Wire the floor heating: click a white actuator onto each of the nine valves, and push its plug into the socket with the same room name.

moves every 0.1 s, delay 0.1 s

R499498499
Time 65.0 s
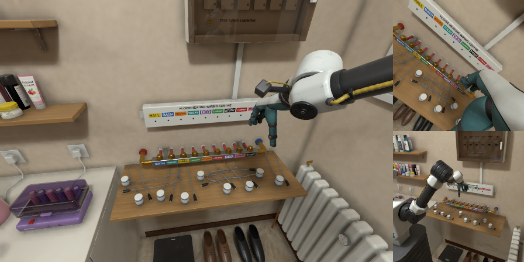C532 R548572364500600500478500598096t515488623i521606624m504606625r487607622l472604602e581491271 E487532

hold
Ri501500500r500489501l500498501
Ri502500500m501500500r500458494l502476507
Ri502500500m502500500r502437467l506446496
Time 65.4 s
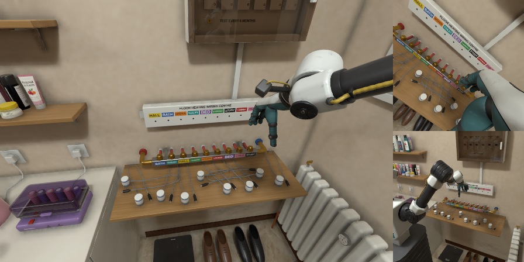C532 R548572364500600500478500598096t515488623i522605624m504606625r487600622l472602603e581491271 E487532

Rm502500500r503449447l507439468
Rr502476456l505461455
Rr501496479l501489465
Rl500501484
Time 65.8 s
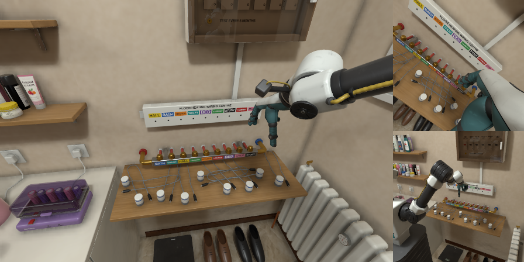C532 R548572364500600500478500598096t515488623i523606624m506606625r490539571l479538566e581491271 E487532

Rr500500498l500501494
Rr500501496l501500497 B503496505
B510486519
R500500502r500500498 B519474536
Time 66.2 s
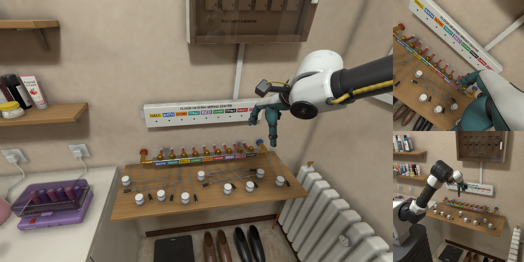C532 R549572364500600500478500598096t515488623i523606624m506606625r490540567l479539560e582491271 E487532

Rr500500499 B528464550
B533458558
B534457560
B530462554
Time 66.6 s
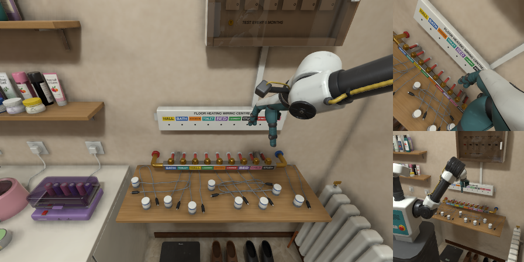C532 R549573365499600500478500598096t515488623i523606624m506606625r490540566l479539560e580491272 E487532

B523471542
B514483526
hold
hold
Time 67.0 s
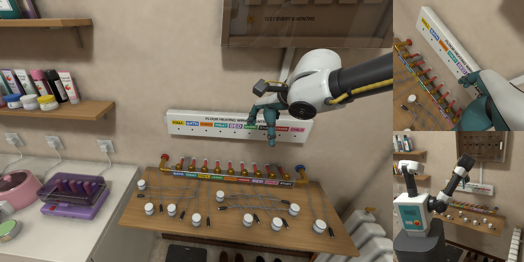C533 R547573363500600499478501598096t515488623i523606624m506606625r490540566l479539560e578490267 E487532

hold
hold
hold
hold
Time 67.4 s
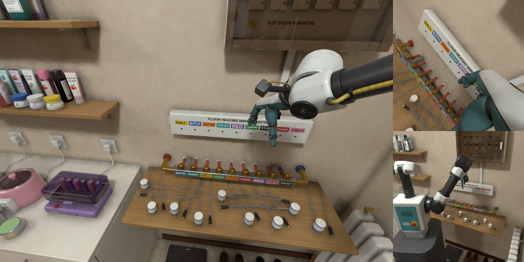C532 R549572364500600500478500598096t515488623i523606624m506606625r490540566l479539560e582491272 E487532

hold
hold
hold
hold
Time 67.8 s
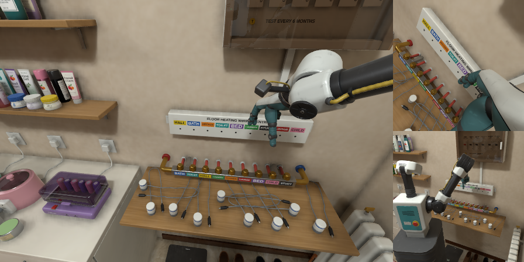C532 R548572364500600500478500598096t515488623i523606624m506606625r490540566l479539560e581491271 E487532

hold
hold
R502499500
R503500500500499500500
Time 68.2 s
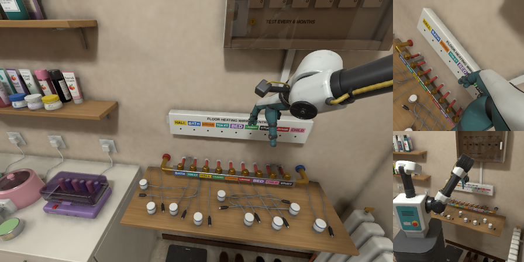C532 R548572364500600500478500598096t515488623i523606624m506606625r490540566l479539560e581491271 E487532

R505501499500498500500
R508502498500497499500
R511504498500496499500
R513505498500495499500
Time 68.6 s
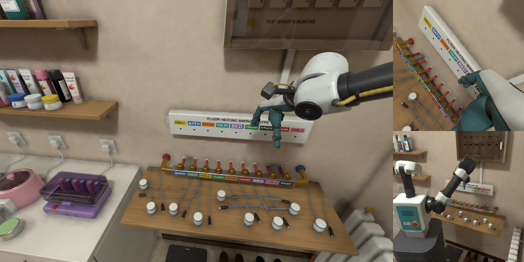C532 R552574364500600500475500597096t515488623i523606624m506606625r490540566l479539560e586494271 E487532

R514507498500495499500
R514509498500494499500
R515512497500493499500
R516514496500493499500
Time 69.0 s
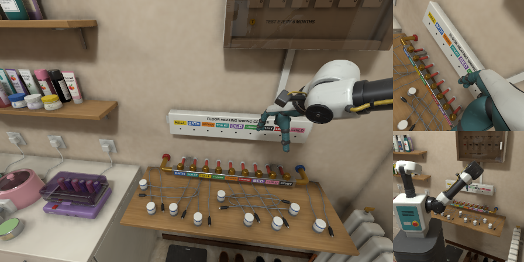C532 R559578363501600500466501594096t515488623i523606624m506606625r490540566l479539560e599505270 E487532

R515516496500492500500
R514519496499491500500
R513521496499491499500
R511522496500490499500
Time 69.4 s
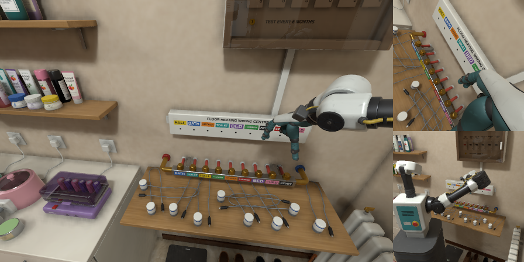C532 R565587362502600499455502589096t515488623i523606624m506606625r490540566l479539560e609520269 E487532

R508524495501489500500
R506526495500489501500
R503527495500489501500
R500527495501489500500
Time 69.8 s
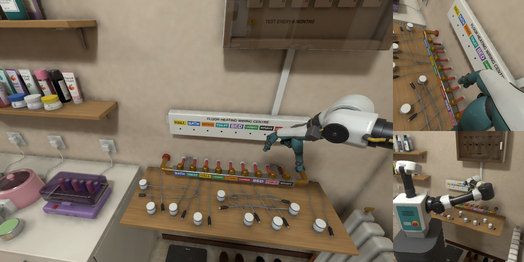C532 R568596360501600500443501582096t515488623i523606624m506606625r490540566l479539560e616536269 E487532

R497527495501489500500e509557498
R495526495501489501500e504553500
R493525495501489501500e500549501
R491522496502489501500
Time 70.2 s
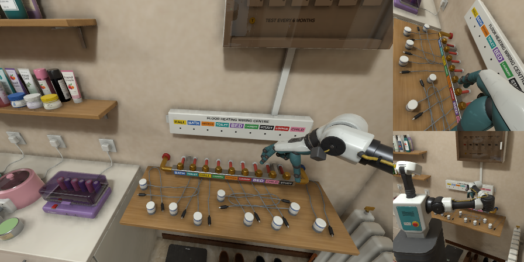C532 R567607358499600501431499572096t515488623i523606624m506606625r490540566l479539560e619557268 E487532

R490523496502490502500
R489520497501491502500
R488517497501491501500
R488514497501492501500
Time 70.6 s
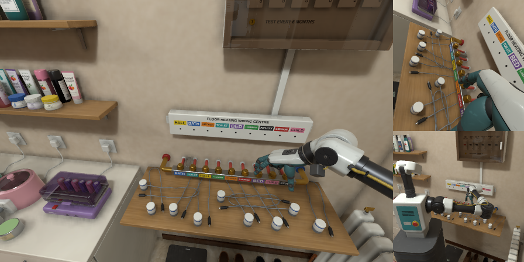C532 R564617357496600503421495562096t515488623i523606624m506606625r490540566l479539560e618573269 E487532

R490511497501494501500
R491509498501495501500
R493506498501496501500
R495503499501497501500
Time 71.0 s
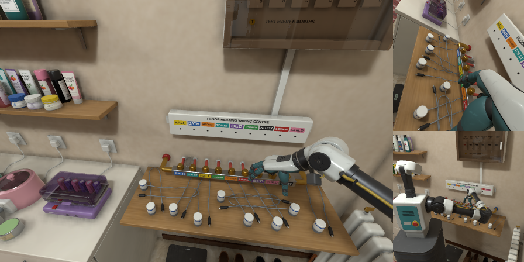C532 R560622356494600504416493554096t515488623i523606624m506606625r490540566l479539560e614586269 E487532

R497501499
hold
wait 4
R498497500
hold
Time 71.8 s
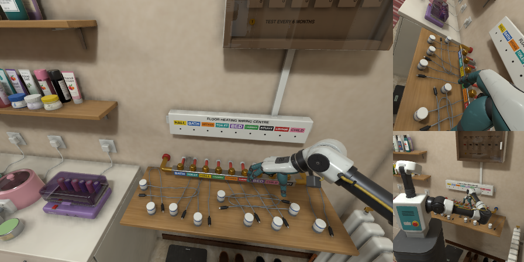C532 R559623355494600505415492553096t515488623i523606624m506606625r490540566l479539560e613586269 E487532

hold
hold
R508504500498499499500t500505501i500492501m500494500
R518509500495498497500t500512501i500485501m500488500
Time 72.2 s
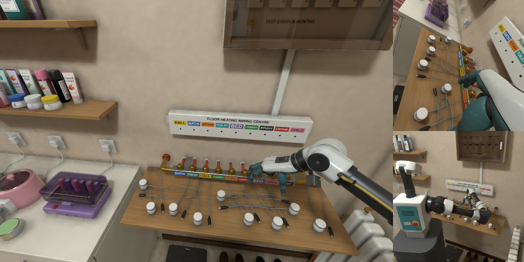C532 R559623355494600505415492553096t515488623i523606624m506606625r490540566l479539560e613586269 E487532

R529514499493497497500t500512501i501486501m500488500
R536518498492497497500t500513500i501489500m500488500
R545521497493496497500t500512500i500489500m500488500
R550524496494496497500t500511500i500496500m500488500
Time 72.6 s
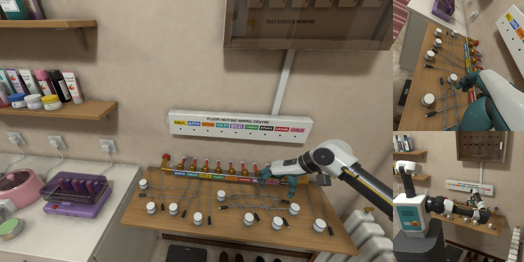C532 R570628355498600496413500550075t515501624i524589626m506593625r490540566l479539560e613587270 E487532

R553524494496496498500t500506500i500496500m500495500
R552524493498497499500t500501500i500499500
R553524493501498499500t500509499i500493499m500496499r500501499l500500498
R553525493503499500500t500501500i500498500m500498500r500501500l500500499
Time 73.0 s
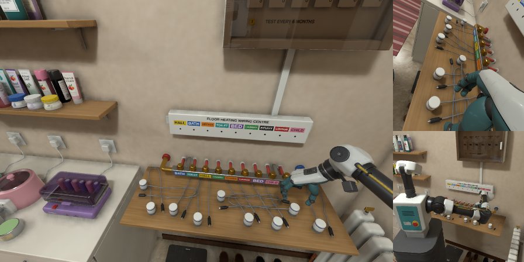C532 R592639353500599490411505545057t515511624i524583626m506583625r490540566l479539560e613586270 E487532

R551527493505500500500t500510499i500495499m500494499r500500499l500500499
R547528492506500499500t500497500i500502500m500501500r500500501l500500501
R539528493506501499500
R528527495505501499500
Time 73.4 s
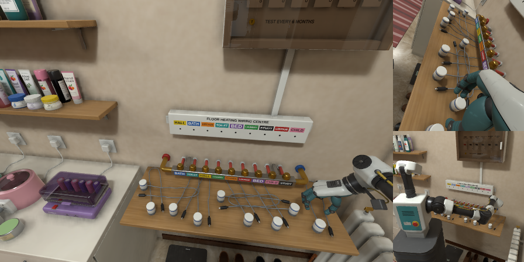C532 R613651350500600496411502545046t515518624i524578625m506579625r490540566l479539559e613587270 E487532

R514525497
R503520498
R498511499
hold
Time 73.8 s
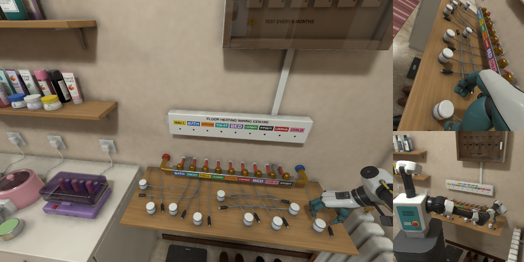C532 R621662349500600500411500546053t515513624i524581625m506581625r490540566l479539560e608594272 E487532

hold
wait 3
R499497499
hold
R499497498
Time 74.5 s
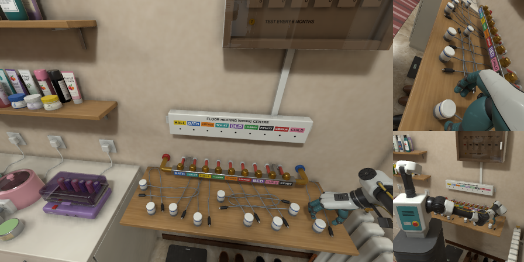C532 R621663349500600500411500546053t515513624i524581625m506581625r490540566l479539560e608594272 E487532

hold
hold
hold
R498505499500501500500t500506500i500495500m500496500
R497512499
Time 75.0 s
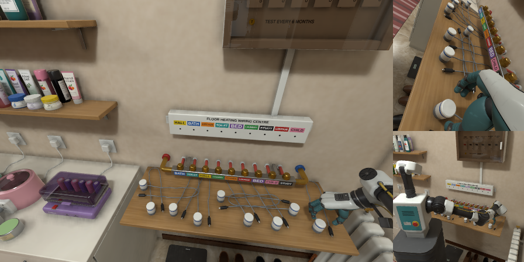C532 R621663349500600500411500546053t515513624i524581625m506581625r490540566l479539560e609594272 E487532

R496517499i500495500m500496500
R498517499t500504500i500495500m500496500
R498514499i500495500m500496500
R498510498500500500500t500503500i500496500m500496500
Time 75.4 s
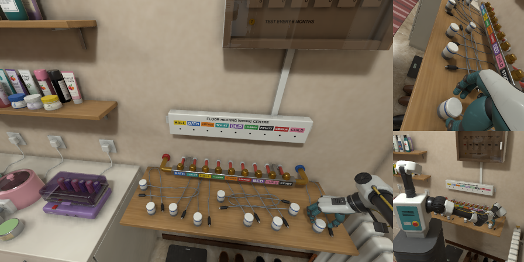C532 R621670349500600500411500547041t515519624i524574625m506576625r490540566l479539560e604599276 E487532

Rt500503500i500496500m500496500
R498500498t500503500i500496500m500496500
Rt500503500i500496500m500496500
Rt500503500i500501500m500496500
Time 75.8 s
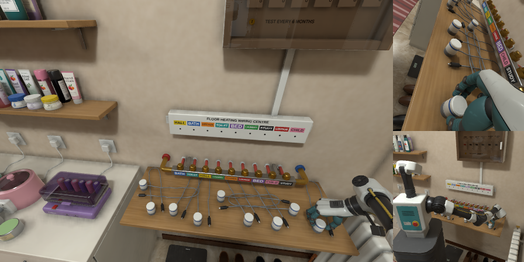C532 R621672349500600500411500546034t515522624i524570625m506571625r490540566l479539560e603599276 E487532

Rt500499500i500501500m500496500
R499496499t499500500i500499500m500501500
R500487498t501514497i499492498m500495498r500500498l500500499
R500476499t502527492i498486497m500490496r500500497l501500497
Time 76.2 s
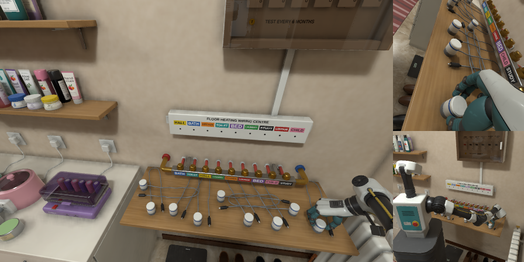C532 R621672349500600500411500546033t515521624i524570625m506569625r490540566l479539560e603599276 E487532

R498465502499503499500t502524493i498488497m500489496
R494458507498507499500t502525492i498486496m500488495r500500497l501501497
R490456515497513498500t503528490i498484495m500486494r500500497l501500497
R487459523495519496500t504532488i498482494m499484494r500500497
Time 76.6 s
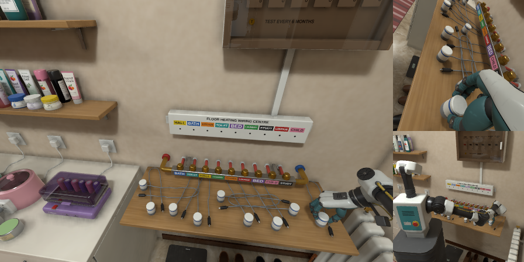C532 R620658351501600498415502552028t515525624i524568625m506568624r490540563l479539556e611590271 E487532

R485466529495524496500t504536486i498481494m499483493r500500497l500500498
R485471532496527496500t504535486r500500497l500500498
R485475531498529496500l500500498
R486477530498530496500r500501497l500501498
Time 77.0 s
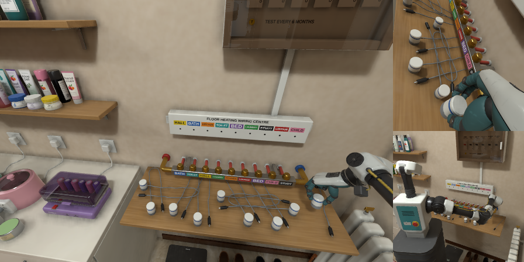C532 R615646361505599491434510574027t515525624i524568625m506568624r490540560l479539554e610590273 E487532

R487479528499532496500
R487481528500534497500
R487483526501535497500
R488485524502535498500r499501499l500501499
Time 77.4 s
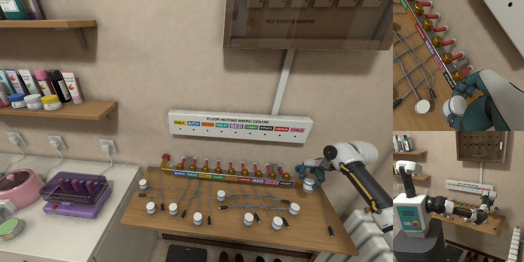C532 R611638373505599487473514595027t515525624i524568625m506568624r491541557l479540552e603598279 E487532

R490486522502535499500
R491488520503535499500
R491490518504535499500r500502499l500501500
R491492517504534499500
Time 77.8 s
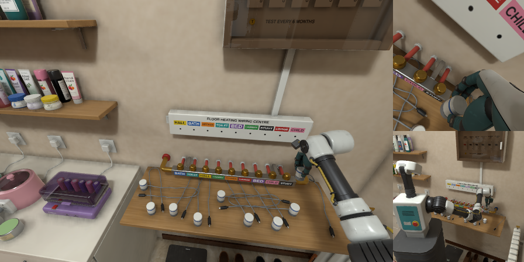C532 R606633383500599489522511597027t515525624i524568625m506568624r490542556l478541551e590605289 E487532

R491494517505533499500
R491497516505531498500
R492503513505524497500
R494508510504515496500
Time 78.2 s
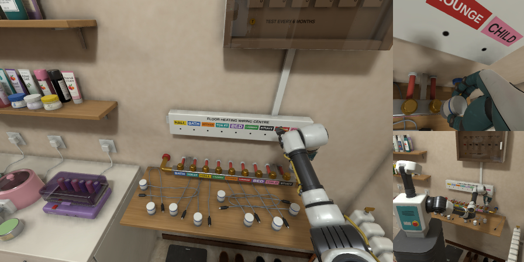C532 R603631392497600497567504574027t515525624i524568625m506568624r490543556l478542551e572608300 E487532

R498514504502507498500
R500517499
R501512497
hold
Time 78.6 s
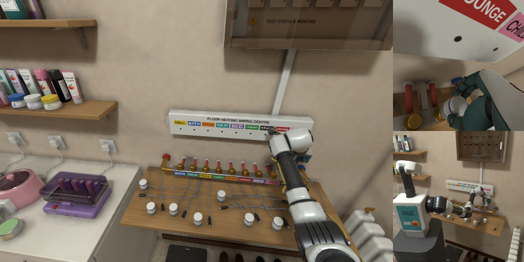C532 R602636394500600500574500567027t515525624i524568625m506568624r490543556l478542551e569609301 E487532

hold
hold
R497502498500500499500t506543479i496476491m500479491
R497506498t506545477i496475490m499478490
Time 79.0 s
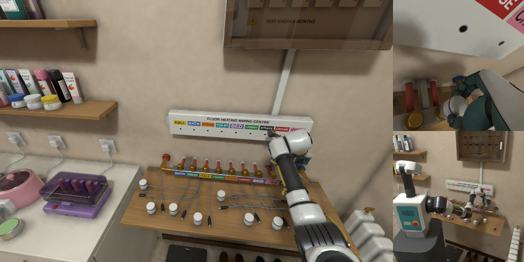C532 R602638394500600500574500567027t515525624i524568625m506568624r490543556l478542551e569610300 E487532

R498509498t507547476i496472489m499475489
R499509498
R499510498
R499515498
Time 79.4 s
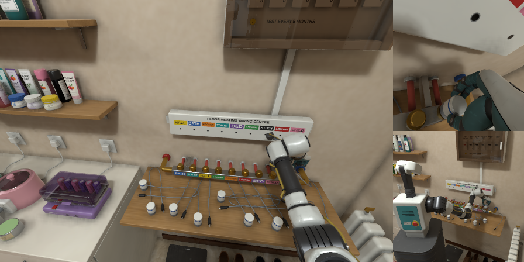C532 R602641394501600500574499567027t515525624i528565625m509567624r490543556l478542551e568611300 E487532

R498519499t508549475i492476490
R497519498
R498519498
R497514498
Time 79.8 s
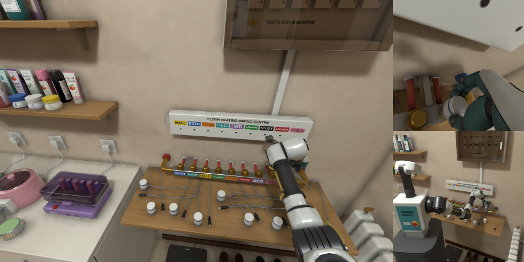C532 R603644395502600501574498567026t511525624i528564625m510568624r490543556l478542551e568612300 E487532

R497507498
R497500499
R497497499
R497496498
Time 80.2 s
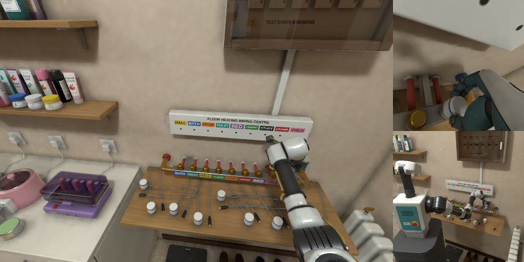C532 R603644394501600501574499567026t511525624i528564625m510568625r490543556l478542551e568612300 E487532

R497495498
hold
hold
R499497498
hold
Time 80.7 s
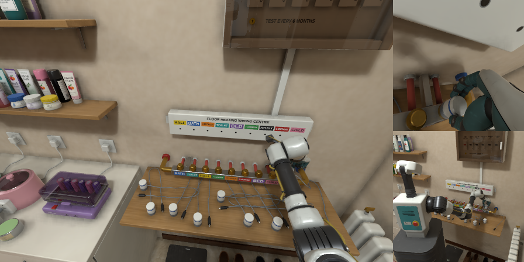C532 R602644394501600500574500567026t511525624i528565625m510568625r490543556l478542551e568612299 E487532

R498497498500500500500
hold
Rt505532488i495486495m496484494
R497496499t501506499i499498499m499497499
Rt500498500i500502500m501501500
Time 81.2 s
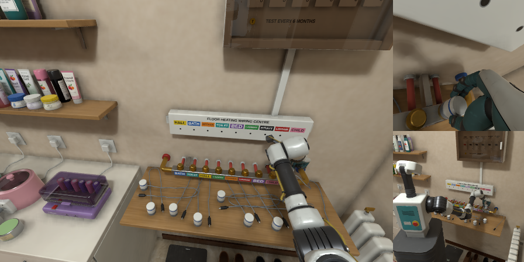C532 R602644394501600500574499567027t511525624i527565625m510568625r490543556l478542551e568612299 E487532

Rt501496500i501503500m502503500
Rt502492500i500507500m501507500r500499501l500499501
Rt503485500i500516500m500515500r500499502l500500503
Rt503490500i497513500m497514499r500498506l500499504
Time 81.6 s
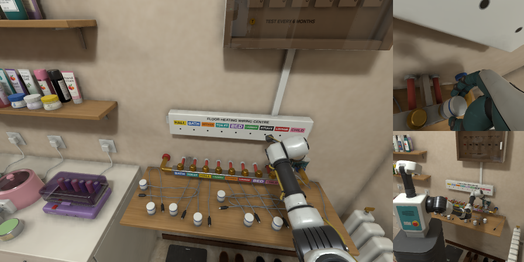C532 R602643394501600500574499567039t512519624i528571625m511575625r490543556l478542551e568612299 E487532

R499498499t502495500i497507500m496504500r500499504l501498506
Rt501500500i497501500r500498506
Rt501501500r500499505l500499502
Rl500500502
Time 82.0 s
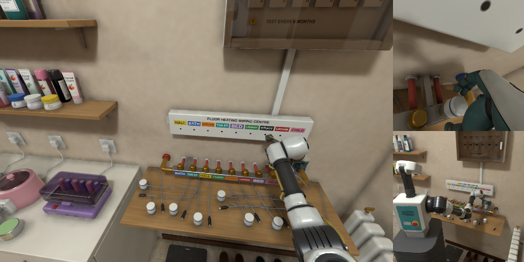C532 R602643394500600500574500567056t514511624i525582625m507583625r490541562l478540557e568612299 E487532

Rr500500502
Rr500500501
hold
R499494499500499500500l501499501
R499485500
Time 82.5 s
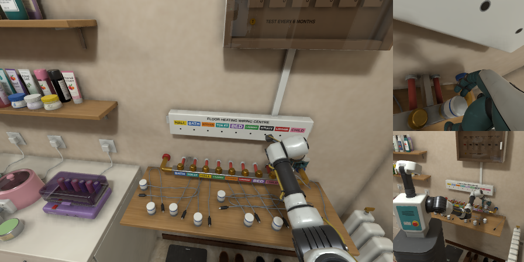C532 R602643394500600500574500567055t515512624i524582625m507582625r490540566l478539559e568611299 E487532

R499476499
R499473494500502500500
R500477485501507499500
R502484472503514498500
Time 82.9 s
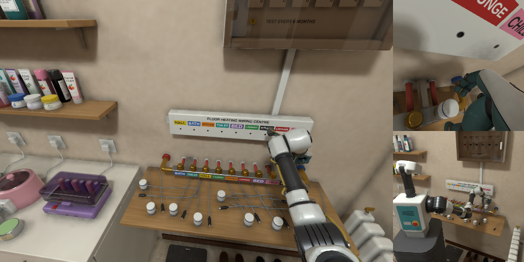C532 R602635393500600500575500566055t515512624i524582625m507582625r490540566l479539560e569610300 E487532

R503495460504518498500
R504508452505519499500
R504521451504517499500
R504532457500510501500
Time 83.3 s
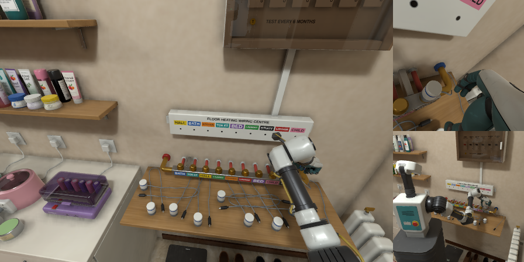C532 R603636375504600507590493543055t515512624i524582625m507582625r490540566l479539560e577619285 E487532

R502538469497500503500
R502537482496489503500
R501534492495481502500
R500529499496477501500
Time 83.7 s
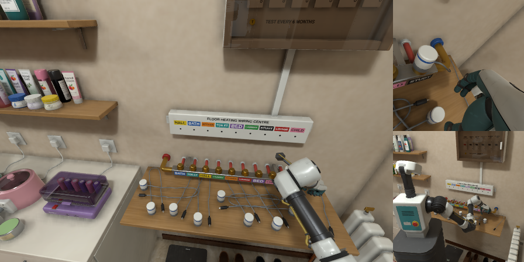C532 R604650366501600503587498550055t515512624i524582625m507582625r490540566l479539560e583622275 E487532

R499525502498480500500
R499522502500489499500
R499518500
R499509499
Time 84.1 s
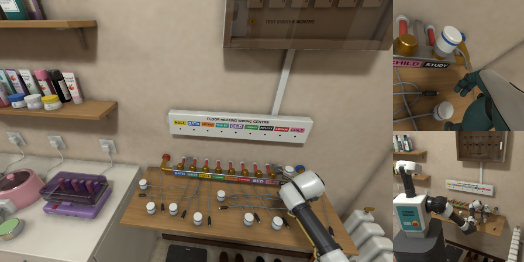C532 R604662367501600500573500568055t515512624i524582625m507582625r490540566l479539560e584623269 E487532

R499501499500500500500
hold
hold
R500505500t500504500i500496500m500496500
R500512501500500501500t500505500i500495500m500495500
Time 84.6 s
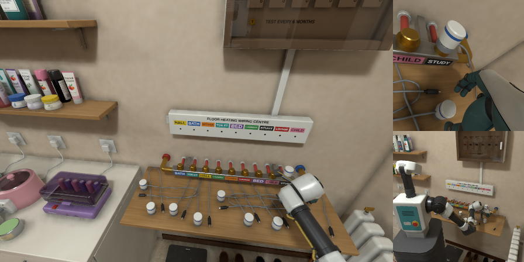C532 R604663367501600500573500568055t515512624i524582625m507582625r490540566l479539560e584623269 E487532

R499517501t500505500i500495500m500495500
R499517500t500504500i500495500m500495500
R499514500t500504500i500495500m500495500
R499509500i500495500m500495500
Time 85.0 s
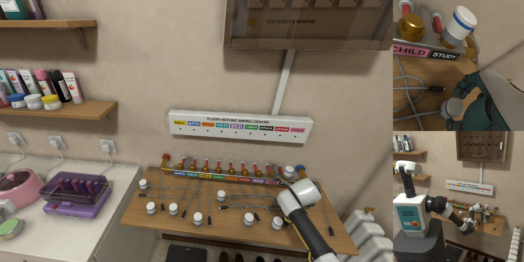C532 R605670367500600500573501568042t515518624i524575625m507575625r490540566l479539560e582624269 E487532

R499503500t500503500i500495500m500495500
R500500499t500503500i500495500m500495500
Rt500504500i500495500m500495500
Ri500495500m500495500
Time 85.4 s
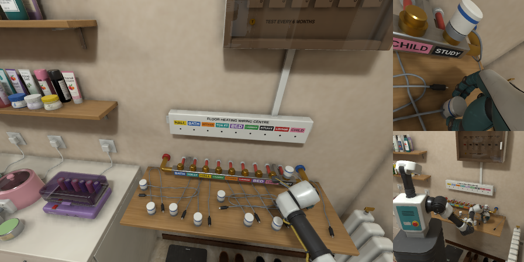C532 R605672367500600500573500568033t515521624i524569625m507569625r490540566l479539560e581625269 E487532

Rt500499500i500495500m499500500
R499496499t501514497i499494498m499493497r500500499l500500499
R499487500t502529491i498489496m499487494r500500497l500500497
R499475500t503535488i497486495m500485493l501500497
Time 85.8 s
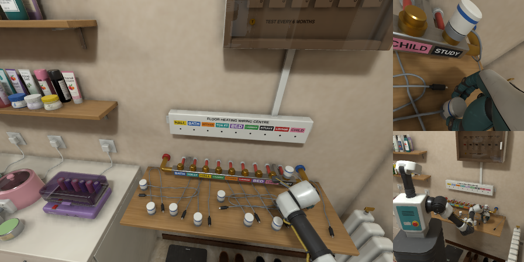C532 R604671367500600500573500568029t515523624i524566625m506567625r490540565l479539559e581625269 E487532

R496461496500504501500t502527492i498489496m500488495r500500497
R491452492499509502500t503529491i498486496m500486495r500500497l501501497
R485445494497509503500t503532489i498484495m499484494
R480444500496504504500t504536486i497483494m499482492r500500497l500500498
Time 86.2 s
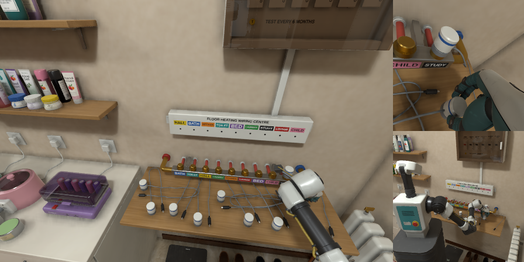C532 R602656365498600499578502562028t515523624i524566625m506567625r490540561l479539555e585622270 E487532

R477450512496491504500t504537485i497482494m499481492r500500497l500500498
R476458525496479503500l500500498
R478466538498470502500r500501498l500501498
R481473545501466500500
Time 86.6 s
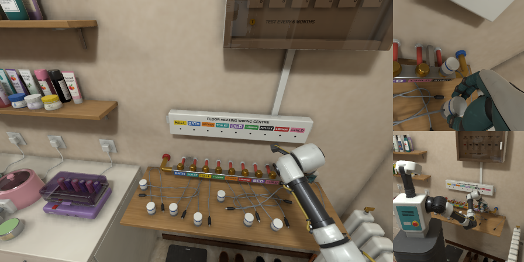C532 R593637372494600493567509574027t515524624i524566625m505567625r491540558l479540553e583618280 E487532

R484480548504464499500
R486488545506466498500i497481493r499501499l500501499
R490497536507473498500
R493505525506482498500
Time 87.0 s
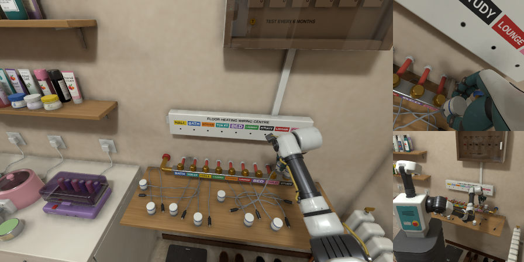C532 R587631393499600497520504598027t515524624i524566625m505567625r490541557l478541552e575611296 E487532

R497513512504491499500r500501499l500501499
R499517502
R500512498
R499504498
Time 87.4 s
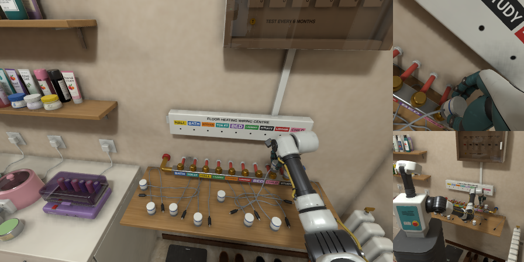C532 R587637396500600500512500599027t515524624i524566625m505567625r490542556l478542551e574611296 E487532

R499499498
hold
hold
hold
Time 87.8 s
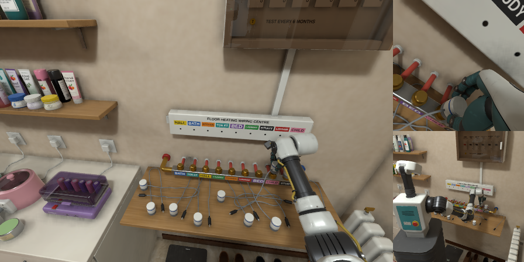C532 R587638396500600500512500599027t515524624i524566625m505567625r490542556l478542551e574612296 E487532

R499501499t504542481i497478491m500479490r500501500
R499505499t505545478i496476490m500477489
R498508499t505546477m500476489
R499509499i496476490
R499510498
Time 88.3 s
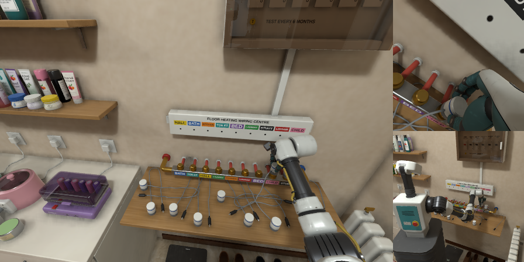C532 R587640396500600500513500599027t515525624i523566625m504567625r490543556l478542551e573613295 E487532

R499512498
R500516498
R500519498
R500519499
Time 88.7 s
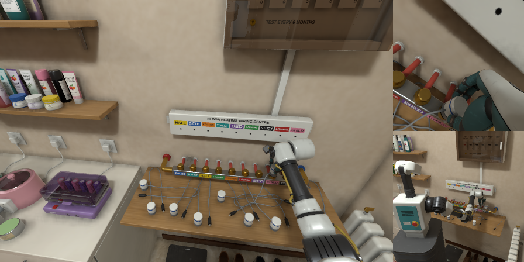C532 R587643397500600502513499599026t515525624i523566625m503566625r490543556l478542551e573614296 E487532

R500517499
R500507499
R500500499
R500497499
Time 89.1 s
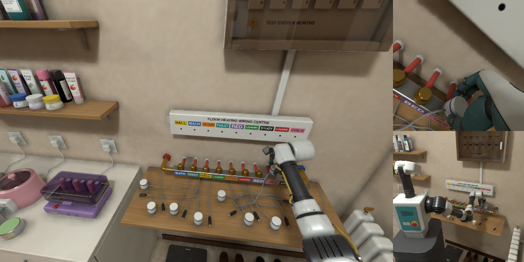C532 R587644397500600501512499599026t515525624i523566625m503566625r490543556l478542551e573614296 E487532

R500495498
R499495498500501499500
hold
hold
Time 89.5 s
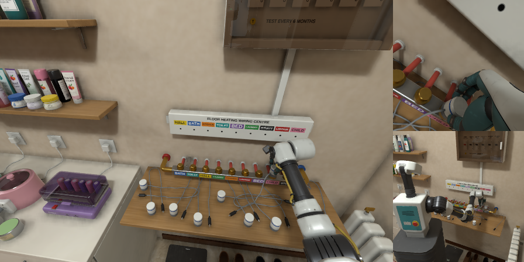C532 R586644396500600500513500599026t515524624i523566625m503566625r490543556l478542551e573613295 E487532

Rt504537486i498482494m502482492
Rt501513497i500494499m501494498
Rt500499500i500501500m500501500
Rt500497500i500503500m499503500
Rt500496500i499504500m499504500
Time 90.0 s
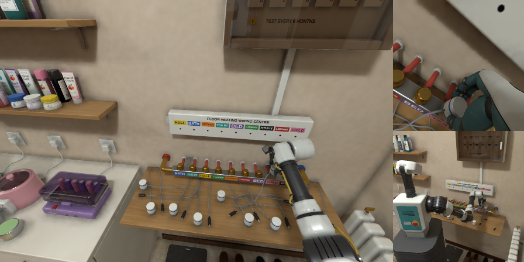C532 R586643396500600500513500599031t515522624i523568625m503568626r490543556l478542551e573614294 E487532

Rt500486500i500516500m501515500r500499502l500498504
Rt500488500i500514500m502512500r500498506l500499503
Rt500493500i501508500m503508500r500499504l501498506
Rt500500501
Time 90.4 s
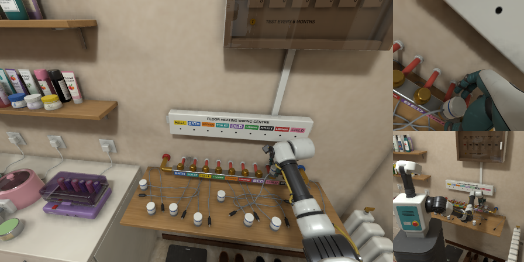C532 R587643396500600500513500599056t515511624i523582625m504581626r490541560l478541554e573613295 E487532

Rt500502500r500500502l500500503
Rm501500500l500500502
Rr500500502l500500502
Rr500500502
Rr500500502
R500496499r500500502
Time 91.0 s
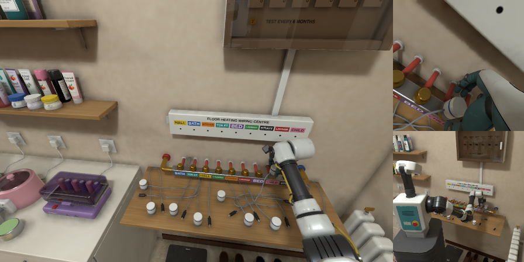C532 R587643396500600500513500599054t515512624i524581625m506581626r490541564l478540559e573613295 E487532

R500487500l501499501
R500477500r500499501
R498472496500496499500r500499501
R496473490499490498500
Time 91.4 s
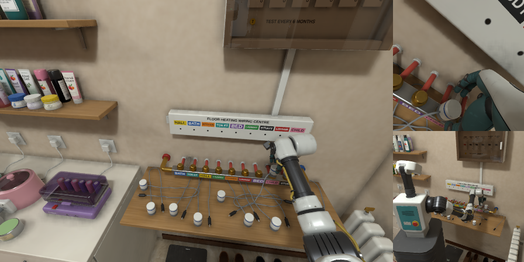C532 R587636396501600500512500599054t515512624i524581625m506581626r490540566l479539560e574612296 E487532

R494480482497481496500
R493488476495472495500
R491496473494467495500
R491501472495465495500
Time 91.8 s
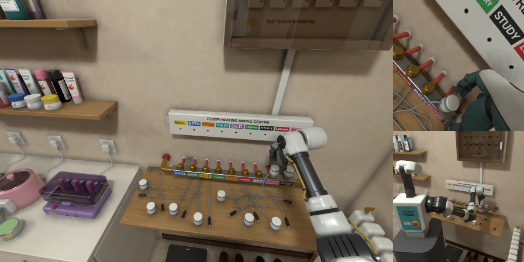C532 R585631389507600496483505598054t515512624i524581625m506581626r490540566l479539560e579610294 E487532

R491506471495464496500
R492510470495464497500
R493514468495463499500
R494517467496464501500
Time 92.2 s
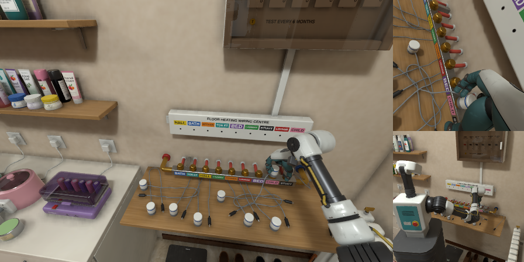C532 R582634377515599495438514577054t515512624i524581625m506581626r490540566l479539560e587608288 E487532

R495521465496463503500
R495524465497464504500
R496528464498465507500
R496531463498466509500
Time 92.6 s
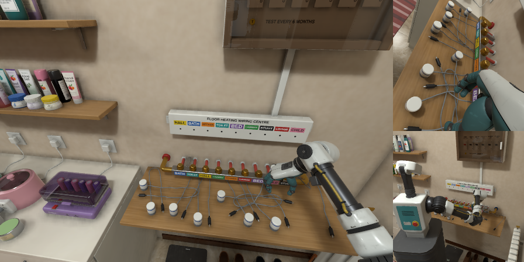C532 R579644364513599498407513535054t515512624i524581625m506581626r490540566l479539560e594607282 E487532

R497533466499471509500
R498533472500477509500
R498529483500487506500
R498523494
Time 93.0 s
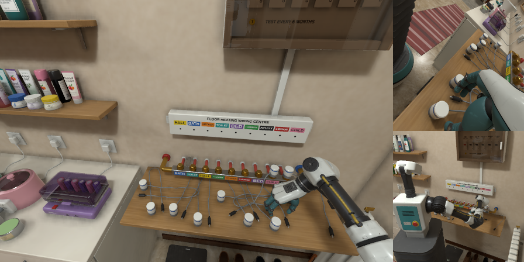C532 R578658352501600500400501498054t515512624i524581625m506581626r490540566l479539560e597608277 E487532

R499513499
hold
hold
hold
R499505499500499500500t500505500i500495500m500495500
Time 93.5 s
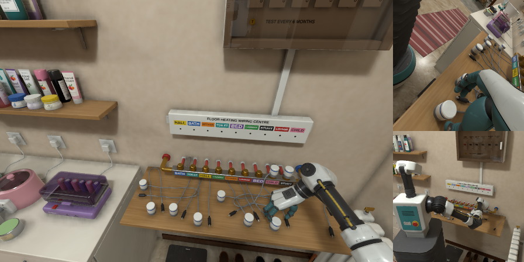C532 R578663351500600500400500497054t515512624i524581625m506581626r490540566l479539560e595610277 E487532

R499511499
R499517499t500505500i500495500m500494500
R499517500t500504500i500495500m500494500
R499514500500499500500t500504500i500495500m500494500
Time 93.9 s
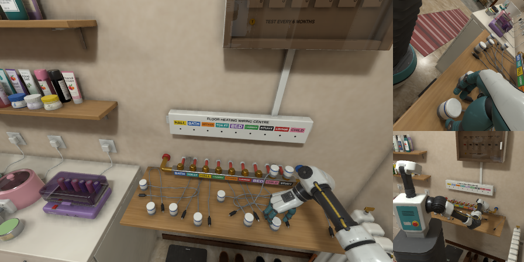C532 R578668351500600500400500496044t515517624i524576626m506575626r490540566l479539560e592612277 E487532

R499509499i500495500m500494500
R499504499t500504500i500495500m500494500
Rt500504500i500495500m500494500
Rt500504500i500495500m500497500
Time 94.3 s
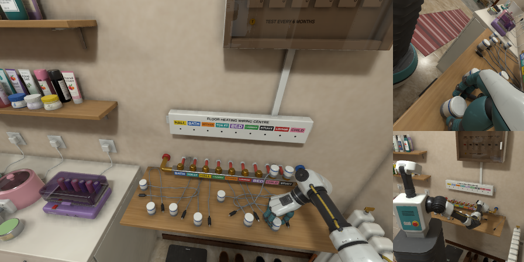C532 R578672351500600500400500495033t515521624i524570626m506568626r490540566l479539560e590614278 E487532

Rt500499500i500494500m500500499
Rt500502500i500499500m500498499
R499497499t501516497i499493498m500491497r500500499l500501498
R500487498t503532490i498487495m499484494r500500497l500500497
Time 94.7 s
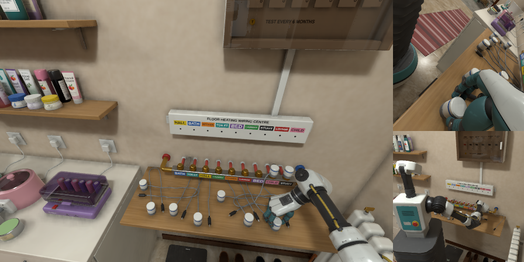C532 R578672351500600500400500495032t515520625i524567626m506567625r490540566l479539560e589614279 E487532

R500475499t504540484i497481493m499481491
R498463504500505498500r500500497l501500497
R495456511499512496500t504539484i498480493m500480491r500500497
R493456520498522494500l501501498
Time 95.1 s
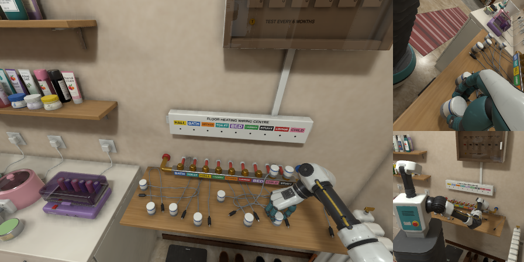C532 R578662352502600500400502499027t516524624i523565625m505567625r490540562l479539556e593611277 E487532

R492460527498531493500t503538485i497483494m500477490r500500497l500500498
R492467530498535493500
R492473531499536494500i497486495r500501497l500500498
R493477530499537495500
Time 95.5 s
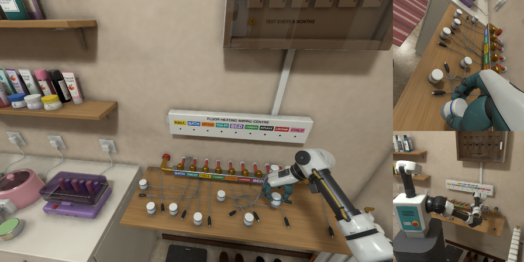C532 R575646365511599493412513547026t516524624i524562625m508567626r491540559l479539554e592610282 E487532

R494480528500537496500
R494482526501537497500r499501498l500501499
R495483524501536498500
R496484524502537498500
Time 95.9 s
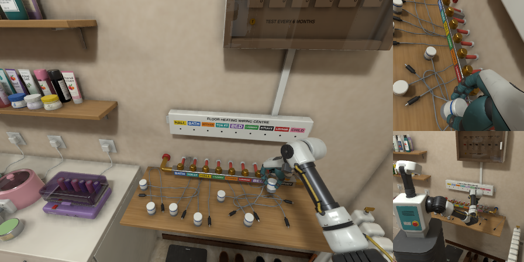C532 R573639376509599487448516584026t515524624i525562625m508567626r490541557l479540552e582613288 E487532

R496486523502537499500m497476489r500502499l500501499
R496487522503537500500
R497488521503537500500
R497489520504537500500
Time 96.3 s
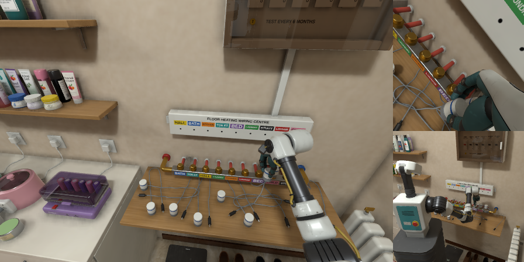C532 R572634386502599487498513599026t515524624i525562625m508567626r490543556l478541551e570615295 E487532

R497490519505536500500
R497492519506535499500
R496495519506533498500t505538484i497487495
R496501516506527498500
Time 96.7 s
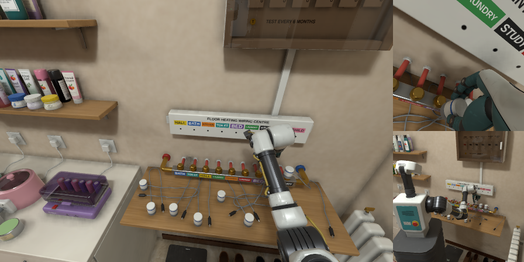C532 R572631393498600494541506591026t516524624i525562625m508567626r490543556l478541551e560614300 E487532

R497507512505519497500
R499514505503510498500
R500516500
R500512498
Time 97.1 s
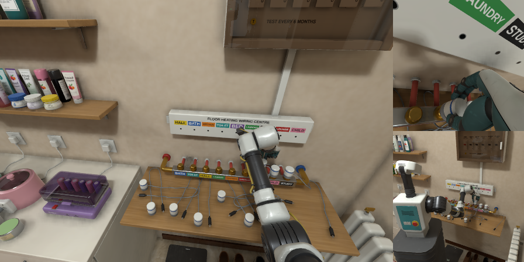C532 R571636398500600500561500579026t517524624i525562625m508567626r490543556l478541551e551614302 E487532

hold
Rt503535487i497488496m497477489l500501500
Rt502527491i497492497m498481491
hold
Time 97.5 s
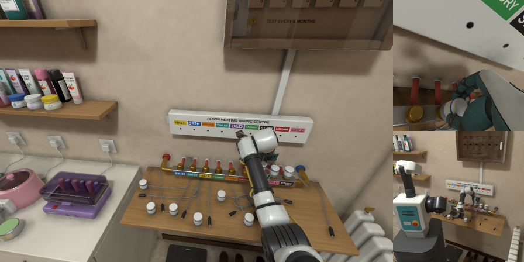C532 R571638398500600500561500579025t517524624i524563625m505567626r490543556l478542551e551614302 E487532

Rm500482492
R500498498t500527491
R500498499500499498500t501533487i498488496m499479490
R499499500500500494500t500534487i498487496m500478490
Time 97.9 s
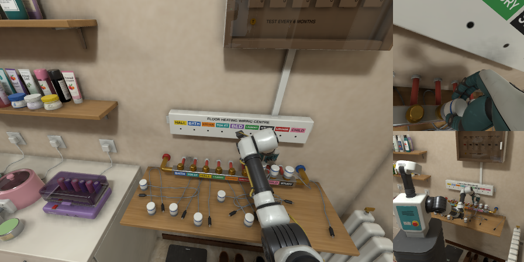C532 R571638398501600500561500580026t518524624i523563625m505567625r490543556l478542551e551615302 E487532

R497499501500500492500t500535487
R497498501499500492500
R498499500499500494500
R498503500500500496500
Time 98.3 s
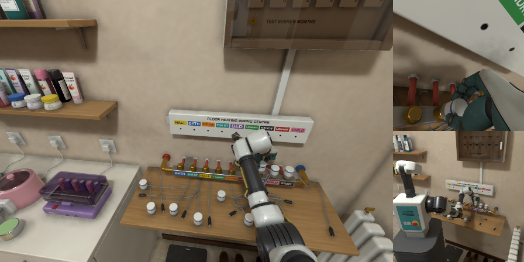C532 R571638399511599498560495580025t518525624i523563625m503567625r490543556l478542551e547614303 E487532

R499506499t499534487
R500508498
R500509498
R499514498t498536485i498487495m502476488
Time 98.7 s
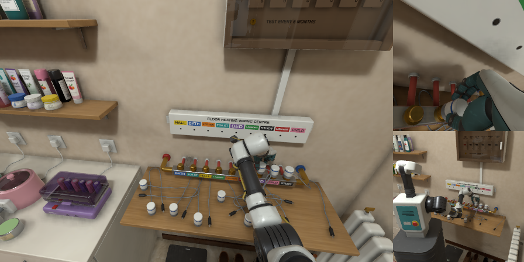C532 R571640399513599499560493580025t517525624i523563625m503567625r490543556l478542551e546615303 E487532

R499519498t500540482i498484494m502474487
R499525498t504544478i497480491m503474488
R499526498t506545477i497479491m502472487
R499526498
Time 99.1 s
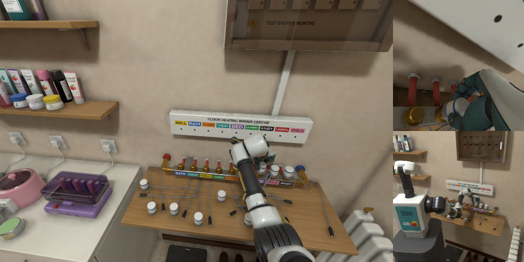C532 R572642401513599501560491579023t515528623i523562624m501569626r490543556l478542551e547615304 E487532

R499520498t506543478
R499512498
R499507498
R499504498
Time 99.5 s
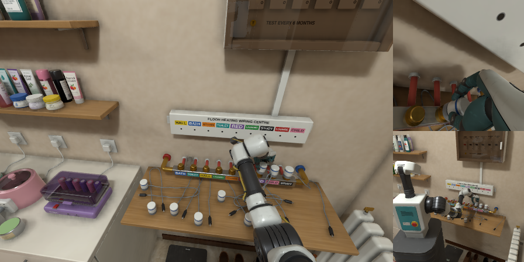C532 R572642400513599500560492579022t515529623i523562624m512569627r490543556l478542551e547615304 E487532

R498503497
hold
hold
R499508497
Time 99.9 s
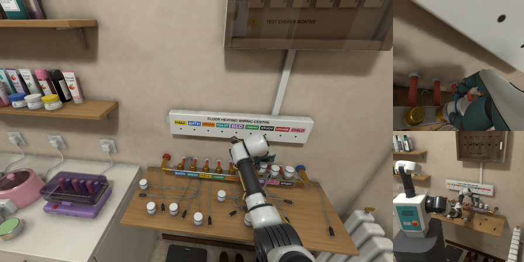C532 R571641400513599499560493579022t514528623i523561624m512569627r490543556l478542551e547615303 E487532

R499513497
R499520497
R499526497
R499527497
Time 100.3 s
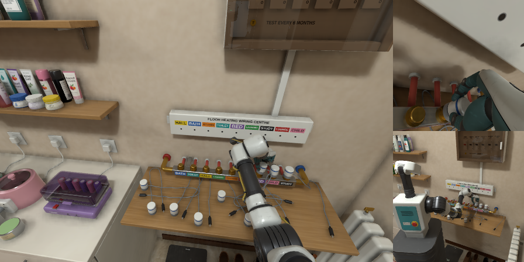C532 R572642401513599501560491579021t513529622i523561624m512569626r490543556l478542551e547615304 E487532

R499525497
R500515497
R503500497
R504496497
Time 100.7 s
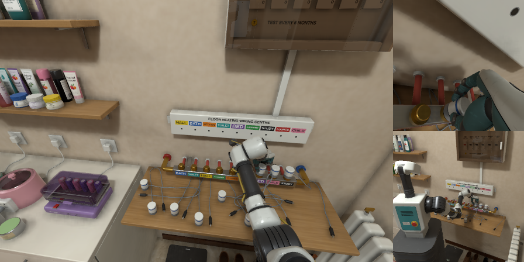C532 R571644400513599500560493580021t512528622i523560624m512569626r490543556l478542551e547616303 E487532

R503494497
R503494497
hold
hold
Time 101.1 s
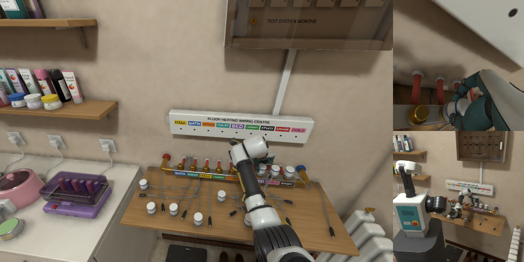C532 R571644399512599499560494580022t513527623i523559623m512568626r490543556l478542551e546616301 E487532

hold
R499497498500500500500
hold
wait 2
R499498498
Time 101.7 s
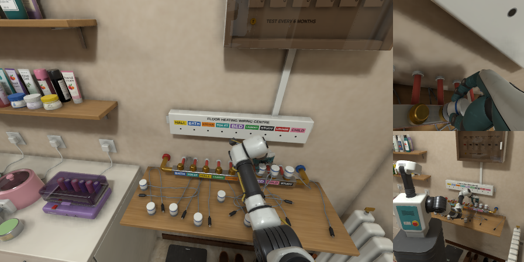C532 R570644399512599499560494580021t513528623i523560623m512568626r490543556l478542551e546616301 E487532

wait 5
Rt507544477i497483493m493473487
hold
Rt506537484i498486495m494476490
R502496498t503515496i500494498m499491497
R503495497t502499500i501501500m502500500
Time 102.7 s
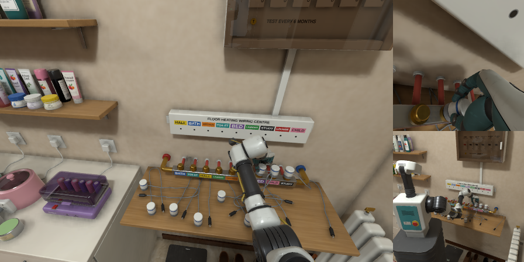C532 R570644399512599499560494580022t511528623i522560624m509569627r490543556l478542551e546616301 E487532

R503495497t501497500i501503500m502503500
Rt500496499i500505500m502504499
Rt501486500i500518501m500513498r500500503l500500502
Rt502485501i500522501m497511499r500498506l501498504
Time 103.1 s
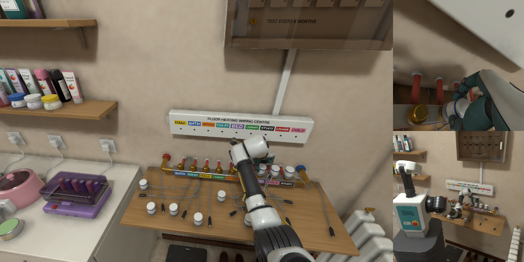C532 R571643399512599499560494580029t512524623i523563624m512572627r490543556l478542551e547616301 E487532

Rt502490501i500517500m497507499r500499504l501497506
Rt502498501i500505500m496500500r500498505l500499503
Rm497499500r500499504l500500502
Rr500498503l500500502
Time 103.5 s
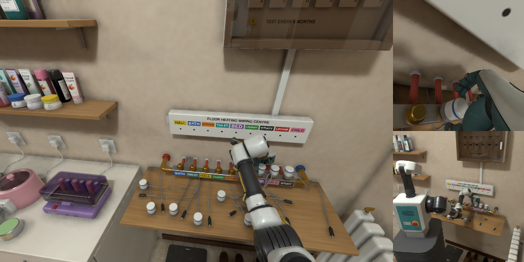C532 R571643399512599499560494580057t514511624i523584625m509582625r490542561l478540556e546615302 E487532

Rr500500502
Ri500499500r500500502
Rl501500501
R499497499
R498488499501501500500
R497478500l500499501
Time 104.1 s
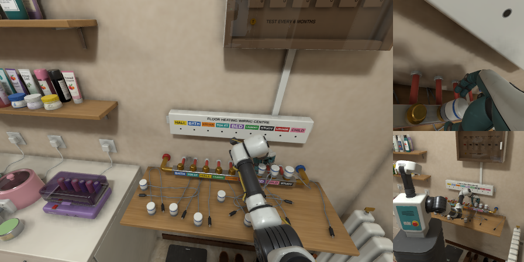C532 R571643399512599499560494580054t515512624i523581625m507582626r490540566l479540559e546615302 E487532

R495472497498497500500
R493473491495492501500
R490479484491483502500
R488486479488474503500
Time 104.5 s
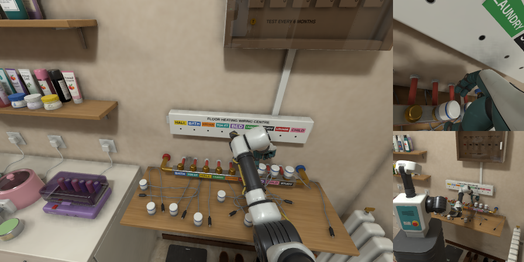C532 R569634398512599497557496582054t515512624i523581625m507582626r490540566l479539560e546614304 E487532

R488492477488468502500
R488497476489466501500
R489502476491464501500
R489504477492464501500
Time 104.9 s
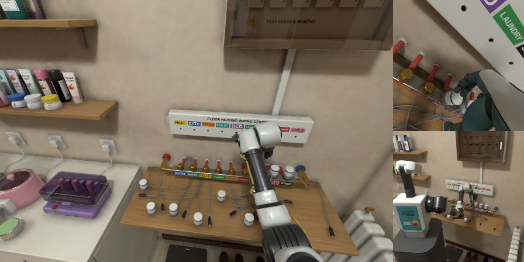C532 R564631388514598485512514598054t515512624i523581625m507582626r490540566l479539560e554616300 E487532

R490507477492464501500
R491510478493464502500
R491513477494463503500
R492514477495464503500
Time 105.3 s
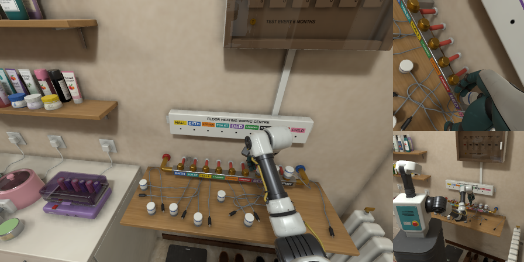C532 R561634380520597483468522592054t515512624i523581625m507582626r490540566l479539560e560618297 E487532

R492515476496464504500
R492516476497464506500
R492518475497464507500
R493520474498465508500
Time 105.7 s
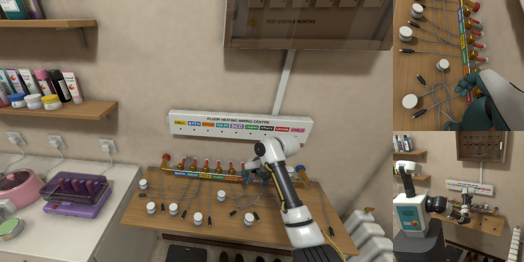C532 R557641370522597490421523557054t515512624i523581625m507582626r490540566l479539560e570619290 E487532

R493522473500465511500
R494524473501467513500
R495527475501471513500
R495529479501476512500
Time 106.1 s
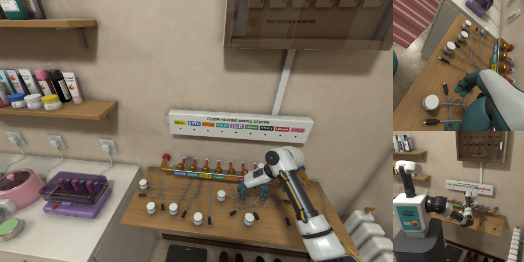C532 R554651359510600498401510513054t515512624i523581625m507582626r490540566l479539560e578619283 E487532

R497527486501485508500
R498523494
R499514498500499501500
hold
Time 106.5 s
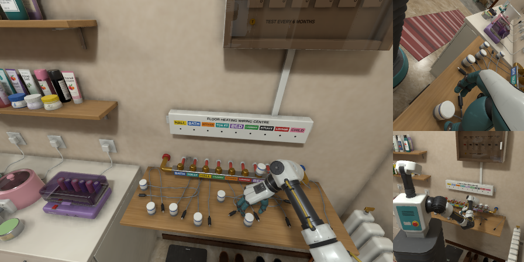C532 R553662355500600500400500495054t515512624i523581625m507582626r490540566l479539560e578621281 E487532

hold
hold
R498504500500501500500t500505500i500495500m500495500
R498511501500502500500
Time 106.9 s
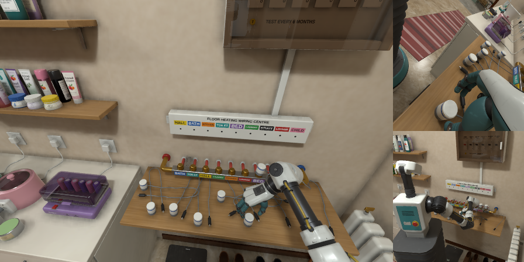C532 R553663355500600500400500495054t515512624i523581625m507582626r490540566l479539560e578621281 E487532

R498517501t500505500i500495500m500494500
R499517500t500504500i500496500m500494500
R499513499t500504500i500496500m500494500
R499509499t500504500i500496500m500494500
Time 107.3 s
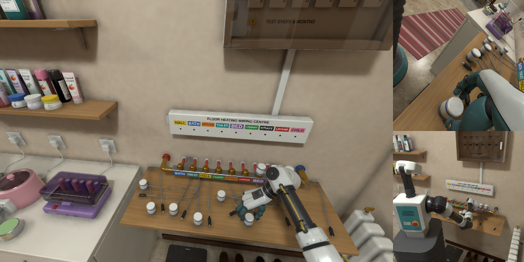C532 R553671355500600500400500496040t515519624i523574625m507573626r490540566l479539560e575623281 E487532

R499504499t500504500i500496500m500494500
Rt500504500i500496500m500494500
Rt500504500i500496500m500494499
Rt500499500i500496500m500500499
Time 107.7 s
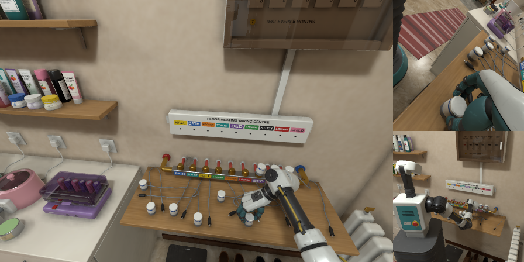C532 R552672356500600500400500496032t515521625i523569625m507568626r490540566l479539560e574623281 E487532

Ri500496500
R500497499i500499500
R499487499500499500500t501517497i500495499m499492498r500500499l500500499
R499475499500500500500t503531491i499489497m499485495r500500497l501500497
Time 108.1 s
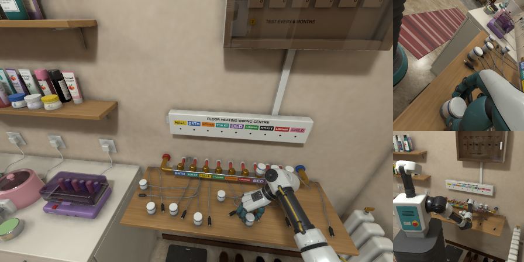C532 R553672355500600500400500496033t515520625i524567625m507568625r490540566l478539560e574623281 E487532

R499463504500505498500t502530491i498488496
R499457509499513496500t502530490i498486496m500485494r500500497l501501497
R498457518499523494500t503533488i498484495m499483493r500500497l501501497
R498463523499530494500t503536486i498482494m499481492
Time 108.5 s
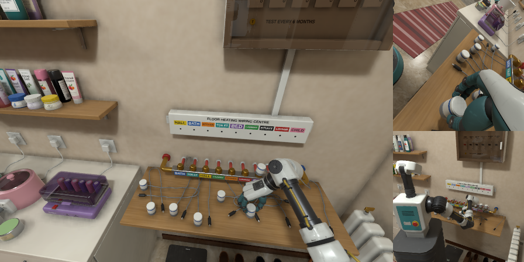C532 R553657358504600499400504508028t516524624i524567625m506567625r490540563l479539556e577621282 E487532

R498468526499535494500t504538484m499480491r500500497l500500498
R499473526499536495500r500500497l500500498
R500477526499537496500l500500498
R501480525500537497500t503537485i497481493r500501497l500501498
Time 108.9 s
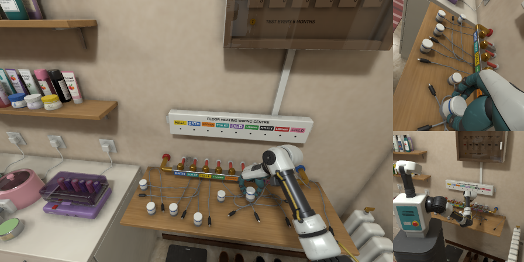C532 R553645369510599493417512554027t516525624i524567625m506567625r490540559l479540553e574620286 E487532

R501482524500537498500
R501483523501536499500
R501484522501537499500r499501499l500501499
R501485522501537500500
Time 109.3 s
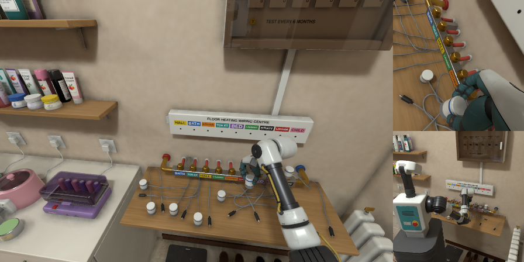C532 R554639379507599489455513588027t516524624i524567625m506567625r490541557l479541552e565620291 E487532

R502485521502537500500
R502486521503536500500r500502499
R502488520503536500500
R502489520504537500500
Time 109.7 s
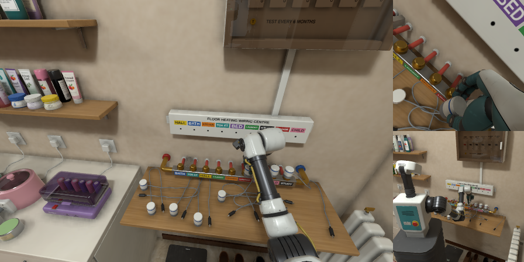C532 R555633390499599490512510599027t516524624i524567625m506567625r490543556l478542551e551617299 E487532

R503491520505536499500
R502494520506533497500
R502500517505527497500
R501507512505518497500
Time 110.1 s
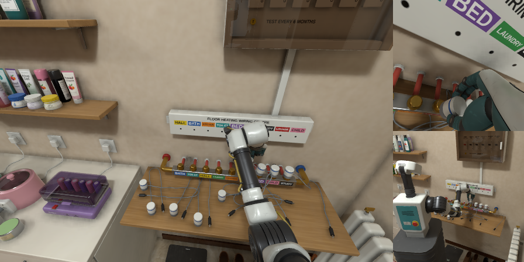C532 R556631398498600497552504586027t516524624i524567625m506567625r490543556l478542551e543614304 E487532

R501514506503509498500
R500518500
R499512498
hold
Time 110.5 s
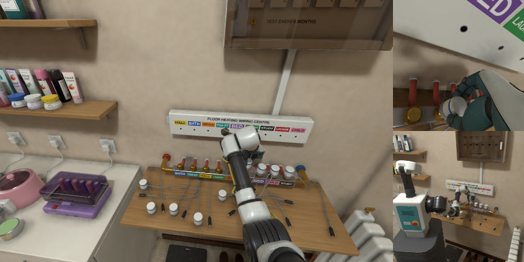C532 R557638400500600500562500579027t516524624i524567625m506567625r490543556l478542551e540614304 E487532

hold
hold
R498502499498500495500t504544479i497477491m499476488
R497506499497500490500t504546477i497476491m499475488
R497508499i497476490m501475487
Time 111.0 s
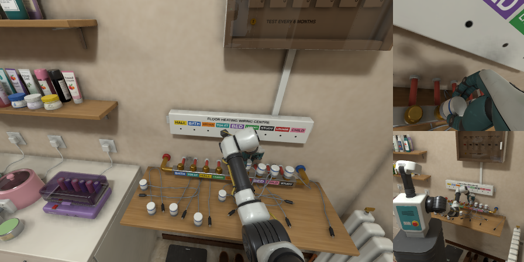C532 R556638400502600499562499579027t516525624i523567625m504566625r490543556l478542551e539613304 E487532

R499509499499500497500m506476487
R501511498i497476490
R500513498m497475488
R500518498
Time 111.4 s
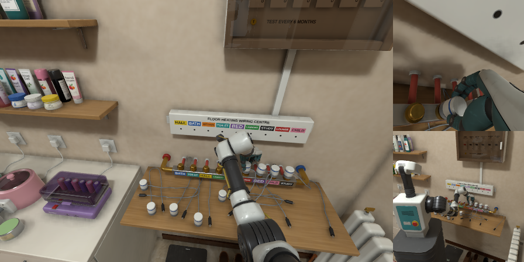C532 R556642401509600497561496579026t515524624i525565624m508567625r490543556l478542551e537613304 E487532

R499522498
R500522498t507548475i495480492m496476488
R500517498
R500508497
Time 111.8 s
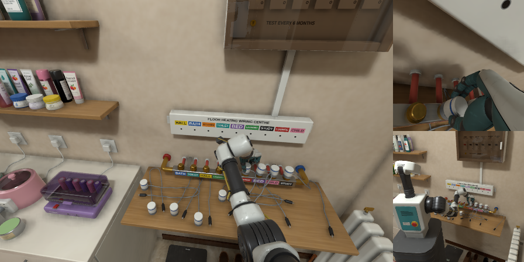C532 R557644402509600499562495579026t512525624i526564624m507567625r490543556l478542551e537614305 E487532

R501500497
R502497497t510546477i496479492
R502495497
hold
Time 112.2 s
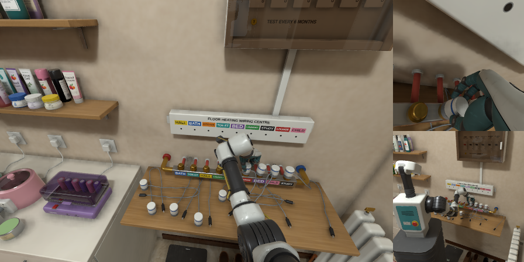C532 R556644400508600497561497579025t511526623i525564624m501567625r490543556l478542551e537614304 E487532

R501495497
hold
hold
R499497498500500500500
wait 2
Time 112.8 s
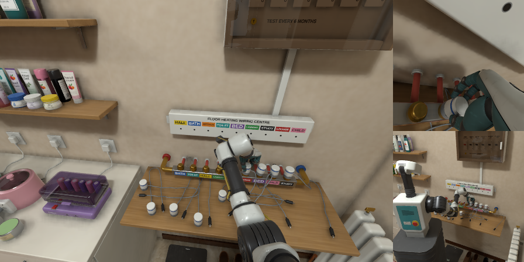C532 R556644400508600497561497579025t511526623i525565624m500567625r490543556l478542551e537614303 E487532

hold
R500497498t505530489i497487495m504483493
R502496498500501499500t501505499i499498499m501497499
R502496497t500498500i500502500m499501500
Rt500497500i500503500m498503500
R501496498t500492500i500507501m499507500r500499501l500499501
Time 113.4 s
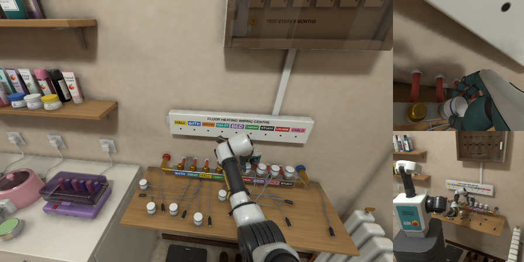C532 R556643400509600497561497579029t512524624i526567624m501568626r490543556l478542551e537614303 E487532

Rt502485500i500516501m502515500r500499502
Rt502489500i498515500m503510500r500498506l500499504
Rt502495501i498507500m504505500r500499504
Rm504500500r500498506l501499506
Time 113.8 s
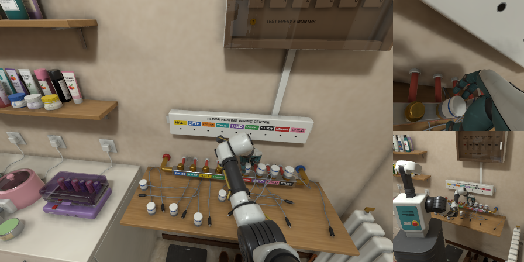C532 R556643400509600497561497579056t513511624i525583625m502581626r490541560l478540553e537614304 E487532

Rt501501500r500499505
Rt501501500i500499500l501499504
Rr500500502l500500502
Rm501500500r500500501l500500501
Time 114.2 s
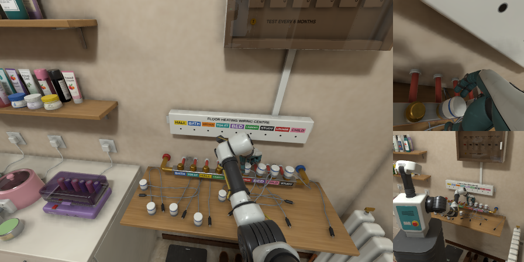C532 R556643400509600497561497579054t515512624i524582625m506581626r490540565l479539559e537614304 E487532

hold
R500494499
R500485500500502500500
R498476500500501500500
R494474498500496500500
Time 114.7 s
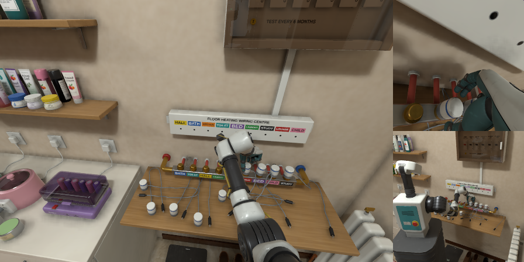C532 R557640400509600497562497578054t515512624i524581625m507581626r490540566l479539559e537613304 E487532

R489478495499488500500
R484484492497479500500
R480492489496471500500
R478499487497467499500
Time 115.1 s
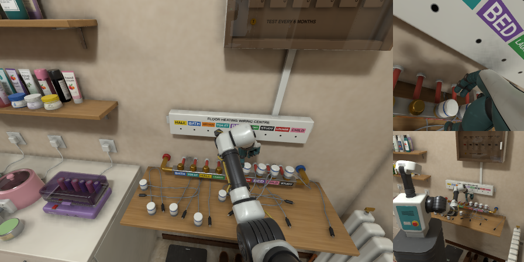C532 R552632399510599496544499590054t515512624i524581625m507581626r490540566l479539559e536613304 E487532

R477504486498466500500
R477509484498466500500
R477514483498465500500
R477520482499465501500
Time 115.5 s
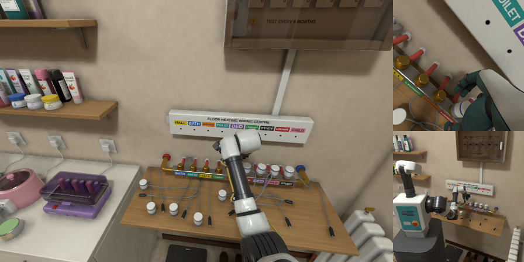C532 R543635393512599498497503600054t515512624i524581625m507581626r490540566l479539559e538619299 E487532

R477525481500467503500
R477532481500470505500
R479537484500476506500
R484540490498486507500
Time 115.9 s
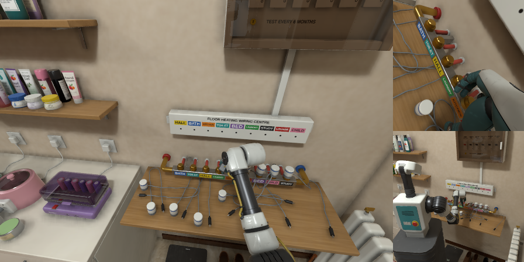C532 R533647386508600502454502589054t515512624i524581625m507581626r490540566l479539559e543625292 E487532

R489537495497494507500
R495529498
R498519498
R500508498
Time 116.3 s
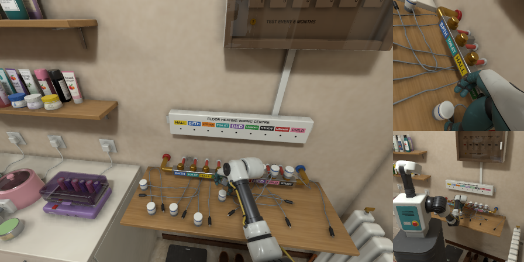C532 R529661384500600500446500584054t515512624i524581625m507581626r490540566l479539559e545627288 E487532

hold
hold
hold
R499504501t500505500i500495500m500495500
R498511501
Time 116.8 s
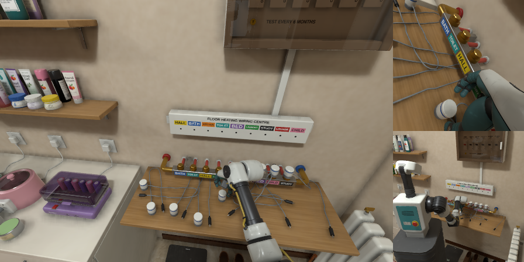C532 R529663384500600500446500584054t515512624i524581625m507581626r490540566l479539559e545628287 E487532

R498517501i500495500m500494500
R499517500501501500500t500504500i500495500m500494500
R499514499t500504500i500495500m500494500
R499510498t500504500i500495500m500494500
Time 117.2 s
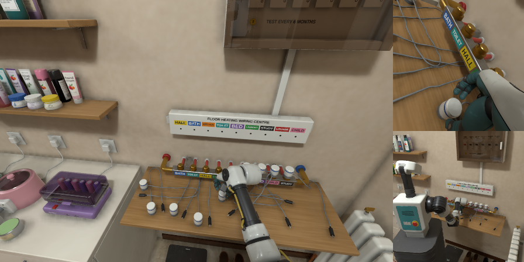C532 R529669385500600500446500584043t515517625i524575625m507574626r490540566l479539559e544628287 E487532

Rt500504500i500495500m500494500
Rt500505500i500495500m500494500
Rt500505500i500495500m500499500
Rt500500499i500495500
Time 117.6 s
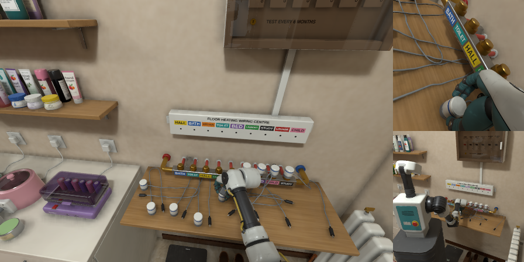C532 R529672385500600500447500585032t515521625i524569625m507568626r490540566l479539559e544628286 E487532

Rt500503499i500499500m500497499
R499497499t501517496i499493498m499490496r500500499l500500499
R499488499t503532491i498488496m499485494r500500497l501500497
R499477499t504536487i497484494m499483492
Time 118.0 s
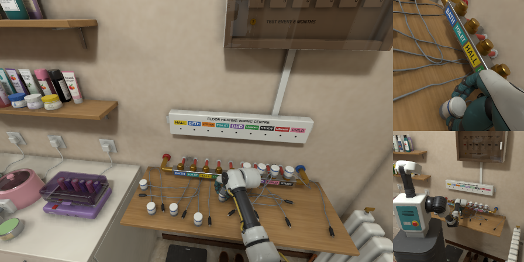C532 R529672385500600500447500585030t515521624i524567626m506567626r490540566l479539559e544628286 E487532

R501464499499501499500t504535487i497484494m500483493r500500497
R503454499497504499500t504537486i497482494m499481492r500500497l500500498
R506446503496511499500t504538484i497480493m499480491l500500498
R510445509495519499500r500500497l500501498
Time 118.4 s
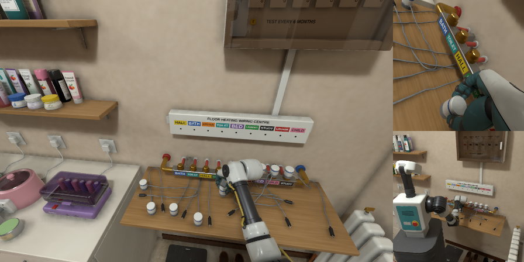C532 R530660385501600499449501586028t515524624i524567625m506567625r490540562l479539556e544627288 E487532

R513446518497527499500i498480493r500500497l501501498
R516451525499531500500
R517461530502532500500t503538484r500501498l500501498
R517472530504529499500
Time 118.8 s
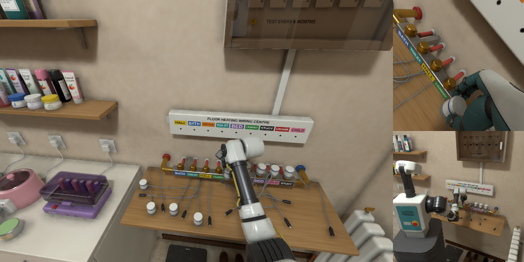C532 R536637393499600494486505599027t515524624i524567625m505566625r490540558l479540553e540617300 E487532

R512487523505522498500
R507500514504513498500r499501499l500501499
R503511505
R500515500
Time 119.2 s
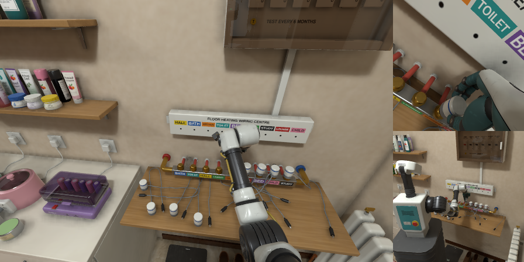C532 R541633402500600499513501599027t515524624i524567625m505566625r490541557l479541552e538614304 E487532

R499511498r500501499
R499504498
hold
hold
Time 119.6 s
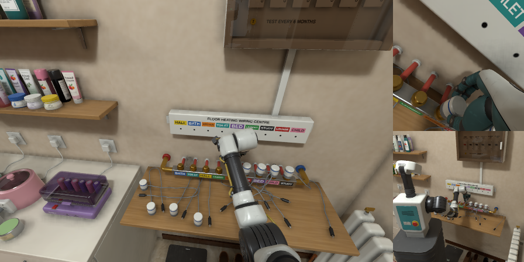C532 R541638402500600500514500599027t515524624i524567625m505566625r490542556l478542551e538615302 E487532

hold
R499502498t504545478i496475490m500476488r500501499
R499506498t505547477m500475488
R499509498t505547476i496474489
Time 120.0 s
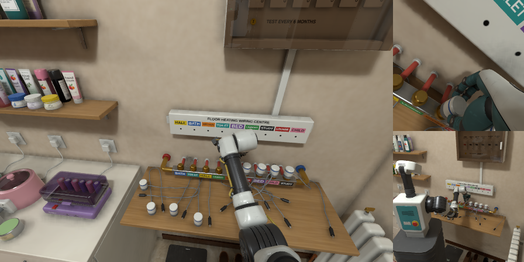C532 R541639402500600500513500599026t515525624i523567625m501564625r490543556l478542551e538615302 E487532

R499508499
R499510499i497474490
R499516498
R500522498t506550475i499476490m496478489
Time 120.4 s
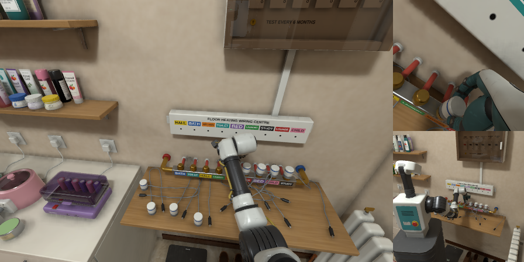C532 R541641403500600501513499599028t514522624i523565625m510565625r490543556l478542551e538616302 E487532

R500526498
R499522497498500501500i496478491m495476488
R499519497
R499508497
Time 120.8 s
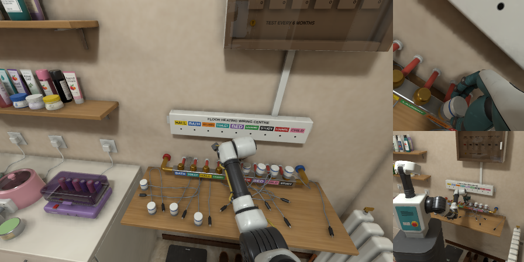C532 R541644404500600502514498599026t508524623i526564624m509566625r490543556l478542551e538617302 E487532

R498500497
R498497497
R497495497
R497495497
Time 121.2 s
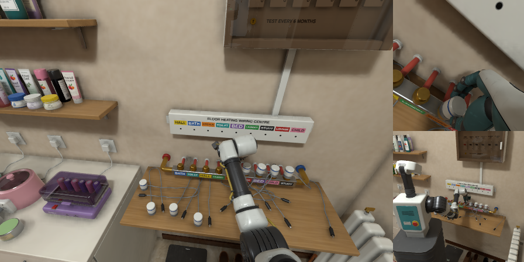C532 R541643402500600500514500599026t510524624i527565625m510567625r490543556l478542551e538617301 E487532

hold
hold
R499497498500500500500
hold
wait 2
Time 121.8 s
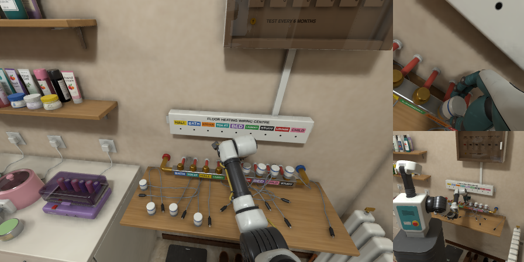C532 R541644402500600500514500599026t510525624i527565625m510567625r490543556l478542551e538617300 E487532

Rt506531489i496486495m496484493
R497496497t501506499i499498499m499497499
R497495497500499500500t500498500i500502500m501502500
Rt500496500i501503500m502503500
Rt502492500i500507500m501506500r500499501l500499501
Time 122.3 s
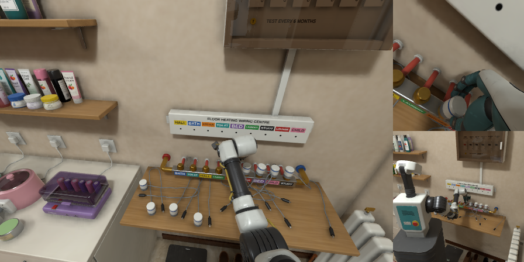C532 R541643402500600500514500599031t509523624i527568625m510570626r490543556l478542551e538617300 E487532

Rt504486500i500516500m498514499r500499502l500500503
Rt504490500i497513500m497514498r500498506l500498505
Rt503495500i497507500m496507499r500499504l500499503
Rt502500500i497500500m497500500r500497504l501498505
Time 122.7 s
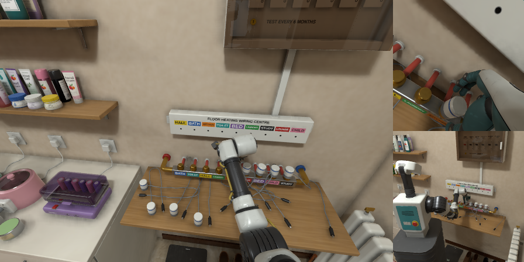C532 R541643402500600500513500599057t513511624i526582625m509584624r490541560l478541555e538617301 E487532

Rt502501501m498497501r500498503
Rr500499503l501499503
Rr500500502
Rl500500501
Rr500501502
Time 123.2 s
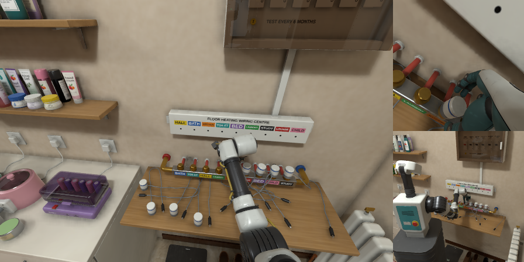C532 R541643402500600500513500599054t515512625i524581625m506582625r490539564l479539559e538617301 E487532

R499494499
R500485500500501500500
R499476499500500500500
R496473495499497499500
R490475490498491499500
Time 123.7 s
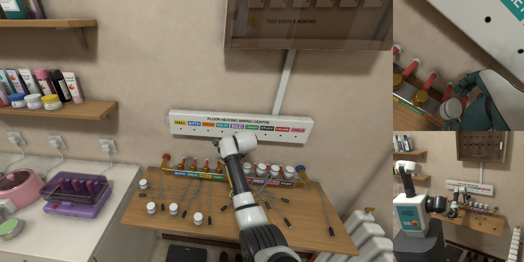C532 R541637402500600500513500599054t515512625i524581625m506582625r490540566l479539560e538615303 E487532

R482481482497483498500
R476491475495475497500
R471501469494470497500
R470508466495467498500
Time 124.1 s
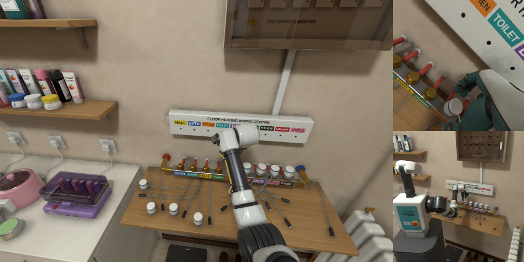C532 R535631396503600496492504600054t515512625i524581625m506582625r490540566l479539560e537616302 E487532

R469513465496466499500
R469516465496465499500
R469519465497465500500
R469521464498465502500
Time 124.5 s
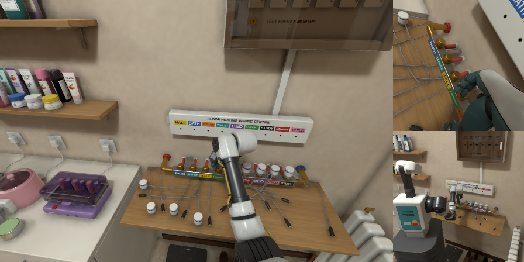C532 R521637380509599493442511581054t515512625i524581625m506582625r490540566l479539560e534622295 E487532

R470523463499466503500
R471525463500466504500
R471527464501467505500
R473528467502469506500
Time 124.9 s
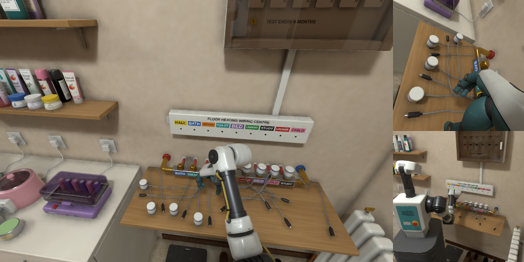C532 R511646368508600496413509549054t515512625i524581625m506582625r490540566l479539560e532626288 E487532

R478528472502475506500
R485526480501483505500
R492523490500492503500
R497517497
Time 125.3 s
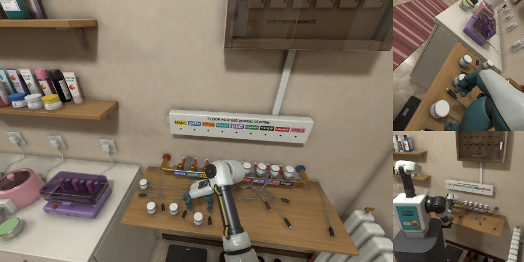C532 R501658357501600500401501515054t515512625i524581625m506582625r490540566l479539560e531631281 E487532

R500509499
R500501499
hold
hold
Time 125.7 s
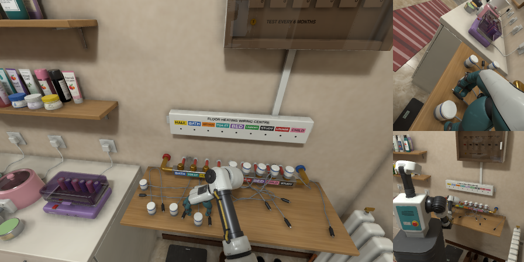C532 R501663356500600500401500513054t515512625i524581625m506582625r490540566l479539560e531631280 E487532

R499505499t500503500i500496500m500496500
R499512500t500505500i500495500m500495500
R500517500500499500500i500495500m500495500
R500517500t500505500i500495500m500495500
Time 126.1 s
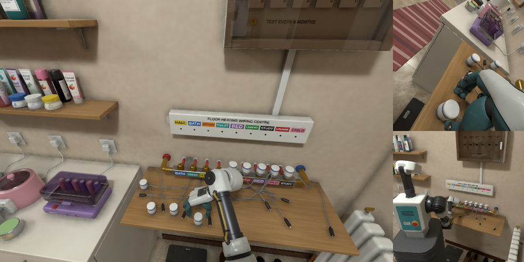C532 R501666356500600500401500513047t515515625i524577625m506578625r490540566l479539560e531632279 E487532

R500514499t500504500i500495500m500495500
R499510499t500504500i500496500m500495500
Rt500505500i500496500m500495500
Rt500505500i500496500m500495500
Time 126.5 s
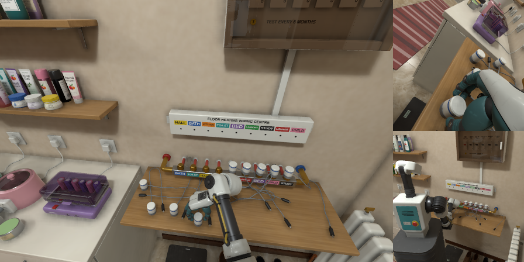C532 R501672356500600500401500512037t515520625i524572625m506572625r490540566l479539560e531632279 E487532

Rt500505500i500496500m500495500
Rt500501500i500496500m500495500
Rt500508498m500497498
R500497498t502524493i499491497m500491496r500500498l500500498
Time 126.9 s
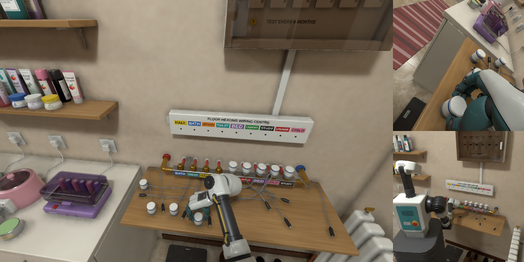C532 R501672356500600500401500512031t515522625i524568625m506567626r490540566l479539560e531632279 E487532

R499487498t504538486i498485495m500485493r500500497l501500497
R499475499t504539484i497482494m499482492
R501463505500506499500i497481494m499481492r500500497l501501497
R504457511499515497500r500500497
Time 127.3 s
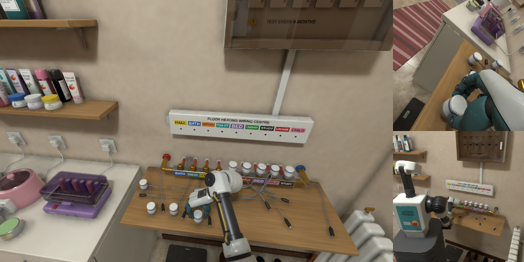C532 R501666356500600500401500513027t515526624i524568625m506568625r490540563l479539557e531632279 E487532

R508457520498525495500l500500498
R510462526497532495500r500500497l500500498
R512468529497536496500
R512473529497537496500m500480492r500501497l500501498
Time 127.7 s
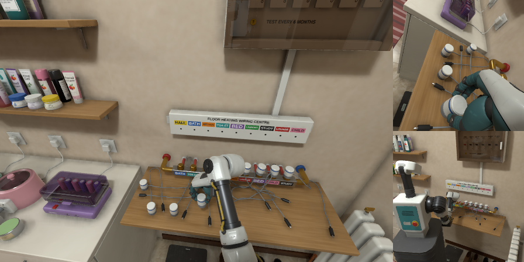C532 R505650365505600496413507548027t516526624i524568625m505568625r491540559l479540554e529629284 E487532

R513476528498538497500
R513478528499538498500
R514480528500538498500i497480493r499501499l500501498
R514481528500537498500
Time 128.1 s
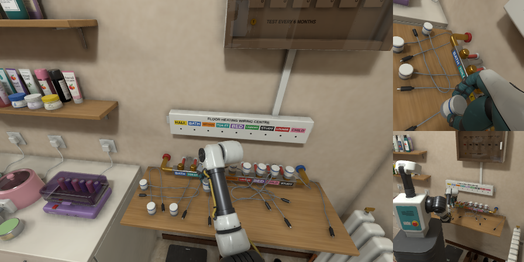C532 R512640379504599489456512589027t516526624i524568625m506568625r490541557l479541552e524622292 E487532

R514482527501537499500
R515482528502538499500r500501499
R515484528503538499500
R516485528504537498500
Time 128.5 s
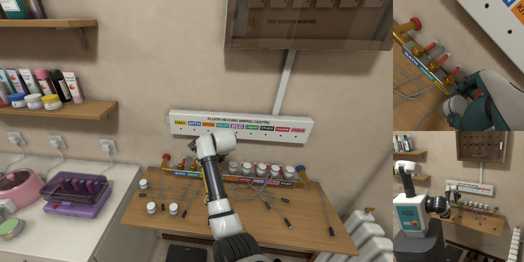C532 R517634389500599489501511599027t516526624i524568625m506568625r490542556l478541551e522617297 E487532

R516488527505537498500
R515492526506535498500
R513499522506528498500
R509506515505520497500
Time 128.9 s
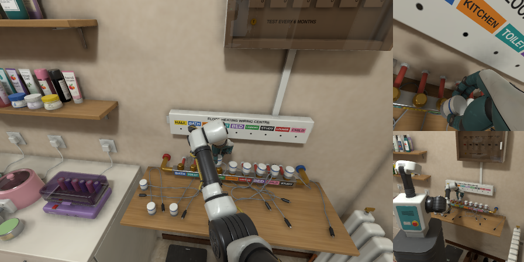C532 R524631401498600496550504587027t516526624i524568625m506568625r490542556l478541551e520608305 E487532

R505514507503511498500
R501518501
R499513498
R499504498
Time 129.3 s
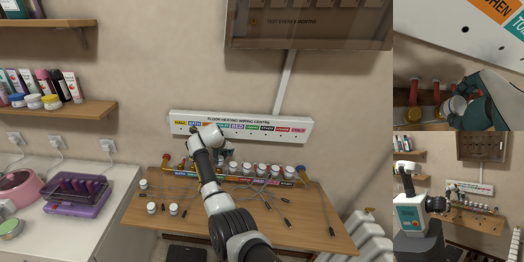C532 R526637404500600500561500579027t516526624i524568625m506568625r490542556l478541551e519606306 E487532

hold
hold
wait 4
R500503498501500496500t505544478i497476491m499476489r500501500
R500508497502500493500t505546476i497475490m499475488
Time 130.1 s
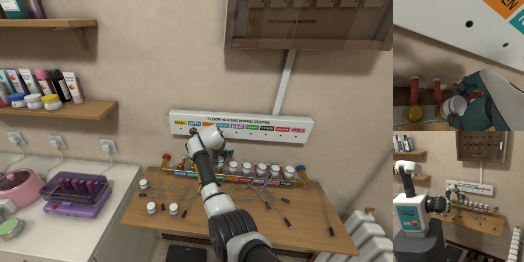C532 R526638404500600500561500579027t516526624i524568625m506568625r490542556l478541551e519607306 E487532

R499511497
R499509498501499498500i495475490
R500510499t506546476
R500514499
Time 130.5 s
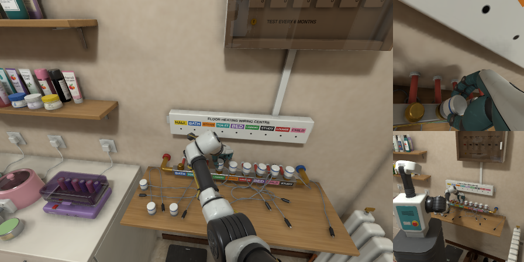C532 R526642404506600502560494580027t515526624i525568625m506568625r490543556l478541551e519608304 E487532

R500520498
R501523498
R501524498t506547475i497476491
R501519499
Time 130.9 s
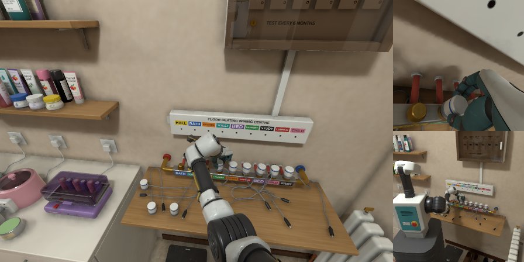C532 R526644405506600504560493580027t515526624i523568625m506568625r490543556l478541551e519609306 E487532

R500510498
R501502498
R500499498
R500497498
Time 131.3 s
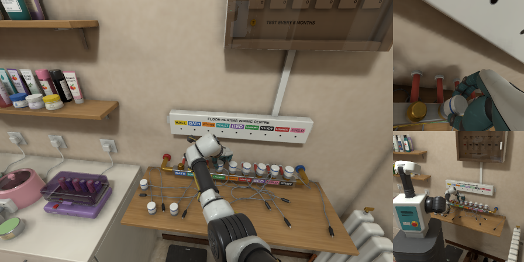C532 R526644404506600502560495580027t515526624i524568625m505568625r490543556l478541551e519609305 E487532

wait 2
Rt504537485i498481494m500481492
Rt501513497i499493499m500493498
Rt500499500i500501500m500501500
Rt500497500i499503500m500503500
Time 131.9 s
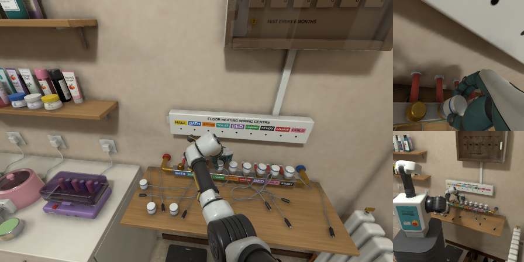C532 R526644404506600502560495580028t516526624i524568625m506568626r490543556l478541551e519609304 E487532

Rt499496500i499505500m500505500
Rt499485500i499515500m500514500r500498503l500499503
Rt499487500i500513500m500511500r500497504
R499498499t500492500i500506500m500506499r500498506l501498506
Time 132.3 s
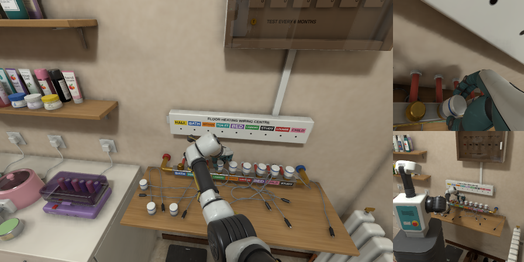C532 R526644404506600502560495580048t515515624i523579626m506579626r490542558l478541552e519609304 E487532

Rt500499500l500499503
Rr500500502
Rt500501500r500500502l500500502
Rm501500500r500500502
Rr500500502
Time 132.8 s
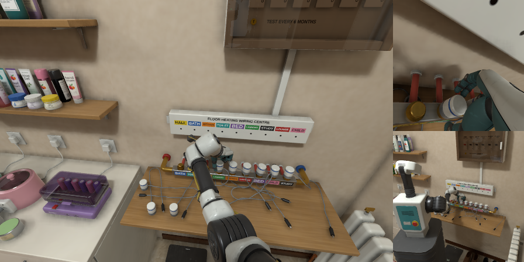C532 R526644404506600502560495580055t515512624i523582626m506581625r490540563l478539557e519609304 E487532

Rr500500502l501500502
R499496499r500500502
R499487499501501500500
R499477499
R495472496498497500500
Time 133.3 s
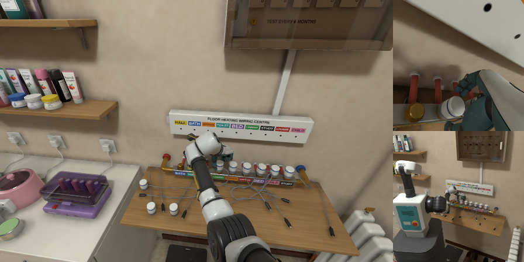C532 R526639404506600502561494579055t515512624i523582626m507581625r490540566l479539559e518608304 E487532

R490471493494492499500
R484477489489484499500
R479486485485477499500
R475494483484472499500
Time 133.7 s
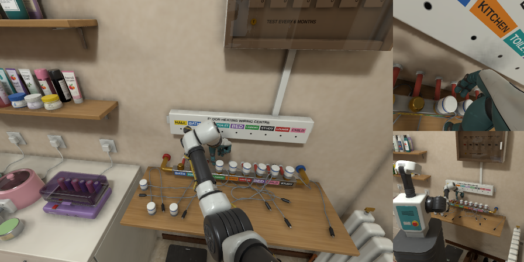C532 R521631400507599493547503588055t515512624i523582626m507581625r490540566l479539559e517605306 E487532

R474500483485469500500
R475503484486467501500
R476505484487467501500
R476507483489467502500
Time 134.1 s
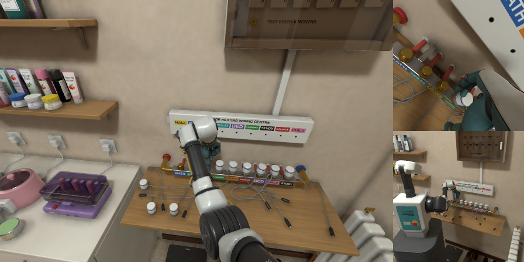C532 R510632393516596475500525597055t515512624i523582626m507581625r490540566l479539559e514603307 E487532

R476508483490466502500
R477509483491466503500
R477510483492466504500
R477511482494465506500
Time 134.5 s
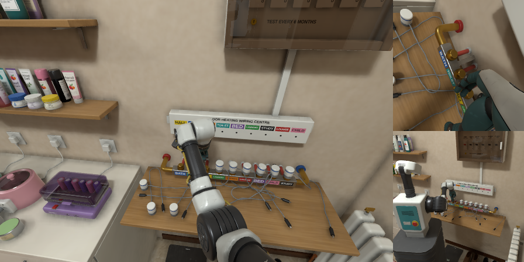C532 R501637386525593473454536581055t515512624i523582626m507581625r490540566l479539559e512603306 E487532

R478511482495465507500
R478511482496466507500
R478512482497466508500
R478513482498466509500
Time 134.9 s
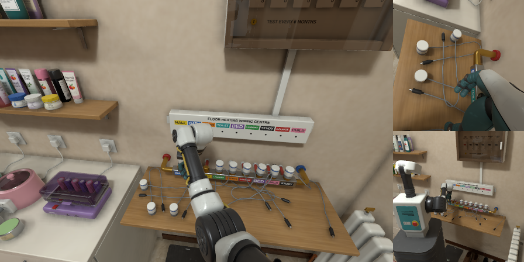C532 R493641380527594479422534552055t515512624i523582626m507581625r490540566l479539559e512604305 E487532

R479513483499466510500
R479514482500466511500
R480514482501467512500
R480516481502468514500
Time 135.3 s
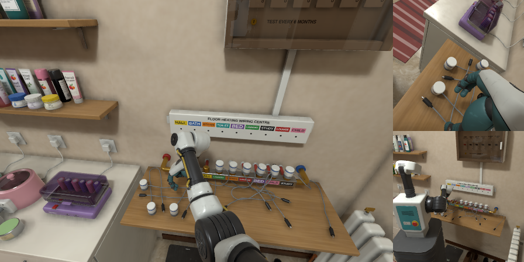C532 R485648374521597490403522508055t515512624i523582626m507581625r490540566l479539559e512605304 E487532

R481518482503470514500
R483521484503474513500
R486522487503479511500
R492521493501487507500
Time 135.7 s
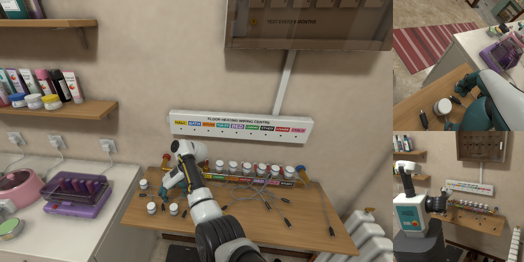C532 R477656368504600499405504468055t515512624i523582626m507581625r490540566l479539559e512607302 E487532

R497519497
R499511499
hold
hold
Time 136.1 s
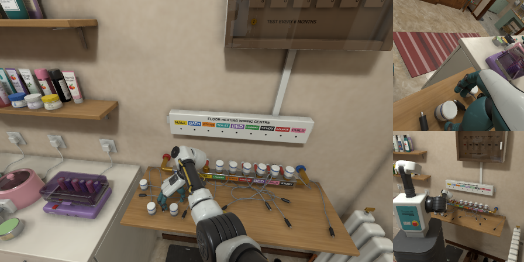C532 R475663367500600500408500461055t515512624i523582626m507581625r490540566l479539559e512606303 E487532

hold
R500504500501501500500t500505500i500495500m500495500
R499511500
R499517500t500505500i500495500
R499517500t500504500i500495500m500496500
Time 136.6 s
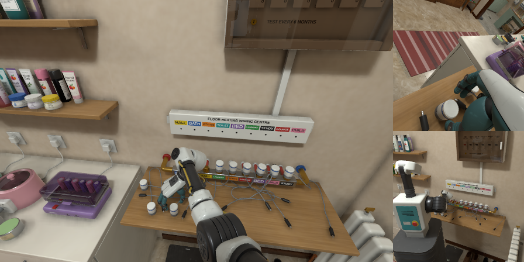C532 R475665367500600500408500462048t515515624i523578626m507577625r490540566l479539559e513606304 E487532

R500513499t500504500i500495500m500496500
R500508499t500504500i500494499m500496500
R500504499t500504500i500494500m500496500
Rt500504500i500495500m500496500
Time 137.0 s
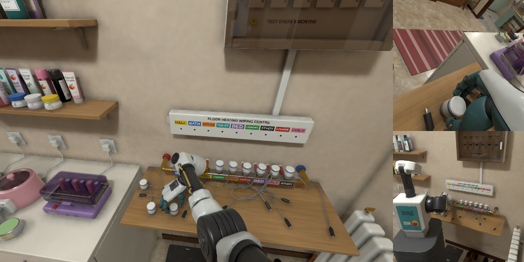C532 R475672367500600500408500462037t515520624i523571625m507572625r490540566l479539559e513604305 E487532

Rt500504500i500496500m500496500
R499498498t500499500i501500500m500496500
R499498498m500499500
R499496498t501515497i499493498m499495498r500500499l500500499
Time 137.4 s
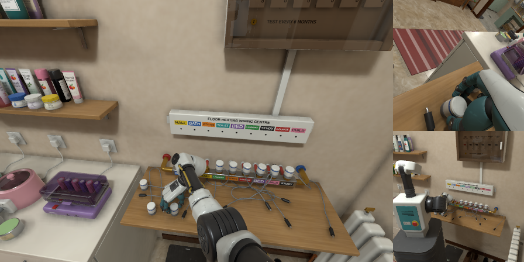C532 R475672367500600500408500462032t515521624i524568626m507569625r490540566l479539559e513604305 E487532

R499487498t503530492i498486496m499489496r500500497l500500497
R499477499t502526493i498488497m499490496
R502466502500505499500i498487497m500489496r500500497
R507459507500512497500t502527491i498485496m500487495r500500497l501501498
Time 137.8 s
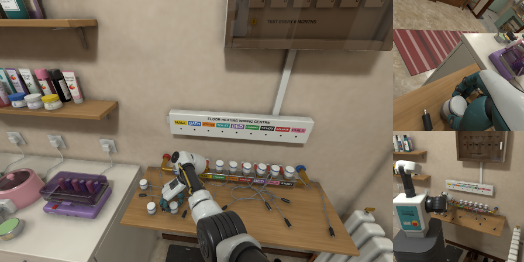C532 R475666367500600501407500462028t515525624i524568625m506568625r490540563l479539557e513607303 E487532

R512458514500522495500t503531488i498483494m500485494l501501498
R517462520501530494500t504535486i498481493m499483493r500500497l501501498
R519468523500534494500t504536485i497480493r500500497l500500498
R520472524500535495500l500500498
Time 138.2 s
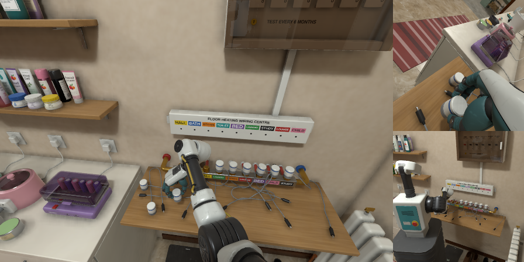C532 R481651374507600500400507495027t515525624i524567625m506568625r490540560l479540554e515609302 E487532

R520474524500535496500r500501497l500500498
R520477523501535497500
R520478523501536498500
R521480523502536499500r499501499l500501499
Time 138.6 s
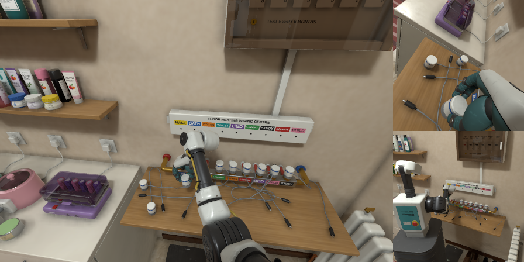C532 R489642383511599496408512538027t515525624i523567625m505568625r491541557l479540552e516609303 E487532

R522481523502536500500
R522483523502535501500
R523483523503535502500t503535486r500502499
R524485523505535502500
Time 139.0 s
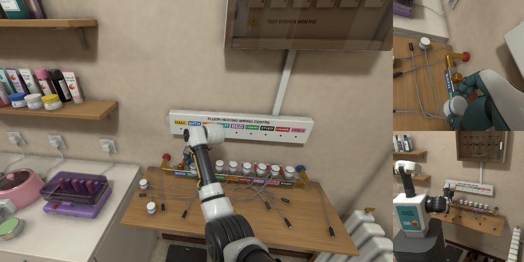C532 R499634394507600493443510582027t515525624i523567625m505568625r490542556l478541551e518608305 E487532

R524488522506534503500
R522492520506532503500
R517499515505525502500
R512507510504516501500
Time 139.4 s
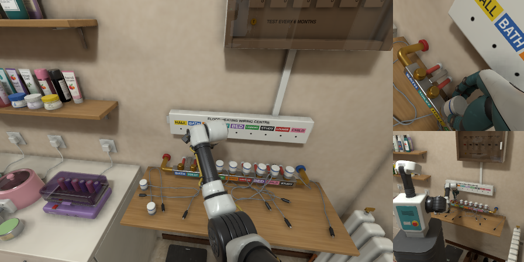C532 R509631403500600498486502599027t514525624i523567625m505568625r490543556l478541551e519607305 E487532

R505514505502508500500
R501517500500502500500
R499510498
R499503498
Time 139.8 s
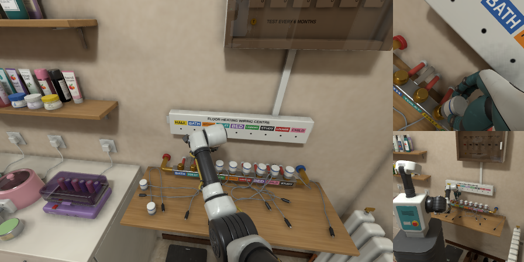C532 R511636406500600500497500600027t514525624i523567625m505568625r490543556l478541551e520608305 E487532

hold
hold
hold
hold
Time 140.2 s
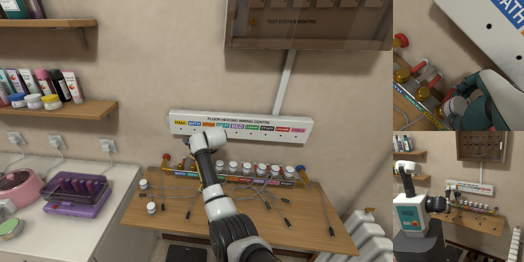C532 R511637406500600500496500600027t514525624i523567625m505568625r490543556l478541551e520609304 E487532

R498503499t504540482i497477492m501480491
R498508499t505544478i497475490m500478489
R498510499i497474490m500477489
R499509499t505545477
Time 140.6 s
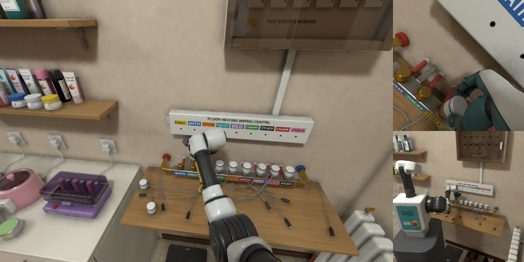C532 R510639406500600500496500600027t514526624i524567625m506568625r490543556l478541551e520609304 E487532

R499510499
R499513498
R500519498
R500522498t510545477i495477490
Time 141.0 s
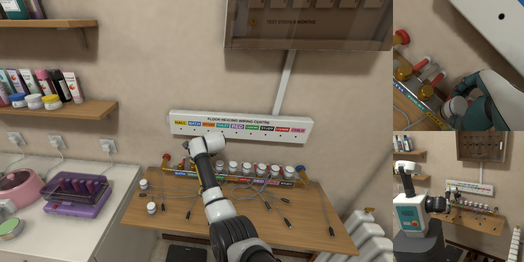C532 R510643407500600501496499600026t510525624i525565625m508568625r490543556l478541551e520610304 E487532

R500522498
R500520498
R500508498
R500500497
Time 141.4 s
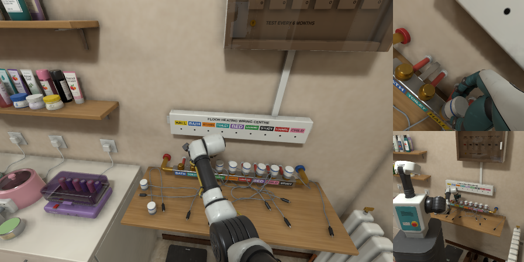C532 R510644408500600502496498600026t509525623i524565624m508568624r490543556l478541551e520610305 E487532

R500497497
R500496497
R500495497
hold
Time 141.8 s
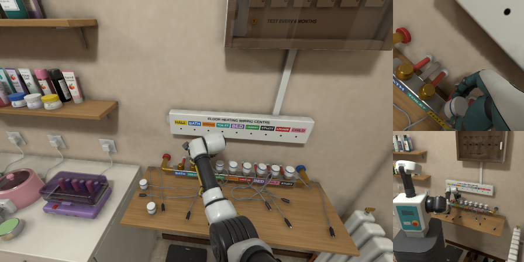C532 R510644406500600500496500600027t509525623i524565624m508568624r490543556l478541551e520610303 E487532

hold
R499497498
hold
hold
hold
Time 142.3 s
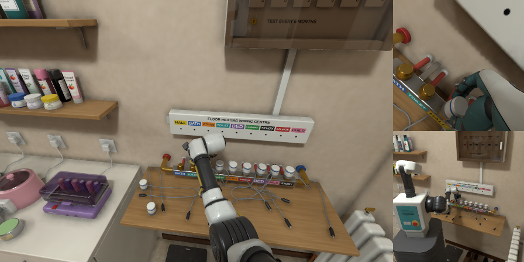C532 R510644406500600500496499600027t509525623i524565625m508569625r490543556l478541551e520610303 E487532

Rt506530490i498486496m498486495
R500496497t501505499i500498499m500497499
Rt500498500i500502500m500501500
R500496498t500496500i499503500m501503500
Rt501491500i499507500m500506500r500499501l500499501
Rt503486501i499515500m499514500r500499502l500499504
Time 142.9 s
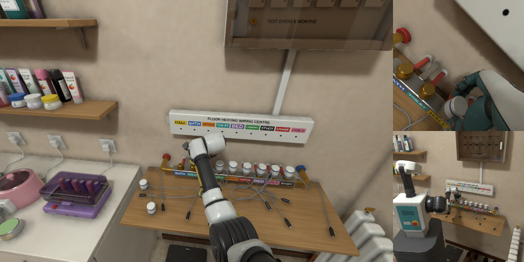C532 R510643406500600500496500600034t509522623i524569625m508572625r490543556l478541551e520610303 E487532

Rt504490501i499515500m498512500r500498506l500499503
Rt504496501i500507500m498504500r500499504l501499506
Rr500497504
Ri500498500r500498504l501499504
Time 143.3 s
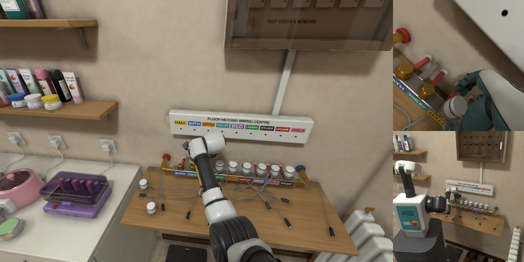C532 R510643406500600500496500600056t514512624i524582625m506582625r490541561l479539557e520610304 E487532

Rt501501500l500500502
Rl500500501
Rr500501501
Rr500501501
R500494499r500501501
R500484499500501500500
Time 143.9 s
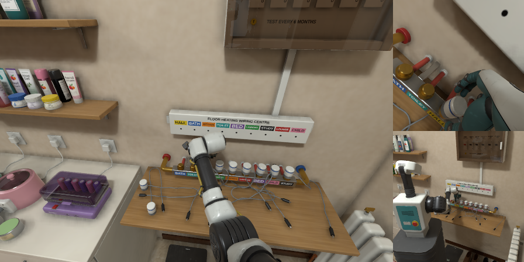C532 R510643406500600500496500600054t515512624i524581625m506582625r490540565l479539559e520610304 E487532

R499474498500500499500r500500501
R497470494500494499500
R496474488499486499500
R496483480498476499500
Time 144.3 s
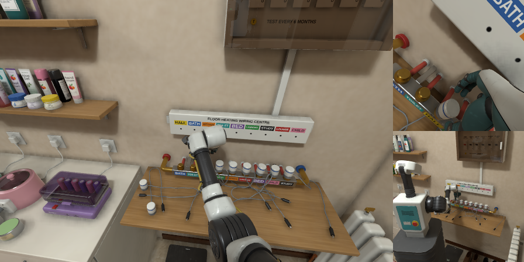C532 R510635405500600500494500600054t515512624i524581625m506582625r490540566l479539559e519608305 E487532

R496492474497468498500
R496500472498464497500
R496506471499463498500
R498513469500463499500
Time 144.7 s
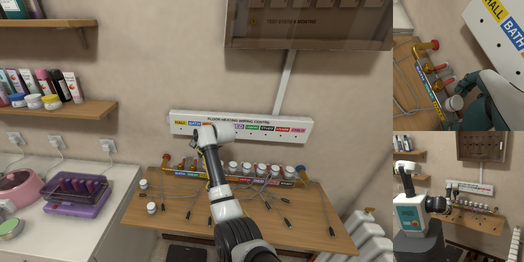C532 R508632395504600498449503586054t515512624i524581625m506582625r490540566l479539559e525613302 E487532

R500518467500463499500
R502525465500463500500
R504530465499464501500
R506532467498468502500
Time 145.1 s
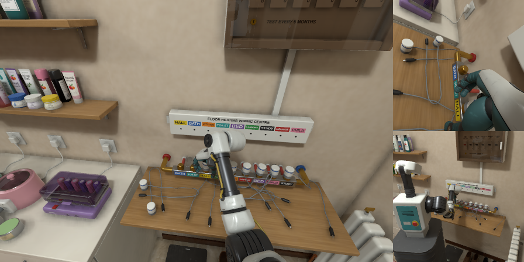C532 R509639383506600501416504554054t515512624i524581625m506582625r490540566l479539559e531618299 E487532

R506529470498473503500
R504524476498480503500
R503515483499487503500
R501507491499494501500
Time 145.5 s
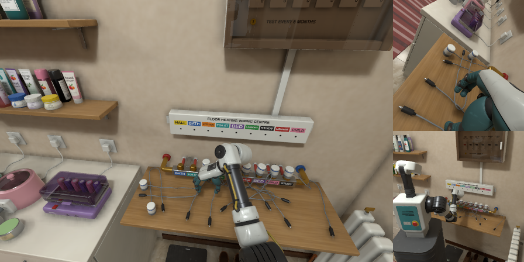C532 R511651372502600501402502518054t515512624i524581625m506582625r490540566l479539559e538623294 E487532

R500501496499498500500
R499499499
hold
hold
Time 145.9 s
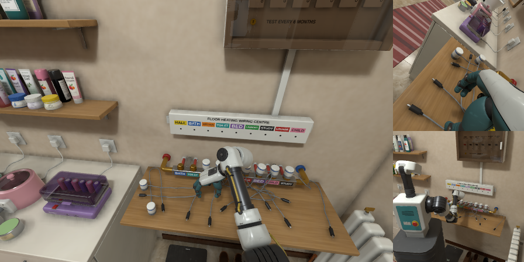C532 R511653370501600500401501512054t515512624i524581625m506582625r490540566l479539559e539623294 E487532

B501502507
B503505522
B506508539
B507511552
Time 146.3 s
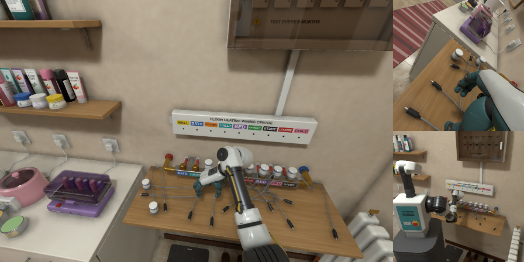C532 R511653370500600500401500512054t515512624i524581625m506582625r490540566l479539559e536623295 E487532

B508514561
B509515565
B509515563
B508513556
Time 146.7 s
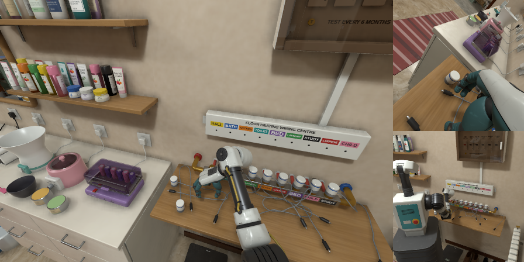C532 R511653370501600500401501512054t515512624i524581625m506582625r490540566l479539559e536623295 E487532

B506510543
B503506528
hold
hold
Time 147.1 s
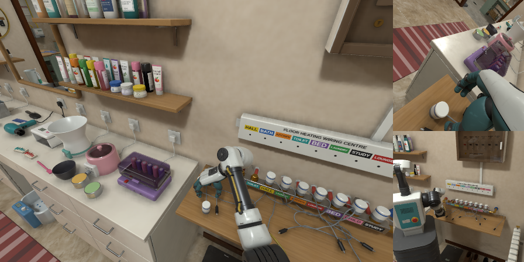C532 R512653369501600500401501512054t515512624i524581625m506582625r490540566l479539559e540623293 E487532

hold
hold
hold
hold
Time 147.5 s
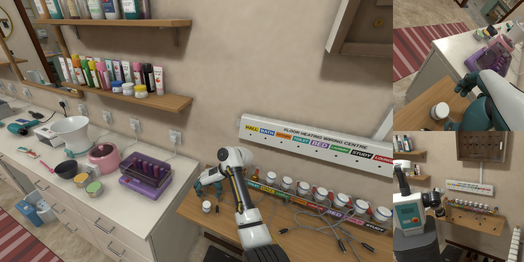C532 R511653370500600500401500512054t515512624i524581625m506582625r490540566l479539559e539623294 E487532

hold
hold
hold
hold
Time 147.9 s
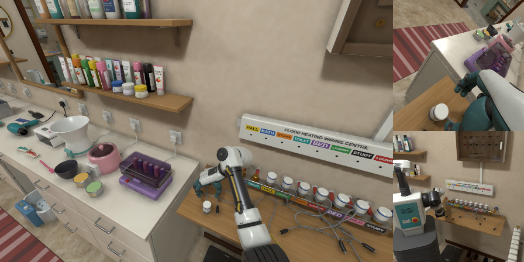C532 R511653370501600500401501512054t515512624i524581625m506582625r490540566l479539559e539623294 E487532

hold
E490503
E465512
E432523
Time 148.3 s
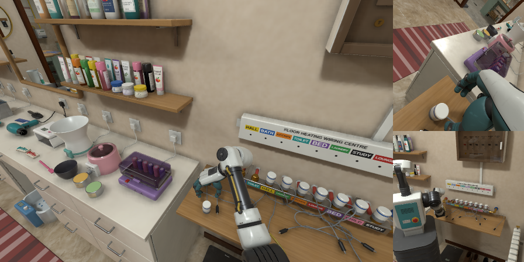C533 R508653370501600500401501510054t515512624i524581625m506582625r490540566l479539559e538623295 E486532

E405532
E393536
E402533
E430524
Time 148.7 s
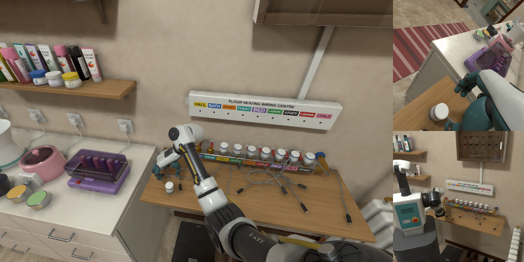C540 R454650364501600500404501472054t515512624i524581625m506582625r490540566l479539559e510620306 E464540

hold
hold
hold
hold
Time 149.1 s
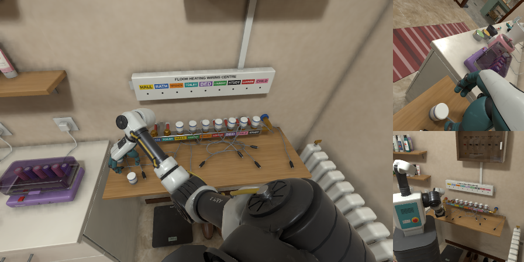C544 R431649355501600500411501455054t515512624i524581625m506582625r490540566l479539559e496619307 E453543

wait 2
R500500499
R499509498
R499518498
R499522497
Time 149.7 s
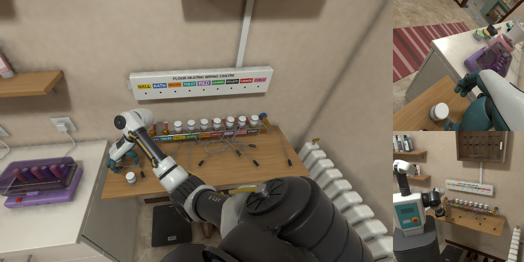C544 R430652354501600500411501455054t515512624i524581625m506582625r490540566l479539559e496620307 E453544

R499519498
R499511498500500501500
hold
R500499499
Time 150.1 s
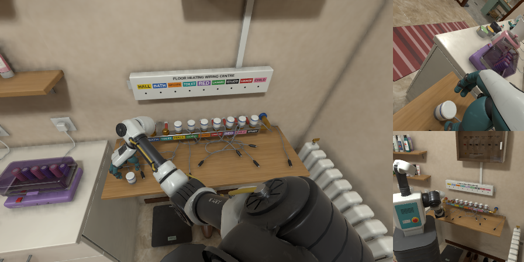C544 R430659354500600500411500454054t515512624i524581625m506582625r490540566l479539559e496620306 E453544

hold
hold
R500504500501500500500t500505500i500495500m500495500
R500511500
R500517499t500505500i500495500m500495500
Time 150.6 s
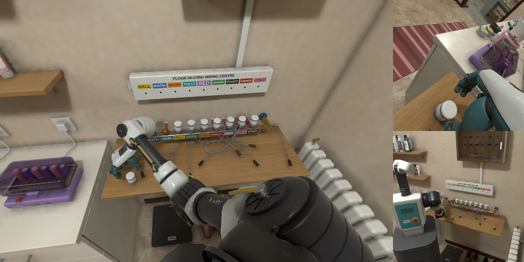C544 R429660355500600500411500455052t515513624i524580625m506581625r490540566l479539559e496620306 E453544

R499517499t500504500i500495500m500495500
R500514499t500504500m500495500
R500509499t500504500i500496500m500495500
R500504498t500504500i500496500m500495500
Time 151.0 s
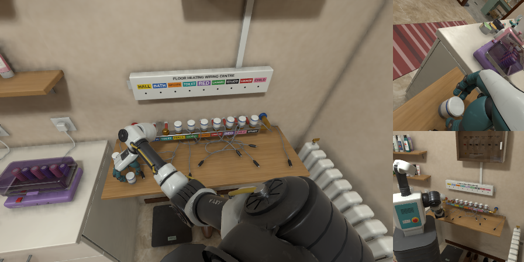C544 R429667355500600500411500454038t515520624i524573625m506573625r490540566l479539559e496621305 E453544

Rt500504500i500496500m500495500
Rt500504500i500496500m500495500
Rt500499500i500496500m500501500
Rt500507499i500498500m500497499
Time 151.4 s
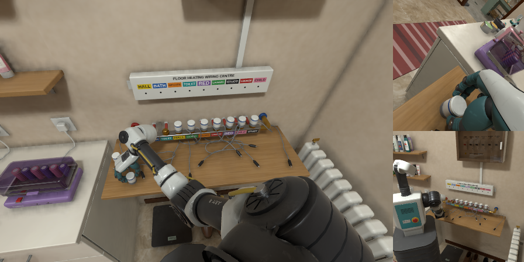C544 R429668355500600500411500454032t515522625i524569625m506568626r490540566l479539559e496621305 E453544

R500497499t502523494i499491498m500490496r500500498l500500498
R500488498500499500500t503530490i498488496m500486495r500500497
R500476499500500500500t503528491l501500497
R502464503501505498500i498486496m499485495r500500497
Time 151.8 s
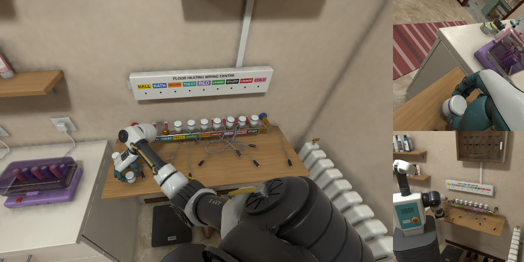C544 R429664354500600500411500454028t515525624i524569625m507568625r490540564l479539557e496621305 E453544

R505459508501512497500r500500497l501501498
R509459515501521495500t503531489i498484495m499483493r500500497l501501498
R512463521501529494500t503535486i498482494m500482492r500500497l500500498
R514469524501534494500t504538484i498480494m500480491r500500497l500500498
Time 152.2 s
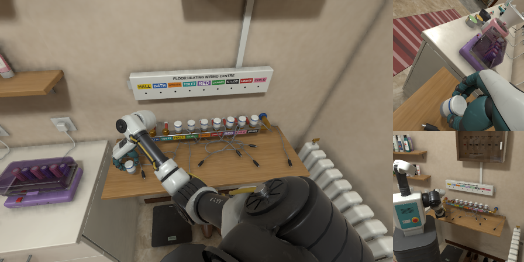C544 R432650359505600501404505474028t515525624i524568625m506568625r490540561l479540555e497620306 E453544

R514474524501535495500l500500498
R514478524501536496500i497481494r500501498l500501498
R514480524501536497500
R515482524501536497500
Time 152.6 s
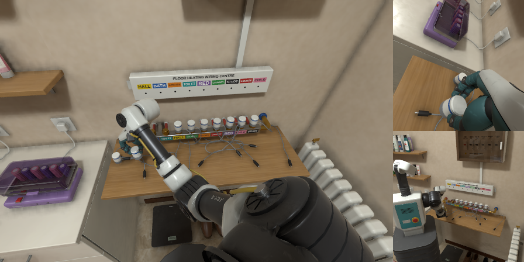C544 R438641370512599497404512524027t515525624i525568625m507568625r491540558l479541552e498620308 E453544

R516483524500536498500r499501499l500501499
R517483523500536499500
R517485523501536499500
R517486522502535499500r500501499
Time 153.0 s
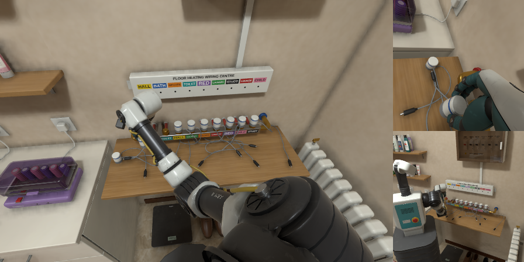C544 R445634380511599491428514568027t515525624i525568625m507568625r490541557l478542551e498618310 E453544

R517486522502536500500
R517486522502536500500
R517488522503535501500
R518489522504535501500
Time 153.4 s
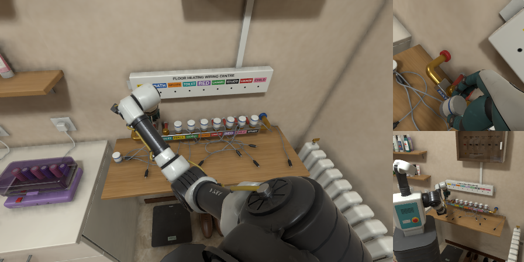C544 R452630389506599489470512595027t515525624i525568625m507568625r490542556l478542551e496616313 E453544

R519490522505536501500
R519491521506535500500
R517495519507532500500
R514501516507525500500
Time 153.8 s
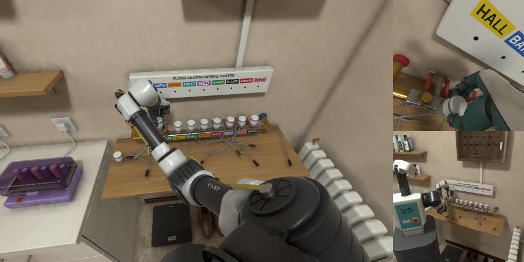C544 R459627399501600495519505598027t515525624i525568625m507568625r490542556l478542551e494612316 E453544

R509507512505517500500
R505514505503508500500t505538484r500501500
R502516500
R500512498
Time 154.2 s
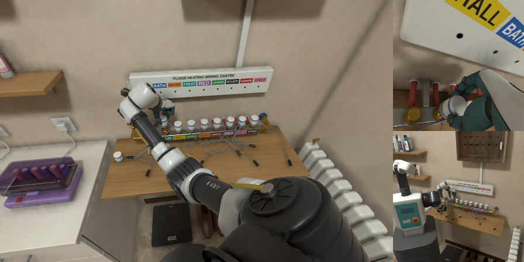C544 R463631404500600501539499592027t515525624i525568625m507568625r490542556l478542551e493610317 E453544

hold
hold
hold
R500502498500499495500t507545477i496477491m498476488
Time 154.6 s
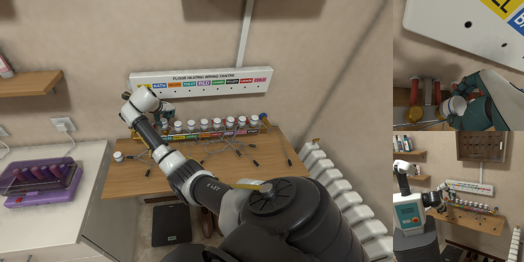C544 R463634404500600501539499592027t516525624i525568625m507568625r490543556l478542551e494612316 E453544

R501507497500500492500t507547476i496475491m498475488
R501510498501500494500t507547475i496475490
R500510498
R500511498
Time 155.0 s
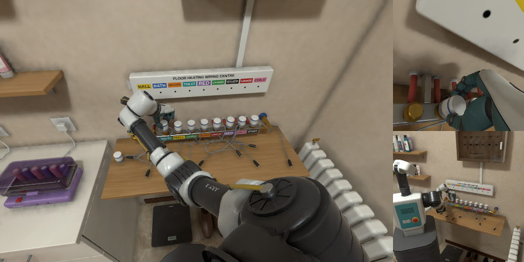C544 R463637404508600501539496592027t516525624i527567625m511568625r490543556l478542551e492612315 E453544

R500513498
R500518498
R500522498
R501522498t506548475i494478492m494476489
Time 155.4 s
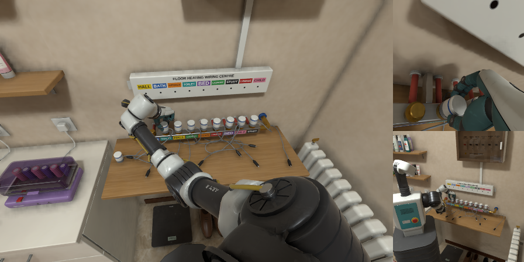C544 R463640405507600503539494592027t515525624i527566625m511568625r490543556l478542551e492612316 E453544

R500517498
R500509498
R501501498
R502497498
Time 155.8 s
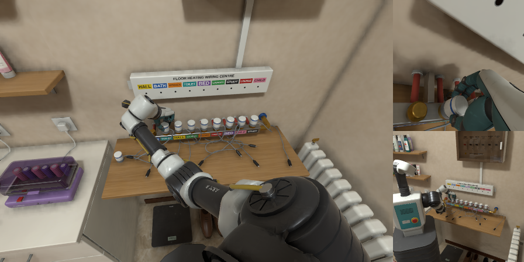C544 R463640405507600502538495592026t511526623i525567625m505568625r490543556l478542551e493612316 E453544

R502496498
R502496497
hold
R502496498
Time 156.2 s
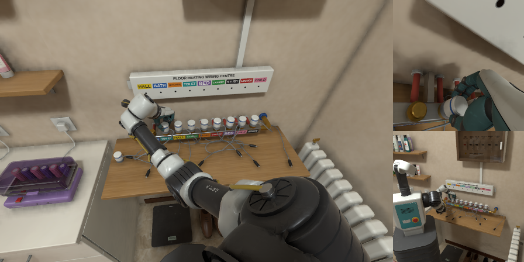C544 R463640403507600501538496592026t512526623i525567625m505568626r490543556l478542551e493612314 E453544

hold
hold
R500497498500500500500
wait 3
R501497498t505530489i497485496m501484494
R502496498500501499500t501505499i499497499m500497499
Rt500498500i500502500m500501500
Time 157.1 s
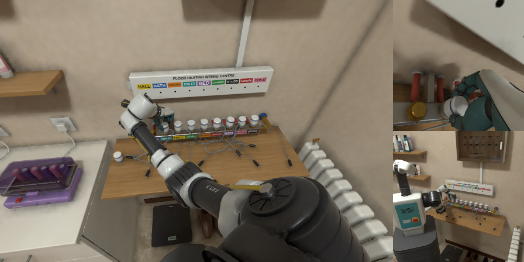C544 R463640403507600502538496592027t512526623i525568625m506569626r490543556l478542551e493612314 E453544

Rt500497500i500503500m499503500
Rt500492500i500507500m499507500r500499501l500499501
R501497498t502485500i499515500m500515499r500498504l500500503
Rt502489500i499512499m501510499l500499503
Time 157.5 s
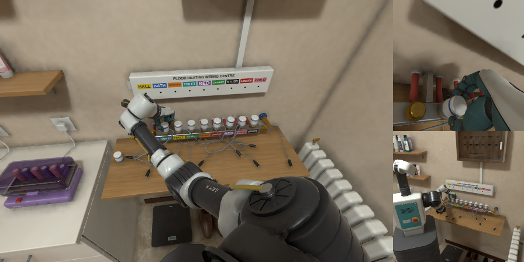C544 R463639403508600501539496592035t512522624i525572625m505572626r490543556l478542551e493612314 E453544

Rt502495501i499505500m501504500r500499507l501497504
Rm501499500l501498505
Rr500500504l500500503
Rt501501500r500500502l500500503
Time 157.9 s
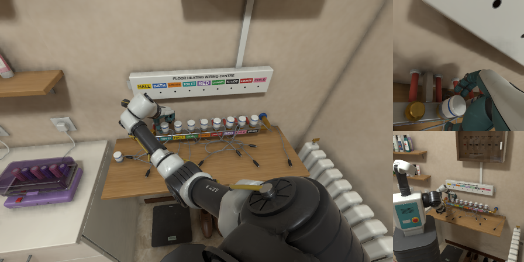C544 R463639404508600501539496592055t514511624i524582625m506582626r490540563l479539556e492612314 E453544

Rr500500502
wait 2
R500494499
R501485499500501500500
R499476498500500500500
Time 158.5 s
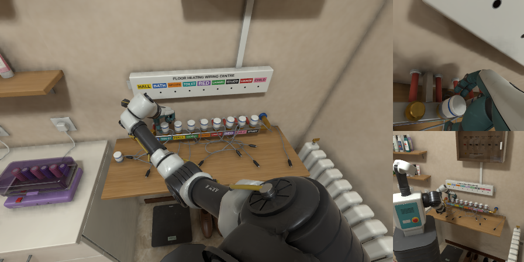C544 R463639403508600501539496592054t515512625i524581626m506581625r490540566l479539559e492612314 E453544

R494473496499497500500
R485476492498491499500
R474484487496483499500
R464494483495476499500
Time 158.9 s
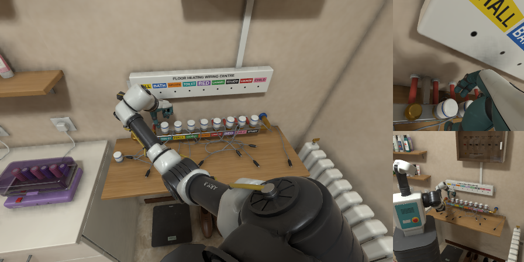C544 R460630402508600500534497594054t515512625i524581626m506581625r490540566l479539559e490609316 E453544

R455504481494470499500
R451513480494467500500
R449518480495466501500
R449522480497466502500
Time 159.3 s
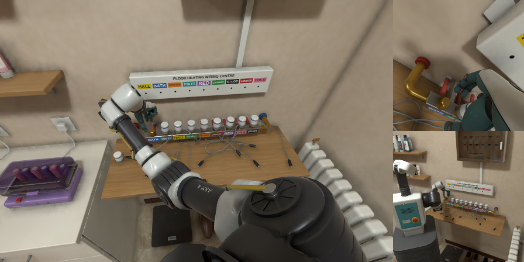C544 R441632394510599495489506599054t515512625i524581626m506581625r490540566l479539559e482608311 E453544

R449524480498467504500
R451526480499469505500
R453528480501471506500
R458529482502476507500
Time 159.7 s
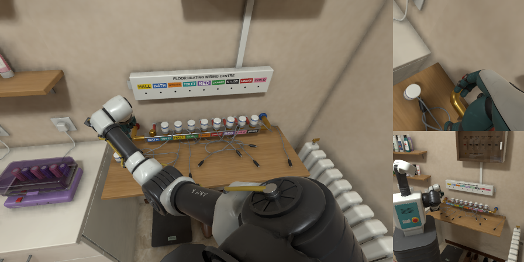C544 R422641388509600496450508586054t515512625i524581626m506581625r490540566l479539559e479608308 E453544

R466529485502482506500
R477527490501487505500
R489524495
R498518498
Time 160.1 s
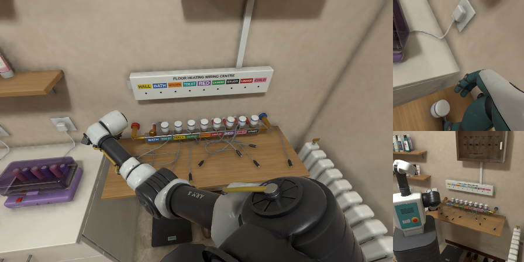C544 R408654382502600500427502569054t515512625i524581626m506581625r490540566l479539559e476607306 E453544

R501509499
hold
hold
R500505499501500501500t500503500i500496500m500496500
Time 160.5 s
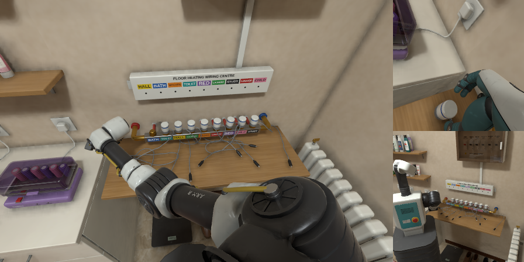C544 R407659382501600500426501568054t515512625i524581626m506581625r490540566l479539559e476607306 E453544

R500512500t500505500i500495500m500495500
R500518500i500495500m500495500
R500517500t500504500i500495500m500495500
R500514499t500504500i500495500m500495500
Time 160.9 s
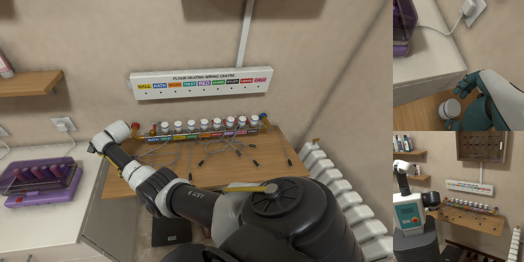C544 R407663383500600500426500568046t515516625i524577626m506577625r490540566l479539559e476607306 E453544

R500508499t500504500i500494500m500495500
R500503499t500504500i500494500m500495500
Rt500504500i500494500m500495500
Rt500505500i500494500m500495500
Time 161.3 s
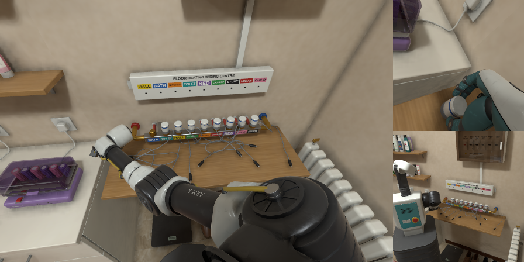C544 R407668383500600500426500568035t515521625i524570626m506571625r490540566l479539559e476606307 E453544

Rt499500500i500494500m500495500
Rt501514497i499493498m500494498r500500499l500500499
R500497498t503530491i498487496m500488495r500500497l501500498
R499488498t505542483i497483493m500484492l501500497
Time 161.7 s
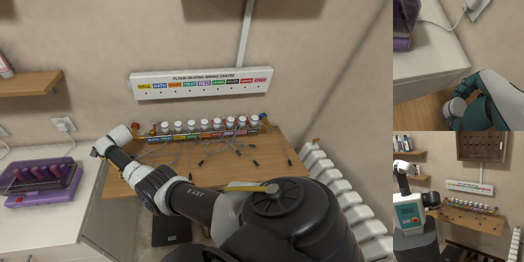C544 R407668383500600500426500568029t515522625i524565626m506567626r490540566l479539559e476606307 E453544

R499476498t504539484r500500497
R504464500500502500500t504540483i497480492m499481491r500500497l501500497
R512457503500504500500t504539484i497479492m499480491
R523453508499508500500r500500497l500501498
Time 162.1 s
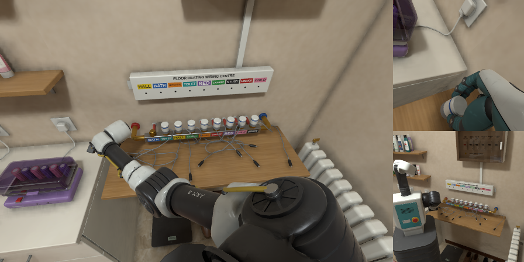C544 R408658383500600500428500569027t515525624i524566625m506568625r490540562l479539555e478608305 E453544

R532453512499511499500r500500497l500500498
R540456516499514499500
R543460518499516499500i496479493r499501497l500501498
R546464520500518500500
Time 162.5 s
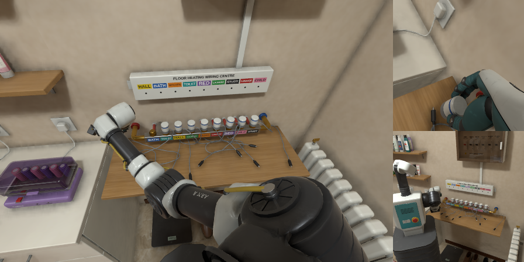C544 R422641389500600499440501580027t515524624i525566625m507567625r491540559l479539553e484611309 E453544

R547468521500518500500
R547475521500518500500
R544481521501517500500r500501499l500501499
R533493516501512500500
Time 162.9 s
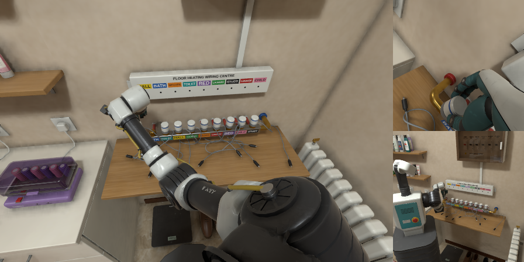C544 R440629398499600499462500593027t515524624i525566626m507567625r490541557l479540552e492612315 E453544

R520502510501507500500
R508512503
R501515500500500499500
R499511498
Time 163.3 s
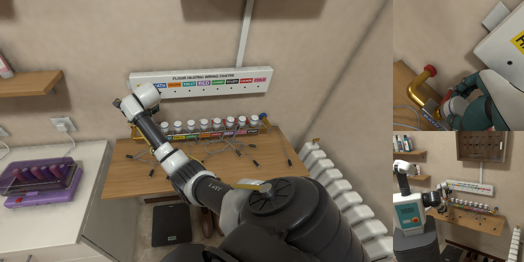C544 R448631401499600500471499596027t515524624i525566626m507567625r490542556l478541551e496613316 E453544

R499503498
hold
hold
R499502499503500499500t507546477i495475489m498476488r500501499
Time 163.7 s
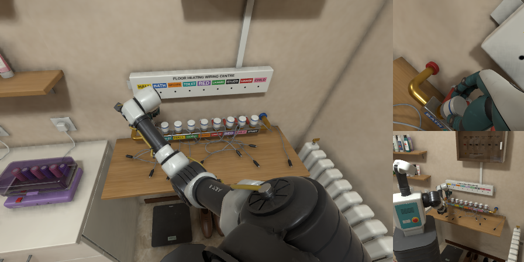C544 R447634402500600500470500596027t515524624i525566626m507567625r490542556l478541551e496613315 E453544

R499505499505500497500t507548476i495474489m498475488
R499508498t507548475i496473489
R500508498t504548475
R500510499t499542480i499476490m507484492r500501499l500501500
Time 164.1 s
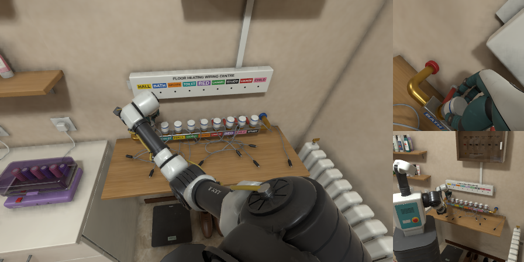C544 R447637402502600504470497595024t520525624i521566625m499563624r490543556l478541551e495615313 E453544

R500513499t496536485i499479492m507487494
R501517498t495538484i498478492m505485493
R500521498500500500500t496543481i497476491m501482492
R500518498t503547477i496475490m500478489
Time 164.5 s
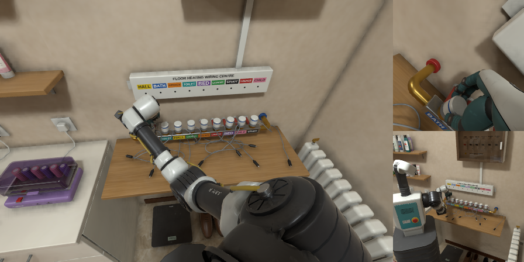C544 R447640403502600505471495595026t518524624i524565625m505566625r490543555l478542551e496616313 E453544

R500516498t504548475i496474489m500476488
R499508499
R500500499
R501496500
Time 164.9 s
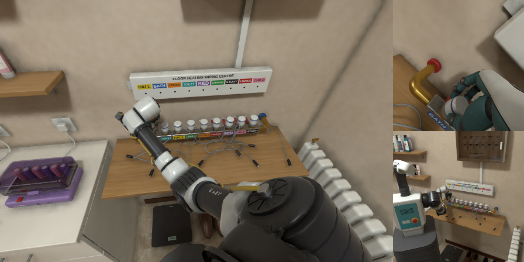C544 R447640403501600505471495595022t516527623i528563625m498565625r490543555l478542551e495616314 E453544

R501494500i492478490m507477489
hold
hold
hold
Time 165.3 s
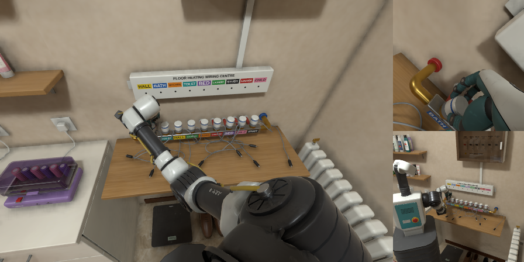C544 R447640401502600504470497595024t516526624i526564625m500567625r490543555l478542551e496615313 E453544

R500497498500500500500
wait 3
R501497499t503530489i496485495m504483493
R501496500t500505499i499497499m501497499
R501495500501501500500t500498500i500502500m499501500
Rt500497500i500504500m499503500
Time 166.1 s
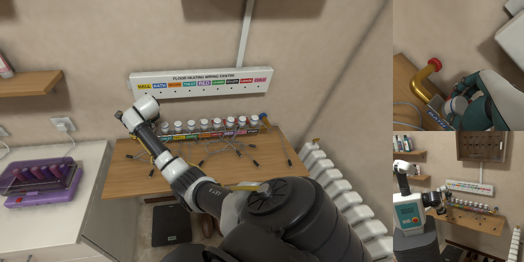C544 R447640401502600504470497595026t516526624i526566625m501568626r490543555l478542551e496616313 E453544

Rt500493500i499508500m500508500r500499501l500499501
Rt499486500i499516500m503515500r500497503l501497503
Ri498512500m503510500r500498504l501497504
Rt499493500m504505499r500498507l501499505
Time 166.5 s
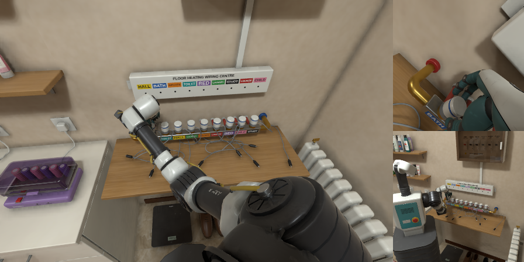C544 R447639402502600505471496596049t516515624i525578626m502580626r490541557l478540552e496615313 E453544

Rt499499500i499501500m503500499r500499506l500500504
Rl500500502
R500498499t500501500m502500500r500500502l500500502
Rm501500500r500500502
Rl500500502
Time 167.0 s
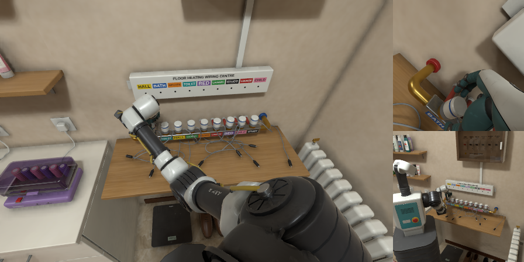C544 R447639402502600505471496596055t515512624i524582626m506581625r490540564l478539557e496615313 E453544

hold
R500494498r500500501
R501486499l501500501
R500478498
R498473495
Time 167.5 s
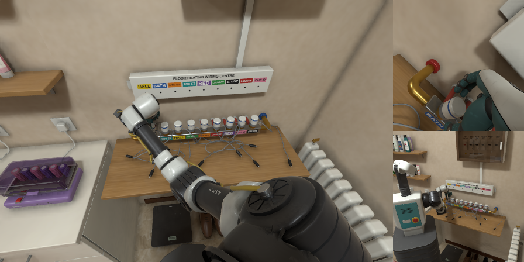C544 R448636402502600505471496596055t515512624i524582626m506581625r490540566l479539559e495614314 E453544

R493476492500499500500
R488486488
R485496486
R486503487
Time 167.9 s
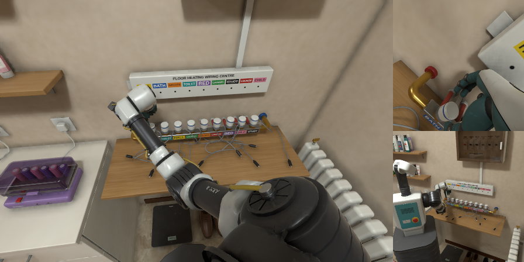C544 R445629399502600505470496595055t515512624i524582626m506581625r490540566l479539560e492613313 E453544

R489506489
R494504494499501500500
R498500497
hold
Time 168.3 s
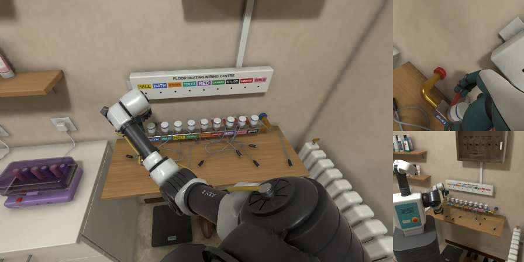C544 R440631396502600504470497595055t515512624i524582626m506581625r490540566l479539560e489614310 E453544

hold
hold
Rt500496501i498505501m499492497
Rt500488501i495514501m499477485
Rt500481500i494520499m500464463
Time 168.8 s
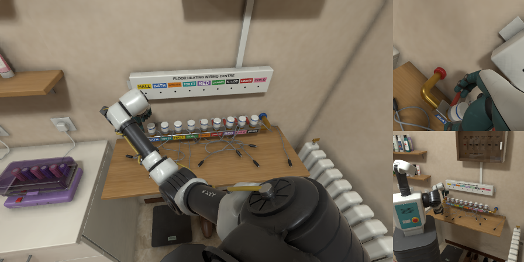C544 R440631396502600504471497596056t515509625i523585626m506576623r490540566l479539560e489614310 E453544

Rt500481498i493518497m501472457
Rm501487467
Rm501499486
Rm500500495
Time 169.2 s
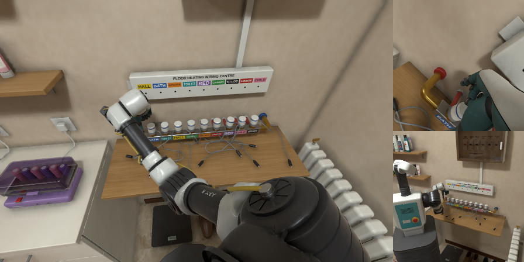C544 R440631396502600504471497596070t515489623i516605624m506544577r490540566l479539560e489614310 E453544

Rm500500498
R501499497500497500500t500514502i500491502
R502500493500491499500t500516500i500488502
R504502489500484498500t500515497i500488501
R505504484501477497500t500510491i500489494
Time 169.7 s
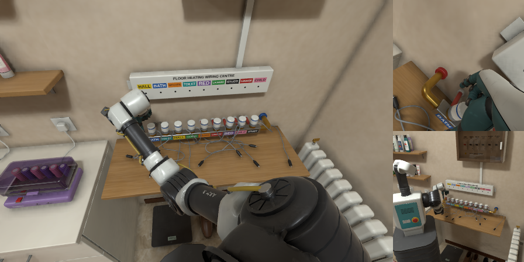C544 R441632394503600504463498593053t515502624i515595626m506544575r490540566l479539560e492615310 E453544

R507505480502472497500t501512484i500489489
R509506477503467497500t501510486i501488483
R511508475503465497500t501512491i501490488
R514512475504464497500t501511496i501490493
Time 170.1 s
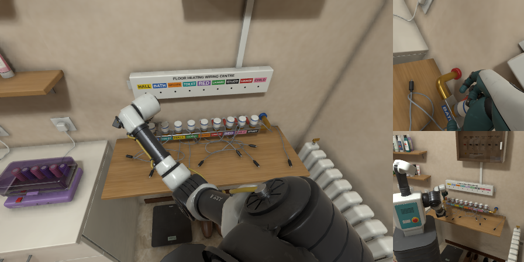C544 R443634388505600508433498574033t516515610i516581615m506544575r490540566l479539560e499620308 E453544

R517515475504463497500t501506499i501490498
R521519475503463498500t500501500i500494500
R525525474501464499500t500499500i501495500
R530532474497467501500
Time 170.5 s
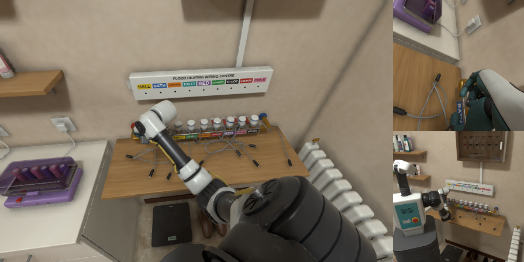C544 R451642377502599516403498524018t517523607i517569608m506544575r490540566l479539560e522625308 E453544

R534537476490474503500t500503500
R535541480481487504500t500504500
R530539487475500503500t500503499i500497499m500500499r500500499l500500499
R523533495471511501500t500501500i499500500m500500499r499500500l500499500
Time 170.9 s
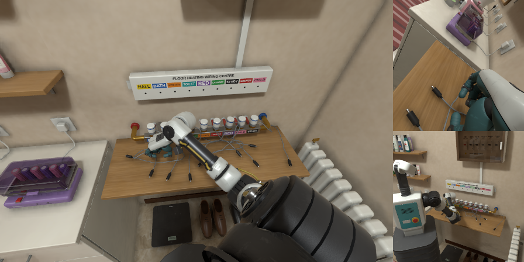C544 R462656368496600503400496495015t517525607i518567608m506544575r490540566l479539560e538622311 E453544

R515524500472516500500t501501500i500501500m500499500
R510518502476517498500m500500501
R505515500482514498500t500501500
R501515496490508499500r501500500
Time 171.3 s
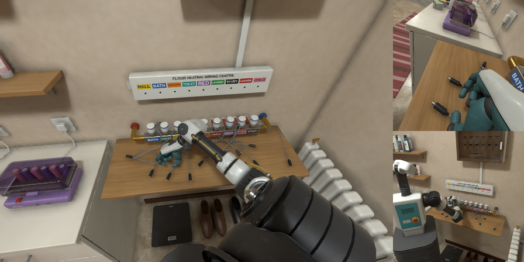C544 R470667366492594467401497515013t518527606i517567608m506543574r490540566l479539560e542619314 E453544

R499514493l500501500
R499508494
R500502498500500499500
hold
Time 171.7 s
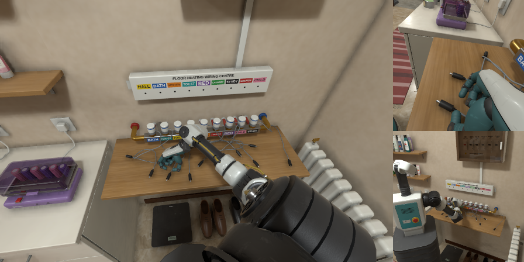C544 R470673364490591459403499522013t517527606i518567608m506544575r490540566l478539560e540620313 E453544

hold
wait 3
R499498499
hold
hold
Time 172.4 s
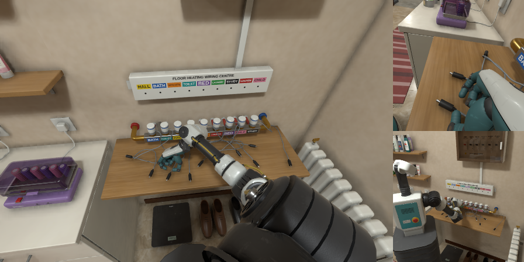C544 R470673364491591459403500522013t517527606i518567608m506544575r490540566l478539560e540620314 E453544

hold
R499503492500504501500
R498507486500507501500
R498510486500506500500
R498509491
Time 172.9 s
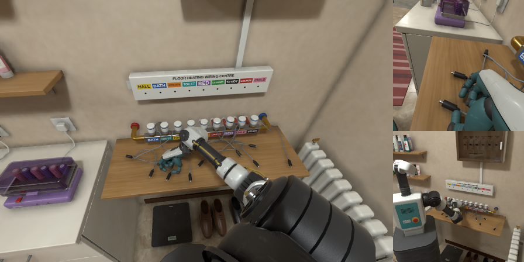C544 R469675362488591459404500527013t517527606i518567608m506544575r490540566l478539560e542622311 E453544

R499508495
R499506497
R499503498
R499502499
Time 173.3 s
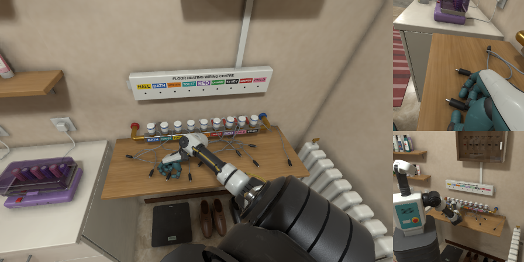C544 R469679359487591459404500529013t517527606i518567608m506544575r490540566l478539560e542623308 E453544

hold
hold
Rt500505500i500495500
hold
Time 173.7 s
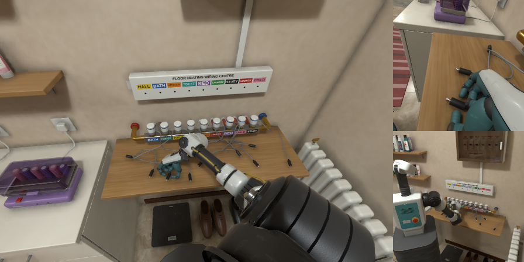C544 R468679360487591460404500529013t518527606i518567608m506544575r490540566l478539560e541623308 E453544

Ri500495500
Ri501495500
hold
Rt499501500i500495500
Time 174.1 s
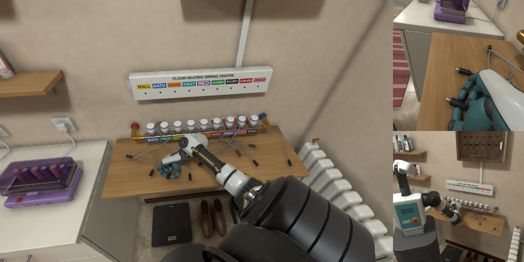C544 R468679360487591460404500529006t518532606i518562608m506544575r490540566l478539560e541623308 E453544

Rt499502500i500495500
Rt500501500i499500500
Rt501509496i502492495m500500498r500501498l500500499
Rt502519489i504483488m500500497r500500497l501500497
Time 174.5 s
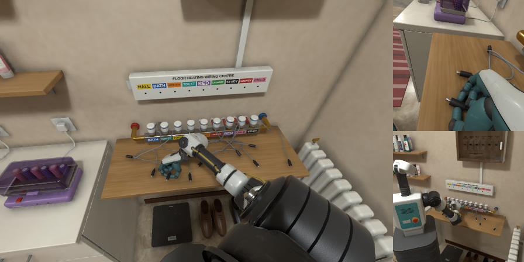C544 R468679360487591460404500529003t518532606i518558608m506544575r490540566l478539560e541623308 E453544

Rt503525484i505477483m500500497
R500497500t502520488i504481487m500500497r500500497
R502490505t502517491i503483490m500500497r500500497l501500498
R503480511501500500500t501513494i502487493m500500497l500500498
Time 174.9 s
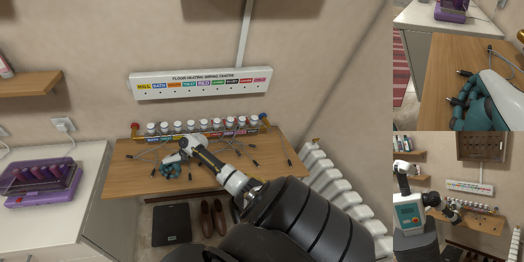C544 R469679360487591460404500529000t518535605i519557606m506544571r491540563l479539557e542623308 E453544

R502467509504501499500t501510495i502488494m500500497r499500497l500500498
R500458503506504497500m500500497l500500498
R497456498502512496500t502511494m500500497r500500497l500501498
R494458498496521496500t502514492i500486491m500500497r500501497l500501498
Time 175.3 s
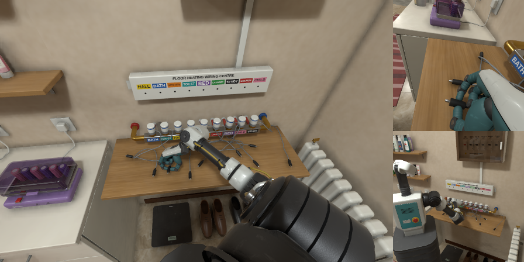C544 R470668363488593464405500531001t517535606i521557607m506544567r490540560l479540554e546620310 E453544

R492463500490526496500t503517490i501483489m500500497l500501498
R491466502487529497500t504519488i502481487m500501498l500501498
R491468504485531498500t504521486i503479485m500501498r500501499
R491470504483532499500t504524484i505478483r500502499l500501499
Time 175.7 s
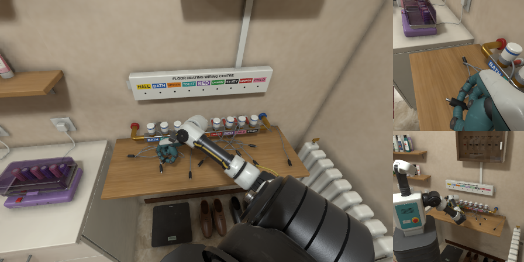C544 R466651364478588459425512565001t518535605i519557607m506544563r490541557l478541552e551618312 E453544

R491471505482533499500i506477482
R491472505482533500500t503521487i504480486
R491473505482532501500t503517490i504483489m500501498r499501498l500501499
R492474505481532502500t502513493i503487492l500501498
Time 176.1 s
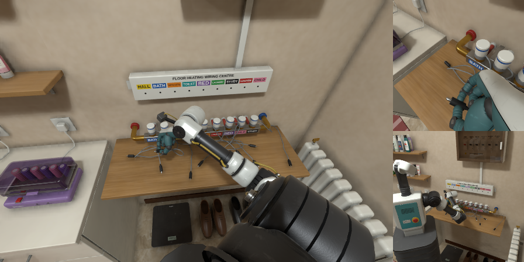C544 R462639366458577453461532586001t518535605i519557607m506545562r490542556l478542551e548618314 E453544

R492474505481532503500t502511495i502489494m500501499r499501499l500500499
R492474506481532504500m500500501r500501500
R491475506481532504500
R491476506481532505500
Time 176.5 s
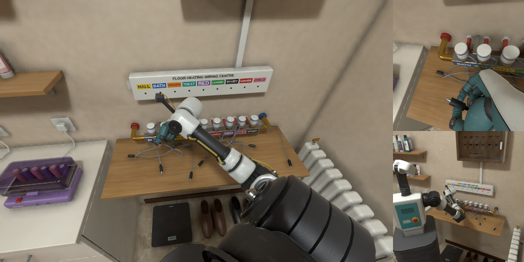C544 R458628369434562459498554584002t518535606i518557608m506546561r490543555l478542550e545617316 E453544

R491476507481531506500
R491476507481531506500
R491475509480531507500
R490476511481530508500
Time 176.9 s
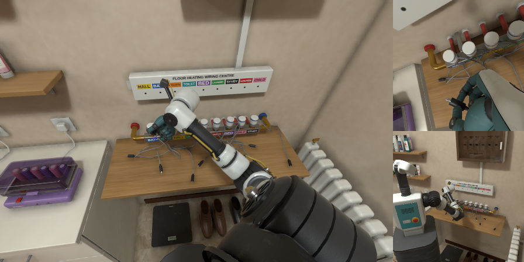C544 R454619372416549475524573564002t518535606i518557608m506546562r490544555l478542550e540617318 E453544

R489476515480531509500
R488477518481530509500
R488477527482528509500
R488479535484525508500
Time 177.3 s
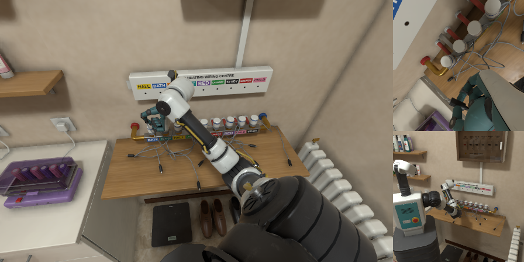C544 R449610380406535503534590528002t518535606i518557608m506546562r490544555l478542550e531615321 E453544

R489485541489517506500
R491491542494509503500t502514492i503486491r500500501l501500501
R495496536t503517490i504484489
R497498526500500500500t503519488i504482487
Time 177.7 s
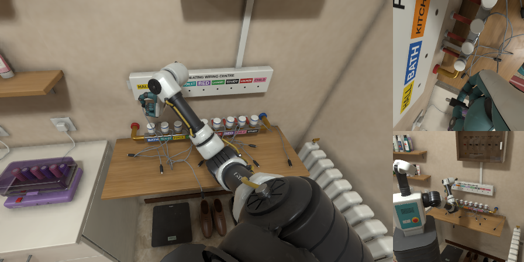C544 R445604397407529522530595504002t518535606i519557608m506546562r490544555l478542550e519609328 E453544

R499499512t503522486i505480485
R500498503t503521487i505480486
Rt503517490i504483489m500500499r500500499l500500499
Rt502512494i503487493
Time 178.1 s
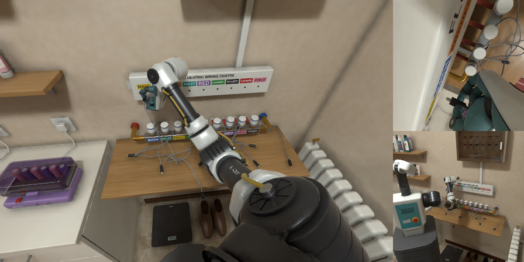C544 R444604404407529521530595503001t518535605i519557607m506546562r490544556l478542551e516605330 E453544

R500498498t501511495i502489494
Rm500500501
hold
hold
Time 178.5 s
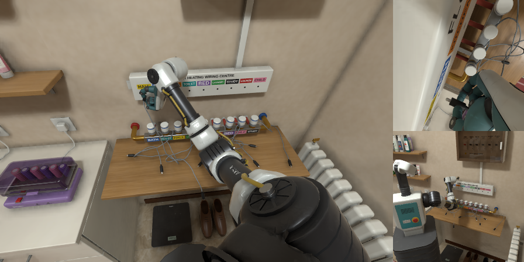C544 R444604404407529521530595504002t518535606i518557608m506546561r490543555l478542550e516605330 E453544

hold
hold
R500498502501498500500
R500498506502497500500
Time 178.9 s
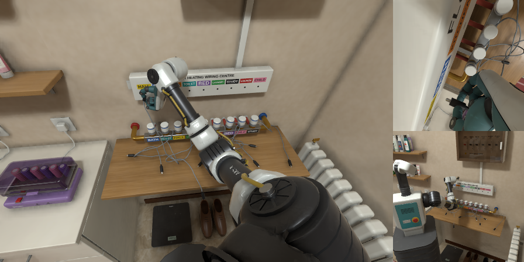C544 R444604404407529521530595504002t518535606i518557608m506546562r490543555l478542550e516605331 E453544

R500498507502497500500t502511494r500500501l501500501
R499498506
R499497505
R499498504
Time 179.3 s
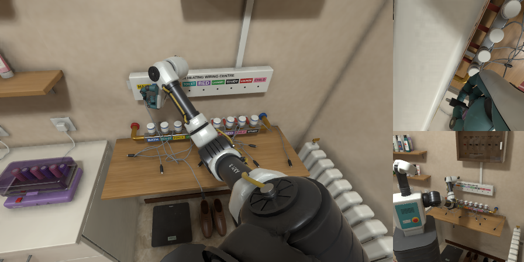C544 R444604407406528519530595507002t518535606i519557608m506546562r490543556l478542550e515603331 E453544

R499498504
R499497504t503513493i503487492
R498497504t503515492i503485490
R498497504t504518490i504483488
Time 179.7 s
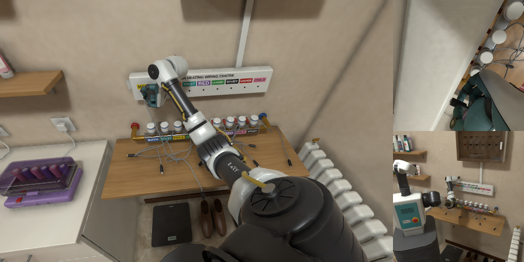C544 R444604409406529518530595506001t517535605i518557608m506546562r490543556l478542551e513602333 E453544

R498497504500500500500t504520488i505480486
Rt504522486i505478484
Rt505524484i506477482
hold
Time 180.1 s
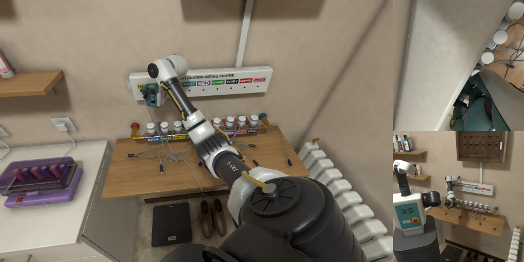C544 R444604410406529519530595506001t518535605i518557607m506546562r490543556l478542551e513601333 E453544

hold
R498496505
R497496508
R496496511
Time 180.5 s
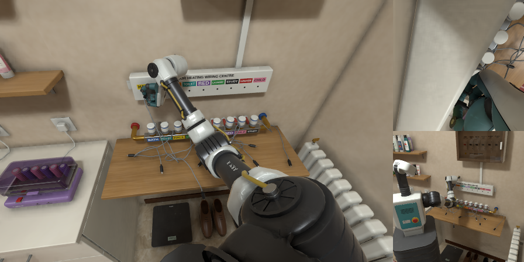C544 R444604411406529519530595506001t518536605i518557607m506546562r490543556l478542551e512601333 E453544

R496496511t504524484
R496496511
hold
R498497506
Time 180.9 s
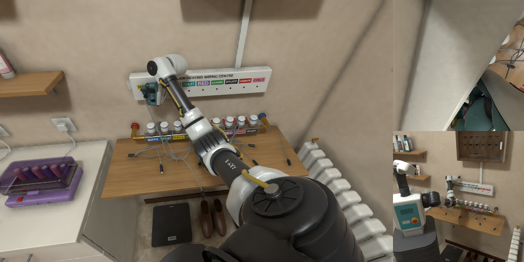C543 R443604413406529518530595505000t516536604i518558608m506546562r490543556l478542551e510599336 E453544

R499498501
R500498498
R500498496
hold
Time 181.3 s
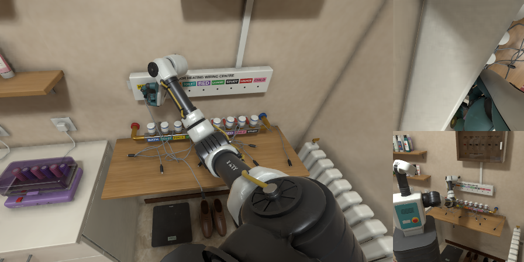C544 R444604411406528519530595506001t517536605i518558608m506546562r490543556l478542551e512600333 E453544

hold
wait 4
Rt503521487i505479485
Rt501509495i502490495
R500498497t500499500i500500501
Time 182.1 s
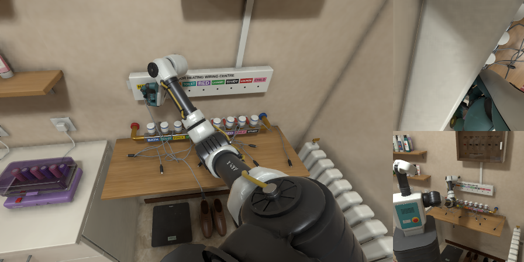C544 R444604410406529519530595506001t517536605i518558608m506546562r490543556l478542551e512601333 E453544

Rt500497500i500502500
Rt500495501i499504499
Rt500491501i499509499m500499504r500498503l500498503
Rt500492501i499509499m500499506r500499503
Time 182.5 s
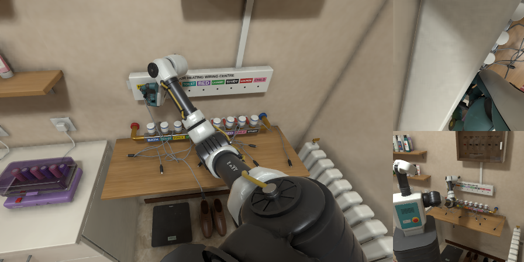C544 R444604410406529518530595506009t517530606i518563608m506545563r490543557l478542551e513601333 E453544

Rt500496500i500505500r500498506l501498506
Rm500500506l500500504
R501498499t500501500i500499500m500500505l500500502
Rm500499505r500500502l500500502
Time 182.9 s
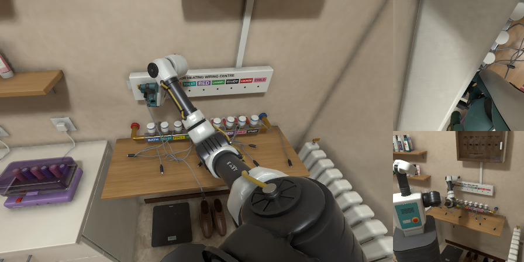C544 R444604410406529519530595506015t518526606i518568607m506544570r490541562l478540556e513601333 E453544

Rm500499503r500500502
R501497498r500500502
R508495495500500501500m500500501r500500502l500500501
R518493490
R525491479504500496500r500499501
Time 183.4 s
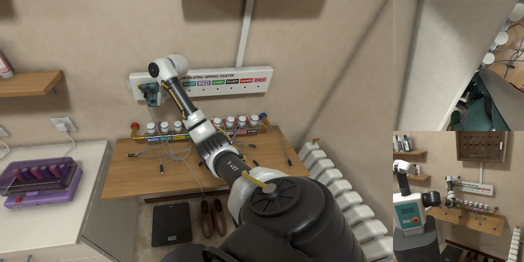C544 R446603409406528519529595506014t517527606i517568607m506543574r490541565l478540558e518602333 E453544

R525491469510500489500l501500501
R516495459515501484500
R505499453517503483500l501499501
R491505452513506486500
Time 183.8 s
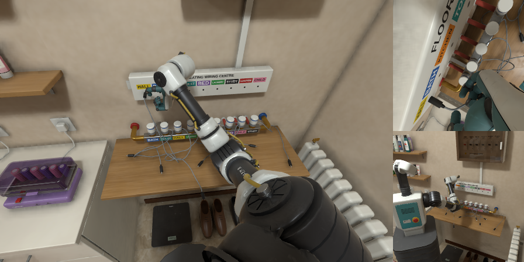C544 R454601396411539525544587520014t517527606i517568607m506543574r490540566l479540559e520611325 E453544

R480511454509507490500
R471519458506504489500
R465525461504499486500
R462528468504490480500
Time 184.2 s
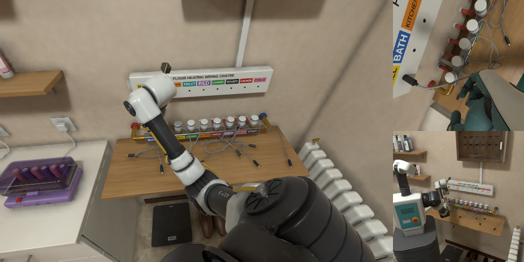C544 R449606382420548536557578526014t517527606i517568607m506543574r490540566l479539560e502620309 E453544

R461530476506481476500
R464532485507476474500
R468533491507473475500
R472539496506472477500
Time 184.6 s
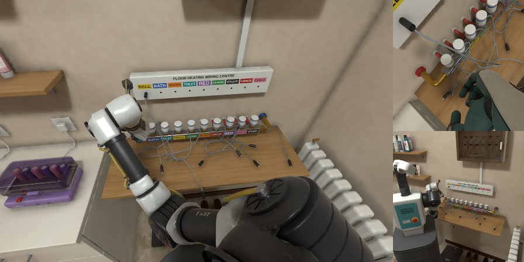C544 R434620372431569523570555546014t517527606i517568607m506543574r490540566l479539560e483620293 E453544

R474547499506472480500
R477555502507472482500
R483558505510472485500
R489561509513473489500
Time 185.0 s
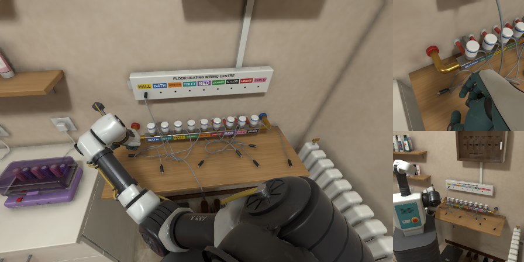C544 R423643371452588504555526579014t517527606i517568607m506543574r490540566l479539560e481620288 E453544

R495559513515474492500
R500553516515477496500
R503544518513480499500
R502531518508488501500
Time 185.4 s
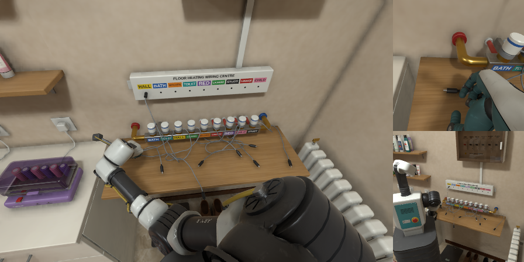C544 R421665376460592505528506596014t517527606i517568607m506544574r490540566l479539560e486623288 E453544

R498518516504495501500
R496506511
hold
hold
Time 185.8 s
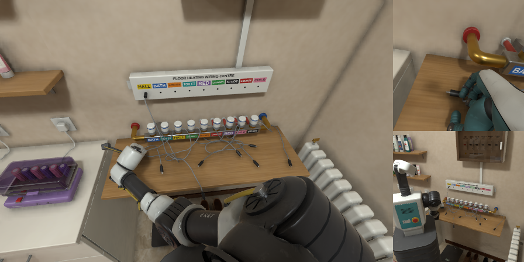C544 R420674383459591508517499599014t517527606i517568607m506543574r490540566l479539560e488622293 E453544

hold
hold
hold
hold
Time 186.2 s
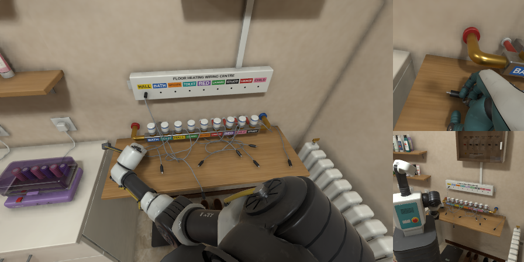C544 R421674383459591508517499599014t517527606i517568607m506543574r490540566l479539560e488622294 E453544

R500498500
hold
hold
hold
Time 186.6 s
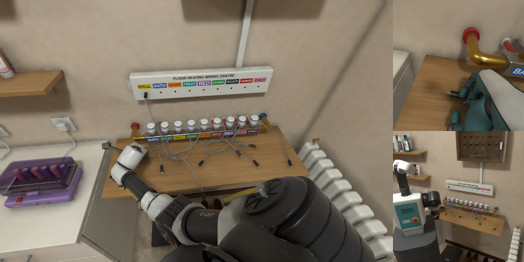C544 R421674383459591508517499599014t517527606i517568607m506543574r490540566l479539560e488622294 E453544

R499499505500501501500
R498500512499501501500
R498500516
R498501515
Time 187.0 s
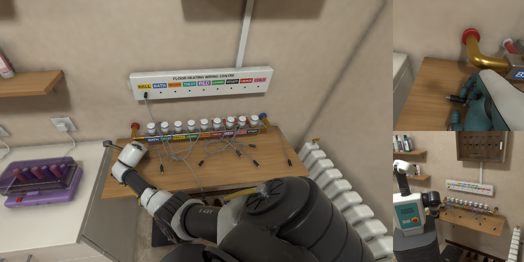C544 R420675388458591507518500598014t517527606i517568607m506543574r490540566l479539560e486619298 E453544

R499504508
R501504505
R502505504i500500501
R502506502m499500501
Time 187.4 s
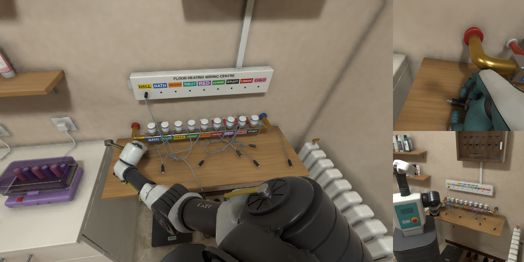C544 R420678390458591508518499598014t517527606i517567607m506543574r490540566l479539560e485617301 E453544

R501504501
R501503500
hold
R500500498r500501501
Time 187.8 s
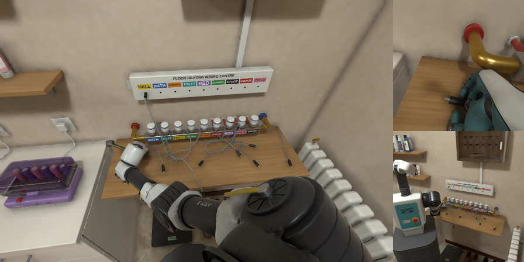C544 R420679390458590508518500598014t517527606i518567608m505543575r490540566l479539560e485617301 E453544

hold
hold
Rm501500500
Ri499500500r499500500
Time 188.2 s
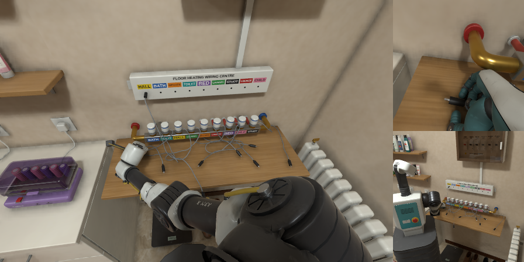C544 R420679390458590508518500598014t517527606i518567608m505543575r490540566l479539560e485617301 E453544

hold
Rt499501501
Rm500501500
Rt500505500i501495500
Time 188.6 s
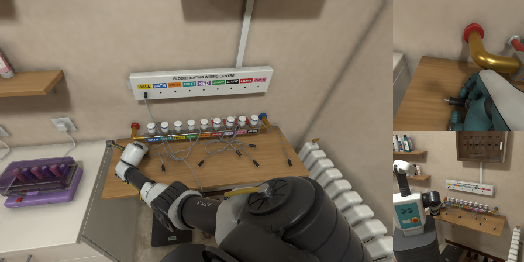C544 R420679390458590508518500598013t517527606i517567608m506543574r490540566l479539560e485617301 E453544

R500501499500500500500
Ri501495500r501500500
Ri500495500m500499500
Ri500495500
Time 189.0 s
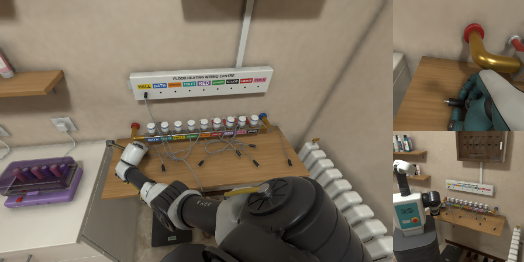C544 R420679391458590508518500598007t518531606i518562608m506544574r490540566l479539560e484616302 E453544

Rt500502500i501495500
Rt500503500i500499500
Rt500502499i501497498r500500499
Rt500507497i501492496m500500497r500500497l500500498
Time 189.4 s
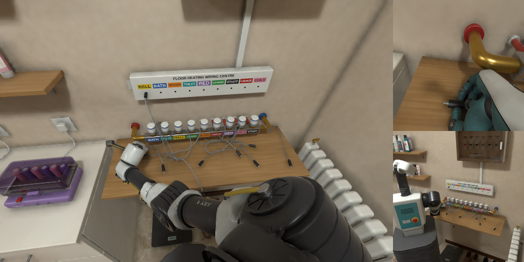C544 R420679391458590508518500598004t518532606i518559608m506543574r490540566l479539560e484616302 E453544

Rt501511495i502488494
Rt501511495m500500497r500500497l501500497
Rt501512495i502489495m500500497r500500497
Rm500500497l501501497
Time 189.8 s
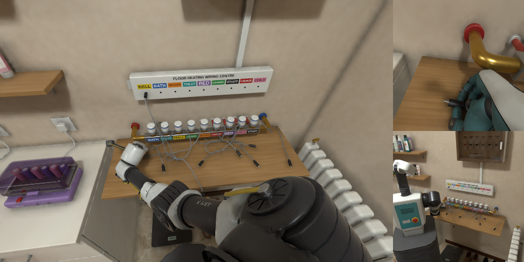C544 R420679390458590508518500598002t518533606i519557607m506543571r491540563l479539557e484616302 E453544

Rm500500497r500500497
R500500498t500512494m500500497l500500498
R500498496i502489494m500500497r499500497l500500498
R501495494
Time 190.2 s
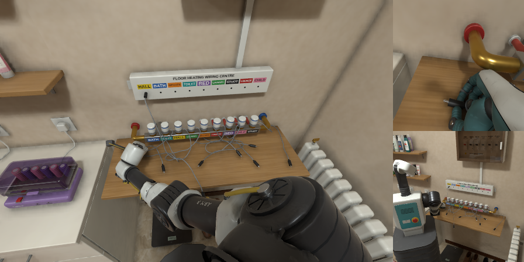C544 R420679390458590508518500598001t518534606i519557607m507543567r491540560l479539554e484616302 E453544

R501494492m500500497r500501498l500501498
R501493493
R501495495
Rm500501499r499501499l500501499
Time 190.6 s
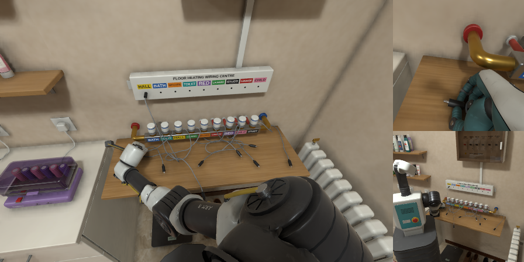C544 R420677388458590508518500598001t518534606i519557607m507543564r491541557l479540552e486619299 E453544

hold
hold
R500497499m500501500r500501499l500501499
R500497498t501513493i502488494
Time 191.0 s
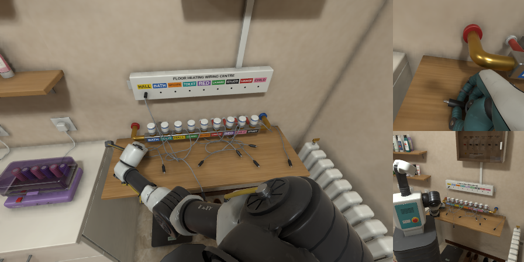C544 R420677388458590507518500598002t518534607i519557607m507544563r490541557l478541552e486619299 E453544

R500494493t502519488i504482489r500501500
R501490487t502523486i503479486r500501500
R500483482497506504500i501480486
R498477479492515508500t503519489i503483490m500500499r500501499
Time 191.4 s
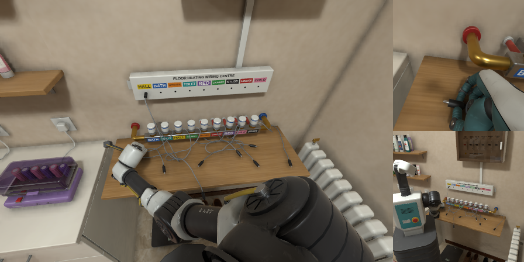C544 R420675385458590508519501598002t517534607i519556607m507545563r490543556l478542551e487620296 E453544

R497472479488522512500t502516491i502486492
R498471481486525515500t502518489i503484490
R501472483484527516500t503521488i504482488
R504472484484528516500t503523486i504480486
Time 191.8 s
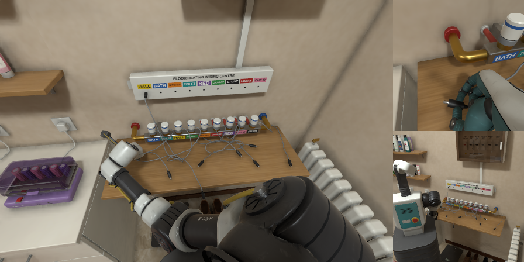C544 R419664377444582508546522586002t517534607i519556608m507545562r490543556l478542551e486623290 E453544

R506471485484528517500t503524484i504479485
R507471485484528517500i505479485
R508471486484528516500
R509470486484528516500
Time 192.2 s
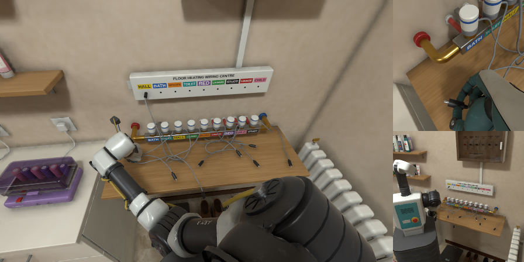C544 R421651371429568518567556550001t517534607i519556608m507545562r490543556l478542551e485623286 E453544

R511469486484527517500
R514466487483526518500
R520462489482525518500
R526458491482522519500
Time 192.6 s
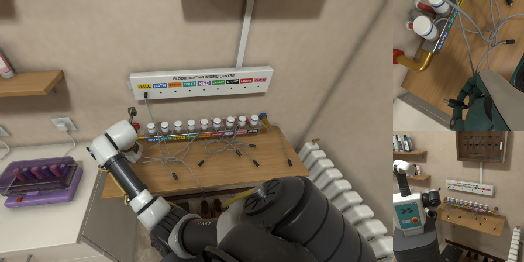C544 R426639367424557530563576515001t517534607i519556608m507545562r490543556l478542551e486623286 E453544

R533455496485515518500
R538455503490506516500
R540459512498497512500
R539465518504490507500
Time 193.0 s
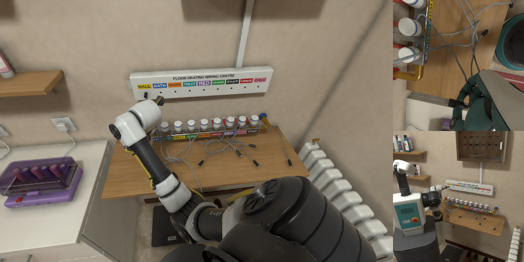C544 R439622367417544535543590490001t517534607i519556608m507545562r490543556l478542551e497626296 E453544

R536469524508486504500
R534472530508487503500
R533474536506490503500
R527479543501496505500
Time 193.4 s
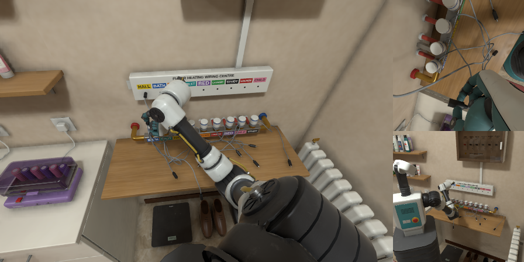C544 R454610378410536524538592506001t517534607i519556608m507545562r490543556l478542551e528619317 E453544

R521482549498500507500
R512487549497502507500t503522486i504480486
R504492543499502504500t503523485
R497497534i505479485
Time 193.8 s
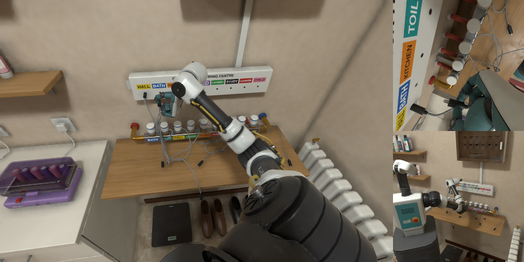C544 R461604397407529523530595504001t517534607i519556608m507545562r490543556l478542551e544604329 E453544

R494499523t503524484
R496499511500500499500
Rt503522486i504480486
Rt503517490i504484490
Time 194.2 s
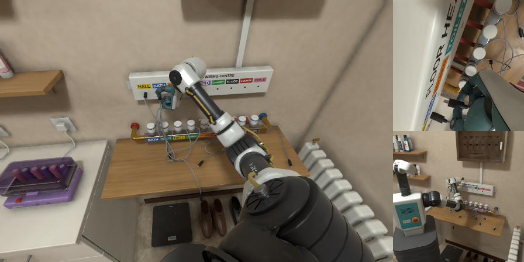C544 R460604406407529523530595504001t517534607i519556608m507545562r490543556l478542551e536602332 E453544

Rt502513493i503488493m500501499r500501499l500500499
Rt502512494i502489494
Rm500500501
Rm500499501l500500501
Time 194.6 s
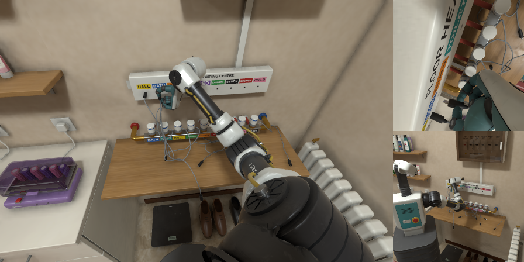C544 R460604406407529523530595504002t517534607i518556608m507546561r490544555l478542550e535602332 E453544

R499498498
Rt501513493r500499501
hold
hold
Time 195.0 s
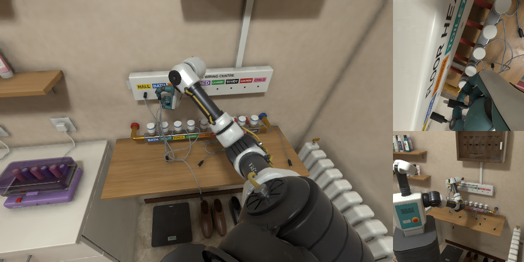C544 R460604406407529524530595504002t517534607i519556608m507545562r490543555l478542551e535603332 E453544

hold
hold
hold
hold
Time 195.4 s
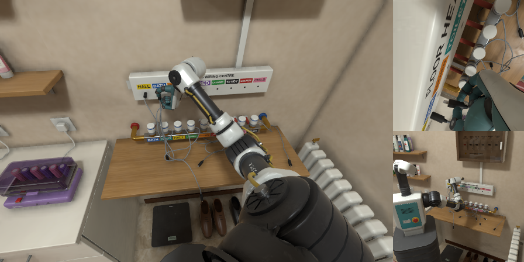C544 R460604406407529524530595504002t517534607i519556608m507545562r490543556l478542551e535603332 E453544

hold
R500498499498501500500t502514492i503488493l501500500
R500498499496502499500t502515492i503487492
R500498500494504499500
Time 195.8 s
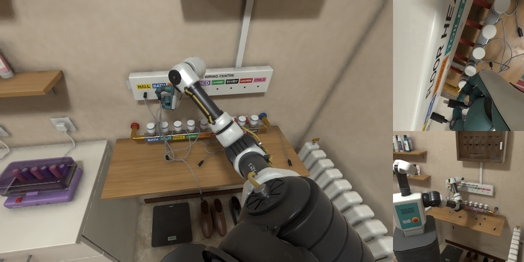C544 R460604406408530524531595501002t517534607i518556608m507545562r490543556l478542551e534602333 E453544

R500499501493505499500
R500498501493504499500
R500498501495503499500
R500498502
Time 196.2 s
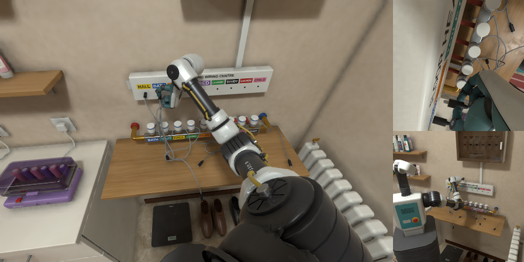C544 R460604407409533526532594490002t517534607i518556608m507545562r490543556l478542551e530601334 E453544

R499499504
R499498505500500500500
R499497505
R499497504
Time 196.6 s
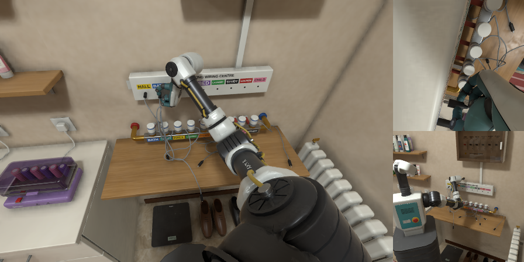C544 R459604409410533526532594489002t517534607i518556608m507545562r490543556l478542551e528600335 E453544

R499498503
R499497504t503517490i504484490
R499497504t503520488i504482488
Rt504522486i505480486
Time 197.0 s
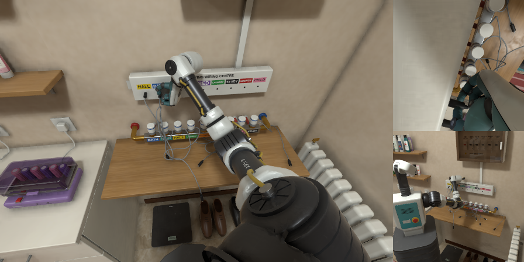C544 R459604411410534526532594489001t517534607i518556608m507545562r490543556l478542551e526600335 E453544

Rt504524484i505478484
Rt505526481i506476481
Rt505527480i506475480
hold
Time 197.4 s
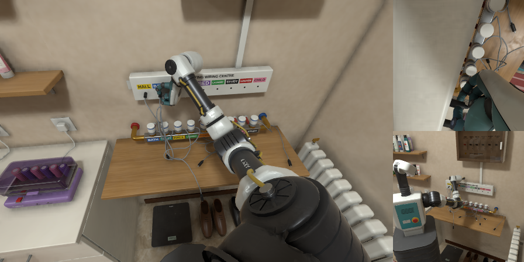C544 R459604411410534527532594489001t517535606i519556608m507545562r490543556l478542551e526599336 E453544

hold
R499498503
R498497506
R497497509
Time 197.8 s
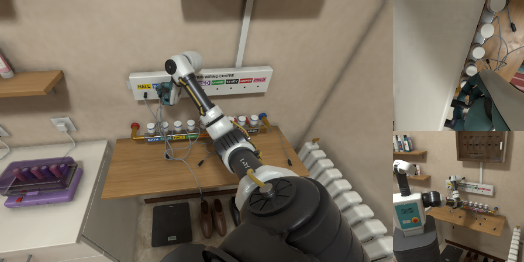C544 R459604412410534527532594489001t517535606i518557608m507545562r490543556l478542551e525599336 E453544

R496497511
R496498511
R497498510
R498498506
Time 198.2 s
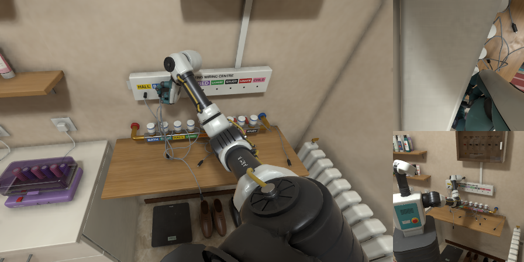C544 R458604415410534526532594489000t514537605i518558608m507545562r490543556l478542551e523598338 E453544

R499499502
R500499498
R501499495
R501499495
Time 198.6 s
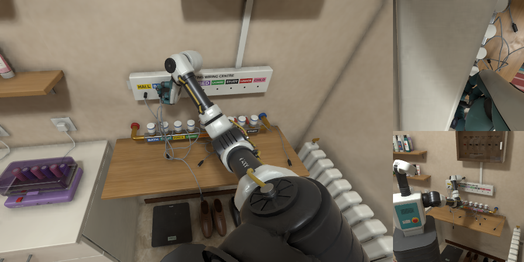C544 R459604413410533527532594489000t515536606i519558608m507545562r490543556l478542551e525599336 E453544

R500499495
hold
hold
R500497498
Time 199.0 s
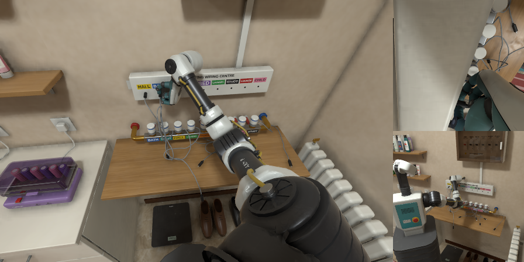C544 R459604412410533527532594490000t516536606i519557608m507545562r490543556l478542551e526599335 E453544

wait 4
R500498498
hold
hold
hold
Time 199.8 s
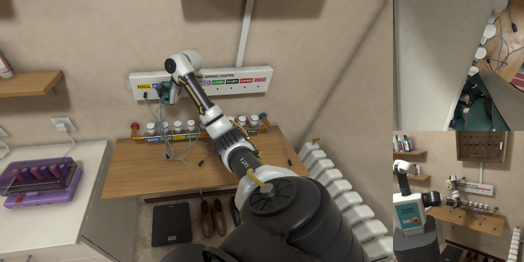C544 R459604412410534527532594489000t516536606i519557608m507545562r490543556l478542551e525599335 E453544

Rt503518489i504481489
R501498497t501505498i501495498
R501499496t500498500i500501500
Rt500497500i500503500
Rt500495499i499506499m500500501r500500501l500500501
Rt501491500i499509499m500499505r500498504l500498504
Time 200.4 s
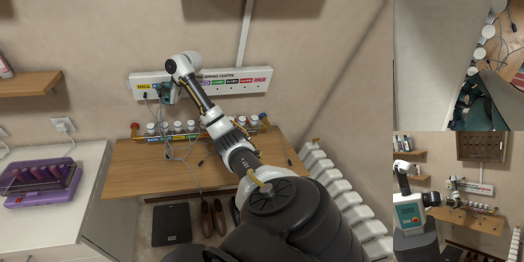C544 R459604411410533527532594489004t516533607i519559608m507545562r490543556l478542551e526599335 E453544

Rt501493500m500498507r500499503l500499503
Rt501497500i499503500m500498508r500498506l501498505
R500498499m500500506l500500503
Rt501501500m500501504r500500504l500500503
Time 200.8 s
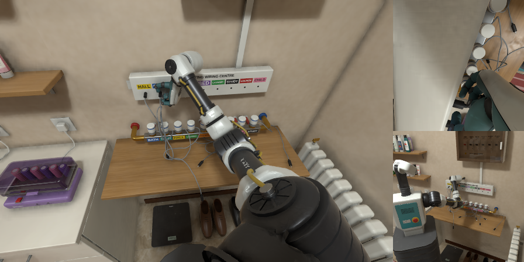C544 R459604411410534527532594489014t517526606i517567608m507543570r490541561l478540556e526599335 E453544

Rm500501503r500500502l500500502
Rr500500502
R503497497
R511494492500501501500r500500502l501500501
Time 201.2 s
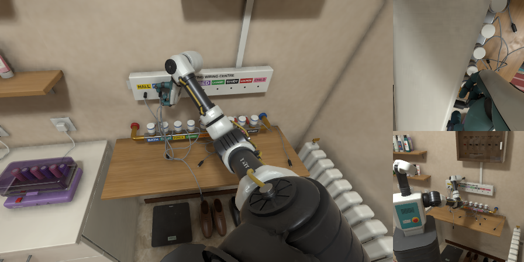C544 R459604411410534527532594489014t517526606i517567608m507544574r490541564l478540558e526599335 E453544

R522492485500499500500
R533492478502495496500l500499501
R540496473503488490500l500499501
R542505469504480484500
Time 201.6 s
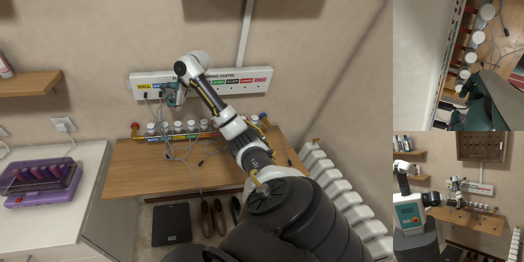C544 R469602405410536524535593492014t517527606i517567608m507544574r490541566l479539559e546596334 E453544

R542513469505473481500
R539518471504469480500
R535520474503467482500
R531523476502466484500
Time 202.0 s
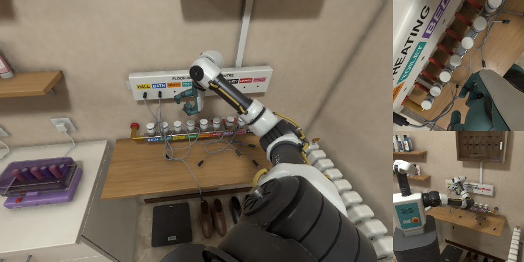C544 R486609392419558494557581515014t517527606i517567608m507544574r490541566l479539560e562587333 E453544

R529526477501465487500
R525528477500464490500
R523530478499463493500
R519533479499463497500
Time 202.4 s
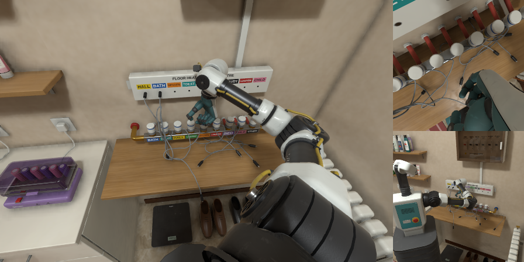C544 R498621382442570459554571545014t517527606i517567608m507544574r490541566l479539560e568584330 E453544

R517536480499463501500
R514537481501463505500
R512537483502464508500
R509536486505465512500
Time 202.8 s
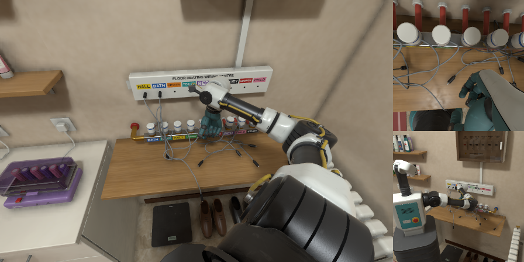C544 R505634374465569437527572564014t517527606i517567608m507544574r490541566l479539560e571585327 E453544

R507535489507467515500
R506533493509468516500
R504530496511470517500
R503526499514472519500
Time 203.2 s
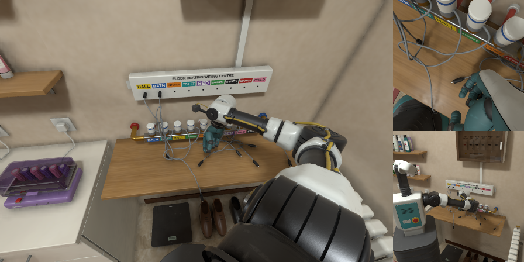C544 R510651369486571431474565572014t517527606i517567608m507544574r490541566l479539560e576587323 E453544

R502523503517474519500
R501519508520476519500
R499516511521478518500
R498514516522482517500
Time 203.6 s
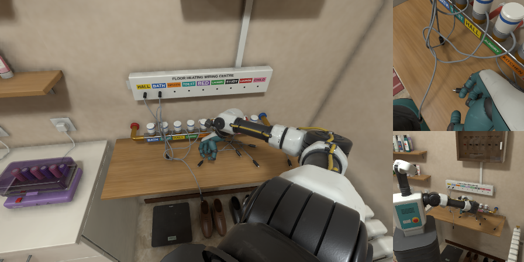C544 R511660371488581442439540568014t517527606i517567608m507544574r490541566l479539560e578586321 E453544

R497514519520487515500
R495512521515492513500
R493512517510496510500
R492514506505498506500
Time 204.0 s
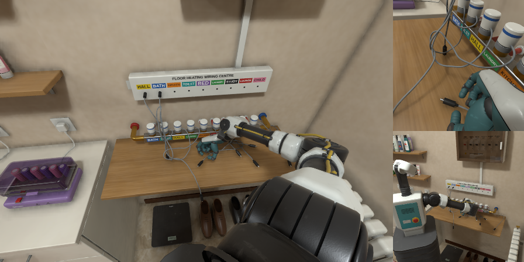C544 R510667380479590463421507560014t517527606i517567608m507544574r490541566l479539560e576592319 E453544

R493514497
R496508496
hold
hold
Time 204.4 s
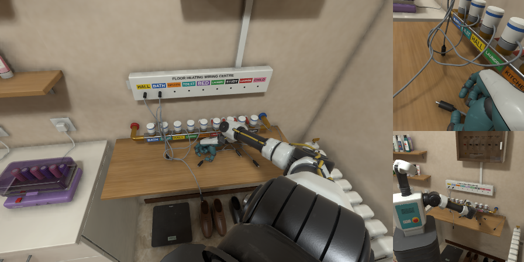C544 R507673381475591466419500559014t517527606i517567608m507544574r490541566l479539560e572599317 E453544

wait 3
R500498499
hold
hold
R496503494
R493508489500501500500
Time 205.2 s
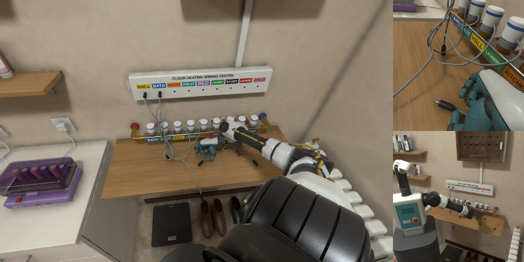C544 R507673381475591466419500559014t517527606i517567608m507544574r490541566l479539560e572600317 E453544

R492511488
R494509492
R497508496
R498506498
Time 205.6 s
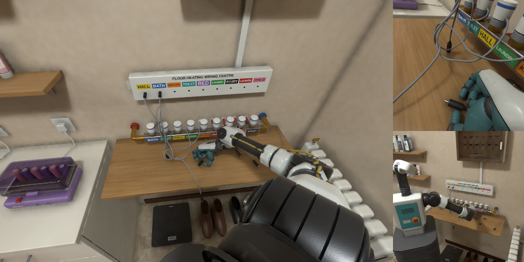C544 R505678377475591466420500560014t517527606i517567608m507544574r490541566l479539560e571603315 E453544

R499504499
R499501499
R500501499
hold
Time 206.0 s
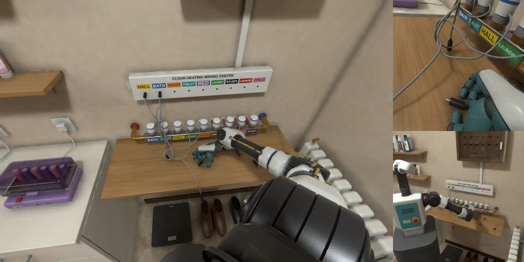C544 R505679377475591466420500560014t518527606i517567608m507544574r490541566l479539560e570604314 E453544

hold
Rt500505500i501495500
R500500499
hold
Ri500495500
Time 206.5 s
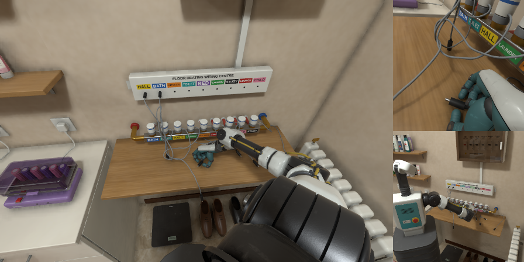C544 R505679377475591466420500560009t518530606i518564607m507544574r490541566l479539560e570604314 E453544

hold
Rt499498501i500496501
Rt499497501i500496501
Ri500495500
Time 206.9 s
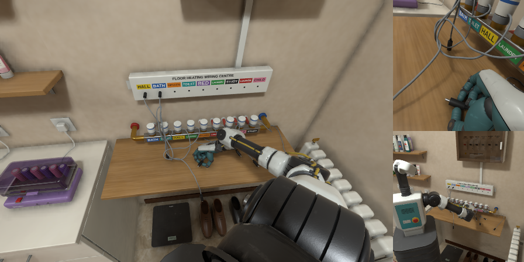C544 R505679377475591466420500560005t518531606i518559608m507544574r490541566l479539560e570604314 E453544

Ri500495500
Rt500505498i501496497r500500499l500500499
Rt501517492i503488491m500500497r500500497l500500498
R501499499t503526486i505481484l501500497
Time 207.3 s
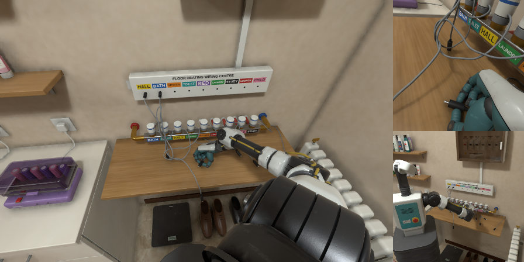C544 R505679377475591466420500560004t518531606i519555607m507544574r490541566l478539559e570604314 E453544

R503491505t503525485i505478483m500500497r500500497
R506483509m500500497r500500497l501501497
R509478504498502499500t502520489i504481488m500500497
R510478493494504496500t501515491i503484490m500500497r499500497l500501498
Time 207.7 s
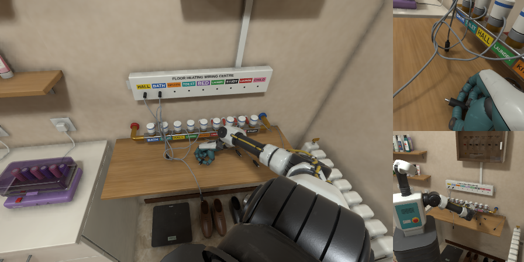C544 R506676379475591466420500560001t518534606i519556607m507544571r491541562l479539556e571602316 E453544

R508476482487507492500t501511494i503487493m500500497r499500497l500500498
R505475476482510489500m500500497l500500498
R503475478478514486500t501514492i503484490m500500497r500501497l500501498
R502475483477516483500t502517490i504482488m500500497l500501498
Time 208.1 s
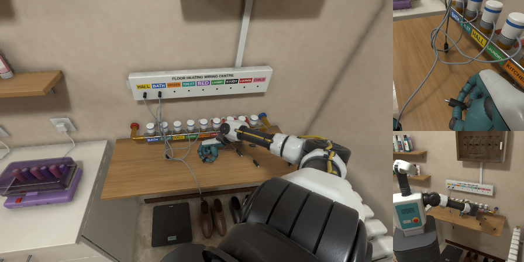C544 R510667373480587454427518566001t518534606i518556608m507544567r490541559l479540553e579589319 E453544

R501475489477519481500t502519488i504480486
R501474491478521479500t503522486i505478484m500501498r500501499l500501499
R502474493481523479500t503524483i505476481l500501499
R502473494483525478500t504525482i506475480r500501499
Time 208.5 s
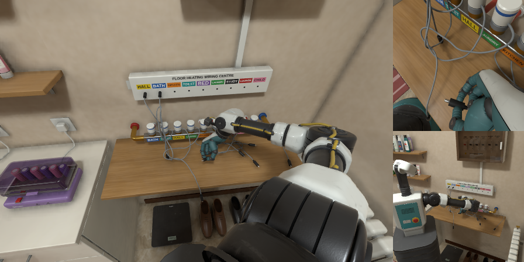C544 R511657367485573433454555570001t518534606i519556608m507544563r490542557l478541552e579583322 E453544

R501472496486526478500i506476480r500501499
R500471497489527478500
R499470497492528478500
R497469498494530479500
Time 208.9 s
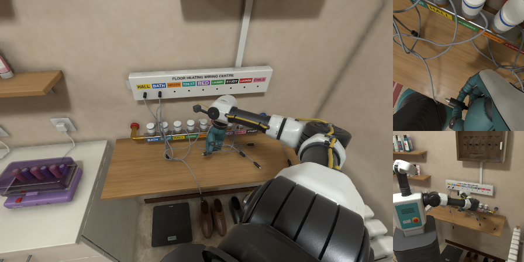C544 R512646366480563425500576565001t518535606i519556608m507545563r490543556l478542551e576582325 E453544

R494467499497531481500
R491466499500531483500
R486464500504531487500
R481465502506532491500
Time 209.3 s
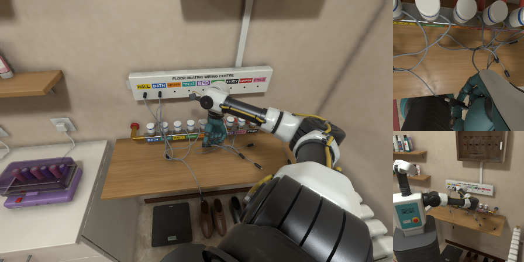C544 R509633366467567434547573551001t518535606i519556608m507545563r490543556l478542551e573582327 E453544

R476465507509533497500
R471467511511533502500
R468470516512533508500
R466473519512532513500
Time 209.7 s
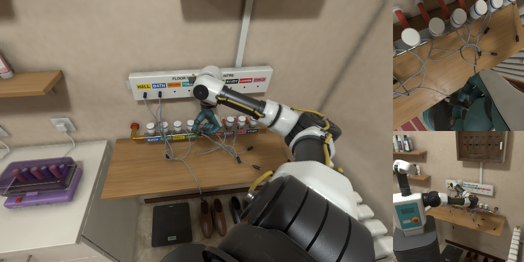C544 R499619370447576463570564532001t518535606i519556608m507545563r490543556l478542551e571580330 E453544

R467476525511530517500
R466477530510528520500
R468481539508525521500
R471484545506520520500
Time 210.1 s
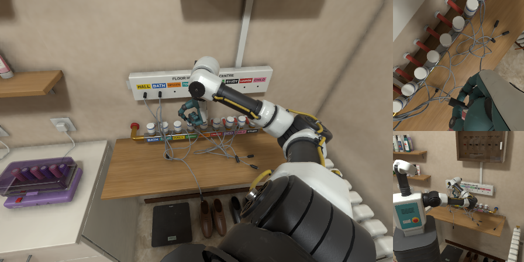C544 R485609382424565503564575513001t518535606i519556608m507545563r490543556l478542551e567584331 E453544

R479489548504513514500
R488493545503507508500t503526482i506474480
R493497536
R496500524500500499500
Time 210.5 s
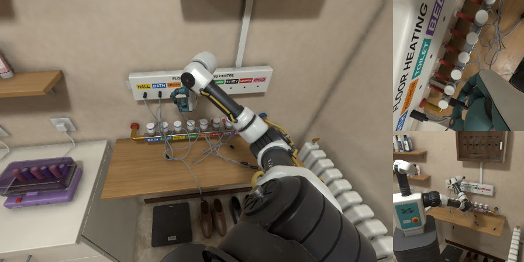C544 R476604401415547523549587506001t518535606i519556608m507545563r490543556l478542551e550596333 E453544

R498500512
hold
R501498499501500500500t503525482i506474480
Rt503521486i505478484m500501499r499501499l500500499
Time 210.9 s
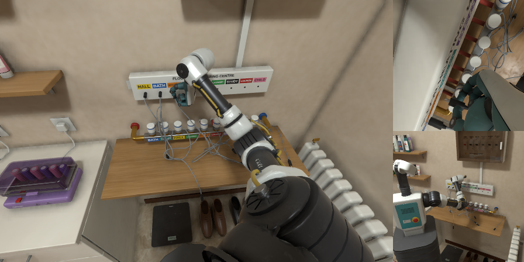C544 R475604408415547523550587506001t518535606i519556608m507545563r490543556l478542551e541598334 E453544

Rt502517489i504481488m500501498r499501498l500501499
Rt501513493i503485492
Rr500501500
Rm500499501r500500501l501499501
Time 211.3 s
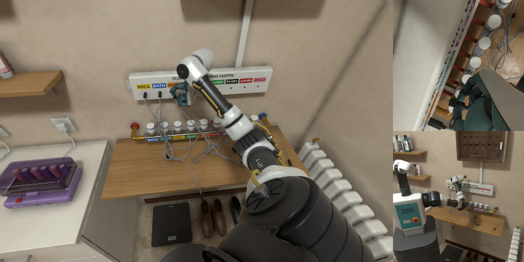C544 R475604408415547523549587506002t517534607i518556609m507546561r489544554l477543550e541598334 E453544

hold
R500498501499503500500
R499498504499505500500
R499498506
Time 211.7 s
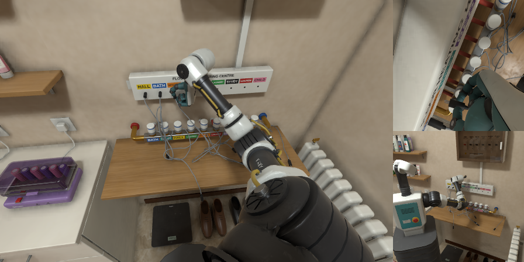C544 R475604409415547524550587505002t517534607i518556609m507545562r490543556l478542551e541598334 E453544

R499498505
R499498505
R499498504
R499498504
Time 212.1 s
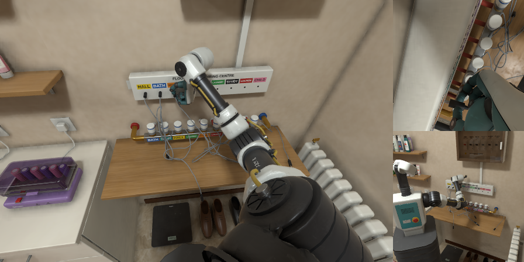C544 R475604412416547526550587503002t516534607i518556609m507545562r490543556l478542551e537598335 E453544

R498497505t504517491i504482489
R497498505t505519488i505480486
R497498506t505522486i505478484
Rt506524484i506476482
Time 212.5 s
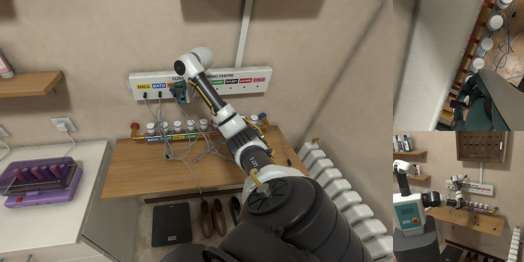C544 R475604413416547526550587503001t515534606i518556609m507545562r490543556l478542551e535598336 E453544

Rt506526482i506474480
Rt507527481i507473478
hold
R497497505500500500500
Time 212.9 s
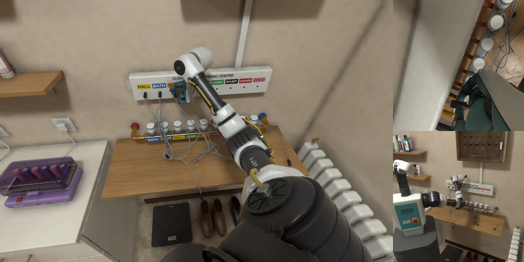C544 R475605413416547526550587503001t514535606i518556609m507545562r490543556l478542551e535598337 E453544

hold
R498497502
R499498498
R500498494
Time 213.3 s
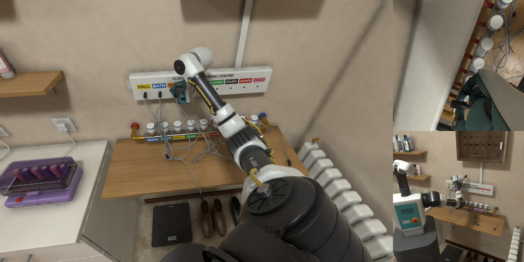C544 R475604413416547526550587503001t514535606i518556609m507545562r490543556l478542551e536598336 E453544

R500498491
R500497488t506525482i506474480
R501497487t505521486i505478484m500501499r500501499l500501499
R501497491t505517490i504481489m500501498r500501498
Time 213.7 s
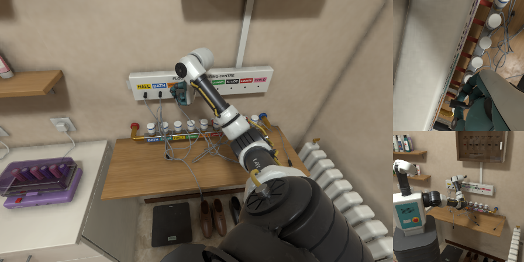C544 R475605410416547526550587503001t515535607i519556609m507545562r490543556l478542551e539598334 E453544

Rt504514492i503484491m500500499r500500499
Rm500500501
Rr500500501l501499501
hold
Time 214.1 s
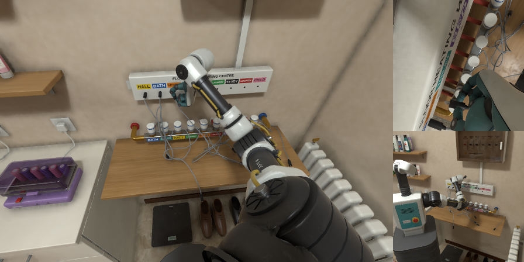C544 R476604408416547526550587503002t516534607i519556609m507546561r490544555l478543550e541598334 E453544

R500498499498501499500
R501499503494503499500
R500499506491504499500
R499499507493502499500
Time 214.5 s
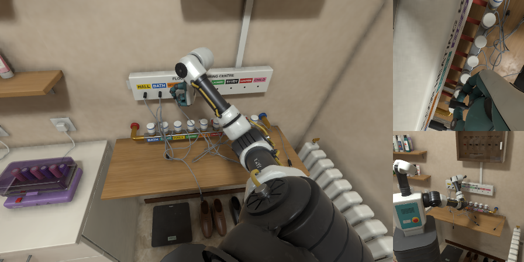C544 R476605409417549526550586497002t516534607i519556609m507546562r490544556l478542551e536597336 E453544

R499498505
R500498504
R500498504
R499497504
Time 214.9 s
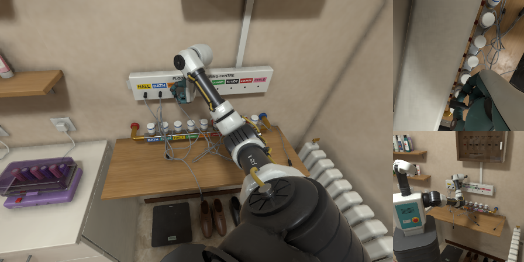C544 R476605411417551524551586492002t515534607i519556609m507546562r490544556l478542551e533596337 E453544

R498498504t504517490i503483489m500499501r500499500
R497498504t505520488i504481487
R497498504t505522486i504478484
R498498503t506524484i505476482
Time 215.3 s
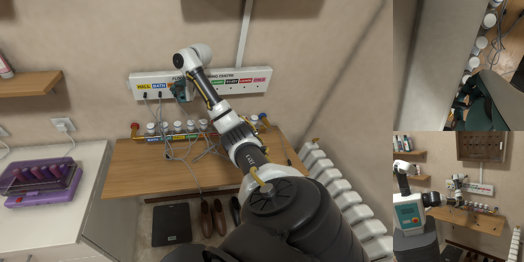C544 R475605413418551524551586492001t515534607i519556609m507545563r490543556l478542551e530596338 E453544

Rt507526482i506474480
Rt507528480i506473478
hold
hold
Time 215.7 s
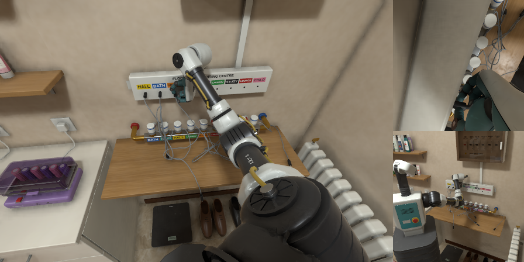C544 R475605414418551524551586492001t514535606i519556609m507545563r490543556l478542551e530596338 E453544

R498498504
R497498507
R496498511
R495498513
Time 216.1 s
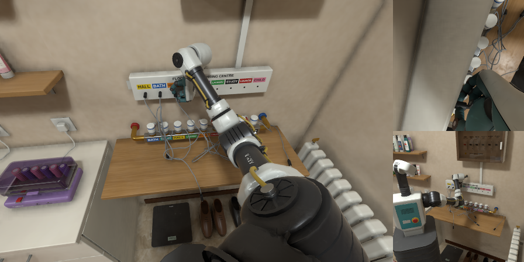C544 R475605415418551524551586492000t514535606i519556609m507545563r490543556l478542551e529595338 E453544

R496498511
hold
R497499506
R499499501
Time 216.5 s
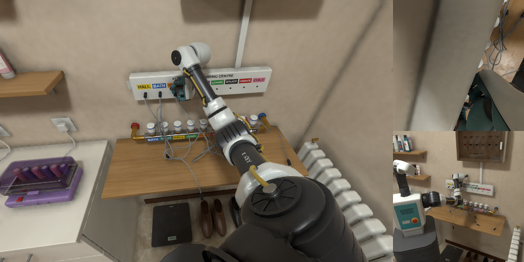C543 R475605417418551524551586492000t511536605i518557609m507545563r490543556l478542551e526594340 E453544

R500499498
R500499496
R500499495
hold
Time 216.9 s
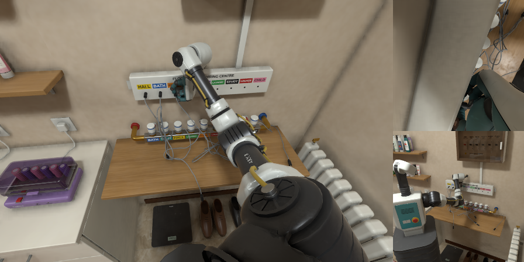C544 R475605415418551525551586492000t513536606i519556609m507545563r490543556l478542551e529595338 E453544

hold
Rt507524483i506475480
Rt503512494i502487493
Rt500499500i500500501
Rt500497500i500502500
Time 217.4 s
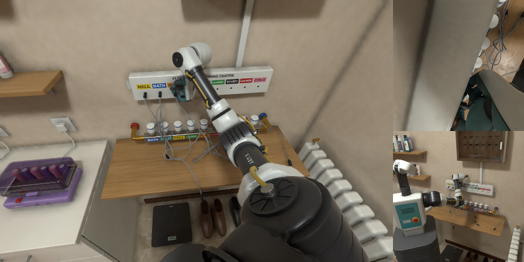C544 R475605414418551524551586492000t513535607i520556609m507545563r490543556l478542551e530595337 E453544

Rt500496499i499504499
Rt501490499i498511498m500499504r500499502l500499501
Rt503490500i498512498m500499506r500498506l501498505
Rt503496500i498507499m500500506r500499505l500499504
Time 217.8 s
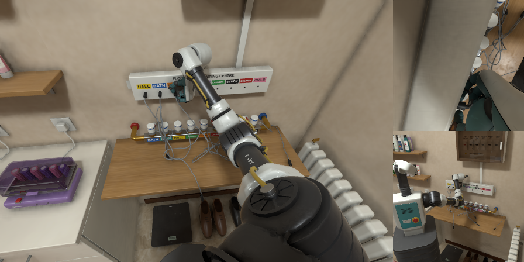C544 R475605414418551524551586492015t514525606i518567608m507544566r490542558l478541552e530595337 E453544

Rt503501500i500501500m499500506r500499503l500500504
Ri500498500m499500505r500500502l500499504
Rt501502500r500500502l501499504
Rm500500502r500500502l501499503
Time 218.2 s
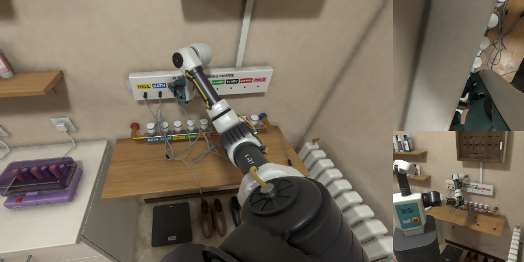C544 R475605414418551524551586492014t517526606i517568608m506544573r490541562l478539558e530595337 E453544

Rr500500502
R506495495499501501500r500500502
R514490491498502502500m500500501r500500502
R519486486503499498500
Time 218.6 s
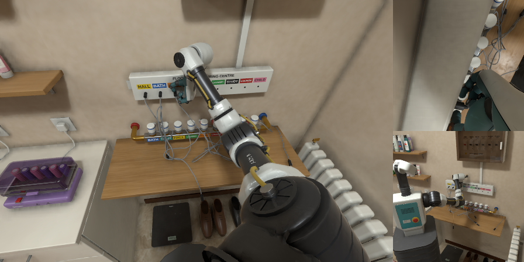C544 R477604413417551524550586491013t517527606i517568608m506544574r490541564l479539559e532595337 E453544

R519485482510494493500r500499501
R514485481517489487500
R507486483522487483500
R499488484525487481500
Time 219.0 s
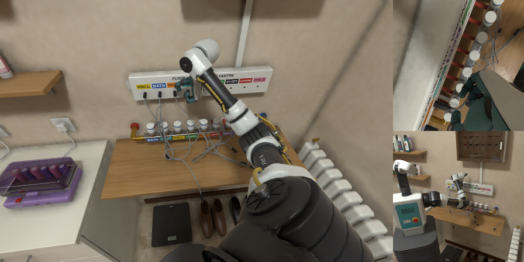C544 R483599407422556526560579510013t517527606i517568608m506544574r490540566l479539559e544594336 E453544

R494491483526488481500
R491493483524491483500
R488495483521496485500
R487497482517502488500
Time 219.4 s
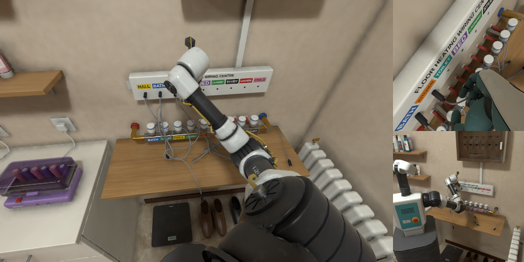C544 R482596401433565536573552544013t517527606i517568608m506544574r490540566l479539559e539604330 E453544

R485498481513506491500
R484500481510509491500
R483502480508511490500
R482505479505511488500
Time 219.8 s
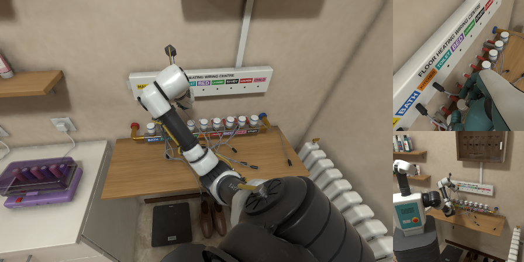C544 R476597393448567554585531543013t517527606i517568608m506544574r490540566l479539559e510619315 E453544

R480507478503511484500
R478509477501510478500
R476511476499508472500
R476513476497504467500
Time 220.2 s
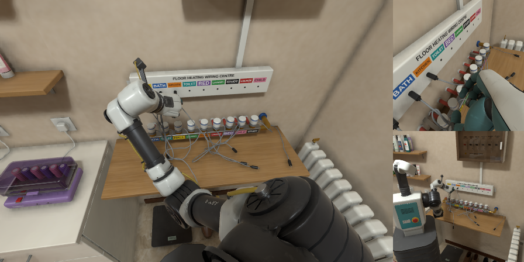C544 R469601386473575560594508533013t517527606i517568608m506544574r490540566l479539559e492620304 E453544

R477513479495501466500
R479515482492499466500
R480516484490497466500
R481517486487495467500
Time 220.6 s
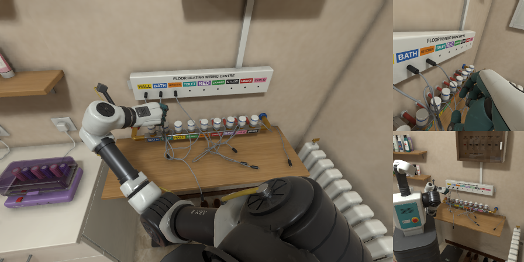C544 R462608378513584552588466534013t517527606i517568608m506544574r490540566l479539559e480617294 E453544

R482518488486493468500
R484519490484492469500
R485521491482491470500
R486521493481490472500
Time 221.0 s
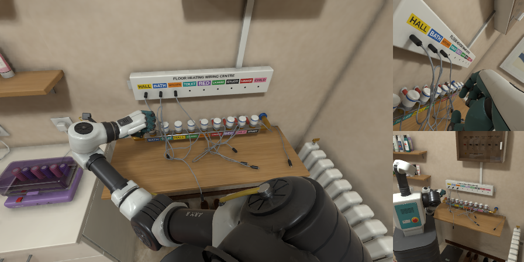C544 R455617373551579535557439555013t517527606i517568608m506544574r490540566l479539559e475614291 E453544

R488523495480489473500
R490523497479488475500
R491523498478487476500
R492523499477486477500
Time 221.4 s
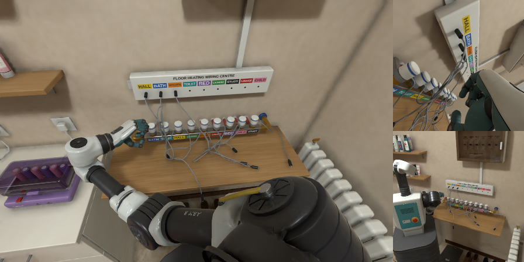C544 R452626371573564524523444580013t517527606i517568608m506544574r490540566l479539559e474613291 E453544

R493523501476485478500
R494524502476484479500
R496525504476483480500
R500529505477480482500
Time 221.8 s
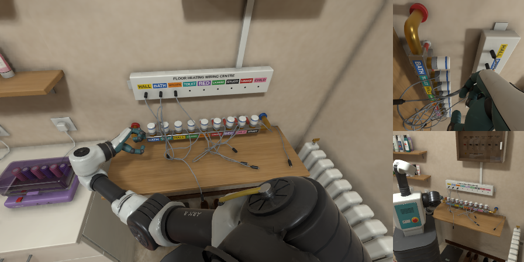C544 R450636372585547522490474596013t517527606i517568608m506544574r490540566l479539559e474614291 E453544

R503533506478477486500
R509540508482475492500
R516545509487475498500
R521546510493482501500
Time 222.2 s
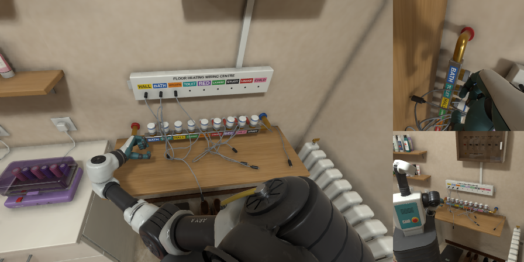C544 R452650376583543536460501592013t517527606i517568608m506544574r490540566l479539559e480619287 E453544

R522540510
R520528511500499501500
R518517510
R512507506
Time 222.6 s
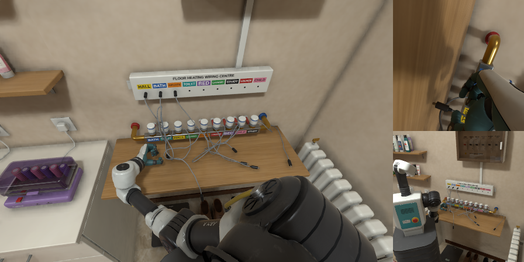C544 R461666382578545543450504587013t517527606i517568608m506544574r490540566l479539559e492626287 E453544

R506502501
hold
hold
hold
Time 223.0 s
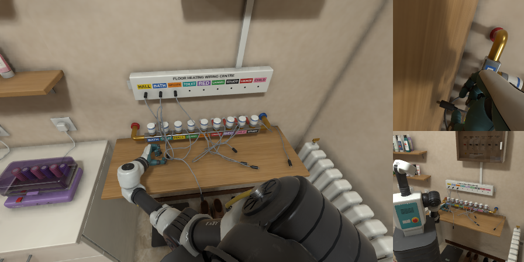C544 R462667382578545543450504587013t517527606i517568608m506544574r490540566l479539559e493627288 E453544

R502500501500500501500
R505502503
R509505504500500501500
R510506504
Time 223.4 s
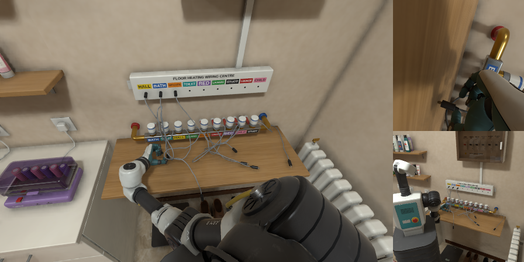C544 R464668383578546543450503587013t517527606i517568608m506544574r490540566l479539559e494627288 E453544

R509506504
R507505503
R505503502
R503501501
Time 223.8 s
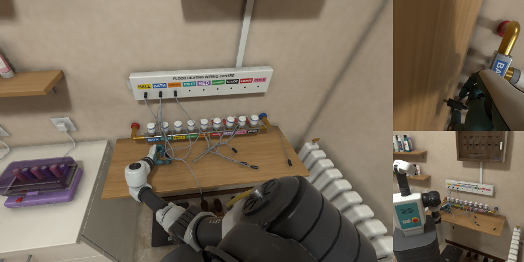C544 R467671385577547543450503587013t517527606i517568608m506544574r490540566l479539559e496628290 E453544

R502500500
hold
hold
hold
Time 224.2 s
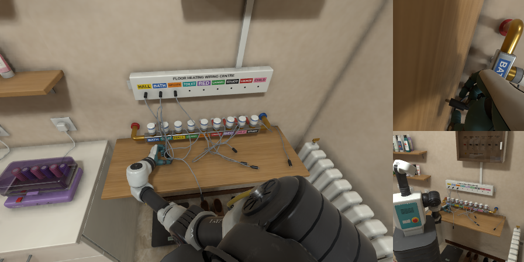C544 R468672386577547543450503587013t517527606i517568608m506544574r490540566l479539559e497628290 E453544

Rt500505500i500495500
R500498499
Ri500495500
Ri500495500
Ri500495500
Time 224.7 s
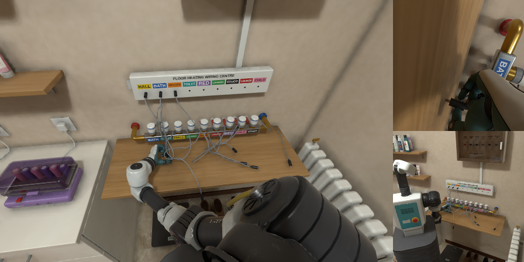C544 R468672386577547543450503587006t517532606i518562608m506544574r490540566l479539559e497628290 E453544

Rt500497500i501495500
Rt500496500i501495500
Ri501495500
Ri500495499
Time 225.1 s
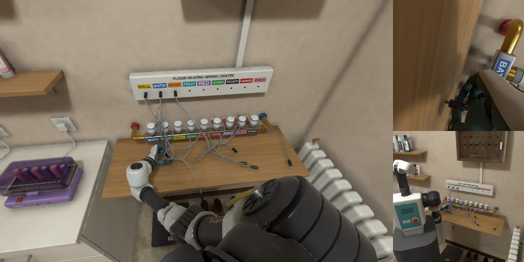C544 R468672386577547543450503587006t517529606i519556608m506544574r490540566l479539559e497628290 E453544

R500498499i500495499
Rt500501500i500499499
Rt501506498i501496497m500500499r500500499l500500499
Rt501510496i502492495m500500497r500500497l500500497
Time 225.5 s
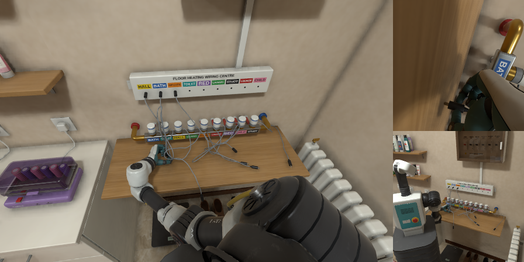C544 R468672386577547543450503587004t517529606i519554608m506544574r490540566l479539559e497628290 E453544

Rt501512495i502489493l501500497
R498497498t501511495i502487493m500500497r500500497
R497495497t501511494i501486492m500500497r500500497l501501498
R495494496t501511494m500500497l500500498
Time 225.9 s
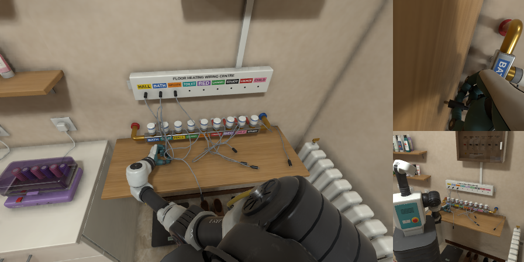C544 R467671385577547543450503587002t518533607i519555609m506544570r490540562l479539556e496628290 E453544

R495493496m500500497r500500497l500500498
Rm500500497r500500497l500500498
hold
R500498499m500500497r500501498l500501498
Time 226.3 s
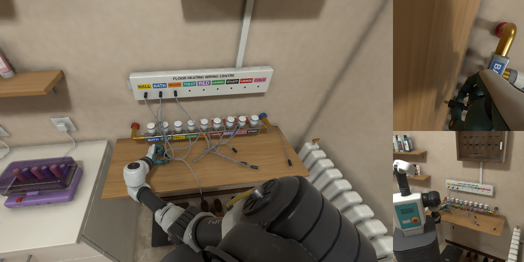C544 R466670385577547543450503587002t518533607i519555609m506544566r490540558l479540553e496628289 E453544

hold
hold
R491493494t502517489i504480486m500501498r499501499l500501499
R482487489t502521486i504477482
R476475485500499500500t502522486r500501499l500501499
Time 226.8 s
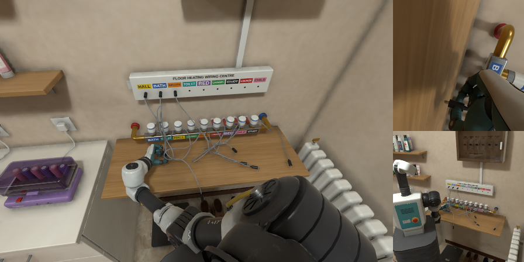C544 R464669383577547543450503587002t518533607i519555609m506544564r490541557l478541552e495627289 E453544

R475464484500500500500t503522485i506476481r500502499
R476452484501508501500
R478447485502518503500
R482446486506525508500
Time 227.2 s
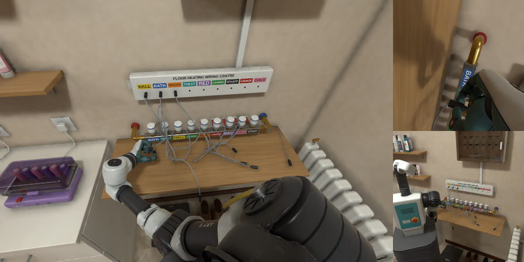C544 R453651377581548535460501591002t518533607i518555610m506545563r490543556l478542551e483622286 E453544

R488452486510528512500
R494459488514527517500
R498464490517525520500
R501468492519523521500
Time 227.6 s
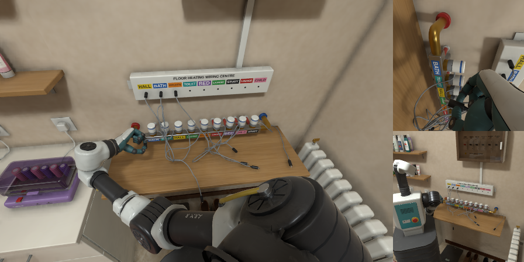C544 R450636372579559516493482598001t519534607i518555610m506545563r490543556l478542551e475615290 E453544

R503470493519522522500
R505474494519521523500
R506475495518520524500
R507476496518519524500
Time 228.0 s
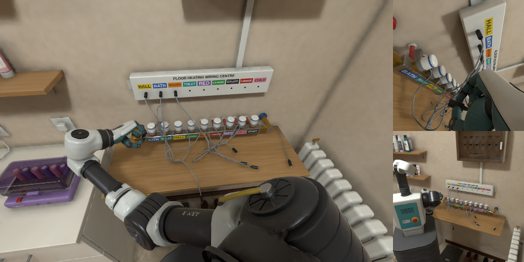C544 R450626370561578513532461586001t519534607i518555610m506545563r490543556l478542551e472612291 E453544

R508477497517519525500
R510480497517518527500
R512482498516516527500
R514485499515515528500
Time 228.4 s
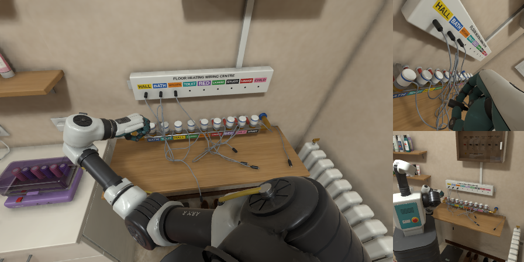C544 R453618369533592522567461563001t519534607i518555610m506545563r490543556l478542551e473612291 E453544

R515486500514514530500
R517488500514513531500
R518489501513512531500t501522485i506475480
R519491502511511532500
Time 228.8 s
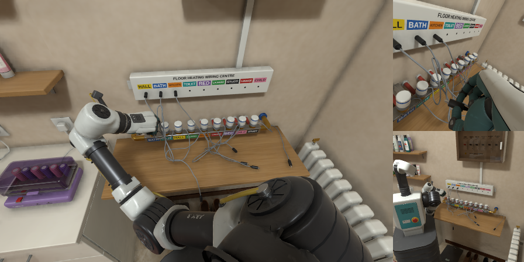C544 R458613370498592538589485542001t519534607i518555610m506545563r490543556l478542551e477616290 E453544

R521492503510509533500
R524493505509507534500
R526494506508504533500
R528494507506500530500
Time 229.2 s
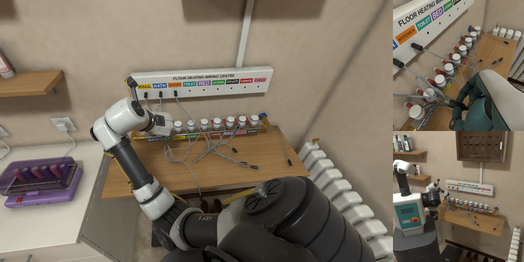C544 R465610373462576552592524532001t518534607i518555610m506545563r490543556l478542551e487623291 E453544

R529495508504496526500
R528494509502493518500
R526494508499491510500
R523494508496491503500
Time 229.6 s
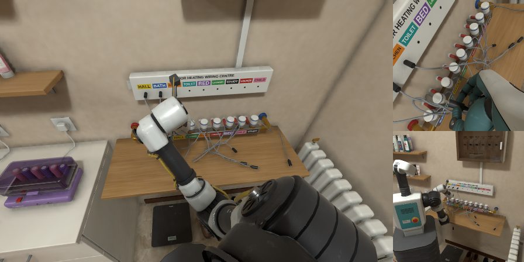C544 R477608378436557552576551539001t518534607i518555610m506545563r490543556l478542551e523628303 E453544

R521495508494492499500
R520495510492494497500
R519495512491497496500
R518495517489500497500
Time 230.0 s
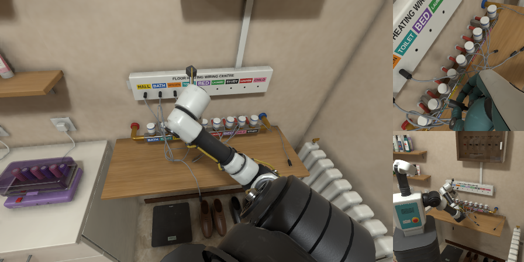C544 R486606382434563540575553540001t518534607i518555610m506545563r490543556l478542551e554611319 E453544

R516495523486504501500
R513494531484510508500
R508495538484515515500
R504495543488516518500
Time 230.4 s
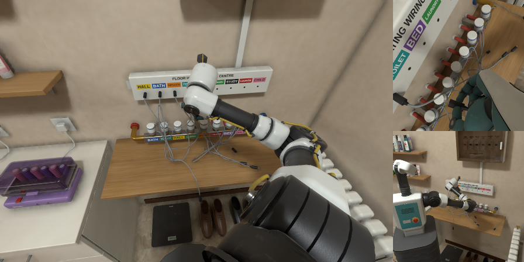C544 R492605391433565535574563523001t518534607i518555610m506545563r490543556l478542551e567590328 E453544

R501495544494511513500
R499497538498505506500
R494500526499500500500
R493500514500498497500
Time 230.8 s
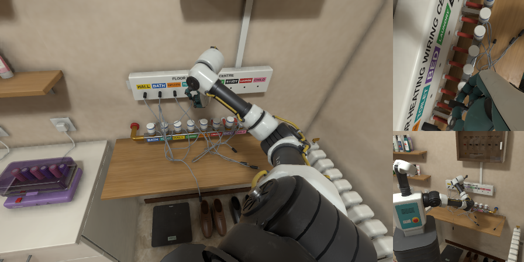C544 R492604408428558539565576507001t518534607i518555610m506545563r490543556l478542551e559591332 E453544

R495500504
hold
hold
hold
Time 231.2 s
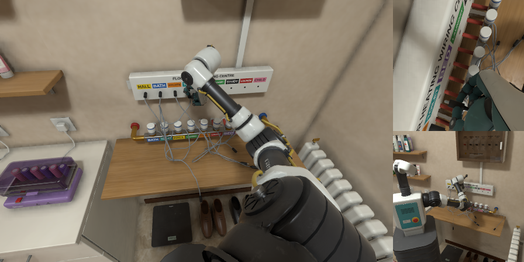C544 R491605411429560538567574508001t518534607i518555610m506545563r490543556l478542551e550596333 E453544

hold
R499498499
R499498500500501500500t502525482i507472476
R501498502500502500500t502526481i507472475
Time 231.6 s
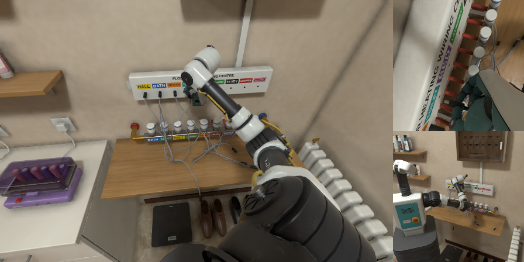C544 R491605411429560538567574508001t518534607i518556610m506545563r490543556l478542551e549596333 E453544

R502498504500502500500
R501498506
R499498506i507471474
R498498505
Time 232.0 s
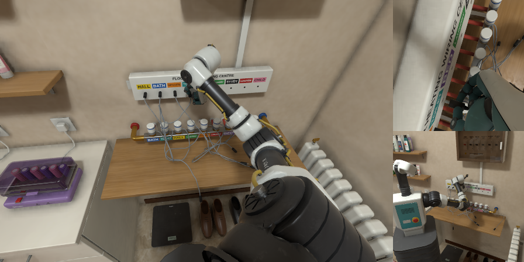C544 R491605413430560539567574506001t516534607i518556610m506545563r490543556l478542551e547596333 E453544

R498498504
R499498504
R499498504
R498498505
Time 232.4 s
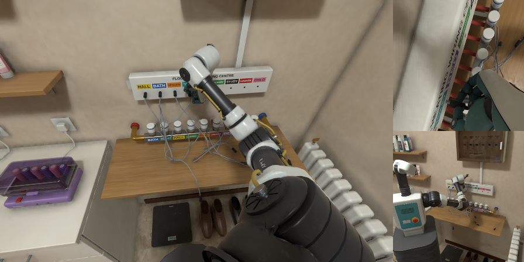C544 R491605415430560539567574506001t515535607i518556610m506545563r490543556l478542551e544597335 E453544

R498498505
hold
Rt505524482
hold
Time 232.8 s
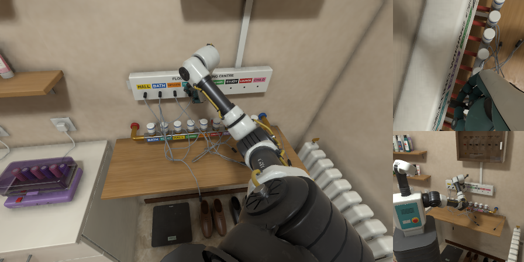C544 R491605416430560539567574506001t515535607i518556610m506545563r490543556l478542551e543597335 E453544

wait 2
R497497506
R496497509
R495497513
R495498514t507524482i507471476
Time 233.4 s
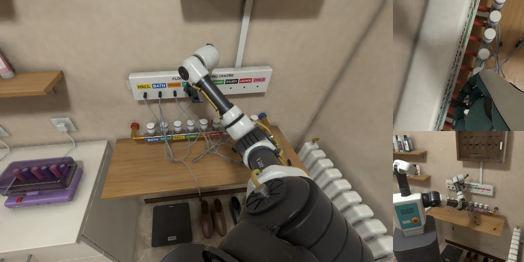C544 R491605417430560539567574506000t514536606i518557609m506545563r490543556l478542551e541597336 E453544

R496499511
hold
R498499506
R499499501
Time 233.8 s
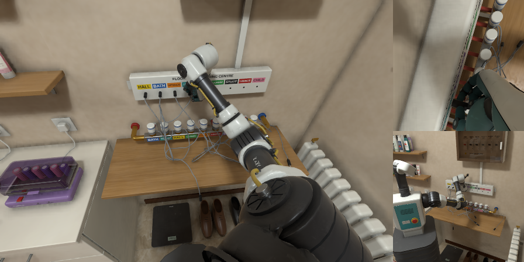C543 R490605420430560539567574506000t513536605i518558609m506545563r490543556l478542551e538597338 E453544

R500499498
R500499496500500500500
hold
hold
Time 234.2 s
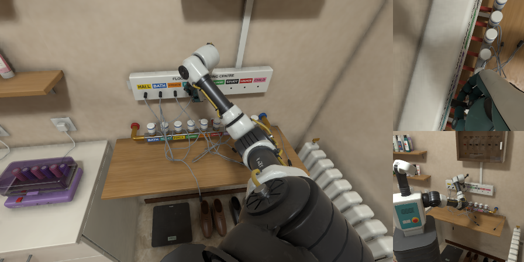C544 R491605417430560540567574506000t515536606i518557609m506545563r490543556l478542551e542597335 E453544

R499498498
hold
hold
hold
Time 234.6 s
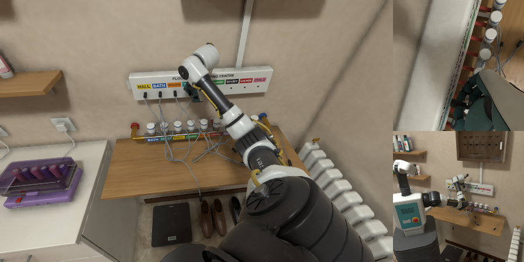C544 R491605416430560539567574506000t516536606i518557609m506545563r490543556l478542551e542597335 E453544

Rt505522485i506474481
R501498498t501510495i502487494
Rt500499500i500501500
R501499498t500497500i500503500
R500499498t500495500i500505499
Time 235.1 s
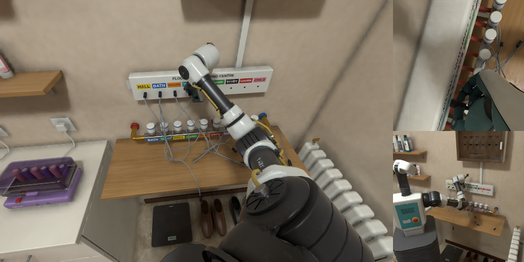C544 R491605416430560539567574506002t515534607i518558610m506545563r490543556l478542551e542597334 E453544

Rt500490500i499511498m500499504r500498503l500499503
Rt501490501i499509499m500498507r500497504
Rt501497500i499505499m500498507r500498506l501498506
Rm500500506
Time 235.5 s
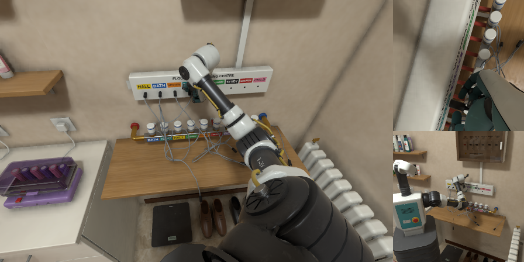C544 R491605416430560539567574506017t516524607i517568608m506543568r490540559l478541553e543597334 E453544

Rt501503499i500499500m500501505l500500503
R500498498i500499500r500500502l500500502
Rr500500502l500500502
R500497498r500500502
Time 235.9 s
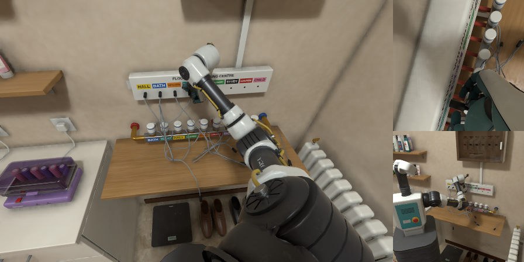C544 R491605416430560539567574506014t517526606i517567608m506543573r490540563l478540557e543597334 E453544

R500490494r500500502
R500482489l501500501
R501477485503494496500
R502477483507486491500
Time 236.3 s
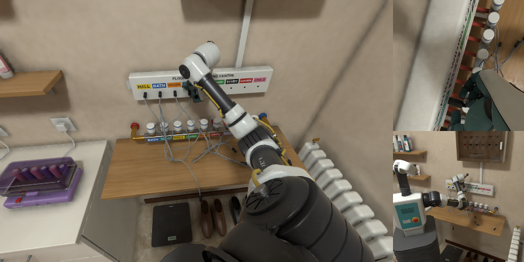C544 R491601414430560539567574507014t517527606i517567608m506544574r490540566l479539559e545595335 E453544

R502480482511479487500
R501484482512474484500
R500489483511472483500
R498492483511471482500
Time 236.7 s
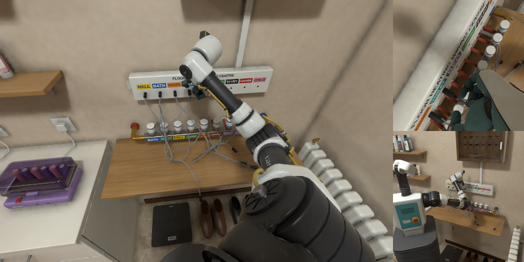C544 R492595407432567529573560534014t517527606i517567608m506544574r490540566l479539560e550594334 E453544

R496495483511471483500
R495497483511471483500
R495499483510471482500
R495501484510471482500
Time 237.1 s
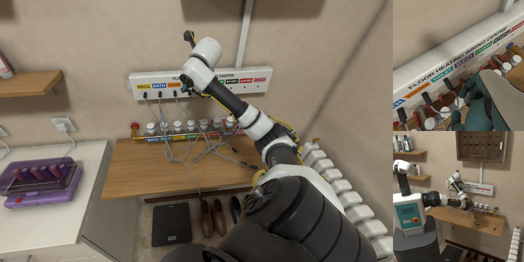C544 R492593400441580514563534570014t517527606i517567608m506544574r490540566l479539560e556592333 E453544

R494502484510471482500
R493503484510471482500
R492504484509471482500
R493505484509471482500
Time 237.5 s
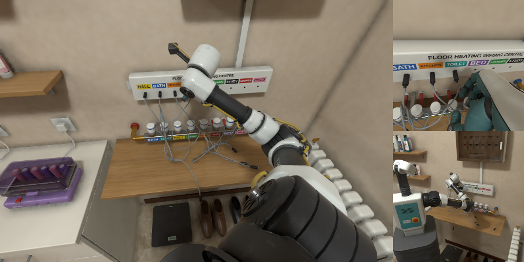C544 R490595394460591505534509594014t517527606i517567608m506544574r490540566l479539560e560592331 E453544

R493507483509471482500
R493508483509471482500
R492510483508471483500
R491512484508470483500
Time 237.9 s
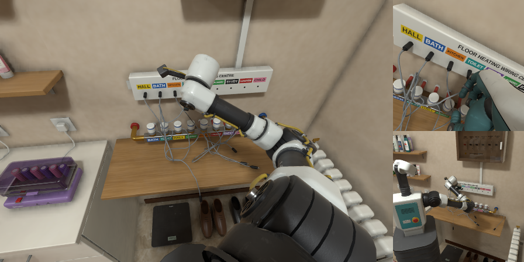C544 R489599387483598505493493600014t517527606i517567608m506544574r490540566l479539560e563593329 E453544

R491515484508470483500
R491518484507470483500
R492522484507469484500
R492525484507469485500
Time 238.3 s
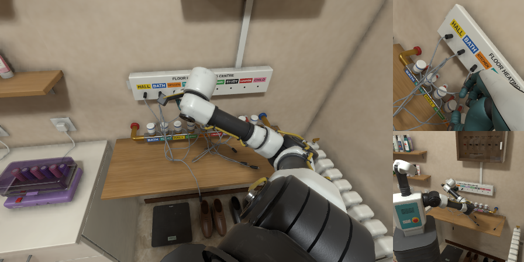C544 R487606380505599515446491583014t517527606i517567608m506544574r490540566l479539560e564598324 E453544

R493524486506472487500
R493523488505476489500
R494518491504480491500
R495514493503485493500
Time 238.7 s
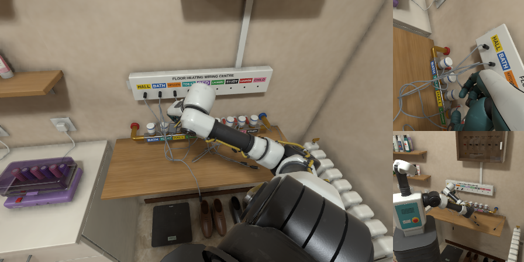C544 R485615376514596525420496559014t517527606i517567608m506544574r490540566l479539560e565602321 E453544

R497507495502492496500
R498502497501497499500
hold
hold
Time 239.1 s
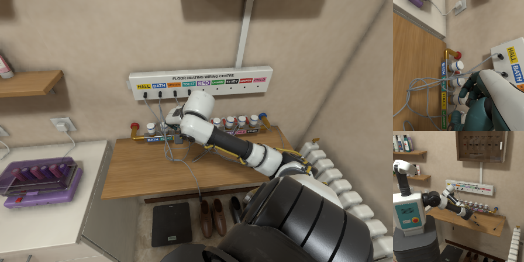C544 R485620374516594531412500547014t517527606i517567608m506544574r490540566l479539560e565604318 E453544

hold
hold
hold
R497499500
R496499500
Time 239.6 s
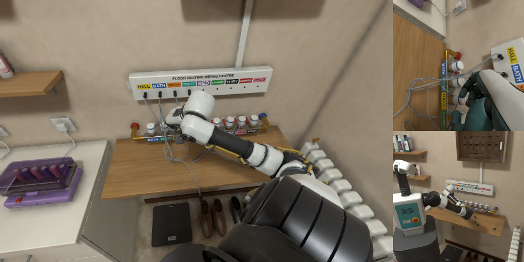C544 R485620375516594531412500547014t517527606i517567608m506544574r490540566l479539560e564605318 E453544

hold
hold
hold
B500499499
B499493494
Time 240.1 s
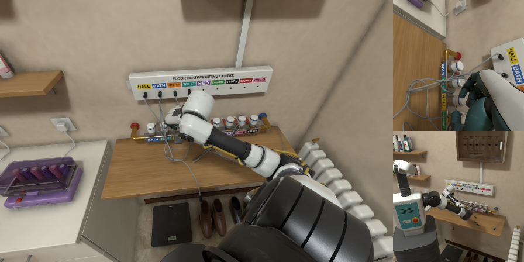C544 R484620375516594531412500547014t517527606i517567608m506544574r490540566l479539560e563607318 E453544

B496484484
B494475475
B492468469
R503499500 B491465466
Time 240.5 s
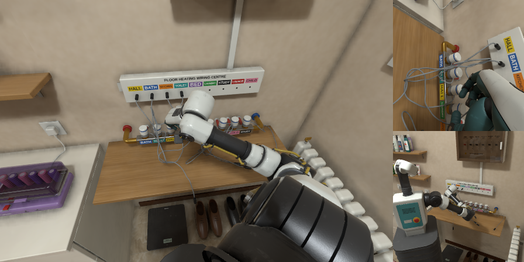C544 R485620375517594531412500547014t517527606i517567608m506544574r490540566l479539560e566606319 E453544

B491465465
B492469468
B493475475
B496484484
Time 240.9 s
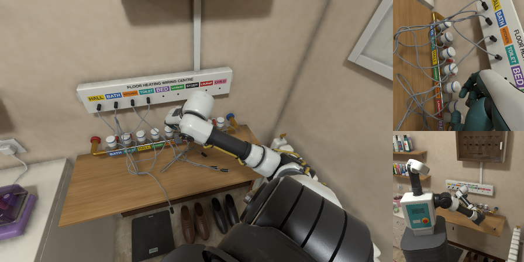C544 R484620374516594530412500547014t517527606i517567608m506544574r490540566l479539560e563607317 E453544

hold
hold
R495499499500499499500 B500500500
R502502500499496495500
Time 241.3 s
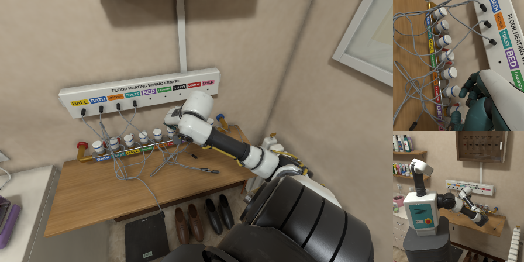C544 R484619374516594531412500547014t517527606i517567608m506544574r490540566l479539560e562607317 E453544

R512506502498492490500
R519509502496486485500
R522511500494481481500
R524514498492477479500
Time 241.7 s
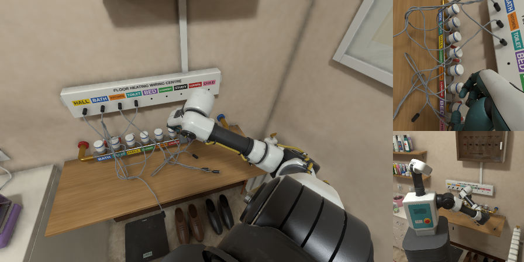C544 R488622375524592530408512537014t517527606i517567608m506544574r490540566l479539560e566601320 E453544

R524516497491473480500
R524518497489470483500
R524519496488469485500
R523521495487468489500
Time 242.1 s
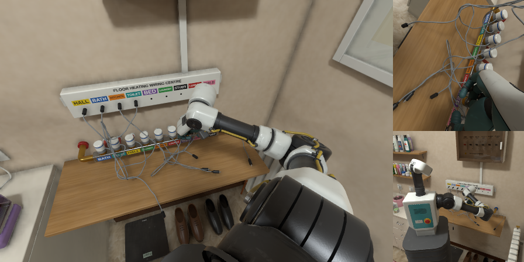C544 R501630374538587531410543492014t517527606i517567608m506544574r490540566l479539560e571591324 E453544

R521522494486467493500
R519523494485466497500
R518524493485466500500
R517525493485466503500
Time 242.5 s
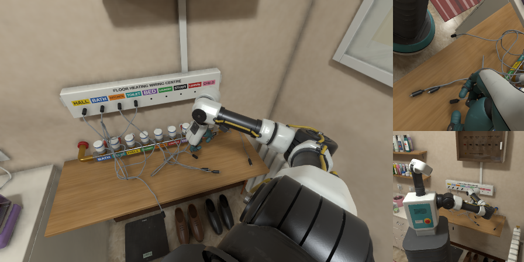C544 R509638372533589531426545450014t517527606i517567608m506544574r490540566l479539560e572589325 E453544

R517525493485467506500
R516525493486468510500
R516526493487470513500
R515528493488472516500
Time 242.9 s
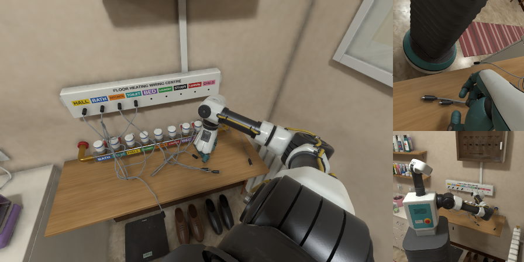C544 R515649369512597522455525414014t517527606i517567608m506544574r490540566l479539560e571592324 E453544

R513530493490474517500
R510530494492479517500
R507530495494483515500
R502527497496490509500
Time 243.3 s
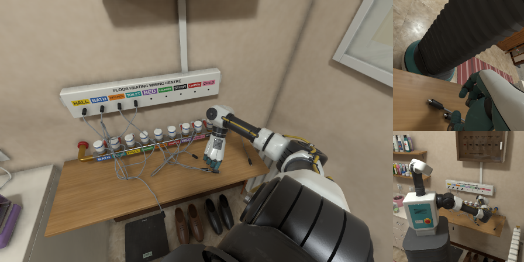C544 R520664366480598505488503401014t517527606i517567608m506544574r490540566l479539560e566600321 E453544

R497522498499495504500
R496512498
R498503499
hold
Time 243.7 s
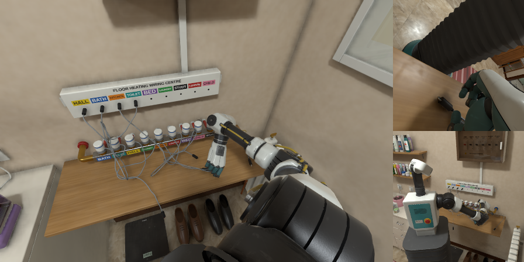C544 R519672365474597501495500400014t517527606i517567608m506544574r490540566l479539560e561605320 E453544

hold
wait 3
R501498499
R502498499
hold
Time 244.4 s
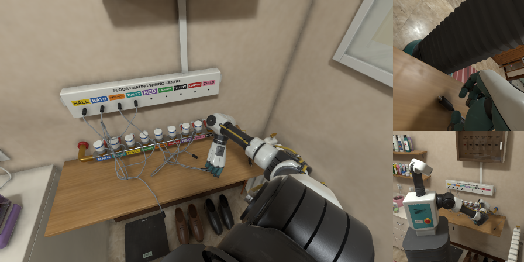C544 R519672365474597501495500400014t517527606i517567608m506544574r490540566l479539560e561605320 E453544

hold
hold
R500504499500502500500
R501509499
R501511498500502500500
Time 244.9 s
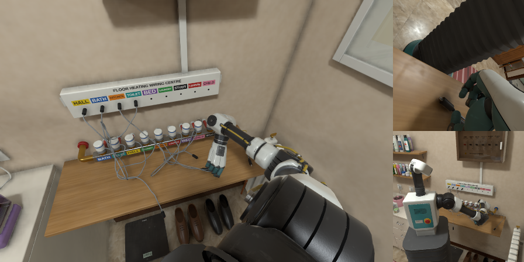C544 R520672365474597502494500400014t517527606i517567608m506544574r490540566l479539560e562605320 E453544

R500510499
R500508499
R500506499
R499504499
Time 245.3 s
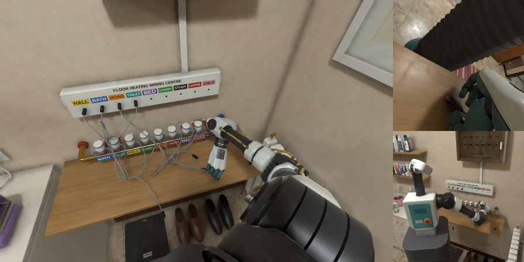C544 R520677365474597502492500400014t517527606i517567608m506544574r490540566l479539560e559608319 E453544

R499503499
hold
hold
hold
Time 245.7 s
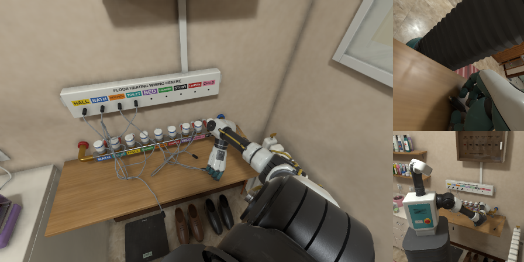C544 R520679365474597502493500400013t517527606i517567607m506544574r490540566l479539560e558609319 E453544

Rt500505500i500496501
R500500499
hold
Ri500496501
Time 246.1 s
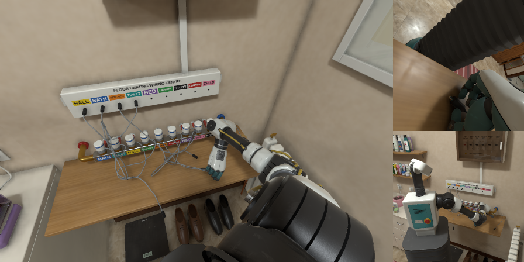C544 R520679365474597502493500400008t517531606i518564607m506544574r490540566l479539560e558609319 E453544

Rt500501500i500496501
Rt500498500i500496501
Rt500496500i500496501
Ri500496501
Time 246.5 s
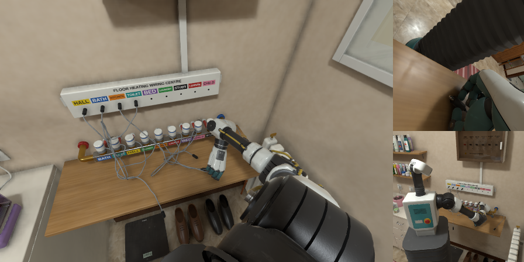C544 R520678365474597502493500400007t517530606i518560607m506544574r490540566l479539560e558609319 E453544

Ri500496501
Ri500496500
Ri500496500
Ri500496500
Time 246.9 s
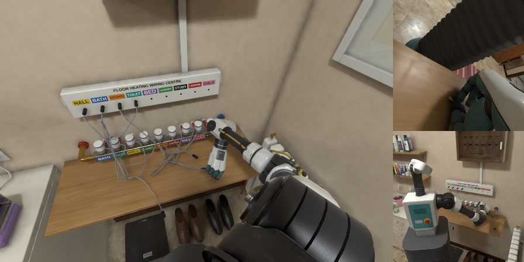C544 R520678365474597502493500400007t517528606i519557607m506544574r490540566l479539560e558609319 E453544

Ri500496501
R499499500i500496501
R500491500t500503499i500499499
R499482499500501500500t501510497i501494496m500500498r500500498l500500498
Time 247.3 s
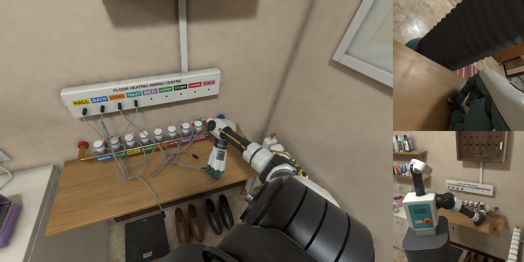C544 R520678365474597502493500400006t517528606i519554608m506544574r490540566l479539560e558609319 E453544

R496478497500506498500t502515494i503489492m500500497r500500497
R491481493501512495500t501509496i502492495m500500497l501500497
R486487490501520493500t500504498i501493496m500500497r500500497
R482492488501527493500m500500497r500500497l501500498
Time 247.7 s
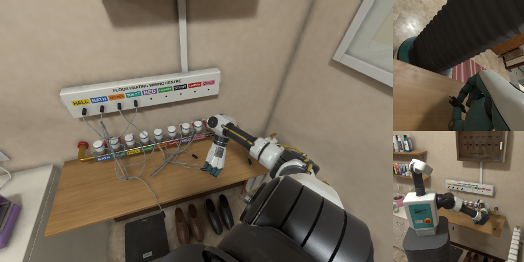C544 R517671363481598507477502403002t518533606i519556608m506544571r490540563l479539557e567602319 E453544

R479497487501531493500t500503497i502491494m500500497l500500498
R478500487500533494500i502491494m500500497r500500497l500500498
R479502487499534496500t500505496i502489493m500500497l500500498
R480503487498534497500t500507496i501488493m500500497r500501497l500500498
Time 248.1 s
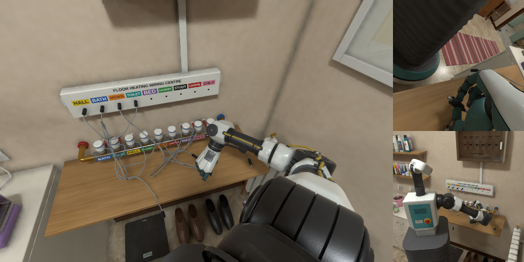C544 R510671359493599512441506419002t518533606i520556608m506544567r490540560l479540554e572600316 E453544

R480505487498533500500t500508495i502487491m500500497l500501498
R480507488497532502500t500507495i503487492l500501498
R483507490497528503500t500508495i503487491m500501498r499501499
R487508492497523503500t500510494i503485490l500501499
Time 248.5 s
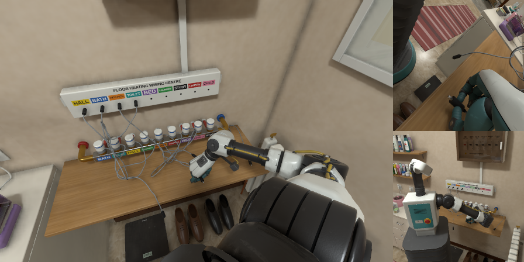C544 R503673354499599510411504454002t518533606i519556608m506544564r490541557l479540552e578599312 E453544

R492510495498515502500t500505496i503488492r500501499l500501499
R495511497499507502500t499502498i502492495m500501499r500501499
R497507499500503501500l500501499
Rr500501499
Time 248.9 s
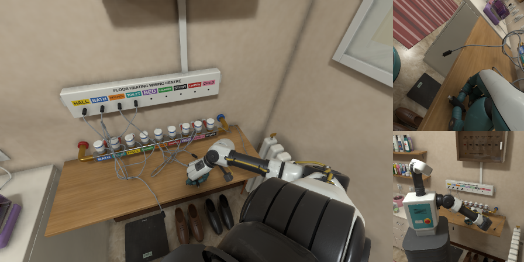C544 R500678352497600508404500471003t518533606i519556608m506545562r490542556l478542551e578604306 E453544

hold
hold
hold
R500501499501499500500t500500498i500494496
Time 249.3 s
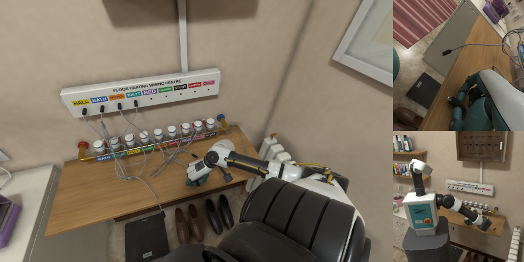C544 R500678352497600508404500472003t518533606i520556608m506546562r490543556l478542550e578604306 E453544

R500503500499499499500t500498499i500496497m500500501
R500503500492499497500i500497498m500499502r500500501l501499501
R499502501484500494500t499498500m500499503r500500502l501499502
R499501502479500493500i500498500m500499503r500499503l501499503
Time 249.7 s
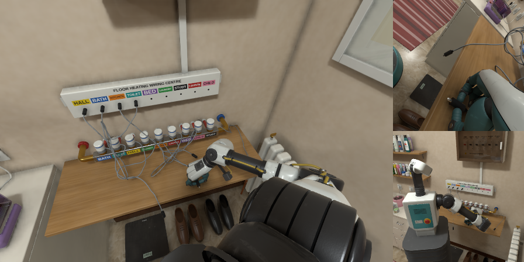C544 R500679352501600498404500471005t517530606i519555606m506545564r490543557l478541551e573608308 E453544

R499500501478500493500i500499500m500499503r500499503
R499500501478500493500l500499502
R499500500478500493500m500500502
R500501500478500493500t500499501m500500502r500500501l500499501
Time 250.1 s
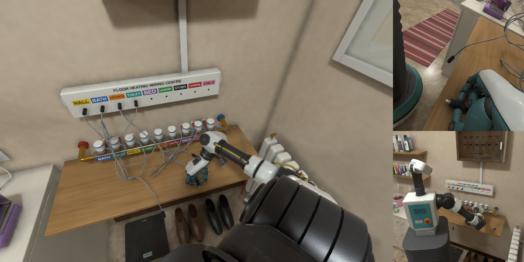C544 R500679352510594468404500471005t517530605i519555607m506544567r490542560l478540554e559614312 E453544

R500501499479500493500i500499500r500500502l501500501
R499500499486500496500m500500502l501500502
R499500498494500498500r500499502
Rt500500501m500500502
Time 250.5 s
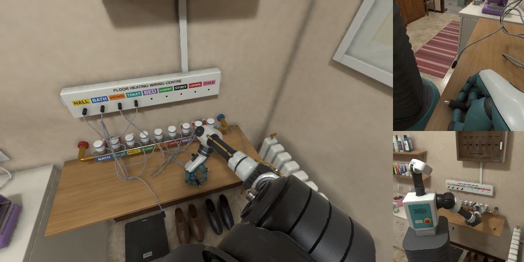C544 R501679351515585450404500471005t517529605i519556607m506544569r490541561l479540556e548616316 E453544

hold
Rr500500501l500500501
R500500498m500500501
hold
Rt501506498i501494497
R500500499t502515494i503486491m500500499r499500499l500500499
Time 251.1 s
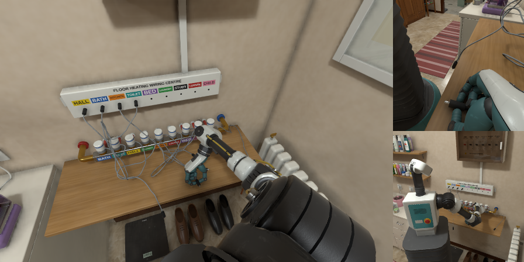C544 R500679351516585450404501471005t517530605i519556607m506544571r490541563l479540557e547616316 E453544

Rt503524487i505478484m500500497r499500497l500500498
Rt503525485i506476482
Ri506475482m500500497r500500497l501501498
Rt503525484m500500497r500501497l501501498
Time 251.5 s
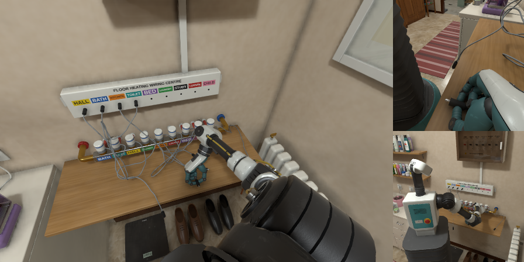C544 R500679351516585450404500471001t518533606i519555607m506544569r490541561l478540555e547616316 E453544

Ri506474481m500500497l500501498
R499500499501500499500t503525483m500500497r500501498l500500498
R498497503
R496490509500499500500i506473480m500501498r500501498l500501498
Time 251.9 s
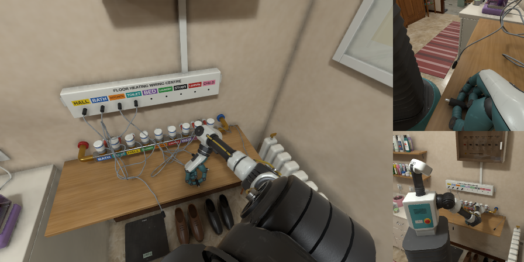C544 R500679351516585450404501471000t518534606i519556608m507544565r490541558l478541553e547616316 E453544

R496485510500500500500
R498484504500502500500t503522485i506475481m500501498
R502483494500505500500t502518489i505478486m500501498r500501498l500501498
R505477486500507500500t501514492i504482489m500501498
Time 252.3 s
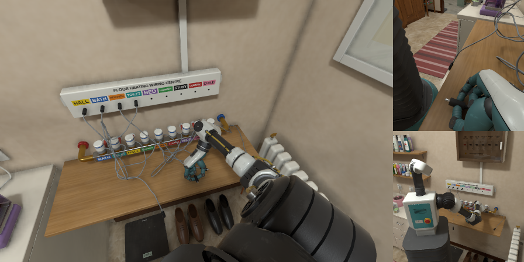C544 R500674354516585450404501471001t518535606i519556609m507545563r490542556l478542551e547615318 E453544

R507464483502506499500t500512493i503483490r500501499l500500499
R508449482505500499500t501515491i504480487m500500501l500499501
R505440485506498495500t502518489i505478485
R499439492504502488500t502521487i505476483r500500501l501500501
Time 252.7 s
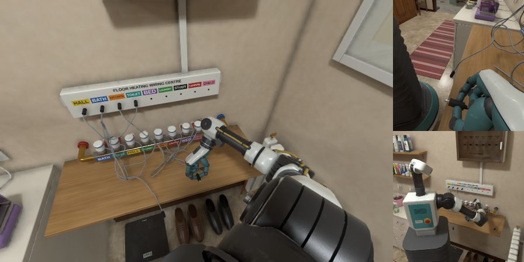C544 R502658348515587454403504476002t518534606i519556609m507545562r490543555l477542550e570599320 E453544

R493444499503511483500t503523485i506475480
R489455504502520482500t503525482i507473477
R486464507501526482500t503526481i507472476
R485472508500530483500
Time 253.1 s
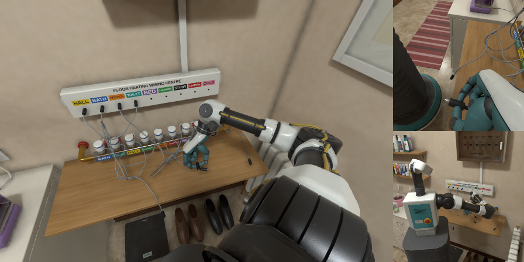C544 R500637348526584453404527495001t518534606i518556609m506545562r490543556l478542551e574585326 E453544

R484477508500532485500
R483480508500534487500
R483481508499535488500
R483483508499536490500
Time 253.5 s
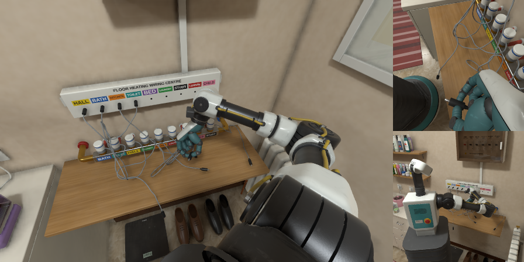C544 R493628351519579442419546536001t518535606i518556609m506545562r490543556l478542551e571586327 E453544

R484484508498536491500
R485485508498536493500
R484485509498537494500t502522485i506474480
R484486508497536496500t501518489i505477484m500500498r499501498l500500499
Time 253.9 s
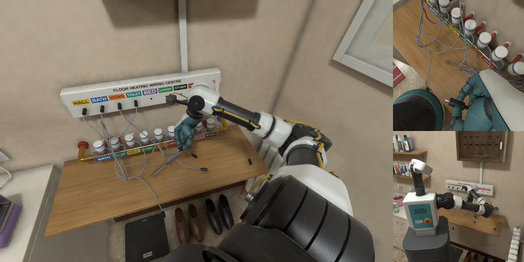C544 R487622354500577436448555566001t518535606i518556609m506545562r490543556l478542551e569588328 E453544

R484486508496536497500t501514492i504481488
R485487508496537498500t501512493i504483489m500500499r500501499
R485487508496537500500m500500501
R485488508495536502500
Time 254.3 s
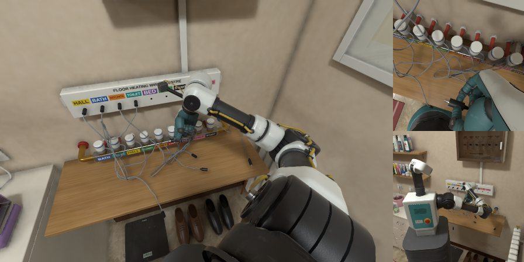C544 R479617359467574442495560580002t518534607i518556610m507545561r490544554l478542550e563594328 E453544

R484488509494536503500r500499501l500500501
R484488510494536504500
R483488510493536505500
R483488511492535506500
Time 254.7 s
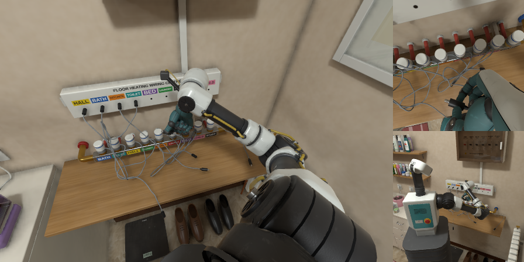C544 R473612363441569457526566570002t518534607i518556610m506545562r490543555l477542550e557599328 E453544

R482489513491535508500
R482490516491534509500
R480490522491534510500
R478489529490532510500
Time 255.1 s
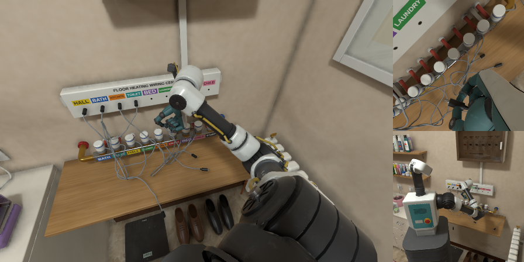C544 R464607371418556489548579539002t518534607i518556610m506545562r490543555l477542550e542608326 E453544

R478491535492526509500t501515492i504482488m500500501
R481494539495516506500t502517490i505480486
R486496537498507503500t502520488i505478483
R490498530t502522486i506476481
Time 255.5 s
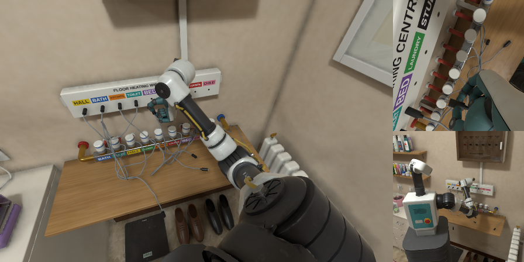C544 R457605385412547510548586516002t518534607i518556610m506545562r490543555l477542550e528609328 E453544

R494498518501499499500t503525483i507474478
R498498507t503527481i507472476
Rt503525483i507473478
Rt503521487i506476482m500500499r499501499
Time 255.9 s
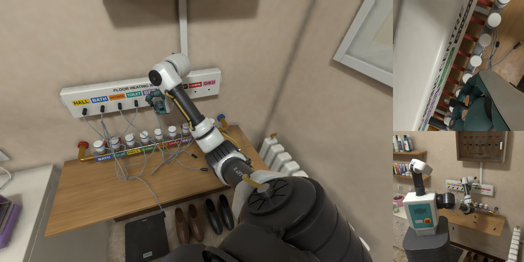C544 R454605394412547510548586515001t518534606i518556609m506545563r490543555l477542550e520606330 E453544

R500498498t502517490i505479485m500501498l500500499
Rt501513493i504483489m500500498
Rm500499500l501500500
Rm500499501
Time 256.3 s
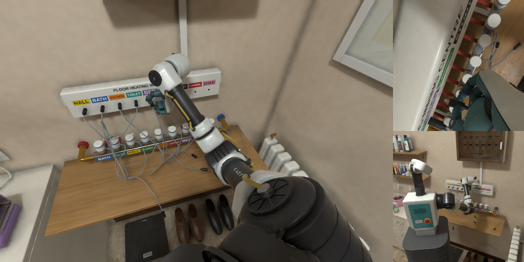C544 R454605394412547510548586515002t518534607i518556610m507546561r489544555l477542550e520606330 E453544

hold
hold
R500498498500501500500r500499501
R501498501499505500500
R501499504498508500500
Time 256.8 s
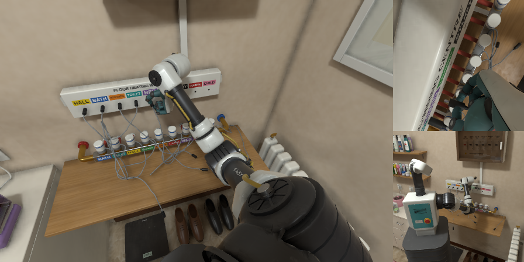C544 R454605394412547511548586514002t518533607i518555610m507545562r489543555l478542550e520607330 E453544

R500498506498506499500
R499498506
R499498505500501500500
R499498504
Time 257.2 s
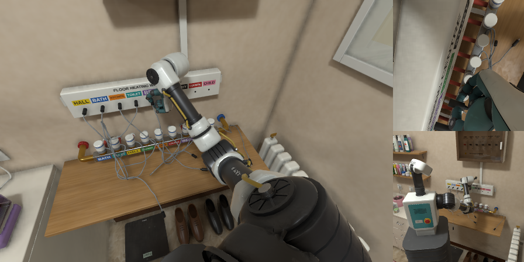C544 R454605397414548516550586509002t518533607i518555610m507545562r489543556l478542550e517606330 E453544

R499497503
R498497503t502515492i504482488m500500501
R497498504t503517490i505480486
R497498504t503520488i505478483
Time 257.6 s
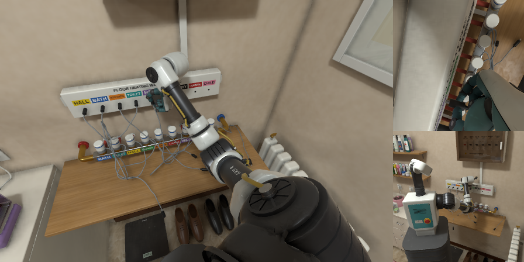C544 R454605399414548516550586509002t517534607i518556610m507545562r489543556l478542550e516605331 E453544

Rt504522486i506476481
Rt504524484i506474478
Rt505527482i507472476
hold
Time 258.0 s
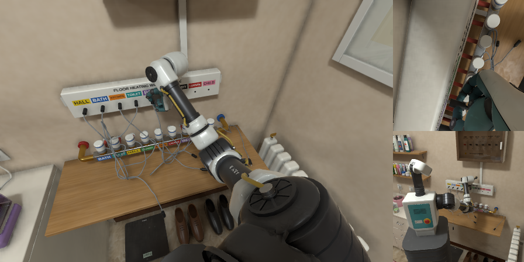C544 R453605400414548516550586509001t517534606i518556609m506545563r489543556l478542550e515605331 E453544

Rt505526482
R497498504
R495498507
R494498510
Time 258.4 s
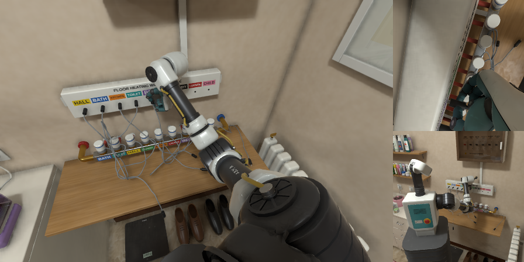C544 R453605400414548516550586509001t516535606i518556609m506545563r489543556l478542550e514604332 E453544

R493498512
R494498512
hold
R497498506
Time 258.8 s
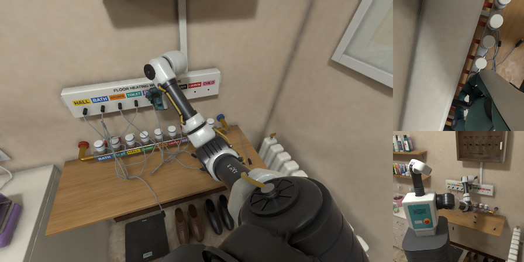C544 R452605403414548516550586509000t514536605i518557609m506545563r489543556l478542550e512603333 E453544

R499499502
R500499499
R502499496
R502499496
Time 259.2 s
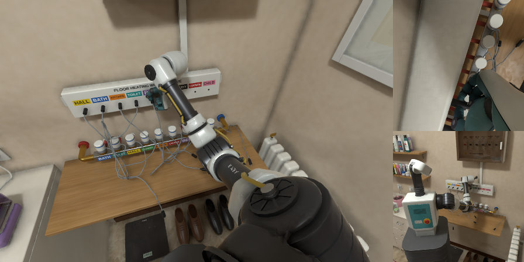C544 R453605402414548517549587509000t516536605i518557609m506545563r489543556l478542550e514604332 E453544

hold
hold
R500497498
hold
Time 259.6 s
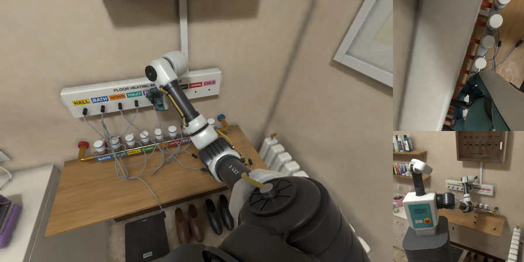C544 R453605400414548517549586509000t517535606i518557609m506545563r489543556l478542550e515604331 E453544

hold
hold
R500498498
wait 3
Rt504524484i507472478
R501498498t502513493i503485491
R502498497t500499500i500499500
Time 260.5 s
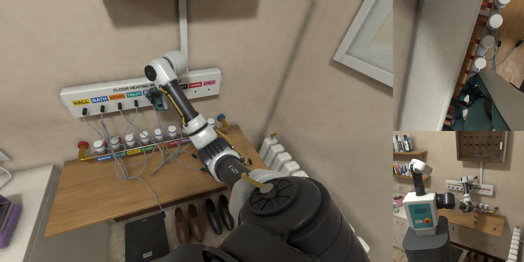C544 R453605400414548516550586509000t517535606i518557609m506545563r489543556l478542550e515604331 E453544

Rt500498500i500502500
R501499497t500495501i500504499
Rt500490500i499512498m500499503r500499502l500499501
Rt499486499i498515497m500499506r500499504l501498505
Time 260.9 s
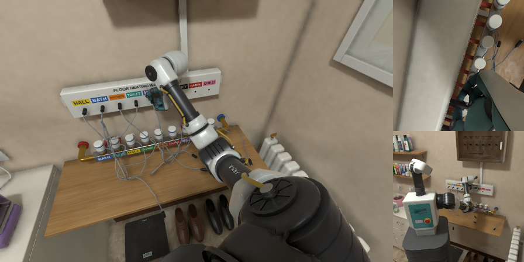C544 R453605400414548516550586509006t517531607i518560609m506545563r489543556l478542550e515604331 E453544

Rt500492499i499509498r501497505l501497505
Rt500499500m500500506r500499506l501498505
Ri500499500m500500506r500500504l500500503
Rr500501504l500500503
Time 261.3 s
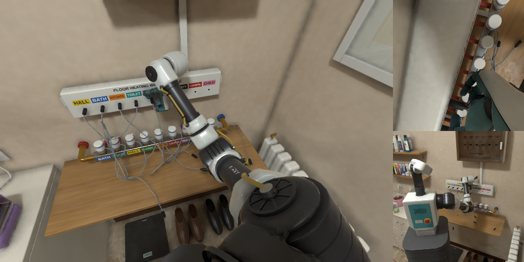C544 R453605400414548516550586509021t516521606i517572607m506544569r490540561l478539556e515604331 E453544

Rr500500502
Ri500499500r500500502
R506495495r500499501l501500501
R514490492l501500501
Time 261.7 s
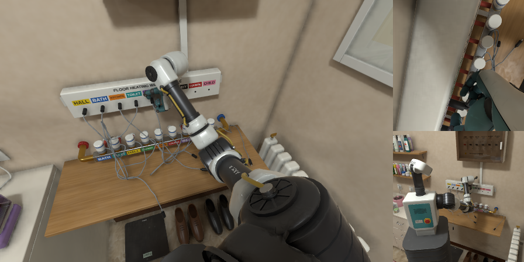C544 R453605400414548516549586509019t516523606i517571607m506544574r490541565l478539558e515604331 E453544

R524488484502498499500
R531488476505492496500
R532493469509484491500
R528499465513477487500
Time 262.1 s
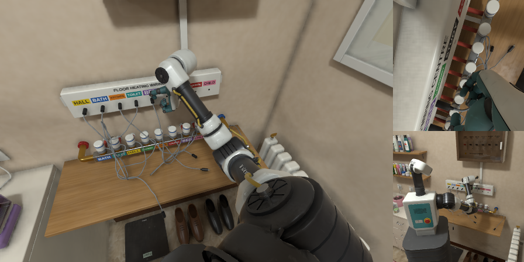C544 R464601393415550513552584517019t516523606i517570607m506544574r490540566l479539559e534604331 E453544

R520506465514472486500
R514509468514470486500
R510512471514469487500
R508514472514468488500
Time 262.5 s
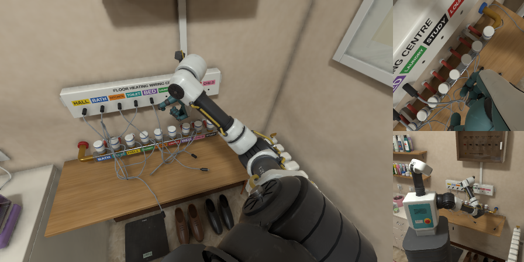C544 R471604380423563496554569548019t516523606i517570607m506544574r490540566l479539559e546603329 E453544

R505515474513467489500
R503516475513467490500
R501516476513467492500
R500516477512467492500
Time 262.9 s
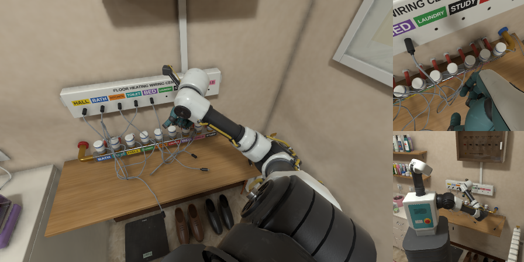C544 R475612368443579476529547584019t516523606i517570607m506544574r490540566l479539559e559602324 E453544

R498515478512467493500
R497516478512466494500
R497516479512466495500
R497516479512466496500
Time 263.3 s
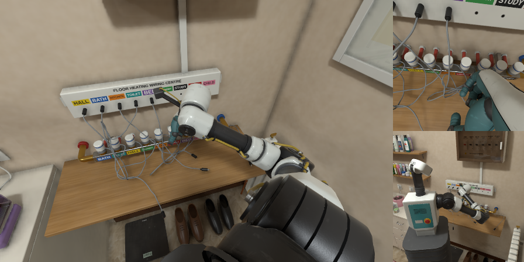C544 R476618360462587468495532595019t516523606i517570607m506544574r490540566l479539559e563603321 E453544

R496516479513466496500
R496517479513466497500
R496517478513466498500
R496517479513466499500
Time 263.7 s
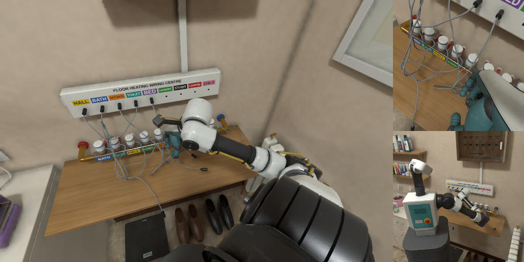C544 R476627350485595472446515583019t516523606i517570607m506544574r490540566l479539559e568606314 E453544

R496517479514467499500
R497518478515467500500
R497520477515467501500
R497521477516467502500
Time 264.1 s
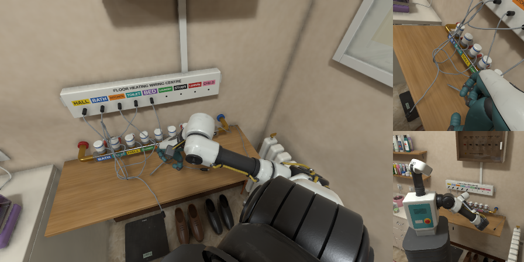C544 R476634343494599485417504556019t516523606i517570607m506544574r490540566l479539559e570609309 E453544

R497523476517468504500
R498524475517470505500
R499525475517472505500
R499525476517474506500
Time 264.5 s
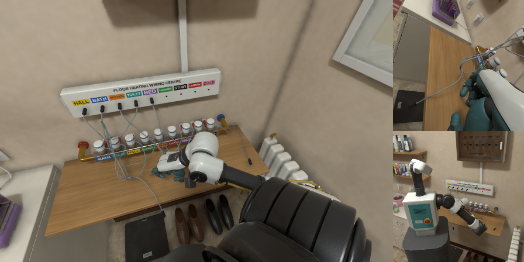C544 R475643335492600506401491513019t516523606i517570607m506544574r490540566l479539559e573614297 E453544

R499526476518477507500
R499526477518480507500
R499527477518483507500
R499528477518486508500
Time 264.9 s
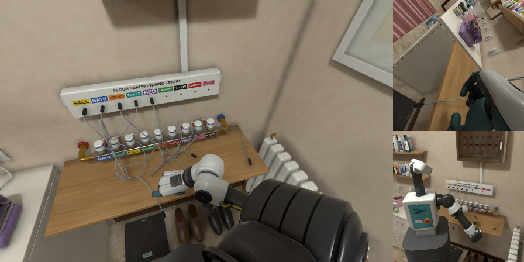C544 R475655325476593528405483474019t516523606i517570607m506544574r490540566l479539559e574620275 E453544

R499530478518488507500
R499530480518491507500
R497532483518493506500
R495534487517496505500
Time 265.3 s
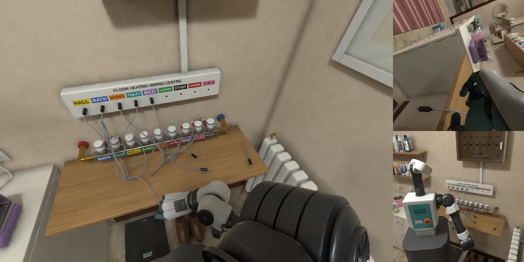C544 R474667317461580545412483456019t516523606i517570607m506544574r490540566l479539559e571622254 E453544

R491535494515497504500
R487534502512498502500
R486528510507499501500
R487519513
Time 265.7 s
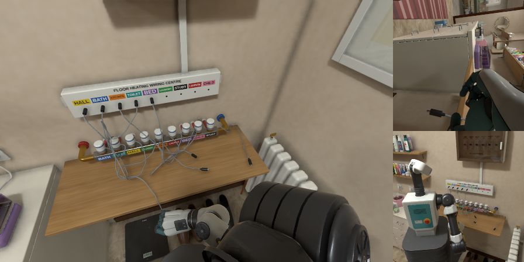C544 R471680316456569557414487450019t516523606i517570607m506544574r490540566l479539559e564624248 E453544

R491510511
R496504506
hold
hold
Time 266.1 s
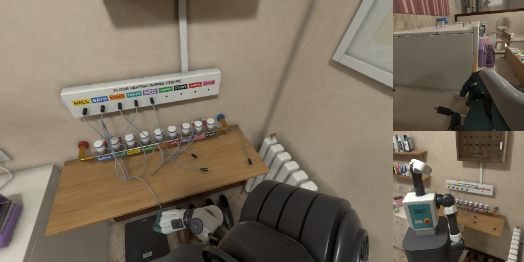C544 R468686320456568559415488449019t516523606i517570607m506544574r490540566l479539559e560628251 E453544

hold
hold
hold
R498500500
hold
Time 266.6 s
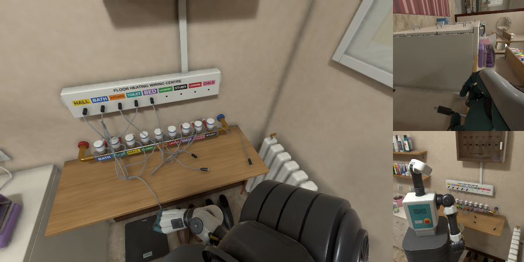C544 R468686320456568559415488449019t516523606i517570607m506544574r490540566l479539559e560628251 E453544

hold
hold
R498501502501497499500
R498504505502494498500
R497506508503492497500
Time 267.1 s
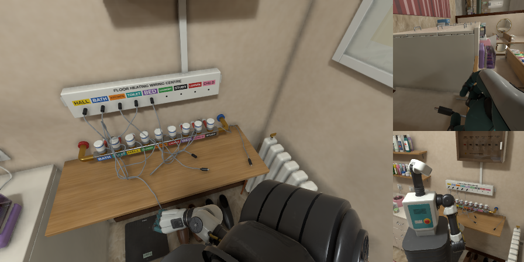C544 R467686320455568558416489447019t516523606i517570607m506544574r490540566l479539559e560628252 E453544

R497506508503491496500
R497505507503491496500
R497504506502493498500
R496506505501496499500
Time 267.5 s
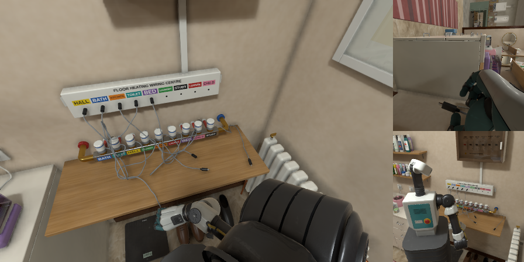C544 R467689323451567555423495437019t516523606i517570607m506544574r490540566l479539559e559629259 E453544

R493507506
R492508507
R492507507
R495505505
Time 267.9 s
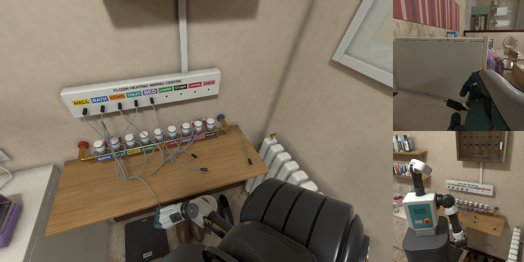C544 R464693326450567554424496435019t516523606i517570607m506544574r490540566l479539559e555631263 E453544

R496503503
hold
hold
hold
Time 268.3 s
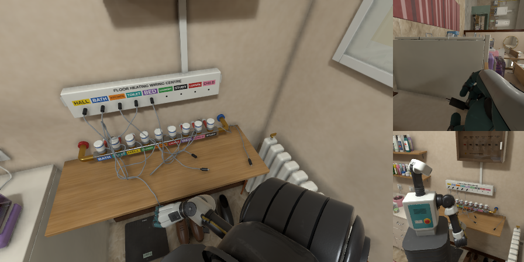C544 R463694327450567554424496435019t516523606i517570607m506544574r490540566l479539559e554632264 E453544

Rt501505500i501496500
hold
Ri501496501
Ri500496501
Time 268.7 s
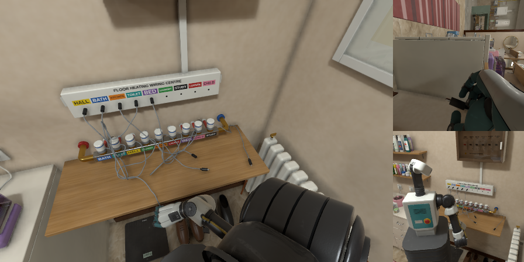C544 R463694327450567554424496435013t517527606i518567607m506544574r490540566l479539559e554631264 E453544

Rt500501500i500495500
Rt500497500i500495500
Ri501495500
Ri501495500
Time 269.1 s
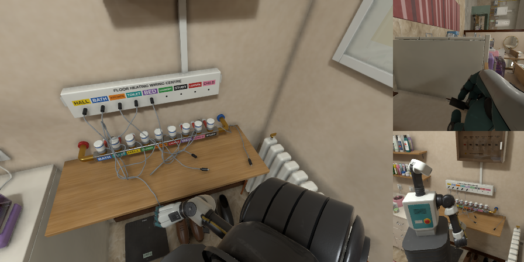C544 R463694327450567554424496435011t517527606i518561608m507544574r490540566l479539559e554631264 E453544

Ri501495500
Rt500499500i500495500
Ri500495500
Ri501495500
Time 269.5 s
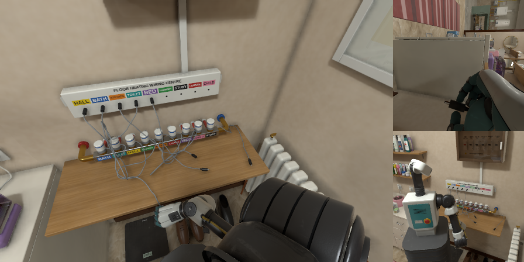C544 R463694327450567554424496435009t517525606i519555608m507544574r490540566l479539559e554631264 E453544

Rt500504499i500498498
Rt500505500i500498499
Rt500501500i500498499
Rt500503499i501493497m500500498r500500498l500500499
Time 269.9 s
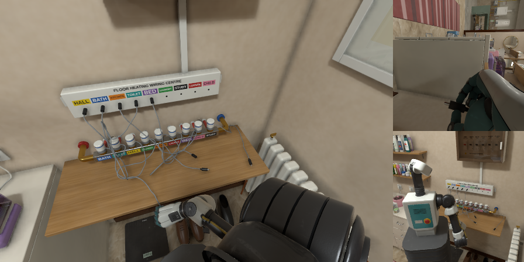C544 R463694327450567554424496435005t517528607i519554608m507544574r490540566l479539559e554631264 E453544

Rt501508496i503488493m500500497r500500497l500500497
Rt501510496m500500497l501500497
Rt501511495i503487492m500500497r500500497
Rm500500497r500500497l501501498
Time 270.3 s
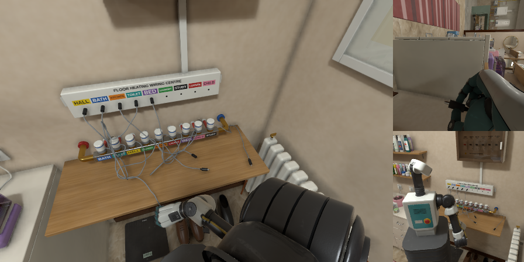C544 R463694327450567554424496435003t518531607i519553609m507544570r490540563l479539556e554631264 E453544

Rt500508494m500500497l500500498
Rm500500497r500500497l500500498
Rm500500497l500500498
Rm500500497r500501497l500501498
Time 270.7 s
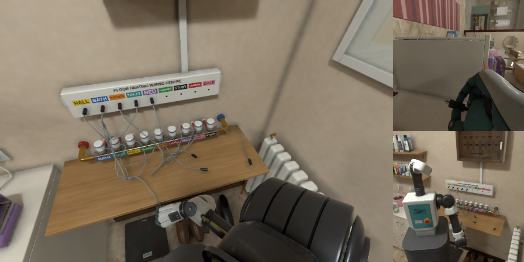C544 R463694327450567554424496435002t518532608i519554609m507544567r490540560l479539554e554631264 E453544

hold
Rm500501497l500501498
Rr500501499
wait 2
Rt499508494r499501499l500501499
hold
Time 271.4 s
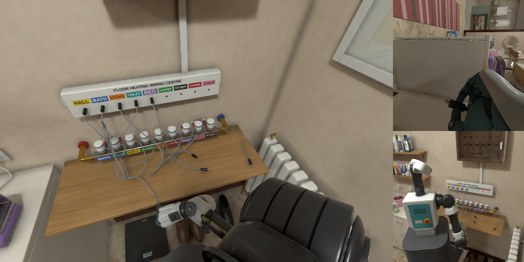C544 R463694327450567554424496435003t518532608i519554609m507545563r490542557l478541551e554631264 E453544

hold
R500498499
R501495497
R502492496
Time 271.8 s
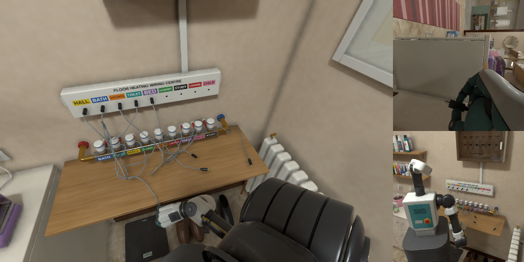C544 R463693327450567554424496435003t518532608i519554609m507545563r490542556l478542550e554631264 E453544

R503490495
R503491496
hold
R500498499
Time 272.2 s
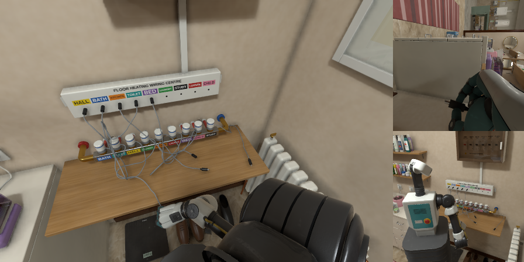C544 R465690325450567554424496435003t518532608i519554609m507545563r490542556l478542550e557630262 E453544

hold
hold
R501492494t500514490i505479485m500500501r500501500l500500501
R503486488t501518487i506476481
R503483485i506476480
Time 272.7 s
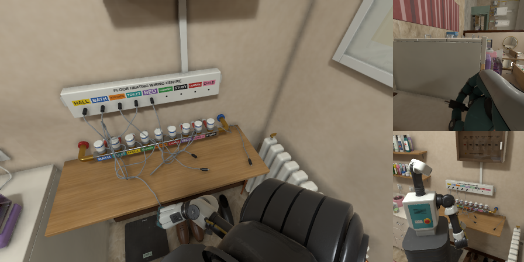C544 R466688324450567554424496435002t517532608i519554609m507545563r490543556l478542551e558630261 E453544

R503485487t501518487l501500500
R501491492i505476481m500500499
hold
hold
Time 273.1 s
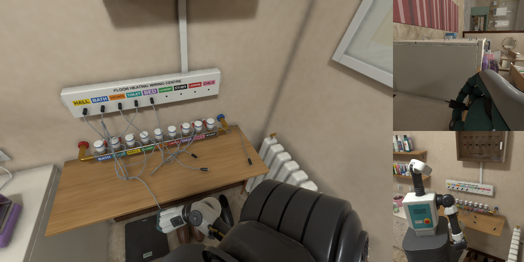C544 R467684320450567554424496435002t517533607i519554609m507545563r490543556l478542551e560628256 E453544

R499499501
hold
R500493498
R501484494
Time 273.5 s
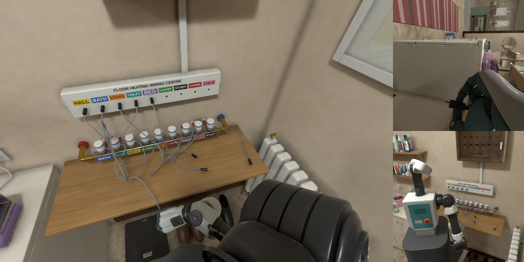C544 R467684320450567554424496435002t517533607i519554609m507545563r490543556l478542551e560628256 E453544

R500472495502499500500
R498462500505500502500
R495455510510500504500
R492451520516500505500
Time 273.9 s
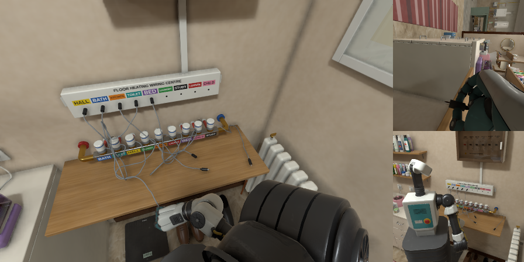C544 R467669320448562559424498435002t517533607i519554609m507545563r490543556l478542551e564626255 E453544

R490453526518500505500
R490459526518500505500
R491468523515500505500
R493476517512500504500
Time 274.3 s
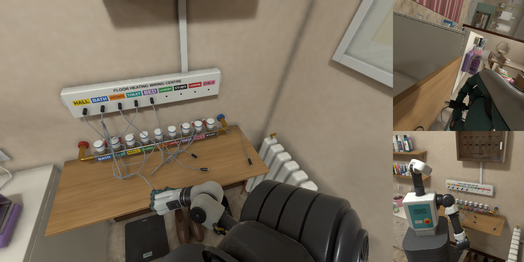C544 R463652331444542571424509435002t517533607i519554609m507545563r490543556l478542551e566626260 E453544

R495485511508500502500
R497492505
hold
hold
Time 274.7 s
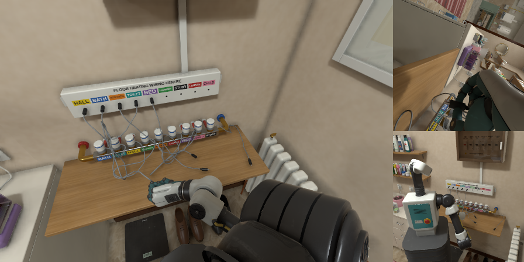C544 R462647334443536574424512436002t517533607i519554609m507545563r490543556l478542551e566626262 E453544

hold
hold
R499499500
R499497501496502500500
R500493503490503500500
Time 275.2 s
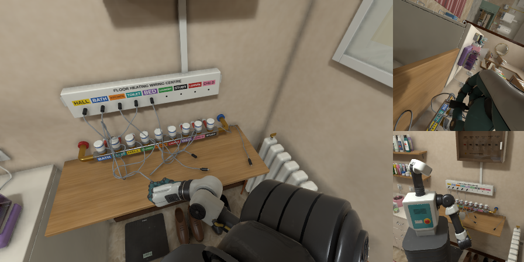C544 R462647334443537574424511436002t517533607i519554609m507545563r490543556l478542551e566626262 E453544

R501489505485504500500
R502487507481506499500
R502485509478508499500
R501483510476510499500
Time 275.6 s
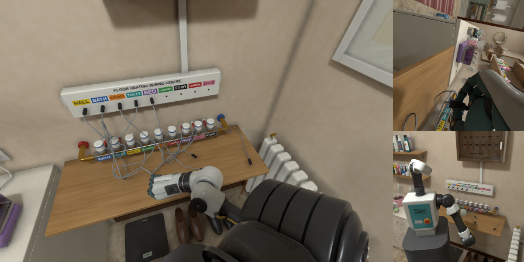C544 R464644336449553568419498441002t517533607i519554609m507545563r490543556l478542551e569624270 E453544

R502483510474512498500
R502483509474513498500
R502484509474515498500
R501484510474517498500
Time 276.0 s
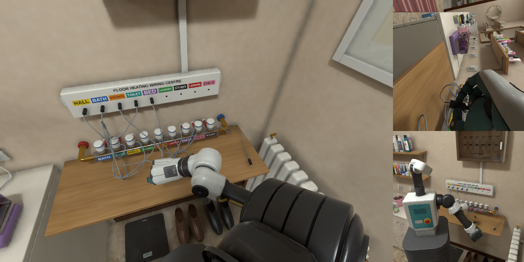C544 R466638339460576552411481459002t516533607i519554609m507545563r490543556l478542551e573619286 E453544

R501484511473518498500
R502484511473520498500
R503485511473522498500
R502485511473524498500
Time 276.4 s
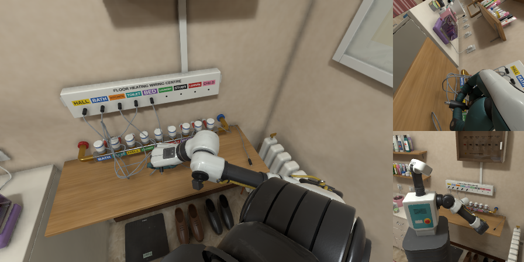C544 R468633343474592528404475493002t516533607i519554609m507545563r490543556l478542551e575610301 E453544

R502486511473525498500
R502486512473526498500
R502487511474527499500
R502487511475528499500
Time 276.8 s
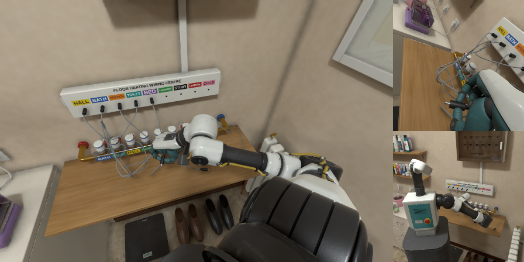C544 R470627347481598495410485541002t516533607i519554609m507545563r490543556l478542551e576598315 E453544

R502488511476529499500
R503489511476529499500
R503489511477530499500
R503489511478530498500
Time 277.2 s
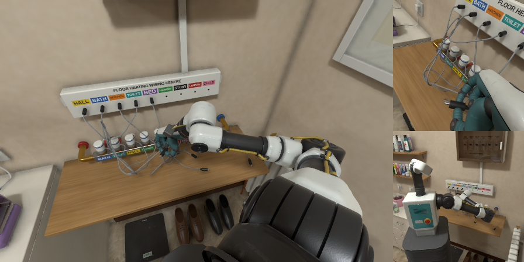C544 R471623351476594474431503572002t516533607i519554609m507545563r490543556l478542551e576592320 E453544

R502490511478530499500
R503490511479530499500
R503490511480531499500
R503490511480532499500t504517487i505476481
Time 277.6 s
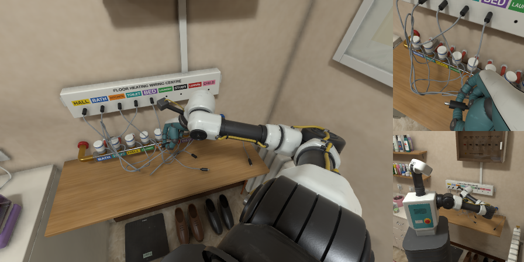C544 R473619355463584459467529590002t516533607i519554609m507545563r490543556l478542551e575586324 E453544

R502491511481532500500
R503490512481532500500
R502490512481531501500
R502490514481532502500
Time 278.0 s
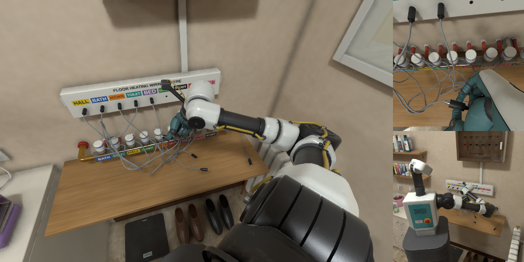C544 R474615360444572459507554584002t518533607i519554609m507545563r490543556l478542551e573585326 E453544

R501491515482532503500
R501490516482532503500
R500490517482532505500
R500490520482532506500
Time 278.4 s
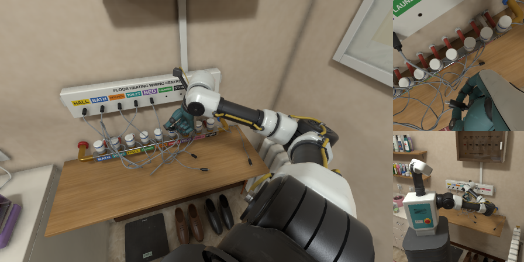C544 R474611367425560472537574556002t518533607i519554609m507545563r490543556l478542551e571584328 E453544

R499489525483532509500
R497489530484530512500
R496489537488525517500
R496489543492520520500
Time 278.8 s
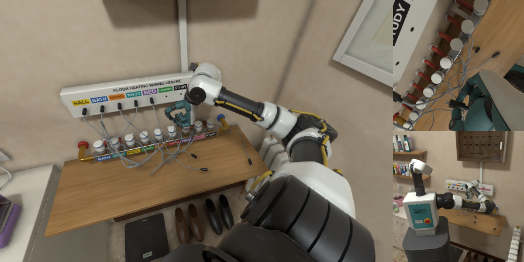C544 R473607379410543496542589519002t518533607i519554609m507545563r490543556l478542551e570581330 E453544

R497491544497513514500
R495495540500506507500
R490499526501500501500
R488501514500498498500
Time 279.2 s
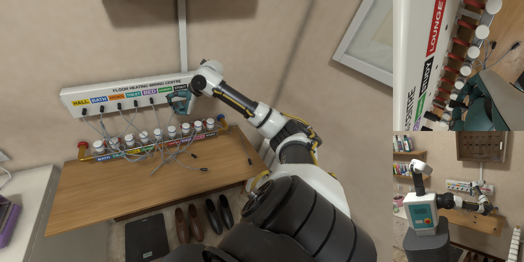C544 R471604398404527509528596509002t518533607i519554609m507545562r490543556l478542551e560591331 E453544

R491500504
hold
hold
hold
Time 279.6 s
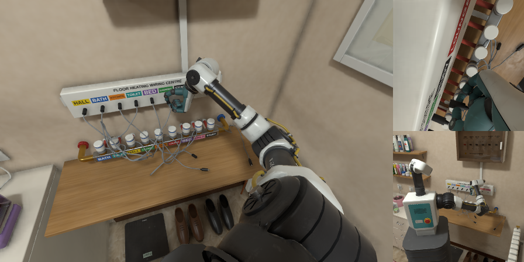C544 R469604399405529507530595509002t518533607i519554609m507545562r490543556l478542551e554595332 E453544

hold
hold
R499497498
hold
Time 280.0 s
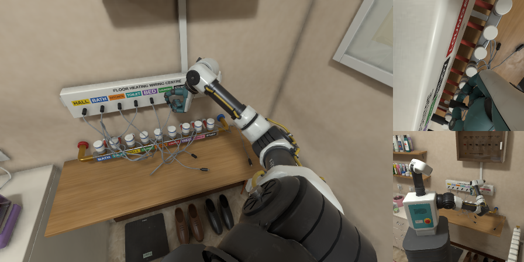C544 R469604399405529508530595509002t518533607i519554609m507545562r490543556l478542551e554594332 E453544

hold
R500498498
hold
hold
R500499502495503499500t502521485i507473476
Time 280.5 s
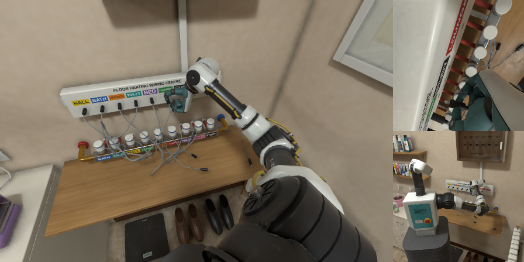C544 R469604399405529508530595509002t518533607i519554609m507545562r490543556l478542551e554594332 E453544

R499500505491506497500t502521484i507472475
R498500506493505498500
R497499505i507473476
R498499505
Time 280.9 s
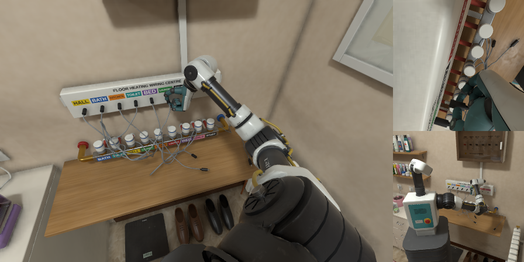C544 R469605401406532510532595499001t517533607i519555609m507545562r490543556l478542551e548596334 E453544

R498498504i507472476
R498498503
R498497503
R498497503
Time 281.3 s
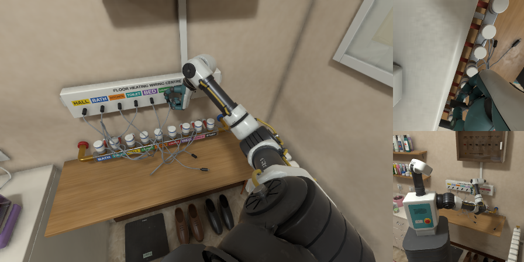C544 R468605403406532510532595499001t517534607i519555609m507545562r490543556l478542551e545596334 E453544

R498498503
R498498503
R498498502
hold
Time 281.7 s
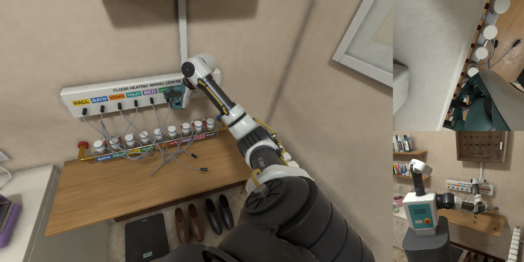C544 R468604404406532510532595499001t516534606i519555609m507545562r490543556l478542551e543597335 E453544

hold
R497498505
R495498508
R494497510
R494497511
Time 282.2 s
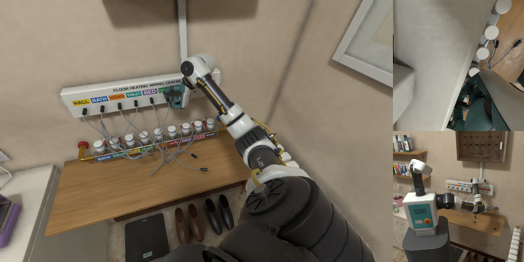C544 R467604406406532510532595499001t515535606i518556609m507545562r490543556l478542551e540597336 E453544

Rt505520485
hold
R499499504
R501500500
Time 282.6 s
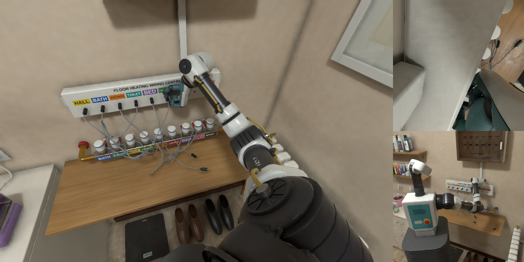C544 R466604408406532510532595499000t514536605i518557609m507545562r490543556l478542551e538597337 E453544

R502500497
R502500495
hold
hold
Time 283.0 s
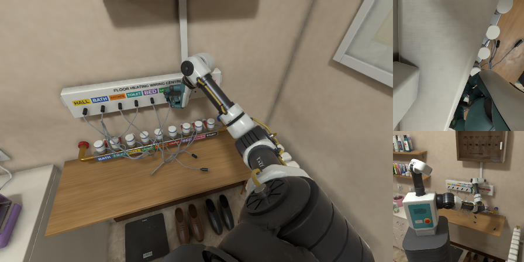C544 R467604405406532511532595499000t516536605i518557609m507545562r490543556l478542551e543597335 E453544

R500497498500500500500
hold
hold
hold
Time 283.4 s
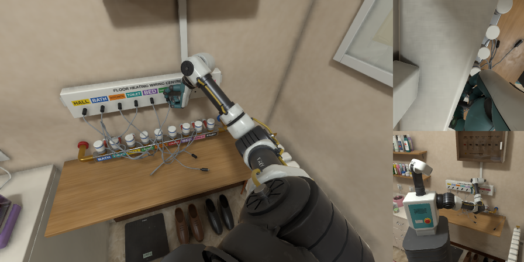C544 R467604405406532511532595499000t516536605i518557609m507545562r490543556l478542551e542597335 E453544

R500498498
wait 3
Rt504520487i507472478
R501498497t502510495i503484491
R502499497t500499500i500499500
R502500496t500498500i500502500
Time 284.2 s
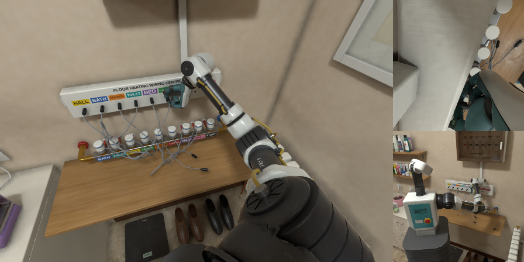C544 R467604405406532511532595499001t516535606i518557610m507545562r490543556l478542551e542597335 E453544

Rt500496500i500504499
Rt500490499i499512498m500499503r500499502l500499502
Rt500490499i499511497m500498507r500497504
Rt501494500i499506499m499499508r500498506l501498506
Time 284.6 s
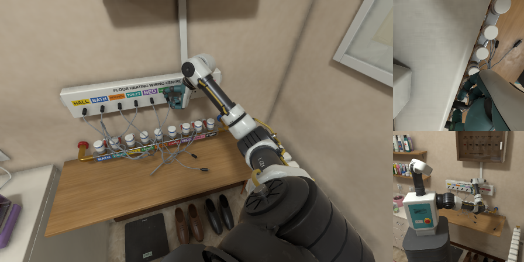C544 R468605404406532511532595499015t516525606i518567608m507544566r490542558l478541553e543597335 E453544

Rt501501501m499499507r500499505l500499503
Ri500498500m500500505r500500504
Rt501503500m500500503r500499503l500500502
Rr500500502
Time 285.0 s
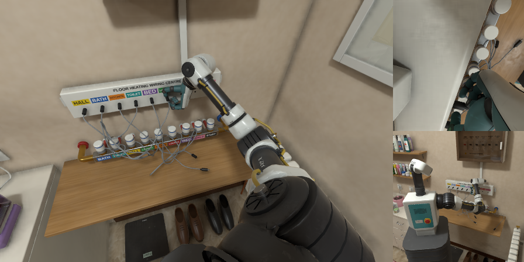C544 R468605404406532511532595499015t517526607i517568608m506543573r490540563l478540556e544597334 E453544

Rr500500502
R506496496l500500502
R516493493499501501500m500500501
R526491488502498498500
R532491484507494492500l501499501
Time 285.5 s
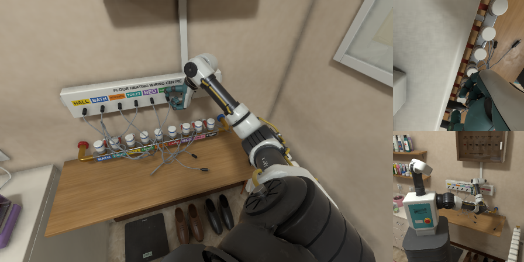C544 R471604403406531511532595498013t518527606i517567608m506543574r490540566l478540559e549594334 E453544

R530494482512487485500
R524498483516481481500
R518502484518477479500
R514504486519476478500
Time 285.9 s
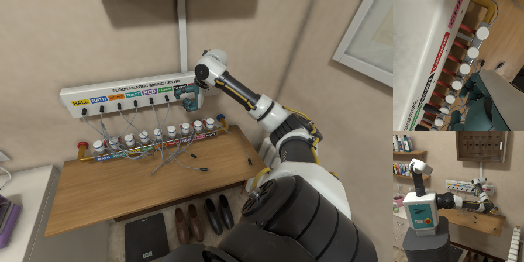C544 R483603396413550500549584524013t518527606i517567608m506543574r490540566l479539560e566582332 E453544

R511506486518475479500
R509508486517474480500
R507509485517474480500
R505510484517474480500
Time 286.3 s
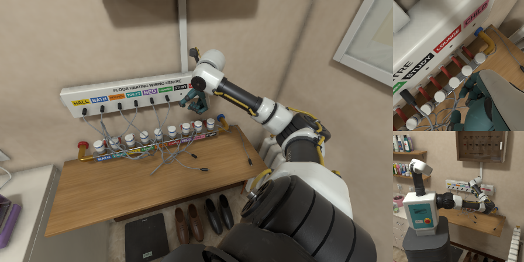C544 R489607390434575488554557561013t518527606i517567608m506543574r490540566l479539560e567584331 E453544

R504512483516473479500
R503514482515473479500
R501516480514473479500
R501519478514474479500
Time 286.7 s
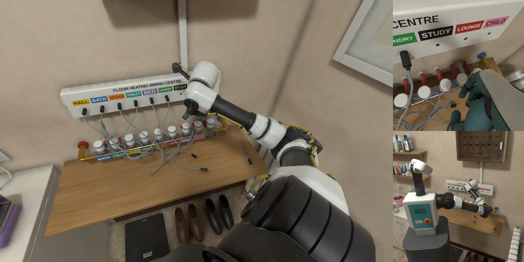C544 R492612384460591487540530586013t518527606i517567608m506543574r490540566l479539560e564593328 E453544

R500520477513477480500
R500519479511481483500
R499516482508486486500
R499512486505491490500
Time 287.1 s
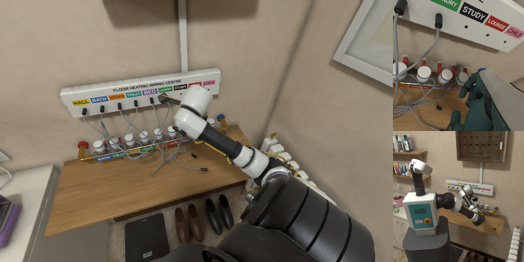C544 R494622375492600497512504599013t518527606i517567608m506543574r490540566l479539560e552617313 E453544

R499507491503495494500
hold
hold
R499498500500500499500
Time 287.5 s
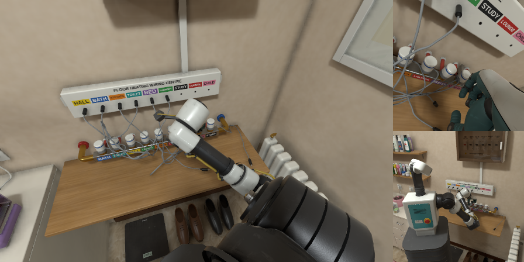C544 R494625372499600500506500600013t518527606i517567608m506543574r490540566l479539560e548621309 E453544

R499498499
hold
hold
hold
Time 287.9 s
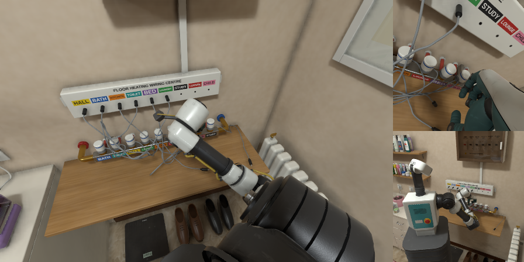C544 R495625372500600500506500600013t518527606i517567608m506543574r490540566l479539560e547621309 E453544

R498499500
hold
hold
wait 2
B498495500
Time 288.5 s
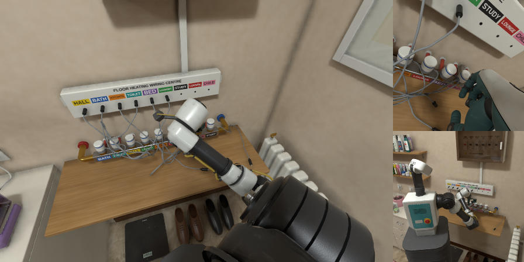C544 R494625373500600500506500600013t518527606i517567608m506543574r490540566l479539560e547622309 E453544

B494488500
B489481500
B485475500
B483470500
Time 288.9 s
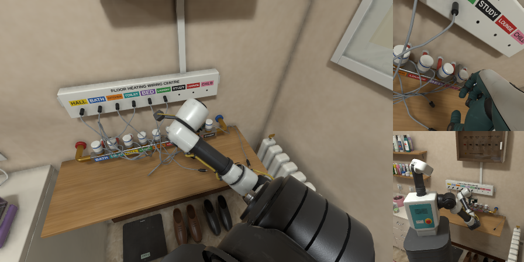C544 R495625373500600500506500600013t518527606i517567608m506543574r490540566l479539560e550621310 E453544

B481467501
B481466501
B481467500
B483470500
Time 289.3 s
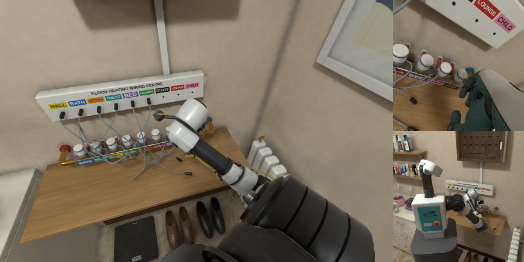C544 R494625373500600500506500600013t518527606i517567608m506543574r490540566l479539560e547621309 E453544

B485474500
B489480500
B492487500
hold
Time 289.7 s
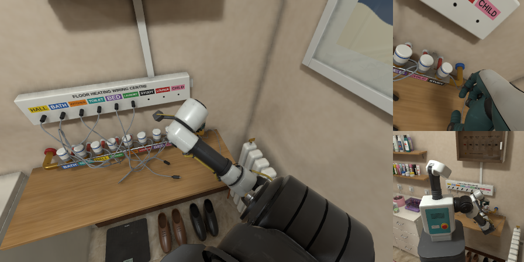C544 R494625372500600500506500600013t518527606i517567608m506543574r490540566l479539560e545622308 E453544

hold
hold
hold
hold
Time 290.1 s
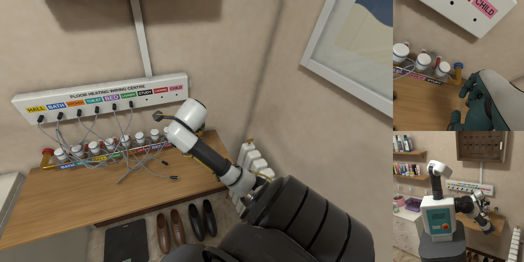C544 R494625372500600500506500600013t518527606i517567608m506543574r490540566l479539560e546622309 E453544

hold
hold
hold
hold
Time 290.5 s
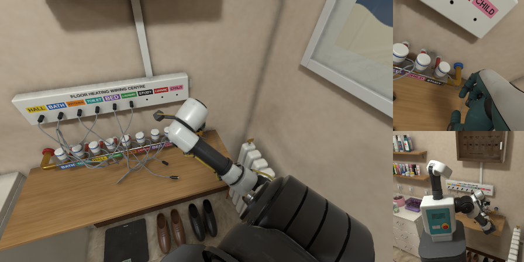C544 R494625373500600500506500600013t518527606i517567608m506543574r490540566l479539560e547621309 E453544

hold
hold
R501502500498495497500
R504505501495490493500
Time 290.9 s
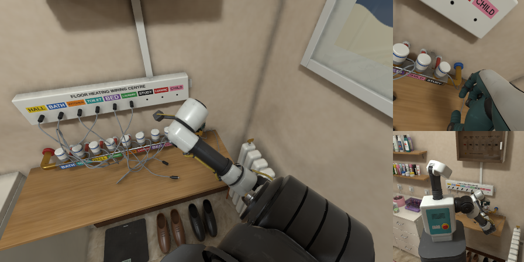C544 R494625373500600500506500600013t518527606i517567608m506543574r490540566l479539560e547622309 E453544

R507508501492484490500
R509510502490479488500
R512512502488475487500
R513514502485473487500
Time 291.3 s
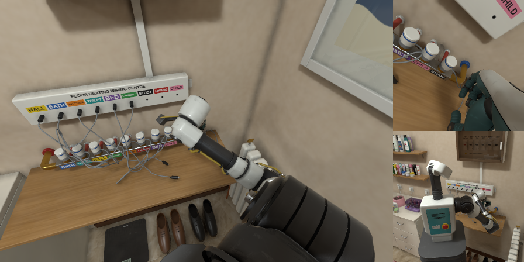C544 R498628373514599491485511598013t518527606i517567608m506543574r490540566l479539560e553616313 E453544

R515516502483471489500
R516517502482471492500
R518518502481471495500
R519520502480472499500
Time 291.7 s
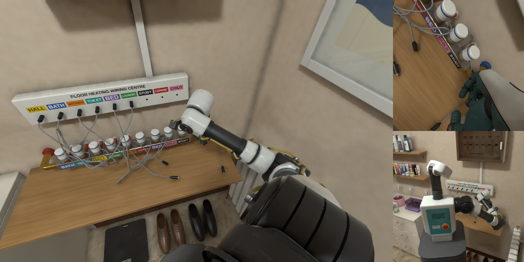C544 R505635374536591479452537579013t518527606i517567608m506543574r490540566l479539560e562606319 E453544

R521521503479473504500
R523522503478474508500
R524523503479476513500
R523524503481478517500
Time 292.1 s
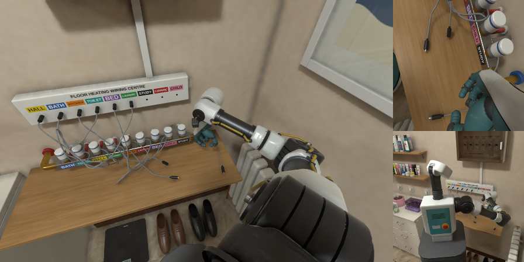C544 R516646375543584466423553536013t518527606i517567608m506543574r490540566l479539560e567595324 E453544

R522525503485481521500
R521526502488483523500
R520526501492485524500
R518526499495488525500
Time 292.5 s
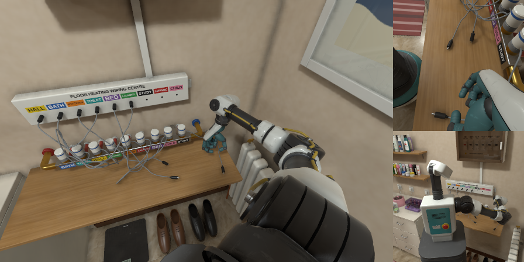C544 R524657376527587458405531504013t518527606i517567608m506543574r490540566l479539560e565595325 E453544

R515527497498491523500
R512527496500494519500
R507524493501497511500
R503519491501499504500
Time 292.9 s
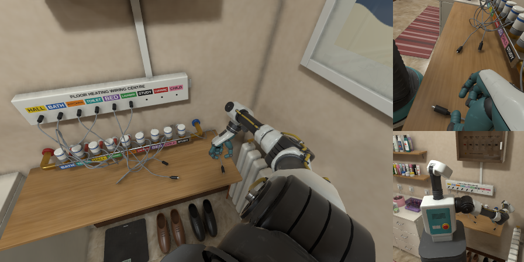C544 R529668375505590457400502493013t518527606i517567608m506543574r490540566l479539560e560599326 E453544

R501511492
hold
R499498498500500500500
hold
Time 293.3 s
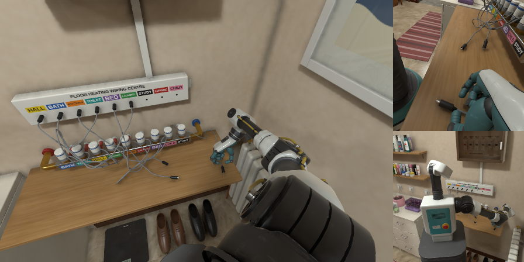C544 R530673373504591458400500492013t518527606i517567608m506543574r490540566l479539560e560600325 E453544

hold
R500502492500501500500
R501507486
R502509486500501500500
R501508491
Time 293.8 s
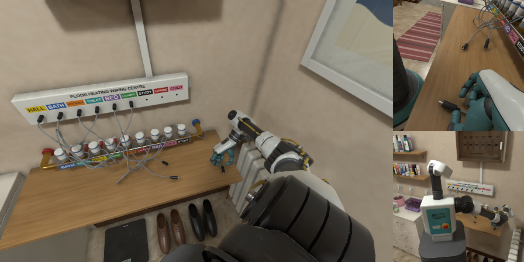C544 R530675371503590457400500493013t518527606i517567608m506543574r490540566l479539560e562601323 E453544

R499507495
R499506497
R499503498
R500501498
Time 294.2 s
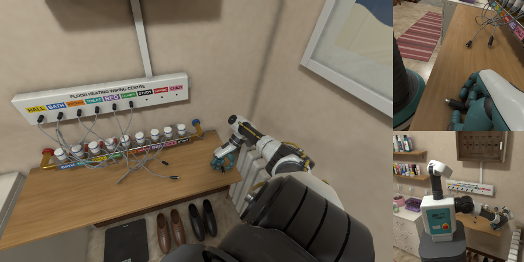C544 R530678369502590457400500493013t518527606i517567608m506543574r490540566l479539560e562602322 E453544

R500500498501500500500
hold
hold
Rt499500501
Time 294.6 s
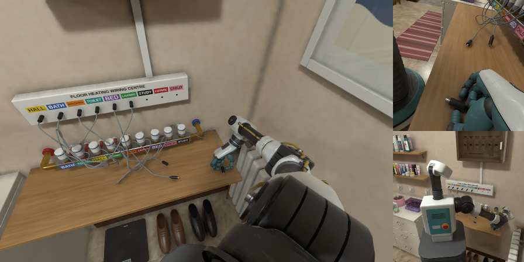C544 R530679369502591458400500493013t518527606i517567607m506543574r490540566l479539560e562602322 E453544

Rt499505501i500495501
R499500499i500495500
R499500499t500504500i501495500
Ri501495500
Rt499502500i500495500
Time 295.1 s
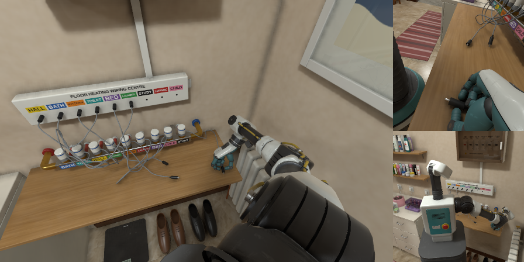C544 R530679369503591458400500493007t518531606i518562608m506543574r490540566l479539560e562602322 E453544

Ri500495500
Rt499503500i500495500
Rt500503498i501496498
Rt501514493i503488492m500500497r500500498l500500498
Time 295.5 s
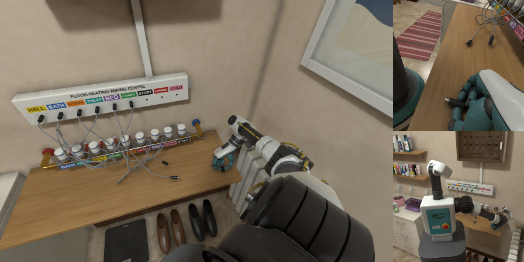C544 R530679369502591458400500493004t518532606i518558608m506543574r490540566l479539560e562602322 E453544

Rt503523486i505480485r500500497l501500497
Rt503526484i504476482m500500497
Ri501477484m500500497r500500497l501501497
R499497499i504477484m500500497r500500497
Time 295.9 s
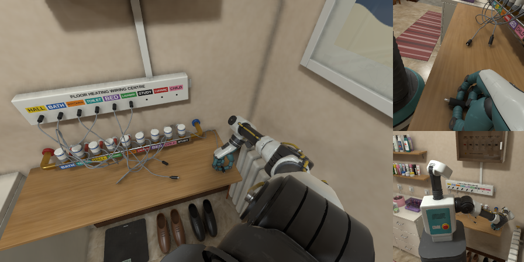C544 R530679369502591458400500493000t518534605i520556606m506543571r490540563l479539557e562602322 E453544

R499490505i505477483m500500497l500500498
R498480511t504524485i505478484m500500497r500500497l500500498
R493469514497504496500t503520488i504481487m500500497l500500498
R487462511493508492500t502516491i503485490m500500497r500501497l500501498
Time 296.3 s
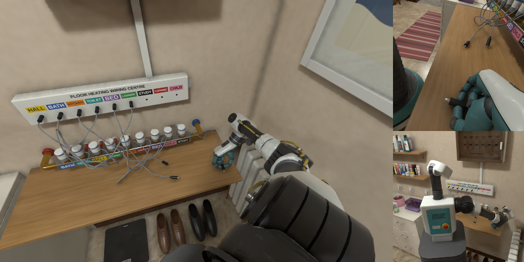C544 R530676371502591458400500493000t517535606i519556607m506543568r490540560l479540555e561601324 E453544

R481459506490513487500t501511494i502488493m500500497r500501497l500501498
R478460500488516485500m500500497l500501498
R477464496488518484500t502513493i501487492m500501498r500501498
R476466494489519483500t504516490i499485490l500501499
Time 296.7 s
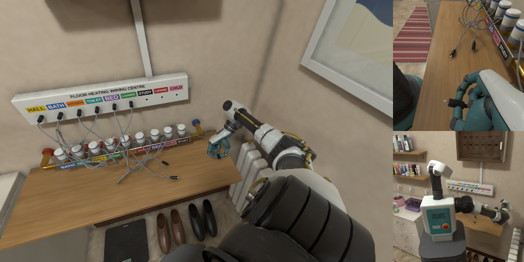C544 R522658374509582444402519511000t516534606i523556607m506543563r490541557l478541552e564596326 E453544

R475467493491521483500t504519488i499483488m500502499r499502499
R474468493492522484500t505521486i503481486
R474471493493524485500t504523484i504479484
R474473493494526486500t505525482i505477482r500501500
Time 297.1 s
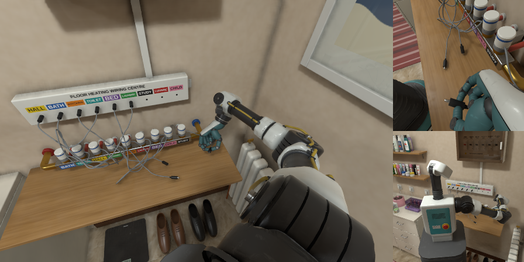C544 R514647372510573433414540532001t517535606i519556607m506545562r490542556l478542551e566593327 E453544

R474475494494527486500
R475476495494528487500t504525483
R474477495494530489500
R475478496494531490500
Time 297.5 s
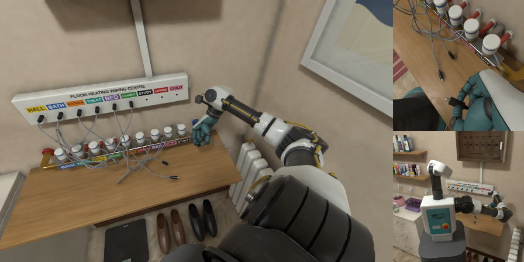C544 R503637369497566425440559555001t518535606i519557607m506545562r490543556l478542551e568590327 E453544

R475478496494531492500
R475479496494531493500t503523484i505478483
R474479496494532494500t503519488i504481487m500500499r500501499l500501499
R474480496494533495500t502515491i503484490m500500498r500501498
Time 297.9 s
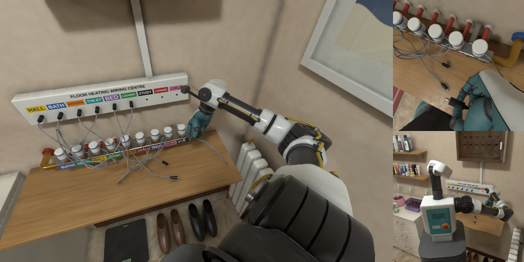C544 R490627368469562428480570569001t518535606i519557607m506545562r490543556l478542551e568587328 E453544

R474480496493533497500t502511494i502488493m500500499
R474480497493533499500r499500500
R474480498492533501500m500500501r500500501
R473479498492534503500
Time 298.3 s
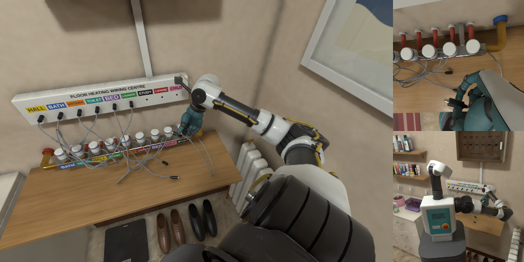C544 R480620368444558441511576565001t517534606i523556608m506546561r490544554l478543550e567588328 E453544

R473480500491535505500
R472480502490535507500
R471481506489534509500
R471482510488532510500t503512493m500500501l501499501
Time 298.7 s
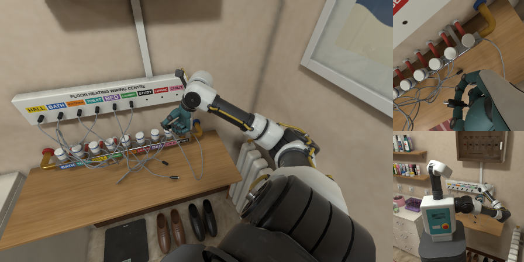C544 R468612369418548469533584544001t517534606i524556608m506546562r490544555l478543550e563594328 E453544

R470483518488529511500
R471485526489526511500
R475489534492518508500t504514492i498487491
R481494538496510504500t504516490i498485489
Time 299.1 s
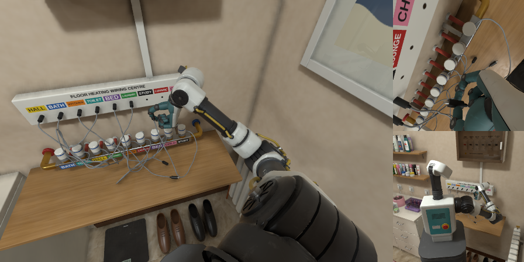C544 R456605378405532499532594515001t517534606i524556608m506546562r490544556l478542551e546605328 E453544

R487497533t505519488i500482488
R492499524500500500500t504521486i504481486
R496498513t504523484i505479484
R499498503t503520488i504482488
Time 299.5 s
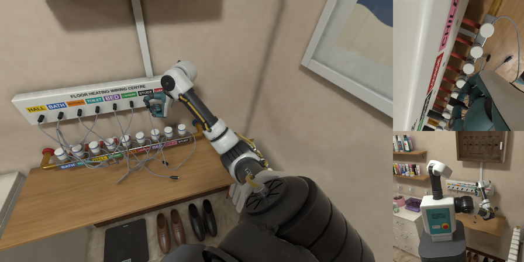C544 R450604392404529506529595508001t519535606i519556607m506546562r490544556l478542551e529606330 E453544

R501498498501500500500t502515492i503486491m500500498r500500499l500501499
Rt501511495i502489494m500500499
Rt501511494
Rm500500501l500499501
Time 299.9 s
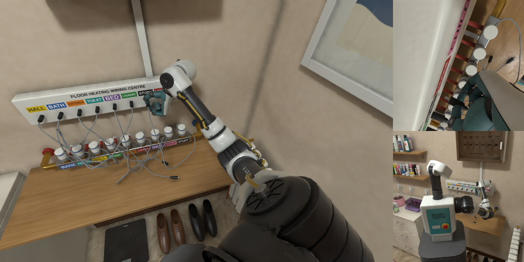C544 R450604393404529506529595509002t520534606i518557608m506546561r490544555l478543550e529606330 E453544

hold
R500498498
hold
hold
hold
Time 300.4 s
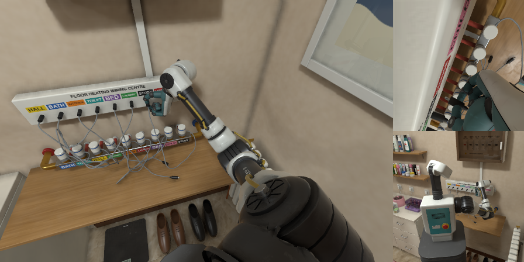C544 R450604393404529506529595509002t520534606i519557608m506546562r490544555l478542551e530606330 E453544

hold
R500498499
R500499501502498500500
R499500504504496501500
R499500505504496501500t500511494i503488492r500500501l501500500
R498499505
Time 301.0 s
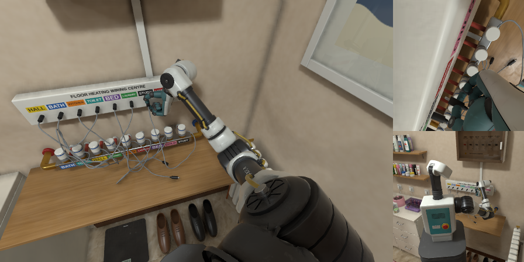C544 R450604394404528503528595513002t520534606i518557608m506546562r490544555l478542551e529606330 E453544

R498498505
R498498504
R498497503
R498497503t501513494i503487492
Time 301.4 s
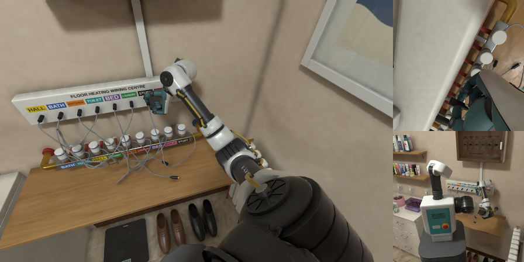C544 R449604396404528503528595514002t519535605i518557607m506546562r490544556l478542551e527605331 E453544

R497498503t501515492i503484490
R497498504t502518490i504482488
Rt503520488i505480485
Rt503522486i505478483
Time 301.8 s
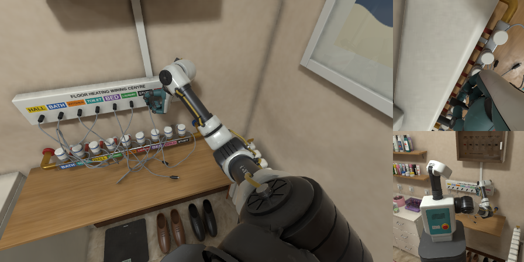C544 R449604398404528502528595514001t518535605i519557607m506546562r490544556l478542551e526605332 E453544

Rt504524484i506476481
hold
hold
R497497505
R495497508
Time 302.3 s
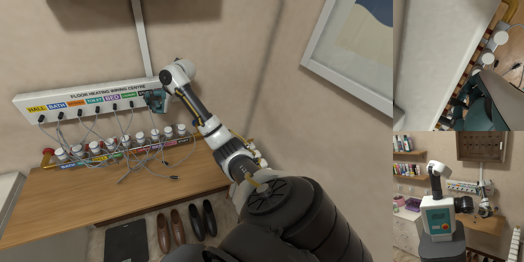C544 R449604398404528503528595514001t517535605i518557607m506546562r490544556l478542551e526605332 E453544

R494496511
R494496513
hold
hold
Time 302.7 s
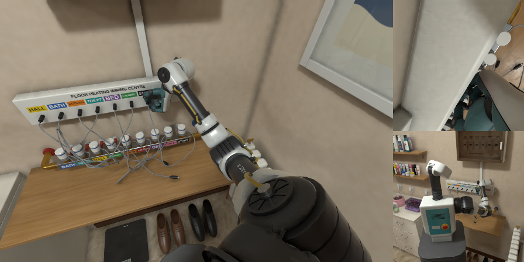C544 R448604400404528502528595514000t516536605i518558607m506546562r490544556l478542551e522604334 E453544

R497497505
R499498501
R501498498
R501498495
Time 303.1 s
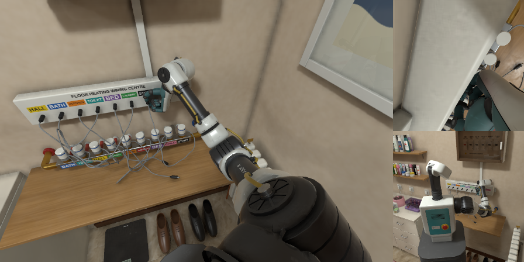C544 R448604400404528503528595514001t516536605i518557607m506546562r490544556l478542551e524604333 E453544

R501498496
hold
Rt503521486i505479485r499500499
Rt502517490i504482489m500500499l500501499
Rt501513493i503486492
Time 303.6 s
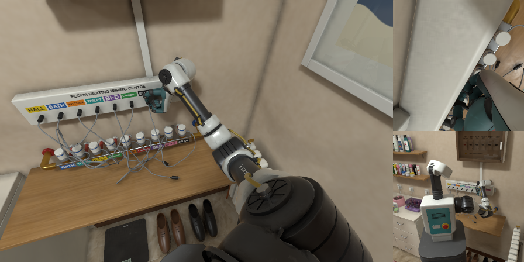C544 R449604398404528503528595514001t518536605i518557608m506546562r490543555l478542551e526605331 E453544

Rt500507496i501492496
Rt500500499i500499500m500500501r501500501l500499501
Rt500498500i500502500m500500501
Rt500496500i500503499
Rt499491500i499508499m500499503r500499502l501499502
Rt499491500i499509499m500498507r499500504l501499504
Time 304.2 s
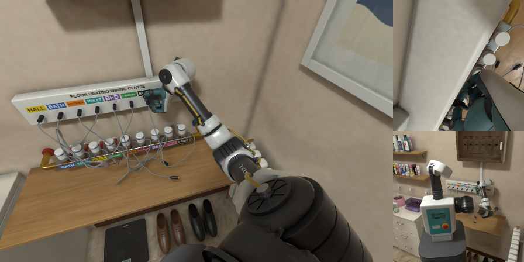C544 R449604398404528503528595514006t518532606i518560608m506546562r490543556l478541551e526605331 E453544

Rt500496501i499506500m500498507r499499504l501497504
Rm500499507r500497504l501499505
Ri500499500m500500505r500497504l500500503
Rt500501500m500500504r500499504l500500503
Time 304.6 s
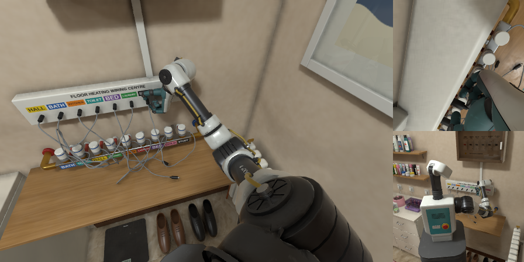C544 R449604398404528503528595514015t517526606i517568607m506543570r490542560l478539556e526605331 E453544

R501498498r500500504
Rr500500502
R507496496r500500502l501500501
R516493493500501501500
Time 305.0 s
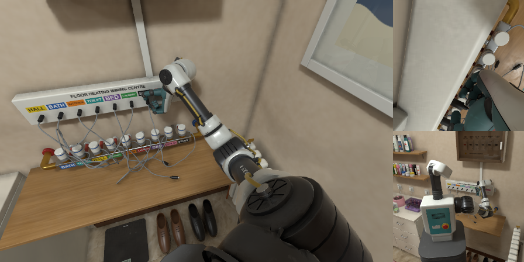C544 R449604398404528503528595514013t517527607i517567607m506543574r490540565l478539558e526605331 E453544

R527492487502497499500
R536493479506491495500
R536497472512482490500
R530503468517475487500
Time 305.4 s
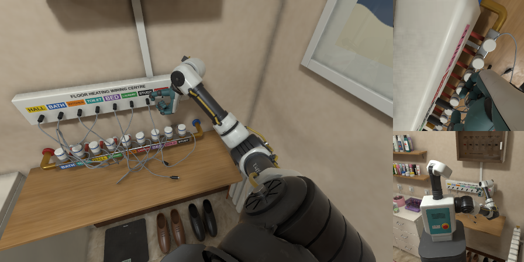C544 R459602393405530500529594519013t517527606i517567607m506543574r490540566l479539559e543601332 E453544

R521508468519470485500
R515511469520467485500
R511512471520465486500
R509513471520465488500
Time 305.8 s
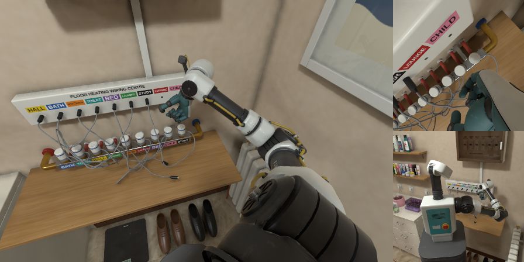C544 R469606380418551475532578554013t517527606i517567607m506543574r490540566l479539559e558594330 E453544

R507513472519465489500
R505513472518464490500
R503514473517463491500
R502515473516463492500
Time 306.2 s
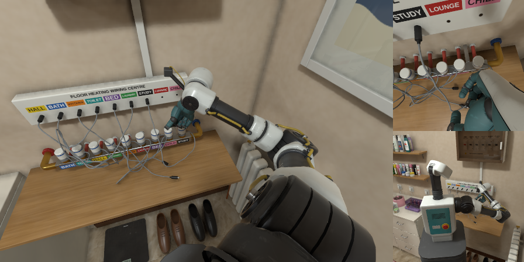C544 R474613368446572457507555583013t517527606i517567607m506543574r490540566l479539559e563594328 E453544

R502515473516462493500
R501515474516462494500
R500515474516461495500
R499516474515461496500
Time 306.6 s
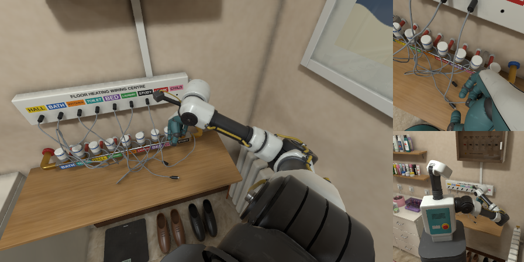C544 R476620357479587455465536586013t517527606i517567607m506543574r490540566l479539559e564599324 E453544

R499517474515460497500
R499517475514460498500
R498517475514461498500
R498519475514461499500
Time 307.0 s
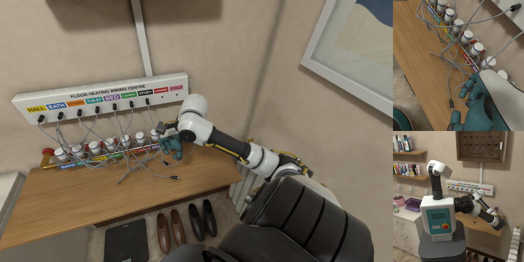C544 R478628347505595470424523561013t517527606i517567607m506543574r490540566l479539559e562608317 E453544

R498519475515461500500
R500520476515460500500
R500520477515461500500
R499521478515461501500
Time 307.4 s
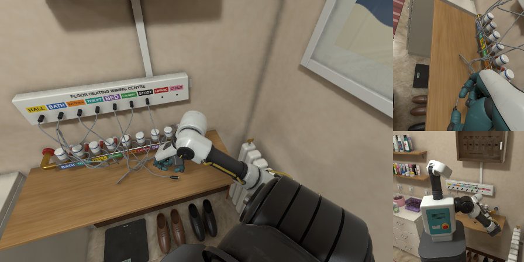C544 R478636339515599496402515516013t517527606i517567607m506543574r490540566l479539559e558618306 E453544

R498521480516462501500
R499522483517461501500
R499521487518462502500
R498521492519462502500
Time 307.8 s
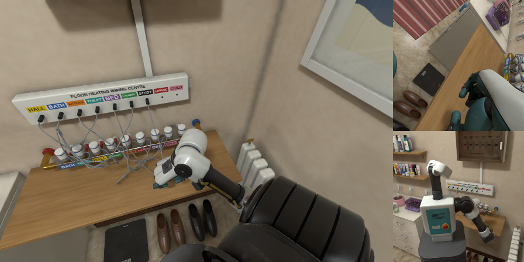C544 R478645332508597525407516466013t517527606i517567607m506543574r490540566l479539559e554627291 E453544

R497521499520464502500
R495522507520464501500
R491523520519466501500
R487525535517469500500
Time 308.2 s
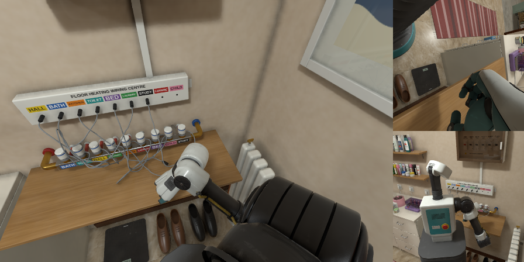C544 R476654332485586549435529430013t517527606i517567607m506543574r490540566l479539559e553631281 E453544

R484524549513475499500
R482521559506483499500
R481516561501489500500
R483510557500493500500
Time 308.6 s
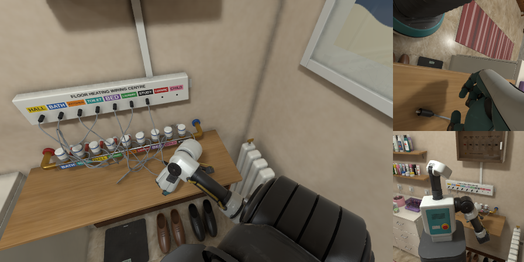C544 R470664351467577554463542417013t517527606i517567607m506543574r490540566l479539559e546630291 E453544

R486505546500496500500
R490501533500497500500
R493499520
R497498508
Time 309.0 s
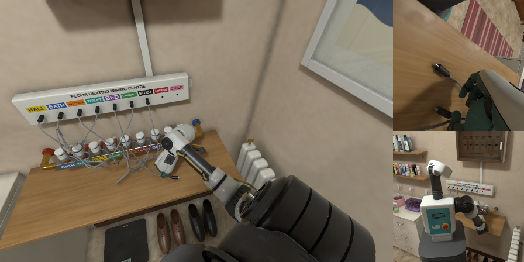C544 R464667372462577551470541414013t517527606i517567607m506543574r490540566l479539559e532626306 E453544

hold
hold
hold
R498503501500503502500
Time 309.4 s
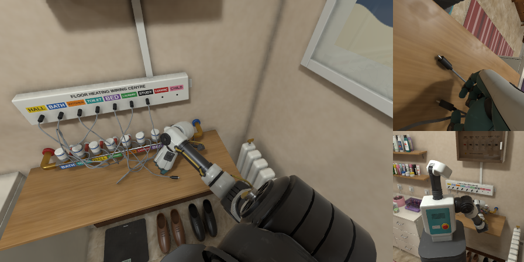C544 R463667373462577551470542414013t517527606i517567607m506543574r490540566l479539559e532626307 E453544

R497507503500506504500
R497510504500505504500
R497510505500503502500
R497509505
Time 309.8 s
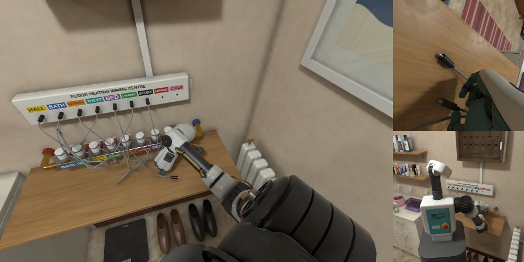C544 R462670374462576553463540416013t517527606i517567607m506543574r490540566l479539559e532626306 E453544

R497507504
R497505503
R498503502
hold
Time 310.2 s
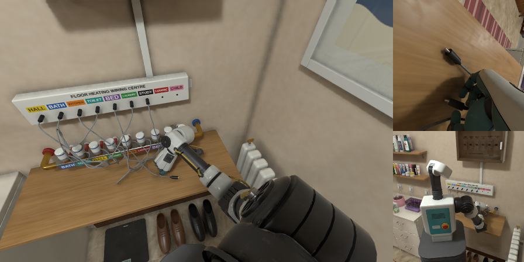C544 R461674376462576553462540416013t517527606i517567607m506543574r490540566l479539559e529626307 E453544

hold
hold
R500499499t500505500i500495500
hold
hold
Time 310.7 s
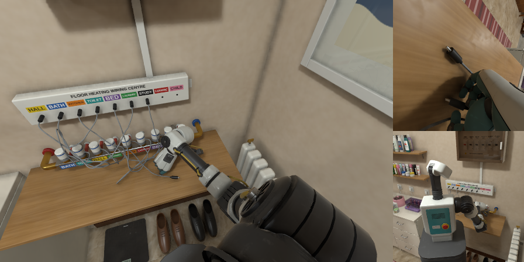C544 R461675377462576553462540416012t517527607i517566607m506543574r490540566l479539559e529626307 E453544

Ri500495500
Rt500502500
Rt500498500i500495500
Rt500496500i500495500
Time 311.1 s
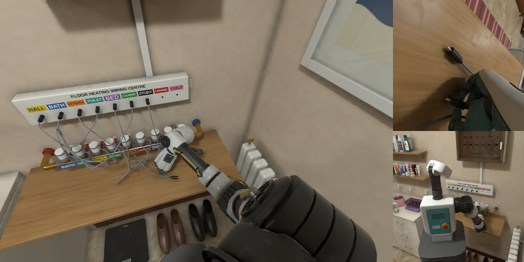C544 R461675377462576553462540416005t517532607i518560608m506543574r490540566l479539559e529626307 E453544

Rt501500500i500499500
Rt501506498i501496498m500500499r500500499l500500499
Rt501512495i501493495m500500497r500500497l500500497
Rt501514494i502489494
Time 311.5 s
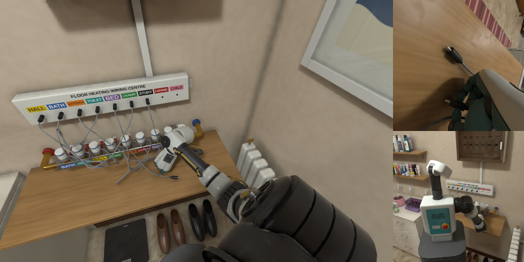C544 R461675377462576553462540416004t517531607i518557608m506543574r490540566l479539559e529626307 E453544

Rm500500497r500500497
Rm500500497r500500497l501501498
Ri502489494m500500497l501501498
R500497498m500500497r500500497l501501498
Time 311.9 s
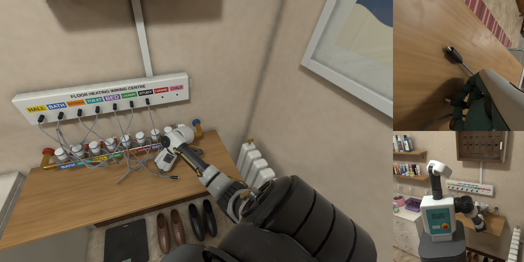C544 R461675377462576553462540416001t517534606i518557608m506543570r490540562l479539556e529626307 E453544

R501495497t502511495m500500497r500500497l500500498
R501493496
R501492495m500500497r500501497l500500498
hold
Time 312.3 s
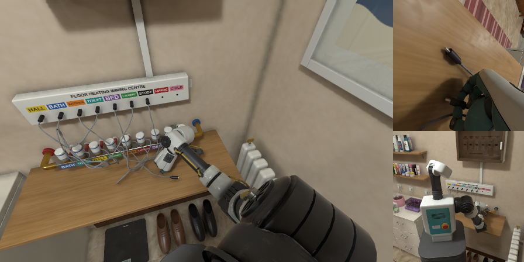C544 R462674376462576553462540416001t517534606i518557608m507543566r490540559l479540553e530626307 E453544

hold
R500498499m500501499r500501499l500501499
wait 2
Rm500501499r499501499l500501499
R502498493t502517491i503483490m500501500l500501500
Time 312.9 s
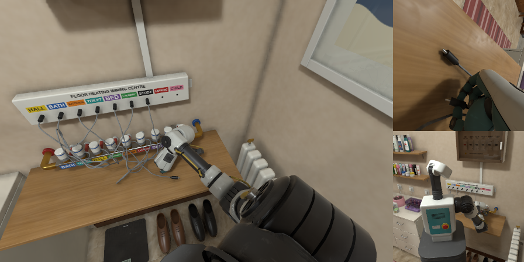C544 R462672376462576553462540416001t517534606i519557608m507544563r490542557l478541551e531626306 E453544

R505497482500502500500t503522487i505480486
R509496469500504500500i504479485r500501500
R512494458500506500500i504479485
R514490449501507500500m500500499
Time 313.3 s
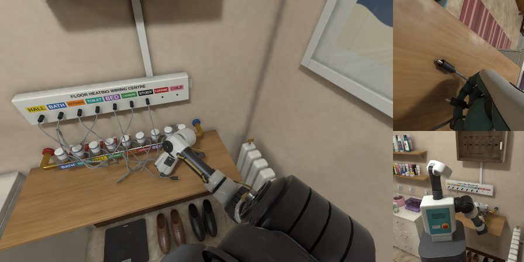C544 R464672369464576554460540417001t517535605i519556608m507545563r490542556l478542551e536628302 E453544

R515485443501509500500
R516480442498515501500
R515477445493522502500
R513476452488527504500
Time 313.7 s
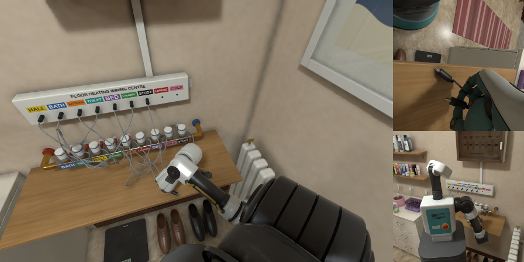C544 R471665345474576559445538426001t517535606i519556608m507545562r490543556l478542551e549632279 E453544

R509476464485530504500
R505477477482531504500
R502478487481531504500
R501479495481531504500
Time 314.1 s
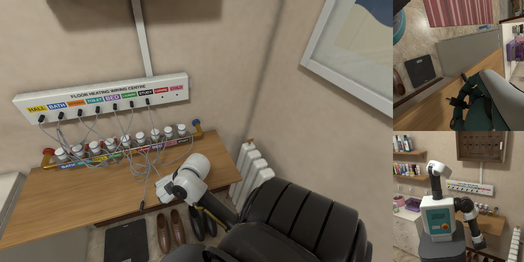C544 R475657332490586550419523445001t517535605i519556608m507545562r490543556l478542551e551632272 E453544

R499479500480531503500
R498480505481531503500
R498480508481532502500
R497480510482531502500
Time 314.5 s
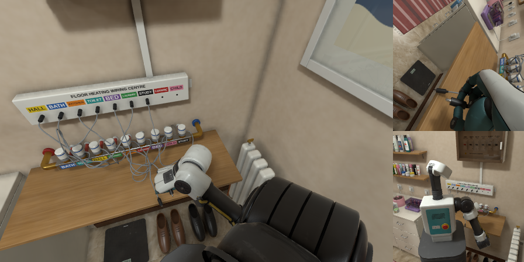C544 R476649331504597523401507487001t516535605i519556608m507545562r490543556l478542551e555629283 E453544

R497479513483531503500
R497479514483532503500
R498480515483533503500
R497480516484533503500
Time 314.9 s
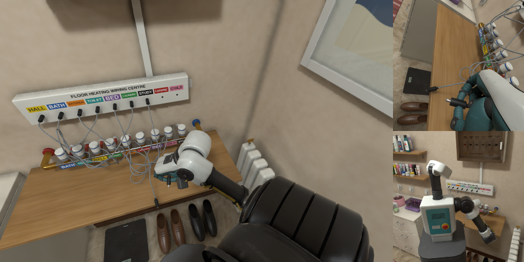C544 R476641336505600496405506530000t516535605i519556608m507545562r490543556l478542551e559623297 E453544

R498480517484533503500
R498480518483534504500
R498482518483534504500
R498482517483534504500
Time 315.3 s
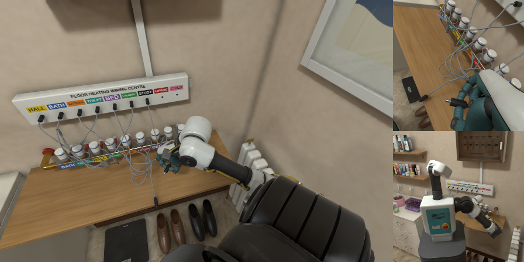C544 R475634341495597476424512564000t516535605i519556608m507545562r490543556l478542551e564616306 E453544

R498482517484533503500
R498483517483533503500
R498484517483533504500
R498483517483533505500
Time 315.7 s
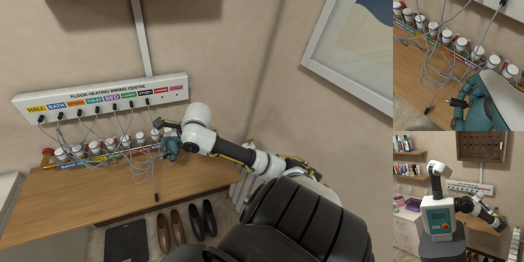C544 R474627348475588461460527587000t516535605i519556608m507545562r490543556l478542551e567606316 E453544

R499483517484533505500
R499484518483533505500
R498484517483533505500
R498485517483532506500
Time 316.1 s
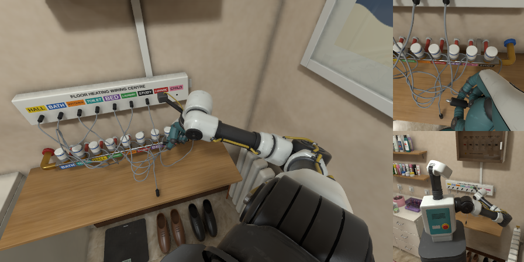C544 R473620356449576459499547588000t516536605i519556608m507545562r490543556l478542551e570594323 E453544

R498484518483532506500
R498485519482532507500
R497485520481532508500
R497485522481531509500
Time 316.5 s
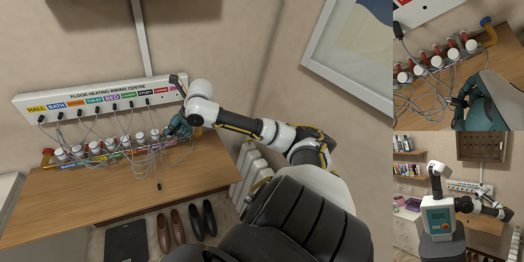C544 R472614364426561470530568567000t516536605i519556608m507545562r490543556l478542551e571587327 E453544

R496484524481530511500
R495485529482529513500
R494485535482527515500
R493487541485522515500
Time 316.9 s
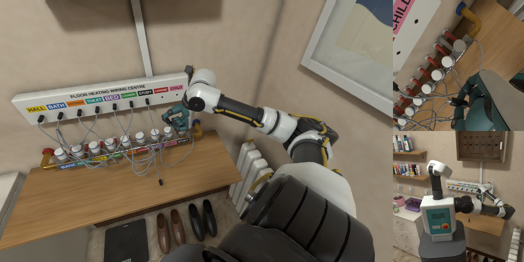C544 R470607375410543492539587530000t516536605i519556608m507545562r490543556l478542551e571583329 E453544

R492490544492514511500
R490495539497506505500
R489498529
R490500516500499499500
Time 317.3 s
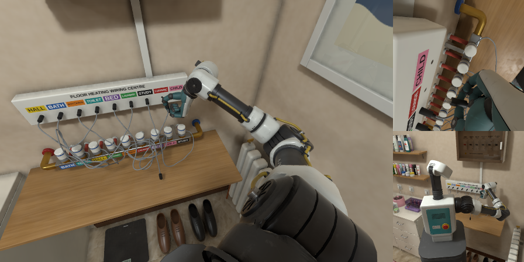C544 R466603394404528507528596509000t516536605i519556608m507545562r490543556l478542551e553596332 E453544

R495499506
R499498500501500499500
Rt506521489
hold
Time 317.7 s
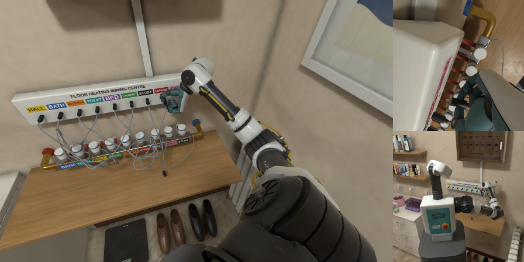C544 R465604398404529507529595509000t516536605i519556608m507545562r490543556l478542551e549598332 E453544

hold
hold
hold
hold
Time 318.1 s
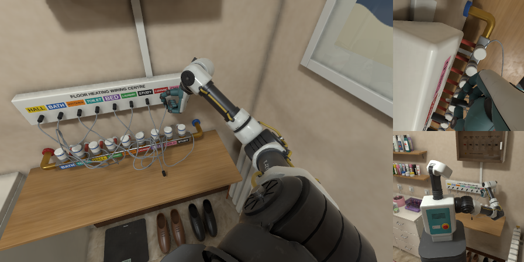C544 R465604398404529507529595509000t516536605i519556608m507545562r490543556l478542551e549598332 E453544

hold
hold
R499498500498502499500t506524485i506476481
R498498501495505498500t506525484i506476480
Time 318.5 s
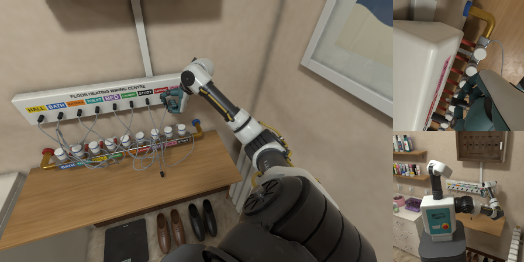C544 R465604398404529507529595509000t516536605i519556608m507545562r490543556l478542551e549598332 E453544

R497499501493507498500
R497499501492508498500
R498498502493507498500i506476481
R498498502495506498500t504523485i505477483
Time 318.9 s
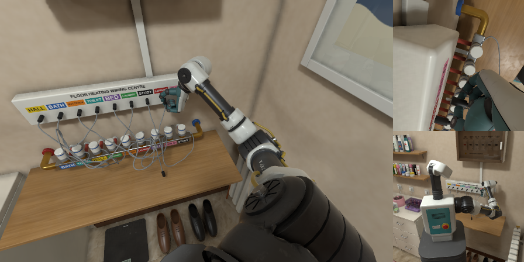C544 R464604399406532513532595496000t518540604i520551605m507545562r490543556l478542551e542599333 E453544

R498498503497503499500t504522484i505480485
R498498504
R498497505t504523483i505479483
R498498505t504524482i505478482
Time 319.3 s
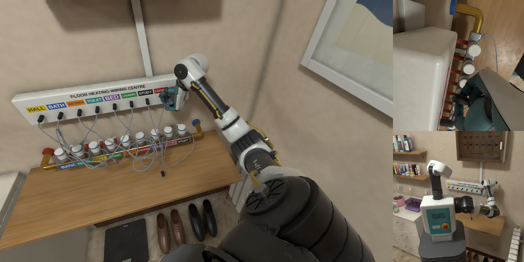C544 R463604401407534515533594491000t518541605i520550606m507545562r490543556l478542551e539599334 E453544

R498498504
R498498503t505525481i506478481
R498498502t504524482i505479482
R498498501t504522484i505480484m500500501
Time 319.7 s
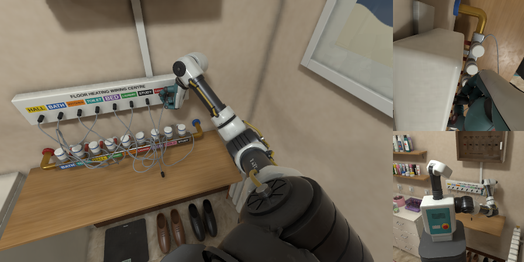C544 R462604403407534515533594491000t517541606i519550607m507545562r490543556l478542551e535599335 E453544

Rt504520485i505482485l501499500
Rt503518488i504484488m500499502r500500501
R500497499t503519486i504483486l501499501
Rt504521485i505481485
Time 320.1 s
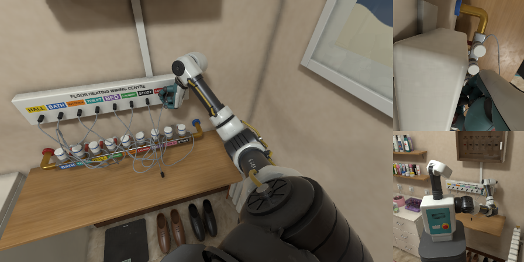C544 R462604404407534515533594491000t517542606i519551608m507545563r490543557l478541551e534599335 E453544

R500498498
R502499491t503517488i503484488m500501500r500500499l500501499
R505499481t502512492i502489492m500501499
R510503472505495498500t502509494i502491494
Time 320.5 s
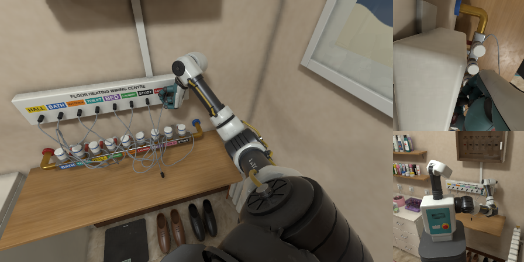C544 R463604402407534515533594492000t517542607i520551608m507545563r490543557l478542552e539600334 E453544

R514510467511489494500t502512492i502489492m500500501
R515517468516482491500t503516490i503486490l500500501
R514521473519477489500t503518487i504484487
R513523477520474488500t504520485i504482485
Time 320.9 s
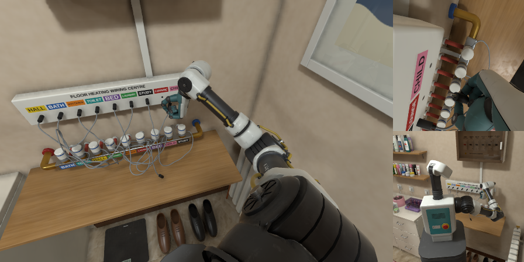C544 R467609391408539508540591509000t517541607i519550608m507545563r490543556l478542551e551600330 E453544

R512523480520473488500t504522484i505481484
R512523483520473488500t504522482i505480483m500500499l501500500
R511524484520473488500t503518486i504484487m500501497r500501498l500501498
R511524484520472488500t502514489i503488490
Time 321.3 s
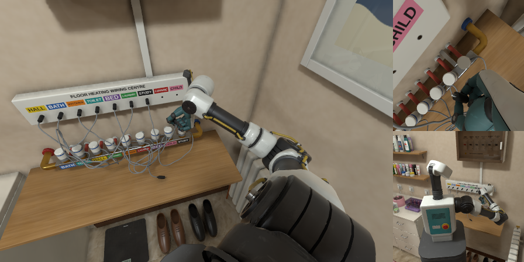C544 R473619382417555488543576549000t517542606i519551608m507545564r490543556l478542552e562599325 E453544

R510524484519472488500t502510492i503491493m500501497r500501498
R510524484518472488500t502507494i502494495m500501498r499501498l500501498
R510524484517472488500t501502497i501498498m500501498r499501498
R510525484517471489500t500499499i500502500m500499500r500501500l500499500
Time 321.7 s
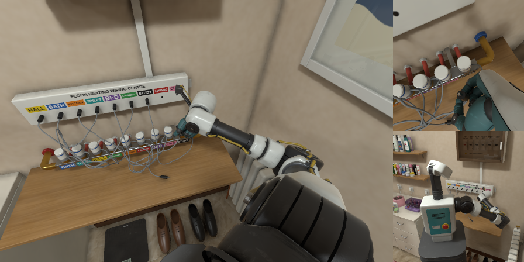C544 R478630375436573476528552581000t517541606i519551607m507547560r490544554l478543550e567601320 E453544

R510525483517471489500t500501499i500498499m500498504r500499503l501498503
R510526482517471489500t502512492i502488492m500498506r500498505l501498504
R510526482517470489500t504522485i505479484
R511528482517470488500t505525481i506478481m500500501r500500501l501500501
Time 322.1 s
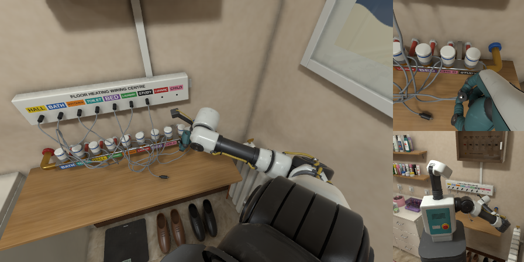C544 R484643368463589474492525596000t517540605i520550606m507545564r490542557l478541552e573605311 E453544

R511528482517470488500r500501499l501500499
R511530481517470489500t505525480i506478480m500500498r500501498
R512530480516471489500t505525480i506477480m500500499l500500499
R513532480516471488500
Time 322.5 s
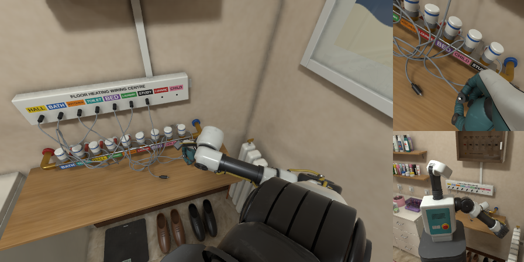C544 R490654362484597484458509591000t517541606i519550607m507545564r490543557l478541552e575609302 E453544

R514532481517471488500t505526480i506476479
R513533484517472488500
R513534486516473488500
R509529494514478490500t505524481i506478480m500501499
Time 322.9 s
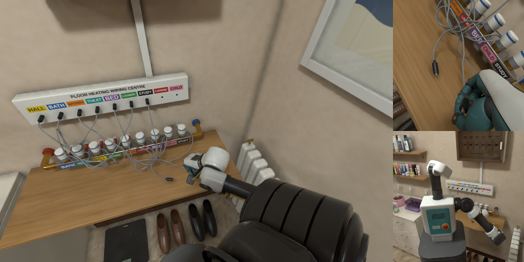C544 R496668355504600505426500568000t517542606i519550608m507545563r490543556l478541551e576615289 E453544

R504522503511484492500t505525479i506476478
R499513512507491495500t505524481i506477480r500501499l500501499
R495504517t504520485i505480484m500500499r500501498
R495499515t504518487i504482486
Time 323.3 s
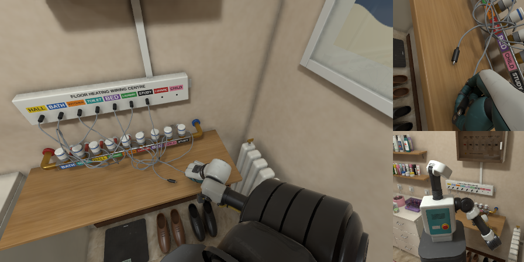C544 R499678357512597523412500547000t517542607i519550608m507546562r490543556l478542551e571621283 E453544

Rt503514491i503486490
Rt503513491
Rm500500501r500500501
hold
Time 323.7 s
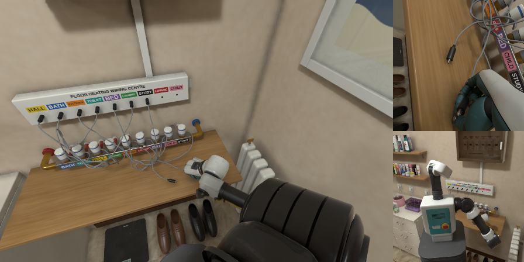C544 R498678360512597523412500547000t517541607i519550608m507545561r490544555l478542550e571621284 E453544

hold
hold
R498500500t503516490i503485489
Rt504518488i504483487
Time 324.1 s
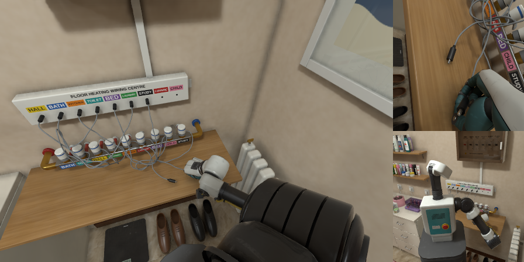C544 R498678360512597523412500547000t517541607i519550608m507546562r490544556l478542550e571621284 E453544

Rt504520486i504482485
hold
hold
Rt504519488i504482487l501499501
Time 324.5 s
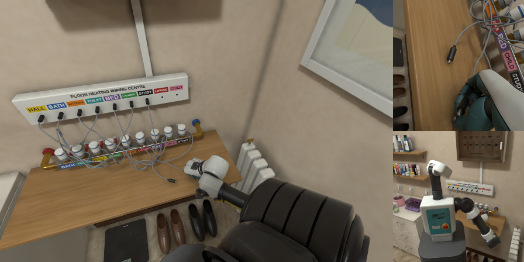C544 R498678360512597523412500547000t517541607i519550608m507546562r490544556l478542550e570621284 E453544

Rt502507501i500494502m500498503r500499502l501498503
R499499500t498482515i496521516m500498508r500499505l501497507
Rt498465516i495536516m500497509r500497509l501498507
Rt498467512i496540512m499500508l500499506
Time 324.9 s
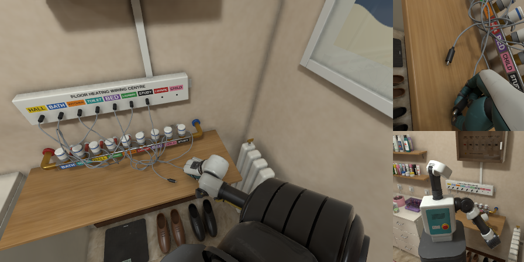C544 R497676361511597523412499547000t516537615i518552616m507543567r490542559l478540555e570621285 E453544

Rt497463506i498542505l500500503
Rt501467501i500537499m500501503r500500502
Rt503467500i502525497r500500501
Rt506469498i500499501m500500501
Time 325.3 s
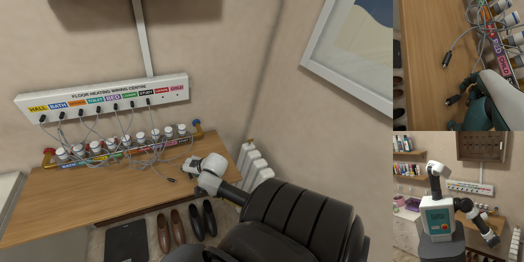C544 R497675362512596524412500547052t509507624i515605623m506543574r490540566l478539559e571621286 E453544

Rt510477497i500487502
Ri500487503
R504509498t506525504i501470504m500500498r500500499l501500499
R504509498499501499500t505551501i504451500m500500497r500500497l501500497
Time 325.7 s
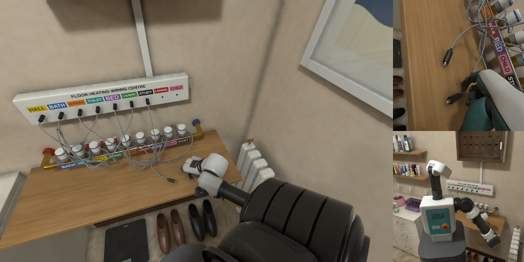C544 R497676361511596524412499547073t511485621i514604623m506543574r490540566l478539559e570621286 E453544

R504509498t506567494i506438492m500500497
R504511498t507559490i507448488m500500497r500500497
R504512499t508535489i505471488m500500497r500500497l501500498
R500507500t506503499i500504500m500500497l501501498
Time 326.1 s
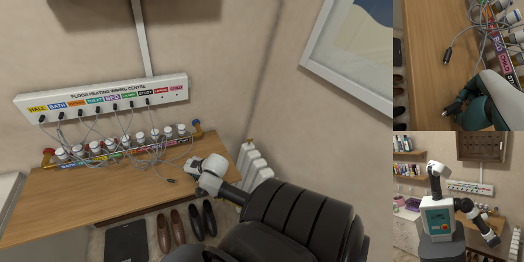C544 R497676361512596524412500547000t510542619i518548618m506544570r490540562l479539556e571621286 E453544

R500503500t506492503i499514504m500500497r500500497l500501498
R499501500t505483505i498520506m500500497r500500497l500500498
R500499499t505476506i498525506m500500497l500500498
R501498498t503470504i498528504m500500497r500501497l500501498
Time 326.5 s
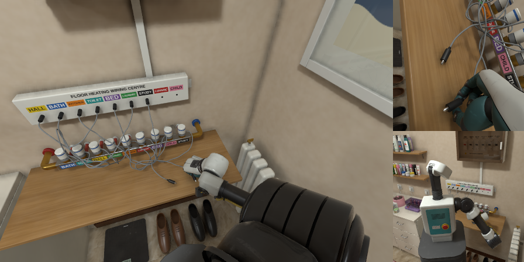C544 R497675361512596523412500547001t513536621i517559621m506544566r490540559l479540554e571620286 E453544

R501498499t501472503i498524502
R500497499t501481501m500500502r499501501l500500501
R500495499t501487500i500508501m500500510r500499509l501498507
R499493499t501495500i500504501m500500509
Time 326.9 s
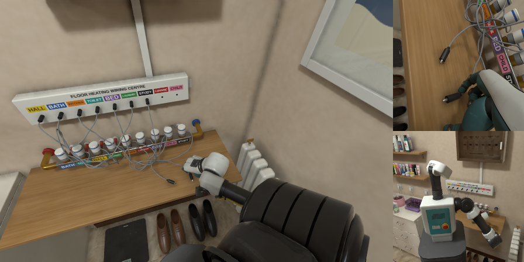C544 R498674360512597523412500547044t515506625i515587624m506543566r490541558l479540553e572619286 E453544

R499493499t500498500m500500506r500500506l500499505
R499495500
R499497500m500500501
hold
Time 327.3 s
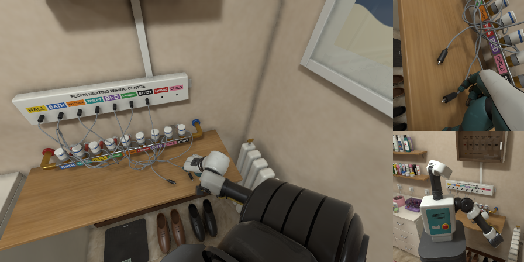C544 R498672360512597523412500547049t515503624i515590625m506543574r490540566l479539559e574618287 E453544

hold
R502497489500504500500i500499499
R505493478500508500500t501506495i500490487
R508485467500515500500t502512487i501488483
R509477462499519500500t501511483i501491485
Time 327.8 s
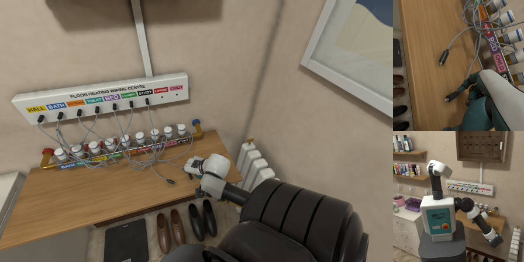C544 R499671356513597522415500552045t515505624i515586623m506543574r490540566l479539559e575618283 E453544

R509477459494511498500t500508486i501492493
R507481458488499496500t500510493i501490498
R504489462484485493500t501510498i501495500
R502496468483475492500t501504500i501495500
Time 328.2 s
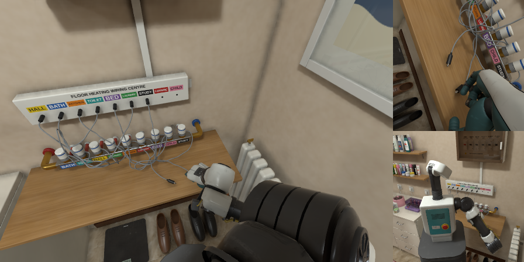C544 R503663340518598513423506564024t516518607i517572608m506543574r490540566l479539559e579616275 E453544

R500499473482469493500
R499501475481468495500t500499500
R498502479480471498500i500499500
R498502483479475501500t500503500
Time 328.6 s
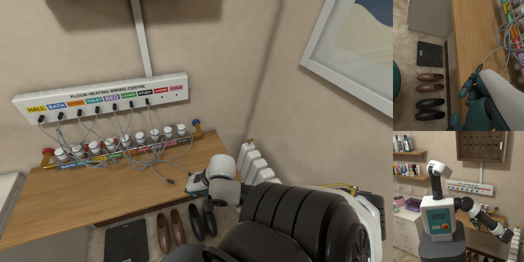C544 R504662326526597496406526521017t517523607i518567608m506543574r490540566l479539559e589595300 E453544

R497502489479481504500t500501499i500498499
R497502496479488507500t500506498i501494498m500500498r500500498l500500499
R497502505480495510500t500502499i500498499m500500499r499500500l501500500
R496503515483499511500t500506499i500495499m500500498r500500498l501501498
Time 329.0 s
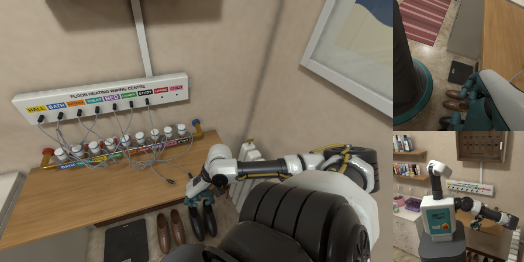C544 R504663321524594477403523492014t517526606i518565607m506543574r490540566l478539559e587586311 E453544

R493505528487499513500t500499501i499504501m500500501r500500501l500500501
R490507537491496514500l500500501
R487510543496491510500
R486513544499487505500i500501501
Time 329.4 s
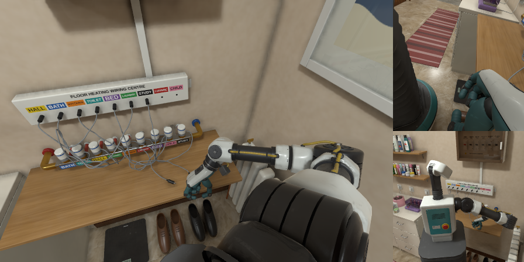C544 R501666333508591459401501485012t517527606i517567607m506543574r490540566l479539559e577599312 E453544

R484513544500486501500
R482511546500486498500
R482508544501488497500
R485506540501491498500
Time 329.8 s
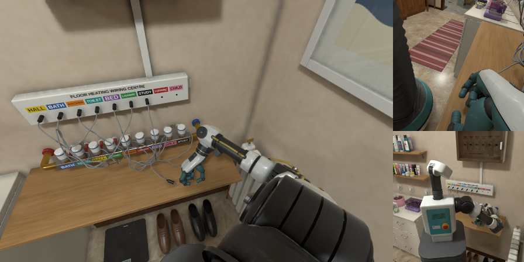C544 R495671351513591460406499466013t517527606i517567608m506543574r490540566l479539560e548615317 E453544

R490503532501494499500
R494500522501495499500
R498498512
hold
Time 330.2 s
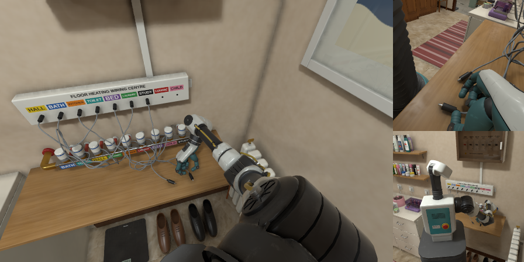C544 R491673363517590461409499458013t517527606i517567608m506543574r490540566l479539560e531613323 E453544

R501498500
hold
hold
hold
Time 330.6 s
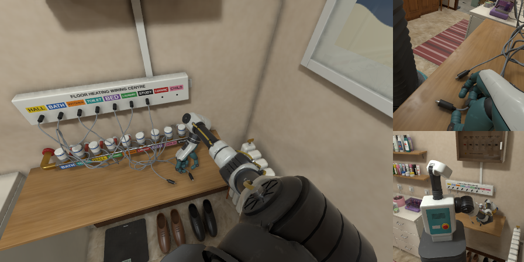C544 R491673364518591462409500458013t517527606i517567608m506543574r490540566l479539560e531613323 E453544

hold
R501498498
hold
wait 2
R503502492
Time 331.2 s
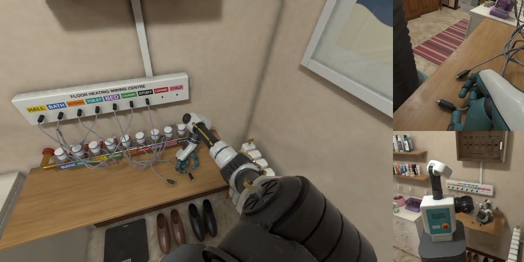C544 R491673364518591462409500458013t517527606i517567608m506543574r490540566l479539560e531613323 E453544

R505507487500501500500
R505510487
R503509491
R502507495
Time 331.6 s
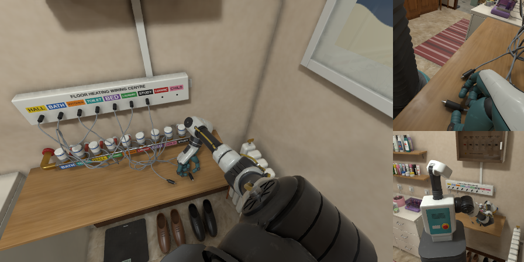C544 R493676360518591462409500459013t517527606i517567608m506543574r490540566l479539560e535615321 E453544

R501506497
R500504498
hold
R500500499
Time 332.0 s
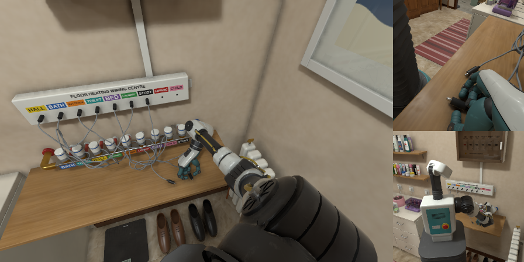C544 R493679359517591461409500459013t517527606i518567608m506543574r490540566l479539560e535616320 E453544

hold
hold
Rt500505500i500495500
hold
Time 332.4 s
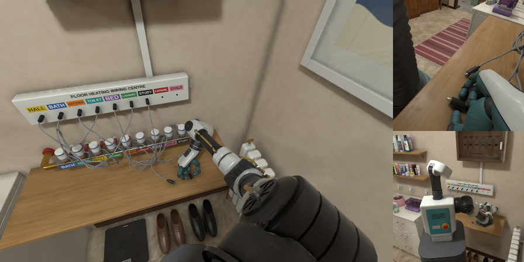C544 R493679359517591462409500458013t518527606i518567608m506543574r490540566l479539560e534616320 E453544

Ri500495500
Ri501495500
Rt500502500
Ri501495500
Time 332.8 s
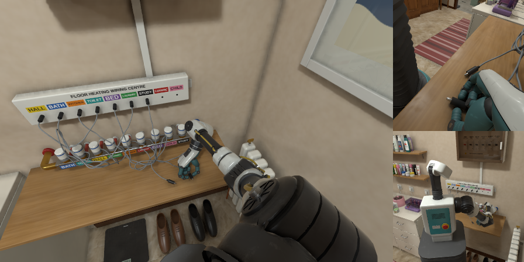C544 R493679359517591462409500458006t518531606i518561608m506543574r490540566l479539560e534616320 E453544

Rt499503500i500495500
Rt500504499i500496498
Rt501515493i502486492m500500498r500500498l500500498
Rt503524485i505478484m500500497r500500497l501500497
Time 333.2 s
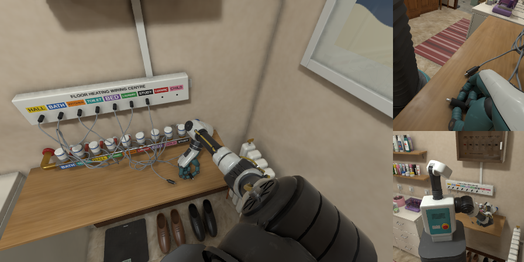C544 R493679359517591462409500458003t518532606i518558608m506543574r490540566l479539560e534616320 E453544

R500499498t504527483i505476482m500500497
R499497499m500500497r500500497l501501497
R497490504t504526484m500500497r500500497
R495484509t503523486i504479486m500500497l500500498
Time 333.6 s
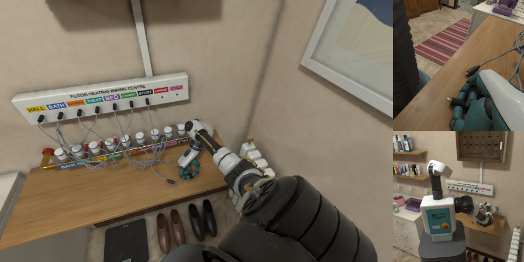C544 R493679359518591461409500459000t518535605i519556607m506543570r490540562l479540556e534616320 E453544

R497483505501502500500t503519489i504482489m500500497r500500497l500500498
R502488494501505500500t502515492i503486492m500500497l500500498
R508494477500509500500t501512494i502487493m500500497r500501497l500501498
R513497463500513500500m500500497r500501497l500501498
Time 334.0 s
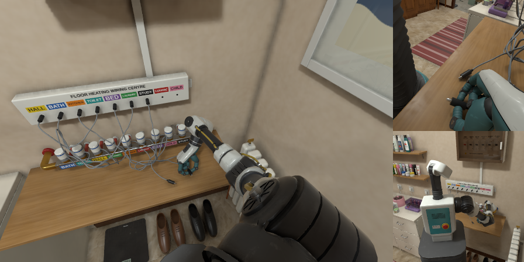C544 R493674361516591462408500461000t518535606i518557608m506543566r490540559l479540554e538615320 E453544

R516497456500517501500t502514492i503486491l500501498
R516495457500519501500t503518490i502483489m500501498r500501498
R514493460500521501500t503520489i502481487l500501499
R511493463499523501500t504522486i505479485m500501499r499502499
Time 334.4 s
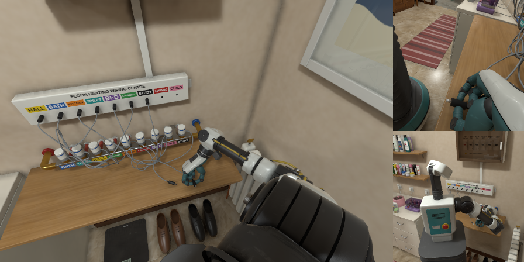C544 R498673346508591460402500482000t517535606i518557608m506544563r490541556l478541551e565610312 E453544

R509493465498524500500t505525484i506476482
R506493461493524497500t506526482i506475480
R501491459490523494500t505526482
R494488466489517491500
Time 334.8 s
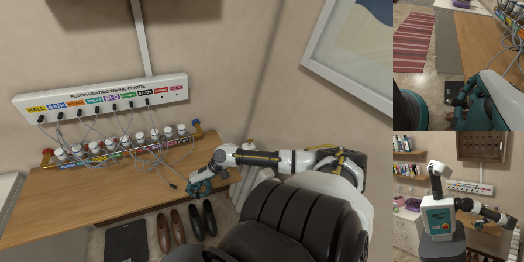C544 R501670330495590456401502515000t516535605i519557608m506545563r490543556l478542551e586588312 E453544

R488482476490512488500t505524485i506477483
R483473490493510484500t505521487i505479485m500501500
R480465504496512481500t504518490i504482488m500501498r500501498l500501499
R478459517499518481500t503514494i503486492
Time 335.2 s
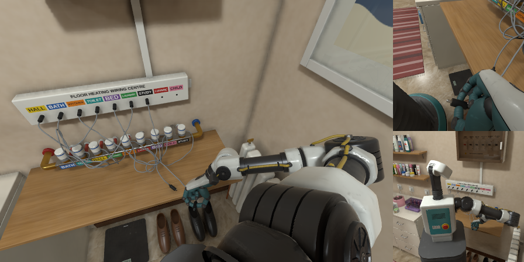C544 R498663320500584445408521532000t516536605i518557608m506545562r489543556l478542551e587581313 E453544

R478456525500524482500t503516492i503484490m500500499r500501500
R479454531499532484500t504519490i504481488m500500501r500500501l501499501
R480455534498539487500t504522486i504479485
R482458535496543490500t505524484i505477483
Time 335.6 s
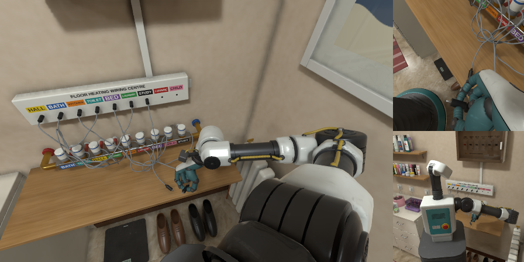C544 R490645329503582443431543558001t516535606i519557608m506546561r490544555l478543550e583581320 E453544

R483463533493545494500t505526482i505476480
R485468532491545497500t506527482i506475480
R486470532490545500500
R488473531489543502500t506526482
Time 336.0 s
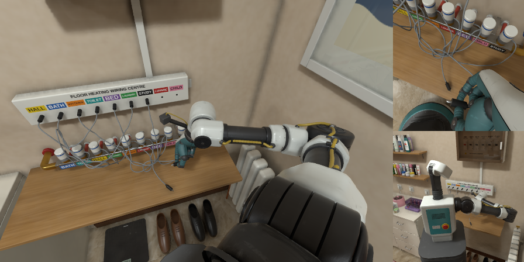C544 R482630343475578443482554582001t515536605i519557608m506546562r490543556l478542551e577583324 E453544

R488474531488543504500
R488475531486543506500
R488475531485542509500
R489476533484541511500
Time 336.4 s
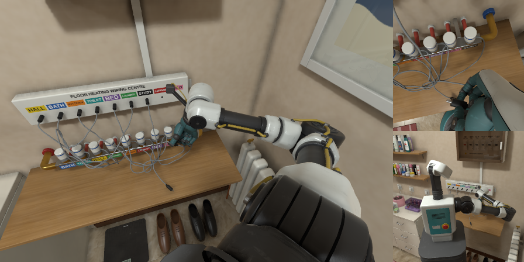C544 R477619357439567457526568569000t516536605i518557608m506546562r490543556l478542551e573583327 E453544

R488476536483540513500t506525484i506475481
R487477541482538516500
R486479545483534519500t505526482i506475479
R487483549488525517500
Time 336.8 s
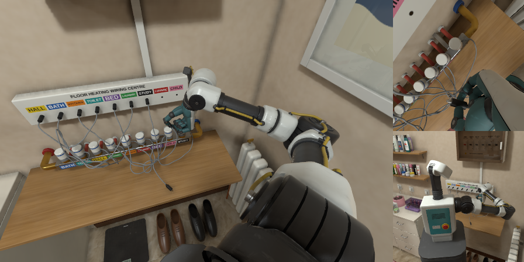C544 R471607376410542491539589524001t516536606i519557608m506546562r490543556l478542551e569584330 E453544

R488488550493516512500t506526482
R488494542497507506500
R488499529499501501500
R492500515
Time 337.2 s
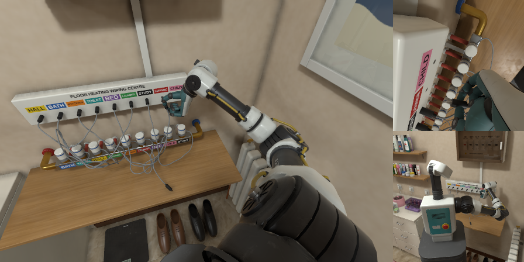C544 R466603393404528505529595508000t515536605i519557608m506546562r490543556l478542551e556594332 E453544

R496499504501499499500t506525484i506475481
Rt506521487i505478484r500500499l500500499
Rt505517491i504482488m500500498r500501498l500501499
Rt504513494i503486492m500500499
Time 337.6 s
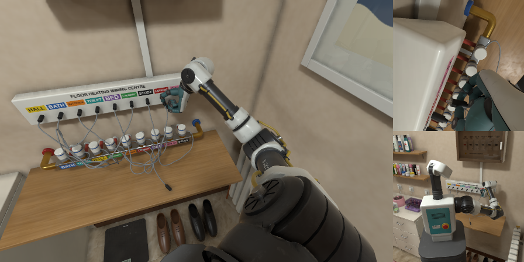C544 R465604397404529504529595509001t515536606i518557608m506546562r490543555l478542550e548597333 E453544

Rr500500499
Rm500500501r500500501
R500498499499501499500
R500499501495502498500
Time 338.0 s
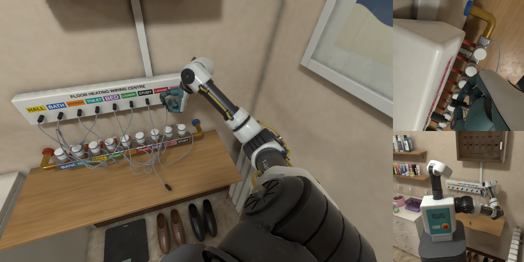C544 R465604397404529504529595509002t516535606i518557609m506546561r490544554l478543550e548597333 E453544

R499499503493502498500
R498500503492502498500i503486491m500499501r500499500l501499501
R498499504494502498500
R498499505
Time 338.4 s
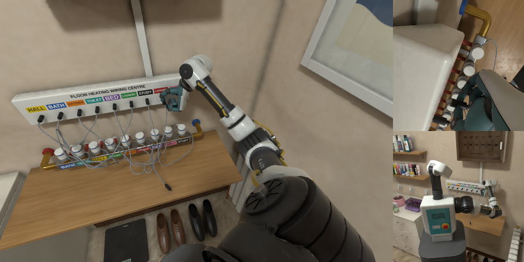C544 R464604399405532504532595499001t516535606i518557609m506545562r490543555l478542550e541598334 E453544

R498498505
R498498504
R498497504
R498498504
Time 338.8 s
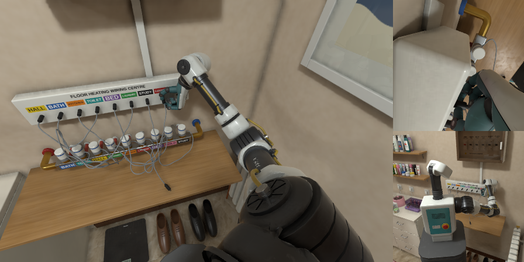C544 R464604401406533504533594497001t516535606i519557609m506545563r490543556l478542550e538598335 E453544

R498498504t504516491i503483489
R498497504t504519489i504481487
R498497503t505521487i505479484
Rt506523485i505477482
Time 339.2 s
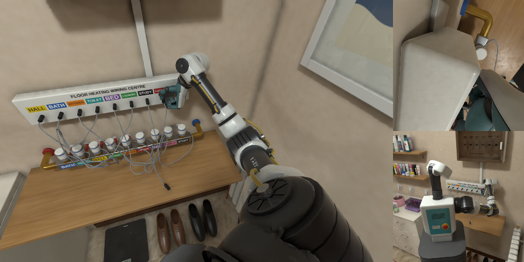C544 R463605403406533504533594497001t515535606i519557609m506545563r490543556l478542550e535598336 E453544

R499497502t506525484i506475480
Rt507526483i507474479
hold
Rt506521488i505478484
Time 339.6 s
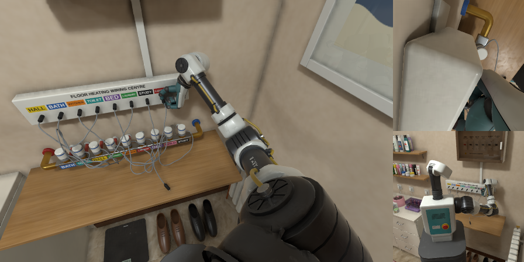C544 R463605403406533504533594497000t514536605i518557609m506545563r490543556l478542550e535598336 E453544

R500497500t502508496i502490495
R501498498t500499500i500501500
R501498497t500497501i500502500
R501498496t500495501i500504499
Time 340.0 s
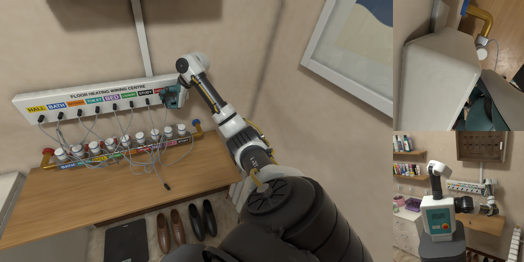C544 R463605403406533504533594497001t514535606i518558609m506545563r490543556l478542550e536598336 E453544

R502498493503499501500t501493500i499506498m500499505r500499502l500499501
R503498489506498502500t503494500i499506498m500498507r500498506l501498505
R505498486508497502500t503499500i499503499m500498507r500499505l500498504
R504498487508497502500m500500506r500499503l501499506
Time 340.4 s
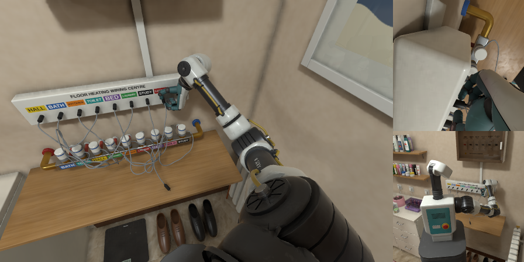C544 R464605400405532505532595501011t515528606i518565608m506543567r490542558l478541552e541598334 E453544

R502498491t501502500i500499500m500501505r500498504
Rl501500504
Rr500499503l500500502
Rr500500502
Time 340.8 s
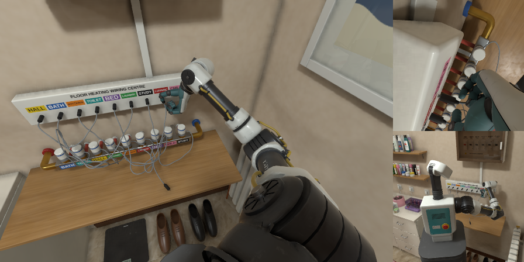C544 R465604397405530504530595509010t517530606i518565607m506543574r490539564l479539559e548598333 E453544

hold
R500498498t500504500i500496500r500501501
R500498496
R500498495t500504500i500495500
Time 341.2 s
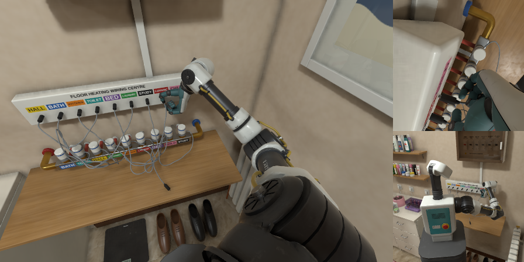C544 R465604397405530504530595509008t517530606i518564607m506544574r490540565l479539559e548597332 E453544

Ri500495500
Ri500495500
Rt500499500i500495500
R500498500t500496500i500495500
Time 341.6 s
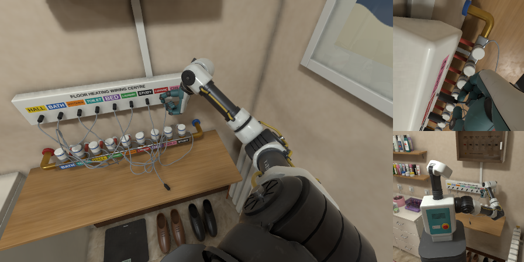C544 R465604396405530504530595509001t517534606i518558608m506544574r490540566l479539559e549597332 E453544

R499497502i501495500
R498497505i501494499
R497497506i500497499
R497497506t500503499i500498498
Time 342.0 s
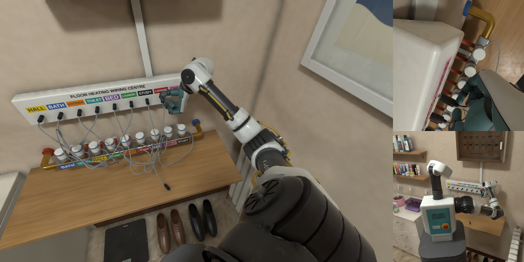C544 R464604398405530504530595509003t517531606i519553609m506544574r490540566l479539559e546598333 E453544

R497498508t501506498i501496496m500500498r500500498l500500498
R498498510t501506498i501494496m500500497r500500497
R498498511t501505498i502493496m500500497l501500497
Rt501505498i502492496m500500497r500500497
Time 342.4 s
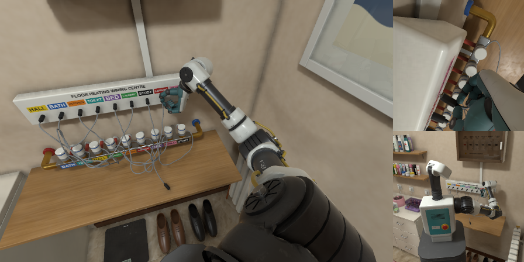C544 R464604399405530503530595508000t517535605i519554608m507544572r490540564l478539558e544598335 E453544

Rm500500497r500500497l501501498
R496497506m500500497l500500498
R496497503i500492496m500500497r500500497l500500498
R497497500t500504498m500500497l500500498
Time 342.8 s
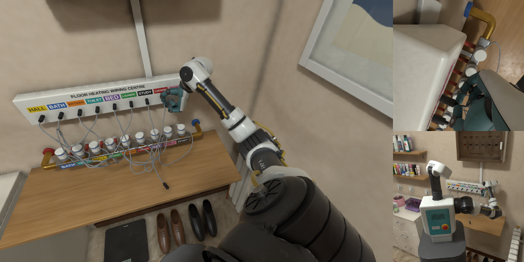C544 R464604400405530504530595508000t518536605i520554608m507544568r490540561l479540555e544598335 E453544

R498497497m500500497r500501497l500501498
R498497495
R498497495t501505498i502492496m500501498l500501498
Rt500503499i501494497m500501498r499501499
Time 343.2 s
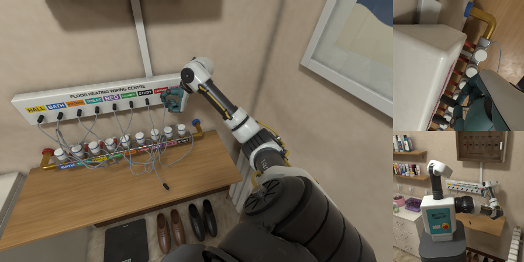C544 R465604398405530504530595509000t518536605i519553608m507544565r491541558l479541553e547598333 E453544

Rt500504499i501493497l500501499
Rt500505499i499492496r499501499
Rt500505498i501492495r500501499
Ri501492495
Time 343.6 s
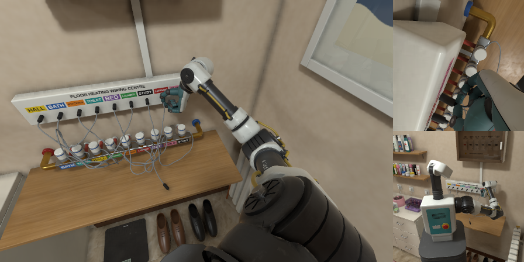C544 R464604398405530504530595509000t518536605i520552608m507545563r490542557l478542551e547598333 E453544

Rt500502499i501498497m500500502r500500501l500499501
R500498498t499495501i498507499m500499507r500499503l501498505
Rt499491501i498514499m500499507r500498508
Rt499490502i498514500m500500506r500499505l501498506
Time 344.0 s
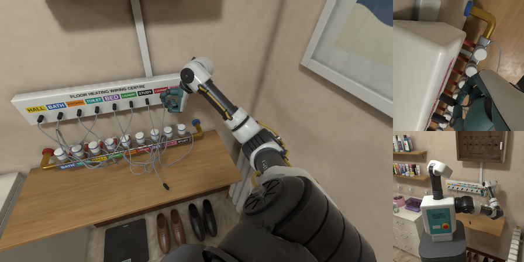C544 R464604398405529504530595509000t518536605i520554607m507544565r490542558l478541553e547598333 E453544

Rt500494501m500500506l500499504
Rt500498500i499503500r500500502
Rr500500502l500500502
Rr500500502
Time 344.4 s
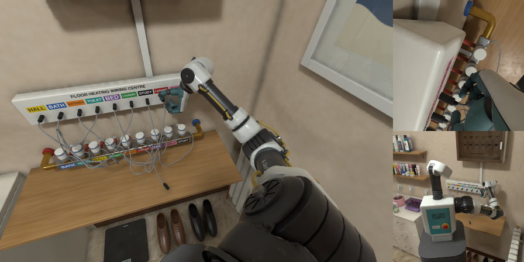C544 R465604398405530504530595509014t517527607i517567607m507544574r490541563l478539558e547598333 E453544

Rr500500502
hold
hold
R502498498
R510495496500501501500
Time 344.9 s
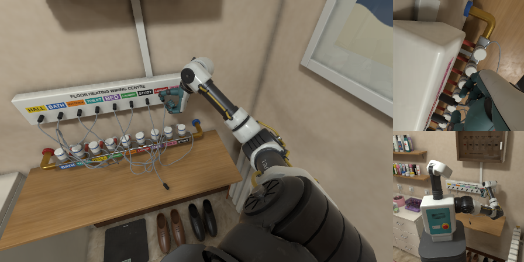C544 R465604398405530504530595509013t517527606i517567607m507544575r490540566l478539560e547598333 E453544

R519493492
R527491486503495496500
R529491481506487490500
R524493478510478486500
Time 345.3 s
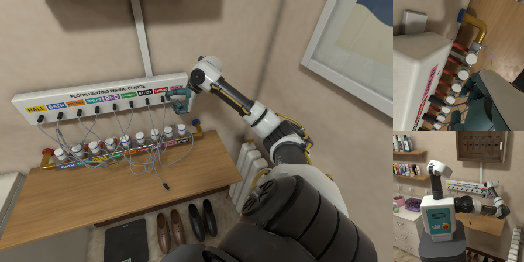C544 R474602393406535499534593515013t517527606i517567607m507544575r490540566l478539560e564585332 E453544

R516496478513472485500
R509499478514469486500
R505500479514468488500
R503502479514467491500
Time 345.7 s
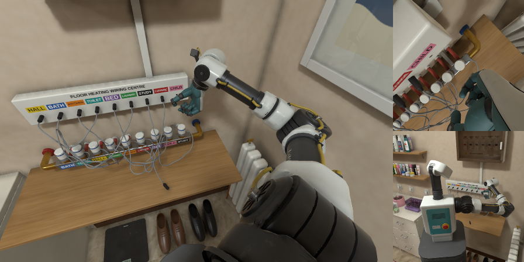C544 R480602384419553474539581543013t517527606i517567607m507544575r490540566l478539560e567580333 E453544

R502503478514466493500
R501504477514466494500
R499505477513465495500
R498506477512465497500
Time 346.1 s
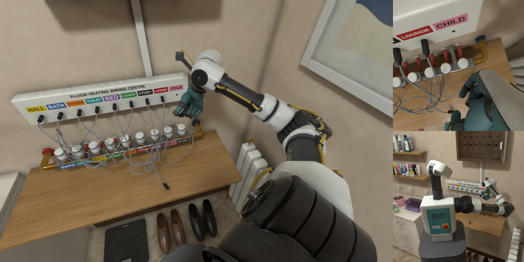C544 R482605374447569450514565575013t517527606i517567607m507544575r490540566l478539560e567581332 E453544

R496508477512465499500
R496511478512464501500
R495512478512464502500
R494514479511465504500
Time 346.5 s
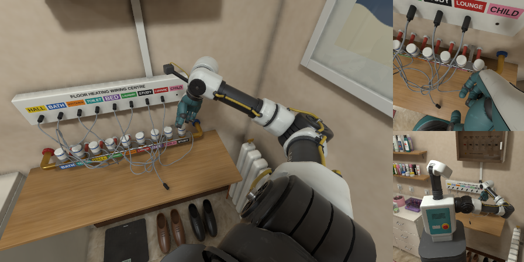C544 R482609366471577443479553582013t517527606i517567607m507544575r490540566l478539560e568582331 E453544

R493514480511465505500
R493515481512465506500
R493516480513465507500
R494516481513465508500
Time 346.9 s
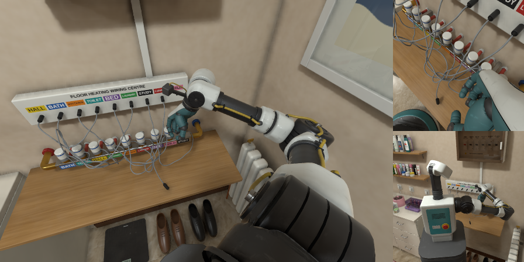C544 R481616358493585448437537568013t517527606i517567607m507544575r490540566l478539560e569585329 E453544

R494516482513466508500
R493517482513467509500
R493518482514467509500
R494518482515467510500
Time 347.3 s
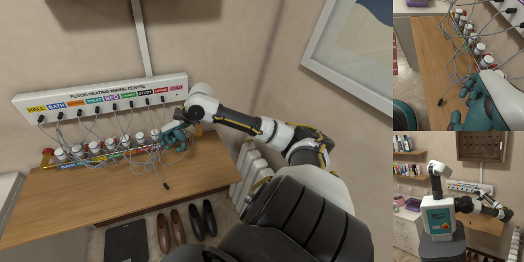C544 R479624351504593464408518535013t517527606i517567607m507544575r490540566l478539560e570588326 E453544

R494518483515467511500
R494518483516468511500
R494519483517468511500
R495520484517469511500
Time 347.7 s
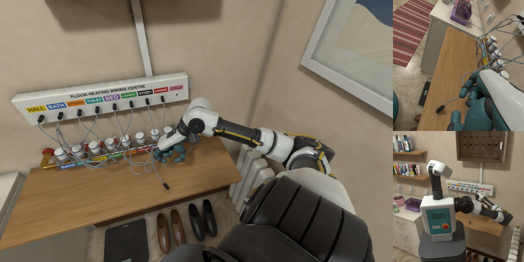C544 R477632345501599487400500492013t517527606i517567607m507544575r490540566l478539560e571593322 E453544

R495521485517469512500
R495522486518469513500
R495524487519470513500
R495525488519472513500
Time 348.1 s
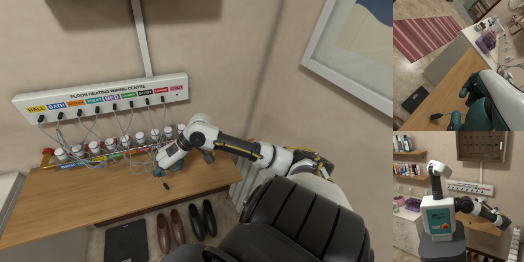C544 R474641340485598509414491449013t517527606i517567607m507544575r490540566l478539560e572600317 E453544

R494527490519473513500
R494528495518475513500
R494531500517477512500
R494533507513481508500
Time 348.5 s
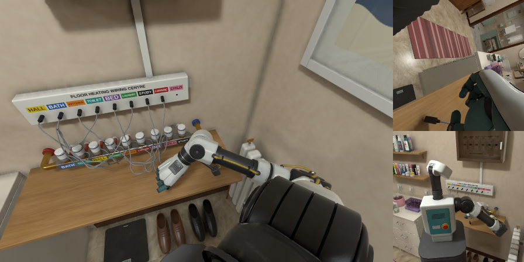C544 R471654338458587525444496417013t517527606i517567607m507544575r490540566l478539560e569612306 E453544

R493532513508485505500
R493525516504489502500
R494517516501493500500
R496508510
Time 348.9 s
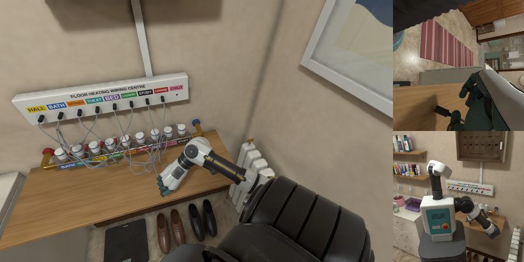C544 R469665344450583523458500409013t517527606i517567607m507544575r490540566l478539560e558620303 E453544

R498502503500499500500
hold
hold
hold
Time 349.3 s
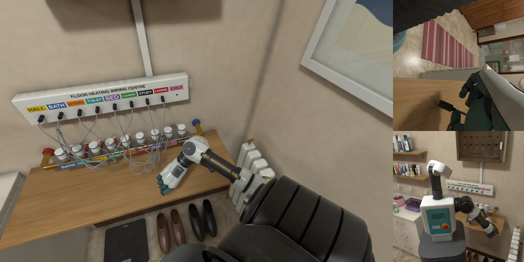C544 R468666345450583522459500409013t517527606i517567607m507544575r490540566l478539560e557621304 E453544

R497502501500503499500
R495507502500506499500
R495510502500505499500
R496511501
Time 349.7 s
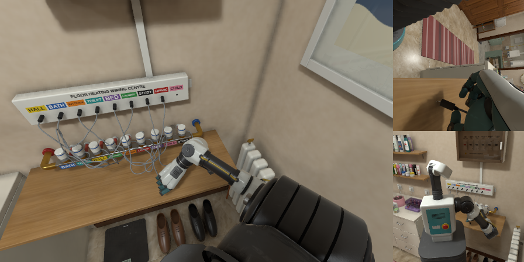C544 R467668346451584525455500411013t517527606i517567607m507544575r490540566l478539560e556622302 E453544

R495510501
R495509501
R497506501
R498503501
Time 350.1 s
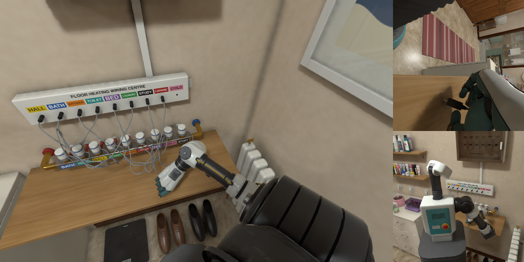C544 R466673346452584525454500411013t517527606i517567607m507544575r490540566l478539560e552625300 E453544

R499501500
R499500499
hold
hold
hold
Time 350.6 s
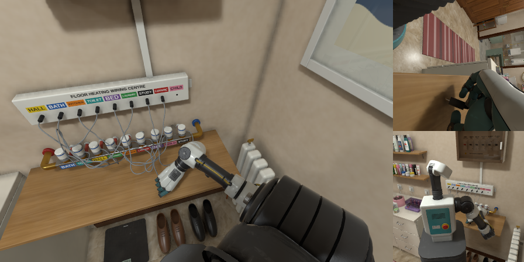C544 R466674347452584525454500411013t517527606i517567607m507544575r490540566l478539560e550625300 E453544

hold
hold
R499499500
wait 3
Rt500505500i500495500
R499498500
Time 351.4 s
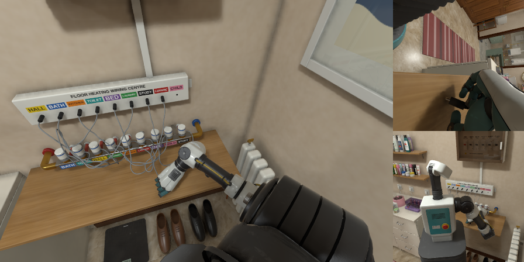C544 R465674347452584525454500411013t517527606i517567607m507544575r490540566l478539560e550625300 E453544

Ri501495500
Ri501495500
Rt500501500i501495500
Rt500501500i500495500
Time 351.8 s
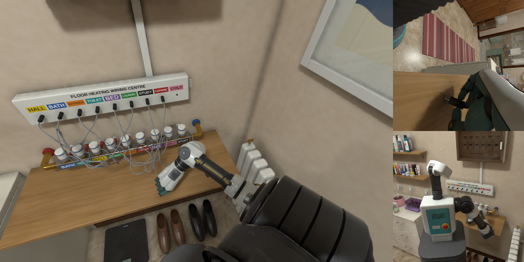C544 R465674347452584525454500411006t517532606i518561608m507544575r490540566l478539560e550625300 E453544

Rt500503500i499500500
Rt500502498i500497498m500500499r500500499l500500499
Rt501507496i502493496m500500497r500500497l501500497
Rt501510495i502489494
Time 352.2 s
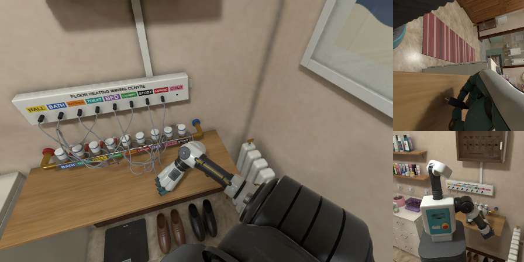C544 R465674347452584525454500411003t517533607i518559608m507544574r490540566l478539560e550625300 E453544

Rt501511495i502489495m500500497r500500497l501501497
Rm500500497r500500497l501501497
Rm500500497
Rm500500497r500500497l500500498
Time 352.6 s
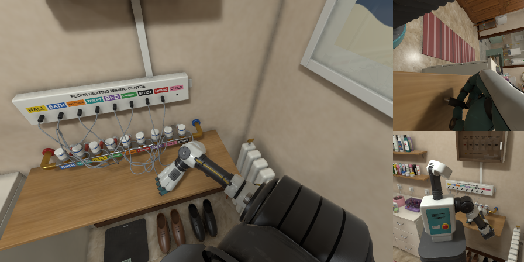C544 R465674347452584525454500411001t517534606i519557607m507544571r490540562l479540556e550625300 E453544

R500497499i502489494m500500497l500500498
R501495498m500500497r500501497l500500498
R502493498
R502492498m500500497r500501498l500501498
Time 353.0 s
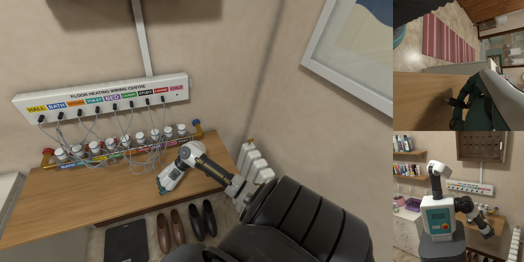C544 R466673347452584525454500411001t517534606i518557607m507544567r490540559l479540553e551625300 E453544

R501494498
hold
Rm500501498r499501499l500501499
hold
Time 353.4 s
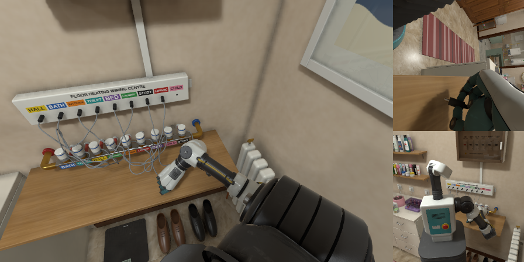C544 R466671346452584525454500411002t517534606i519557607m507545563r490542556l478541551e552624301 E453544

hold
R502492491500503500500t502516491i503484490m500500501r500501500
R505484482500507500500t503521488i504481487
R507473478499511499500t503521487i504480486
R508464480498514497500t504522487i504480486
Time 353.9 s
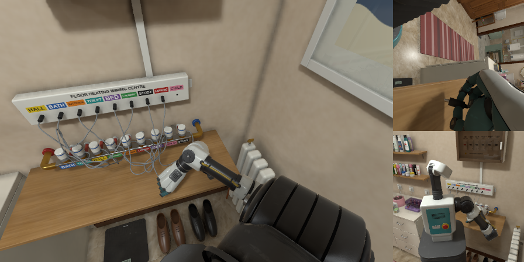C544 R468667342454584528448500414001t517535605i519557607m507545563r490543556l478542551e557623299 E453544

R507460487495517494500m500500499
R507461493491521492500
R506465501489524490500
R506468505487526490500
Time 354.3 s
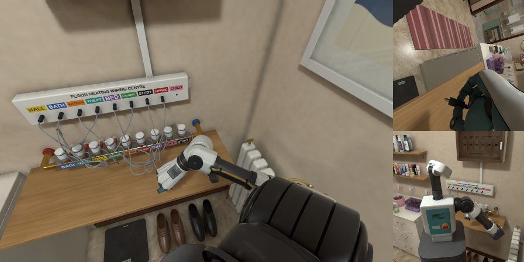C544 R472651338473591530425499434001t517535606i519557607m507545563r490543556l478542551e570613303 E453544

R505472508485528490500
R505475510484530491500
R504478511484532492500
R503479512484533492500
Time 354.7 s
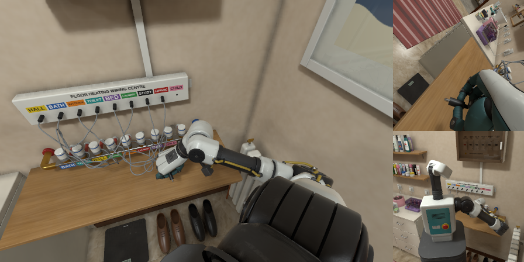C544 R475641341493598518406500465001t517535606i519557607m507545563r490543556l478542551e571607310 E453544

R504481512484533492500
R504482513485534493500
R504483513486534494500
R504484513486534495500
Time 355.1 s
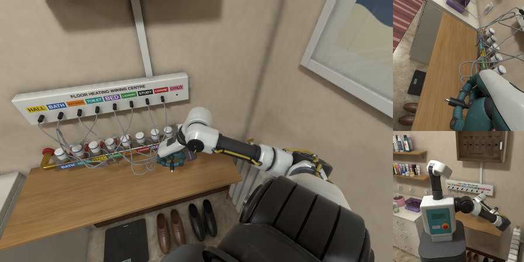C544 R478633346507599493402508517001t517535606i519557607m507545563r490543556l478542551e571600317 E453544

R504484513486535495500
R504485513486535495500
R504485513487535496500
R505485513488535496500
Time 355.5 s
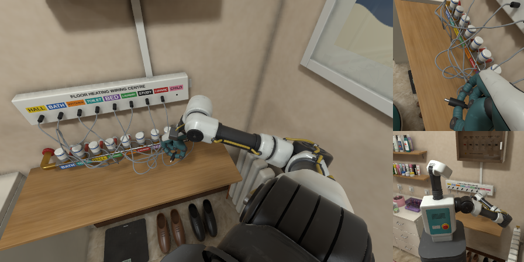C544 R480628350505596473418520554001t517535606i519557607m507545563r490543556l478542551e571596321 E453544

R505486513488536496500
R505486513489536497500
R505487514489536498500
R505486515489536498500
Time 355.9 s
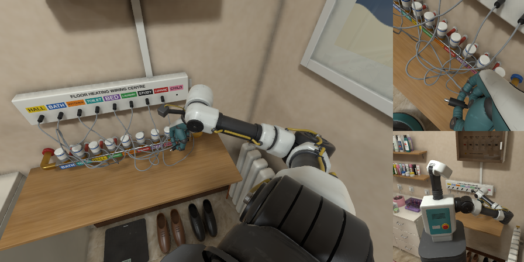C544 R483622356489589457460536584001t517535606i519557607m507545563r490543556l478542551e572589325 E453544

R504486515490536499500
R504486515490536499500
R504487516490537500500
R504487517490536501500
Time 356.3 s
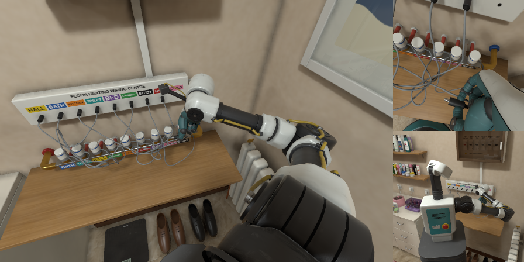C544 R484617362469584455500548588001t517535606i519557607m507545563r490543556l478542551e571586327 E453544

R504487518491536502500
R503487519491536503500
R502487520491536505500
R501487521490536506500
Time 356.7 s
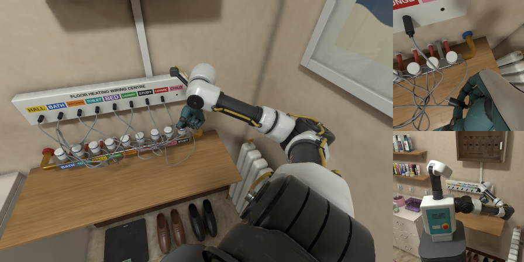C544 R485612370445577466540559570001t517535606i519557607m507545563r490543556l478542551e569584329 E453544

R499487524490535508500
R497489526490534511500
R496489531490533515500
R495489536491530517500
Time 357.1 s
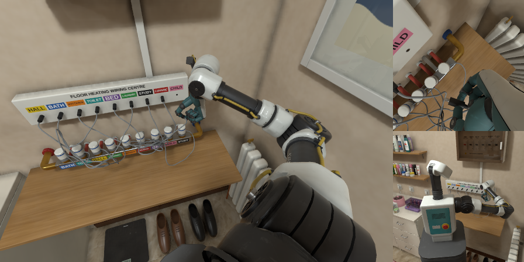C544 R484608381424564488557574535001t517535606i519557607m507545563r490543556l478542551e568583331 E453544

R494491540495522516500
R494493541499514513500
R493496532
R491498519500501501500
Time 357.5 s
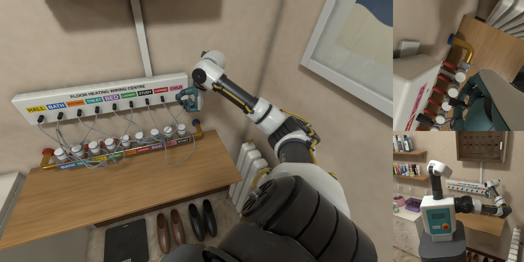C544 R481604399412547508548587515001t517535606i519557607m507545563r490543556l478542551e563586332 E453544

R493499507
hold
hold
R501498498
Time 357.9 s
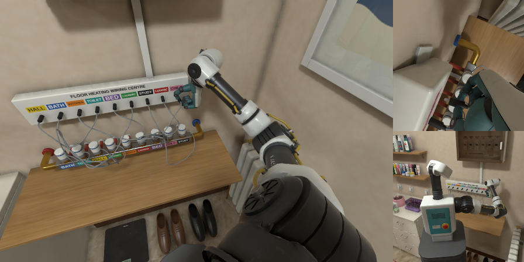C544 R480604402412547507548587515001t517535606i519557607m507545563r490543556l478542551e554592334 E453544

hold
hold
R498499501497503499500t504524484i505478484
R497499503494505498500t504525483i505477483
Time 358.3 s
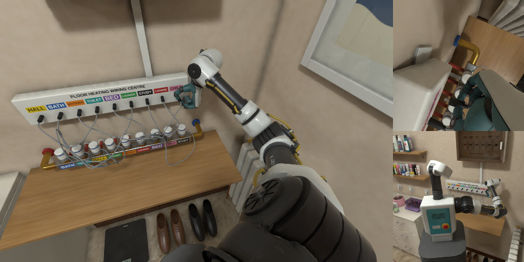C544 R480604402412547508548587514001t517535606i519557607m507545563r490543556l478542551e554592334 E453544

R496498505495504498500
R497498505i505476482
R498498505t505525483
R499498504500500500500
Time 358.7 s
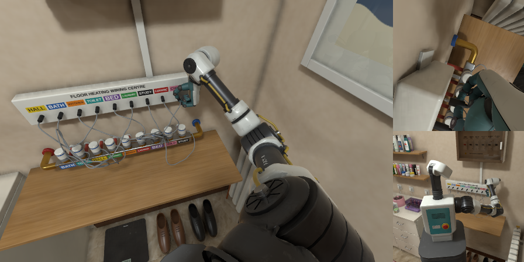C544 R479605404414550509550586507000t517536605i519557607m507545563r490543556l478542551e546594335 E453544

R499498504
R498498504
R496498505
R496498505
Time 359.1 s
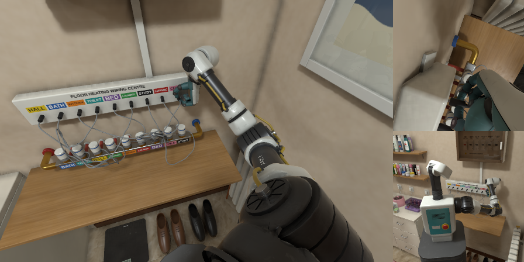C544 R478605406414550509550586507000t516536605i519557607m507545563r490543556l478542551e542595337 E453544

hold
hold
R496498506
R494498509
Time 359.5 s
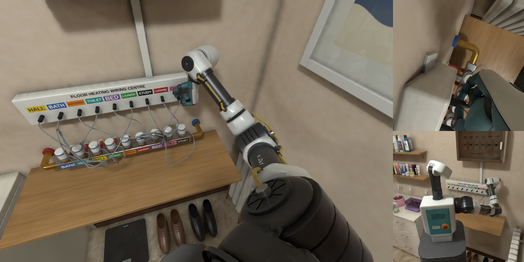C544 R478605407414550509550586507000t516536605i519557607m507545563r490543556l478542551e541595337 E453544

R492497512
R492497513
R493498511
R495498509
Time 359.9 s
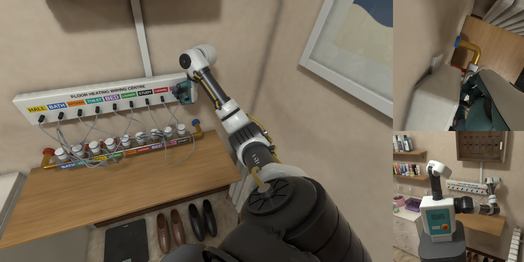C544 R477605410414550509551586506000t513537604i519558607m507545563r490543556l478542551e536595339 E453544

R497498505
R499498501
R500498498
R501498496
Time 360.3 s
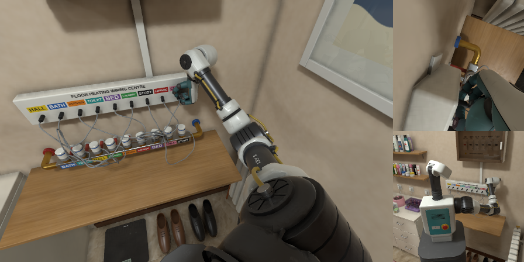C544 R477605409414550509550586506000t514537604i519558607m507545563r490543556l478542551e538595338 E453544

hold
R500498497
hold
hold
Rt504519489i504480487
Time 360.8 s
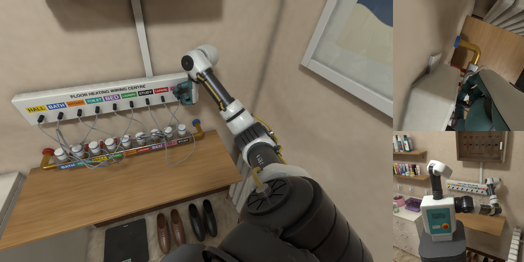C544 R478605407414550509550586507000t516536604i519558608m507545563r490543556l478542551e541595336 E453544

Rt501507497i501492497
Rt500499500i500501500
Rt500497501i500503500
Rt501495500i500504499
Rt500484500i498516499m500499505r500499502l500499504
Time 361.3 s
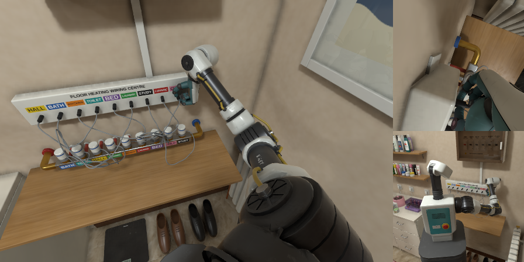C544 R478605407414550509550586507003t515535605i519560609m507545563r490543556l478542551e541595336 E453544

Rt499479507i497527509m500498507r500498506l500499503
Rt499479515i497523516m499499509r500499504l501498506
Rt501483516m499500506l500500503
Rt500490510i499504506m500501504r500500502l500500503
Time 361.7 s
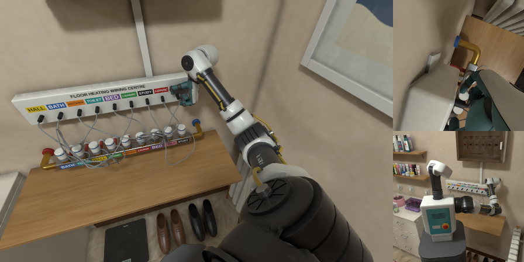C544 R478605407414550509550586507035t515514613i516585618m507543569r490541561l478540555e541595336 E453544

Rl500500502
Rm500500502r500500502
Rr500500502
Rr500500502l501500501
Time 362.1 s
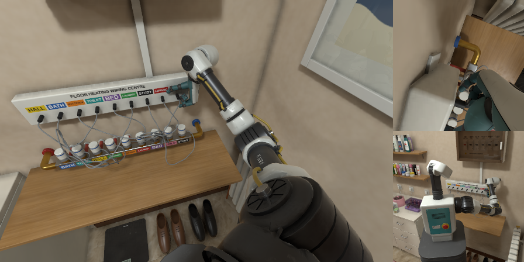C544 R478605407414550509550586507047t515504623i515589624m506543574r490541563l478540558e541595336 E453544

Rr500500502
hold
R502497498r500499501l500499501
R509494495r500499501
R518490491
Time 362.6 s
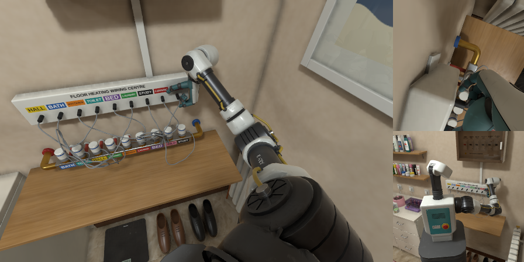C544 R478604407414550509550586507047t515504623i515589624m506543574r490541565l479539559e544594336 E453544

R524481489
R524472488500500499500
R518463492
R510460496
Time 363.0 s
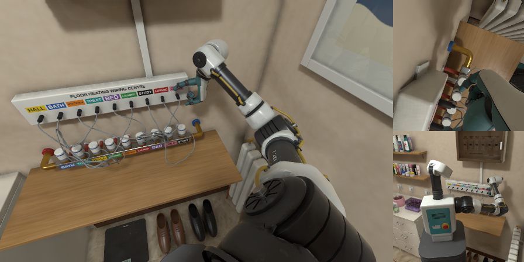C544 R487596403414550509551586507047t515504623i515589624m506543574r490540566l478539560e558583336 E453544

R503464499
R500473500
R499485500
R499494499500500501500
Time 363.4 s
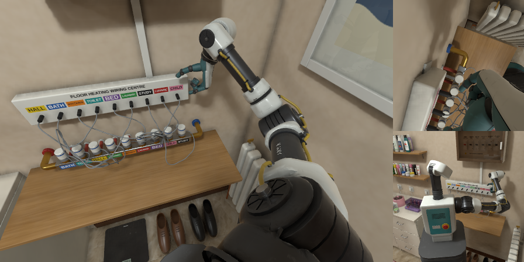C544 R489584403414551509551586507047t515504623i515589624m506543574r490540566l478539560e556580338 E453544

hold
hold
hold
hold
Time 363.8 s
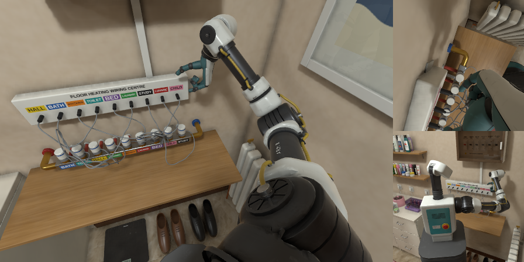C544 R489583403414550509550586507047t515504623i515589624m506543574r490540566l478539560e555580339 E453544

hold
hold
hold
hold
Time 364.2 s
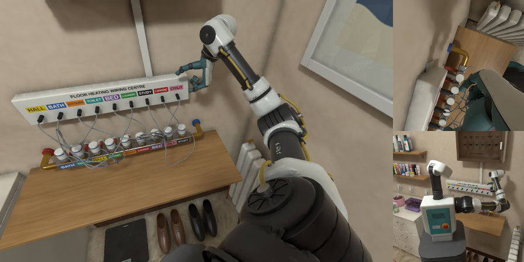C544 R489583403414550509550586507047t515504623i515589624m506543574r490540566l478539560e555580339 E453544

hold
R499498498
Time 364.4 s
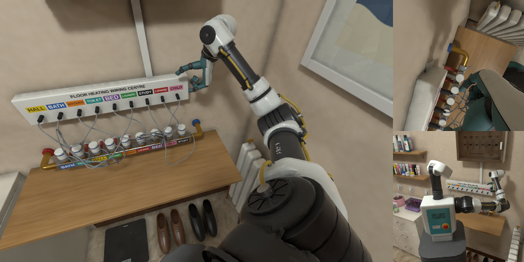C544 R489583403414550509550586507047t515504623i515589624m506543574r490540566l478539560e555580339 E453544

done
